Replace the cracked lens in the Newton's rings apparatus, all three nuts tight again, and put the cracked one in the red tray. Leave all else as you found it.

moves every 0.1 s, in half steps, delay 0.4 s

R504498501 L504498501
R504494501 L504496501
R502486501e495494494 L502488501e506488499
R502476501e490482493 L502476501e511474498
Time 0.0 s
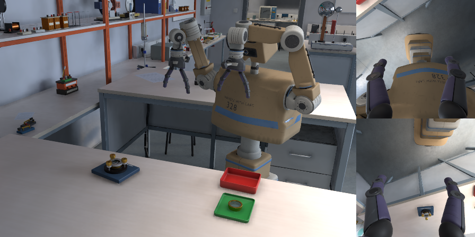C520 R501605648500600500573500432126t500426646i500574647e518542702 L562598614500600500427500568126t500575646i500426647e620541616

R504466501e495472494 L504464501e511464498
R504458501e502462494 L504456501e509458501
R504448501e510456493 L504450501e508456506
R503444500e514454490 L503444500e507456510
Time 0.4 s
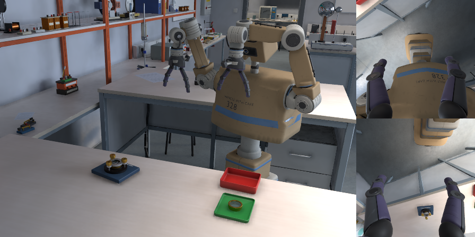C520 R501603648500600500573500432126t500426646i500574647e517542702 L562597614500600500427500568126t500575646i500426647e620540616

R502448501e511456491 L503448500e504456508
R502452501e505458493 L503452500e503458502
R503456500e501460496 L503456500e501458498
R503456500e500460497 L503456502e502458497
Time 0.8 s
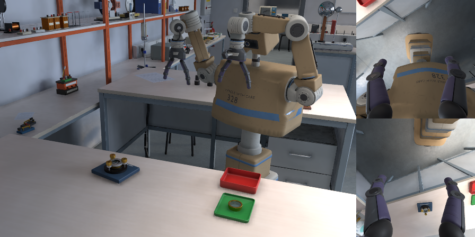C520 R501593648500600500573500432126t500426646i500574647e518533701 L563587614501600500427500568126t500575646i500426647e623531618

R503456502e501458498 L503456502e504458498
R503458502e498460499 L504458501e502458497
R504458501e500460497 L503458500e501458498
R503458500e501460496 L503458500e500460500
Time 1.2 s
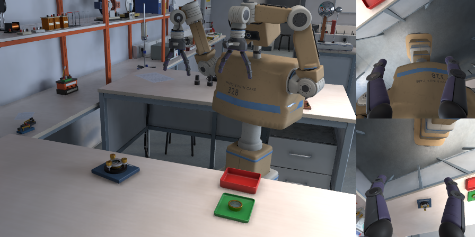C520 R501583648500600500573500432126t500426646i500574647e520524700 L562577614500600500427500568126t500575646i500426647e624521619

R503456500e501460496 L503456500e500460500
R504456501e500460497 L502458501e501460498
R504454501e502460497 L503456502e500458500
R502456501e500460497 L504456501e501458498
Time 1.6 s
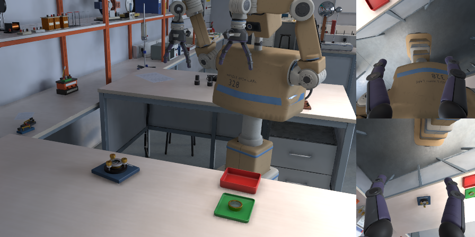C520 R501574648500600500573500432126t500426646i500574647e520514700 L562568614500600500427500568126t500575646i500426647e625512619

R502456501e501460496 L504456501e501458498
R503456500e501460496 L503456500e501458498
R504458501e498460496 L503456500e501458498
R504462501e494462498 L503462502e501460496
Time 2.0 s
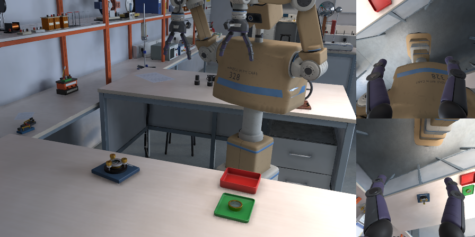C520 R501565648500600500573500432126t500426646i500574647e520505700 L562558614500600500427500568126t500575646i500426647e626502619

R503466502e489464502 L503468502e501460491
R502476501e489474502 L503478500e501468491
Re494488498 L503488500e499486494
R504496501
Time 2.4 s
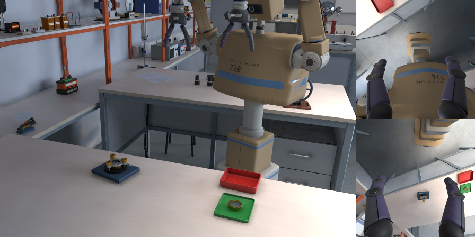C520 R501556648500600500573500432126t500426646i500574647e520496700 L562549614500600500427500568126t500575646i500426647e626493619

hold
hold
hold
hold
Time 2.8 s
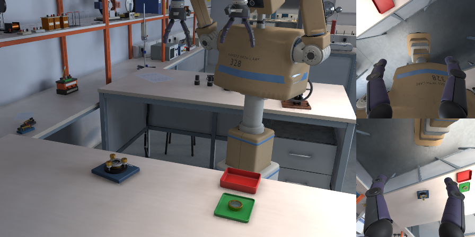C520 R501552648500600500573500432126t500426646i500574647e518490701 L562546614500600500427500568126t500575646i500426647e627486618

B504497498
B509493496
B514490494
B519486491
B525481489
B530477487
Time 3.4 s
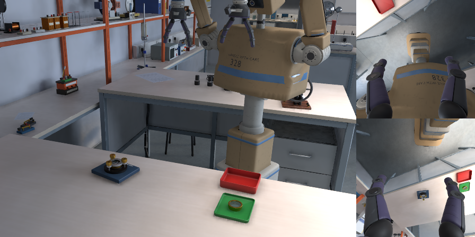C520 R501552648500600500573500432126t500426646i500574647e517490701 L562546614500600500427500568126t500575646i500426647e626486618

B533475485
B536472483
B540469481
B543467480
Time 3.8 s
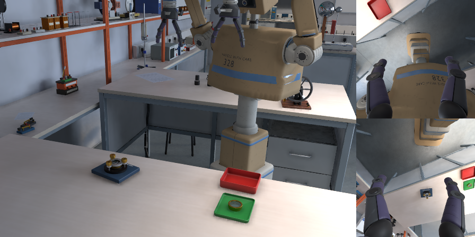C520 R490552648500600500571500430126t500426646i500574647e508490701 L550546612500600500429500570126t500575646i500426647e614486615

B543467481
B545465480
B545465479
B545465479
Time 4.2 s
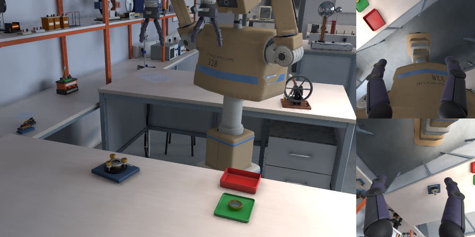C520 R469552651500600500567500426126t500426646i500574647e490490703 L528546612500600500432500574126t500575646i500426647e592486612

B543467480
B543467481
B540469482
B538471483
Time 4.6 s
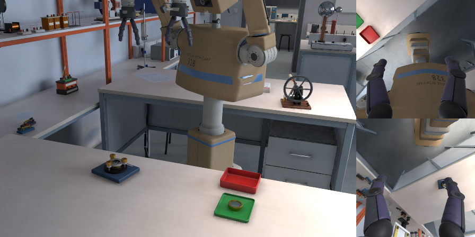C520 R443552656500600500563500422126t500426646i500574647e467490706 L499546613500600500437500578126t500575646i500426647e563486609

B534474485
B529478487
B526481488
B520485491
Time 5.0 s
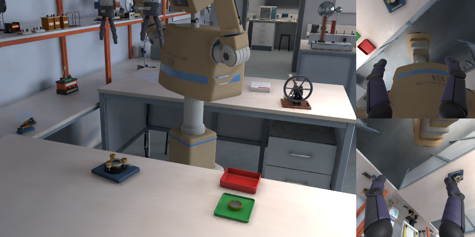C520 R419552662500600500558500419126t500426646i500574647e447490710 L472546616500600500442500581126t500575646i500426647e537486607

B514489493
B510493495
hold
hold
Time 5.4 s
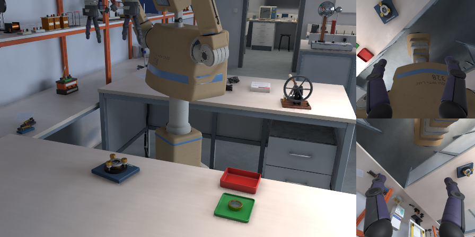C520 R402552667500600500554500416126t500426646i500574647e432490714 L453546619500600500445500584126t500575646i500426647e518486607

hold
hold
hold
L501512488500508500500t500496500i500505500
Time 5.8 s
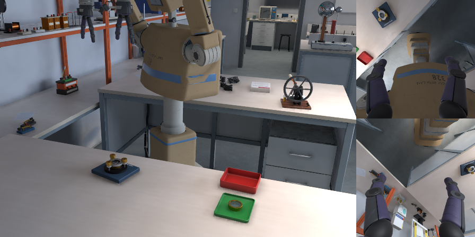C520 R396552668500600500553500415126t500426646i500574647e427490715 L447546620500600500446500584126t500575646i500426647e511486607

R503498500 L506528475500518500500t500488500i500512500
L508540461500520500500t500488500i500512500
L509548453502520501500t500490500i500511500e491506447
L510560444502520501500t500493500i500511500e482514428
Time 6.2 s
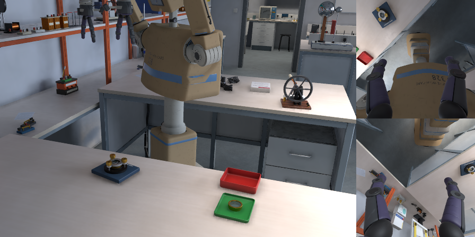C520 R397552668500600500553500415126t500426646i500574647e427490715 L447546619500600500446500584126t500575646i500426647e511486608

L509568435499520502500t500495500i500511500e477520422
L507570434497520500500t500495500i500511500e475528421
L509572435499522502500t500494500i500511500e480532425
L510574434499522502500t500493500i500511500e484536430
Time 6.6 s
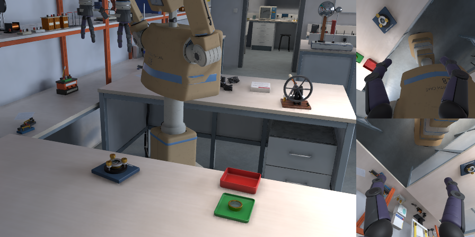C520 R397552668500600500553500415126t500426646i500574647e427490715 L448555612501600501459500591106t500562646i500439647e511487599

L510574434498520499500t500492500i500511500e483538434
L509570435498520499500t500492500i500512500
L509570435499520502500t500492500i500512500
L508570437499520502500t500492500i500512500e490544444
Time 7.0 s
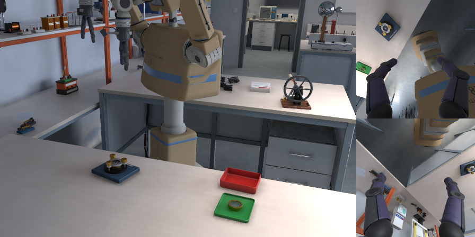C520 R397552668500600500553500415126t500426646i500574647e427490715 L449571597500600501474499596086t500555646i500452647e506492581

L509572435499520502500t500492500i500511500e487556439
L507572434499520502500t500489500i500506500e488560440
L507572434499520502500t500488500i500504500e492564443
L509574435499520502500t500488500e493562451
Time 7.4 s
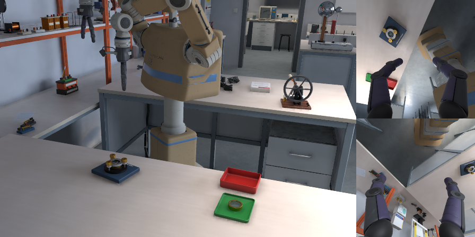C520 R397552668500600500553500415126t500426646i500574647e427490715 L451587583501600501489500599063t500545646i500465647e504500568

L509574435499520502500t500496499i500508498e495564455
L508572440499520502500t500487496i500522492e495558465
L506572443499518502500t500497500i500499500e494552474
L505568455499516502500
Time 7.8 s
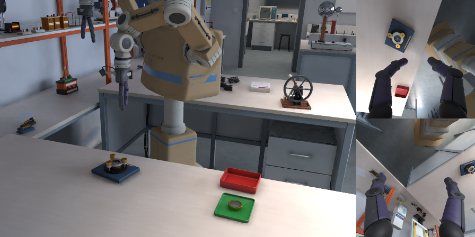C520 R397552668500600500553500415126t500426646i500574647e427490715 L452604568500600501505499600042t500533647i500475647e502513555

L504564466497512500500
L503556478497508500500
L502548487499504502500t500501500
L502536494e495536489
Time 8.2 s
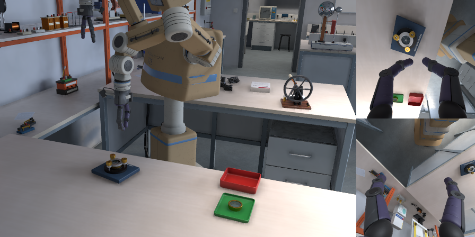C520 R397552668500600500553500415126t500426646i500574647e427490715 L453621554500600501519499598016t500521644i500488643e502525547

L501526498e497532490
L500512503e495520497
L500504503
hold
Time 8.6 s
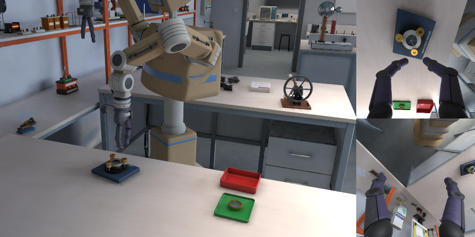C520 R397552668500600500553500415126t500426646i500574647e427490715 L454634548501600500526499597031t500524646i500476647e500533544

hold
hold
hold
hold
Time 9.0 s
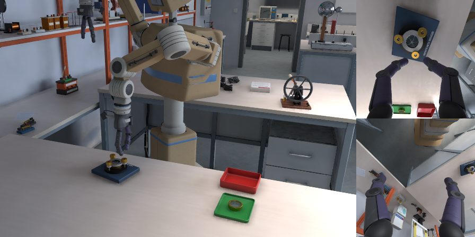C520 R397552668500600500553500415126t500426646i500574647e427490715 L454638547500600500526500597032t500525646i500476647e500538543

L502494504
hold
L502494504
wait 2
L503510502
L503524502
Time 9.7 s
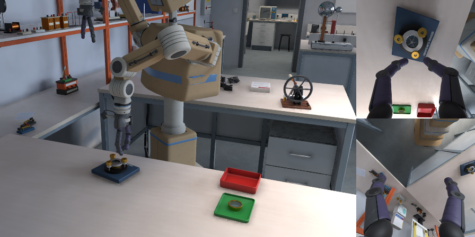C520 R397552668500600500553500415126t500426646i500574647e427490715 L454638548500600500526500597032t500525646i500476647e500538543

L502530501
L502530501t500495500i500505500
L502524504
L502518504500502500500t500495500i500505500
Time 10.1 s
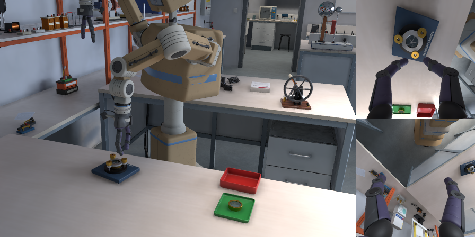C520 R397552668500600500553500415126t500426646i500574647e427490715 L454639548500600500526500597032t500525646i500476647e500538543

Lt500495500i500505500
L500500503t500495500i500505500
Lt500495500i500502500
L500498503499492502500t500497500i500500499
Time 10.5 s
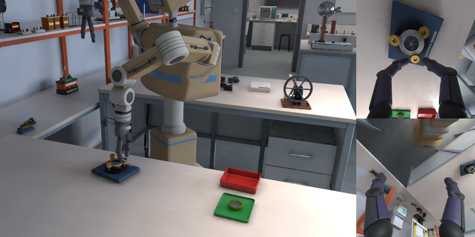C520 R397552668500600500553500415126t500426646i500574647e427490715 L454646548500600500526500597026t500521646i500479647e498543543

L502496501499450502500t500495498i500508497
L502496501500406500500t500491496i500516494
L502498501500388500500t500487494i500522491
L503498502500384500500i500520492
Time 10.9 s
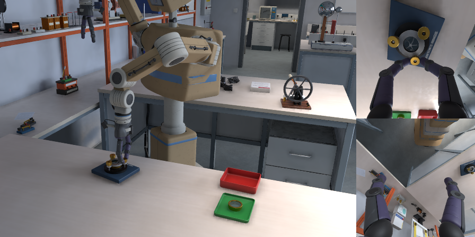C520 R397552668500600500553500415126t500426646i500574647e427490715 L454647548500600500527500596018t500516646i500482647e498544543

L500496503500382500500
L500496503500382500500t500487494e497514500
L500496500497380500500i500518493
L500496497498382499500
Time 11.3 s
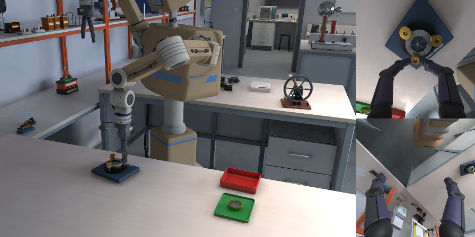C520 R397552668500600500553500415126t500426646i500574647e427490715 L454647548500600500469500595015t500516646i500484646e499547541

L501496498500380500500
L502498497499384502500
L504498498498380499500
L506496499498380499500e497506500
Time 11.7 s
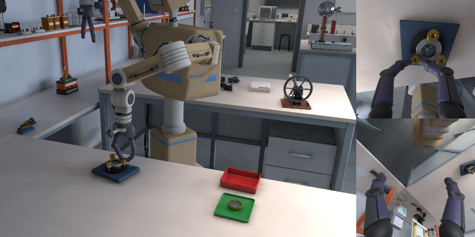C520 R397552668500600500553500415126t500426646i500574647e427490715 L454647548500600500407500536014t500515646i500485646e500550540

L507496497498380499500e496498502
L508496499500382500500e500500500
L507498500500382500500e497498500
L509498501501382498500
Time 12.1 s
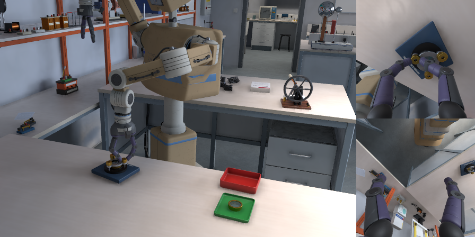C520 R397552668500600500553500415126t500426646i500574647e427490715 L453647548500600500413500450014t500516646i500485646e501554539

Re500504493 L510496503501384498500e495500504
L509498504501384498500e495496504
L508496506501382498500e494496505
L508496506501382498500e495502504
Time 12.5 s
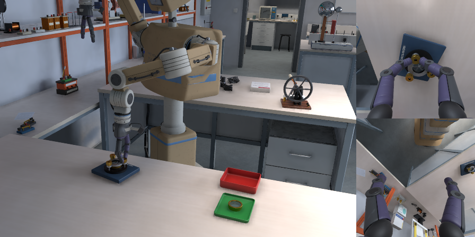C520 R397552668500600500553500415126t500426646i500574647e427490716 L453647548499600500486500401014t500516646i500485646e502554539

L507498507501382498500e494502501
L506498509501382498500e493502503
L506496509501382498500e495502504
L505496511500384500500t500490496i500513495e495498504
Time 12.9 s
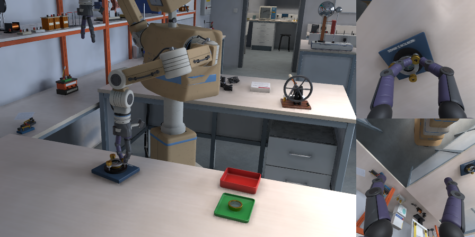C520 R397552668500600500553500415126t500426646i500574647e427490716 L453647547499600500568500427014t500516646i500485646e502554539

L503496510500384500500t500497499i500505499
L500496510500394500500t500502500i500499500
L499496509500432500500t500504500i500498500
L500498507t500505500i500496500
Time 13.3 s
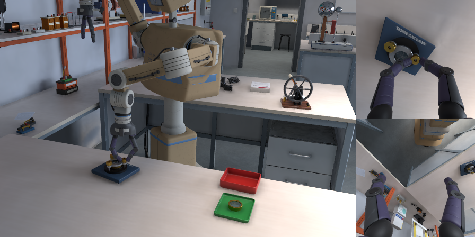C520 R397552668500600500553500415126t500426646i500574647e427490716 L454647547500600500600500508014t500515645i500485646e502554539

Li500498499
Lt500502500i500498499
L502496501500508500500
L502496501500548500500t500501500i500499500
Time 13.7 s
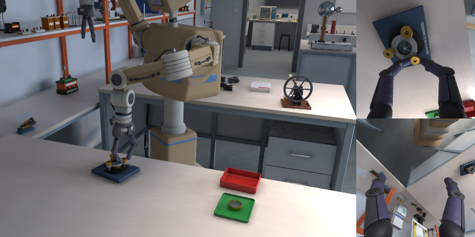C520 R397552668500600500553500415126t500426646i500574647e427490715 L454646547500600500569500572019t500517646i500482647e502556539

L500496503500592500500e492486504
L500496503500610500500
L500498503500616500500
L502498504500614500500e491482506
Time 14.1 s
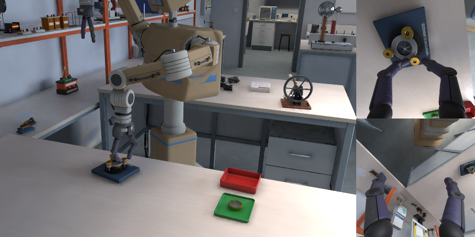C520 R397552668500600500553500415126t500426646i500574647e427490715 L454647548500600500570500572025t500521646i500479646e502556539

L502498504500616500500
L500496503500616500500
L500496503500616500500
L500496503500612500500e486478510
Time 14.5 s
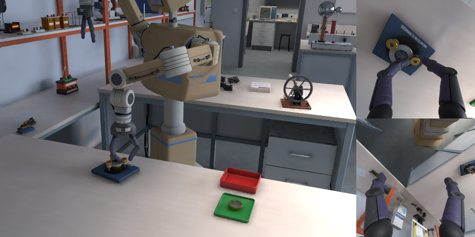C520 R397552668500600500553500415126t500426646i500574647e427490715 L454647547500600500600500503026t500522646i500479646e501553540

L500496503500614500500
L502496501500614500500e492500504
L503498502498616499500
L503498502500616500500e497506500
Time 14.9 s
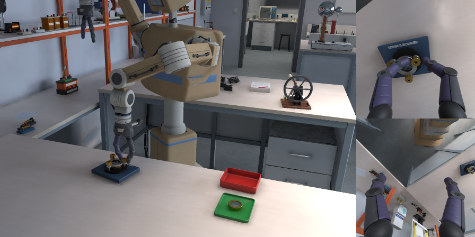C520 R397552668500600500553500415126t500426646i500574647e427491715 L454647548500600500567500425026t500522646i500479646e500549540

L500496503500614500500
L502496501499616502500e496504502
L500496503499616502500
L502498504500612500500e496500502
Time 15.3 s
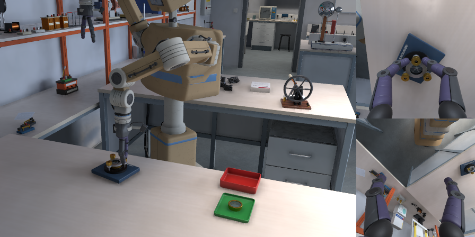C520 R397552668500600500553500415126t500426646i500574647e427490715 L454647548500600500486500401026t500522646i500479646e499547541

L500496503500614500500
L502498501500614500500e497506500
L500496503500616500500
L503498502500614500500e497506500
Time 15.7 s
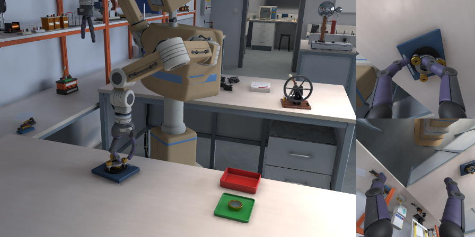C520 R397552668500600500553500415126t500426646i500574647e427490715 L454647548500600500415500447026t500522646i500479646e499547541

L502496504499614502500
L502498501499612502500e496504502
L502496501500614500500t500496500i500504500
L502498501500616500500
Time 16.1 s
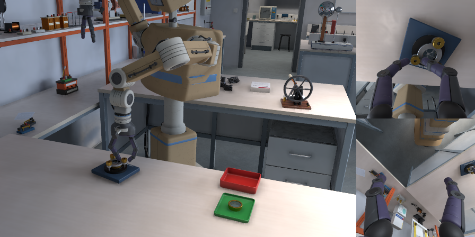C520 R397552668500600500553500415126t500426646i500574647e427490715 L454647548500600500405500530026t500522646i500479646e499546541

L500496503500606500500t500496500i500504500
L502496504500566500500t500496500i500504500
L500496503500516500500t500496500i500499500
L500496503500454500500t500496500
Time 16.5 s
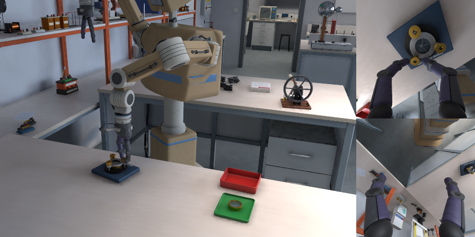C520 R397552668500600500553500415126t500426646i500574647e427490715 L454647548500600500461500592025t500521646i500479646e499546541

L500498503500404500500t500498500i500504499
L502498501500386500500t500495498i500512497
L502498501500384500500t500492496i500518494
L503498502500384500500t500490495i500517493
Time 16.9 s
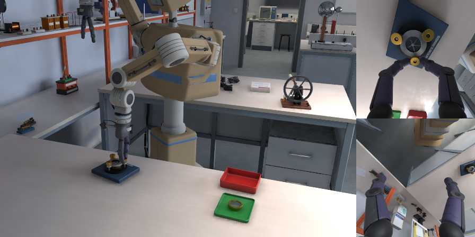C520 R397552668500600500553500415126t500426646i500574647e427490715 L454647548500600500510500599018t500516646i500482647e498544542

L502496504500384500500t500489495i500517493
L502496504498380499500t500489496i500516494e497514500
L502496504498382499500
L502496504500382500500
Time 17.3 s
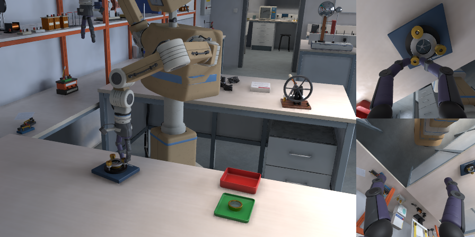C520 R397552668500600500553500415126t500426646i500574647e427490715 L454647548500600500436500577016t500515646i500483647e500548541

L502496504500380500500
L502496504500382500500e497506500
L502496504500384500500e495498504
L501496506500384500500e494496505
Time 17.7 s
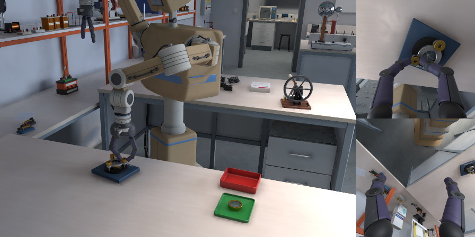C520 R397552668500600500553500415126t500426646i500574647e427490715 L454647547500600500400500500015t500516646i500484646e501552540

L501496506500380500500
L501496506500384500500e495506504
L502496504500382500500e494496505
L501496506500384500500
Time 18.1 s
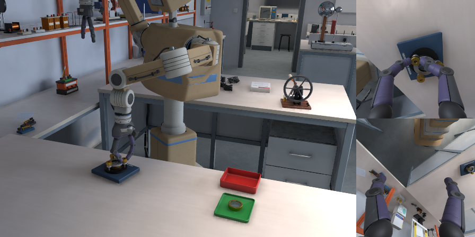C520 R397552668500600500553500415126t500426646i500574647e427490715 L454647547500600500438500422015t500516646i500485646e502554539

L501496506500384500500e495500504
L500496503500382500500
L500496503500384500500e494500505
L501496506502382501500e498498503
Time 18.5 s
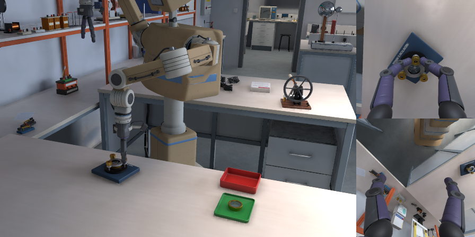C520 R397552668500600500553500415126t500426646i500574647e427490716 L454647547500600500523500403015t500516646i500485646e501554540

L501496506502384501500e499500502
L500496503500382500500e496502502
L502496504500382500500t500491496i500511496
L501496506500382500500t500497499i500504499e498512499
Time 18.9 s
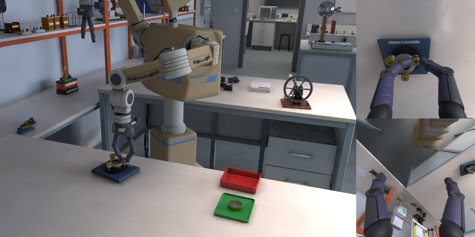C520 R397552668500600500553500415126t500426646i500574647e427490715 L454647547500600500590499457015t500516646i500485646e501554540

L500496503500392500500t500502500i500499500
L500496503500430500500t500504500i500498499
Lt500505500i500496500
hold
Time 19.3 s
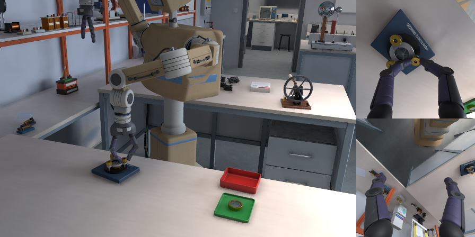C520 R397552668500600500553500415126t500426646i500574647e427490715 L454647548500600500590500543015t500516646i500484646e502555539

Lt500503500i500498500
L502498504500508500500
L502498504499548502500i500499500
L500496503499594502500
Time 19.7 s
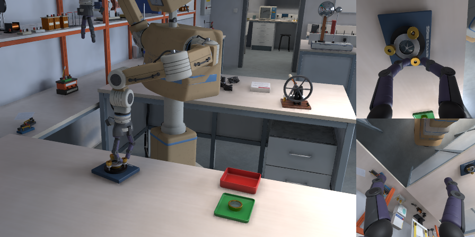C520 R397552668500600500553500415126t500426646i500574647e427490715 L454646548500600501557499582022t500519646i500481646e502556539

L502496501500614500500e490478503
L502496501498616499500
L500496503500616500500
L500498503500618500500
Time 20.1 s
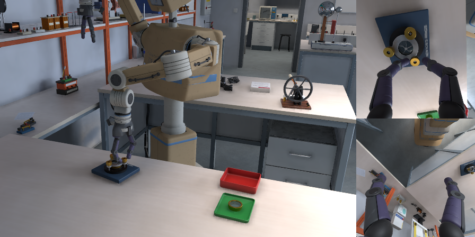C520 R397552668500600500553500415126t500426646i500574647e427490715 L454647548500600500569500573026t500522646i500479646e502556539

L502496501500616500500
L500496503500620500500e491480506
L502498504500616500500
L500496503500618500500
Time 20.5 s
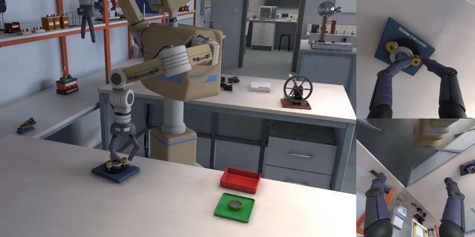C520 R397552668500600500553500415126t500426646i500574647e427490715 L454647548500600500600500493027t500522646i500479647e501552540

L502496501500616500500
L502496501499618502500
L500496503499618502500e496498502
L502498504500618500500
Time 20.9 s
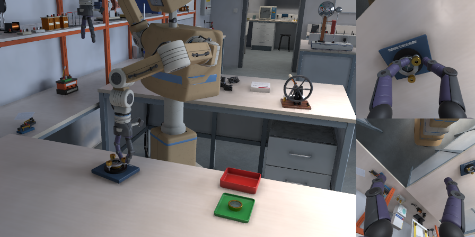C520 R397552668500600500553500415126t500426646i500574647e427490715 L454647548500600500557500418027t500522646i500479647e500549541

L503498502498618499500e497504500
L502498501498618499500
L500498503500618500500e497506500
L500496503500618500500
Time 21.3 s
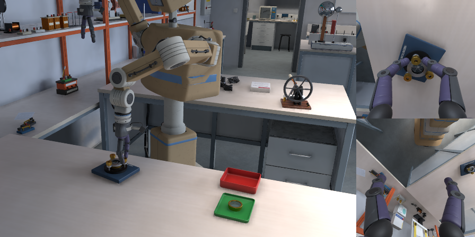C520 R397552668500600500553500415126t500426646i500574647e427490715 L454646548500600500474500403027t500522646i500479647e499546541

L503496502500618500500e496502502
L503496502500616500500
L503498502500616500500e497506500
L500496503500618500500
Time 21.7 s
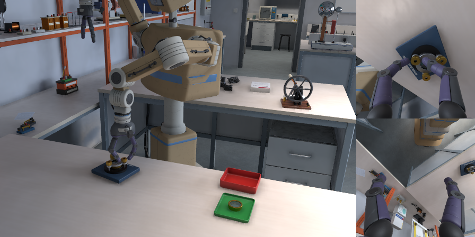C520 R397552668500600500553500415126t500426646i500574647e427490715 L453647548500600500409500460027t500522646i500479647e499547541

L500498503500616500500e497504500
L500496503500620500500t500495500i500505500
L502498501500618500500
L502496501500608500500t500495500i500505500
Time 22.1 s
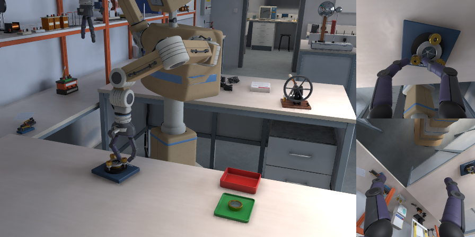C520 R397552668500600500553500415126t500426646i500574647e427490715 L454647548500600500412500547027t500522646i500479647e499546541

L502496504502568501500t500495500i500501500
L500496503502514501500t500498500
L502496501500454500500t500497499i500507498
L502498501498406499500t500493497i500514495
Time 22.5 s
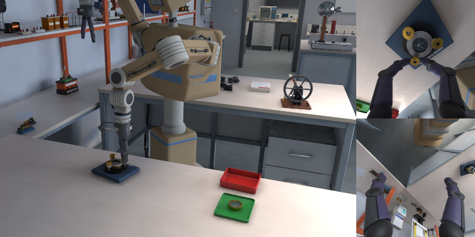C520 R397552668500600500553500415126t500426646i500574647e427490715 L454647548500600500480500598021t500519646i500481647e498545542

L500498503500386500500t500490495i500518493
L502496504499384502500
L502496504499380502500t500490496i500517493
L502496504500380500500
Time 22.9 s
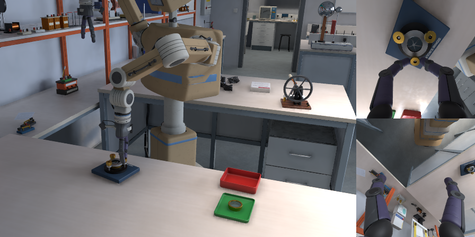C520 R397552668500600500553500415126t500426646i500574647e427490715 L454646548500600500495500600018t500517646i500482647e498545542

L502496504500384500500
L502496504500382500500i500516494
L502496504500382500500e498514503
L502496504500384500500
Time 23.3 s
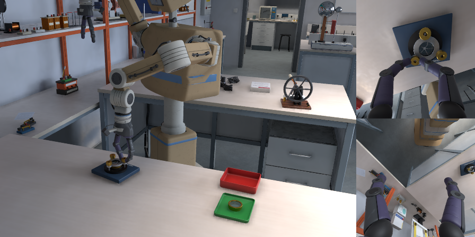C520 R397552668500600500553500415126t500426646i500574647e427490715 L454647548499600500419500559015t500515645i500484646e500549540

L501496506500382500500e495504504
L501496506500382500500
L501496506500382500500e493496503
L500496503500382500500
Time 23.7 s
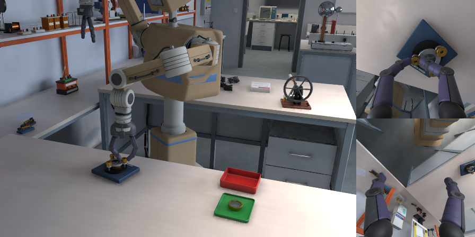C520 R397552668500600500553500415126t500426646i500574647e427490715 L454647547500600500403500475015t500516646i500484646e502553539

L499496504501384498500e492502504
L502496504500384500500e494496501
L502496504500382500500
L500496503500380500500e495500504
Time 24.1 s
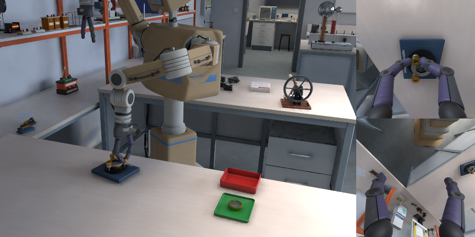C520 R397552668500600500553500415126t500426646i500574647e427490715 L454647547500600500459500409015t500516646i500485646e502554539

L500496503500384500500
L501496506500384500500e496500502
L502496504500382500500e496498502
L500496503500382500500e496500502
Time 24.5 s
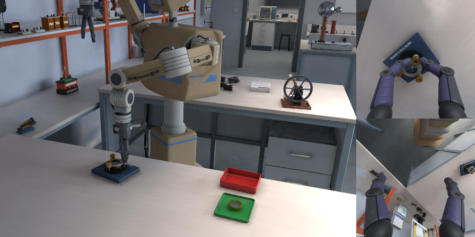C520 R397552668500600500553500415126t500426646i500574647e427490715 L454646547500600500545500411015t500516646i500485646e501554540

L500496503500382500500e495498504
L502496504499382502500t500491497i500511496
L502496504499384502500t500497499i500504499
L502496504500392500500t500501500i500499500
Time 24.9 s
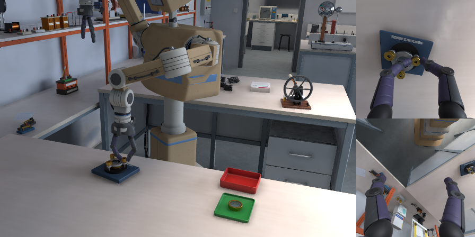C520 R397552668500600500553500415126t500426646i500574647e427490715 L454646548500600500598500479015t500516646i500485646e501554540

L500496503500432500500t500504500i500497500
L500498503t500505500i500497499
hold
L502498504500500500500i500498500
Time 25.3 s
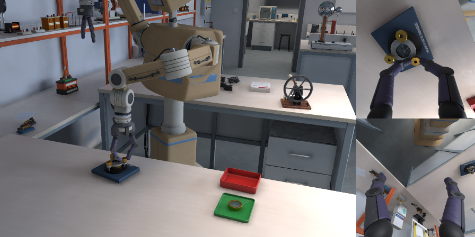C520 R397552668500600500553500415126t500426646i500574647e427490715 L454646548500600500578500563016t500516646i500484647e502555539

Li500498500
L502496501500508500500
L502496501500550500500e493488503
L500496503500594500500
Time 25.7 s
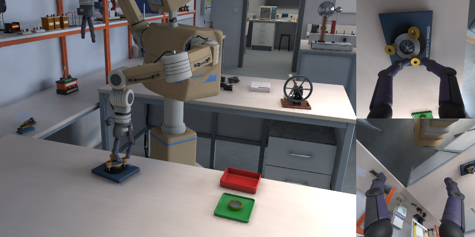C520 R397552668500600500553500415126t500426646i500574647e427490715 L454646548500600500555500583024t500521646i500481646e502557539

L502496504500614500500
L500496503500618500500t500501500e492482501
L502498501500616500500
L502496501500620500500
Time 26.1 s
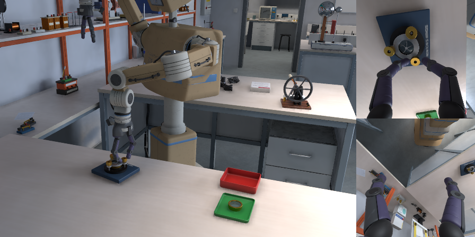C520 R397552668500600500553500415126t500426646i500574647e427490715 L454646548500600500568500574026t500521646i500479646e502556539

L502498504500616500500e492482504
L500496503500616500500
L500496503500618500500
L502496501500618500500
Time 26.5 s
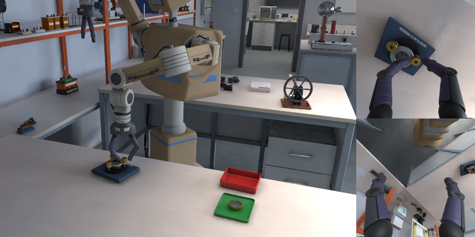C520 R397552668500600500553500415126t500426646i500574647e427490715 L454646548500600500600500495027t500522646i500479646e501552540

L503496502500618500500
L503498502500618500500
L500498503499620502500e496500502
L500496503499618502500
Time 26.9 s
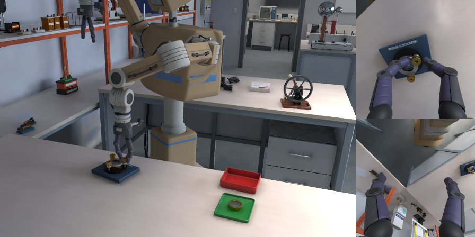C520 R397552668500600500553500415126t500426646i500574647e427490715 L454646548500600500559500420027t500522646i500479646e500549541

L503496502500618500500e496502502
L500496503500616500500
L502498501500616500500e496502502
L503498502500616500500
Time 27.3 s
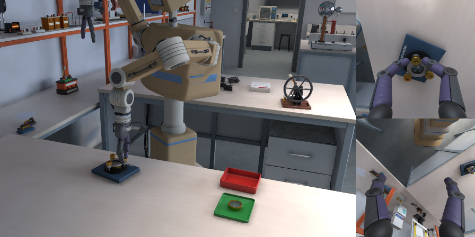C520 R397552668500600500553500415126t500426646i500574647e427490715 L454646548500600500474500403027t500522646i500479646e499547541

L502498504500616500500e497504500
L500496503499618502500
L502496501499616502500e496502502
L500496503500614500500e497504500
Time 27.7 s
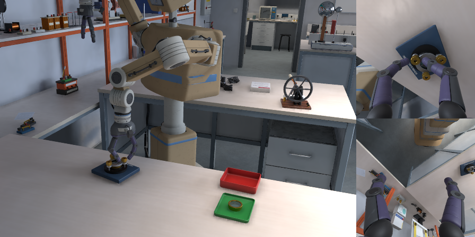C520 R397552668500600500553500415126t500426646i500574647e427490715 L454646548500600500408500460027t500522646i500479646e499546541

L502498504500614500500e497508500
L503498502500618500500t500495500i500504500
L502496501500618500500
L500496503500610500500t500495500
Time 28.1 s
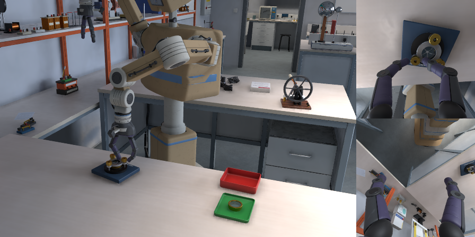C520 R397552668500600500553500415126t500426646i500574647e427490715 L454646548500600500412500547027t500522646i500479646e499546541

L500496503500568500500t500495500i500504500
L500496503500516500500t500495500i500499500
L502496501500454500500t500499500i500501500
L502498501499406502500t500496498i500507497
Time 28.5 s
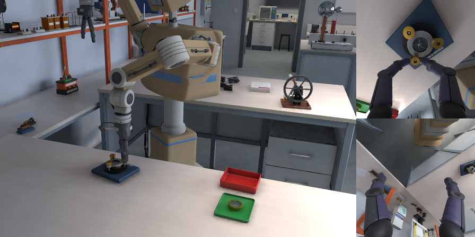C520 R397552668500600500553500415126t500426646i500574647e427490715 L454646548500600500480500598021t500519646i500481646e499545542

L502498501499386502500t500493496i500514495
L503498502500382500500t500490495i500517493
L502496504500382500500t500490496i500515494
L502496504500382500500
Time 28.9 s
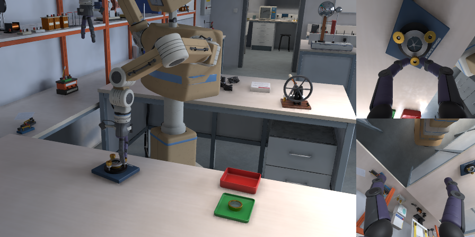C520 R397552668500600500553500415126t500426646i500574647e427490715 L454646548500600500494500600019t500516647i500481647e498545542

L500496503500384500500
L502496504500384500500
L502496504500382500500
L502496504500384500500e498510503
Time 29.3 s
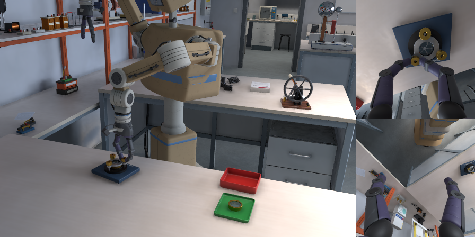C520 R397552668500600500553500415126t500426646i500574647e427490715 L454646548500600500420500559015t500515645i500484646e500549540

L502496504500382500500e495498504
L501496506500382500500
L501496506501382498500e491500506
L502496504501384498500
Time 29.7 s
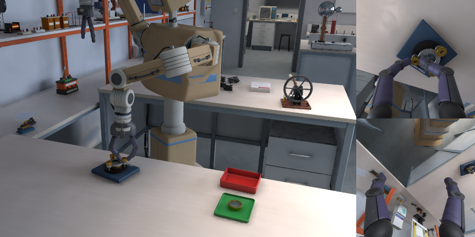C520 R397552668500600500553500415126t500426646i500574647e427490715 L454646547499600500403499475015t500516646i500484646e502554539

L501496506500382500500e494496505
L501496506500382500500
L501496506500384500500e495500504
L499496504500380500500e493498503
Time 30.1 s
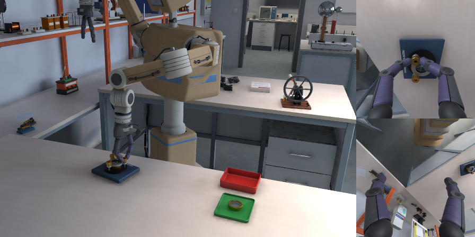C520 R397552668500600500553500415126t500426646i500574647e427490715 L454646547500600500459500409015t500516646i500484645e502554539

L499496504500382500500
L499496504500384500500e494498501
L500496503500382500500t500489496i500513496
L500496503500382500500e496498502
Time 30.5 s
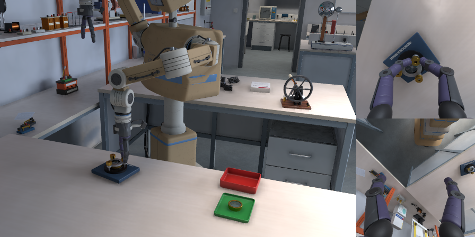C520 R397552668500600500553500415126t500426646i500574647e427490715 L454646547500600500545500411015t500516646i500484645e502554539

L500496503500380500500
L499496504499382502500t500492497i500510497e499506502
L500496503499382502500t500497499i500503499
L500496503500390500500t500501500i500499500
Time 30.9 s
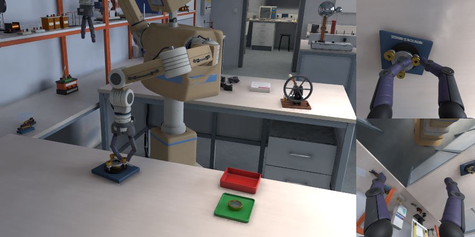C520 R397552668500600500553500415126t500426646i500574647e427490715 L454646547501600500598499478015t500516646i500484645e501554540

L500498503500430500500t500503500i500497500
Lt500504500i500497500
L502496504500496500500
Lt500503500
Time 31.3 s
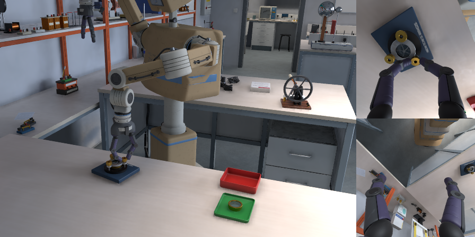C520 R397552668500600500553500415126t500426646i500574647e427490715 L454646548500600500578500563016t500516646i500484646e502555539

Li500499500
L502498501500510500500i500499500
L502498501500550500500i500499500
L500498503499594502500i500499500
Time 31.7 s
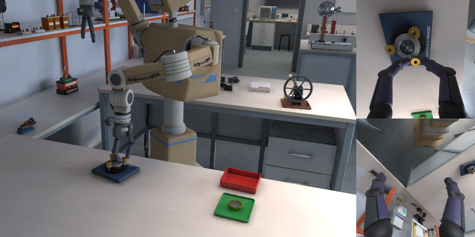C520 R397552668500600500553500415126t500426646i500574647e427490715 L454646548500600500555500584023t500520646i500481646e502557539

L502496504500614500500e492482501
L502496504500616500500
L502496501500616500500
L502496501500618500500e492484504
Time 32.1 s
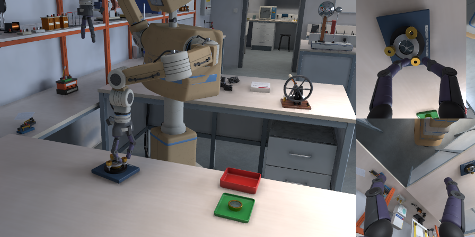C520 R397552668500600500553500415126t500426646i500574647e427490715 L454646547500600500568499574026t500522646i500479646e502556539

L500498503500620500500
L500496503500616500500e491478506
L503496502500618500500
L503496502500618500500
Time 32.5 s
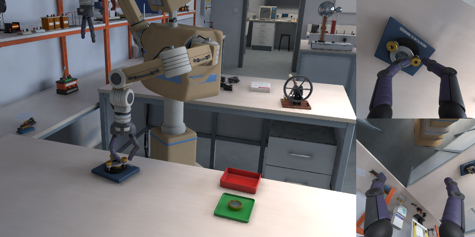C520 R397552668500600500553500415126t500426646i500574647e427490715 L454646548500600500600500496026t500522646i500479646e501553540

L500498503500618500500
L500498503499618502500
L502496501499620502500e495492504
L503496502500618500500e497504500
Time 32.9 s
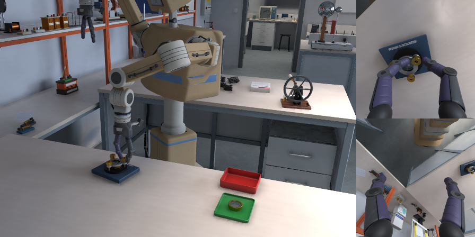C520 R397552668500600500553500415126t500426646i500574647e427491715 L454646548500600500559500419026t500522646i500479646e500548541

L502496504500618500500
L503498502500620500500e497506500
L502498501498616499500
L502498501499616502500e496502502
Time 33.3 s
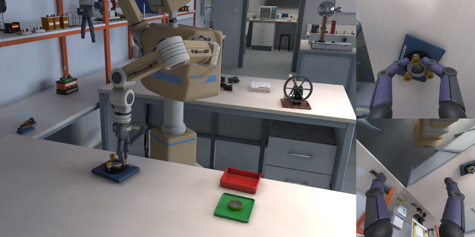C520 R397552668500600500553500415126t500426646i500574647e427490715 L454646548500600500474500403026t500522646i500479646e499546541

L500496503500618500500
L502496504500618500500e497506500
L500496503500618500500
L502498501500616500500e496500502
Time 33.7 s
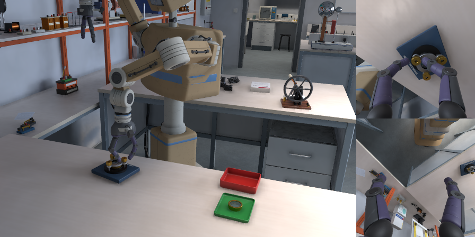C520 R397552668500600500553500415126t500426646i500574647e427490715 L454646548500600500409500460026t500522646i500479646e499546541

L502496501500616500500e501504498
L503496502500618500500t500495500i500505500
L502498504500618500500
L500498503500608500500t500495500
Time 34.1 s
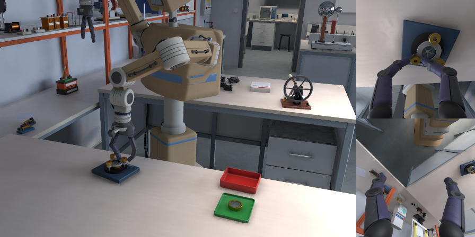C520 R397552668500600500553500415126t500426646i500574647e426490715 L454646548500600500412500547026t500522646i500479646e499546541

L500496503500570500500t500495500i500502500
L500496503500518500500t500499500i500501500
L500496503502454501500t500497499i500506498
L502496501499406502500t500494497i500512496
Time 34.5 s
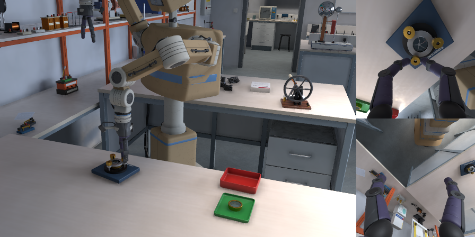C520 R397552668500600500553500415126t500426646i500574647e427490715 L454646548500600500480500598020t500518646i500482647e498545542

L503498502500388500500
L503498502500382500500t500493497
L503496502500382500500
L502496504500384500500
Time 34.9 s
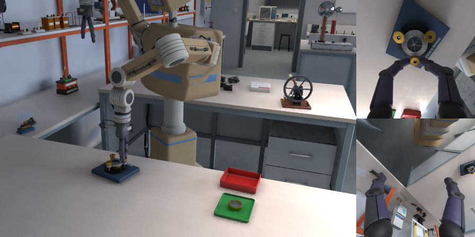C520 R397552668500600500553500415126t500426646i500574647e427490715 L454646548500600501494499600018t500516646i500482647e498545542

L502498504500380500500
L502498504500380500500
L502496504498384499500
L502496504498384499500e494508501
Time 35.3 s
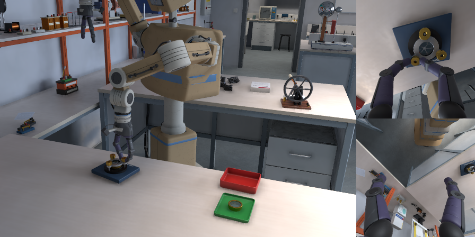C520 R397552668500600500553500415126t500426646i500574647e427490715 L454646547500600500421500561016t500516646i500483647e501549540

L502496504500382500500e495498504
L501496506500384500500
L501496506500384500500e494500501
L500496503500384500500
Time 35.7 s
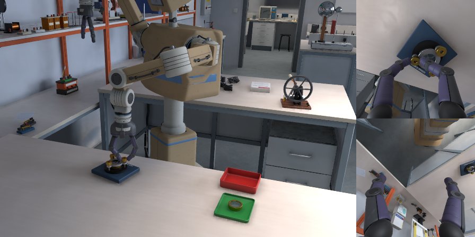C520 R397552668500600500553500415126t500426646i500574647e427490715 L454646547500600500403500475016t500516646i500484647e502554539

L499496504500382500500e492494504
L500496503500384500500
L500496503500382500500e495498504
L500498503500380500500
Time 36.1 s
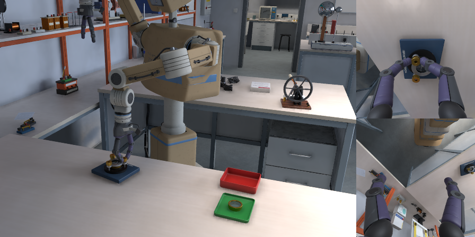C520 R397552668500600500553500415126t500426646i500574647e427490715 L454646547500600500458500409016t500517646i500484646e502554539

L500496503500382500500e496500502
L500496503500384500500e495498504
L500496503500384500500e497502500
L502496504499384502500e500498500
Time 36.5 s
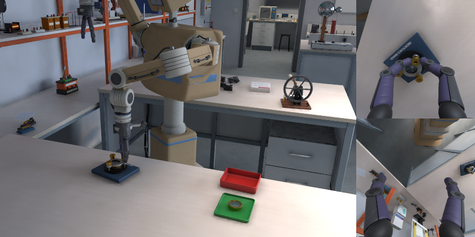C520 R397552668500600500553500415126t500426646i500574647e427490715 L454646547500600500545500411016t500517646i500484646e501553540

L502496501499384502500
L502496501500384500500
L503498502500384500500e500514500
L503498502500390500500
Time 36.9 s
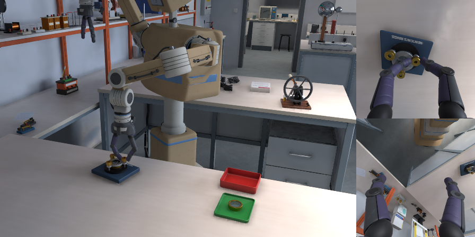C520 R397552668500600500553500415126t500426646i500574647e427490715 L454646548500600500598500479016t500517646i500484646e501554540

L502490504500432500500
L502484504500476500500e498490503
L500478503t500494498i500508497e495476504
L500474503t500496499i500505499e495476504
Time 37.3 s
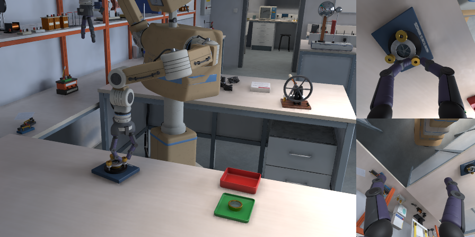C520 R397552668500600500553500415126t500426646i500574647e427490715 L454646547500600500578500563016t500517646i500484646e502555539

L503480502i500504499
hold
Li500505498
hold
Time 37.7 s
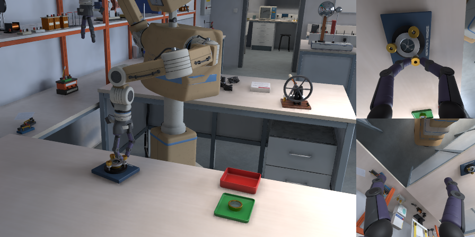C520 R397552668500600500553500415126t500426646i500574647e427490715 L454643548500600500555500583016t500517646i500484647e502554539

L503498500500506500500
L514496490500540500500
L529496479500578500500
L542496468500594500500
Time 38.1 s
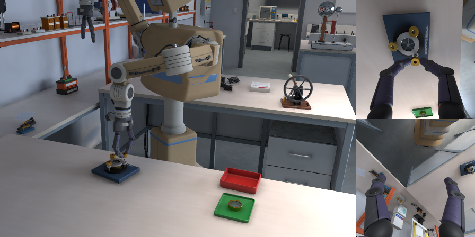C520 R397552668500600500553500415126t500426646i500574647e427490715 L454641548500600500556500583017t500516646i500483647e503552539

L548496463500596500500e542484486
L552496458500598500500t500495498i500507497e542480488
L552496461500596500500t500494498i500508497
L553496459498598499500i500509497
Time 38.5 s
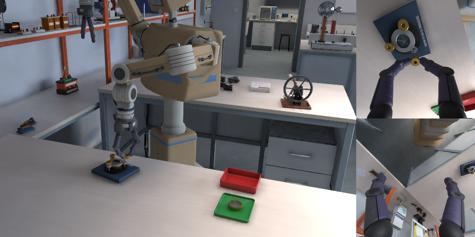C520 R397552668500600500553500415126t500426646i500574647e427490715 L458641544500600500583500555017t500516646i500483647e506551538

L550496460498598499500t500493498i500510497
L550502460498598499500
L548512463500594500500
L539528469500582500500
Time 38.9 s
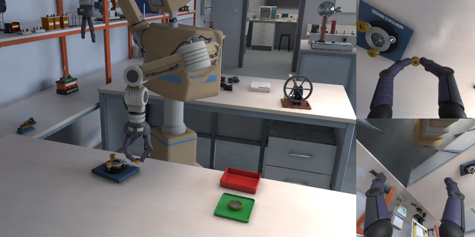C520 R397552668500600500553500415126t500426646i500574647e427491715 L469641535500600501599500486016t500516646i500483646e516548535

L532540476498566499500e513528495
L522546486498548499500e505538496
L515548493498534499500e495528497
L506538499499516502500e491518499
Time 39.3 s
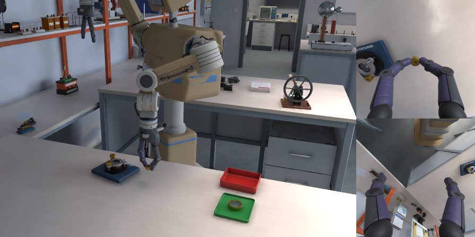C520 R397552668500600500553500415126t500426646i500574647e427491715 L480644525500600501565501424016t500516646i500483647e526548533

L500526503e492516501
L499518504
L500510503t500495498i500508497
L500504503t500498499i500503499
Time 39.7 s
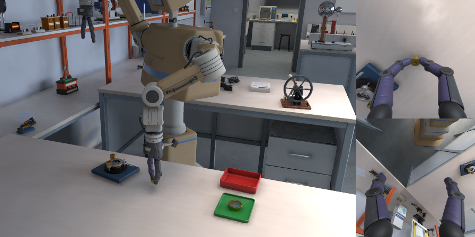C520 R397552668500600500553500415126t500426646i500574647e426491715 L484654522501600500537500407016t500516646i500483647e527554533

L500500503t500501500i500499500
Lt500503500i500497500
Lt500505500i500495500
L500496503500502500500t500508500i500492500
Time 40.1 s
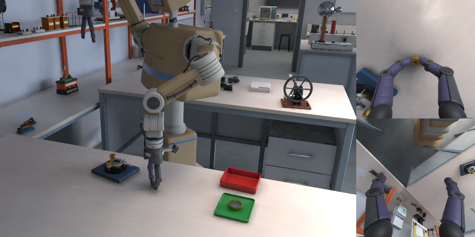C520 R397552668500600500553500415126t500426646i500574647e427491715 L484659522500600500537500407016t500516646i500483647e527557533

Lt500506500i500495500
hold
hold
hold
hold
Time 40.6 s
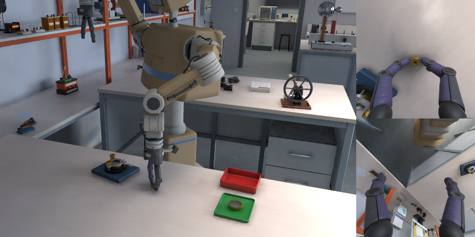C520 R397552668500600500553500415126t500426646i500574647e427491715 L484659522500600500536500407026t500521646i500478647e526557533

hold
L500478503500506500500
L500456503500518500500
L498446506498552499500
L494448508498586499500e503480500
L485450511500600500500e494480501
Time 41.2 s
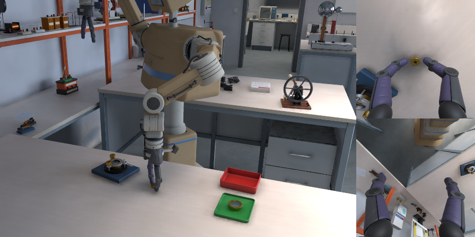C520 R397552668500600500553500415126t500426646i500574647e427491715 L484659522500600500536500407033t500525646i500476647e526557533

L476456513501602498500e475474504
L466464517500602500500
L461474521500600500500
L457482523500600500500
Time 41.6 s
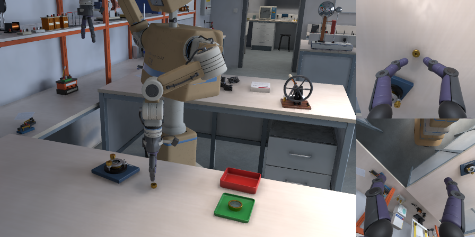C520 R397552668500600500553500415126t500426646i500574647e427491715 L482648523500600500489500401033t500525646i500476647e529552533

L457490523498600499500
L454494524500604500500
L454496524500600500500
L454498524500600500500e456510510
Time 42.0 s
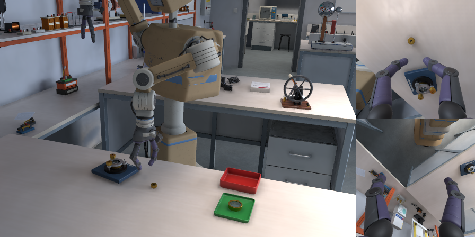C520 R397552668500600500553500415126t500426646i500574647e427491715 L474641526500600500423500436033t500525646i500476647e523547534

L454496524499602502500
L457498523500602500500
L454496524500602500500e448500522
L454496524502598501500e453504521
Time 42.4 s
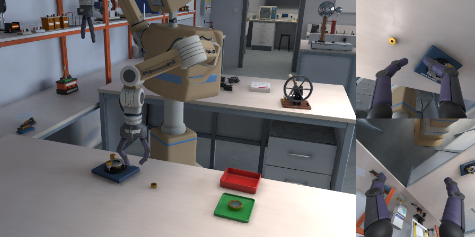C520 R397552668500600500553500415126t500426646i500574647e427491715 L464641531500600500400500509033t500525646i500476647e513544536

L454498524500596503500e450498526
L454498524499582502500
L457498523499564502500
L465502519500544500500
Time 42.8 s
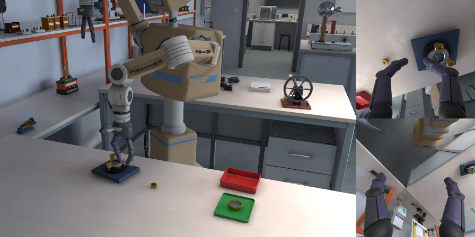C520 R397552668500600500553500415126t500426646i500574647e427490715 L454641535501600500435500576033t500525646i500476647e503545540

L475504514500528500500
L487502508
L497500505499502502500
hold
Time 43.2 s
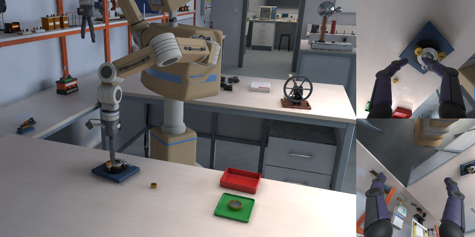C520 R397552668500600500553500415126t500426646i500574647e426490715 L443641540500600500485500599033t500525646i500476647e493544545

hold
L502496501500500500500
hold
hold
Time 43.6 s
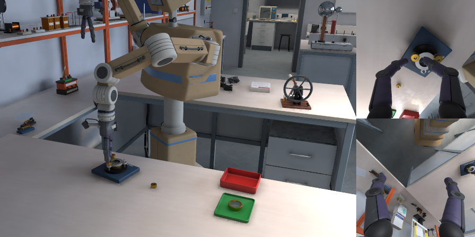C520 R397552668500600500553500415126t500426646i500574647e426490715 L441642541500600500494500600033t500525646i500476647e489545548

L502508504500508500500
L503520502500516500500t500495500i500505500
L503520502500518500500
L502516501500518500500t500495500i500505500
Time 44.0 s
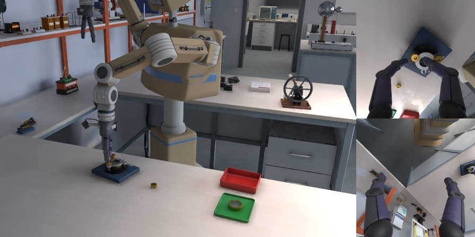C520 R397552668500600500553500415126t500426646i500574647e426490715 L440642541500600500494500600033t500525646i500476647e489545548

L502508501499512502500t500495500i500505500
Lt500495500i500505500
L502496504500500500500t500495500i500505500
L503496502500490500500t500499499i500502499
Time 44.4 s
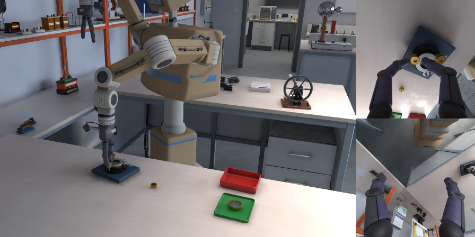C520 R397552668500600500553500415126t500426646i500574647e426490715 L441646541500600500505500600025t500521646i500479647e488547549

L502498501500450500500t500494497i500509496
L502498501500406500500t500490495i500516493
L503496502500388500500t500487495i500520492
L503496502500384500500
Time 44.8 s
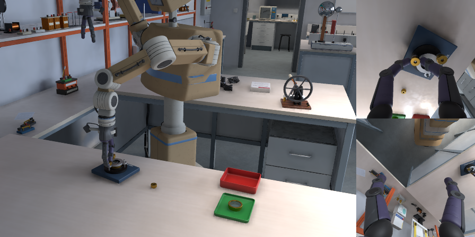C520 R397552668500600500553500415126t500426646i500574647e426490715 L441647541500600500508500600018t500517647i500482647e488547549

L502496504500382500500
L502496504500384500500
L502496504500384500500i500518492
L502496504498384499500e494510505
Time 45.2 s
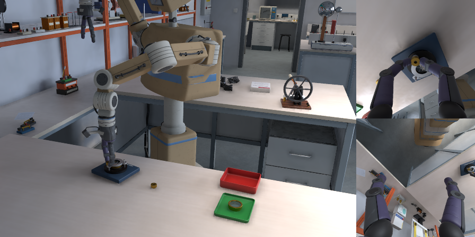C520 R397552668500600500553500415126t500426646i500574647e426490715 L441647541500600500442500582015t500516645i500485646e489551547

L502496504498384499500
L502496504500382500500e495502504
L502496504500382500500e492500504
L502496504500384500500e494498505
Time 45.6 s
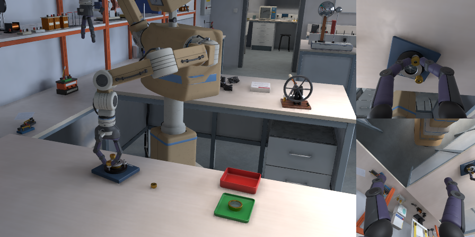C520 R397552668500600500553500415126t500426646i500574647e426490715 L441647541500600500400500507015t500516646i500484646e490556546

L502496504500384500500
L500496503500382500500e492504504
L500496503500382500500e491496506
L502496504500382500500
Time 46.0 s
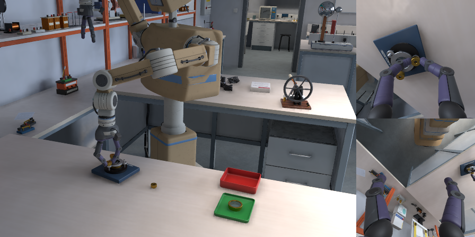C520 R397552668500600500553500415126t500426646i500574647e427490715 L441647541500600500432500427015t500516646i500485646e490556546

L502496504500382500500e497500505
L500496503500382500500
L500496503500382500500e494500505
L502496504500382500500e494494505
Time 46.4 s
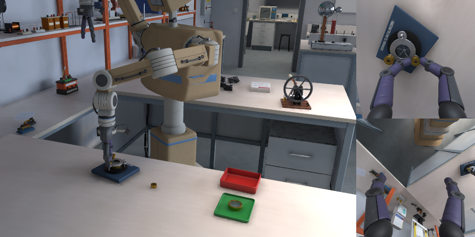C520 R397552668500600500553500415126t500426646i500574647e427490715 L441647541500600500515500401015t500516646i500485646e490556546

L502496504500384500500
L502496501500382500500e495502504
L502496501500382500500e494496505
L502496504500382500500t500490496i500513495
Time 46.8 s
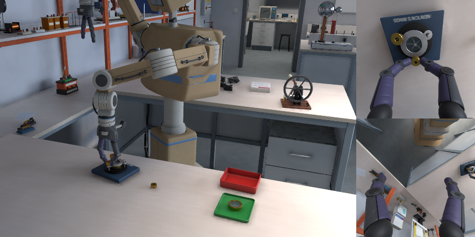C520 R397552668500600500553500415126t500426646i500574647e427490715 L441647541500600500586500449015t500516646i500485646e490556546

L502496504499382502500t500497499i500504499e501512498
L503496502500392500500t500501500i500499500
L503496502500430500500t500503500i500497500
Lt500504500i500497500
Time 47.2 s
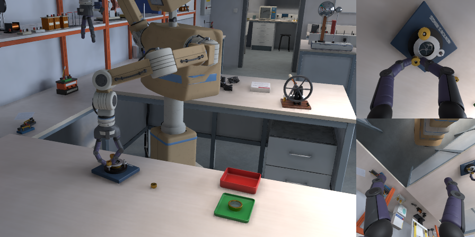C520 R397552668500600500553500415126t500426646i500574647e426490716 L441647541500600500593499536015t500516646i500485646e489556547

hold
Li500498500
Lt500501500i500498500
Lt500501500
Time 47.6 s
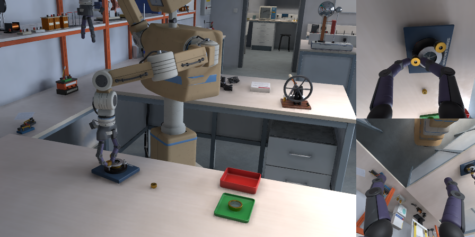C520 R397552668500600500553500415126t500426646i500574647e427491715 L441647541500600500554500584020t500518646i500482646e490558546

hold
Lt500501500i500499500
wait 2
L503498502500546500500
L503498502500594500500
L502496504500614500500e488478506
L500494503500614500500
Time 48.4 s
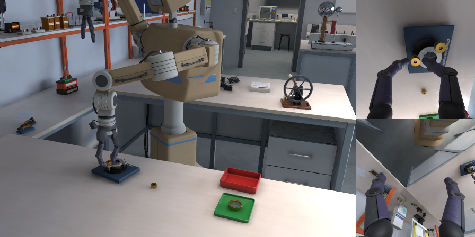C520 R397552668500600500553500415126t500426646i500574647e427491715 L441647541500600500554500584027t500522646i500479646e490558546

L500496503500614500500
L503498502500612500500
L503496502499612502500
L503496502500612500500
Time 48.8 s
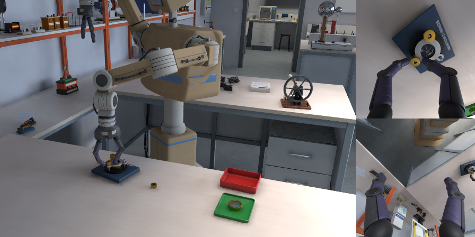C520 R397552668500600500553500415126t500426646i500574647e427491715 L441647541500600500595500532027t500522646i500479646e490556546

L503496502500612500500
L500496503500614500500e493498503
Re502500494 L500496503500614500500e495506504
L502498501500612500500e495506504
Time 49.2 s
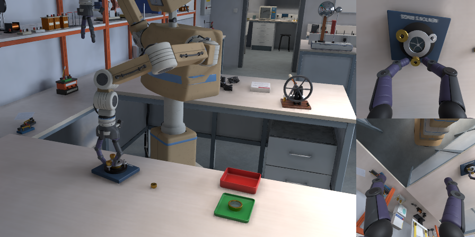C520 R397552668500600500553500415126t500426646i500574647e426490715 L441647541500600500586500449027t500522646i500479646e489552547

L503498502500612500500e496504502
L503496502500612500500e496502502
L502496504500612500500e495506504
L500496503499612502500
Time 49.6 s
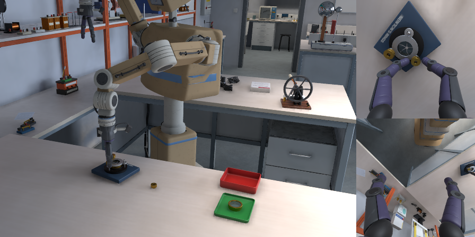C520 R397552668500600500553500415126t500426646i500574647e426490716 L441647541500600500517500401027t500522646i500479646e489550547

L502496501499614502500e496496502
Re496500495 L503496502500614500500e495504504
L503498502500614500500e496506502
L500498503500612500500e494504505
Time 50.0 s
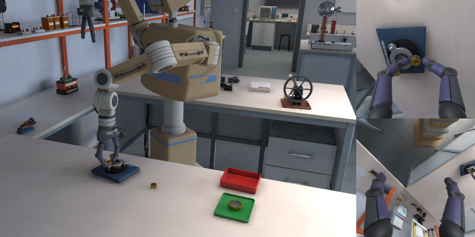C520 R397552668500600500553500415126t500426646i500574647e427490715 L441647541500600500437500422027t500522646i500479646e489551547

Re500502493 L500496503500612500500e494500505
L503496502500614500500e495506504
L503496502499612502500
L503498502499614502500t500495500i500505500e498500503
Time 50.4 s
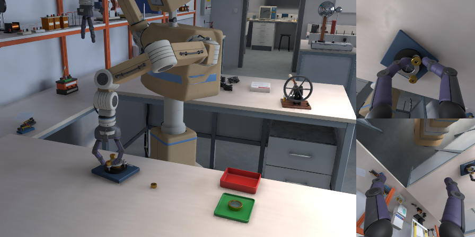C520 R397552668500600500553500415126t500426646i500574647e427490716 L441647541500600500400500497027t500522646i500479646e489550547

Re497502493 L500496503500616500500
L502496501500604500500t500495500
L500496503500566500500t500495500i500505500
L503498502500516500500t500499500i500502500
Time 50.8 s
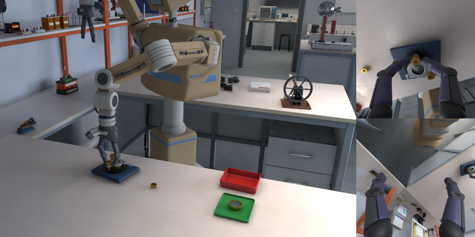C520 R397552668500600500553500415126t500426646i500574647e427490715 L441647541500600500433500574027t500522646i500479646e489550547

L502496501500454500500t500496499i500506498
L503498502500406500500t500493497i500512495
L503498502500386500500t500489495i500517493
L503498502500380500500
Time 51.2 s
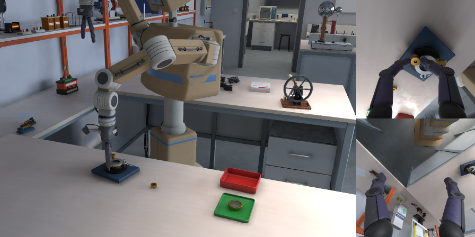C520 R397552668500600500553500415126t500426646i500574647e427490715 L441647541500600500487500599018t500517646i500482647e488547549

L503496502500382500500t500489496
L503496502500384500500
L503496502498382499500
L503496502498382499500
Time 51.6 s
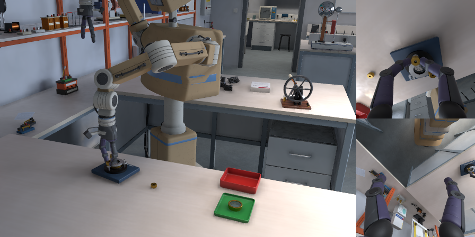C520 R397552668500600500553500415126t500426646i500574647e427490715 L441647541500600500426500568015t500516646i500484646e489550547

L502498504500382500500e495506504
L503498502500384500500
L503496502500382500500e495496507
L503496502500382500500
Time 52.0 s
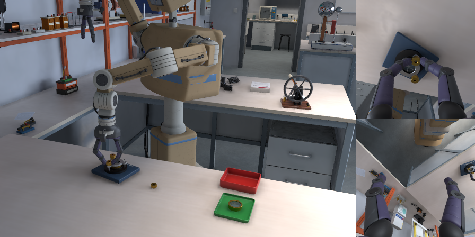C520 R397552668500600500553500415126t500426646i500574647e427490715 L441647541500600500401500485015t500517646i500485646e490555546

L503496502500380500500e495500504
L503498502500382500500e494496505
L503496502500384500500e492496504
L503496502500384500500
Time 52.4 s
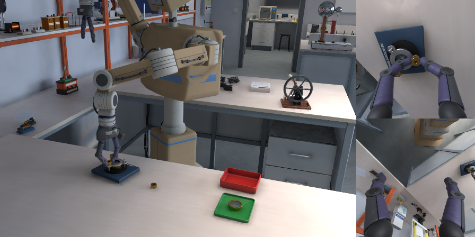C520 R397552668500600500553500415126t500426646i500574647e427490716 L441647541500600500448500414015t500516646i500485646e490556546

L503498502500382500500e495508504
L503496502500382500500e495498507
L503496502500380500500e495498507
L503496502500382500500e494498505
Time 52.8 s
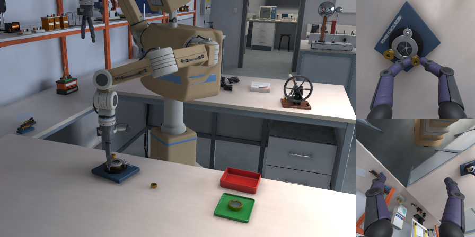C520 R397552668500600500553500415126t500426646i500574647e427490715 L441647541500600500535500406015t500516646i500485646e490555546

L503496502500382500500
L502496504500382500500e493504503
Re499502492 L502498504500382500500e495498504
L503496502500382500500t500492497i500512496
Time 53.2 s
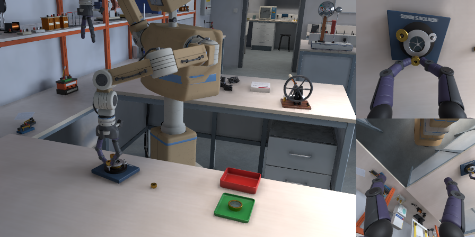C520 R397552668500600500553500415126t500426646i500574647e427490716 L441647541500600500595500468015t500516646i500484646e490556546

L502496504500382500500t500497499i500504499
L502498504499392502500t500501500i500499500e500514500
L503498502499432502500t500503500i500497500
L503496502500476500500t500505500i500496500
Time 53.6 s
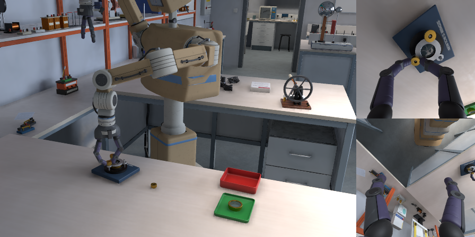C520 R397552668500600500553500415126t500426646i500574647e427491715 L441647541500600500584500554015t500516646i500484646e490556546

hold
hold
hold
Lt500501500
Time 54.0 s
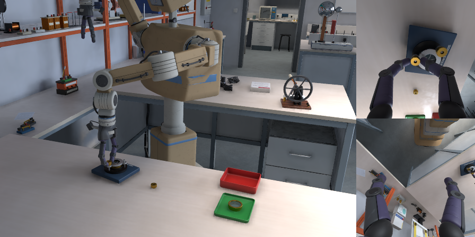C520 R397552668500600500553500415126t500426646i500574647e427490715 L441647541500600500535500594020t500518646i500482647e491558546

L502498501500528500500
L502498501500574500500
L502496504500606500500
L502496504500616500500
L502496504500618500500e490480507
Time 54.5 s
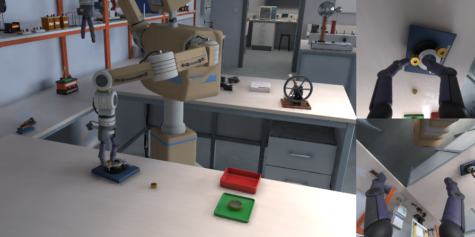C520 R397552668500600500553500415126t500426646i500574647e427490715 L441647541500600500538500593026t500522646i500479647e491558546

L502496501500620500500
L502496501500618500500
L502498504500618500500
L502498504500620500500
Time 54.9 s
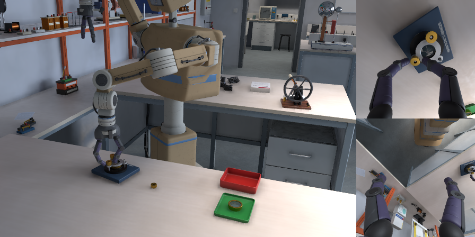C520 R397552668500600500553500415126t500426646i500574647e427490715 L441647541500600500592500539027t500522646i500479647e490556546

L502496501500620500500e493496507
L502496501500616500500
L503496502500616500500e497500500
L502496504500616500500e497504500
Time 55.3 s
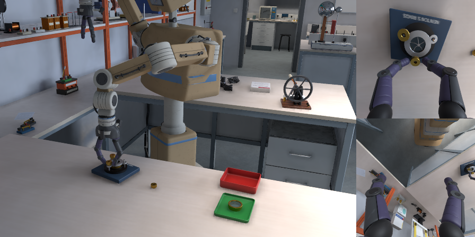C520 R397552668500600500553500415126t500426646i500574647e427490715 L441647541500600500588500452027t500522646i500479647e489552547

L502498504500616500500e496506502
L500496503500618500500
L502496501500616500500e495500504
L503498502500616500500e496506502
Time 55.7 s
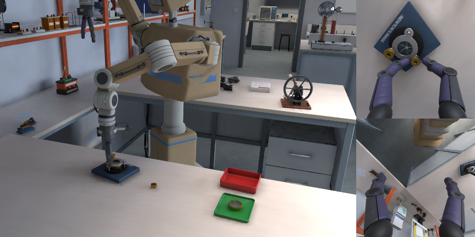C520 R397552668500600500553500415126t500426646i500574647e427490715 L441647541500600500518500402027t500522646i500479647e489550547

L503498502500618500500e496508502
L502496501500616500500
L502496501500618500500e496498502
L500496503499620502500e498502499
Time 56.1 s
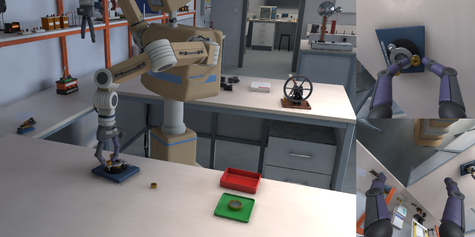C520 R397552668500600500553500415126t500426646i500574647e427490715 L441647541500600500434500425027t500522646i500479647e489550548

Re496500495 L502498504500620500500e497508500
L503498502500616500500
L503498502500618500500e496502502
L502494501500620500500t500495500i500505500
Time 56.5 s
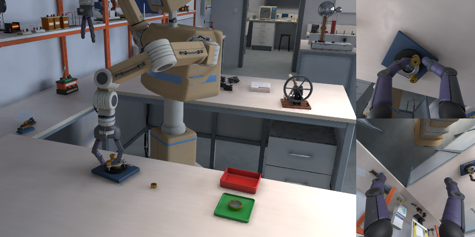C520 R397552668500600500553500415126t500426646i500574647e427490715 L441647541500600500400500504027t500522646i500479647e488550548

L503498502500616500500
L502496504500592500500t500495500i500505500
L500496503500542500500t500495500i500505500
L502496501500484500500t500498499i500504499
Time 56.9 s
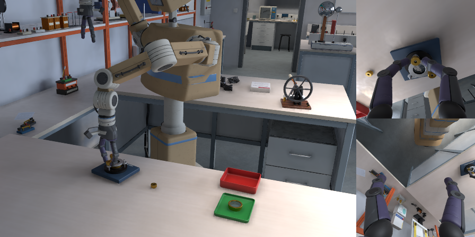C520 R397552668500600500553500415126t500426646i500574647e427490715 L441647541500600500440500580026t500522646i500479647e489550548

L502496501499426502500t500494497i500510496
L503498502499392502500t500491495i500516493
L503498502500384500500t500489496i500516493
L502496504500382500500
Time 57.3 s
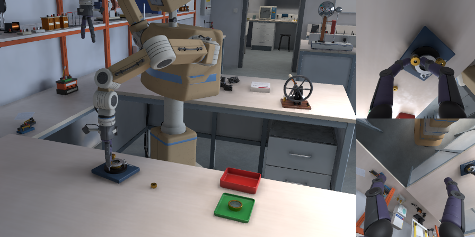C520 R397552668500600500553500415126t500426646i500574647e427490715 L441647541501600500486500599017t500517647i500483647e487547549

L500496503500380500500i500515494
L502496501500384500500
L503496502500384500500
L503496502500382500500e496508499
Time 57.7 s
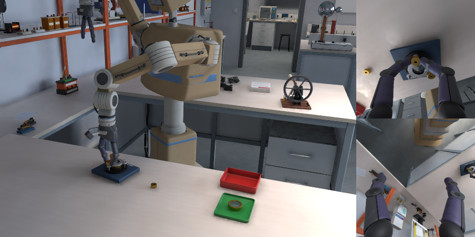C520 R397552668500600500553500415126t500426646i500574647e427490715 L441647541500600500420500560015t500516645i500485646e489551547

L503496502500382500500
L503496502498384499500e492506504
L503496502500384500500e492494504
L503496502500382500500
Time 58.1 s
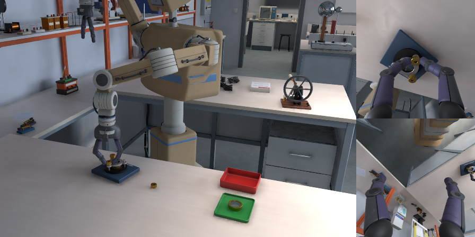C520 R397552668500600500553500415126t500426646i500574647e427490715 L441647541500600500403500475015t500516646i500485646e490556546

L503496502500382500500e493504503
L503496502500384500500e492496504
L503496502500384500500e492498504
L503496502500382500500e494500505
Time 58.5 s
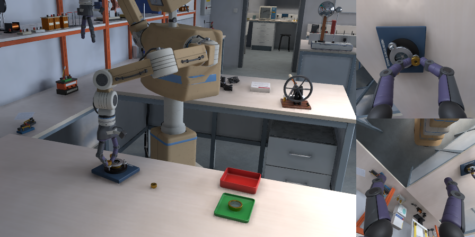C520 R397552668500600500553500415126t500426646i500574647e427490715 L441647541500600500459500409015t500516646i500484646e490556546

L503496502500382500500e494500505
L503496502500382500500
L503496502500382500500e497508505
L503496502500380500500e492498504
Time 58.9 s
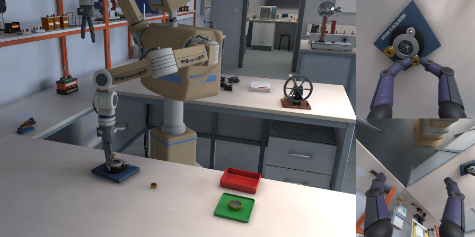C520 R397552668500600500553500415126t500426646i500574647e427490715 L441647541500600500544500410015t500516646i500484646e490555546

L502496504500382500500e492496504
Re500500493 L502496504500382500500e496500502
L502496504499384502500e496502502
L502496504499384502500t500495498i500508497
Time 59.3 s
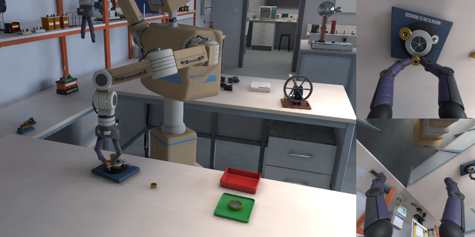C520 R397552668500600500553500415126t500426646i500574647e427490715 L441647541500600500597500478015t500516646i500484646e490556546

L502496504500380500500t500501500i500501500
L503496502502408501500t500502500i500498500
L502496504500456500500t500504500i500496500
Lt500504500
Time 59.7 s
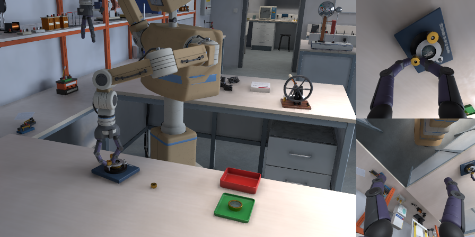C520 R397552668500600500553500415126t500426646i500574647e427490715 L441647541500600500578500562015t500516646i500484646e490556546

Li500497500
hold
L502498501500526500500e494492505
Re497502493 L502498501500574500500
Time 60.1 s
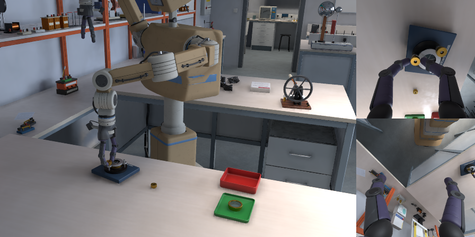C520 R397552668500600500553500415126t500426646i500574647e427490715 L441647541500600500536500593022t500519646i500481647e491559546

L503496502500606500500
L502496504502614501500
L502498504500616500500
L502496501499618502500
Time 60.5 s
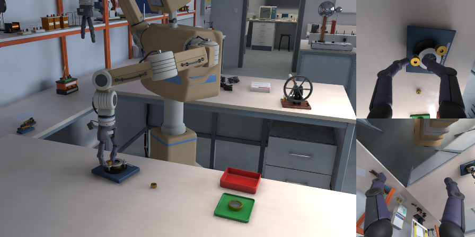C520 R397552668500600500553500415126t500426646i500574647e428491715 L441647541501600500551500586026t500521646i500479647e490558546

L502496501500618500500
L503496502500618500500e489480512
Re497502493 L502496504500616500500
L503496502500614500500e495502504
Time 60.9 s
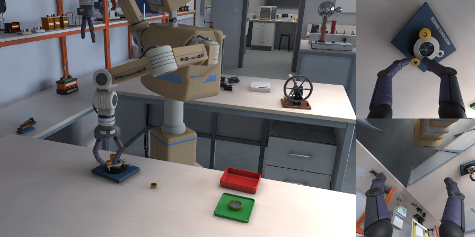C520 R397552668500600500553500415126t500426646i500574647e427490715 L441647541500600500598500517026t500522646i500479647e489554547

L500496503500618500500
L503500502500616500500e495504504
L502496501500618500500e496504502
L503498502500618500500e496508502
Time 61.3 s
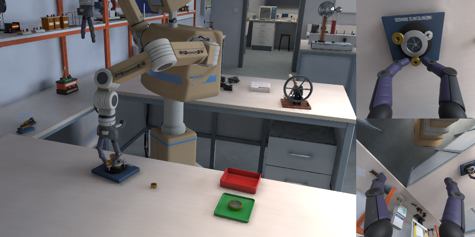C520 R397552668500600500553500415126t500426646i500574647e427491715 L441646541500600500575500434026t500522646i500479647e488549548

L503496502500618500500e496504502
L502496504500616500500
L502496504500616500500e496502502
L500496503499618502500
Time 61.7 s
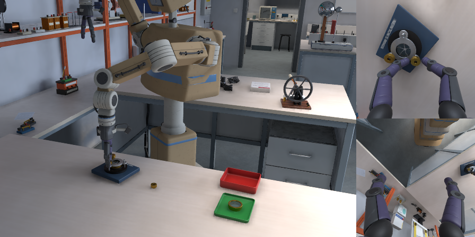C520 R397552668500600500553500415126t500426646i500574647e427490715 L441647541500600500496500400026t500522646i500479647e489550547

L502498501499620502500e495504504
L502496501500616500500e494506501
Re497502493 L503498502500616500500e496506502
L502498504500616500500e496504502
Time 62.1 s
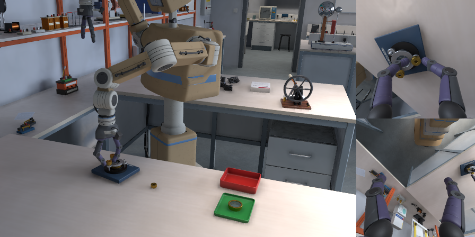C520 R397552668500600500553500415126t500426646i500574647e427491715 L441647541500600500420500440026t500522646i500479647e489550548

L503496502500616500500e496504502
L502496501499618502500
L502498501499618502500t500495500i500505500e493496507
L500496503500618500500
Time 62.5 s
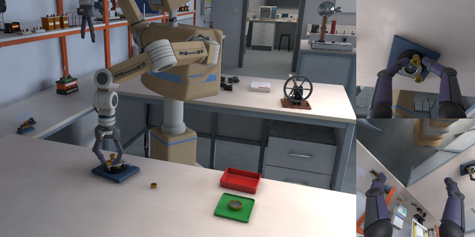C520 R397552668500600500553500415126t500426646i500574647e426490716 L441647541500600500403500524026t500522646i500479647e489550547

L502496504500592500500t500495500i500505500
L503496502500542500500t500495500i500506500
L503496502500484500500t500497499i500505498
L502496501500426500500t500493497i500511495
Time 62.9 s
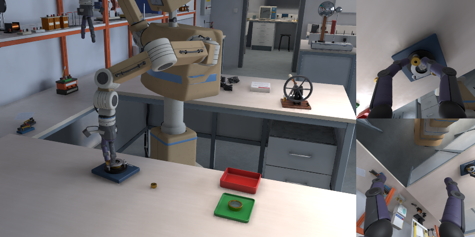C520 R397552668500600500553500415126t500426646i500574647e427490715 L441647541500600500458500591022t500519646i500481647e489549548

L502498501500392500500t500490495i500517492
L503498502500384500500t500490495
L503496502500384500500t500489496i500516494
L502496504500380500500
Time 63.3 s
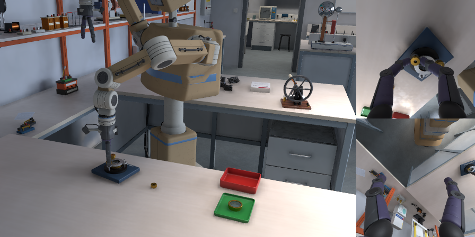C520 R397552668500600500553500415126t500426646i500574647e427490715 L441646541500600500472500596018t500517647i500483647e488547548

L502496504498380499500
L503496502498382499500
L503496502500384500500e498508503
L503496502500384500500e493500503
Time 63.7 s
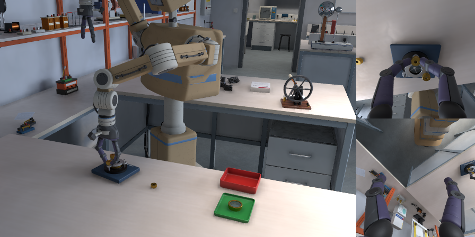C520 R397552668500600500553500415126t500426646i500574647e427490715 L441647541500600500408500540015t500516646i500485646e490552547

L503496502500384500500e493500503
L503496502500382500500e495500504
L503496502500380500500e493500503
L503496502500384500500e492498504
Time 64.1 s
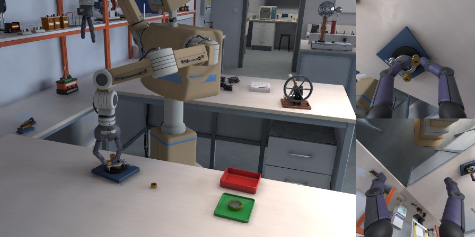C520 R397552668500600500553500415126t500426646i500574647e427490716 L441647541500600500412500453015t500516646i500485646e490556546

Re497502493 L503496502500382500500
L502498504500382500500e493504503
L503496502500382500500e492496504
L503496502500384500500
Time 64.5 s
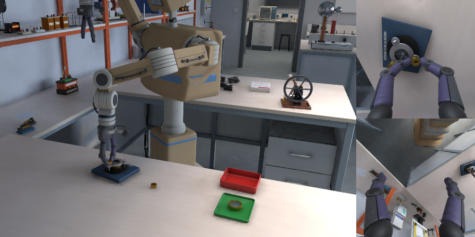C520 R397552668500600500553500415126t500426646i500574647e427490715 L441647541500600500481500402015t500516646i500485646e490555546

L502498504500384500500e494502505
L503496502500382500500e492494504
L503496502500384500500e495502504
L502496504500384500500e494502505
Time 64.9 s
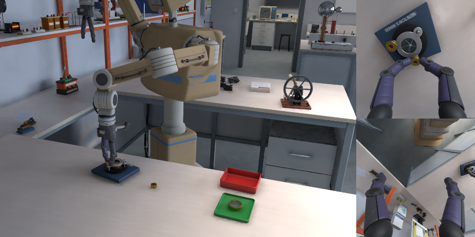C520 R397552668500600500553500415126t500426646i500574647e427490715 L441646541500600500564500424015t500516646i500484646e490555546

L503496502500380500500e494498505
L503496502500380500500
L502496504500384500500t500495498i500508497
L503496502500382500500t500499500i500501500e500518503
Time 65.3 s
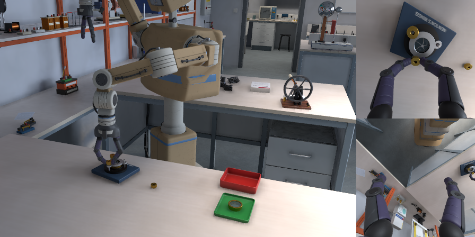C520 R397552668500600500553500415126t500426646i500574647e427490715 L441647541500600500600500501015t500516646i500484646e490555546

L503496502499408502500t500502500i500498500
L503498502499456502500t500504500i500496500
Lt500504500i500496500
Lt500503500
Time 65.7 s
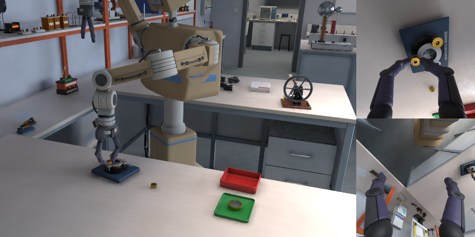C520 R397552668500600500553500415126t500426646i500574647e427490716 L441646541500600500561499579016t500516646i500484647e490557546

L500496503t500502500i500498500
L500496503500526500500
L502496504500574500500
L502496504500606500500e491482506
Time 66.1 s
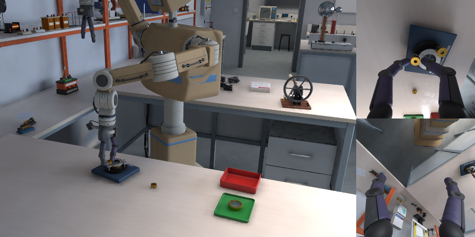C520 R397552668500600500553500415126t500426646i500574647e427490715 L441646541500600500534500594024t500520646i500480647e491559545

L502496501500616500500
L502496501500616500500
L502498504500618500500
L502498504500618500500e489480509
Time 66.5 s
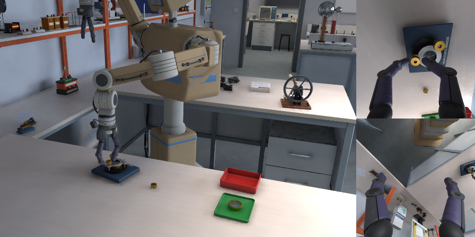C520 R397552668500600500553500415126t500426646i500574647e427490715 L441646541500600500566500575026t500522646i500479647e491558546

L500496503500616500500
L502496501500616500500
L503496502500616500500e494496505
L503496502500616500500
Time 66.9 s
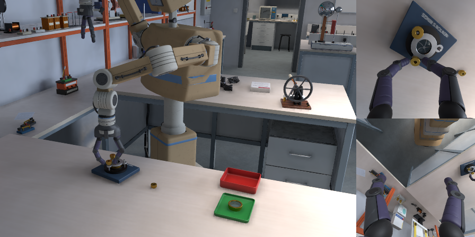C520 R397552668500600500553500415126t500426646i500574647e427490715 L441647541500600500600500495027t500522646i500479647e490554546

L503498502500618500500e496502502
L500496503500616500500e497508498
L503496502500616500500
L502498501500620500500e496496502
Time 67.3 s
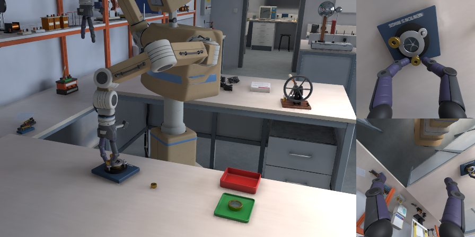C520 R397552668500600500553500415126t500426646i500574647e427490715 L441646541500600500559500419027t500522646i500479647e489550547

L500498503499618502500e497502500
Re499500494 L502496504500618500500e497508500
L503496502500620500500
L503498502500618500500e495502504
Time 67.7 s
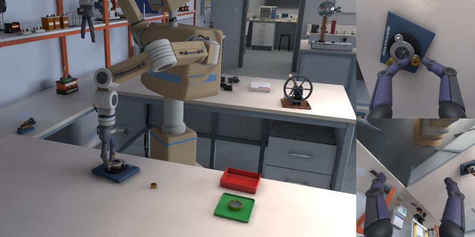C520 R397552668500600500553500415126t500426646i500574647e426490716 L441646541500600500475500403027t500522646i500479647e489549547

L500494503499616502500e497502500
Re497502493 L502498504500618500500e496508502
L500498503500616500500
L502498501500616500500e495502504
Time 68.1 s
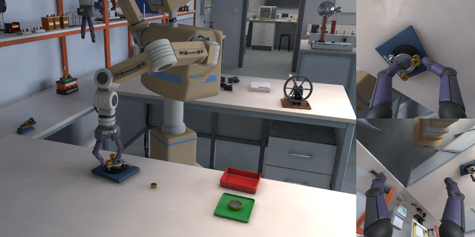C520 R397552668500600500553500415126t500426646i500574647e427490715 L441646541500600500409500459027t500522646i500479647e489549547

L502494501499618502500e500504500
Re496500495 L503496502500620500500t500495500i500505500
L503496502500620500500
L500496503500592500500t500495500i500506500
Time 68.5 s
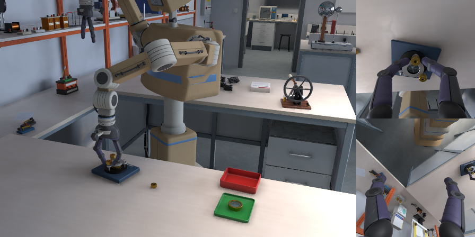C520 R397552668500600500553500415126t500426646i500574647e427490715 L441646541500600500411500545027t500522646i500479647e488549548

L502498504500542500500i500506500
L502496501500484500500t500498499i500503499
L502498501500426500500t500495498i500508497
L503498502499394502500t500493497i500511495
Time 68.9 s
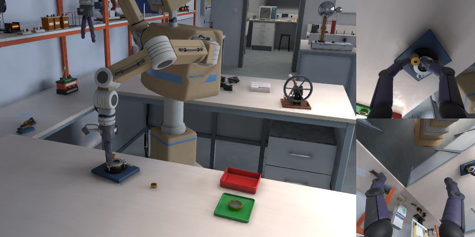C520 R397552668500600500553500415126t500426646i500574647e427490715 L441646541500600500477500597019t500518646i500482647e488547548

L503498502499384502500i500510496
L502496504500382500500t500493497i500510496
L502496504500384500500
L502496501500382500500t500493498
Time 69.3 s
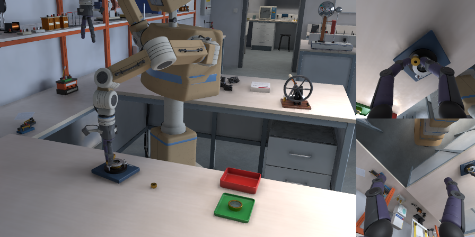C520 R397552668500600500553500415126t500426646i500574647e427490715 L441646541500600500453500588017t500517646i500484647e488548548

L503496502500384500500
L503496502500384500500e496510502
L503496502500384500500e492498504
Re501504491 L502496504500384500500
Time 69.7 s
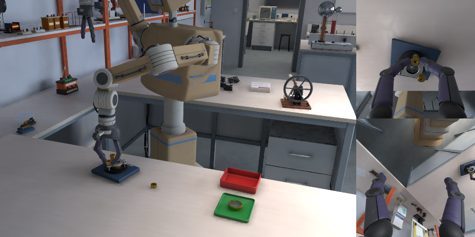C520 R397552668500600500553500415126t500426646i500574647e427490715 L441646541500600500402500518016t500516646i500484646e490553546

L502496504500382500500e495504504
L503496502500384500500e492496504
L503496502500384500500e494498505
L503496502500384500500e492500504
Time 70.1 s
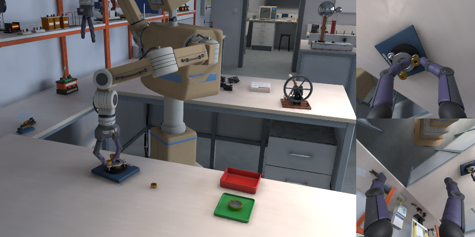C520 R397552668500600500553500415126t500426646i500574647e426490716 L441646541500600500424500435016t500517646i500484646e490555546

Re499502492 L503496502500380500500e491500506
L502496504500380500500e494502505
L502496504500382500500e494504505
L502496501500384500500e491500506
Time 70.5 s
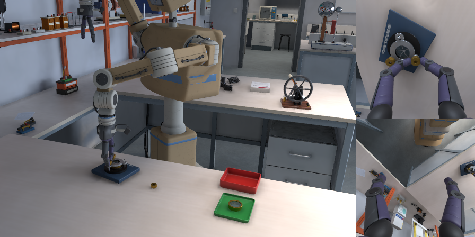C520 R397552668500600500553500415126t500426646i500574647e427490716 L441646541500600500502500400016t500517646i500484646e490555546

L502498501500382500500
L502496504500382500500e495506504
L503498502500384500500e493496503
L502496504499382502500e496494502
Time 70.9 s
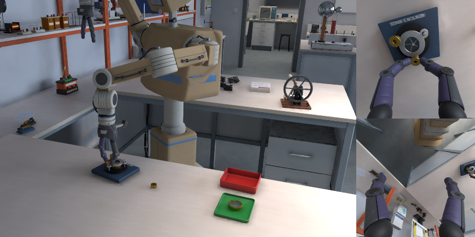C520 R397552668500600500553500415126t500426646i500574647e427490715 L441646541500600500579500439016t500516646i500484646e490555546

L502496504499382502500
L503496502500380500500e496514502
L502498501500384500500
L500494503500412500500
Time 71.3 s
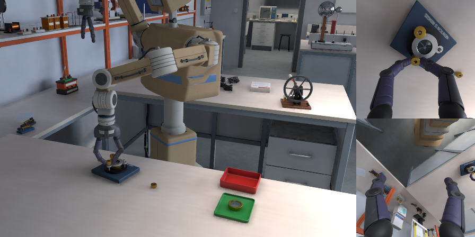C520 R397552668500600500553500415126t500426646i500574647e427490715 L441646541501600500597499523016t500516646i500484646e490555546

L503488502500456500500
L503480502499488502500
L502474504e500480500
L502478504e497478505
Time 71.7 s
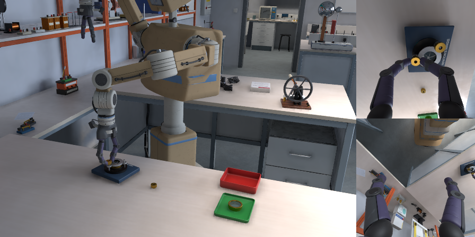C520 R397552668500600500553500415126t500426646i500574647e427490715 L441646541501600500545500589016t500516646i500484646e490557546

L503488502e495490504
L503494502e497500505
hold
hold
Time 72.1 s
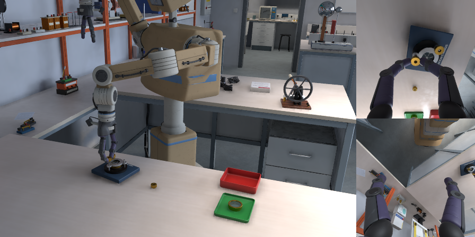C520 R397552668500600500553500415126t500426646i500574647e427490715 L441642541500600500535500594016t500516646i500484646e491556545

L515496489500542500500
L528496474500584500500
L540496464500600500500
L543496460500600500500
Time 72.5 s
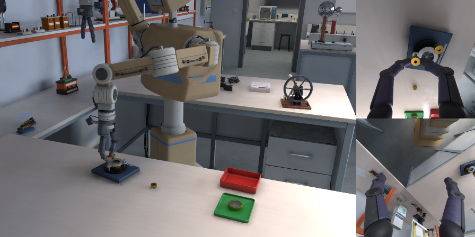C520 R397552668500600500553500415126t500426646i500574647e427490715 L441642541500600500535500594016t500516646i500484646e491554545

L546496456500600500500e525480488
L544494458501600498500e521478491
L544494458500600500500e524484490
L544498458500602500500e524492490
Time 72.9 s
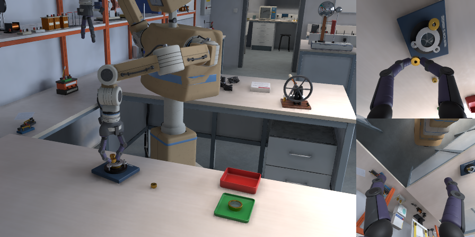C520 R397552668500600500553500415126t500426646i500574647e427490715 L447642534500600500581500558016t500516646i500484646e496552543

L545502461498600499500e525504488
L541510463498594499500e519512491
L536524467500584500500e512522494
L530536475500572500500e507528493
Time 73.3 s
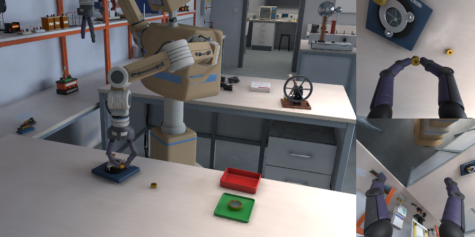C520 R397552668500600500553500415126t500426646i500574647e427490715 L457641524500600501599500486016t500516646i500484646e503548539

L522546483498554499500e497534498
L510546493497534500500e493540500
L504540501499518502500e493534503
L503530502
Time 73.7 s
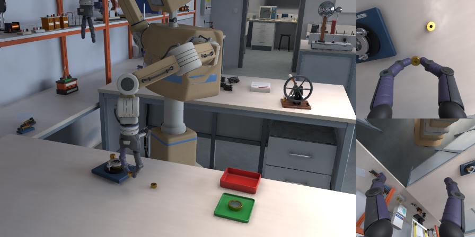C520 R397552668500600500553500415126t500426646i500574647e427490715 L465646516500600501568500427016t500516646i500484646e508550537

L502520504
L500512503t500494498i500507498
L500504503t500498499i500502499
L502500504500502500500t500501500i500499500
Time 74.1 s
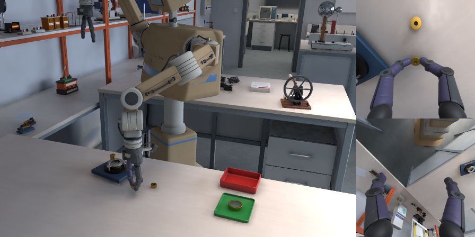C520 R397552668500600500553500415126t500426646i500574647e427490715 L467656514500600500550500413016t500516646i500484646e509557537

Lt500504500i500497500
Lt500505500i500495500
Lt500508500i500493500
Lt500508500i500495500
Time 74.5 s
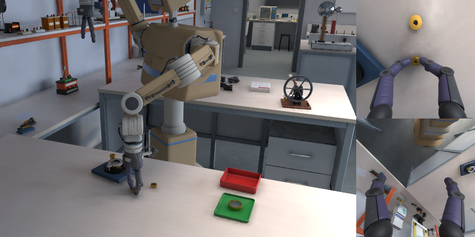C520 R397552668500600500553500415126t500426646i500574647e427490715 L467659514500600500550500413017t500517646i500483647e508560537

hold
Lt500504500i500498500
Lt500499500
Lt500499500i500501500
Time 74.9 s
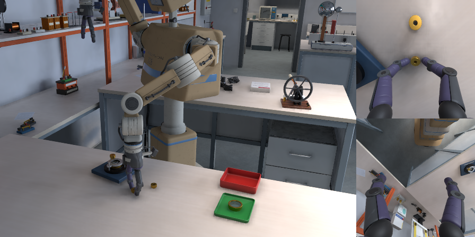C520 R397552668500600500553500415126t500426646i500574647e427490715 L467659514500600500549500413028t500523646i500478646e508560537

Lt500495499i500506499
Lt500493498i500510497
hold
Lt500501501i500495501
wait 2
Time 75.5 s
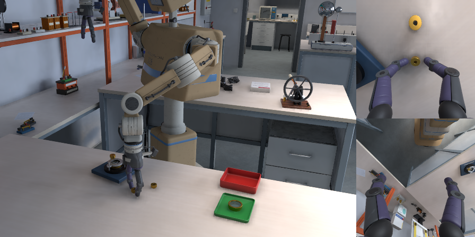C520 R397552668500600500553500415126t500426646i500574647e427490715 L467659514500600500549500413032t500526646i500477646e508560537

L499494504
Lt500502500
Lt500501500
hold
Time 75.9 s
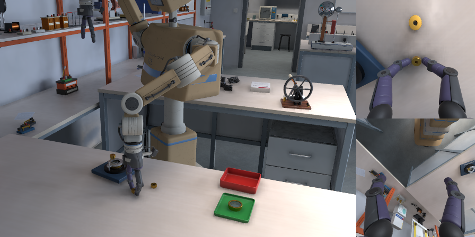C520 R397552668500600500553500415126t500426646i500574647e427490715 L467659514500600500549500413027t500523646i500479646e508560537

hold
L502478504500504500500
L502458504500514500500
L498448506500548500500
L496448509500584500500e498468499
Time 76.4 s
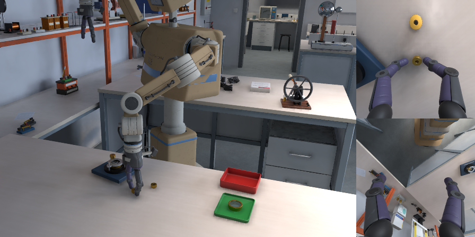C520 R397552668500600500553500415126t500426646i500574647e427490715 L467659514500600500549500413032t500525646i500476646e508560537

L494452515498600499500e500480500
L489454522498604499500
L485462531500604500500
L481470538500602500500
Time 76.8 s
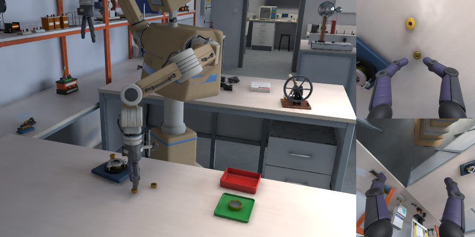C520 R397552668500600500553500415126t500426646i500574647e427490715 L466651514500600500525500403032t500525646i500476646e509555536

L480480542501602498500e480490508
L478488545501602498500e476490510
L475494546500602500500e476494510
L476496544500602500500e476498510
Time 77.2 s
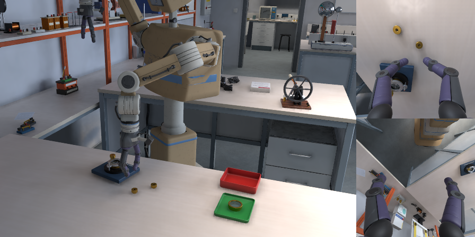C520 R397552668500600500553500415126t500426646i500574647e427490715 L463643519500600500449500414032t500525646i500476646e510549537

L478496545500602500500e472498512
L476496544500602500500e472500512
L476496544500600500500
L476498544500600500500
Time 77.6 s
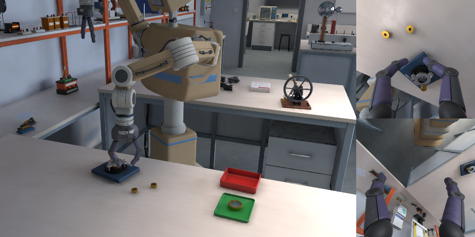C520 R397552668500600500553500415126t500426646i500574647e427490715 L458641528500600500403500474032t500525646i500476646e506546538

L477496543500600500500e472498515
L477496543502600501500
L477498543502598501500
L476498544500596500500
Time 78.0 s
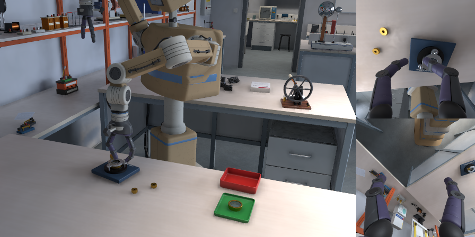C520 R397552668500600500553500415126t500426646i500574647e427490715 L452641537500600500413500550032t500525646i500476646e501545540

L476498544500582500500
L477500543500564500500
L483502534500544500500
L489504526500528500500
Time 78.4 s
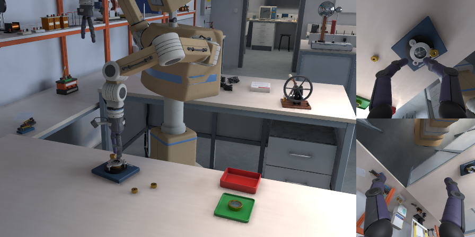C520 R397552668500600500553500415126t500426646i500574647e427490715 L447641547500600500472500596032t500525646i500476646e495544544

L495502514
L498500506
hold
hold
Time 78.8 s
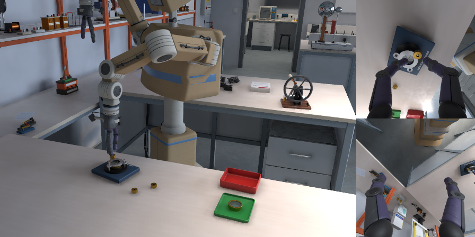C520 R397552668500600500553500415126t500426646i500574647e427490715 L442642555500600500515500599032t500525646i500476646e489542549

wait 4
L503498500
hold
L503498502
hold
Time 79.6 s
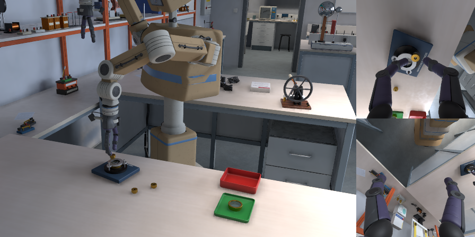C520 R397552668500600500553500415126t500426646i500574647e427490715 L441642556500600500518500598032t500525646i500476646e487542550

L503498502500502500500
L502508501500508500500
L502518501500514500500t500495500i500505500
L503520502500518500500
L503516502500518500500t500495500
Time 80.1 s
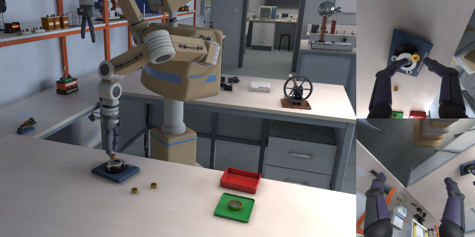C520 R397552668500600500553500415126t500426646i500574647e427490715 L442642555500600500518500598032t500525646i500476646e488543550

L502508501t500495500i500505500
Lt500495500i500505500
Lt500495500
L500496503500492503500t500501500i500505500
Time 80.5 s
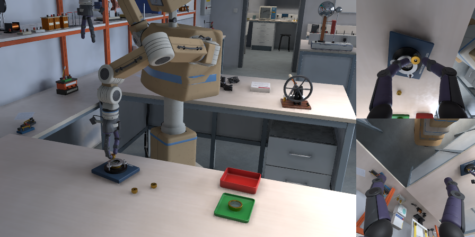C520 R397552668500600500553500415126t500426646i500574647e427490715 L442647555501600500528500596024t500520646i500480646e487544550

L502498501499452502500t500495498i500506498
L502498501500406500500t500490496i500514494
L503498502500386500500t500485494i500519491
L503498502500384500500i500518492
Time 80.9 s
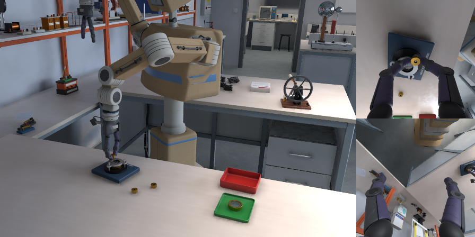C520 R397552668500600500553500415126t500426646i500574647e427490715 L442647555500600500530500595018t500517647i500483647e486545550

L503496502500384500500i500518492
L503496502500382500500
L503496502500382500500
L502496501500384500500
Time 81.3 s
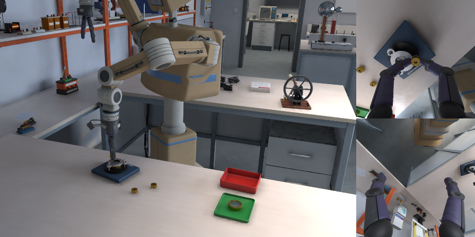C520 R397552668500600500553500415126t500426646i500574647e427490715 L441647555500600500463500593015t500516646i500485646e488549548

L502496501498384499500e495512504
L503496502498382499500e494502505
L503496502500380500500e496496502
L502496501500382500500
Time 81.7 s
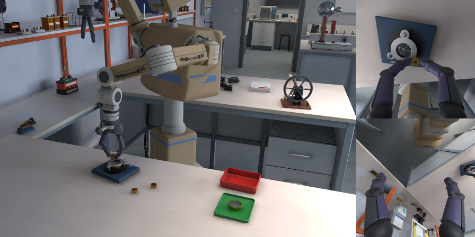C520 R397552668500600500553500415126t500426646i500574647e427490715 L442647555500600500404500529015t500516646i500485646e489553547

L502496501500382500500e495498504
L503496502500382500500
L503496502500382500500e496498502
L503496502500382500500
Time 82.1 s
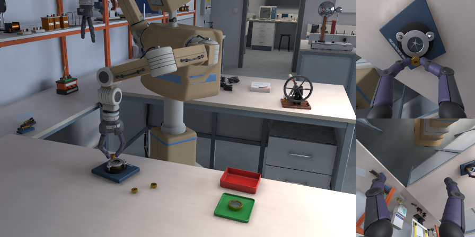C520 R397552668500600500553500415126t500426646i500574647e427490715 L442647555500600500417500444015t500516646i500485646e489555546

L503496502500384500500e498500503
L503496502500380500500e495494504
L502496501500384500500
L502496501500382500500e495500504
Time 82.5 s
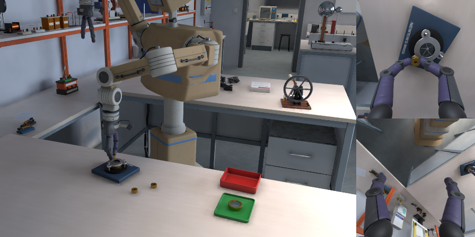C520 R397552668500600500553500415126t500426646i500574647e427490715 L441647555500600500492500400015t500516646i500484646e490555546

L503496502500382500500
L503496502500380500500e498500503
L502496501500384500500e495498504
L502496501500384500500t500490496i500515494e495496504
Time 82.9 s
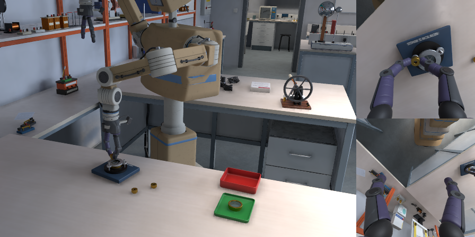C520 R397552668500600500553500415126t500426646i500574647e427490715 L442647555500600500572500431015t500516646i500484646e490555546

L503496502500382500500t500497499i500505499
L503496502500390500500t500501500i500499500
L502496501500432500500t500503500i500497500
L502498501t500504500i500496500
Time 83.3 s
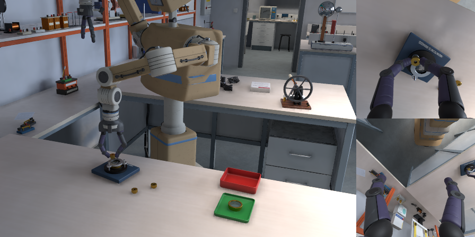C520 R397552668500600500553500415126t500426646i500574647e427490715 L442647555500600500599500513015t500516646i500484646e489555547

hold
Lt500502500i500498500
L502496504499508502500t500502500
L502496504499548502500i500499500
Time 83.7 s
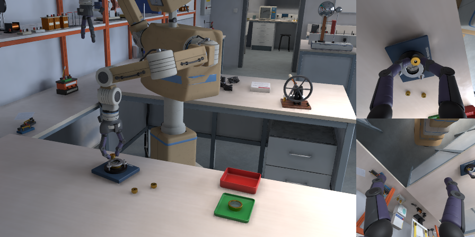C520 R397552668500600500553500415126t500426646i500574647e427490715 L442647555500600500572499570020t500518646i500482647e490557546

L502498501500592500500e491482506
L502498501500608500500
L502496501500612500500
L503496502500616500500
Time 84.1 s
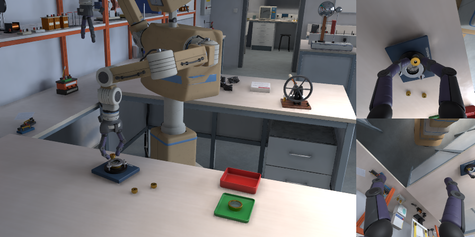C520 R397552668500600500553500415126t500426646i500574647e427490715 L442647555500600500577500564025t500521646i500479647e490557546

L502496501500612500500e491478509
Re499502494 L503498502500616500500
L502496504500614500500
L500496503500612500500
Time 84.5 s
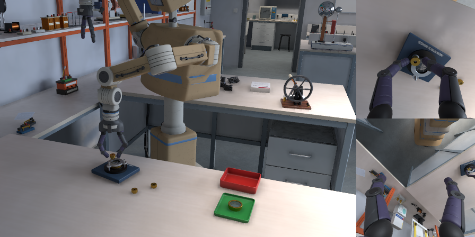C520 R397552668500600500553500415126t500426646i500574647e427490715 L442647555500600500599500488027t500522646i500479647e489553547

L502498501500612500500e494496505
L502496501500612500500e495506504
L503498502500614500500
L503498502500614500500e495504504
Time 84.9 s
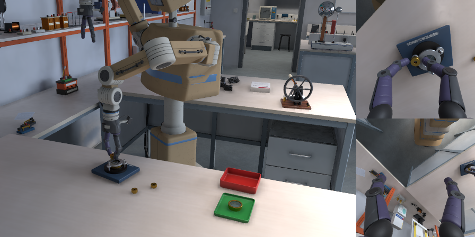C520 R397552668500600500553500415126t500426646i500574647e427490715 L442647556500600500555500416027t500522646i500479647e488548548

L502496501500612500500e497508500
L502496501500612500500
L500498503499614502500e495504504
L502498504499616502500
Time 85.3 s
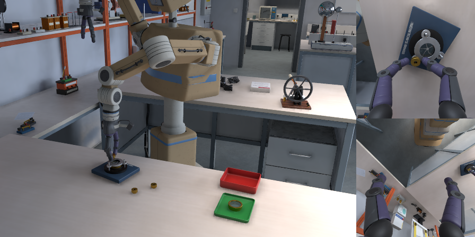C520 R397552668500600500553500415126t500426646i500574647e427490715 L442647555500600500472500404027t500522646i500479647e487547549

L503498502500612500500e499500502
L502496501500614500500e496510502
L502496501500614500500
L502496501500616500500e495502504
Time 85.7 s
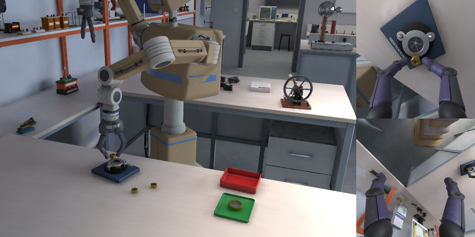C520 R397552668500600500553500415126t500426646i500574647e427490715 L442647555500600500409500459027t500522646i500479647e487547549

L500498503500616500500
L503498502500614500500e500500500
L503496502500616500500t500495500i500505500e502504497
L502496501500614500500
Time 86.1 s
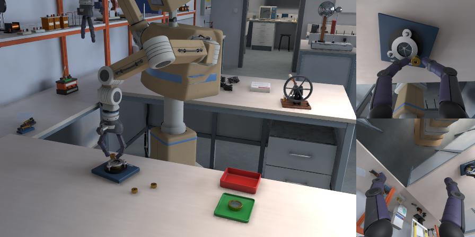C520 R397552668500600500553500415126t500426646i500574647e426490716 L442647555500600500410500543027t500522646i500479647e487547549

L502498501500606500500t500495500i500505500
L502498501500564500500t500495500i500505500
L502496501500514500500t500499499i500502499
L502496501500454500500t500495498i500508497
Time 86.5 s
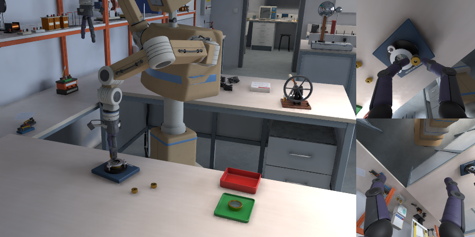C520 R397552668500600500553500415126t500426646i500574647e427490715 L442647555500600500475500597023t500520646i500480647e487547549

L502498501500406500500t500491496i500514494
L502498501499386502500t500489495i500516493
L503496502499382502500t500489496i500515494
L503496502500382500500t500489496
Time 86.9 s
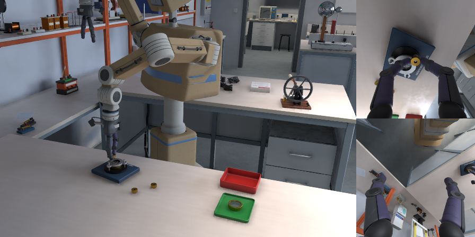C520 R397552668500600500553500415126t500426646i500574647e427490715 L442647555500600500507500600018t500517646i500483647e486545550

L502496501500382500500
L502496501500380500500
L503496502500382500500
L503496502500384500500e497502500
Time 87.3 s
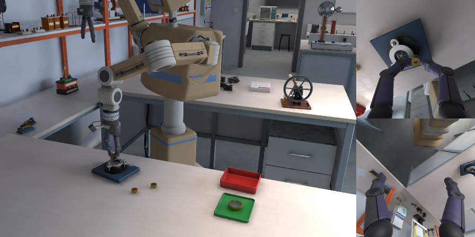C520 R397552668500600500553500415126t500426646i500574647e427490715 L442647555500600500430500572015t500516646i500485646e488550548

L502496501500382500500
L502496501498382499500e492502504
L503496502500382500500e495498504
Re500502493 L503496502500384500500e495498504
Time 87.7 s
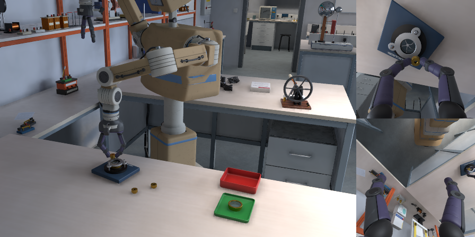C520 R397552668500600500553500415126t500426646i500574647e427490715 L442647555500600500401500490015t500516646i500485646e490555546

L502498501500384500500e495500504
L503496502500382500500
L503496502500380500500e496502502
L502496501500382500500e495496507
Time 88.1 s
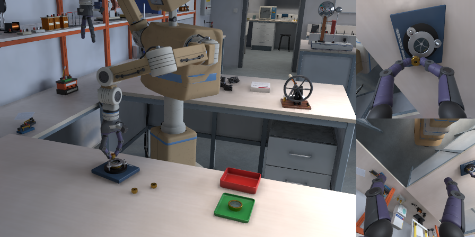C520 R397552668500600500553500415126t500426646i500574647e426490716 L442647555500600500446500416015t500516646i500485646e490554546

L502496501500386500500e495496504
L503496502500384500500
L503496502500380500500e496500502
L503496502500380500500e495494504
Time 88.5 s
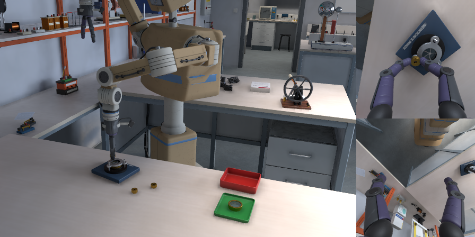C520 R397552668500600500553500415126t500426646i500574647e427490715 L441647555500600500532500405015t500516646i500484646e489555546

L503496502500382500500e496500502
L503496502500384500500e498502503
L503496502500382500500t500492497i500512496e496502499
L502496501500382500500t500497499i500504499
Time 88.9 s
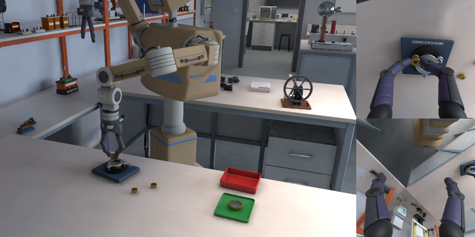C520 R397552668500600500553500415126t500426646i500574647e427490715 L441647555500600500594500465015t500516646i500484646e489555547

L502496501500390500500t500501500i500499500
L502498501499432502500t500503500i500497500
L503498502499478502500t500504500i500496500
L502496504500496500500
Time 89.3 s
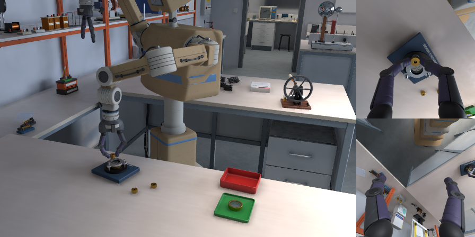C520 R397552668500600500553500415126t500426646i500574647e427490715 L442647555500600500586500550015t500516646i500484646e489554547

L500496503
Lt500501500
L502498501500510500500t500501500i500499500
L503498502500550500500
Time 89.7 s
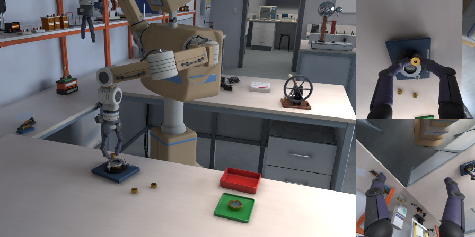C520 R397552668500600500553500415126t500426646i500574647e427490715 L442647555500600500558500581022t500520646i500481647e490557546

L502496504500594500500e491480506
L500496503500612500500
L502496501500618500500
L503498502500618500500
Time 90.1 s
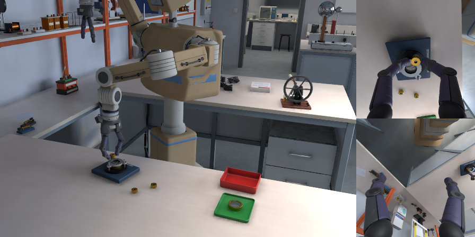C520 R397552668500600500553500415126t500426646i500574647e427490715 L442647555500600500565500576026t500521646i500479647e490557546

L503498502500616500500e491480509
Re495500497 L502498501500620500500
L502496501500618500500
L502496501500618500500
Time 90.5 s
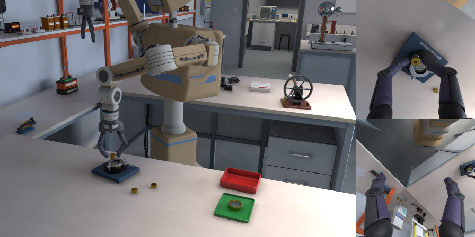C520 R397552668500600500553500415126t500426646i500574647e427490715 L441647555500600500600500503026t500522646i500479647e489553547

L503498502500618500500
L503496502500618500500e499498502
L503496502500616500500e501508498
L502496501500616500500
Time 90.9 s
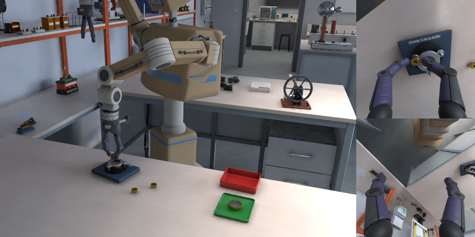C520 R397552668500600500553500415126t500426646i500574647e427490715 L442647555500600500565500424026t500522646i500479647e488548548

L502496501500618500500e496500502
L500498503500618500500e497506500
L500498503500616500500e497506500
L503498502500616500500
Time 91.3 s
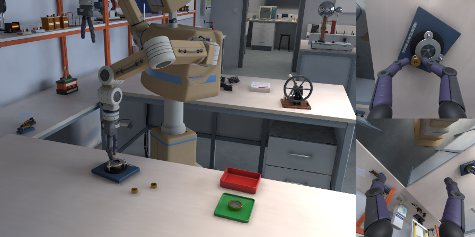C520 R397552668500600500553500415126t500426646i500574647e427491715 L442647555500600500481500402026t500522646i500479647e488547549

L503496502500618500500e495502504
L503498502500618500500e501506498
L502498501499618502500
L502496501499616502500e495502504
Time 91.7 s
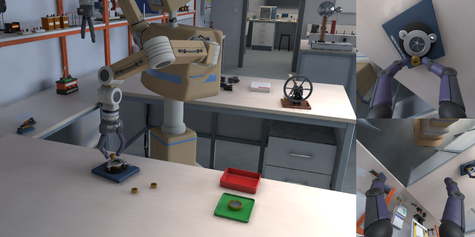C520 R397552668500600500553500415126t500426646i500574647e427490715 L441647555500600500412500453026t500522646i500479647e487547549

L502496501500618500500e498510499
L503498502500618500500
L503498502500618500500t500495500i500505500e495502504
L500496503500616500500
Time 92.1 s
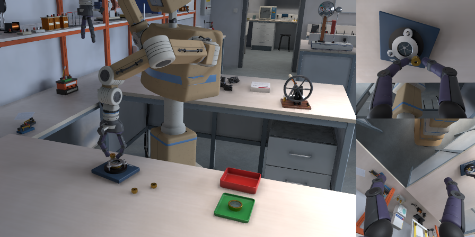C520 R397552668500600500553500415126t500426646i500574647e427491715 L442647555500600500408500539026t500522646i500479647e487547549

L502498501500608500500t500495500i500505500
L503496502500568500500t500495500i500506500
L502496501500514500500t500497499i500505498
L502498501500454500500t500494497i500511495
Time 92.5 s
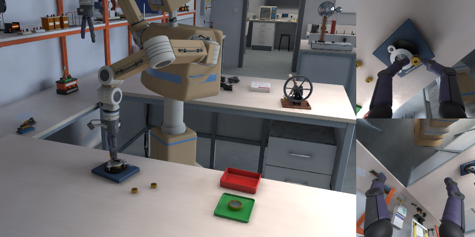C520 R397552668500600500553500415126t500426646i500574647e427490715 L442647555500600500473500596022t500519646i500481647e487547549

L502498501500406500500t500490495i500516492
L502496501499386502500i500516493
L503496502499384502500t500489496
L503496502500382500500
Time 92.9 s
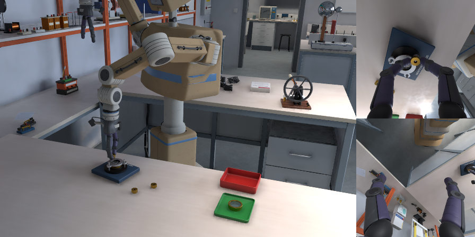C520 R397552668500600500553500415126t500426646i500574647e426490716 L442647555500600500507500600017t500517646i500483647e487545550

L502496501500382500500
L502496501500382500500
L502496501500386500500
Re497504493 L502496501500384500500e495506504
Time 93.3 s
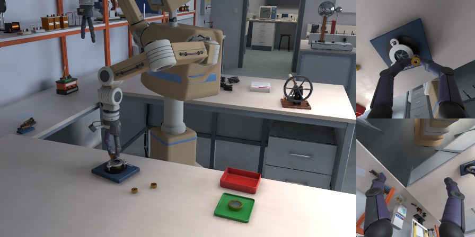C520 R397552668500600500553500415126t500426646i500574647e426490716 L442647555500600500430500571015t500517646i500485646e488550548

L503496502500382500500
L503496502498382499500e494500505
L503496502500380500500
L503496502500380500500e494498501
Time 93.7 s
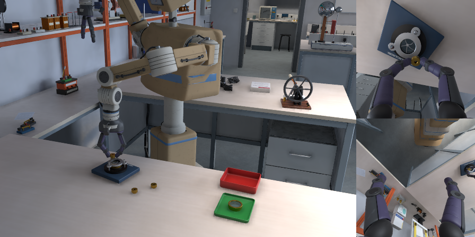C520 R397552668500600500553500415126t500426646i500574647e426490716 L442647556500600500400500490015t500516646i500485646e490555546

L504496501500382500500e495494504
L503496502500382500500e495498504
L503496502501382498500e492498504
L503496502501384498500
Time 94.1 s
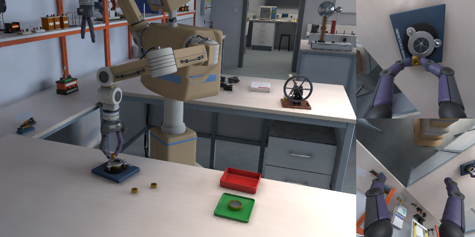C520 R397552668500600500553500415126t500426646i500574647e426490715 L441647556499600500445500416015t500516646i500485646e490555546

L503496502500384500500e496500502
L503496502500382500500
L503496502500382500500e494496501
L503496502500382500500
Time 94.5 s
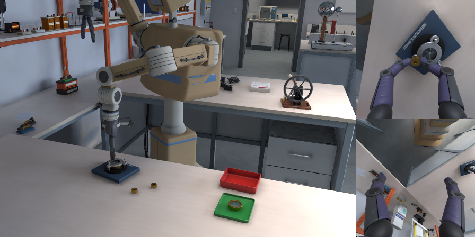C520 R397552668500600500553500415126t500426646i500574647e427490715 L441647555500600500531500405015t500516646i500485646e489554547

L503496502500382500500e496498502
L503496502500384500500e497496505
L502494504500384500500t500492497i500512496e496500502
L502496504499384502500t500497499i500504499
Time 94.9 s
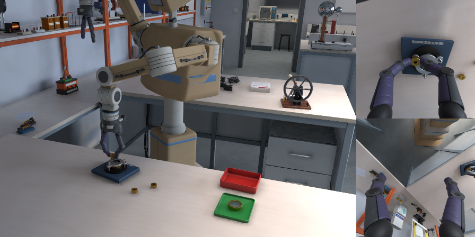C520 R397552668500600500553500415126t500426646i500574647e427490715 L441647555500600500594500465015t500516646i500484646e489554547

L503496502499390502500t500501500i500499500
L502496501500430500500t500503500i500497500
Lt500504500i500497500
hold
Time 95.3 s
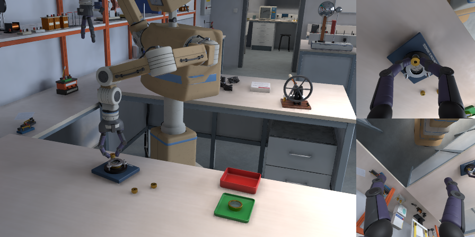C520 R397552668500600500553500415126t500426646i500574647e426490715 L442647555501600500587499550016t500516646i500484646e489554547

Lt500502500
L502496504499508502500t500502500i500499500
L502496504500550500500i500499500e494488505
L502498501500594500500
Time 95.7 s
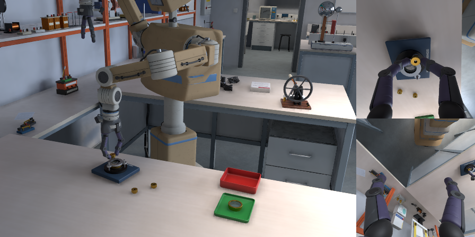C520 R397552668500600500553500415126t500426646i500574647e426490715 L442647555500600500558500581022t500519646i500481647e490557546

L502496501500612500500
L502496501500618500500e491476506
L503498502500616500500
L500496503500618500500
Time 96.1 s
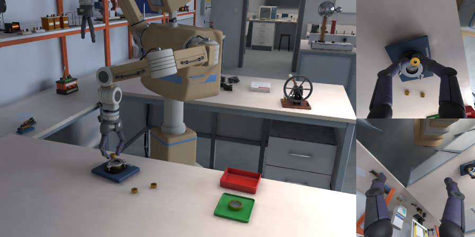C520 R397552668500600500553500415126t500426646i500574647e427490715 L442647555500600500577500563026t500522646i500479647e490556546

L500496503500620500500
L503496502500618500500e489476512
L503498502500618500500e491484509
L503496502500616500500
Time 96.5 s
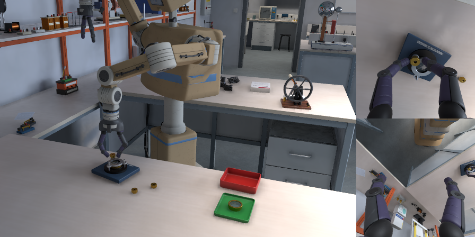C520 R397552668500600500553500415126t500426646i500574647e426490715 L442647555500600500598500481026t500522646i500479647e489551547

L502496501500618500500e495504504
L502498501500616500500
L502498501500616500500e495504504
L502496501500616500500e496510502
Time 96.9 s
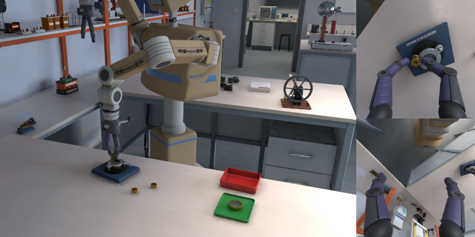C520 R397552668500600500553500415126t500426646i500574647e426490715 L442647556500600500546500411026t500522646i500479647e487547549

L503498502500616500500
L503498502500618500500e494500505
L500496503500620500500e496506502
L500496503500618500500
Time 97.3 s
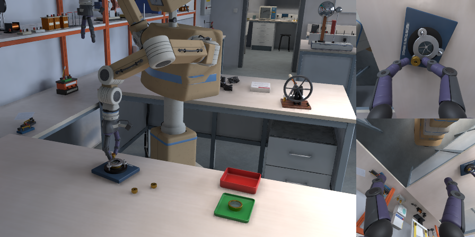C520 R397552668500600500553500415126t500426646i500574647e426490715 L442647555500600500460500408026t500522646i500479647e487547549

L503498502499616502500e500498500
L503498502499620502500e501504498
L502496501500618500500e496506502
L502496501500620500500e495504504
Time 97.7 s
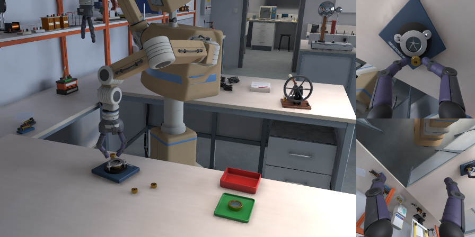C520 R397552668500600500553500415126t500426646i500574647e427490715 L441647555500600500404500473026t500522646i500479647e487547549

L502498501500620500500e495504504
L502498501500616500500t500495500i500505500
L502496501500616500500
L503496502500610500500t500495500i500505500
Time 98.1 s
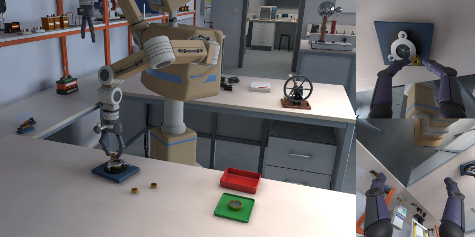C520 R397552668500600500553500415126t500426646i500574647e426490715 L442647555500600500419500559026t500522646i500479647e487547549

L503496502500566500500t500500501i500505500
L502496501500516500500t500499499i500502499
L500498503500454500500t500495498i500508497
L500498503500406500500t500490496i500513495
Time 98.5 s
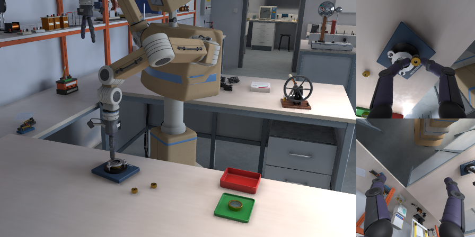C520 R397552668500600500553500415126t500426646i500574647e426490715 L442647555500600500494500600019t500518646i500482647e487545550

L502496501500386500500t500489496i500515494
L503496502499382502500i500516493
L503498502499384502500
L503496502500382500500t500490496i500515494
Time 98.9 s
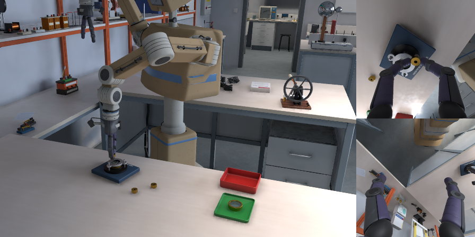C520 R397552668500600500553500415126t500426646i500574647e426490715 L442647555500600500488500599017t500517646i500484647e486545550

L502496501500382500500
L502498501500380500500
L503496502500384500500e500514500
Re503500492 L503496502500382500500
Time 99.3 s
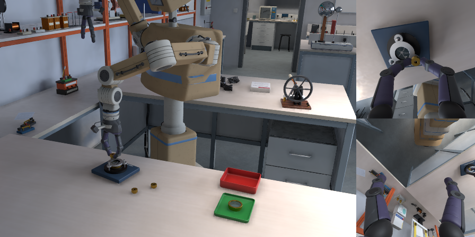C520 R397552668500600500553500415126t500426646i500574647e426490715 L442647555500600500416500554015t500517646i500485646e488550548

Re506502492 L502498501500382500500e494500505
L502496501500382500500
L503496502500384500500e495498504
Re497502493 L503496502500384500500
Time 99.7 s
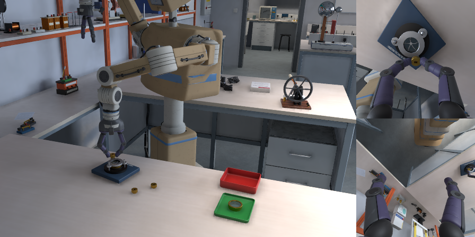C520 R397552668500600500553500415126t500426646i500574647e426490716 L442647555500600500405500468015t500517646i500485646e490554546

Re502508487 L502496501500382500500e494498505
L502496501500380500500e494496505
L503496502500384500500e495496504
L503498502500382500500e495498504
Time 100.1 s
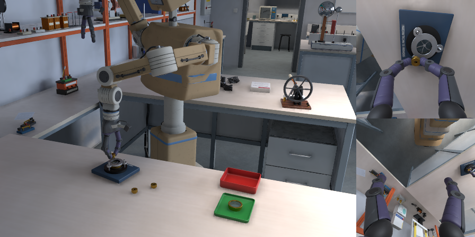C520 R397552668500600500553500415126t500426646i500574647e426489716 L442646555500600500465500406015t500516646i500485646e490554546

L502496501500380500500
L502496501500384500500e494500501
L503496502500384500500
L503496502500384500500e496500502
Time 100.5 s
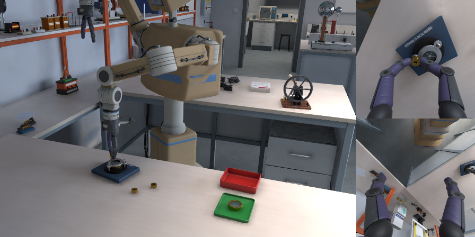C520 R397552668500600500553500415126t500426646i500574647e427490715 L442647555500600500552500414015t500516645i500484646e489554547

L503496502502380501500
L503496502500384500500t500493497i500512495e498500503
L503496502500382500500t500498499i500504499
L503496502500392500500t500501500i500499500e499506502
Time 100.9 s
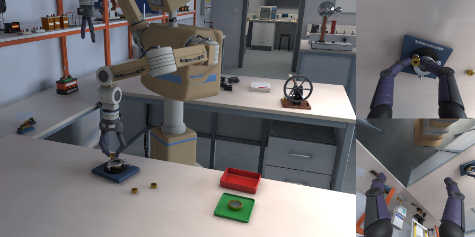C520 R397552668500600500553500415126t500426646i500574647e427490715 L441647555500600500599500486015t500516645i500484646e489554547

L503498502500432500500t500503500i500497500
L502496501500474500500t500504500i500497500
hold
Li500498500
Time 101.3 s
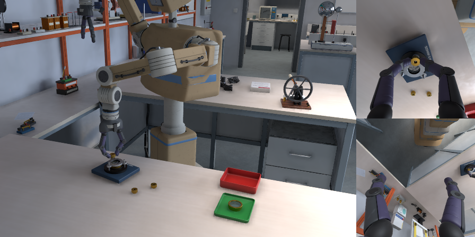C520 R397552668500600500553500415126t500426646i500574647e427491715 L442647555500600500574500568017t500516645i500483647e490555546

L502498501499510502500i500498500
L502498501499550502500t500501501
L502496504500594500500
L502496504500616500500
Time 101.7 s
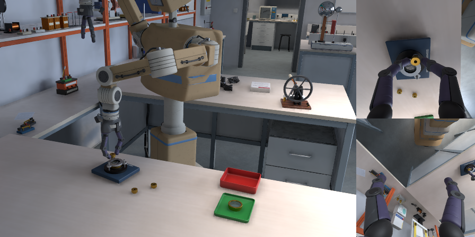C520 R397552668500600500553500415126t500426646i500574647e427490715 L442646555500600501558499582024t500520645i500480647e490556546

L502498501500616500500e490478507
Re499500494 L502498501500620500500
L500496503500620500500
L502496504500618500500
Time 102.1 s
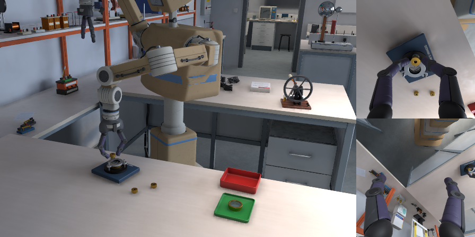C520 R397552668500600500553500415126t500426646i500574647e427490715 L442646555500600500589500546026t500521646i500479647e490554546

L502496501500618500500
L503498502500618500500
L502496501500618500500e494496505
L502496501500618500500
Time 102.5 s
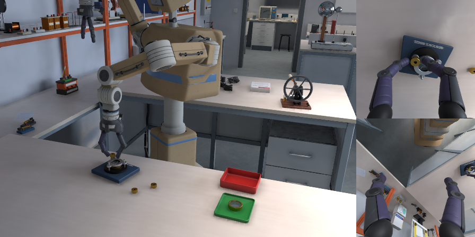C520 R397552668500600500553500415126t500426646i500574647e427490715 L441647555500600500591500459026t500522646i500479647e488550548

L503498502500618500500e495504504
L502498504500620500500e496506502
L502498501500616500500e496506502
L502496501499620502500e500500500
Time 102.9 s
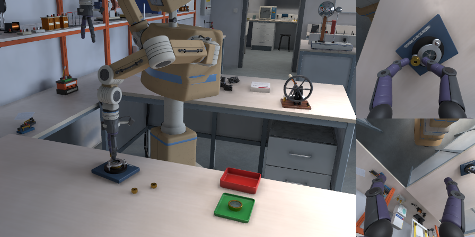C520 R397552668500600500553500415126t500426646i500574647e427490715 L442646555500600500525500403026t500522646i500479647e487547549

L503496502499616502500e500498500
L503496502500618500500e495504504
L502498501500618500500e495504504
L500498503500618500500e495504504
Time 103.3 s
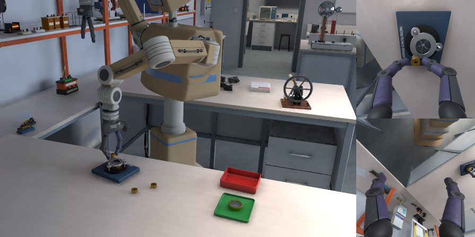C520 R397552668500600500553500415126t500426646i500574647e427490715 L442647555500600500440500420026t500522646i500479647e487547549

L500496503500618500500e496504502
L503498502500618500500
L503498502500618500500e495500504
L502496501500618500500e501506498
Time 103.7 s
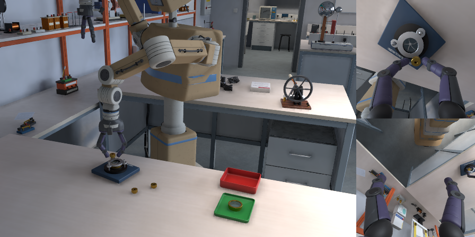C520 R397552668500600500553500415126t500426646i500574647e427490715 L442647555500600500400500497026t500522646i500479647e488547549

L502496501500618500500t500494500i500506500
L502498501500616500500
L502496501502610501500t500494500
L503496502500568500500t500499500i500506500
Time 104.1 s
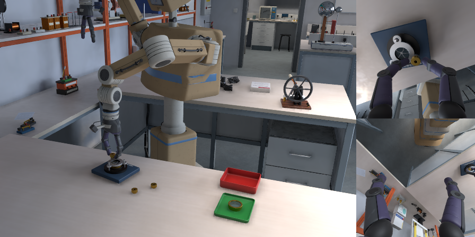C520 R397552668500600500553500415126t500426646i500574647e426490716 L442646555500600500436500577026t500522646i500479647e487547549

L502496501499516502500t500496498i500505498
L502498501500454500500t500493497i500510496
L502498501500406500500t500491496i500510495
L502496501500386500500t500491497i500510496
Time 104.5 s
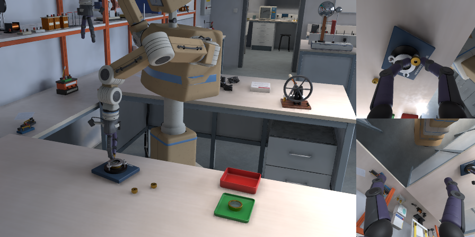C520 R397552668500600500553500415126t500426646i500574647e427490715 L442646555500600500512500599018t500517647i500483647e487544550

L502496501500384500500
L502496501500380500500
L502496501499384502500t500492497
L503498502498384499500
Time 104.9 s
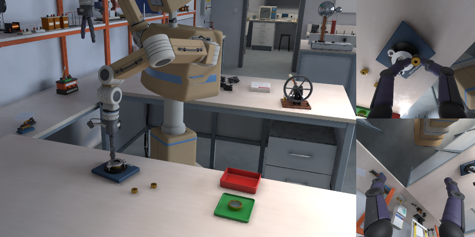C520 R397552668500600500553500415126t500426646i500574647e427491715 L442647555500600500470500595016t500517646i500484646e487546549

L503496502500380500500
L502496501500380500500e500516500
L502498501500382500500e495500504
L503496502498384499500
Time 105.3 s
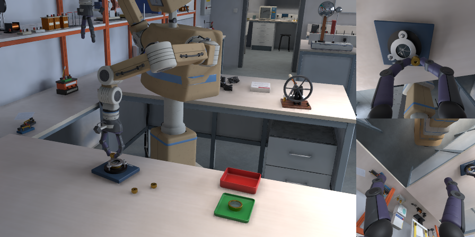C520 R397552668500600500553500415126t500426646i500574647e427491715 L442646555500600500407500536016t500517646i500484646e489551547

L503496502500382500500e498504503
Re500502493 L504498501500382500500e496500502
L503496502500384500500e496500502
L503496502500382500500e496502502
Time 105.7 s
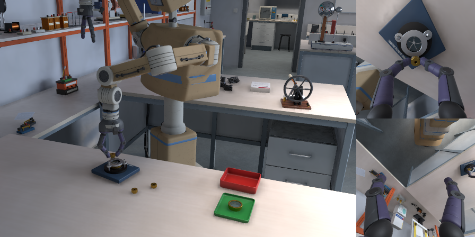C520 R397552668500600500553500415126t500426646i500574647e427490715 L441647555500600500414500450016t500516646i500484646e489554547

L503496502500384500500e495500504
L503498502500380500500e495498504
L503498502500384500500
L503496502500380500500e496500502
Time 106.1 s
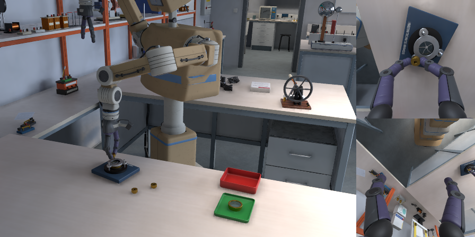C520 R397552668500600500553500415126t500426646i500574647e427490715 L441646555500600500484500401016t500516646i500484647e490554546

L503496502500384500500
L503496502500382500500e497500505
L502498501502382501500e498496503
L500496503502382501500e497500500
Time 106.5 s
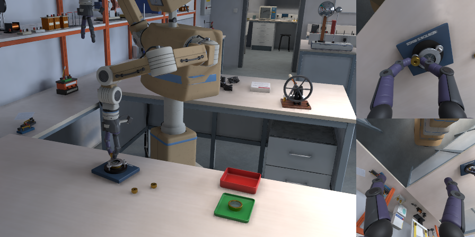C520 R397552668500600500553500415126t500426646i500574647e427490715 L442646555500600500567500426016t500516646i500484647e490554546

L502496501500384500500
L502496501500382500500
L502498504500390500500e500518500
L502492504500430500500
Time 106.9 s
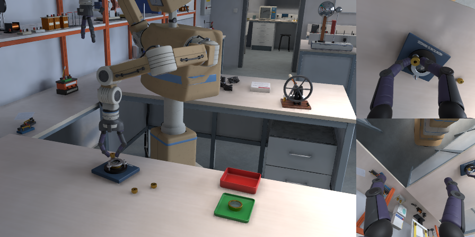C520 R397552668500600500553500415126t500426646i500574647e427490715 L442647555500600500600500506016t500516646i500483647e489554547

L502484501e496484502
L502476501t500494498i500510497
L503474502t500496499i500507498
L503482502t500497499i500506498
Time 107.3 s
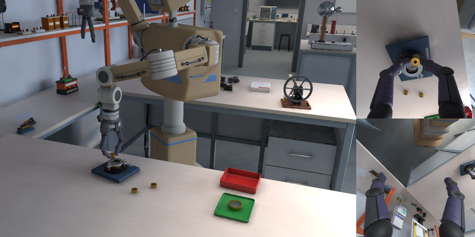C520 R397552668500600500553500415126t500426646i500574647e427490715 L442646555500600501564499577016t500516646i500483647e490557546

hold
L500496503t500496499
hold
hold
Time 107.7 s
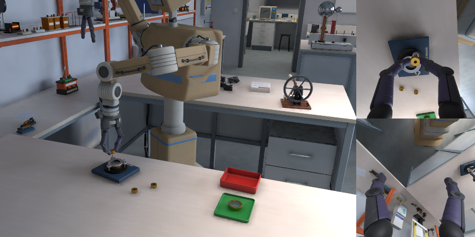C520 R397552668500600500553500415126t500426646i500574647e427490715 L442642555500600500560500580016t500516646i500483647e491554546

hold
L518496488500542500500e510488493
L533496474500584500500e522478486
Re500502493 L541496466499600502500
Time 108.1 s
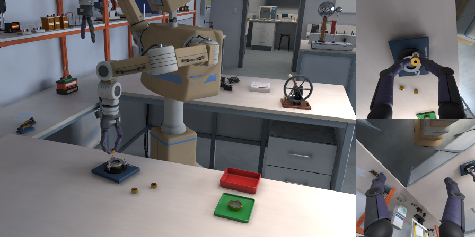C520 R397552668500600500553500415126t500426646i500574647e427490715 L442642555500600501560499580017t500517646i500483647e490553546

L543496467500598500500
L545496464500602500500t500494498i500508497
L543494464500600500500i500509497
L544496465498600499500t500493497i500510496e530480489
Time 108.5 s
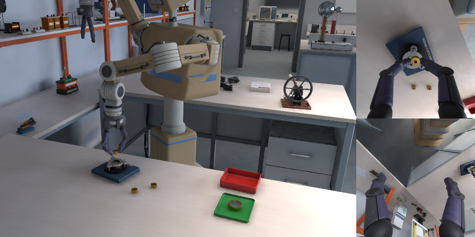C520 R397552668500600500553500415126t500426646i500574647e426490716 L446642552500600500587500550017t500517647i500483647e493551544

L543498467498600499500t500492497i500511496
L543504467500600500500
L540512467501598498500e531508488
L535524471498590499500e522524489
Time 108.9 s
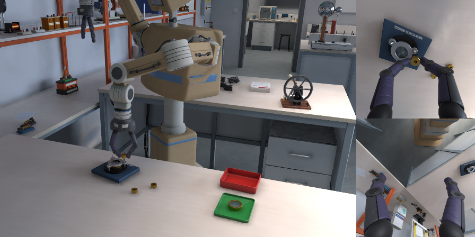C520 R397552668500600500553500415126t500426646i500574647e427490715 L455641543500600500597500476016t500516646i500484647e503548539

L529536479498574499500e513530492
L519542487500554500500e502530497
L512546494500538500500e498532496
L507540497497520500500e497538498
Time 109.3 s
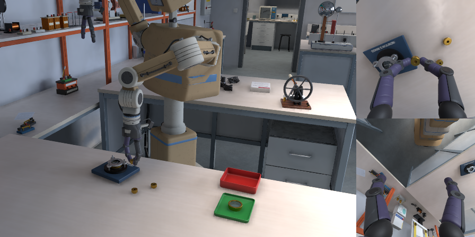C520 R397552668500600500553500415126t500426646i500574647e427490715 L464644535500600500555500417016t500516646i500484646e510546537

L502532501e495530504
L500522503t500494498i500509497
L500512503500500500500t500496499i500506498
L503506502t500499500i500502500
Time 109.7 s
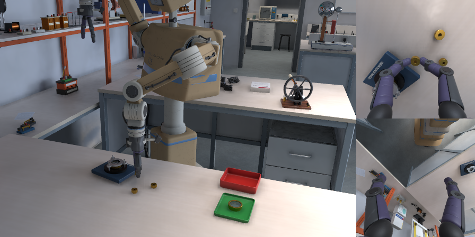C520 R397552668500600500553500415126t500426646i500574647e427490715 L468654532501600500521500402016t500516646i500484646e512553535

Lt500501500i500499500
Lt500503500i500497500
Lt500505500i500495500
Lt500509500i500492500
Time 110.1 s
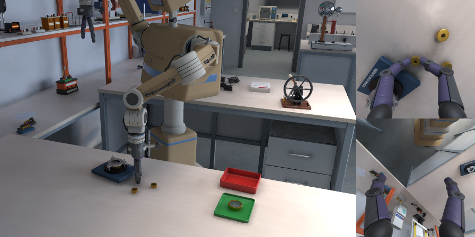C520 R397552668500600500553500415126t500426646i500574647e427490715 L468659532501600500520500402016t500516646i500483647e512557536

Lt500509500i500491500
Lt500508500i500492500
Lt500505500i500494500
Lt500502500i500498500
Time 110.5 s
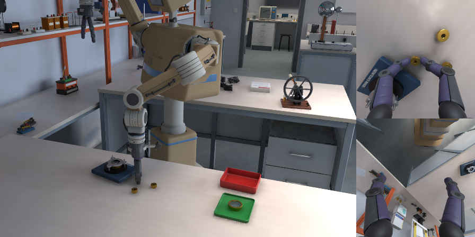C520 R397552668500600500553500415126t500426646i500574647e427490715 L468659532501600500520500402022t500519646i500481646e512557536

Lt500495499i500506499
Lt500491498i500511498
Li500511498
Lt500495499
Lt500504502i500494502
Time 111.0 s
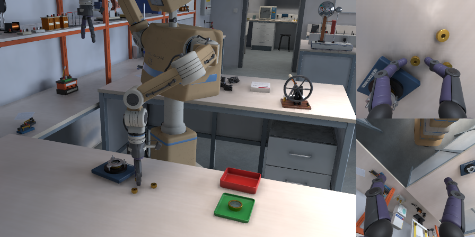C520 R397552668500600500553500415126t500426646i500574647e427490715 L468659532501600500520500402038t500528646i500473646e512557536

hold
hold
L499496504t500503501
L499496504
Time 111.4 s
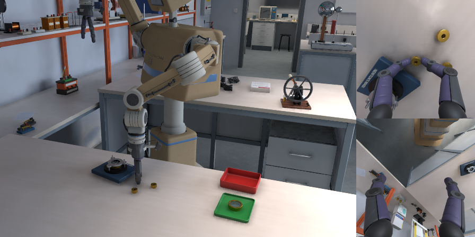C520 R397552668500600500553500415126t500426646i500574647e427490715 L468659532501600500520500402019t500519644i500483644e512557536

Lt500502500
hold
hold
Lt500499500
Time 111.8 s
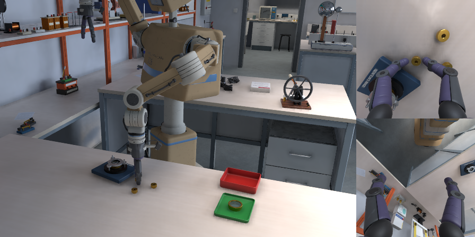C520 R397552668500600500553500415126t500426646i500574647e427490715 L468659532501600500520500402030t500524646i500477646e512557536

L500486503t500511500i500486500
L500470503499502502500t500518500i500477500
L498452506500504500500i500482500
L493436510500508500500i500491500
L476434520500512500500
L453446535501514498500
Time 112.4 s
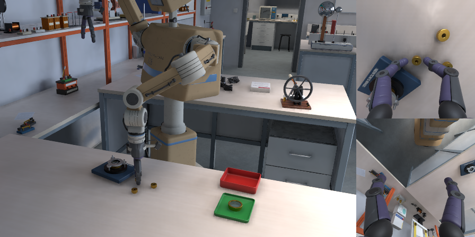C520 R397552668500600500553500415126t500426646i500574647e427490715 L468658532501600500520500402036t500527646i500474647e512557536

L440462546501514498500
L440482546500512500500
L447494541500512500500e442494527
L453498535500514500500
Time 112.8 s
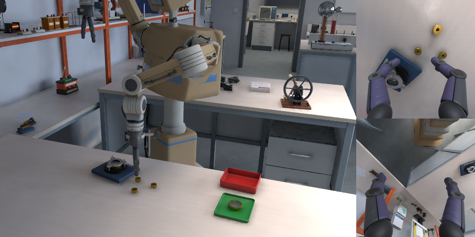C520 R397552668500600500553500415126t500426646i500574647e427490715 L465646534499600500514500401069t500543646i500457647e513550535

L465500529500514500500
L475502522500512500500
L485502514499510502500
L494500508
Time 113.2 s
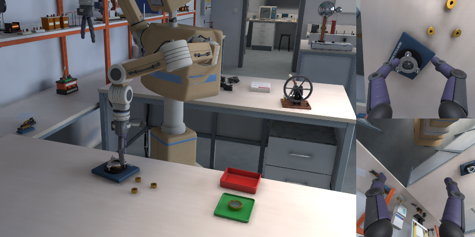C520 R397552668500600500553500415126t500426646i500574647e427490715 L452642543500600500504500400070t500543646i500457647e500548541

L499498504
hold
hold
hold
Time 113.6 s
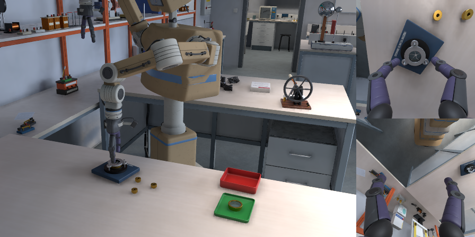C520 R397552668500600500553500415126t500426646i500574647e427490715 L446643548500600500495500400070t500543646i500457647e494548544

hold
hold
L503498502
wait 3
L502510501500502500500
L500524503
L500528503
L502524501
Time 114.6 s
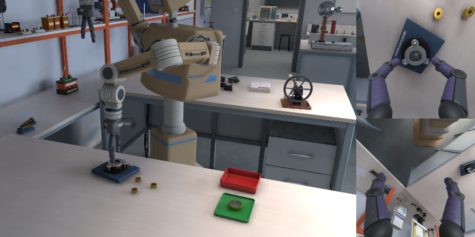C520 R397552668500600500553500415126t500426646i500574647e427490715 L445643548500600500494500400070t500543646i500457647e494548544

L500518503
L502510504
L503504502
hold
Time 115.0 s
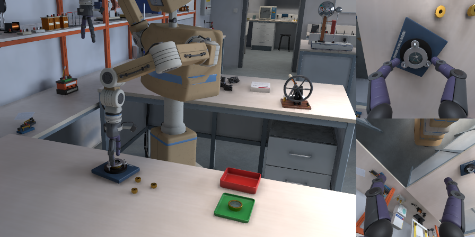C520 R397552668500600500553500415126t500426646i500574647e427490715 L445648548500600500494500400070t500543646i500457647e493551545

hold
Lt500495500i500505500
hold
Lt500495500i500505500
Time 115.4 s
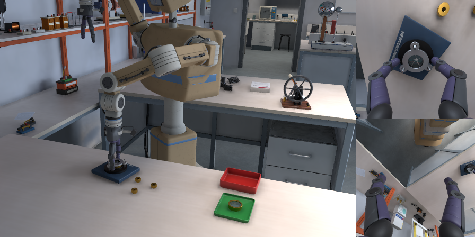C520 R397552668500600500553500415126t500426646i500574647e427490715 L445651548500600500494500400070t500543646i500457647e492553545

Lt500495500i500505500
Lt500495500i500505500
Lt500495500i500505500
Lt500499500i500501500
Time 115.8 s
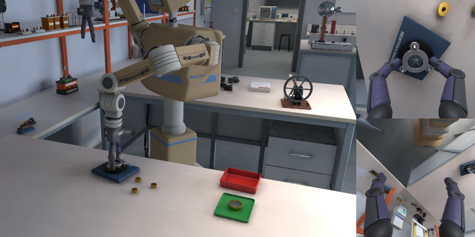C520 R397552668500600500553500415126t500426646i500574647e427490715 L445651548500600500494500400062t500539646i500461647e492553545

Lt500497499i500505499
Lt500493499i500511498
Lt500490498i500515497
L500496503
L500490503t500490498i500515497
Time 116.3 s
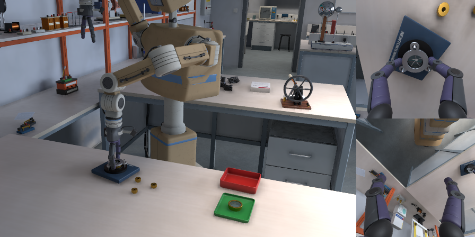C520 R397552668500600500553500415126t500426646i500574647e427490715 L445651548500600500494500400055t500535646i500464647e492553545

L500486503
L503484502
L503482502
L500484503
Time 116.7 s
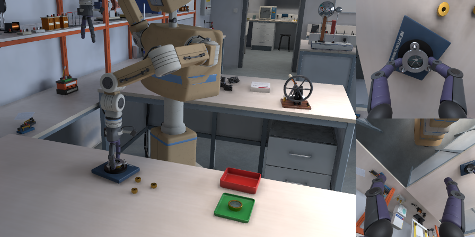C520 R397552668500600500553500415126t500426646i500574647e427490715 L445651548500600500494500400052t500534646i500465646e492553545

L500484503
L500478503
L503474502
L503480502
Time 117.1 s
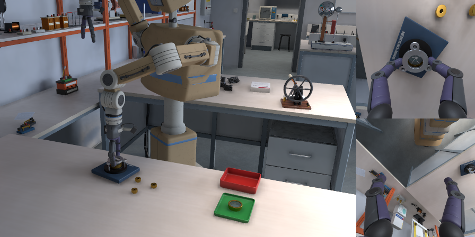C520 R397552668500600500553500415126t500426646i500574647e427490715 L445648548500600500494500400052t500534646i500466646e493552544

hold
hold
hold
L514494490
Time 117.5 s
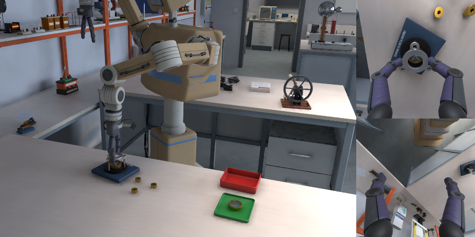C520 R397552668500600500553500415126t500426646i500574647e427490715 L445644548500600500494500400052t500534646i500466646e494549544

L529490476
L541492466
L553494456
L561496448e549490479
L568498442e554494479
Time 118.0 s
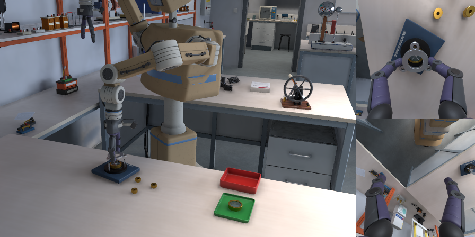C520 R397552668500600500553500415126t500426646i500574647e427490715 L446643547500600500494500400052t500534646i500466646e495549543

L566502444
L563510446
L549524459
L535538471e517530493
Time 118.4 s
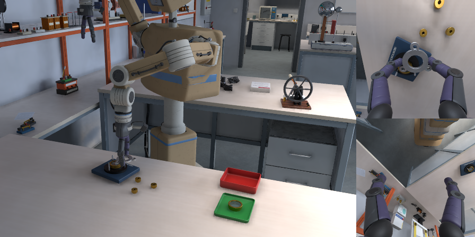C520 R397552668500600500553500415126t500426646i500574647e427490715 L457643537500600500494500400052t500534646i500466646e505547538

L520542485e504538498
L511538495e496530499
L504530501
L500520503
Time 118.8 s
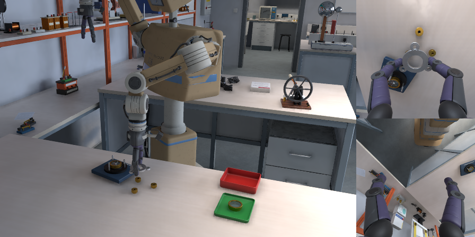C520 R397552668500600500553500415126t500426646i500574647e427490715 L470646525500600500494500400052t500534646i500466646e517549535

L500512503
L500508503t500492499i500511499
Lt500497500i500504500
Lt500501500i500499500
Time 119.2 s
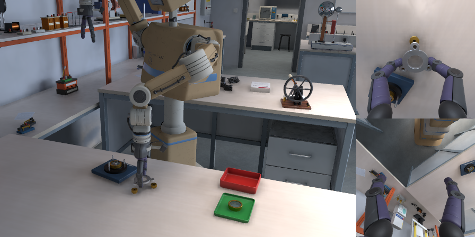C520 R397552668500600500553500415126t500426646i500574647e426490716 L473655522500600500494500400052t500534646i500466646e517555534

Lt500504500i500497500
Lt500505500i500495500
Lt500508500i500493500
Lt500505500i500495500
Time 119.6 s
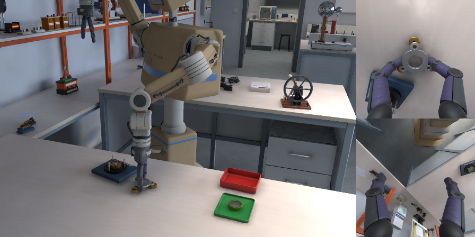C520 R397552668500600500553500415126t500426646i500574647e426490716 L473658522500600500494500400053t500534646i500465647e517557534

Li500498500
hold
hold
hold
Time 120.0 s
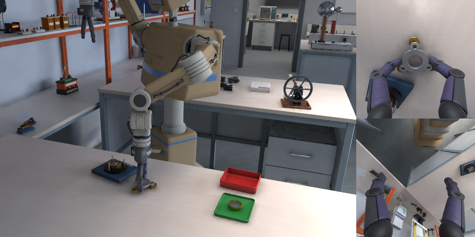C520 R397552668500600500553500415126t500426646i500574647e426490716 L473658522500600500494500400063t500540646i500460647e517557534

hold
L502480504
L499460504t500495500i500505500
L494446508
L486440517t500499500i500501500
L467446536t500496499i500506499
L449460552t500499500i500501500
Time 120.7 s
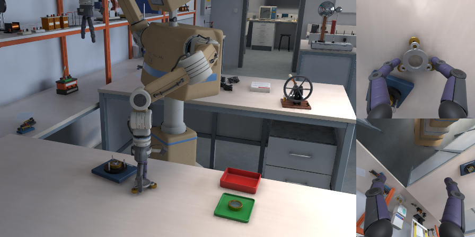C520 R397552668500600500553500415126t500426646i500574647e426490716 L473656522500600500494500400068t500542646i500458647e517556534

L436476563t500496499i500506499
L433490563t500500501i500499500e428494525
L441496559
L449496552t500501500
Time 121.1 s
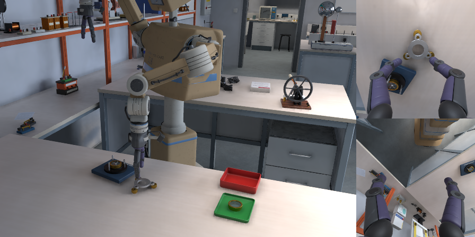C520 R397552668500600500553500415126t500426646i500574647e426490716 L469645526499600500494500400060t500539646i500462647e517550534

L456498545i500499500
L465500536
L475502529
L483502520500498500500
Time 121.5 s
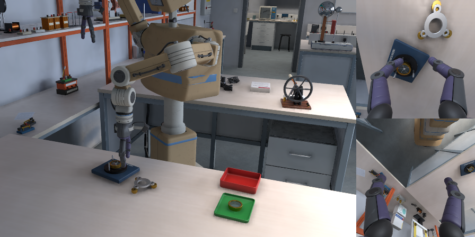C520 R397552668500600500553500415126t500426646i500574647e427490715 L455642539500600499494499400056t500537646i500464646e504549539

L492502511
L498500506
hold
hold
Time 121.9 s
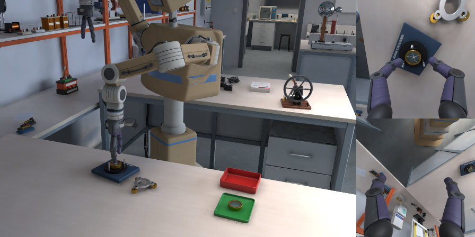C520 R397552668500600500553500415126t500426646i500574647e427490715 L447643546500600500494500400057t500537646i500463646e495550543

L502496501
hold
L500500503
L500512503
L503526502
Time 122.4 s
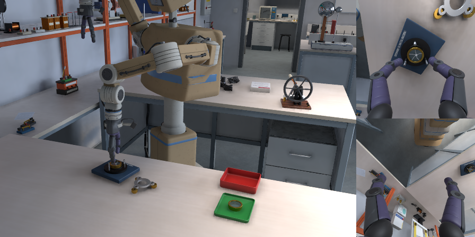C520 R397552668500600500553500415126t500426646i500574647e427490715 L445644548500600500494500400057t500537646i500463646e494550544

L502530501
L499528502
L502520504
L502510504
L500504503
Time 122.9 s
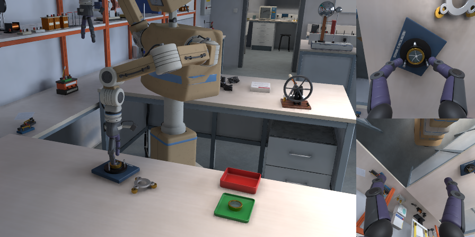C520 R397552668500600500553500415126t500426646i500574647e427490715 L445647548501600500494500400057t500537646i500463646e493553544

L502500501
hold
Lt500495500i500505500
hold
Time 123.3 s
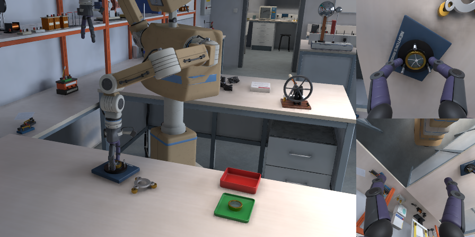C520 R397552668500600500553500415126t500426646i500574647e427490715 L445652548500600500494500400057t500537646i500463646e492556545

hold
Lt500495500i500505500
Lt500495500i500505500
Li500505500
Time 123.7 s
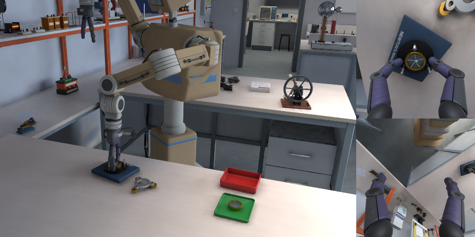C520 R397552668500600500553500415126t500426646i500574647e427490715 L445652548500600500494500400056t500536646i500464646e492556545

Lt500499500i500501500
Lt500496499i500506499
Lt500493498i500511497
Lt500491498i500514497
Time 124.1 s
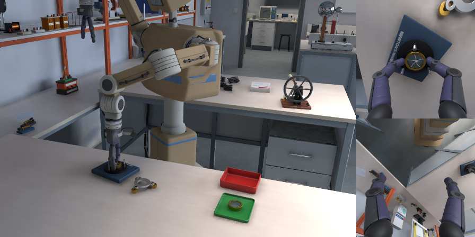C520 R397552668500600500553500415126t500426646i500574647e427490715 L445652548500600500494500400044t500530646i500470646e492556545

L500496503t500492498i500513497
L500490503t500491498i500514497
L502484501
L503474502
L502466504
L502458504
L502458501
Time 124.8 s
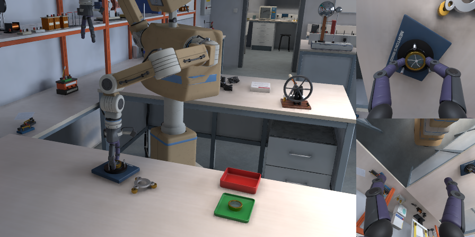C520 R397552668500600500553500415126t500426646i500574647e427490715 L445652548500600500494500400040t500528646i500471646e492556545

L502472501
L502488504
hold
hold
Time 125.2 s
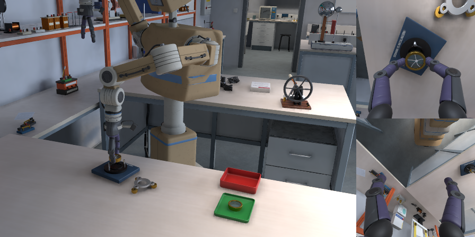C520 R397552668500600500553500415126t500426646i500574647e427490715 L445644548500600500494500400040t500528646i500472646e494552544

L519496491500494500500
L538496478500488500500e529494484
L553496466500486500500
L566496459500486500500
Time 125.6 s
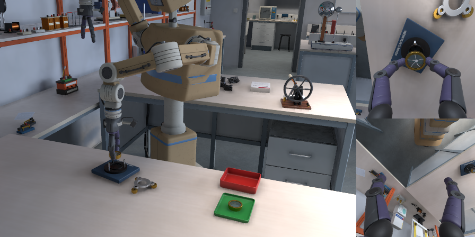C520 R397552668500600500553500415126t500426646i500574647e427490715 L445642548500600500494500400040t500528646i500472646e494550544

L580496449500484500500
L588496445500486500500
L591496444500486500500
L593494448501484498500
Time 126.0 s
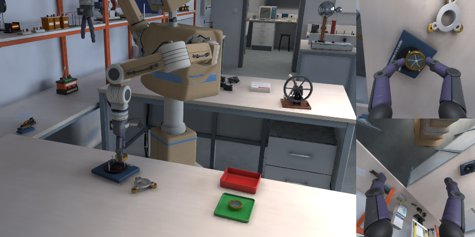C520 R397552668500600500553500415126t500426646i500574647e427490716 L454642542500600500503500400040t500528646i500472646e501549540

L594494457501486498500
L600496463498486499500
L601496471498486499500
L604496478500486500500
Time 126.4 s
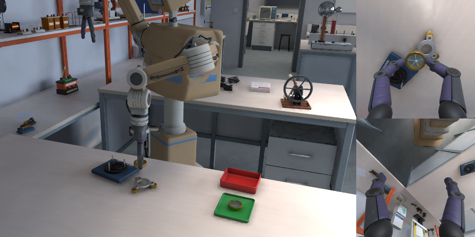C520 R397552668500600500553500415126t500426646i500574647e427490716 L473642529500600500514500401040t500528646i500472646e520550534

L608496483500484500500
L607496490498484499500
L607496495500486497500
L604496502501486498500
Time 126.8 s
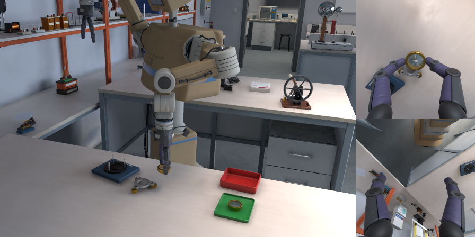C520 R397552668500600500553500415126t500426646i500574647e427490716 L495642521500600500525500403040t500528646i500472646e540551533

L600498512500486500500
L592498516498486499500e574516545
L590496522500486497500e567498547
L598496530501486498500e568486556
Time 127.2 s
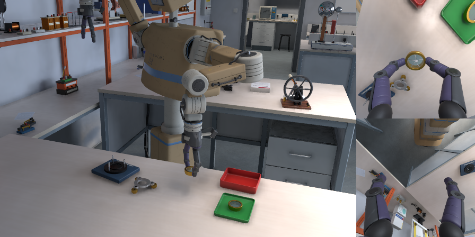C520 R397552668500600500553500415126t500426646i500574647e427490715 L518642519500600500536500407040t500528646i500472646e561556539

Re498500496 L596496534500486500500e563476559
L583498532500486500500e550468555
L571504528501488498500e536466543
L560510523500490497500e526470536
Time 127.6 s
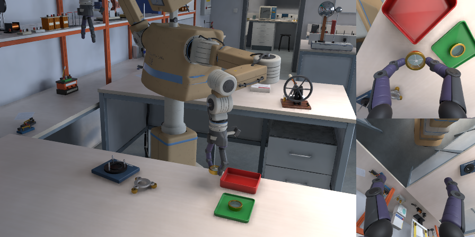C520 R397552668500600500553500415126t500426646i500574647e427490715 L540642522500600500546500411040t500528646i500472646e579559549

Re502500497 L544514517498492499500e517482524
L526518511
L513516506500498500500
hold
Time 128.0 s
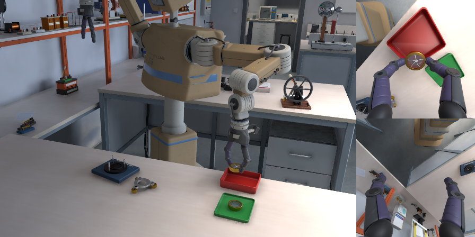C520 R397552668500600500553500415126t500426646i500574647e427490715 L557643529500600500554500416040t500528646i500472646e591553562

hold
hold
L501496506
hold
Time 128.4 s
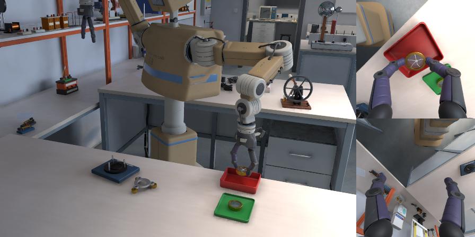C520 R397552668500600500553500415126t500426646i500574647e427490715 L562647530501600500557500418040t500528646i500472646e593551565

L500500503
L500518503499496502500
L499536504500494500500
L498538506500496500500
L498532506
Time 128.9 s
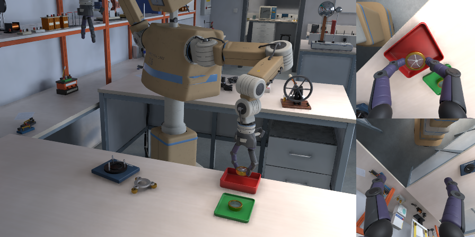C520 R397552668500600500553500415126t500426646i500574647e427490715 L562647530501600500557500418040t500528646i500472646e593551565

L499522504
L502512504t500494499i500509498
L499504504t500498500i500503500
Lt500501500i500499500
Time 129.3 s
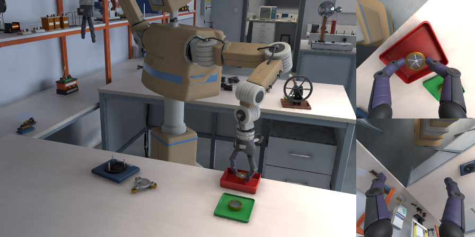C520 R397552668500600500553500415126t500426646i500574647e427490715 L562654531500600500559500419040t500528646i500472646e591553563

Lt500503500i500496500
L500498503t500505500i500494500
Lt500506500
Lt500504500i500496500
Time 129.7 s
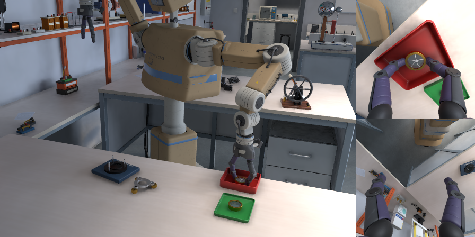C520 R397552668500600500553500415126t500426646i500574647e427490715 L562658531500600500559500419041t500529646i500471646e591554561

Li500496500
hold
Li500499500
hold
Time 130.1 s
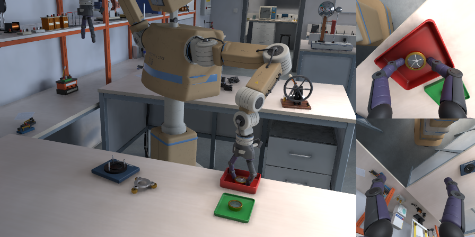C520 R397552668500600500553500415126t500426646i500574647e427490715 L562658531500600500559500419050t500534646i500467646e590554561

Li500501500
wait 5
L499496502
hold
hold
L500494503
L500476503
L500456503t500503500i500497500
L500436497500494500500e510488514
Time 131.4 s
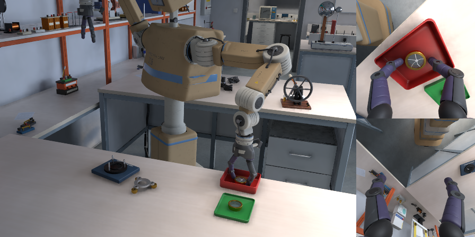C520 R397552668500600500553500415126t500426646i500574647e427490715 L561658531500600500559500419054t500536646i500465646e590554561

L496428485500488500500e504482508
L486436454500482500500e478474475
L475454424501480498500e453476445
L468476406501480498500e438490432
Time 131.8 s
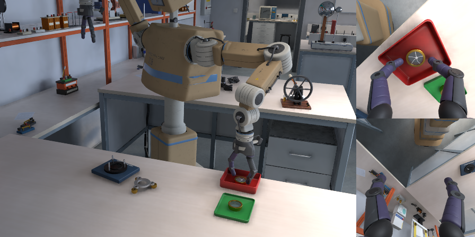C520 R397552668500600500553500415126t500426646i500574647e427490715 L561653531500600500559500419055t500536646i500464646e592552563

Re500500497 L468492404500480500500e435514432
L470500410497478500500e438530442
L474504423497480500500e435536449
L479514439498484499500
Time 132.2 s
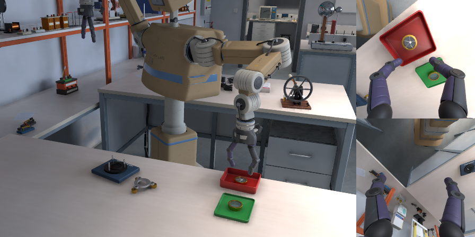C520 R397552668500600500553500415126t500426646i500574647e427490715 L559640521500600500568500427060t500538646i500462646e588547559

L485524455498486499500
L491528471497490498500
L498524489497494498500
L501512498
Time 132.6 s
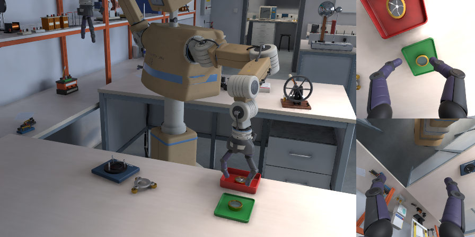C520 R397552668500600500553500415126t500426646i500574647e426490715 L552641501499600501579501439060t500538646i500462646e574552545

L500502500
L500498503
hold
hold
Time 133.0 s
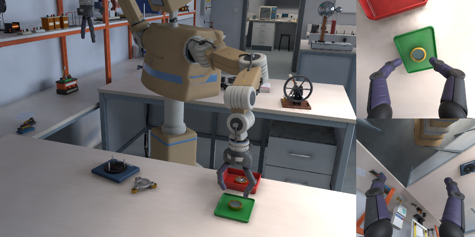C520 R397552668500600500553500415126t500426646i500574647e427490715 L550647494500600501583500445060t500538646i500462646e566558541

hold
hold
L502496504
hold
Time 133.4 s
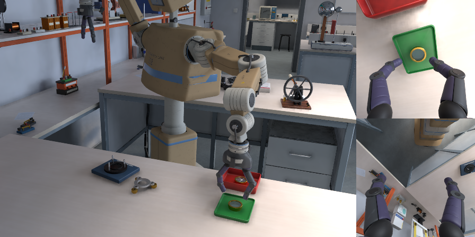C520 R397552668500600500553500415126t500426646i500574647e427490715 L549648493500600500584500445060t500538646i500462646e565559540

L501496506
L501496506
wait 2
L504514501
L507530497
L505534496
L503532500
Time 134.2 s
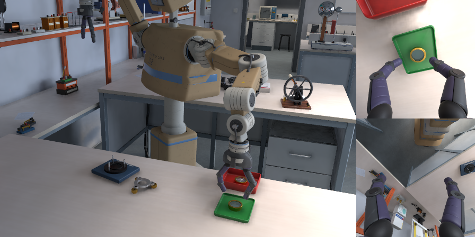C520 R397552668500600500553500415126t500426646i500574647e427490715 L550648493500600500584500445060t500538646i500462646e566558541

L503524502
L500514503
L500504503
hold
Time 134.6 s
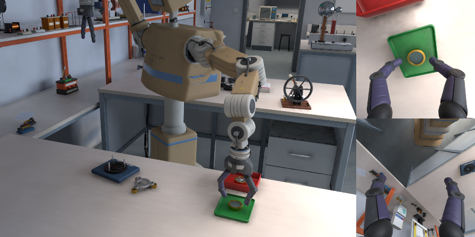C520 R397552668500600500553500415126t500426646i500574647e427490715 L550653492500600501584500445060t500538646i500462646e563561540

hold
Lt500495500i500505500
hold
Lt500495500i500505500
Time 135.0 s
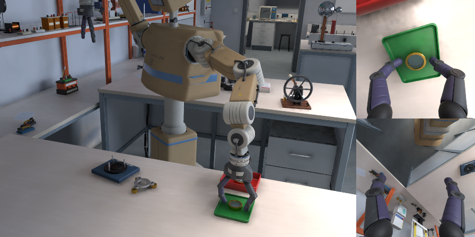C520 R397552668500600500553500415126t500426646i500574647e427490715 L551658492500600500584500445060t500538646i500462646e562563539

Lt500495500i500505500
Lt500495500i500505500
Lt500495500i500505500
Lt500495500i500505500
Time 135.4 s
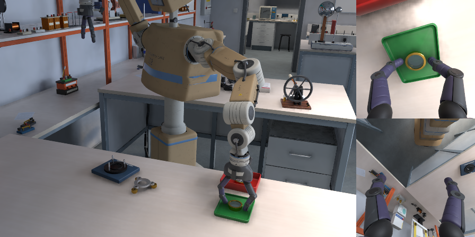C520 R397552668500600500553500415126t500426646i500574647e427490715 L551658492500600500584500445052t500534646i500466646e562563539

Lt500499500i500501500
Lt500497499i500505499
Lt500493498i500511497
Lt500491497i500514496
L500490503i500513497
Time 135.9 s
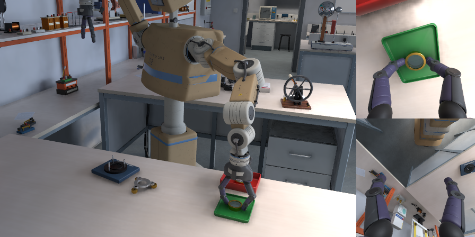C520 R397552668500600500553500415126t500426646i500574647e427490715 L551658492500600500584500445042t500529646i500471647e562563539

L500482503t500491498i500513497
L499472504
L501466506
L501476506
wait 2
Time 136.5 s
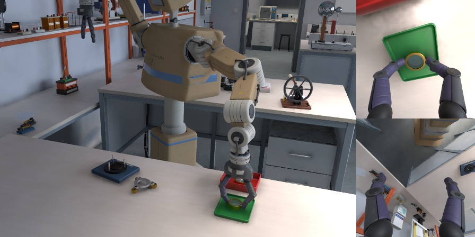C520 R397552668500600500553500415126t500426646i500574647e427490715 L551656492500600500584500445040t500528646i500471646e562562539

hold
hold
L498476506
L491454509
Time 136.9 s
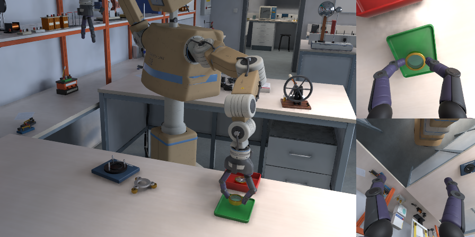C520 R397552668500600500553500415126t500426646i500574647e427490715 L551652492500600500584500445040t500528646i500471646e564561540

L475446519
L455448529
L432464540
L417480549
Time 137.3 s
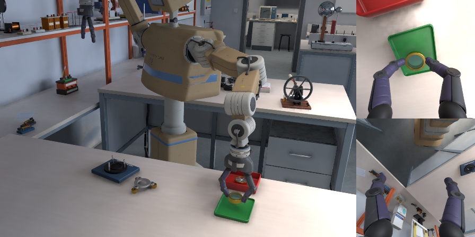C520 R397552668500600500553500415126t500426646i500574647e427490715 L550649492500600500584500445040t500528646i500471646e564560540

L418492547
L426496543
Re502500497 L427498544e470506486
L419496548e461502482
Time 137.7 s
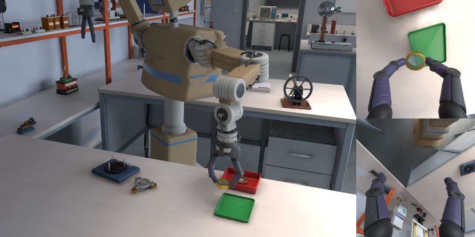C520 R397552668500600500553500415126t500426646i500574647e427490715 L538641499500600499584499445040t500528646i500471646e567557541

L408494550e451500480
L406496553e442498478
L406496553e433498480
L405496555e425494481
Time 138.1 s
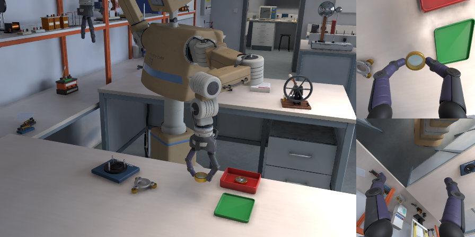C520 R397552668500600500553500415126t500426646i500574647e427490715 L521641508500600499584499445040t500528646i500471646e562558539

L408496555e420486485
L409496553e415478492
L409496553e408474499
L409496553e403470505
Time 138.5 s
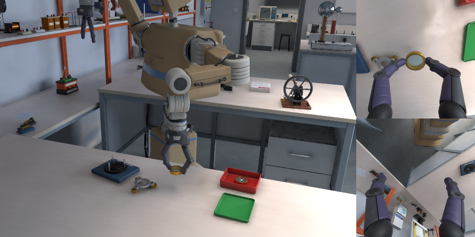C520 R397552668500600500553500415126t500426646i500574647e427490715 L500641519501600500584499445040t500528646i500471646e550558535

L409494553e403472512
L410494551e407484517
L413496551e407494525
L420498547
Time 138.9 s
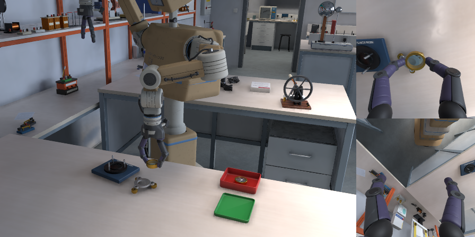C520 R397552668500600500553500415126t500426646i500574647e427490715 L479641530501600500584499445040t500528646i500471646e531553533

L431498542e428492530
L441498534e438494529
L453500528e450502526
L468506521e465506519
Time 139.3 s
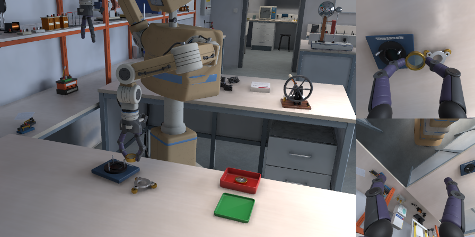C520 R397552668500600500553500415126t500426646i500574647e427490715 L460641541501600500584499445040t500528646i500471646e510549536

L484508513
L493504507
L498500503
hold
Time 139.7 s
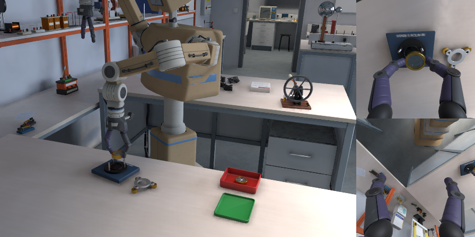C520 R397552668500600500553500415126t500426646i500574647e427490715 L447641547501600500584500445040t500528646i500471646e496549542

hold
hold
hold
hold
L504496501
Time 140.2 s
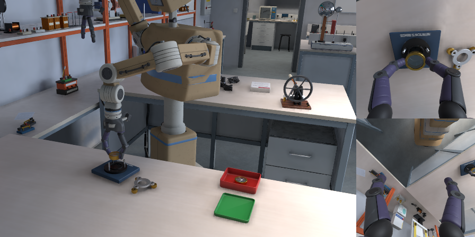C520 R397552668500600500553500415126t500426646i500574647e427490715 L445643548500600500584500445040t500528646i500471646e494550544

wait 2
L500496503
hold
L500504503
L503518502
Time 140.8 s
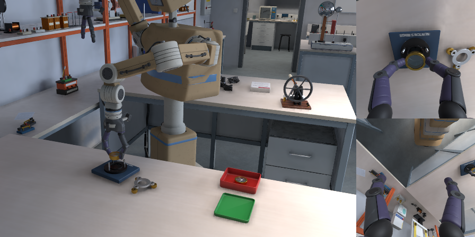C520 R397552668500600500553500415126t500426646i500574647e427490715 L446643548500600500584500445040t500528646i500471646e494550544

L503528502
L502530504
L500524503
L502514501
L503508502
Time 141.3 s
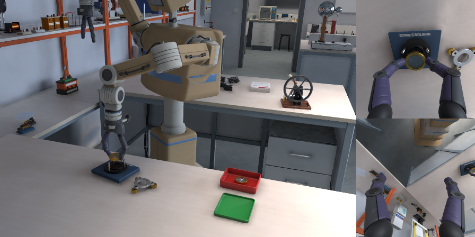C520 R397552668500600500553500415126t500426646i500574647e427490715 L446645548500600500584500445040t500528646i500471646e494551544

L503506502
L503504502t500495499i500508499
Lt500499500i500501500
Lt500502500i500498500
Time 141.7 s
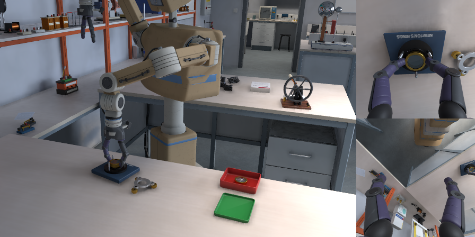C520 R397552668500600500553500415126t500426646i500574647e427490715 L445651548500600500584500445040t500528646i500471646e493555544

Lt500504500i500496500
L500498503t500506500i500495500
Li500495500
Li500497500
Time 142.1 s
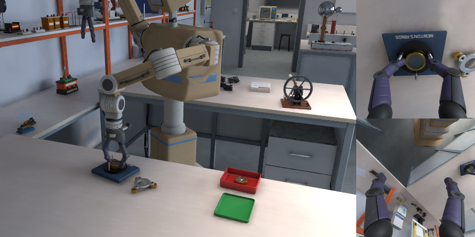C520 R397552668500600500553500415126t500426646i500574647e427490715 L446652548500600500584500445041t500529646i500471646e493556544

hold
hold
hold
hold
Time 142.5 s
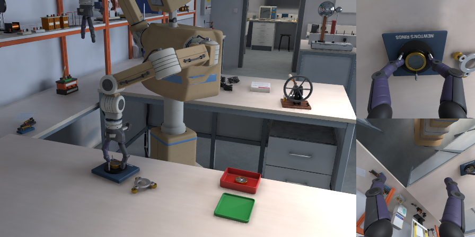C520 R397552668500600500553500415126t500426646i500574647e427490715 L445652548500600500584500445051t500534646i500466646e492556544

hold
L503478502t500508500i500492500
L504458501500498500500
L514448490500484500500
L528450478500466500500
L548466460500448500500
L563484446500436500500e555496475
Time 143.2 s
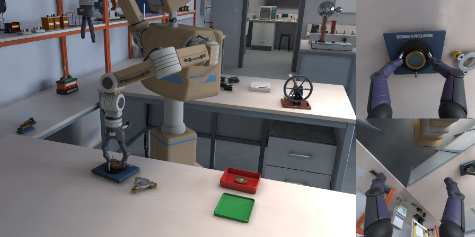C520 R397552668500600500553500415126t500426646i500574647e427490715 L446650548500600500584500445060t500539646i500462646e493555544

L568494438500430500500e563500473
L568498438500430500500e559504478
L564506445501436498500
L556514452500444500500
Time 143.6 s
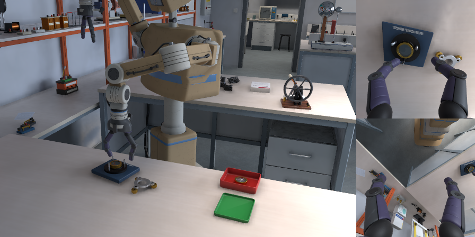C520 R397552668500600500553500415126t500426646i500574647e427490715 L453641541500600500596500473069t500543646i500458646e501550540

L543524464498456499500
L531532478498468499500
L515532489500482500500
L506526499500492500500
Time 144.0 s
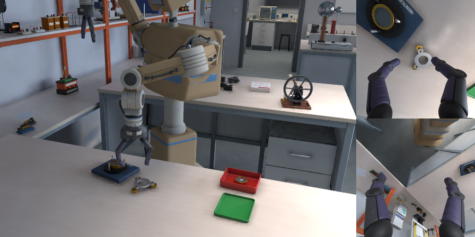C520 R397552668500600500553500415126t500426646i500574647e427490716 L467643528500600501597500523069t500543646i500458646e515551535

L500514503
L500504503
hold
hold
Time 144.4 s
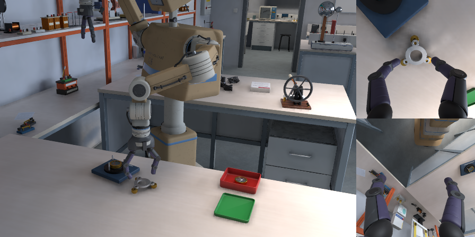C520 R397552668500600500553500415126t500426646i500574647e427490716 L473650523500600501590499543069t500543646i500457646e520556534

hold
L503508502
L503518502
L503520502
L503516502
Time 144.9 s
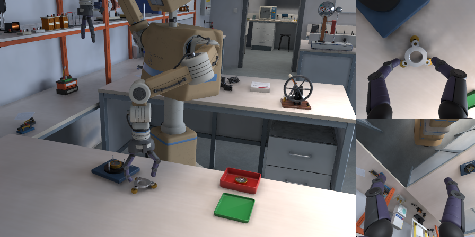C520 R397552668500600500553500415126t500426646i500574647e427490716 L473651523500600501590500543069t500543646i500457646e519557534

L502512504
L500506503
hold
L502498504
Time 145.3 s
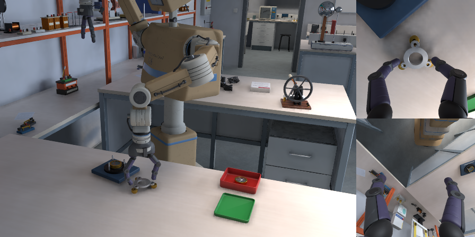C520 R397552668500600500553500415126t500426646i500574647e427490716 L473655522500600501590500543069t500543646i500457646e519559534

Lt500495500i500505500
hold
Lt500495500i500505500
Lt500495500i500505500
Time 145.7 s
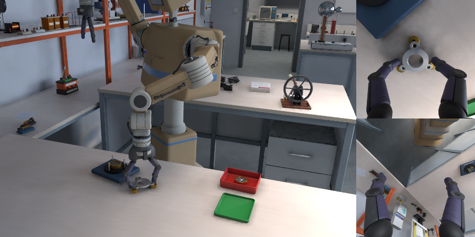C520 R397552668500600500553500415126t500426646i500574647e427490716 L473657522500600501590500543069t500543646i500457646e518560534

Lt500495500i500505500
Lt500495500i500505500
Lt500499500i500501500
Lt500496499i500506499
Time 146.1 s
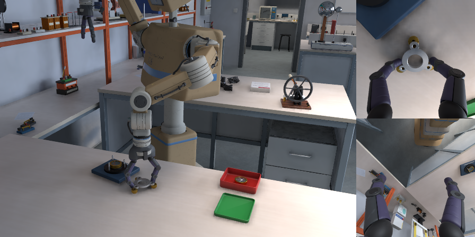C520 R397552668500600500553500415126t500426646i500574647e427490716 L473658523500600501590500543058t500537646i500463646e518560534

Lt500493498i500511498
Lt500491498i500514497
Li500514498
Lt500491499i500514498
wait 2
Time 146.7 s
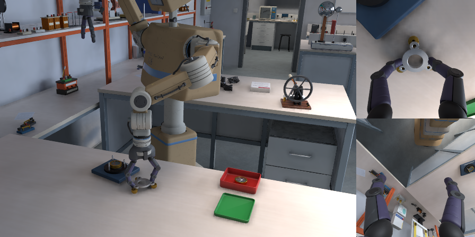C520 R397552668500600500553500415126t500426646i500574647e427490716 L473658523500600501590500543053t500534646i500465646e518560534

L500490503
L500482503
L500470503
L499460504
L492450511
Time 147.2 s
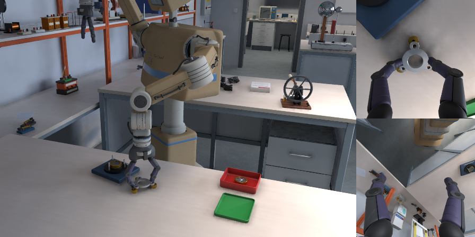C520 R397552668500600500553500415126t500426646i500574647e427490716 L473658523500600501590500543052t500534646i500465646e518560534

L481442521500498500500
L463448538e467466509
L447460553e445466515
L437476561e436482518
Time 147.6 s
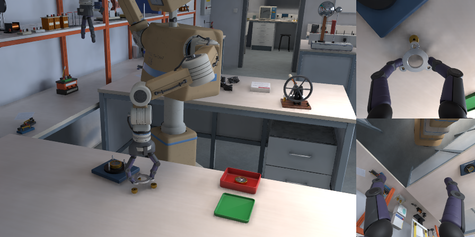C520 R397552668500600500553500415126t500426646i500574647e427490716 L473652523500600500590500543052t500534646i500465646e520558534

L435490561e433496521
L440498561e437502524
L447500553
L456502545
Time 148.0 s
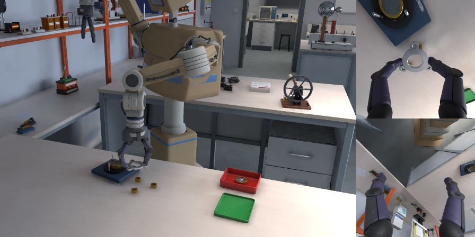C520 R397552668500600500553500415126t500426646i500574647e427490715 L465642530500600500590500544052t500534646i500465646e514551535

L463504538
L476510527
L486512517499498502500
L494506508
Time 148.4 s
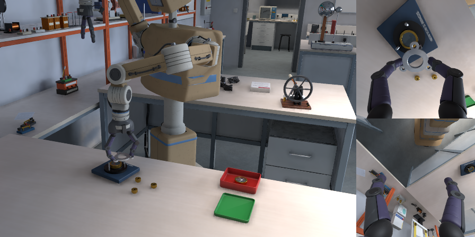C520 R397552668500600500553500415126t500426646i500574647e428491715 L452642542500600500590500544052t500534646i500465646e501551540

L499502504
hold
hold
hold
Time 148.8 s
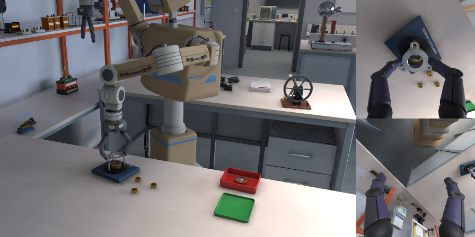C520 R397552668500600500553500415126t500426646i500574647e428490715 L446644548500600500589500545052t500534646i500465646e495553543

L502500504500502500500
L502504504
L502506501
L502508501
L502508501
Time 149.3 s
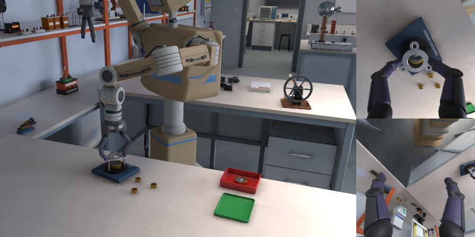C520 R397552668500600500553500415126t500426646i500574647e428490715 L445645548500600500589500545052t500534646i500465646e494553543

L500508503
L502508504
L502510504
L500508503
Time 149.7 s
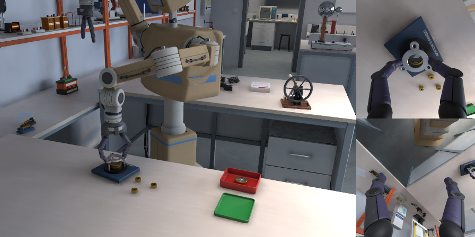C520 R397552668500600500553500415126t500426646i500574647e428490715 L445647548500600500590500544052t500534646i500465646e494554543

L500506503t500493499i500510499
Lt500498500i500504500
Lt500501500i500499500
L502498504t500503500i500497500
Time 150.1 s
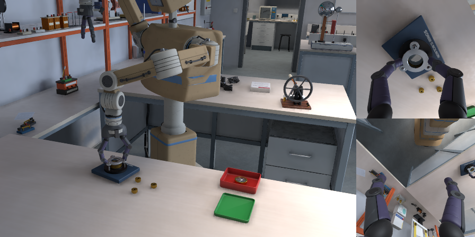C520 R397552668500600500553500415126t500426646i500574647e428490715 L445649548500600500590500544052t500534646i500465646e494556544

Lt500505500i500495500
Lt500508500i500493500
Lt500506500i500495500
Lt500503500
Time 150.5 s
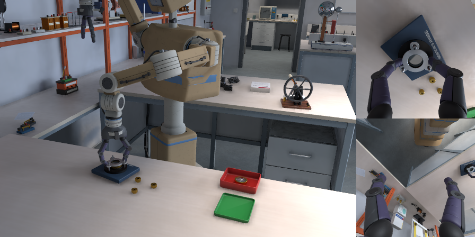C520 R397552668500600500553500415126t500426646i500574647e428490715 L445651548500600500590500544054t500535646i500465647e493557544

hold
L502496501
hold
hold
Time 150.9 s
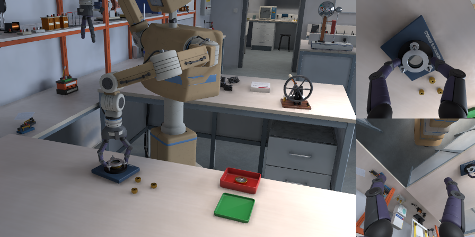C520 R397552668500600500553500415126t500426646i500574647e428490715 L445651548500600500590500544067t500542646i500459647e493557544

L502478501
L504458501500506500500t500494500i500506500
L513456495500538500500t500488500i500512500
L526466487498570499500t500488500i500512500e519466491
L535476478500588500500t500488500i500512500e525466488
L540486474501594498500t500497499i500504499
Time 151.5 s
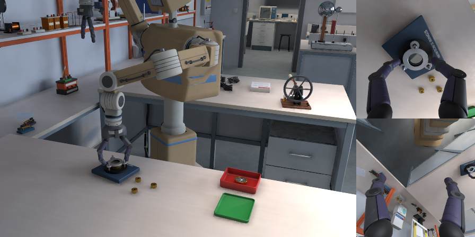C520 R397552668500600500553500415126t500426646i500574647e428490715 L445648548500600500590500543068t500543646i500458647e494556544

L543494474501596498500t500494498i500509498
L543498474500598500500t500498500i500502500
L540500474498596499500t500495499i500506499
L542504476498598499500t500499501i500501501
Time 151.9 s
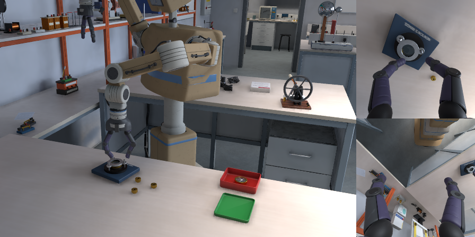C520 R397552668500600500553500415126t500426646i500574647e427490715 L451642544499600500600501491041t500528646i500471647e499549541

L539510476500592500500t500498500i500504500
L535520478500582500500t500501501i500499501e528520488
L529530484498564499500e516528492
L521536491498548499500
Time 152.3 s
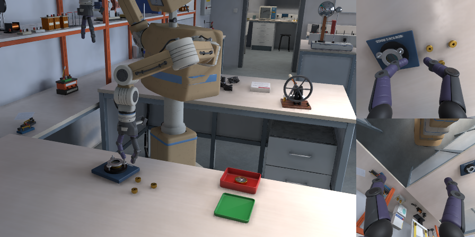C520 R397552668500600500553500415126t500426646i500574647e427490715 L460642538500600500567500426032t500525645i500476646e507546538

L512532496500530500500
L504526501500514500500
L500514503
L500504503
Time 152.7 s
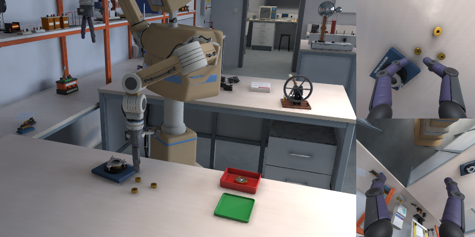C520 R397552668500600500553500415126t500426646i500574647e427490715 L467648533500600500517500402032t500525646i500476647e513549536

hold
hold
hold
hold
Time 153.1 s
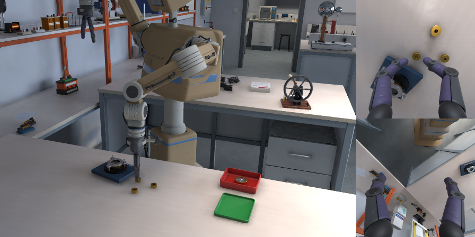C520 R397552668500600500553500415126t500426646i500574647e427490715 L468653532500600500507500400033t500525646i500476647e512552536

hold
hold
L499496504
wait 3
L502512501
L502526501
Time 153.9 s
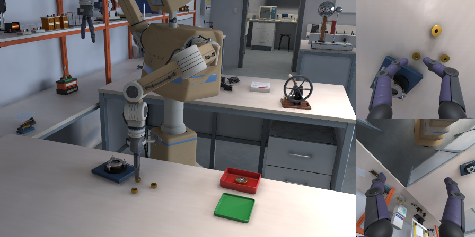C520 R397552668500600500553500415126t500426646i500574647e427490715 L468653532500600500507500400033t500525646i500476647e512552536

L502524501e494528501
L502516501e499524502
hold
hold
hold
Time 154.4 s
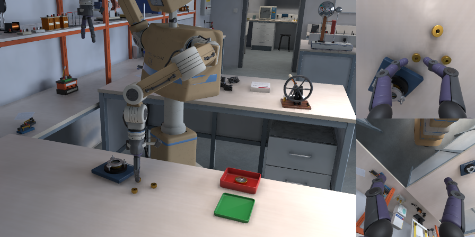C520 R397552668500600500553500415126t500426646i500574647e427490715 L468657532500600500507500400033t500525646i500476647e511554536

Lt500495500i500505500
hold
Lt500494500i500505500
Lt500495500i500505500
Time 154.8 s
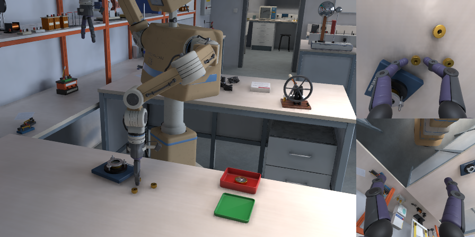C520 R397552668500600500553500415126t500426646i500574647e427490715 L468659532500600500507500400033t500525646i500476647e512557536

Lt500495500i500505500
Lt500495500i500505500
Lt500498499i500502499
L502498504t500496498i500507497
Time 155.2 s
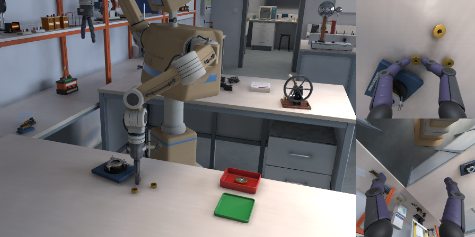C520 R397552668500600500553500415126t500426646i500574647e427490715 L468659532500600500507500400022t500519646i500481647e512557536

Lt500493497i500511496
Li500510496
hold
Li500509497
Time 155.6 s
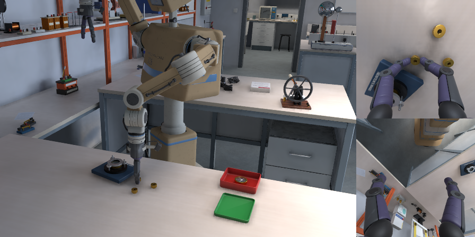C520 R397552668500600500553500415126t500426646i500574647e427490715 L468659532500600500507500400018t500517646i500483647e512557536

hold
L500494503
L500486503
L500476503500496500500
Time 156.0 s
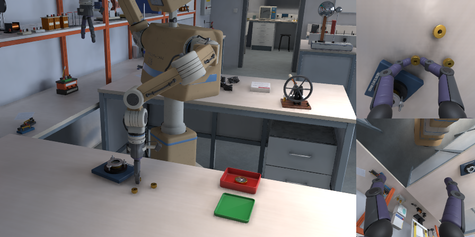C520 R397552668500600500553500415126t500426646i500574647e427490715 L468659532500600500507500400016t500516646i500484646e512557536

L500462503500472500500
L498450506500444500500
L492446511500420500500
L486448517500408500500
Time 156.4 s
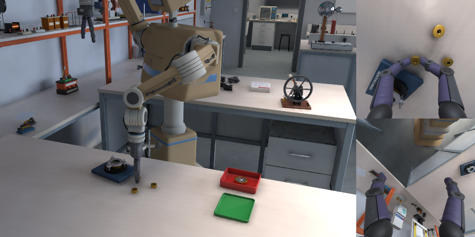C520 R397552668500600500553500415126t500426646i500574647e427490715 L468658532500600500508500400016t500516646i500484646e512557535

L475454524500402500500
L471466531501404498500e464482513
L465478536501404498500e454482516
L460484540500400500500e453484518
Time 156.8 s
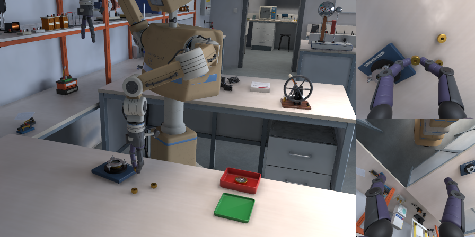C520 R397552668500600500553500415126t500426646i500574647e427490715 L466648533500600500552500415016t500516646i500484646e515553535

L458492542500400500500e453496518
L460496540500402500500e451500521
L461498538500406500500e452502523
L460498540500408500500e455508522
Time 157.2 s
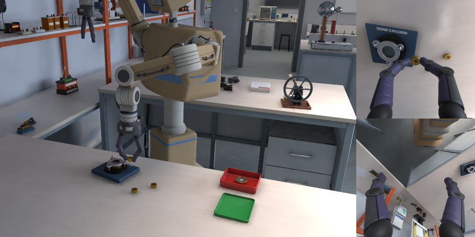C520 R397552668500600500553500415126t500426646i500574647e427490715 L459642540500600500596500471016t500516646i500484646e509550537

L460500540500420500500e458512522
L463500538499436502500
L474504530499456502500
L481506521500474503500
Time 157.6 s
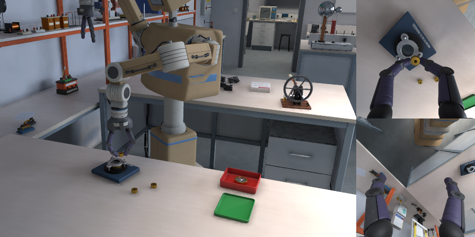C520 R397552668500600500553500415126t500426646i500574647e427490716 L450641548501600500590499543016t500516646i500484646e499549541

L489504512502488501500
L498500506500496500500
L500498503
hold
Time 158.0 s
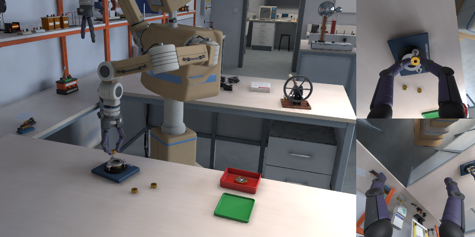C520 R397552668500600500553500415126t500426646i500574647e427490715 L442642555500600500565500576016t500516646i500484646e491552545

hold
hold
hold
hold
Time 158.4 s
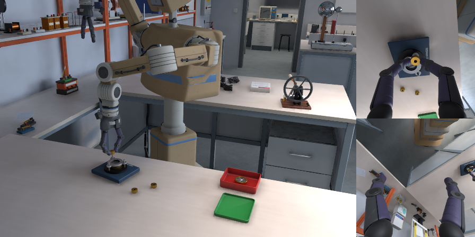C520 R397552668500600500553500415126t500426646i500574647e427490715 L441643555500600500562500578016t500516646i500484646e490553546

L503498502
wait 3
L504500501500498500500
L504502501
L503506502
L503508502
L503508502
L503506502500508500500
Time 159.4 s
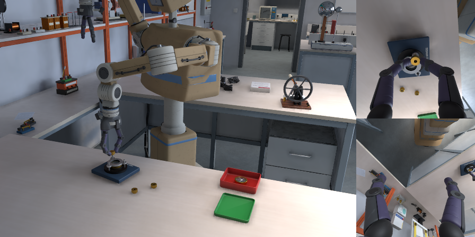C520 R397552668500600500553500415126t500426646i500574647e427490715 L442644555500600500561500579016t500516646i500484646e490553546

L503502502500548500500
L502500501500594500500
L500498503500616500500e487480511
L502496504499616502500
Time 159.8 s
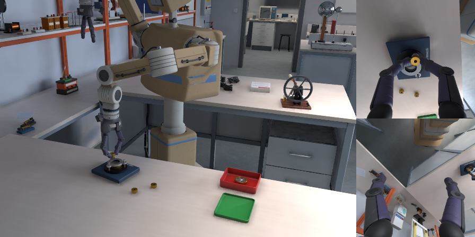C520 R397552668500600500553500415126t500426646i500574647e427490715 L442646555500600500562500578016t500516646i500484646e490555546

L502496504500618500500
L503498502500616500500e490480510
L502498504500616500500
L504496505500616500500
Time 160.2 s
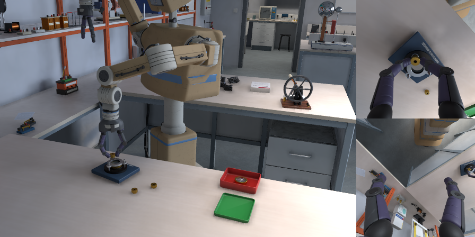C520 R397552668500600500553500415126t500426646i500574647e427490715 L442646555500600500598500521016t500516646i500483646e489552547

L503498502500620500500e495496504
L503498502500618500500e497506500
L505498503498618499500
L505498503498616499500e495500504
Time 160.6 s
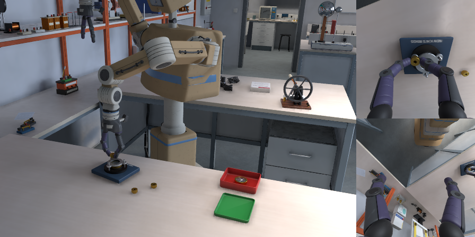C520 R397552668500600500553500415126t500426646i500574647e428491715 L442646555500600500578500437016t500516646i500483646e488548548

L505498503500618500500e496508502
L506498502500616500500e495506504
L504498501500618500500e495504504
L504498501498616499500e497508500
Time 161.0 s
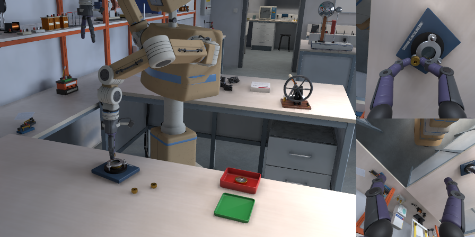C520 R397552668500600500553500415126t500426646i500574647e427490715 L441647555500600500499500400016t500516646i500483646e488546549

L504498501498620499500
L504498501500616500500e495504504
L504498501500616500500
L504498501500616500500e500500500
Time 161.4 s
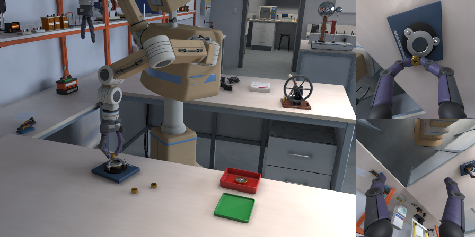C520 R397552668500600500553500415126t500426646i500574647e427490715 L441647556500600500422500437016t500516646i500484646e488547549

L503498500500616500500e497510500
L503498500500616500500
L503498500500620500500e495500504
L502498501500620500500t500495498i500507498e501504498
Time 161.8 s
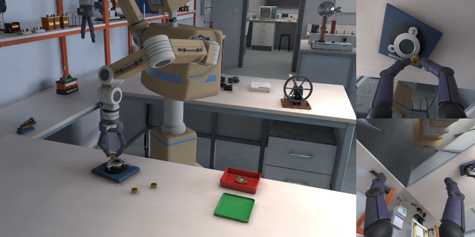C520 R397552668500600500553500415126t500426646i500574647e427490716 L442647556500600500402500522016t500516646i500484646e487546549

L502498501500616500500t500498499i500502499
L502498501500610500500t500501500i500499500
L502496501500570500500t500503500i500497500
Lt500505500i500496500
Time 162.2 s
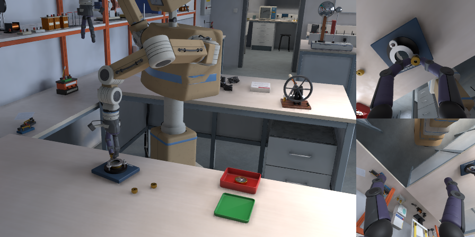C520 R397552668500600500553500415126t500426646i500574647e427490716 L442647556500600500455500589016t500516646i500484646e487547549

hold
hold
L500498503499452502500
L500498503499404502500i500499500
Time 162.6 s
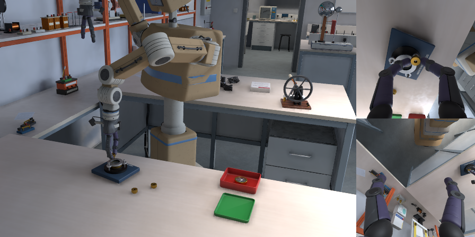C520 R397552668500600500553500415126t500426646i500574647e427490715 L442647555501600500517500598020t500519646i500482647e487545550

L502498501500386500500
L502496501500386500500
L503496502500384500500
L503498502500386500500
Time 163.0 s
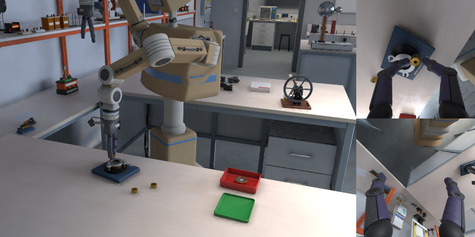C520 R397552668500600500553500415126t500426646i500574647e427490715 L442647556500600500492500600026t500522646i500479646e487545550

L502498501500384500500
L502498501500386500500
L503498502500386500500e498508499
L502496504498388499500
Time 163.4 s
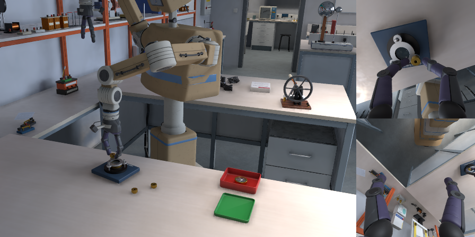C520 R397552668500600500553500415126t500426646i500574647e427490715 L442647555500600500419500559027t500522646i500479647e489550547

L500496503498386499500e492502504
L500498503500386500500e495500504
L500496503500384500500e493496503
L503496502500384500500
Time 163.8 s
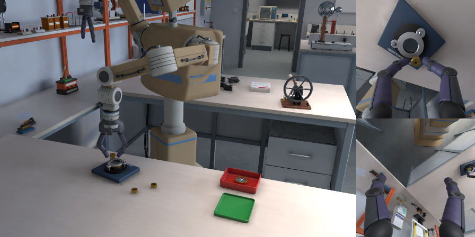C520 R397552668500600500553500415126t500426646i500574647e427490715 L442647555500600500403500475027t500522646i500479647e490554546

L503498502500386500500e497502500
L503498502500386500500e497496505
L500496503500384500500e495498504
L502496501500386500500e496500502
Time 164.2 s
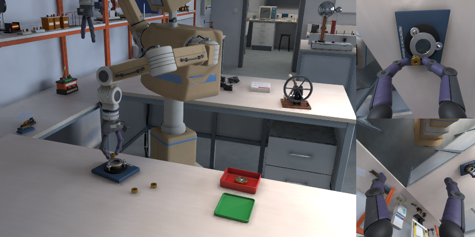C520 R397552668500600500553500415126t500426646i500574647e427490715 L441646555500600500456500410027t500522646i500479647e489554547

L502496501500384500500
Re499502494 L503498502500384500500e495500504
L503498502500386500500
L500496503500384500500e495498504
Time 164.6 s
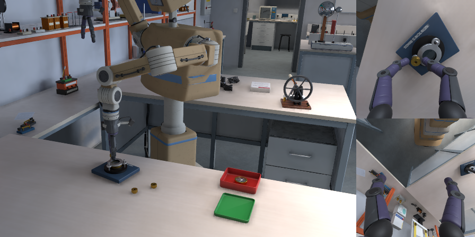C520 R397552668500600500553500415126t500426646i500574647e427490715 L442647556500600500540500408027t500522646i500479647e489554547

L503498502500384500500
L502496501500386500500t500495500i500505500e498500503
L503498502500384500500
L500496503500392500500t500495500i500505500
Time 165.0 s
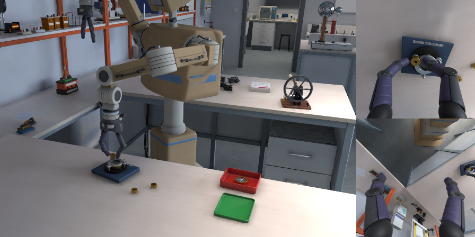C520 R397552668500600500553500415126t500426646i500574647e427490715 L442647555500600500596500472027t500522646i500479647e489554547

L502496501500434500500t500495500i500505500
L503498502500484500500t500499500i500501500e498500503
L503498502500546500500t500496498i500506498
L500496503499594502500t500493496i500512495
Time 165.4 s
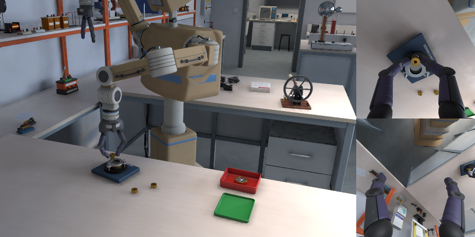C520 R397552668500600500553500415126t500426646i500574647e427490715 L442647556500600500584500555020t500518646i500482647e490555546

L500498503499614502500t500490496i500516494e491478509
L500496503500620500500i500515494
L503496502500620500500
L503496502500616500500
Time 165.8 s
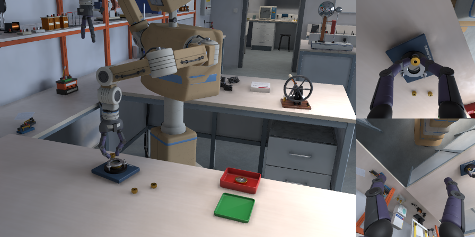C520 R397552668500600500553500415126t500426646i500574647e427490715 L442647555500600500587500550017t500517646i500483647e490556546

L503496502500618500500e490478510
L503496502500616500500
L503496502500618500500e493490507
L503496502500618500500e495502504
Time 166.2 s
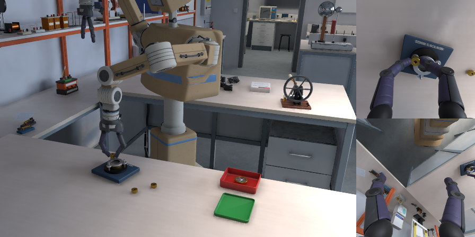C520 R397552668500600500553500415126t500426646i500574647e427490715 L441647555500600500593500463015t500516646i500484646e489551547

L503496502500618500500
L503496502500616500500e495502504
L503496502498618499500
L503498502499616502500e495504504
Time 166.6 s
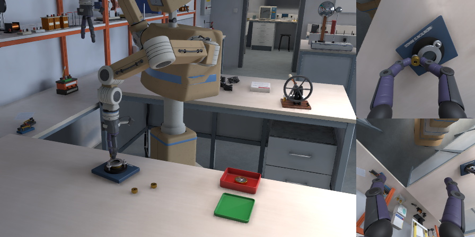C520 R397552668500600500553500415126t500426646i500574647e427490715 L441647555500600500530500405015t500516646i500484646e488547549

L503496502500618500500e497508500
L503496502500616500500
L503498502500616500500e495502504
L503496502500618500500e501504498
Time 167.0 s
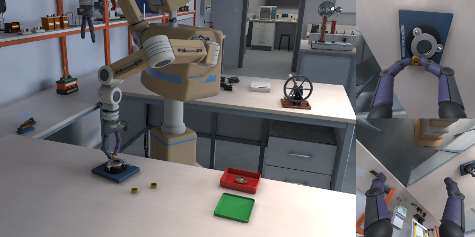C520 R397552668500600500553500415126t500426646i500574647e427490715 L441647555500600500444500417015t500516646i500484646e487547549

L502496501500618500500
L502496501500618500500e496504502
L502496501499620502500
L502498501500616500500e500500500
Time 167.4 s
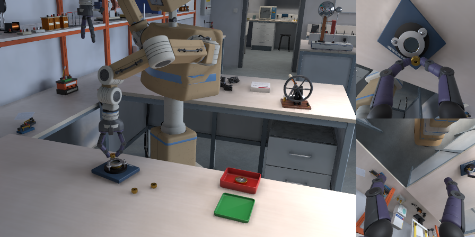C520 R397552668500600500553500415126t500426646i500574647e427490716 L442647556500600500400500491015t500516646i500485646e487547549

L502496501500618500500e500504500
L502496501500620500500t500493497i500510496
L502496501500618500500t500497499i500503499
L502496501500610500500t500501500i500499500
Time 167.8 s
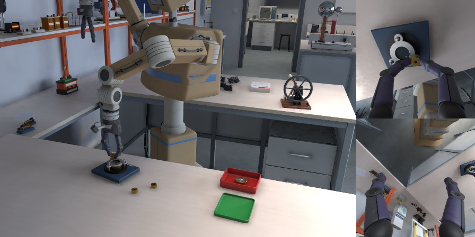C520 R397552668500600500553500415126t500426646i500574647e427490716 L442647555500600500430500571015t500516646i500485646e487547549

L503496502500570500500t500503500i500497500
Lt500504500i500496500
L502498501500504500500
L502498501
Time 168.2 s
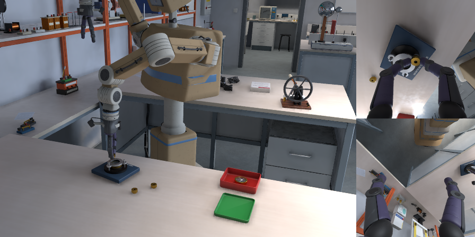C520 R397552668500600500553500415126t500426646i500574647e428490715 L442647555500600500511500599017t500517646i500484646e487545550

Lt500501500
L502498504500490500500t500501500i500499500
L500496503500450500500
L502496501500406500500i500499500
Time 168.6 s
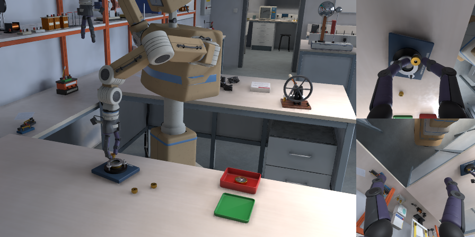C520 R397552668500600500553500415126t500426646i500574647e427490715 L442647555500600500531500595024t500521646i500480646e486544551

L504498501500388500500
L503498502499386502500
L500498503499384502500
L502498501500382500500
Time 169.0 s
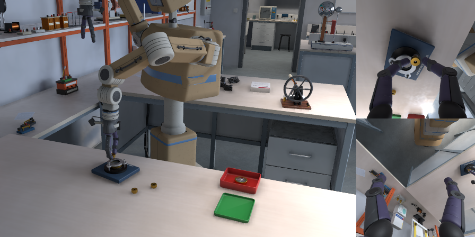C520 R397552668500600500553500415126t500426646i500574647e427490715 L441647555500600500505500600026t500522646i500479646e486545550

L502496501500382500500
L500496503500384500500
L503498502500382500500
L503498502500382500500e497506500
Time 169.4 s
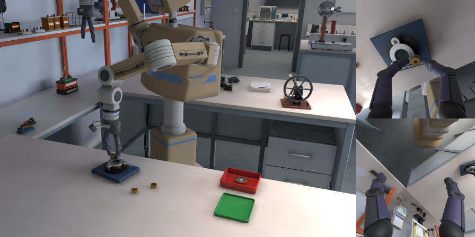C520 R397552668500600500553500415126t500426646i500574647e427490715 L441647555499600500426500568027t500522646i500479647e488549548

L500498503500384500500e492496504
L500496503500384500500
L502498504500384500500e496502502
L503498502500382500500
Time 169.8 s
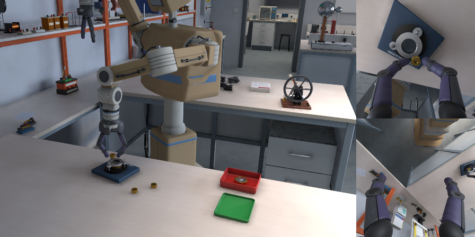C520 R397552668500600500553500415126t500426646i500574647e427490715 L442647555500600500401500485027t500522646i500479647e490554546

L502496501500384500500e495498504
L503498502501380498500
L500496503500384500500e494498505
L502496501500384500500e495494504
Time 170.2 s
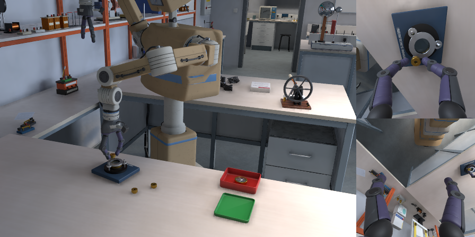C520 R397552668500600500553500415126t500426646i500574647e427490715 L441647555500600500448500414027t500522646i500479647e490554546

L502496501500384500500e495496504
L503498502500384500500
L502496501500382500500e498504503
L503498502500382500500e497498505
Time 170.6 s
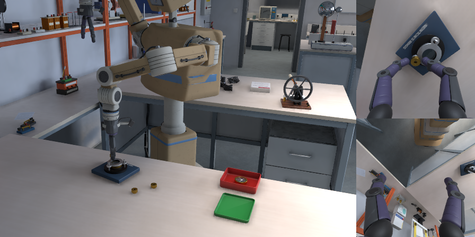C520 R397552668500600500553500415126t500426646i500574647e427490715 L441647555500600500535500406027t500522646i500479647e489554547

L500496503500384500500e494502501
L503498502500384500500t500495500i500505500e498500503
L503498502500384500500
L502496501500392500500t500495500i500505500
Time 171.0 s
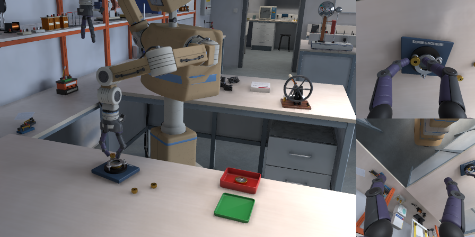C520 R397552668500600500553500415126t500426646i500574647e427490715 L441647555500600500595500469027t500522646i500479647e489554547

L502498501500432500500t500495500i500505500e498506503
L502498501499486502500t500498499i500503499
L502496504499546502500t500494498i500508497
L502498504500594500500t500491496i500513495
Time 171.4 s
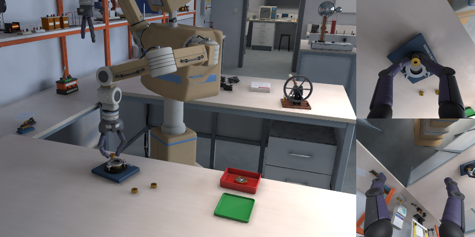C520 R397552668500600500553500415126t500426646i500574647e427490715 L441647556500600500585499553020t500518646i500482647e489555547

L500498503500614500500t500491496i500514494
L502496501500620500500t500490496i500515494
L502496501500618500500e491476509
Re503504490 L500496503500620500500
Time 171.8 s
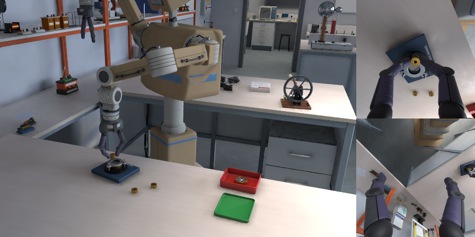C520 R397552668500600500553500415126t500426646i500574647e426490716 L442647555500600500587500549017t500517646i500483647e490555546

L502496504500616500500i500514495
L502496504500616500500
L503496502500618500500e493496507
L503496502500618500500e496506502
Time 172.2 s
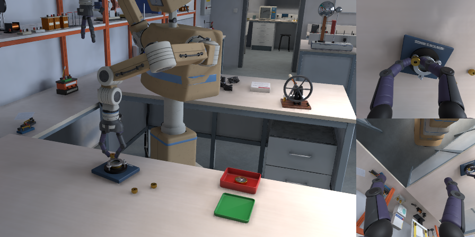C520 R397552668500600500553500415126t500426646i500574647e427490715 L441647555500600500592500462015t500516646i500484646e488551547

L503496502500616500500
L503496502500616500500e494502505
L503496502500620500500e500504500
L503496502499616502500
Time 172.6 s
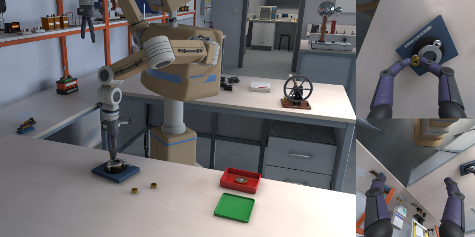C520 R397552668500600500553500415126t500426646i500574647e427490715 L441647555500600500528500404016t500516646i500484646e487547549

L503496502499620502500e495504504
L502496501500616500500e497508500
L502498501500620500500
L502496501500620500500e495502504
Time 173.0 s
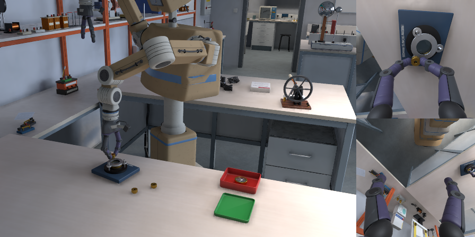C520 R397552668500600500553500415126t500426646i500574647e427490715 L441647555500600500443500418015t500516646i500484646e487547549

L502496501500620500500e497508500
L502498501499616502500
L502496501499618502500e495502504
L503496502500616500500e496508502
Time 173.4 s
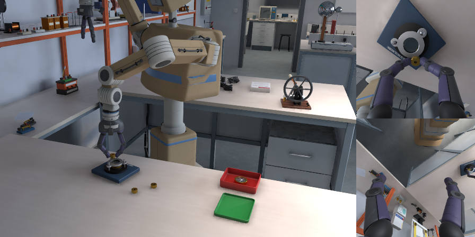C520 R397552668500600500553500415126t500426646i500574647e427490715 L441647555500600500400500493015t500516646i500484646e487547549

L502498501500618500500e495506504
L502496501500618500500t500492497i500511496
L502496501500620500500t500497499i500504499
L502496501500612500500t500501500i500499500
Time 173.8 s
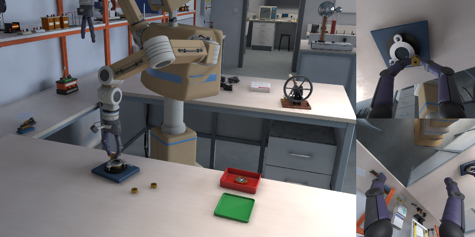C520 R397552668500600500553500415126t500426646i500574647e427490716 L442647555500600500431500573016t500516646i500484646e487547549

L502496501500568500500t500503500i500497500
L503496502500524500500t500504500i500496500
hold
L502498501i500497500
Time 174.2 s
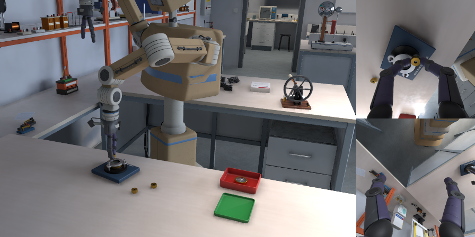C520 R397552668500600500553500415126t500426646i500574647e427490715 L441647555500600500513500599017t500517646i500484647e486545550

hold
L502498504500492500500
L502496504500450500500
L502496501500406500500t500501500
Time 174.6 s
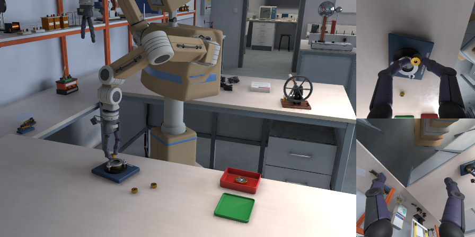C520 R397552668500600500553500415126t500426646i500574647e427490715 L442647555500600500533500594024t500521646i500480647e486544551

L503498500500388500500
L502498501499382502500
L502498504500384500500
L503498502500382500500
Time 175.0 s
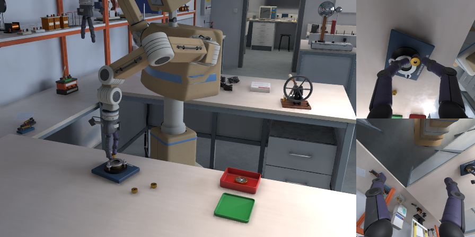C520 R397552668500600500553500415126t500426646i500574647e427490715 L441647556500600500508500600026t500521646i500479647e486545550

L503498502500384500500
L503498502500386500500
L502496501498380499500
L500496503498384499500e494506505
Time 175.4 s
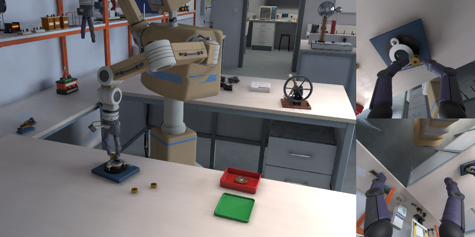C520 R397552668500600500553500415126t500426646i500574647e427490716 L441647556500600501427500569027t500522646i500479647e488550548

L502498504500384500500
L503496502500382500500e498498503
L503498502500382500500
L500496503500384500500e495498507
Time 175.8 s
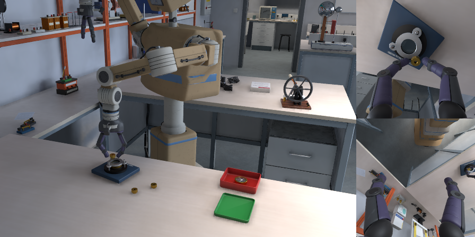C520 R397552668500600500553500415126t500426646i500574647e427490716 L442647555500600500401500488027t500522646i500479647e490555546

L502498501500384500500
L500496503500382500500e495498504
L503498502500384500500e494496501
L502496501500382500500e494498501
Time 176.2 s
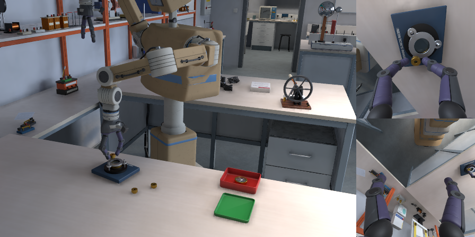C520 R397552668500600500553500415126t500426646i500574647e427490715 L442647556500600500447500415027t500522646i500479647e490555546

L503498502500380500500e497498505
L503498502500384500500
L502496501500384500500e496500502
L502496501500382500500
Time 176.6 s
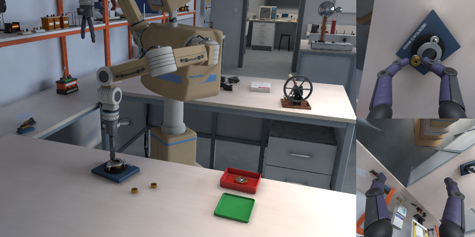C520 R397552668500600500553500415126t500426646i500574647e427490715 L441647555500600500532500405027t500522646i500479647e489554547

L500496503500384500500e494502501
L503498502500382500500t500495500i500505500e496500502
L503496502500382500500e496498499
L503498502500390500500t500495500i500505500
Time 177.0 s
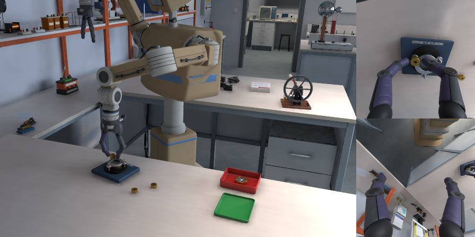C520 R397552668500600500553500415126t500426646i500574647e427490715 L441647555500600500594500465027t500522646i500479647e489554547

L502498501500432500500t500495500i500505500
L502498501500484500500t500499500i500501500
L503498502499544502500t500496498i500507497
L502498504499594502500t500492496i500512495e493480510
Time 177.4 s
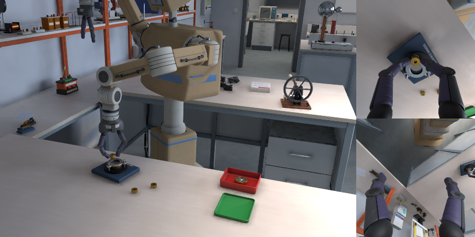C520 R397552668500600500553500415126t500426646i500574647e427490715 L442647555500600500587500550020t500518646i500482647e489554547

L500496503500616500500t500490496i500516494
L500496503500616500500
L502496504500618500500
L503496502500618500500
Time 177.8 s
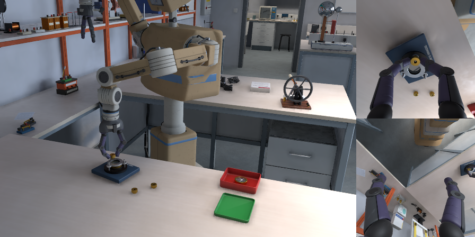C520 R397552668500600500553500415126t500426646i500574647e427490715 L442647555500600500589500545017t500516646i500483647e490555546

L503496502500616500500
L503496502500618500500
L502496504500618500500
L503496502500618500500e493496507
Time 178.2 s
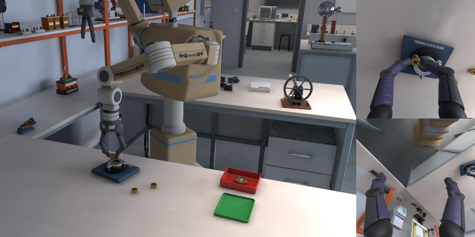C520 R397552668500600500553500415126t500426646i500574647e427490715 L441647555500600500592500460015t500516646i500484646e488551548

L503496502500618500500e495504504
L503496502500618500500e495504504
L503496502500616500500e496504502
L503496502499616502500
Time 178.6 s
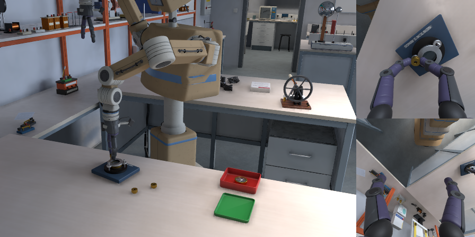C520 R397552668500600500553500415126t500426646i500574647e427490715 L441647555500600500527500404015t500516646i500484646e487547549

L503496502499616502500e494502505
L502496501498618499500e497508500
L502496501500618500500
L502496501500616500500e495500504
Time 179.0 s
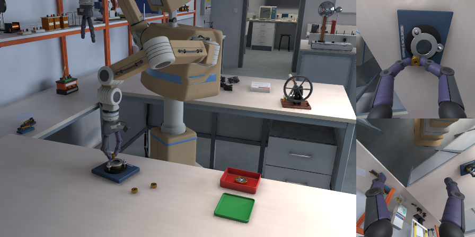C520 R397552668500600500553500415126t500426646i500574647e427490715 L441647555500600501442501418015t500516646i500485646e487547549

L502496501499616502500e496508502
L502496501500618500500
L502496501500618500500e499498502
L502496501500614500500e501504498
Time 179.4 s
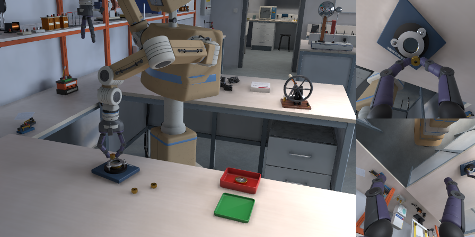C520 R397552668500600500553500415126t500426646i500574647e427490715 L442647555500600500400500493015t500516646i500485646e487547549

L502496501500616500500
L502498501500618500500t500493497i500510496
L502496504500616500500t500497499i500503499
L500496503500610500500t500501500i500499500
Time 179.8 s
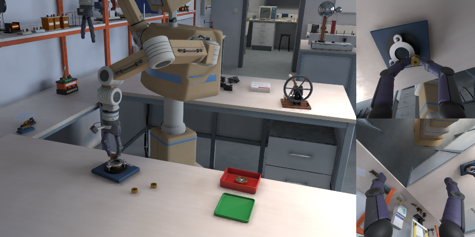C520 R397552668500600500553500415126t500426646i500574647e427490715 L442647555500600500431500573015t500516646i500485646e487547549

L502496501502570501500t500503500i500497500
L503496502502524501500t500506500i500496500
Lt500508500i500492500
Lt500505500i500494500
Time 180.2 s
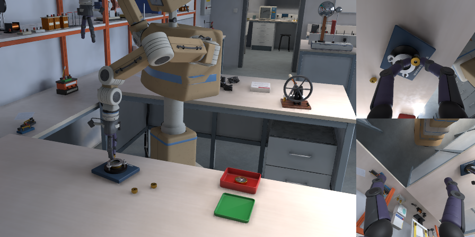C520 R397552668500600500553500415126t500426646i500574647e427490715 L442647555500600500512500599017t500517646i500483647e486545550

hold
L502494501i500499500
L503480500500496500500
L504466498500486500500
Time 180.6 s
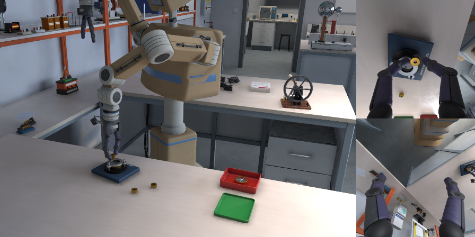C520 R397552668500600500553500415126t500426646i500574647e427490715 L442647556500600501533500595029t500524646i500478647e486543551

L512470486500454500500
L520484472498422499500
L523492465500406500500e528522474
L525496464500406500500e530536472
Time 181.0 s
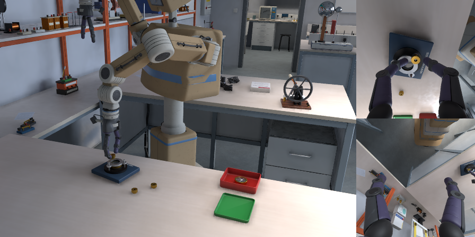C520 R397552668500600500553500415126t500426646i500574647e427490715 L442645555500600501530500595032t500525646i500476647e486542551

L527496462498404499500
L525498464498404499500
L524498466500406500500
L523496467500406500500
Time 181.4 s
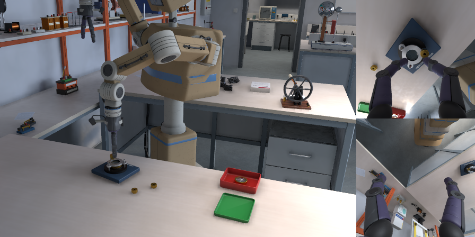C520 R397552668500600500553500415126t500426646i500574647e427490715 L445642549500600500473499596032t500525646i500476647e492542547

L523496467500406500500e516506492
L523498465498404499500
L523496465498404499500
L524498466500404500500
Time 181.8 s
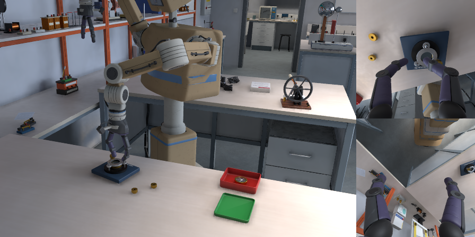C520 R397552668500600500553500415126t500426646i500574647e427490715 L451642540500600500416500554032t500525646i500476647e499548541

L524498466500406500500
L524496466498406499500e511508495
L524496466498404499500e512504494
L524500466500404500500e511500495
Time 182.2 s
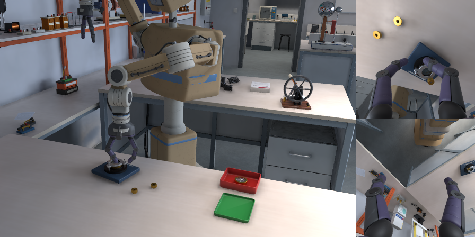C520 R397552668500600500553500415126t500426646i500574647e427490715 L455641532500600500401500483032t500525646i500476647e504549539

L523504467500406500500e507504497
L522506469498408499500
L521514471498410499500
L517520476498420499500
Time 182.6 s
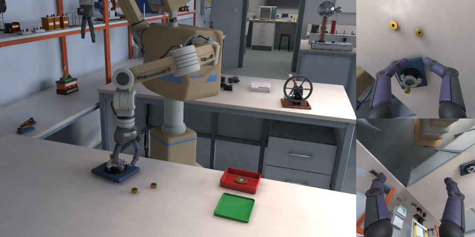C520 R397552668500600500553500415126t500426646i500574647e427490715 L461642524500600501437500422032t500525646i500476647e508551537

L515528482499436502500
L511532488499454502500
L506530495500474500500
L503524500500486500500
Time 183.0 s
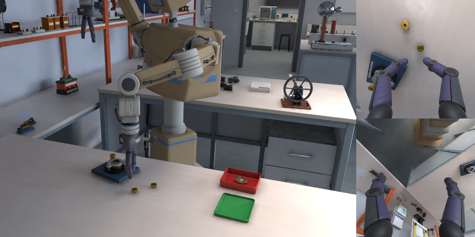C520 R397552668500600500553500415126t500426646i500574647e427490715 L465645516500600500501500400032t500525646i500476647e511554536

L502512504
L501502506
L500498503
hold
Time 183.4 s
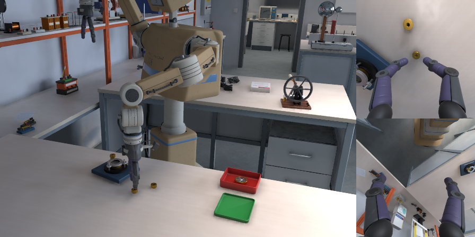C520 R397552668500600500553500415126t500426646i500574647e427490715 L467652513500600501531501405032t500525646i500476647e510559536

hold
hold
hold
hold
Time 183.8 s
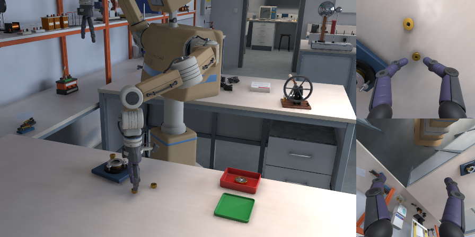C520 R397552668500600500553500415126t500426646i500574647e427490715 L467654513500600501532501405032t500525646i500476647e510561536

L501496506
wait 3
L502510504
L503524502
L503524502
L503516502
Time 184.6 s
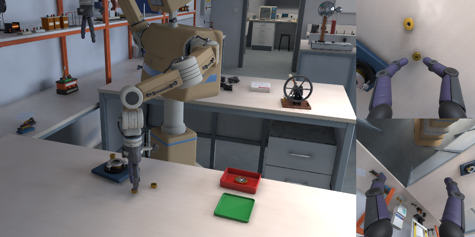C520 R397552668500600500553500415126t500426646i500574647e427490715 L467654514500600501532501405032t500525646i500476647e510561536

hold
L502498504
Lt500495500i500506500
hold
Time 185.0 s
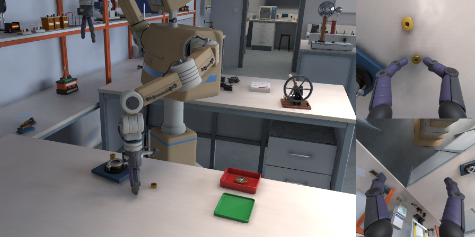C520 R397552668500600500553500415126t500426646i500574647e427490715 L467658514500600501532501405032t500525646i500476647e509563537

Lt500495500
Lt500495500i500506500
Lt500495500i500506500
Lt500495500i500506500
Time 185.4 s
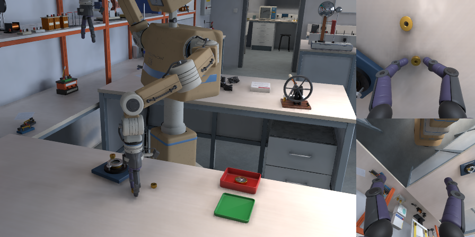C520 R397552668500600500553500415126t500426646i500574647e427490715 L467659513500600501532501405031t500524646i500477647e509564537

Lt500499499i500504498
Lt500496498i500508496
Lt500494497i500511495
Li500509497
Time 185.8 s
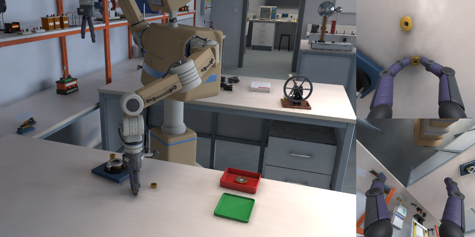C520 R397552668500600500553500415126t500426646i500574647e427490715 L467659513500600501532501405018t500518646i500483647e509564537

Lt500493497
Lt500493498
Li500509497
hold
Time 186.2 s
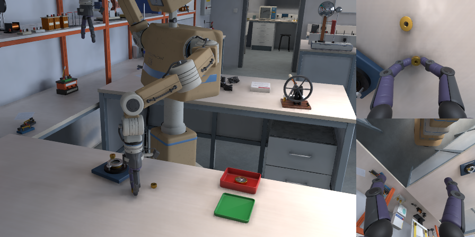C520 R397552668500600500553500415126t500426646i500574647e427490715 L467659513500600501532501405016t500518646i500485646e509564537

L500488503
L500476503498496499500
L501460506498472499500
L498450506499444502500e505474496
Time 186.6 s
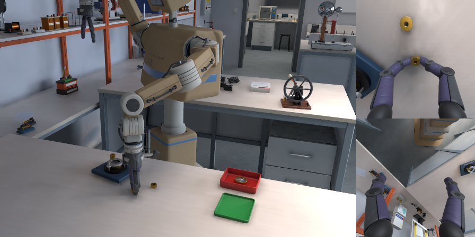C520 R397552668500600500553500415126t500426646i500574647e427490715 L467659513500600501532501405016t500517646i500484646e509564537

L492446514500424500500e496464502
L485444521500408500500e489460505
L475452532500400500500e481466509
L468462539500398500500e472476512
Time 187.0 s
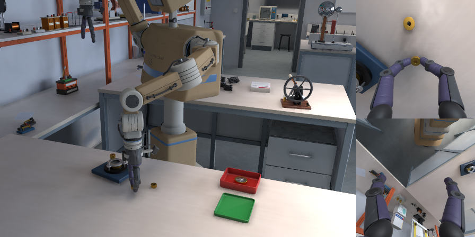C520 R397552668500600500553500415126t500426646i500574647e427490715 L467655513500600500541500409016t500517646i500484646e510562536

L463476542501400498500e465486512
Re499500494 L460488546502402501500e461490517
L460494550502398501500e462494515
Re495498497 L461496548500400500500e460500518
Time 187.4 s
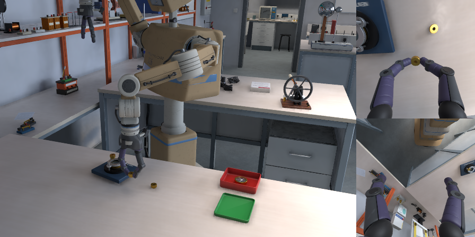C520 R397552668500600500553500415126t500426646i500574647e427490715 L463644517500600500588500452016t500517646i500484646e510554536

L461498548500404500500e460504518
L459496547500406500500e459504520
L460498546500418500500e458508522
L466502542500434500500e462514519
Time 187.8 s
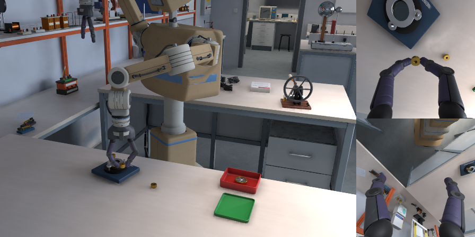C520 R397552668500600500553500415126t500426646i500574647e426490716 L455641526500600500597500526016t500517646i500484646e503551539

L472504532500458503500e475514519
L483508524500474503500
L494504513500488500500
L498500506500496500500
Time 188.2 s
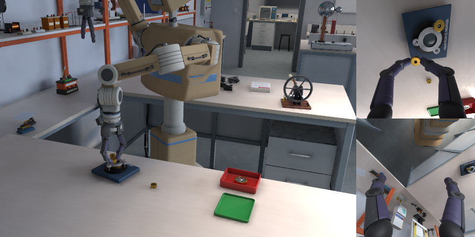C520 R397552668500600500553500415126t500426646i500574647e427490715 L446642536501600500558500581016t500517646i500484646e495552543

hold
hold
hold
hold
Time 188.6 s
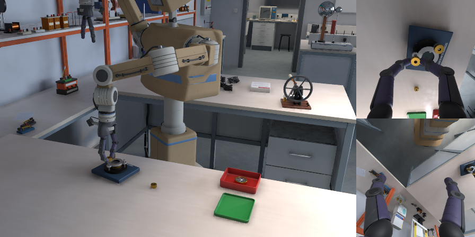C520 R397552668500600500553500415126t500426646i500574647e427490715 L441643541500600500538500592016t500517646i500484646e491554546

hold
L503498502
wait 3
L503500502
L502502501498502499500
L502504501
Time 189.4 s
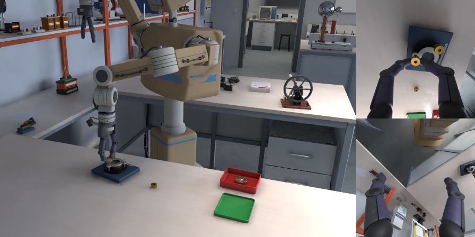C520 R397552668500600500553500415126t500426646i500574647e427490715 L441643541500600500538500592016t500517646i500484646e491554546

L502506504
L502508504
L502508501500508500500
L502504501500550500500
L502498504500594500500
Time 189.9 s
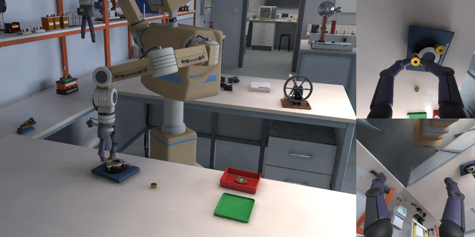C520 R397552668500600500553500415126t500426646i500574647e427490715 L441645541500600500539500592016t500517646i500484646e490555546

L502498504500612500500e490480507
L503498502500618500500
L503496502500618500500
L503498502500616500500
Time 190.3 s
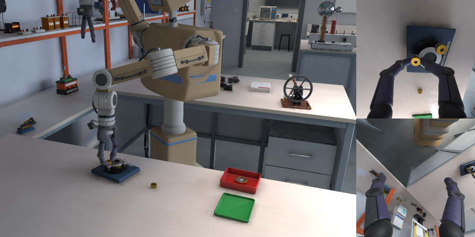C520 R397552668500600500553500415126t500426646i500574647e427490715 L441647541500600500553500585016t500517646i500484646e490556546

L503498502500618500500
L503496502500616500500e495498504
L503498502500618500500e496506502
L503498502500620500500e496506502
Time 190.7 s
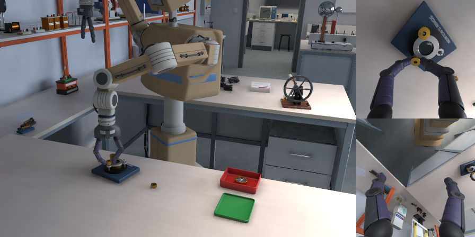C520 R397552668500600500553500415126t500426646i500574647e427490716 L441647541500600500599500514016t500516646i500484647e489551547

L502498504500618500500e494504505
L503498502500618500500e493502507
L503496502500616500500e494504505
L503498502498618499500e494508501
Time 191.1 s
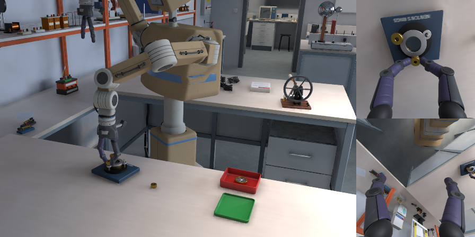C520 R397552668500600500553500415126t500426646i500574647e426490716 L441647541500600500573500431016t500516646i500484647e489550547

L503498502498618499500
L503498502500618500500e495500504
L503498502500618500500e498506499
L503496502500618500500e497508500
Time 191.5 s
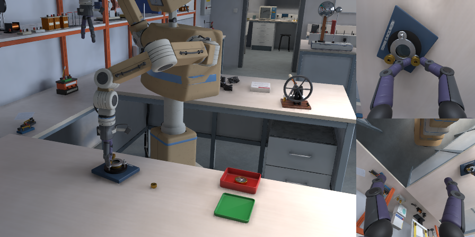C520 R397552668500600500553500415126t500426646i500574647e427490715 L441647541500600500492500400016t500516646i500484647e489550547

L503498502500616500500
L503498502500616500500e495500504
L503496502500618500500e496506502
L503498502500618500500
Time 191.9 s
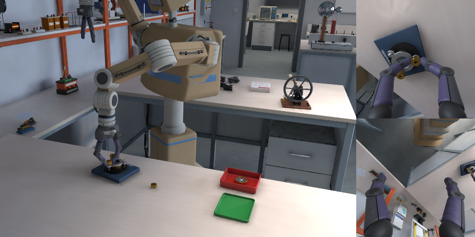C520 R397552668500600500553500415126t500426646i500574647e427490716 L441647541500600500417500444016t500517646i500484646e489550547

L503498502500616500500e496502502
L503498502500620500500t500495498i500506498e497506500
L503498502500618500500t500498499i500502499
L503498502500608500500t500501500i500499500
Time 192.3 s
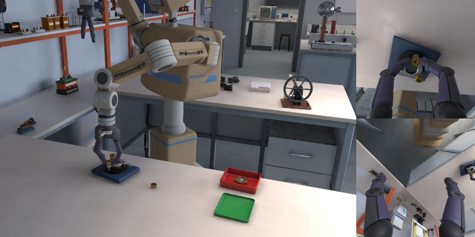C520 R397552668500600500553500415126t500426646i500574647e427490715 L441647541500600500404500529016t500517646i500484646e489550547

L503496502500568500500t500503500i500497500
L502496501t500505500i500496500
L500498503500504500500
Lt500502500
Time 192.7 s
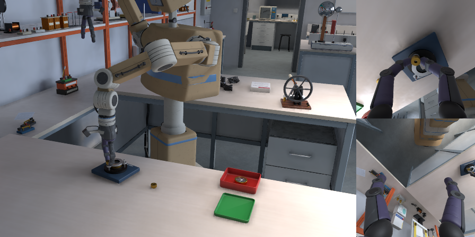C520 R397552668500600500553500415126t500426646i500574647e427490715 L441647541500600500462500593017t500517646i500484646e488549548

hold
L502496501500492500500i500499500
L502496501499452502500
L502496504499408502500
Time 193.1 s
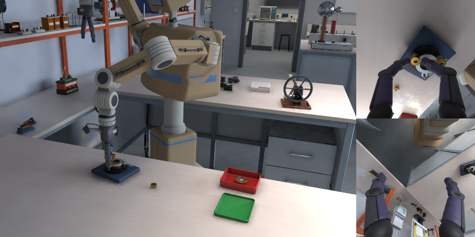C520 R397552668500600500553500415126t500426646i500574647e427490715 L441647541500600500492500600025t500522646i500480647e488548548

L503496502500390500500
L502496501500386500500
L500498503500388500500
L502498504500388500500
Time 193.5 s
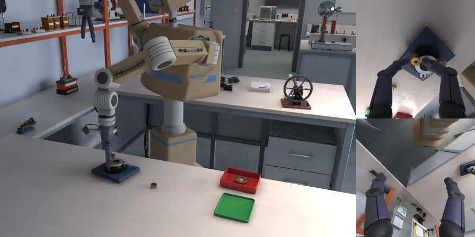C520 R397552668500600500553500415126t500426646i500574647e427490715 L441647541500600500476500597027t500522646i500479647e488548548

L503496502500388500500
L502496501500388500500e496514502
L502498504500386500500e495504504
L500498503498388499500e491500506
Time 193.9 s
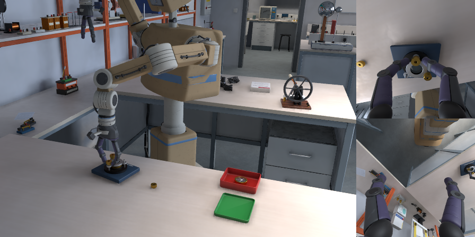C520 R397552668500600500553500415126t500426646i500574647e427490715 L441647541500600500411500546027t500522646i500479647e489553547

Re499502494 L500496503498386499500e494500505
L502496504500386500500e494500505
L502496504500386500500
L503500502500388500500e495502504
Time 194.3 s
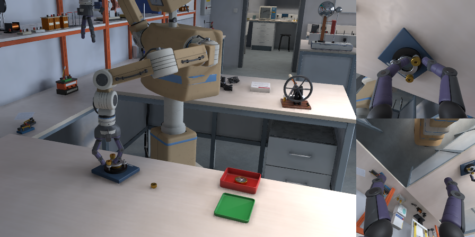C520 R397552668500600500553500415126t500426646i500574647e427490715 L441647541500600500407500463027t500522646i500479647e490556546

L502496501500384500500
L502494504500386500500e495502504
L503496502500386500500e493496503
L502496501500386500500
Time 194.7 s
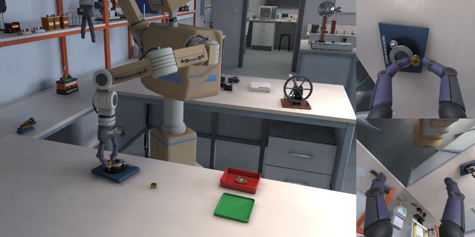C520 R397552668500600500553500415126t500426646i500574647e427490715 L441647541500600500467500405027t500522646i500479647e490556546

L500496503500384500500e494500505
L503498502500386500500e493494503
L503498502500386500500
L503496502500384500500e498504503
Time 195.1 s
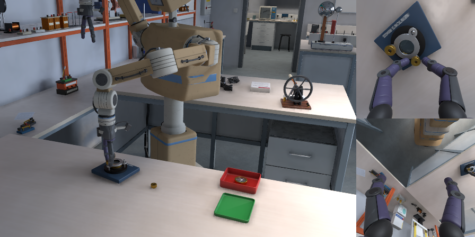C520 R397552668500600500553500415126t500426646i500574647e427490715 L441647541500600500551500414027t500522646i500479647e490555546

L500496503500386500500e494498505
L500496503500386500500t500495500i500505500
L502496504500388500500e499514502
L503498502498392499500t500495500i500505500
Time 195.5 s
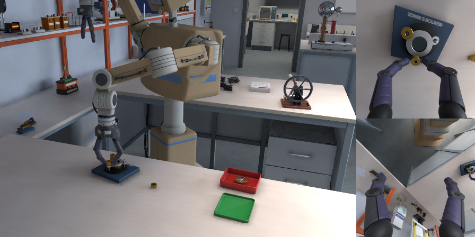C520 R397552668500600500553500415126t500426646i500574647e427490715 L441647541500600500599500484027t500522646i500479647e490556546

L503498502500432500500t500495500i500505500
L503496502499486502500t500499500i500501500
L502498504499546502500t500496498i500507497e495484504
L500498503500594500500t500492497i500512495
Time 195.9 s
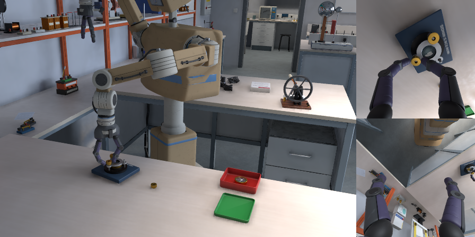C520 R397552668500600500553500415126t500426646i500574647e427490715 L441646541500600501577500564021t500519646i500482647e490557546

L500496503500616500500t500490496i500515494
L503496502500618500500
L503496502500618500500t500490496
L502496504500616500500e489476509
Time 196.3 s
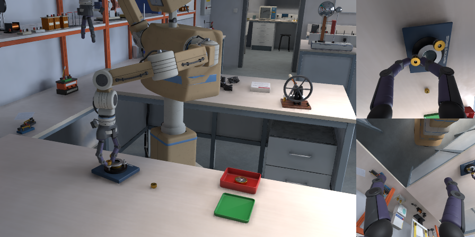C520 R397552668500600500553500415126t500426646i500574647e427490715 L441647541500600500567500574017t500517646i500483647e490557546

L502496501500618500500
L502496501500618500500e492496504
L502496504500618500500e495504504
L502496504500618500500e496502502
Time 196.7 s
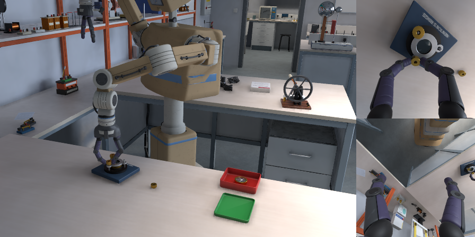C520 R397552668500600500553500415126t500426646i500574647e427490716 L441647541500600500600500496015t500516646i500484646e489553547

L500496503499616502500
L502496501500618500500e494502501
L502496504500616500500e496512502
L502498504500616500500
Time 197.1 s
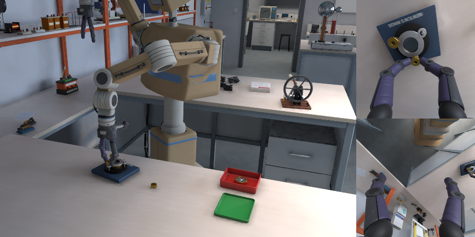C520 R397552668500600500553500415126t500426646i500574647e427490716 L441647541500600500559500419015t500516646i500484646e488550548

L503496502499618502500e498498503
L502496504499620502500e497502500
Re495500497 L502496504500618500500e495508504
L500496503498620499500
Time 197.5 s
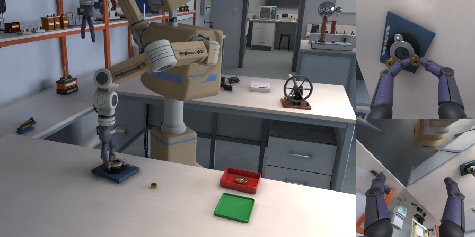C520 R397552668500600500553500415126t500426646i500574647e427490716 L441647541500600500475500403015t500516646i500484646e489550547

L502496501500618500500e495500504
L503496502500618500500e498506499
L503496502500616500500e497508500
L502496501500618500500
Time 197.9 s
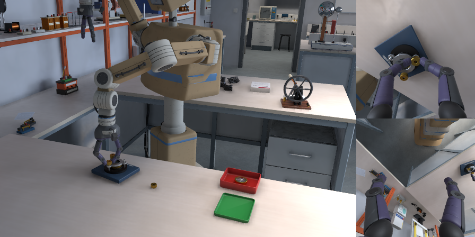C520 R397552668500600500553500415126t500426646i500574647e426490716 L441647541500600500409500458015t500516646i500484646e489550547

L502496504500620500500e495500504
L502496504499616502500t500493497i500511496
L502496501500616500500t500498499i500504499
L502496501500608500500t500501500i500499500
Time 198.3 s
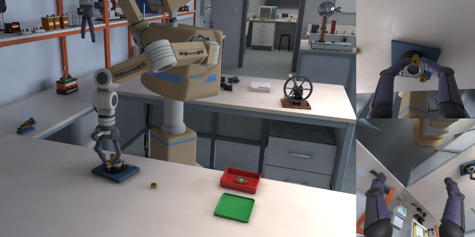C520 R397552668500600500553500415126t500426646i500574647e427490715 L441647541500600500410500544015t500516646i500484646e489550547

L502496504500568500500t500503500i500497500
L502496504500524500500t500504500i500495500
Li500497500
hold
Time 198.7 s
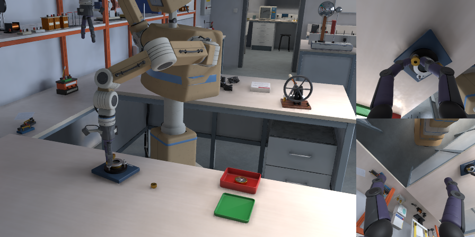C520 R397552668500600500553500415126t500426646i500574647e427491715 L441647541500600500479500598016t500517646i500484646e488548548

L502498501500492500500i500499500
L502498501500450500500i500499500
L503496502500406500500
L503496502500386500500t500501500
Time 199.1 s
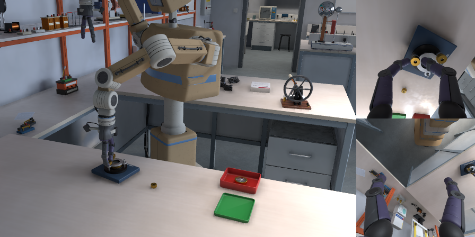C520 R397552668500600500553500415126t500426646i500574647e427491715 L441647541500600500510500600024t500521646i500480647e487546549

L503498502500384500500
L503498502500382500500
L500496503500384500500
L502498504498382499500
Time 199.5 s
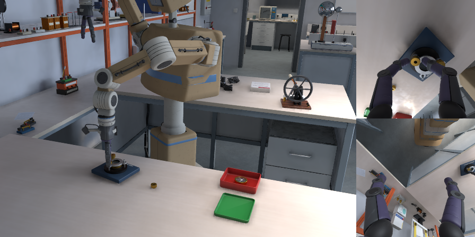C520 R397552668500600500553500415126t500426646i500574647e427491715 L441647541500600500473500596026t500521646i500479647e488548548

L503498502498384499500
L503496502500382500500e496510499
L502496504500382500500
L500498503498386499500e491502506
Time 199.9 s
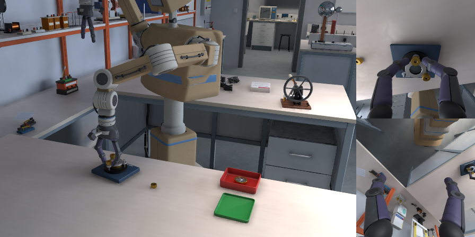C520 R397552668500600500553500415126t500426646i500574647e427491715 L441647541500600501408500540027t500522646i500479647e490553546

Re500502493 L502498504500382500500e492496504
L503496502500382500500e493498503
L503496502500384500500e495502504
L502500504500382500500e493502503
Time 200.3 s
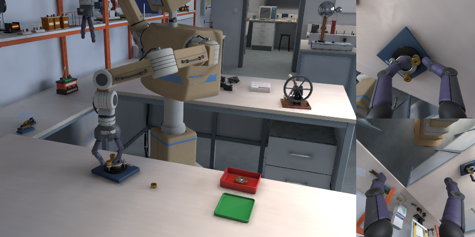C520 R397552668500600500553500415126t500426646i500574647e427490715 L441647541500600500411500455027t500522646i500479647e490556546

L500496503500384500500
L502496501500384500500e495504504
L503496502500384500500e495496504
L502496504500384500500e495500504
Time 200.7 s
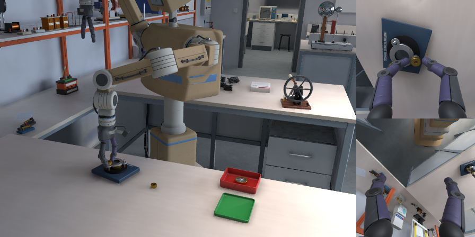C520 R397552668500600500553500415126t500426646i500574647e427490715 L441647541500600500479500402027t500522646i500479647e490556546

L503496502500382500500e495502504
Re499502492 L503496502500382500500e494500505
L500498503500382500500e494500505
L503500502500382500500
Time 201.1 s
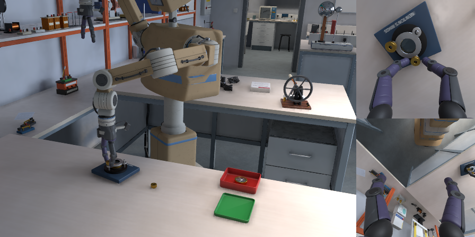C520 R397552668500600500553500415126t500426646i500574647e427490716 L441647541500600500562500422027t500522646i500479647e490555546

L502494501500380500500t500495500i500505500e495500504
L503498502500384500500
L502496504500394500500i500505500
L502498504500432500500t500495500i500505500
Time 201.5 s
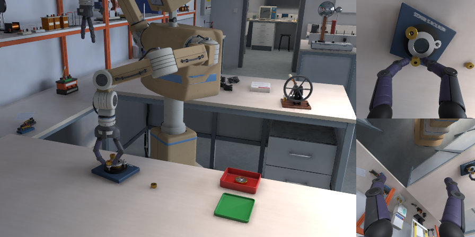C520 R397552668500600500553500415126t500426646i500574647e427490715 L441647541500600500600500498027t500522646i500479647e490556546

L503498502500486500500t500499500i500503499
L503496502500546500500t500495498i500509497
L503496502500594500500t500492496i500514494e489482505
L502496504499614502500t500491496i500515494
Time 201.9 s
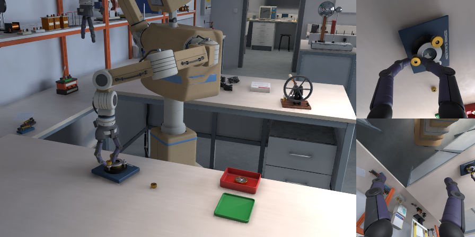C520 R397552668500600500553500415126t500426646i500574647e427490715 L441647541500600501565500576019t500518646i500482647e490557546

L502496504499618502500t500491497i500515494
L502496504500618500500e487476511
L502496504500618500500
L502496504500620500500
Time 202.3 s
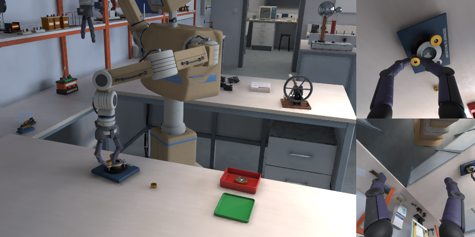C520 R397552668500600500553500415126t500426646i500574647e427490715 L441647541500600501583499556016t500516646i500484647e490556546

L502496504500618500500e491494506
Re497502493 L502496504500616500500e494504505
L503496502500616500500e495508504
L503496502500618500500
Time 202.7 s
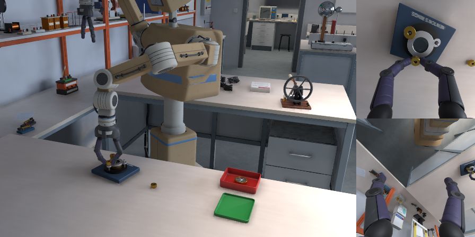C520 R397552668500600500553500415126t500426646i500574647e427490715 L441647541500600500596500471015t500516646i500484646e489551547

L503496502499616502500e495498504
Re499504492 L502496504499618502500e496504502
L503498502498618499500e494508501
Re503504490 L503496502498616499500
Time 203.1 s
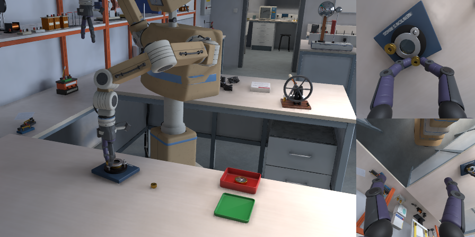C520 R397552668500600500553500415126t500426646i500574647e427490716 L441647541500600501537501407015t500516646i500484646e489550547

L503496502500618500500e495500504
L503496502500618500500e498504499
L503498502500618500500e496508502
L503498502500616500500
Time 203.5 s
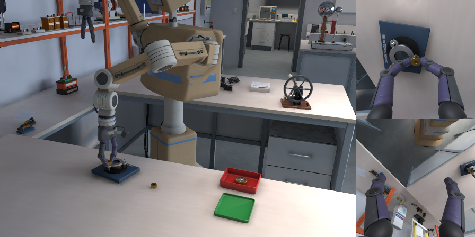C520 R397552668500600500553500415126t500426646i500574647e426490716 L441647541500600500451500413015t500517646i500485646e489550547

L502496504500616500500e495500504
L500496503500618500500e496506499
L502496501500616500500e496508502
L502496504500620500500
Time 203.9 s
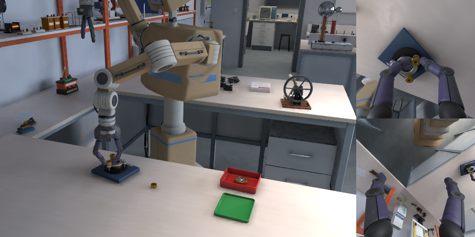C520 R397552668500600500553500415126t500426646i500574647e427490716 L441647541500600500401500484015t500517646i500485646e489550547

L502496504500618500500t500492497i500510497
L502496504500616500500t500497499i500504499
L503496502500608500500t500501500i500499500
L503498502500566500500t500504500i500497499
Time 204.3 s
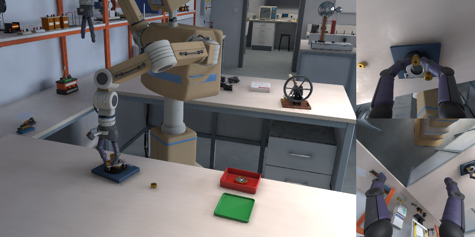C520 R397552668500600500553500415126t500426646i500574647e427490715 L441647541500600500425500566015t500517646i500485646e489550547

L502498501500524500500t500505500i500496499
hold
Li500498500
L502496504500490500500
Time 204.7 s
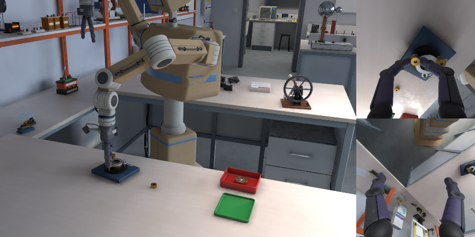C520 R397552668500600500553500415126t500426646i500574647e427490715 L441647541500600500502500600017t500517646i500483647e487546549

L502496504500450500500i500499501
L503498502500406500500
L502498501499388502500
L502496501499384502500
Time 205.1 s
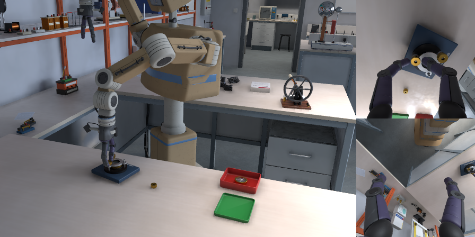C520 R397552668500600500553500415126t500426646i500574647e427490715 L441647541500600500513500599025t500522646i500480646e487546549

L503496502500384500500
L502498504500382500500
L500498503500382500500
L503496502500384500500
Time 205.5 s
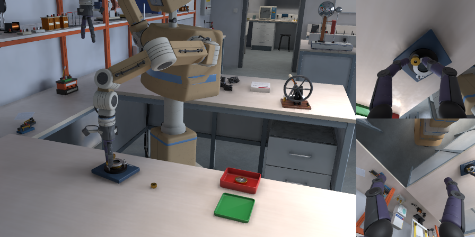C520 R397552668500600500553500415126t500426646i500574647e427490715 L441647541500600500456500590027t500522646i500479647e488549548

L503496502500384500500
L502498504500384500500e495508504
L502498504500384500500e491496506
Re497502493 L500496503500384500500
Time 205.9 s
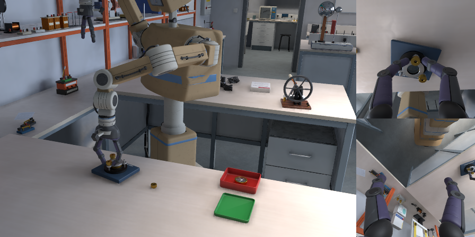C520 R397552668500600500553500415126t500426646i500574647e427490715 L441647541500600500403500523027t500522646i500479647e490554546

L500498503500382500500e494502505
L503498502500384500500e492494504
Re500500493 L502494501500384500500
L503498502500384500500e497504505
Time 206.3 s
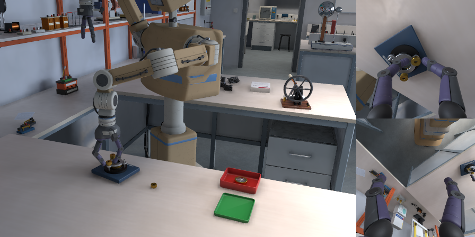C520 R397552668500600500553500415126t500426646i500574647e426490716 L441647541500600500421500439027t500522646i500479647e490555546

L503498502500386500500e492496501
L500494503500382500500e491496506
L502496504500384500500
L502496504500382500500e495504504
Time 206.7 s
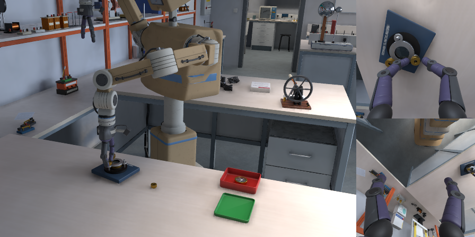C520 R397552668500600500553500415126t500426646i500574647e426490716 L441647541500600500498500400027t500522646i500479647e490556546

L503498502500384500500e494496505
L502496501500382500500
L502496501500382500500e494500505
L503498502500384500500t500495500i500506500
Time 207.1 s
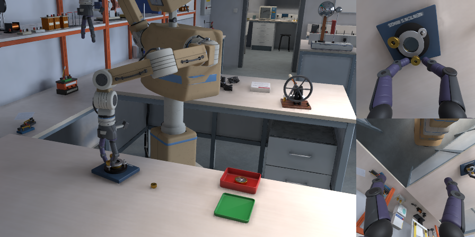C520 R397552668500600500553500415126t500426646i500574647e427490715 L441647541500600500576500435027t500522646i500479647e490556546

L502496504499384502500e500510500
L502498504500392500500t500495500i500506500
L502498504500434500500t500495500i500506500
L503498502500484500500t500497499i500505498
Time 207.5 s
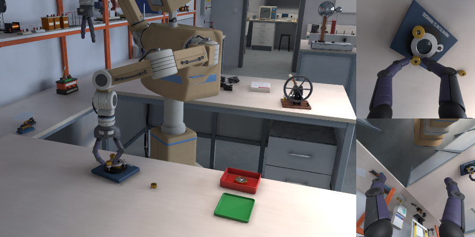C520 R397552668500600500553500415126t500426646i500574647e427490715 L441647541501600500598499518027t500522646i500479647e490556546

L503498502500546500500t500494497i500511495e493480507
L502498501500594500500t500491496i500516493
L503496502500614500500
L503496502500618500500t500490496
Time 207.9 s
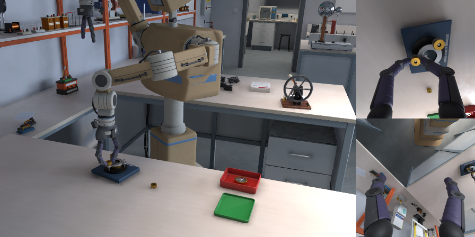C520 R397552668500600500553500415126t500426646i500574647e427490715 L441647541500600500562500578018t500517646i500483648e490558546

L503496502500618500500
L503496502500616500500
L503496502500616500500
L503496502500618500500e493494507
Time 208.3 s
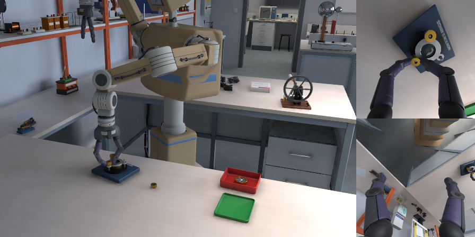C520 R397552668500600500553500415126t500426646i500574647e427490716 L441647541500600500594500533016t500517646i500484646e489554547

L503496502500616500500e496500502
L502496501500618500500e495506504
L502496501500618500500
L503496502500616500500e495500504
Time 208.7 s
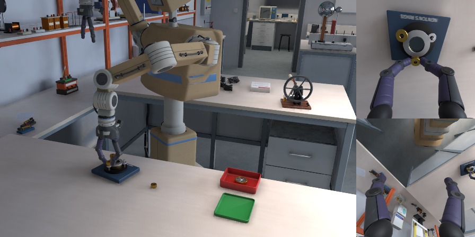C520 R397552668500600500553500415126t500426646i500574647e427490716 L441647541500600500585500447015t500516645i500484646e489551547

L502496504500614500500e495508504
L502496501500616500500
L503496502500620500500e494502505
L502496504499618502500
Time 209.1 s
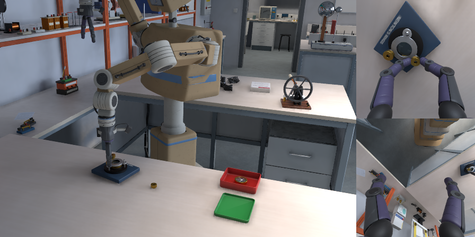C520 R397552668500600500553500415126t500426646i500574647e427490715 L441647541500600500512500401015t500516645i500484647e488550548

L503496502499616502500e498506503
L503496502500618500500e496508502
L503496502500616500500
L500496503500616500500e493500503
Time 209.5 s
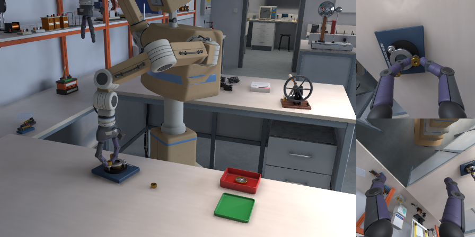C520 R397552668500600500553500415126t500426646i500574647e427490715 L441647541500600500431500428015t500516646i500484647e488550548

L502496504500616500500e495508504
L503496502500616500500e497504500
L502496501500618500500
L500496503500616500500t500493498i500511496
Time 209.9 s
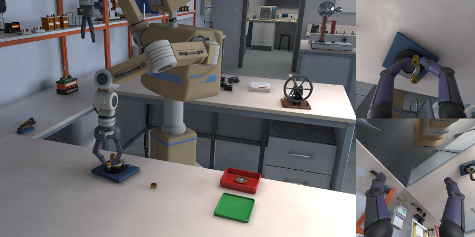C520 R397552668500600500553500415126t500426646i500574647e427490715 L441647541500600500400500508015t500517646i500485646e489550548

L502496504500616500500t500498499i500504499
L503496502500608500500t500501500i500499500
L503496502500568500500t500503500i500497500
L503496502502526501500t500505500i500495500
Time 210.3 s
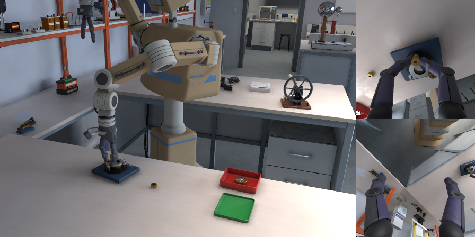C520 R397552668500600500553500415126t500426646i500574647e427490715 L441647541500600500443500582015t500517646i500485646e488549548

Lt500507500i500492500
Lt500505500i500494500
Li500497500
L503486502498494499500
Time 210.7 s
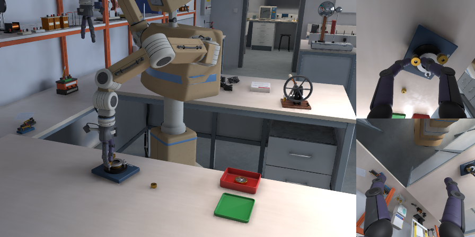C520 R397552668500600500553500415126t500426646i500574647e427490715 L441647541500600500512500599020t500519646i500483647e487546550

L504468501498490499500
L515466496499466502500
L531480490500430500500
L540490484500410500500e538518471
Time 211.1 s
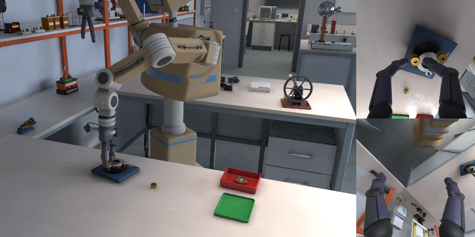C520 R397552668500600500553500415126t500426646i500574647e427490715 L441647541500600501514499599032t500525646i500476647e487546549

L543494484500404500500e542528468
L543496484500404500500e542526471
L543496484500404500500
L545498485501404498500
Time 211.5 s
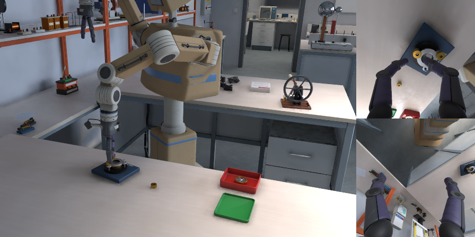C520 R397552668500600500553500415126t500426646i500574647e427490715 L444642539500600500485500599032t500525646i500476647e492543547

L542498486501404498500e532506486
L542498486500404500500
L543496484498404499500
L542496486500404500500
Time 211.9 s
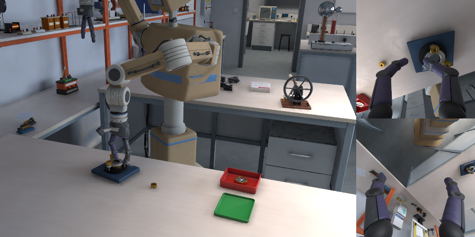C520 R397552668500600500553500415126t500426646i500574647e427490715 L453641535499600500423500563032t500525646i500476647e502548540

L542496486500404500500
L542498486501404498500e533502491
L542498486501404498500
L542500486500404500500e533498494
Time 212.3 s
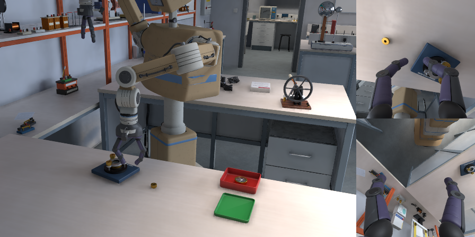C520 R397552668500600500553500415126t500426646i500574647e427490715 L462642531500600500400500495032t500525646i500476647e512550536

L542504486498404499500e531500495
L539510486498408499500e524510497
L536518487500412500500e524514497
L530524489500428500500e517518497
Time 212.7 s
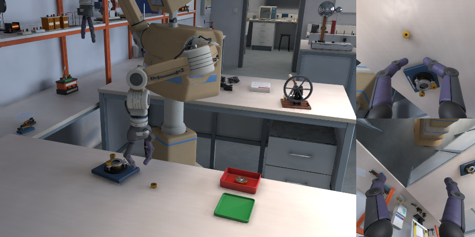C520 R397552668500600500553500415126t500426646i500574647e427491715 L472642527500600500430500429032t500525646i500476647e521551534

L522532493500446500500
L514532498500464500500
L509528501500480500500
L503518502
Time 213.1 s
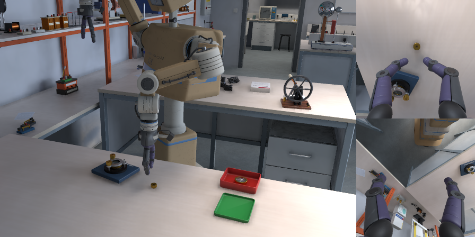C520 R397552668500600500553500415126t500426646i500574647e427490715 L480645523500600500492500400032t500525646i500476647e528553533

L500508503
hold
hold
hold
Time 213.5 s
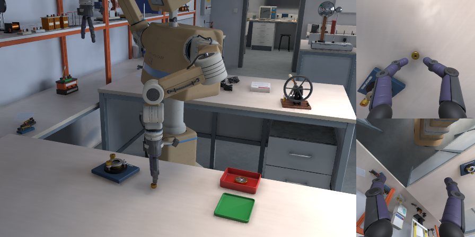C520 R397552668500600500553500415126t500426646i500574647e426490716 L484652522500600500522500402032t500525646i500476647e530557533

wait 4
L498512503
L498526503
L499522502
L500514503
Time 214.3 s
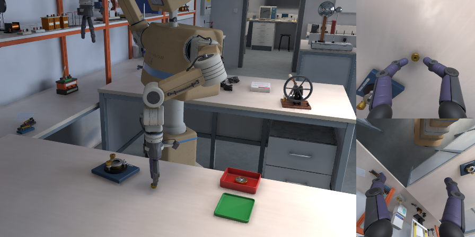C520 R397552668500600500553500415126t500426646i500574647e426490716 L483653522500600500522500402032t500525646i500476647e529557533

L500506503
hold
hold
Lt500495500i500506500
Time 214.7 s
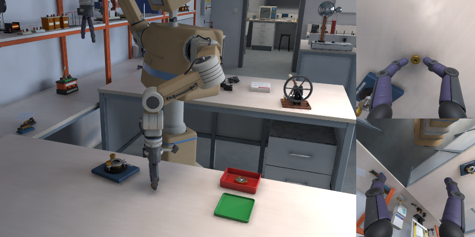C520 R397552668500600500553500415126t500426646i500574647e426490716 L483658522500600500522500402032t500525646i500476647e528560533

hold
hold
Lt500495500i500506500
Li500506500
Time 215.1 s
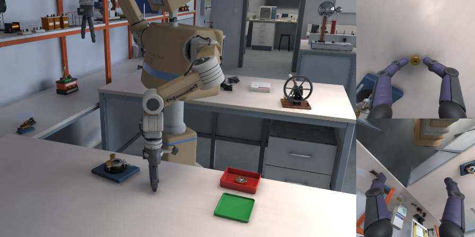C520 R397552668500600500553500415126t500426646i500574647e426490716 L483659522500600500522500402032t500525646i500476647e527560533

Lt500496500i500506500
Lt500499500i500503499
Lt500496498i500507497
Lt500493497i500511495
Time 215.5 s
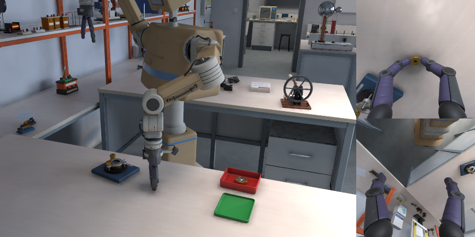C520 R397552668500600500553500415126t500426646i500574647e426490716 L483659522500600500522500402019t500518646i500482647e527560533

Li500510496
Lt500493498
Li500510497
hold
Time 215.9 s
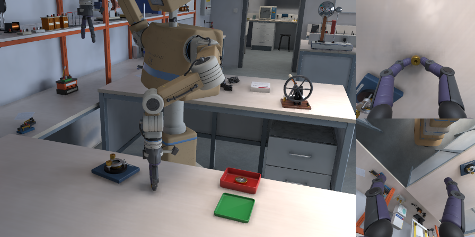C520 R397552668500600500553500415126t500426646i500574647e426490715 L483659522500600500522500402017t500517646i500484647e527560533

hold
L502488504
L502478504500494500500
L499464504500474500500
L497452505500452500500
L490444510500430500500
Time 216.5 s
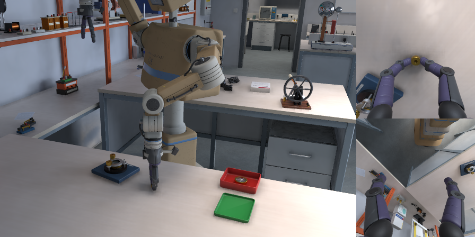C520 R397552668500600500553500415126t500426646i500574647e426490716 L483659522500600500522500402016t500517646i500485647e527560533

Re499504494 L485442518500412500500e490474500
Re500504493 L472452529500406500500e473466503
L463462535501404498500e460472504
L456476542501404498500e451478507
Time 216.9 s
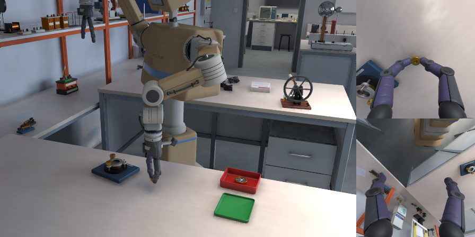C520 R397552668500600500553500415126t500426646i500574647e426490716 L482651522500600500547500412016t500517646i500484647e529558533

L453488545500404500500e447488509
L453494545500404500500e450494509
L453496545500406500500e449496510
L453498545500406500500e446502514
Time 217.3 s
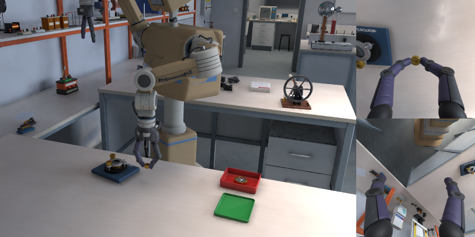C520 R397552668500600500553500415126t500426646i500574647e426490715 L475642528500600500593500463016t500517646i500484647e526552533

L453498545500408500500e448508515
L458500542500424500500e452510515
L462500537500438503500
L473504528500458503500
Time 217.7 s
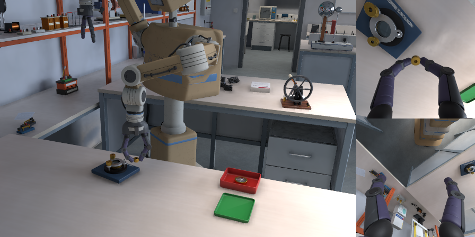C520 R397552668500600500553500415126t500426646i500574647e426490715 L465641538500600500594500534016t500517646i500484647e515550535

L483506520499474502500
L492504511
L497500505
L500498503500500500500
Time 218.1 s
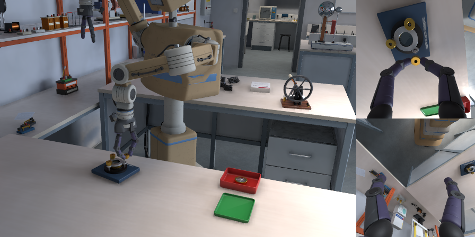C520 R397552668500600500553500415126t500426646i500574647e426490715 L456642546500600500563500577016t500517646i500484647e505552538

hold
hold
L502498501
L502502501
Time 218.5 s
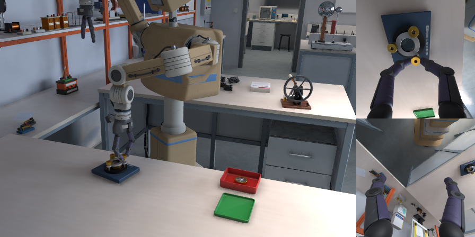C520 R397552668500600500553500415126t500426646i500574647e426490716 L454643547500600500557500582016t500517646i500484647e502553539

L502506501
L502508501
L502508504
L502506504500508500500
L500502503500550500500
L500498503500594500500
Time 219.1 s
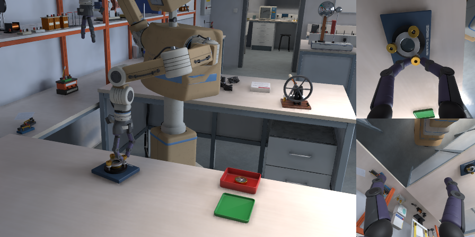C520 R397552668500600500553500415126t500426646i500574647e426490716 L454644547500600500557500582016t500517646i500484647e502554539

L502498504500614500500e492484504
L502498504500616500500
L502496504500616500500e491480506
L502496504500620500500
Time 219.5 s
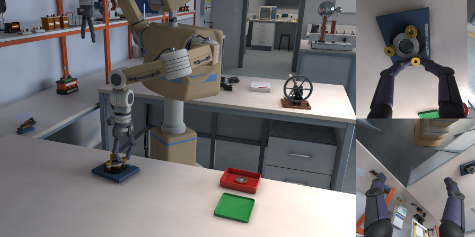C520 R397552668500600500553500415126t500426646i500574647e426490716 L454646547500600500569500572016t500517646i500484647e502554539

L502498504500618500500
L502498504500618500500
L502496504500616500500
L503498502500618500500
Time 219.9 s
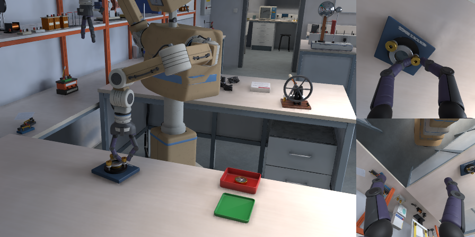C520 R397552668500600500553500415126t500426646i500574647e427490715 L454646547500600500600500493016t500517646i500484647e501550540

L503498502498618499500
L503496502498618499500e492500504
L503498502500618500500
L503498502500616500500e497506500
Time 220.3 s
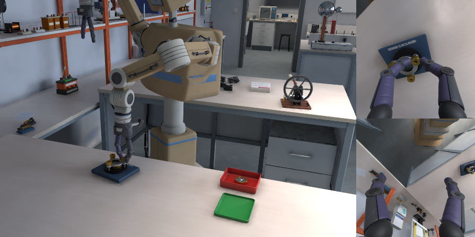C520 R397552668500600500553500415126t500426646i500574647e427490715 L454646547500600500557500418016t500517646i500484647e500547541

L503496502500616500500
L502498501500616500500e497506500
L502498501499618502500
L502498501499618502500e496502502
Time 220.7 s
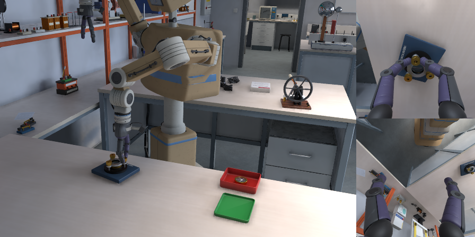C520 R397552668500600500553500415126t500426646i500574647e427490715 L454647547500600500471500404016t500517646i500484647e499546541

L502498501498618499500
L502498501500618500500e497504500
L502496501500620500500e502512497
L502498501499620502500
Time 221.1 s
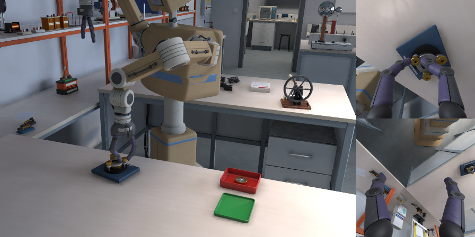C520 R397552668500600500553500415126t500426646i500574647e427490715 L454647548500600501408500462016t500517646i500485647e499547541

L500498503499616502500e496500502
L500496503500618500500t500495498i500507497
L500498503500618500500t500498499i500503499
L500498503500608500500t500501500i500499500
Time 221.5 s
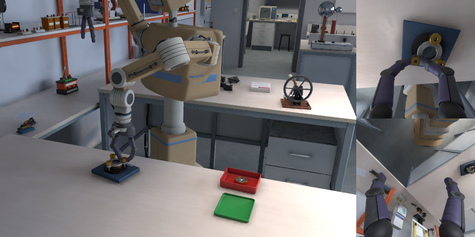C520 R397552668500600500553500415126t500426646i500574647e427490715 L454646548500600500412500548016t500517646i500485647e499547541

L500496503500566500500t500503500i500497500
L500496503500524500500t500505500i500495500
Lt500506500i500495499
L502498501500500500500t500503500
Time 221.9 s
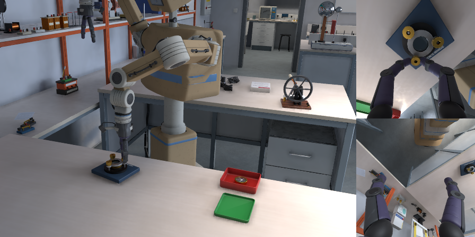C520 R397552668500600500553500415126t500426646i500574647e426490715 L454647547500600500483500598016t500517646i500484647e499545542

Li500499500
L502498504500492500500t500499500
L502496504500452500500
L502496501500408500500
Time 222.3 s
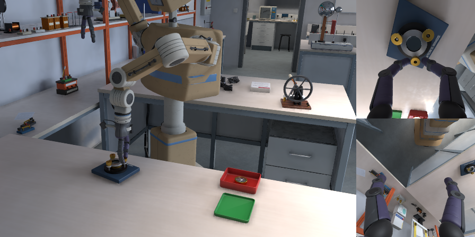C520 R397552668500600500553500415126t500426646i500574647e426490715 L454647547500600500513500599026t500522646i500480647e498544542

L502498501500388500500
L500498503500386500500
L500496503500386500500
L502496504500386500500
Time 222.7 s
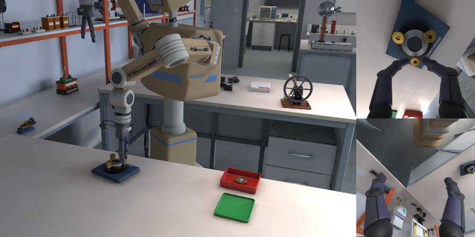C520 R397552668500600500553500415126t500426646i500574647e426490715 L454647548500600500497500600028t500522646i500478647e498545542

L502498504498386499500
L502498501498386499500
L502498501500386500500
L500496503500384500500e499512502
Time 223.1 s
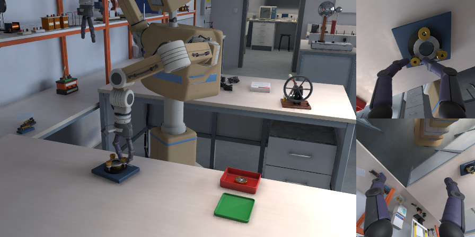C520 R397552668500600500553500415126t500426646i500574647e426490715 L454647547500600501422500563027t500522646i500478647e500549540

L502496504500386500500e496498502
Re502502494 L502498504498386499500
L500498503498386499500e493502500
L500496503500388500500e495498504
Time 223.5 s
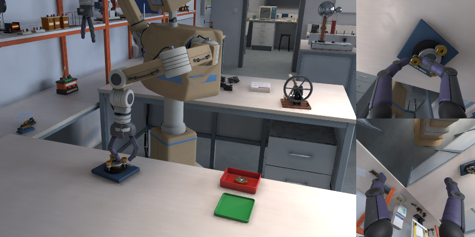C520 R397552668500600500553500415126t500426646i500574647e426490715 L454647547500600500402500480027t500522646i500478647e502554539

L502494501500386500500
L502496501500384500500e496496502
L500498503500384500500
L500498503500384500500e496498499
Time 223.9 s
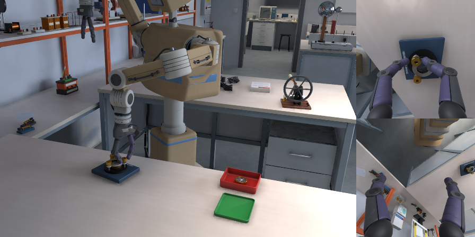C520 R397552668500600500553500415126t500426646i500574647e427490715 L454647548500600500452500412027t500522646i500478647e501554540

L503498502500384500500
L502496504500386500500e497498500
L503496502500382500500
L500496503500386500500e496498502
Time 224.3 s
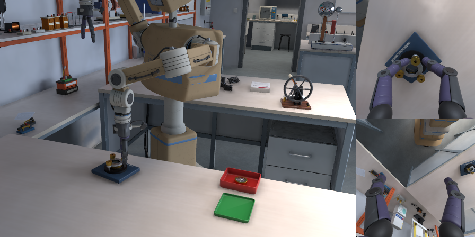C520 R397552668500600500553500415126t500426646i500574647e427490715 L454646547500600500536500407027t500522646i500478647e501554540

L500498503500382500500e494494501
L500496503500386500500t500495500i500506500
L502496504500386500500
L503498502498394499500t500495500i500506500
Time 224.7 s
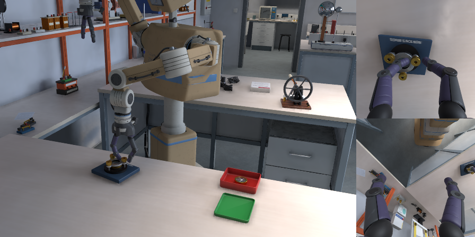C520 R397552668500600500553500415126t500426646i500574647e427490715 L454646547500600500595500467027t500522646i500478647e502554539

L502498501500432500500t500495500i500506500
L502498501500484500500t500499500i500502499
L503496502500548500500t500496498i500508497e493486503
L502496504500594500500t500492496i500513494
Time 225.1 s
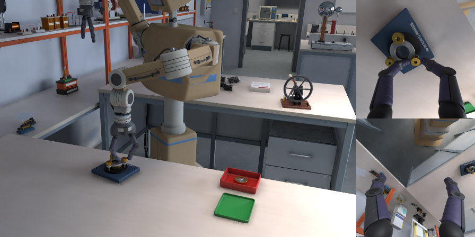C520 R397552668500600500553500415126t500426646i500574647e427490715 L454646548500600500585500552020t500519646i500482647e502555539

L500498503500612500500t500490496i500516494
L500498503500618500500i500516494
L502496504500616500500
L502496504500618500500e492480504
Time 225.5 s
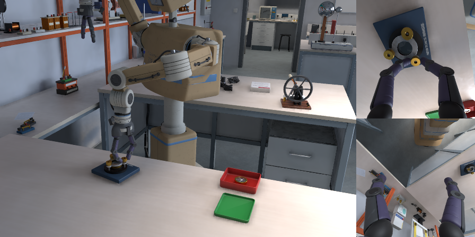C520 R397552668500600500553500415126t500426646i500574647e427490715 L454647547500600500577500563018t500517646i500483647e502555539

L502496504500616500500
L502496504500620500500
L500496503500618500500e491480506
L500496503500618500500
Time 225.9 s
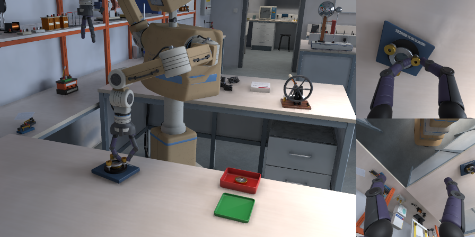C520 R397552668500600500553500415126t500426646i500574647e427490715 L454647547500600500598500481015t500516646i500484647e501553540

L502496504500616500500
L503496502500616500500e496498502
L502496501500618500500e497506500
L502496501500618500500
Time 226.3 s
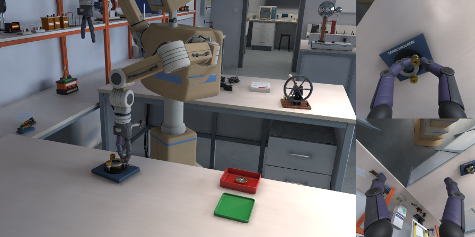C520 R397552668500600500553500415126t500426646i500574647e427490715 L454647547500600500547500412015t500516646i500485647e500548541

L500496503499618502500e496502502
L500496503499620502500
L502496501500620500500e496502502
L500496503500616500500
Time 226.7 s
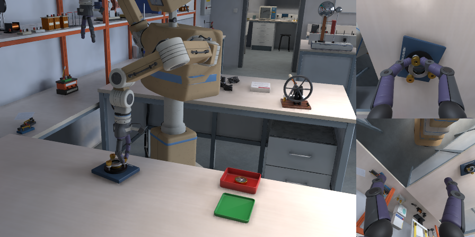C520 R397552668500600500553500415126t500426646i500574647e427490715 L454647547500600500462500408015t500517646i500485647e499547541

L500498503500618500500e497504500
L500496503500616500500
L500496503500620500500e497506500
L502496504500618500500
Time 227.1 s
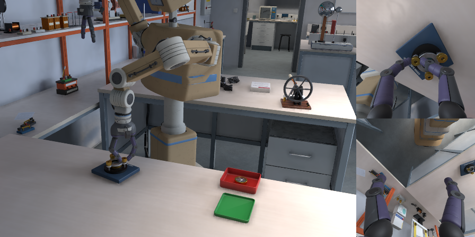C520 R397552668500600500553500415126t500426646i500574647e427490715 L454647547500600500404500472015t500517646i500485647e499547541

L502496504500616500500e501502498
L500496503500620500500t500493497i500511496
L500498503500620500500t500498499i500504499
L502496504500608500500t500501500i500499500
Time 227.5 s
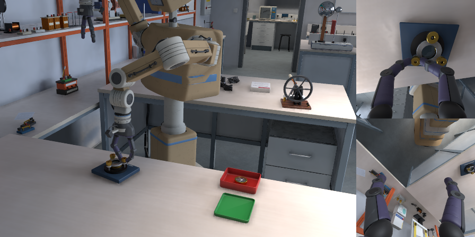C520 R397552668500600500553500415126t500426646i500574647e427490715 L454647547500600500418500558015t500516646i500485647e499547541

L502496504502568501500t500503500i500497500
Lt500505500i500496499
hold
Lt500502500i500498500
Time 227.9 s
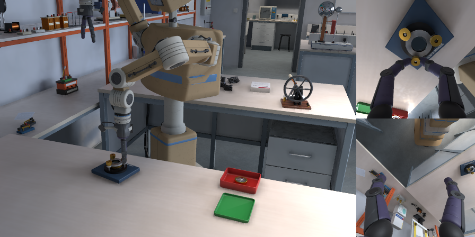C520 R397552668500600500553500415126t500426646i500574647e427490715 L454647547500600500494500600016t500517646i500484647e498546542

Li500498500
hold
hold
L503498502
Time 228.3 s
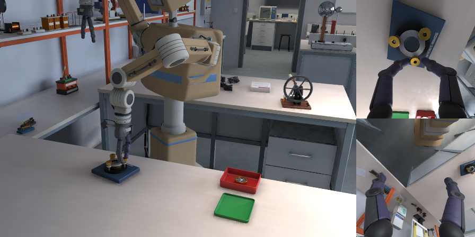C520 R397552668500600500553500415126t500426646i500574647e427490715 L454647548500600501524499597024t500521646i500480646e498544542

hold
L502498501
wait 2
L502496504498452499500
L502496504498402499500
L502498501499384502500
L502498501499384502500
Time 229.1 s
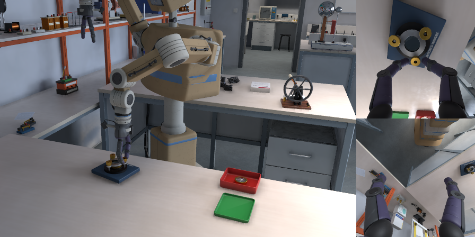C520 R397552668500600500553500415126t500426646i500574647e427490715 L454647547500600501523499597027t500522646i500478647e498545542

L502496501500382500500
L500496503500384500500t500501500
L500498503500382500500e497512500
Re500502493 L500498503500382500500
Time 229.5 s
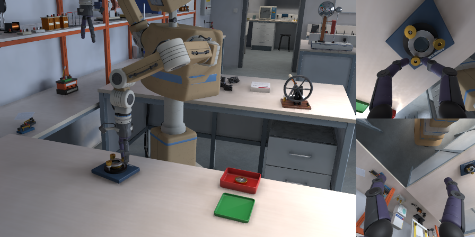C520 R397552668500600500553500415126t500426646i500574647e427490715 L454647547500600500455500589027t500522646i500478647e500548541

L502498504500384500500
L503496502500382500500
L502496501500384500500e498506503
L500498503498382499500
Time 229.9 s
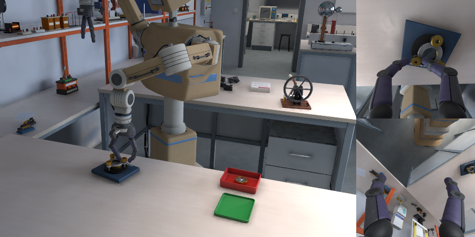C520 R397552668500600500553500415126t500426646i500574647e426490716 L454647547500600500402500521027t500522646i500478647e501551540

L500496503498382499500e492500504
L500496503500382500500e494496501
L500496503500382500500
L503498502500382500500e496500502
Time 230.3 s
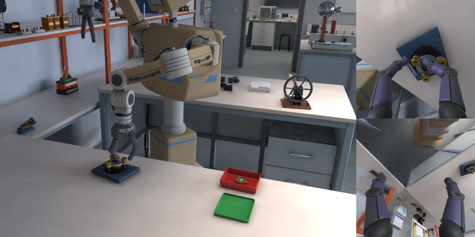C520 R397552668500600500553500415126t500426646i500574647e427490715 L454647547500600500422500437028t500522646i500478647e502554539

L502498504500382500500
L500496503500384500500e496500502
L500498503500382500500e494498501
L500496503500382500500e495496504
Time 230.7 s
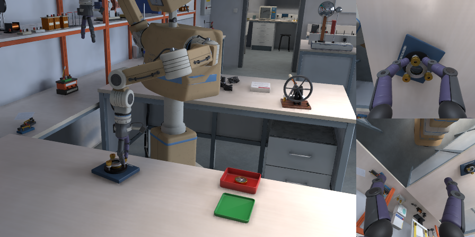C520 R397552668500600500553500415126t500426646i500574647e427490715 L454647547500600500501500400028t500522646i500478647e502555539

L503496502500382500500e497498500
L503496502500382500500
L500496503500384500500e497502500
L500498503500384500500t500496500i500505500
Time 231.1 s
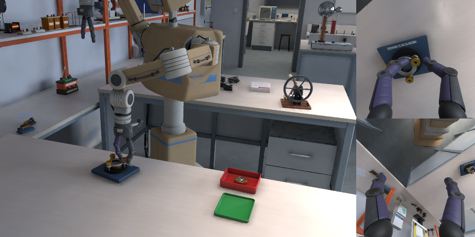C520 R397552668500600500553500415126t500426646i500574647e427490715 L454647547500600500578500438028t500522646i500478647e501554540

L500496503499384502500
L502496501499390502500t500496500e501510498
L502498501500430500500t500496500i500505500
L500498503500484500500t500496500i500500499
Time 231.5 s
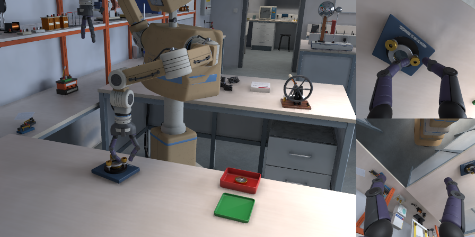C520 R397552668500600500553500415126t500426646i500574647e427490715 L454647547500600500598500521027t500522646i500478647e502554539

L502498504500546500500t500499500i500502499
L502496504500594500500t500496498i500508497
L500496503500616500500t500493497i500514495
L500496503500618500500t500492496i500516494e490480503
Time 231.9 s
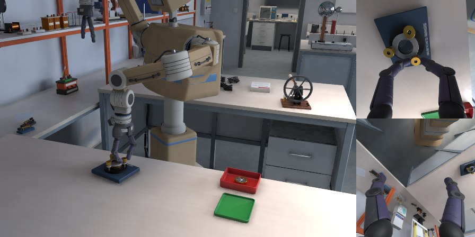C520 R397552668500600500553500415126t500426646i500574647e427490715 L454647547500600500566500575018t500518646i500483647e502556539

L502496504500616500500t500492497
L502496504500618500500i500514495
L503496502500618500500
L503496502500618500500e491478506
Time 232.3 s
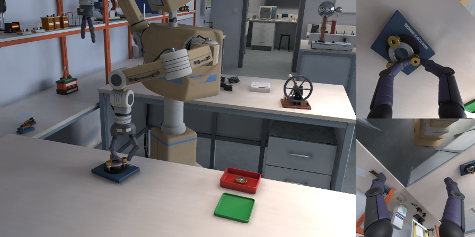C520 R397552668500600500553500415126t500426646i500574647e427490715 L454647547500600500599500516016t500516645i500484646e502555539

L503496502500620500500
L503496502498616499500
L503496502498616499500
L503496502500616500500e496498502
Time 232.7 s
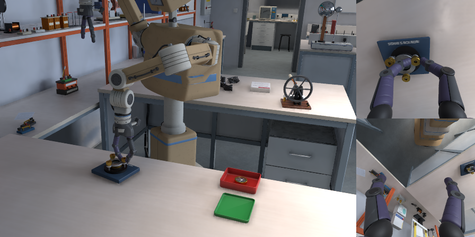C520 R397552668500600500553500415126t500426646i500574647e427490715 L454647547500600500574500433015t500516645i500484646e501551540

L503496502500618500500
L503498502500616500500e496498502
L503498502500620500500e497506500
L502496501500620500500
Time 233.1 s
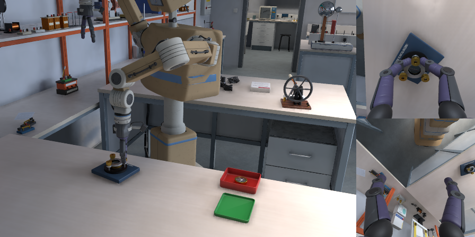C520 R397552668500600500553500415126t500426646i500574647e427490715 L454647547500600500494500400015t500516645i500485646e499547541

L503496500499618502500e496504502
L502496501499618502500
L502498501500618500500e497504500
L502496501500620500500
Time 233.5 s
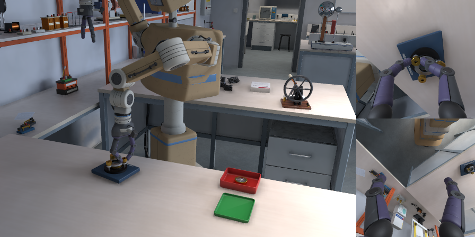C520 R397552668500600500553500415126t500426646i500574647e427490715 L454647548500600500419501441015t500517646i500485646e499547541

L502496501500618500500e496500502
L502496501500616500500
L502496501500616500500e501504498
L500498503499616502500t500493498i500510497
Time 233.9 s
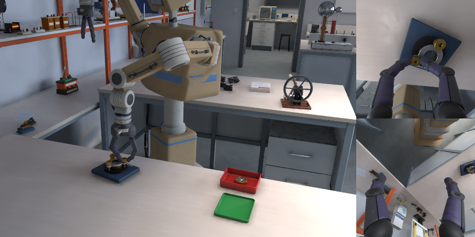C520 R397552668500600500553500415126t500426646i500574647e427490715 L454647547500600500404500527015t500517646i500485646e499547541

L500498503500616500500t500498499i500503499
L500496503500610500500t500501500i500499500
L502496504500568500500t500503500i500497500
Lt500504500i500497500
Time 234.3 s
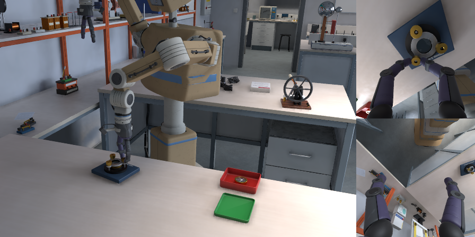C520 R397552668500600500553500415126t500426646i500574647e427490715 L454647547500600500460500592015t500517646i500485646e499547541

hold
Lt500501500
L502498501500492500500i500498500
L502498501500450500500t500501500i500498500
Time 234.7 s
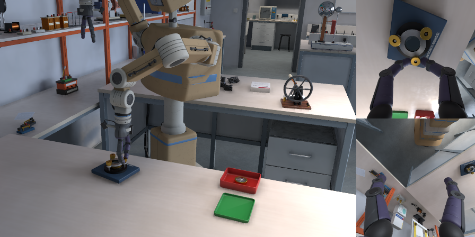C520 R397552668500600500553500415126t500426646i500574647e427490715 L454647547500600500523500597020t500519646i500482647e498544542

L500496503500406500500t500501500i500498500
L500496503500386500500
L503498502500384500500i500499500
L502498501499384502500
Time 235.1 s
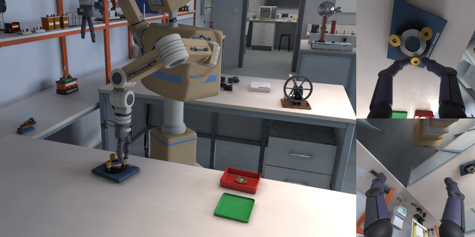C520 R397552668500600500553500415126t500426646i500574647e427490715 L454647547500600500516500599024t500521646i500480647e498545542

L500498503500384500500
L500496503500382500500
L502496504498380499500e498514499
L502498504498382499500
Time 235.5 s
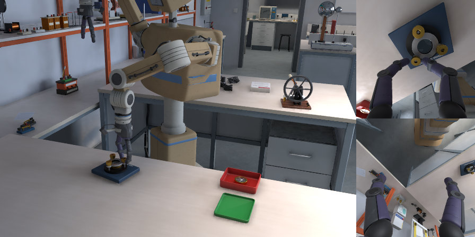C520 R397552668500600500553500415126t500426646i500574647e427490715 L454647547500600500436500577027t500522646i500479647e500549541

L500498503500384500500
L503498502500384500500e498506499
L503496502500382500500e497498500
L500496503500382500500e495498504
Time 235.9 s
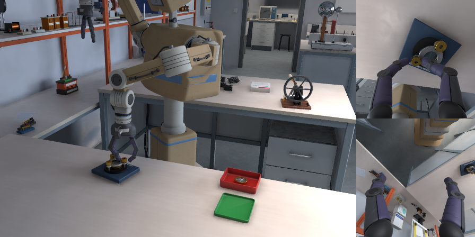C520 R397552668500600500553500415126t500426646i500574647e427490715 L454647547500600500400500498027t500522646i500479647e501553540

L500498503500382500500e495500504
L500496503500384500500
L500496503500384500500e496500502
L503498502500382500500
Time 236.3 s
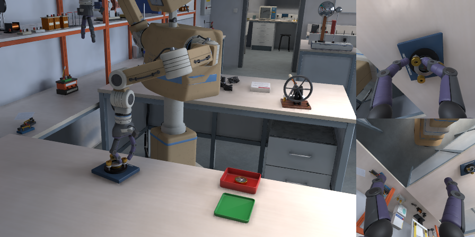C520 R397552668500600500553500415126t500426646i500574647e427490715 L454647547500600500438500421027t500522646i500479647e502554539

L502496504500382500500e496498502
L500496503500382500500
Re496502495 L500496503500380500500e492496504
L503498502500382500500
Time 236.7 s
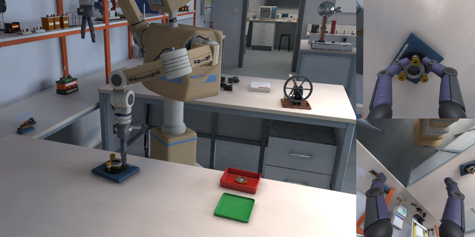C520 R397552668500600500553500415126t500426646i500574647e427490715 L454647547500600500522500402027t500522646i500479647e502554539

L502496501500386500500e497502500
L502498501500382500500e495498504
L500496503500384500500t500496500i500505500
L502496504500380500500
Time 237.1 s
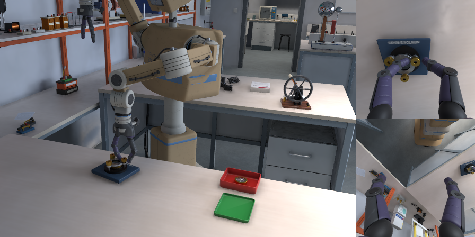C520 R397552668500600500553500415126t500426646i500574647e427490715 L454647547500600500590500456027t500522646i500479647e502554539

L502498504500390500500t500496500i500505500
L502498501500432500500t500496500i500502500
L503498502500484500500t500496500i500500499
L502496504500546500500t500501500i500501499e492490501
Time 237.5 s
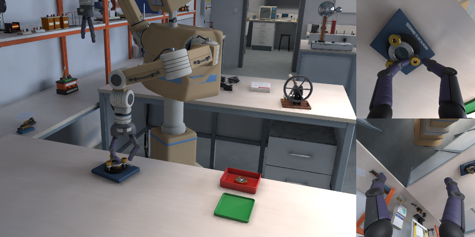C520 R397552668500600500553500415126t500426646i500574647e427490715 L454647547500600500591500542023t500520646i500480647e502555539

L500496503499594502500t500498499i500508498
L500496503499614502500t500494498i500514496
L502496501500620500500t500490496i500516494e491482506
L502498504501618498500
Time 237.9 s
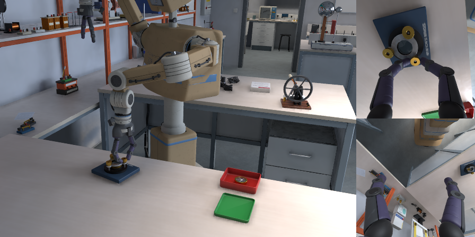C520 R397552668500600500553500415126t500426646i500574647e427490715 L454647547500600501571499570018t500516646i500481647e502558539

L502496504500618500500i500515494
L503496502500616500500e492480504
L503496502500616500500
L502496504500616500500
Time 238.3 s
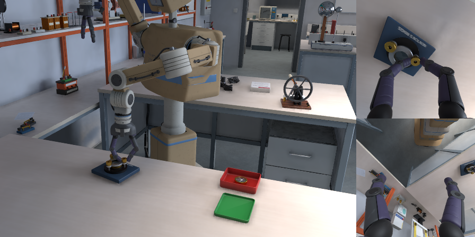C520 R397552668500600500553500415126t500426646i500574647e427491715 L454647547500600500600500492015t500516645i500484646e502554539

L502496504500616500500
L503496502500616500500
L503496502499616502500
L503496502499620502500e496496502
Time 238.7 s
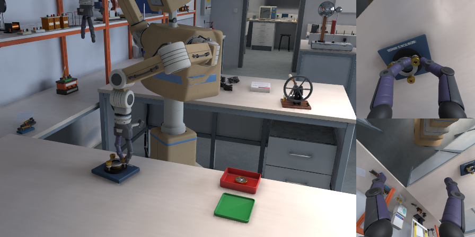C520 R397552668500600500553500415126t500426646i500574647e427490715 L454647547500600500557500418015t500516645i500484646e500550540

L503496502498618499500
L503498502498618499500e493504503
L503496502500616500500
L503496502500618500500e496502502
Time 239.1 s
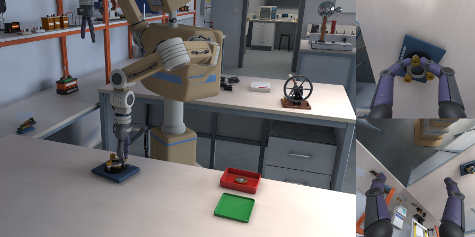C520 R397552668500600500553500415126t500426646i500574647e427490715 L454647547500600500472500404015t500516645i500485646e499547541

L502496501499618502500
L502496501500618500500e497508500
L500496503500616500500
L502498501500618500500e497504500
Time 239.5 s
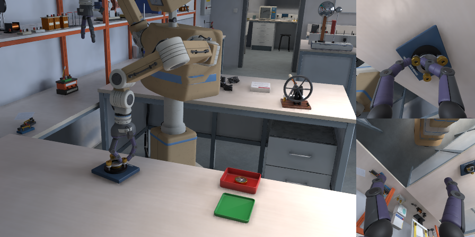C520 R397552668500600500553500415126t500426646i500574647e427490715 L454647547500600500408500461015t500517646i500485646e499547541

L502496501500618500500
L502496504500620500500e496500502
L502496504499618502500t500492498i500510497
L502496504500618500500t500498499i500504499
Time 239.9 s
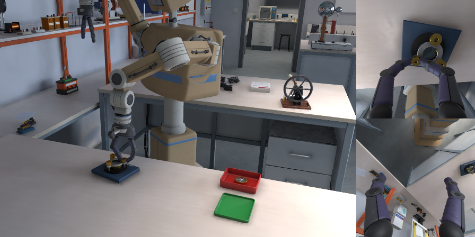C520 R397552668500600500553500415126t500426646i500574647e427490715 L454647547500600500412500547015t500517645i500485646e499547541

L502496504500610500500t500501500i500499500
L500496503500570500500t500504500i500498500
Lt500504500i500497499
L502498501
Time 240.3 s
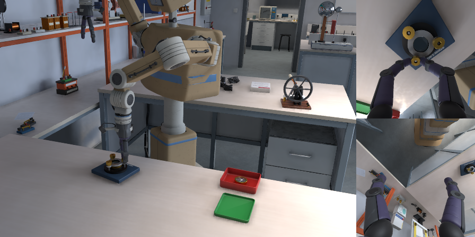C520 R397552668500600500553500415126t500426646i500574647e427490715 L454647547500600500482500598016t500517646i500484646e499546541

L502498501500500500500t500501500
Li500498500
hold
L502496504500492500500t500501500
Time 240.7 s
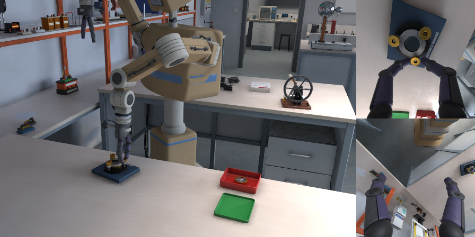C520 R397552668500600500553500415126t500426646i500574647e427490715 L454647547500600500523500597023t500520646i500481646e498544542

L502496504500450500500
L500498503500406500500
L502498501500388500500i500499501
L502496501500384500500
L502496501500382500500
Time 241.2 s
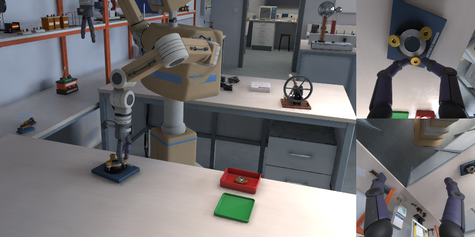C520 R397552668500600500553500415126t500426646i500574647e427490715 L454647547500600500521500598025t500521646i500480646e498544542

L503498502500384500500
L502498504498382499500
L500496503498384499500
L500496503500384500500
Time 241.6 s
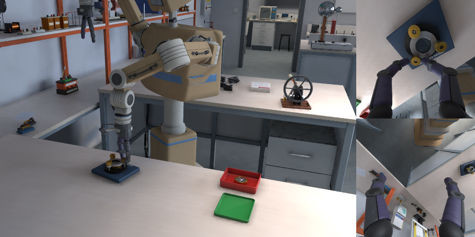C520 R397552668500600500553500415126t500426646i500574647e427490715 L454647547500600501446500584027t500522646i500479647e500548541

L500498503500382500500
L502498504500380500500e497502500
L503498502498384499500
L500496503498384499500e492500501
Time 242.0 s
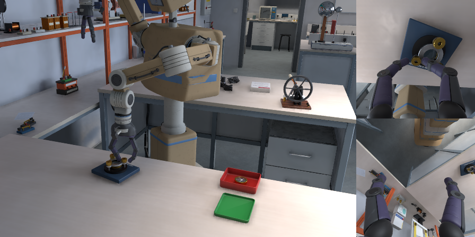C520 R397552668500600500553500415126t500426646i500574647e427490715 L454647547500600500401500511027t500522646i500478647e501553540

L500496503500382500500e494496501
L500496503500380500500e494496501
L503498502500382500500e497500500
L502496501500380500500
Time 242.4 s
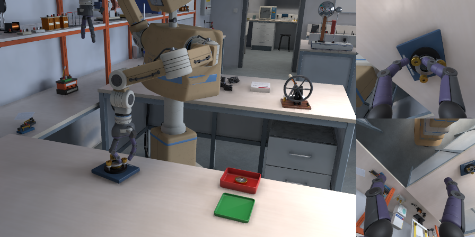C520 R397552668500600500553500415126t500426646i500574647e427490715 L454647547500600500429500430027t500522646i500478647e502555539

L500496503500382500500e496502502
L502498504500384500500
L500496503500384500500e496498502
L502498501500382500500
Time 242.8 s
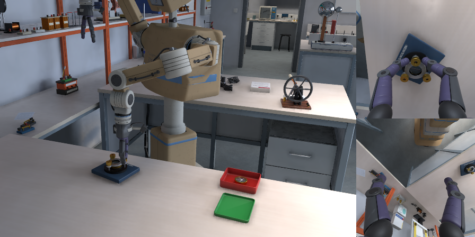C520 R397552668500600500553500415126t500426646i500574647e427490715 L454647547500600500510500401027t500522646i500478647e502554539

L500496503500382500500e495496504
L500496503500382500500
L500496503500384500500t500496501i500505500e497506500
L503498502500382500500e497496500
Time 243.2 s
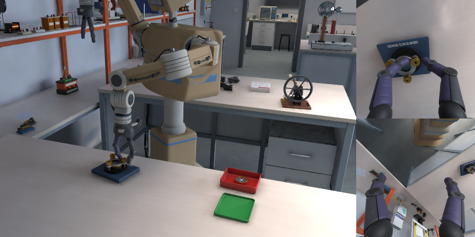C520 R397552668500600500553500415126t500426646i500574647e427490715 L454647547500600500584500445027t500522646i500479647e502555539

L503496502500390500500t500495500i500506500
L500496503500434500500t500494500i500506500
L502498501500482500500t500494499i500501499
L502498504500544500500t500497499i500505498
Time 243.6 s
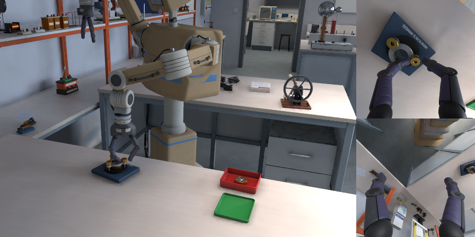C520 R397552668500600500553500415126t500426646i500574647e426490715 L454647547500600500595500530026t500521646i500479647e502555539

L502498504499594502500t500494497i500510496e493482503
L500498503499614502500t500491496i500517494
L500496503500618500500i500517493
L500496503500618500500t500490496
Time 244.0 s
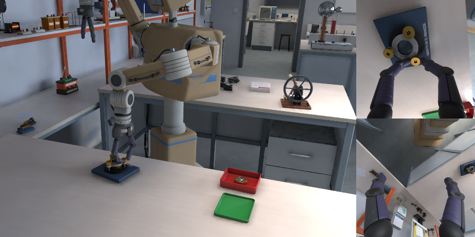C520 R397552668500600500553500415126t500426646i500574647e427490715 L454647547500600501568499573017t500517647i500483648e502555539

L502496501500618500500i500516494
L503496502500616500500
L502496504498618499500
L502496504498616499500
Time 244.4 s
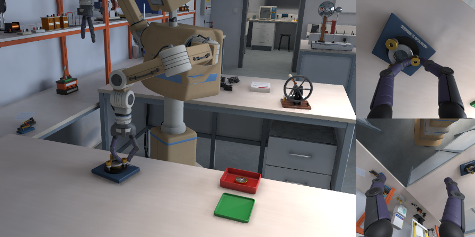C520 R397552668500600500553500415126t500426646i500574647e426490716 L454647547500600500600500503016t500516646i500484647e501552540

L502496504500616500500
L502496501500616500500
L503498502500616500500e495498504
L503496502500618500500e496506502
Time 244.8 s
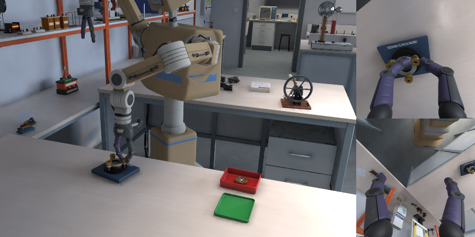C520 R397552668500600500553500415126t500426646i500574647e426490716 L454647547500600500565500424015t500516646i500484647e500549541

L503496502500616500500
L502498501500618500500e497504500
L502496504500618500500
L503496502500618500500e497504500
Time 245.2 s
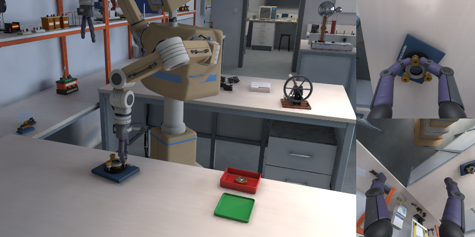C520 R397552668500600500553500415126t500426646i500574647e426490715 L454647547500600500482500402015t500516646i500484647e499547541

L503498502499618502500
L503498502499616502500e496504502
L502496504500616500500
L503496502500616500500e496504502
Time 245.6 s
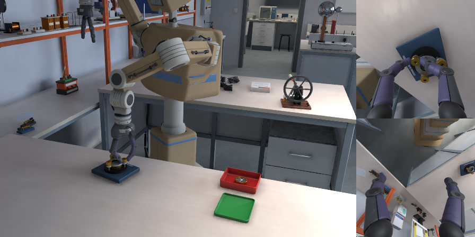C520 R397552668500600500553500415126t500426646i500574647e427490715 L454647547500600500412500452015t500517646i500485647e499547541

L502498501500616500500
L502496501500616500500e497506500
L502496504500620500500t500492497i500510496
L503498502500618500500t500497499i500504499
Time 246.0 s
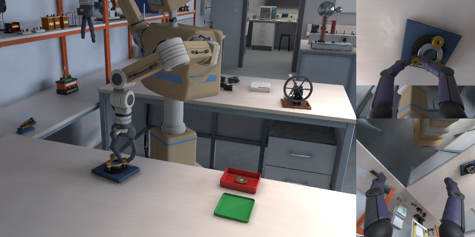C520 R397552668500600500553500415126t500426646i500574647e426490715 L454647547500600500408500538015t500517646i500485647e499547541

L500496503500608500500t500501500i500499500
L500496503500570500500t500503500i500497500
Lt500505500i500495500
Lt500508500i500493500
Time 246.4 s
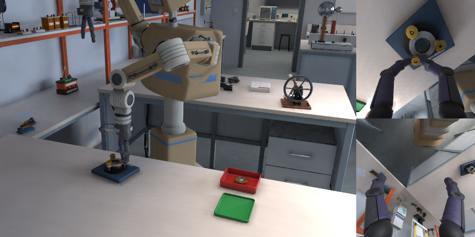C520 R397552668500600500553500415126t500426646i500574647e426490715 L454647547500600500472500596015t500516646i500485647e499547541

L502498501499500502500t500505500i500494500
hold
L502496504500500500500i500499500
L502496504500492500500
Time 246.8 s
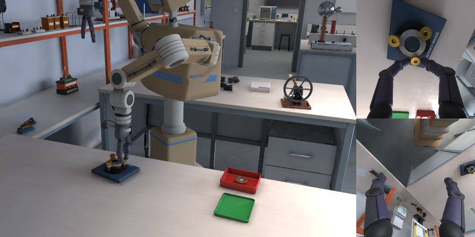C520 R397552668500600500553500415126t500426646i500574647e426490715 L454647547500600500523500597022t500520646i500481647e498545542

L500492503500458500500
L502486501500420500500
L502482501500402500500
L502484504500398500500
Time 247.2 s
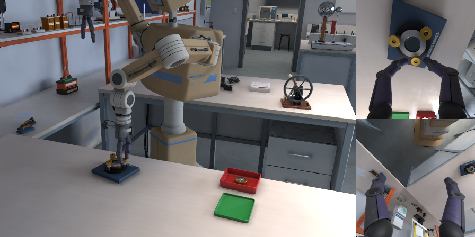C520 R397552668500600500553500415126t500426646i500574647e426490715 L454647547500600500524500597032t500525646i500476647e498545542

L502484504500398500500
L499484504500398500500
L495486507500398500500
L491490509500398500500e489506505
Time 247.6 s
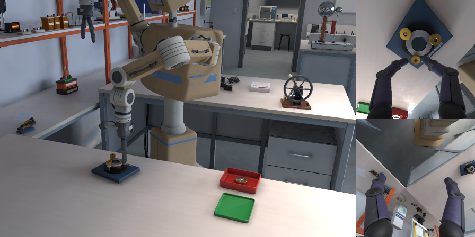C520 R397552668500600500553500415126t500426646i500574647e426490715 L454645547500600500474500596032t500525646i500476647e500546541

L491492509500400500500
L490492510500400500500
L490494510500398500500e484506508
L490496510498396499500e480500511
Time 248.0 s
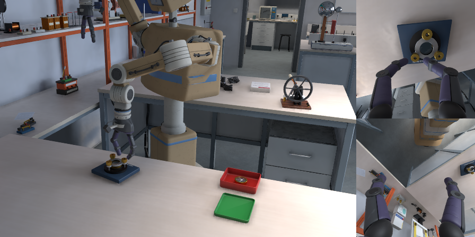C520 R397552668500600500553500415126t500426646i500574647e426490715 L453643548500600500414500551032t500525646i500476647e501548540

L490496510498400499500e480502511
L490496510500400500500e484498508
L489496509500398500500e485504507
L490496510500400500500e483500510
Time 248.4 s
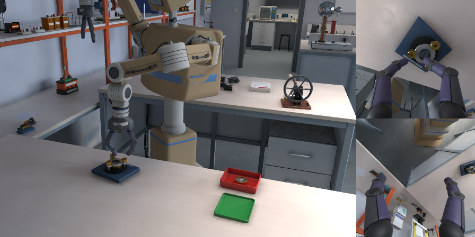C520 R397552668500600500553500415126t500426646i500574647e427490715 L451642549500600500403500476032t500525646i500476647e499550541

L490498510500398500500e483500510
L490496510500398500500e487496508
L491498509500400500500e488502506
L490498510500400500500e488504506
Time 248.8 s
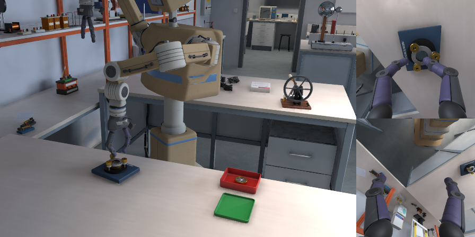C520 R397552668500600500553500415126t500426646i500574647e426490715 L448641551500600500446500416032t500525646i500476647e496550542

L490498510500402500500e487498508
L491498509500406500500
L490498510500420500500e487502508
L490500510500436500500e486496510
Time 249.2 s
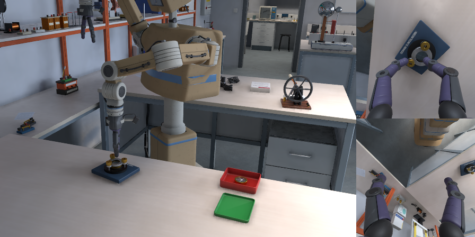C520 R397552668500600500553500415126t500426646i500574647e427491715 L446642553500600500521500402032t500525646i500476647e494549544

L491500509499456502500
L494502508500474500500
L498500506500488500500
L499498504
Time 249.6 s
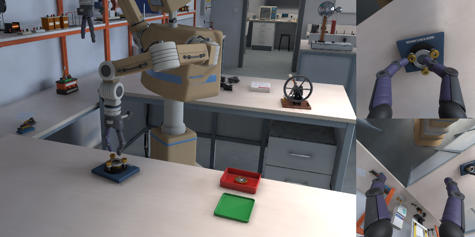C520 R397552668500600500553500415126t500426646i500574647e427491715 L444642554500600500579500438032t500525646i500476647e491550545

hold
L502498501
hold
hold
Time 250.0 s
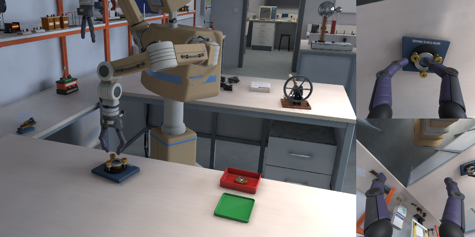C520 R397552668500600500553500415126t500426646i500574647e427491715 L442643556500600500591500458032t500525646i500476647e490550547

L502502501500464500500
L502506501500428500500e495512504
Re497496498 L503508502500414500500e493506503
L500506503500416500500
L500506503500416500500
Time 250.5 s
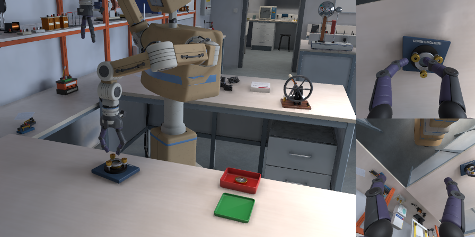C520 R397552668500600500553500415126t500426646i500574647e427491715 L442643555500600500592500461032t500525646i500476647e490550547

L503508502500414500500t500495500i500506500
L502506501499412502500
L502506501500420500500t500495500i500506500
L503502502500452500500t500495500i500506500
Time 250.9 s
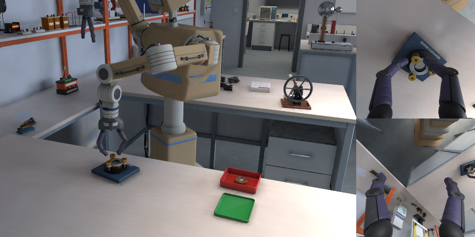C520 R397552668500600500553500415126t500426646i500574647e427490715 L441645556500600501597500524032t500525646i500476647e489552547

Lt500495500i500506500
Lt500495500i500506500
L503498502500508500500t500498499i500505498
L502498501500548500500t500494497i500510495e492488504
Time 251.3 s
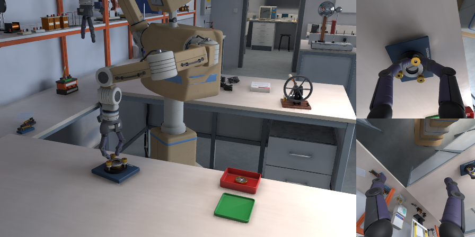C520 R397552668500600500553500415126t500426646i500574647e427490715 L441647555500600501567499575021t500519646i500482647e490558546

L502498501500594500500t500491496i500515493
L502498504500616500500t500490496i500516494
L502496504500618500500i500515494e490480507
L503496502500618500500
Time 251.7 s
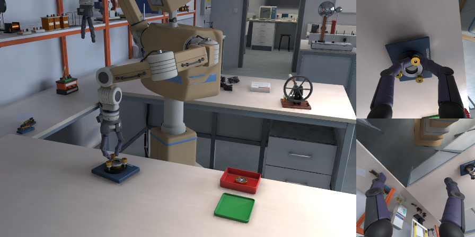C520 R397552668500600500553500415126t500426646i500574647e427490715 L442647555500600500569500572017t500517647i500483648e490558546

L503496502500618500500
L503496502500618500500e491476509
L502496501500618500500
L503496502500618500500
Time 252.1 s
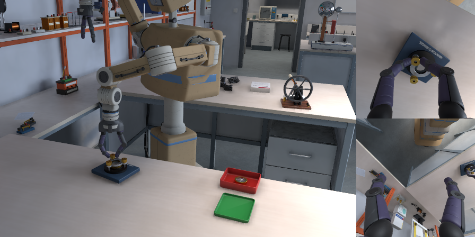C520 R397552668500600500553500415126t500426646i500574647e427490715 L441647555500600500600500495015t500516646i500484647e489554547

L503496502500614500500
L502498501500616500500e496496502
L502496501500620500500e497504500
L503496502499618502500e496508502
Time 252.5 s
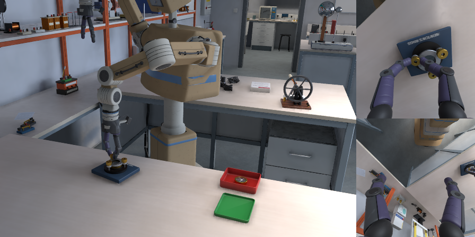C520 R397552668500600500553500415126t500426646i500574647e428491715 L441647555500600500558500419015t500516646i500484647e488549548

L503498502499616502500
L502496501500616500500e494502505
L502496501500618500500e496510502
L503498502500620500500
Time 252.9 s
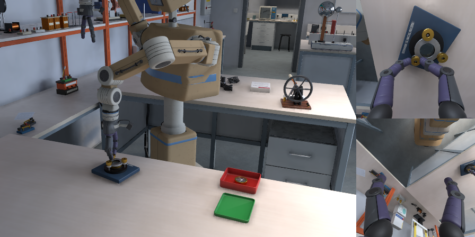C520 R397552668500600500553500415126t500426646i500574647e427490715 L441647555500600500474500404015t500516646i500484647e487547549

L503496502499616502500e498498503
L502496501499618502500e500506500
L502496501500618500500
L502496501500618500500e495500504
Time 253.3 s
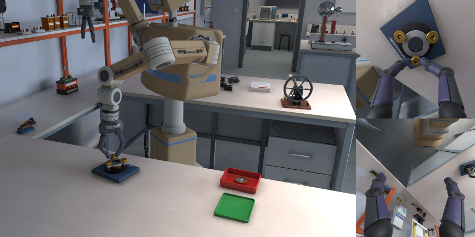C520 R397552668500600500553500415126t500426646i500574647e427490716 L441647555500600500409500459015t500516646i500485646e487548549

L502498501500620500500e496506502
L502498501500618500500
L503496502500620500500t500492497i500511496e495504504
L503496502500620500500t500497499i500504499
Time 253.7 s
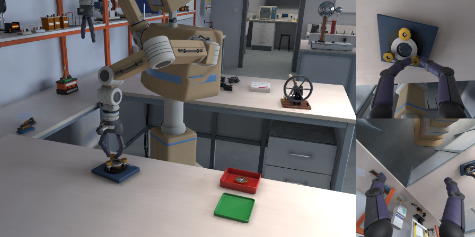C520 R397552668500600500553500415126t500426646i500574647e427490715 L442647555500600500411500545015t500516646i500485646e487547549

L503498502500610500500t500501500i500499500
L503498502500570500500t500503500i500497500
L500496503502522501500t500505500i500495500
Lt500507500i500492500
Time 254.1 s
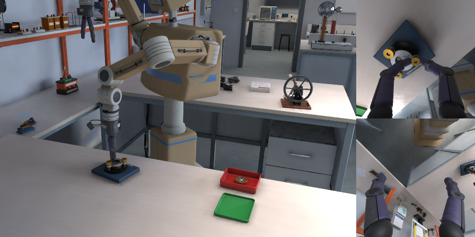C520 R397552668500600500553500415126t500426646i500574647e427490715 L442647555500600500479500598016t500517646i500485646e487547549

L502498501500500500500t500505500i500494500
hold
L503496502500496500500i500499500
L502492501500466500500
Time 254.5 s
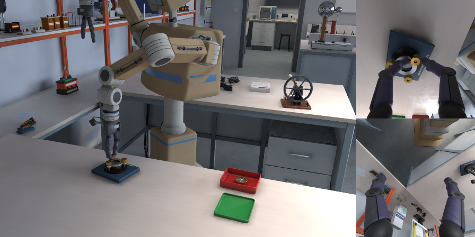C520 R397552668500600500553500415126t500426646i500574647e427490715 L442647556500600500521500598024t500521646i500481647e487545550

L502488501500428500500
L503486502500408500500
L502484501498404499500
L502484501498402499500
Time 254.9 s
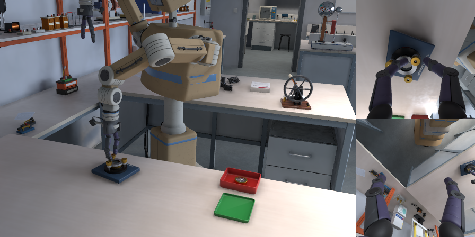C520 R397552668500600500553500415126t500426646i500574647e427490715 L442647556500600501517499599032t500525646i500476647e487545550

L502484501500402500500
L503486500500404500500
L502490497500404500500
L500492493500402500500
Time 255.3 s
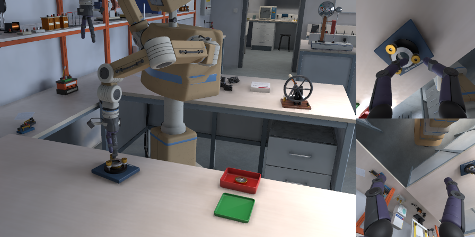C520 R397552668500600500553500415126t500426646i500574647e427490715 L441644555500600500451500587032t500525646i500476647e488547548

L500492490498402499500e496500502
L501494488498402499500e495498504
L501494491500404500500e499498502
Re496500495 L503496490500402500500e497500500
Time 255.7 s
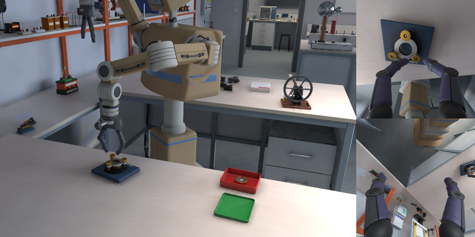C520 R397552668500600500553500415126t500426646i500574647e427490715 L441642554500600501405500531032t500525646i500476647e490550546

L503496490500402500500e495500504
Re493500495 L500496490500402500500e496500502
L503498490498404499500e496504502
L503496490498404499500e496502502
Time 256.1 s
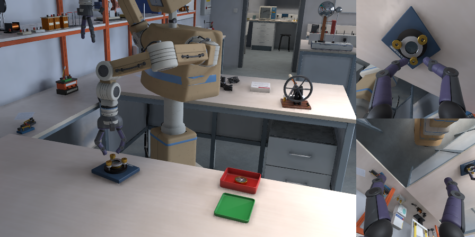C520 R397552668500600500553500415126t500426646i500574647e428491715 L441642552500600500409500459032t500525646i500476647e490550546

L500496490500404500500e497502500
L500498490500402500500e497500500
L503498490500404500500e496504502
L501496488500404500500e496504502
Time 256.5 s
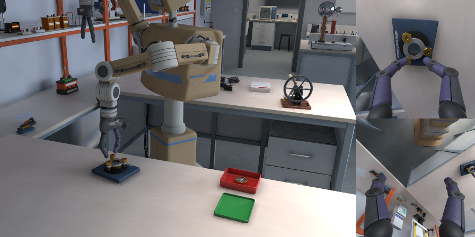C520 R397552668500600500553500415126t500426646i500574647e427490715 L441641549500600500461500408032t500525646i500476647e490550546

L501498488500402500500e495508504
L501498491498404499500e494508501
L501498491498406499500e493502503
L501498491499418502500
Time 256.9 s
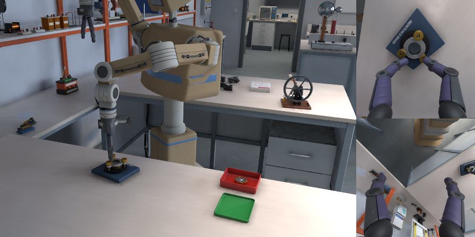C520 R397552668500600500553500415126t500426646i500574647e427490715 L441642546500600500533500406032t500525646i500476647e491550546

L501498488499434502500
L503500490500454500500
L502502494500472500500
L501502498500486500500e492498504
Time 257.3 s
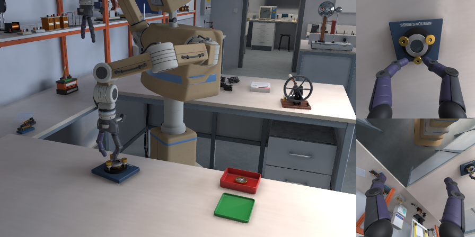C520 R397552668500600500553500415126t500426646i500574647e427490715 L441642543500600500587500450032t500525646i500476647e490551546

hold
L502496501
hold
hold
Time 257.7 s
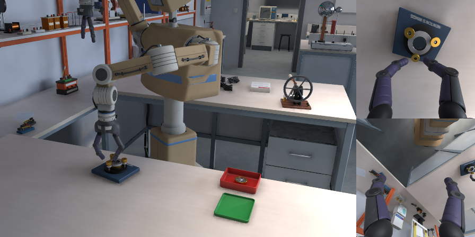C520 R397552668500600500553500415126t500426646i500574647e427490715 L441643541500600500598500480032t500525646i500476647e491553546

L502502504500464500500
L502506504500426500500e495514504
L503508502500412500500e493504503
L503506502500412500500e495506504
L500506503499412502500e496508502
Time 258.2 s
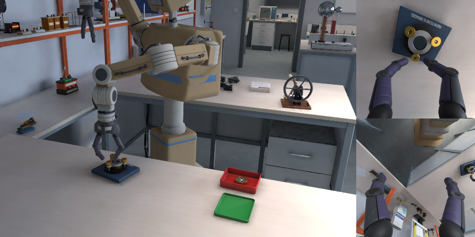C520 R397552668500600500553500415126t500426646i500574647e427490715 L441643540500600500598500480032t500525646i500476647e490552546

L503508502500410500500t500495500i500505500
L503506502500410500500
L503506502500418500500t500495500i500505500
L503504502500450500500t500495500i500505500
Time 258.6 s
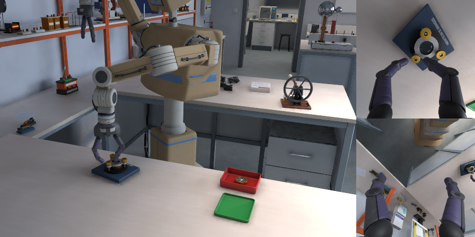C520 R397552668500600500553500415126t500426646i500574647e427490715 L441645541500600501592500539032t500525646i500476647e490554546

L502500501498482499500t500495500i500505500
Lt500495500i500505500
L502496504499508502500t500501500i500505500
L502496504499550502500t500497498i500504498e496484502
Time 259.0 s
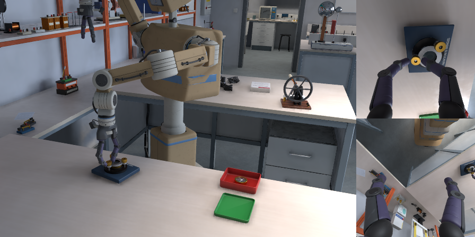C520 R397552668500600500553500415126t500426646i500574647e427490715 L441647541500600501549499587023t500520646i500480647e490558546

L502498501500594500500t500493497i500510496
L500496503500614500500t500488496i500515494
L502496504500616500500i500515494
L502496504500618500500
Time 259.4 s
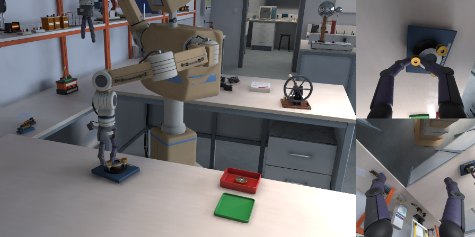C520 R397552668500600500553500415126t500426646i500574647e427490715 L441647541500600500543500590018t500517647i500483647e490558546

L500496503500620500500e487476511
L503496502500620500500e490486510
L503496502500618500500
L503496502500618500500e495498504
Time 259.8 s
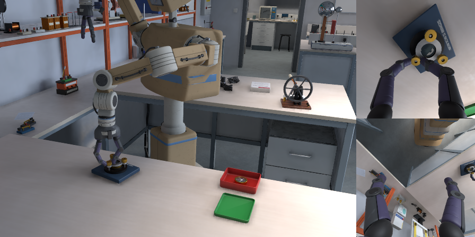C520 R397552668500600500553500415126t500426646i500574647e427490715 L441647541500600500594500533015t500516646i500484647e490554547

L503496502500616500500e495504504
L503496502500618500500e495506504
L503496502498616499500
L503496502498620499500e493502503
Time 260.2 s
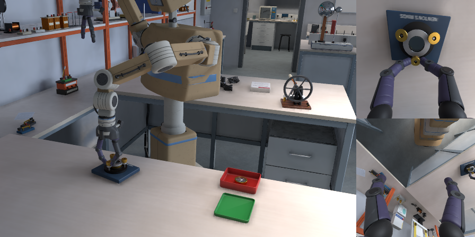C520 R397552668500600500553500415126t500426646i500574647e427490715 L441647541500600500584500446015t500516646i500484647e489550547

L503496502500616500500
L503496502500616500500e497506500
L503496502500618500500
L504496501500616500500e495500504
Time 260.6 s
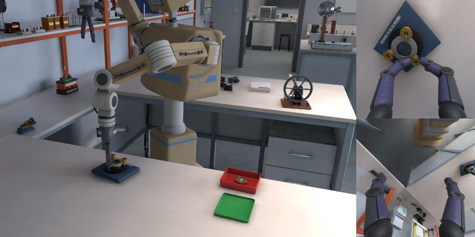C520 R397552668500600500553500415126t500426646i500574647e427490715 L441647541500600500511500401015t500516646i500484647e488550548

L502496501500618500500e496504499
L502496501500620500500e496506499
L503496500499620502500
L503496500499620502500e499500502
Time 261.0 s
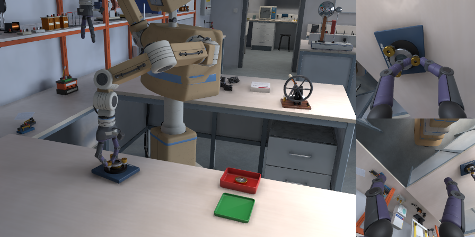C520 R397552668500600500553500415126t500426646i500574647e427490715 L441647541500600500430500428015t500516646i500484647e488550548

Re503504492 L502496501500618500500e496506502
L503496502500616500500e496504502
L503498502500618500500t500492497i500511496
L503498502500620500500t500497499i500504499
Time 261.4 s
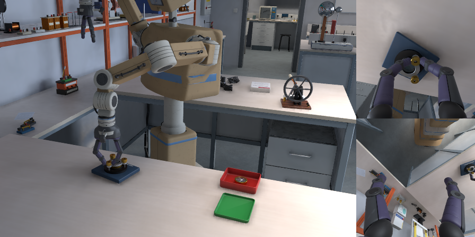C520 R397552668500600500553500415126t500426646i500574647e426490716 L441647541500600500400500509016t500516646i500484647e488550548

L503496502500612500500t500501500i500499500
L503496502500568500500t500503500i500497500
Lt500505500i500495500
Lt500507500i500492500
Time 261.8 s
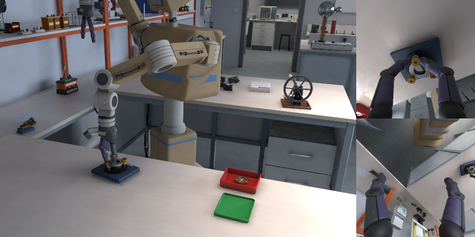C520 R397552668500600500553500415126t500426646i500574647e427490715 L441647541500600500444500583016t500517646i500485646e488550548

Li500494500
Lt500502500
L502496504t500503500i500496500
L504480505t500514500i500485500
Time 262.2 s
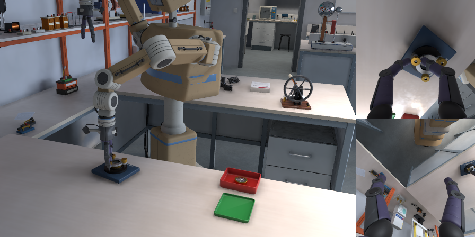C520 R397552668500600500553500415126t500426646i500574647e427490715 L441647541500600500494500600022t500520646i500482647e487547549

L507462505499498502500t500518500i500481500
L510454507500486500500
L512452511500474500500
L516454516500470500500t500503499
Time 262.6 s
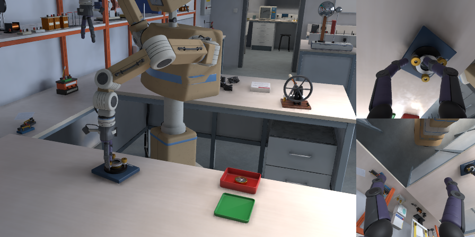C520 R397552668500600500553500415126t500426646i500574647e427490715 L441647541500600500494500600033t500525647i500476647e487547549

L519458518501468498500
L522460521501468498500
L525462523500470500500
L529464525500470500500
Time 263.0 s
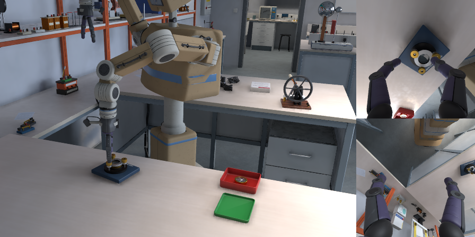C520 R397552668500600500553500415126t500426646i500574647e427490715 L442639542499600500484500599068t500542647i500458647e491541547

L530468526501470498500
L532470528501468498500
L532472530501470498500
L532474530501474498500
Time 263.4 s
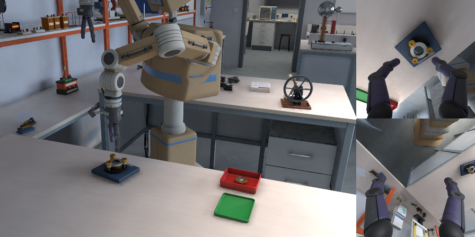C520 R397552668500600500553500415126t500426646i500574647e427490715 L446630546499600500461500592070t500544646i500457647e497536545

L531474529501480498500
L528478527501486498500
L522480521500492500500
L514488512500496500500
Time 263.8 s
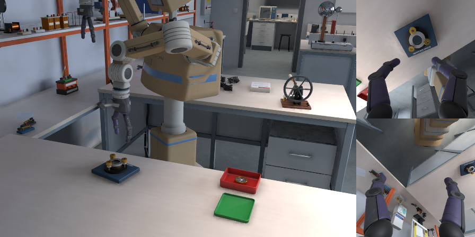C520 R397552668500600500553500415126t500426646i500574647e427490715 L453624551499600500441500581070t500544646i500457647e503533543

hold
hold
hold
hold
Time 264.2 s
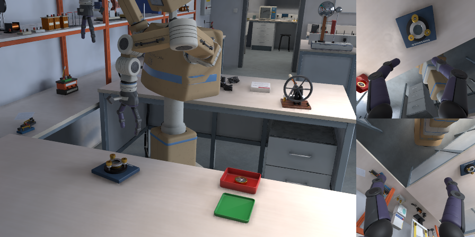C520 R397552668500600500553500415126t500426646i500574647e427490715 L459620556499600500432499573070t500544646i500457647e507531542

hold
hold
hold
hold
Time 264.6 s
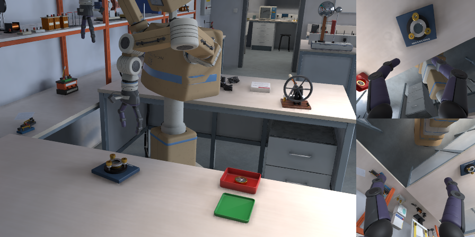C520 R397552668500600500553500415126t500426646i500574647e427490715 L459619557499600500431499573070t500544646i500457647e508531542

hold
hold
hold
hold
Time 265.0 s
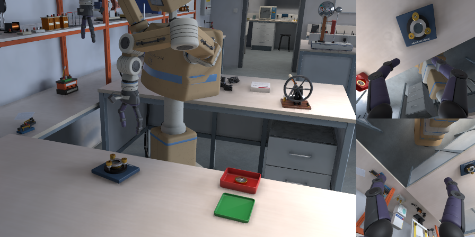C520 R397552668500600500553500415126t500426646i500574647e427490715 L459619557499600500431500573070t500544646i500457647e508531542

hold
hold
hold
hold
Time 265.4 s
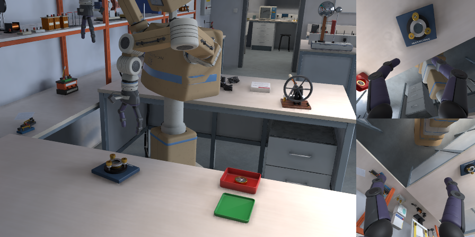C520 R397552668500600500553500415126t500426646i500574647e427490715 L459619557499600500431500573070t500544646i500457647e508531542

done
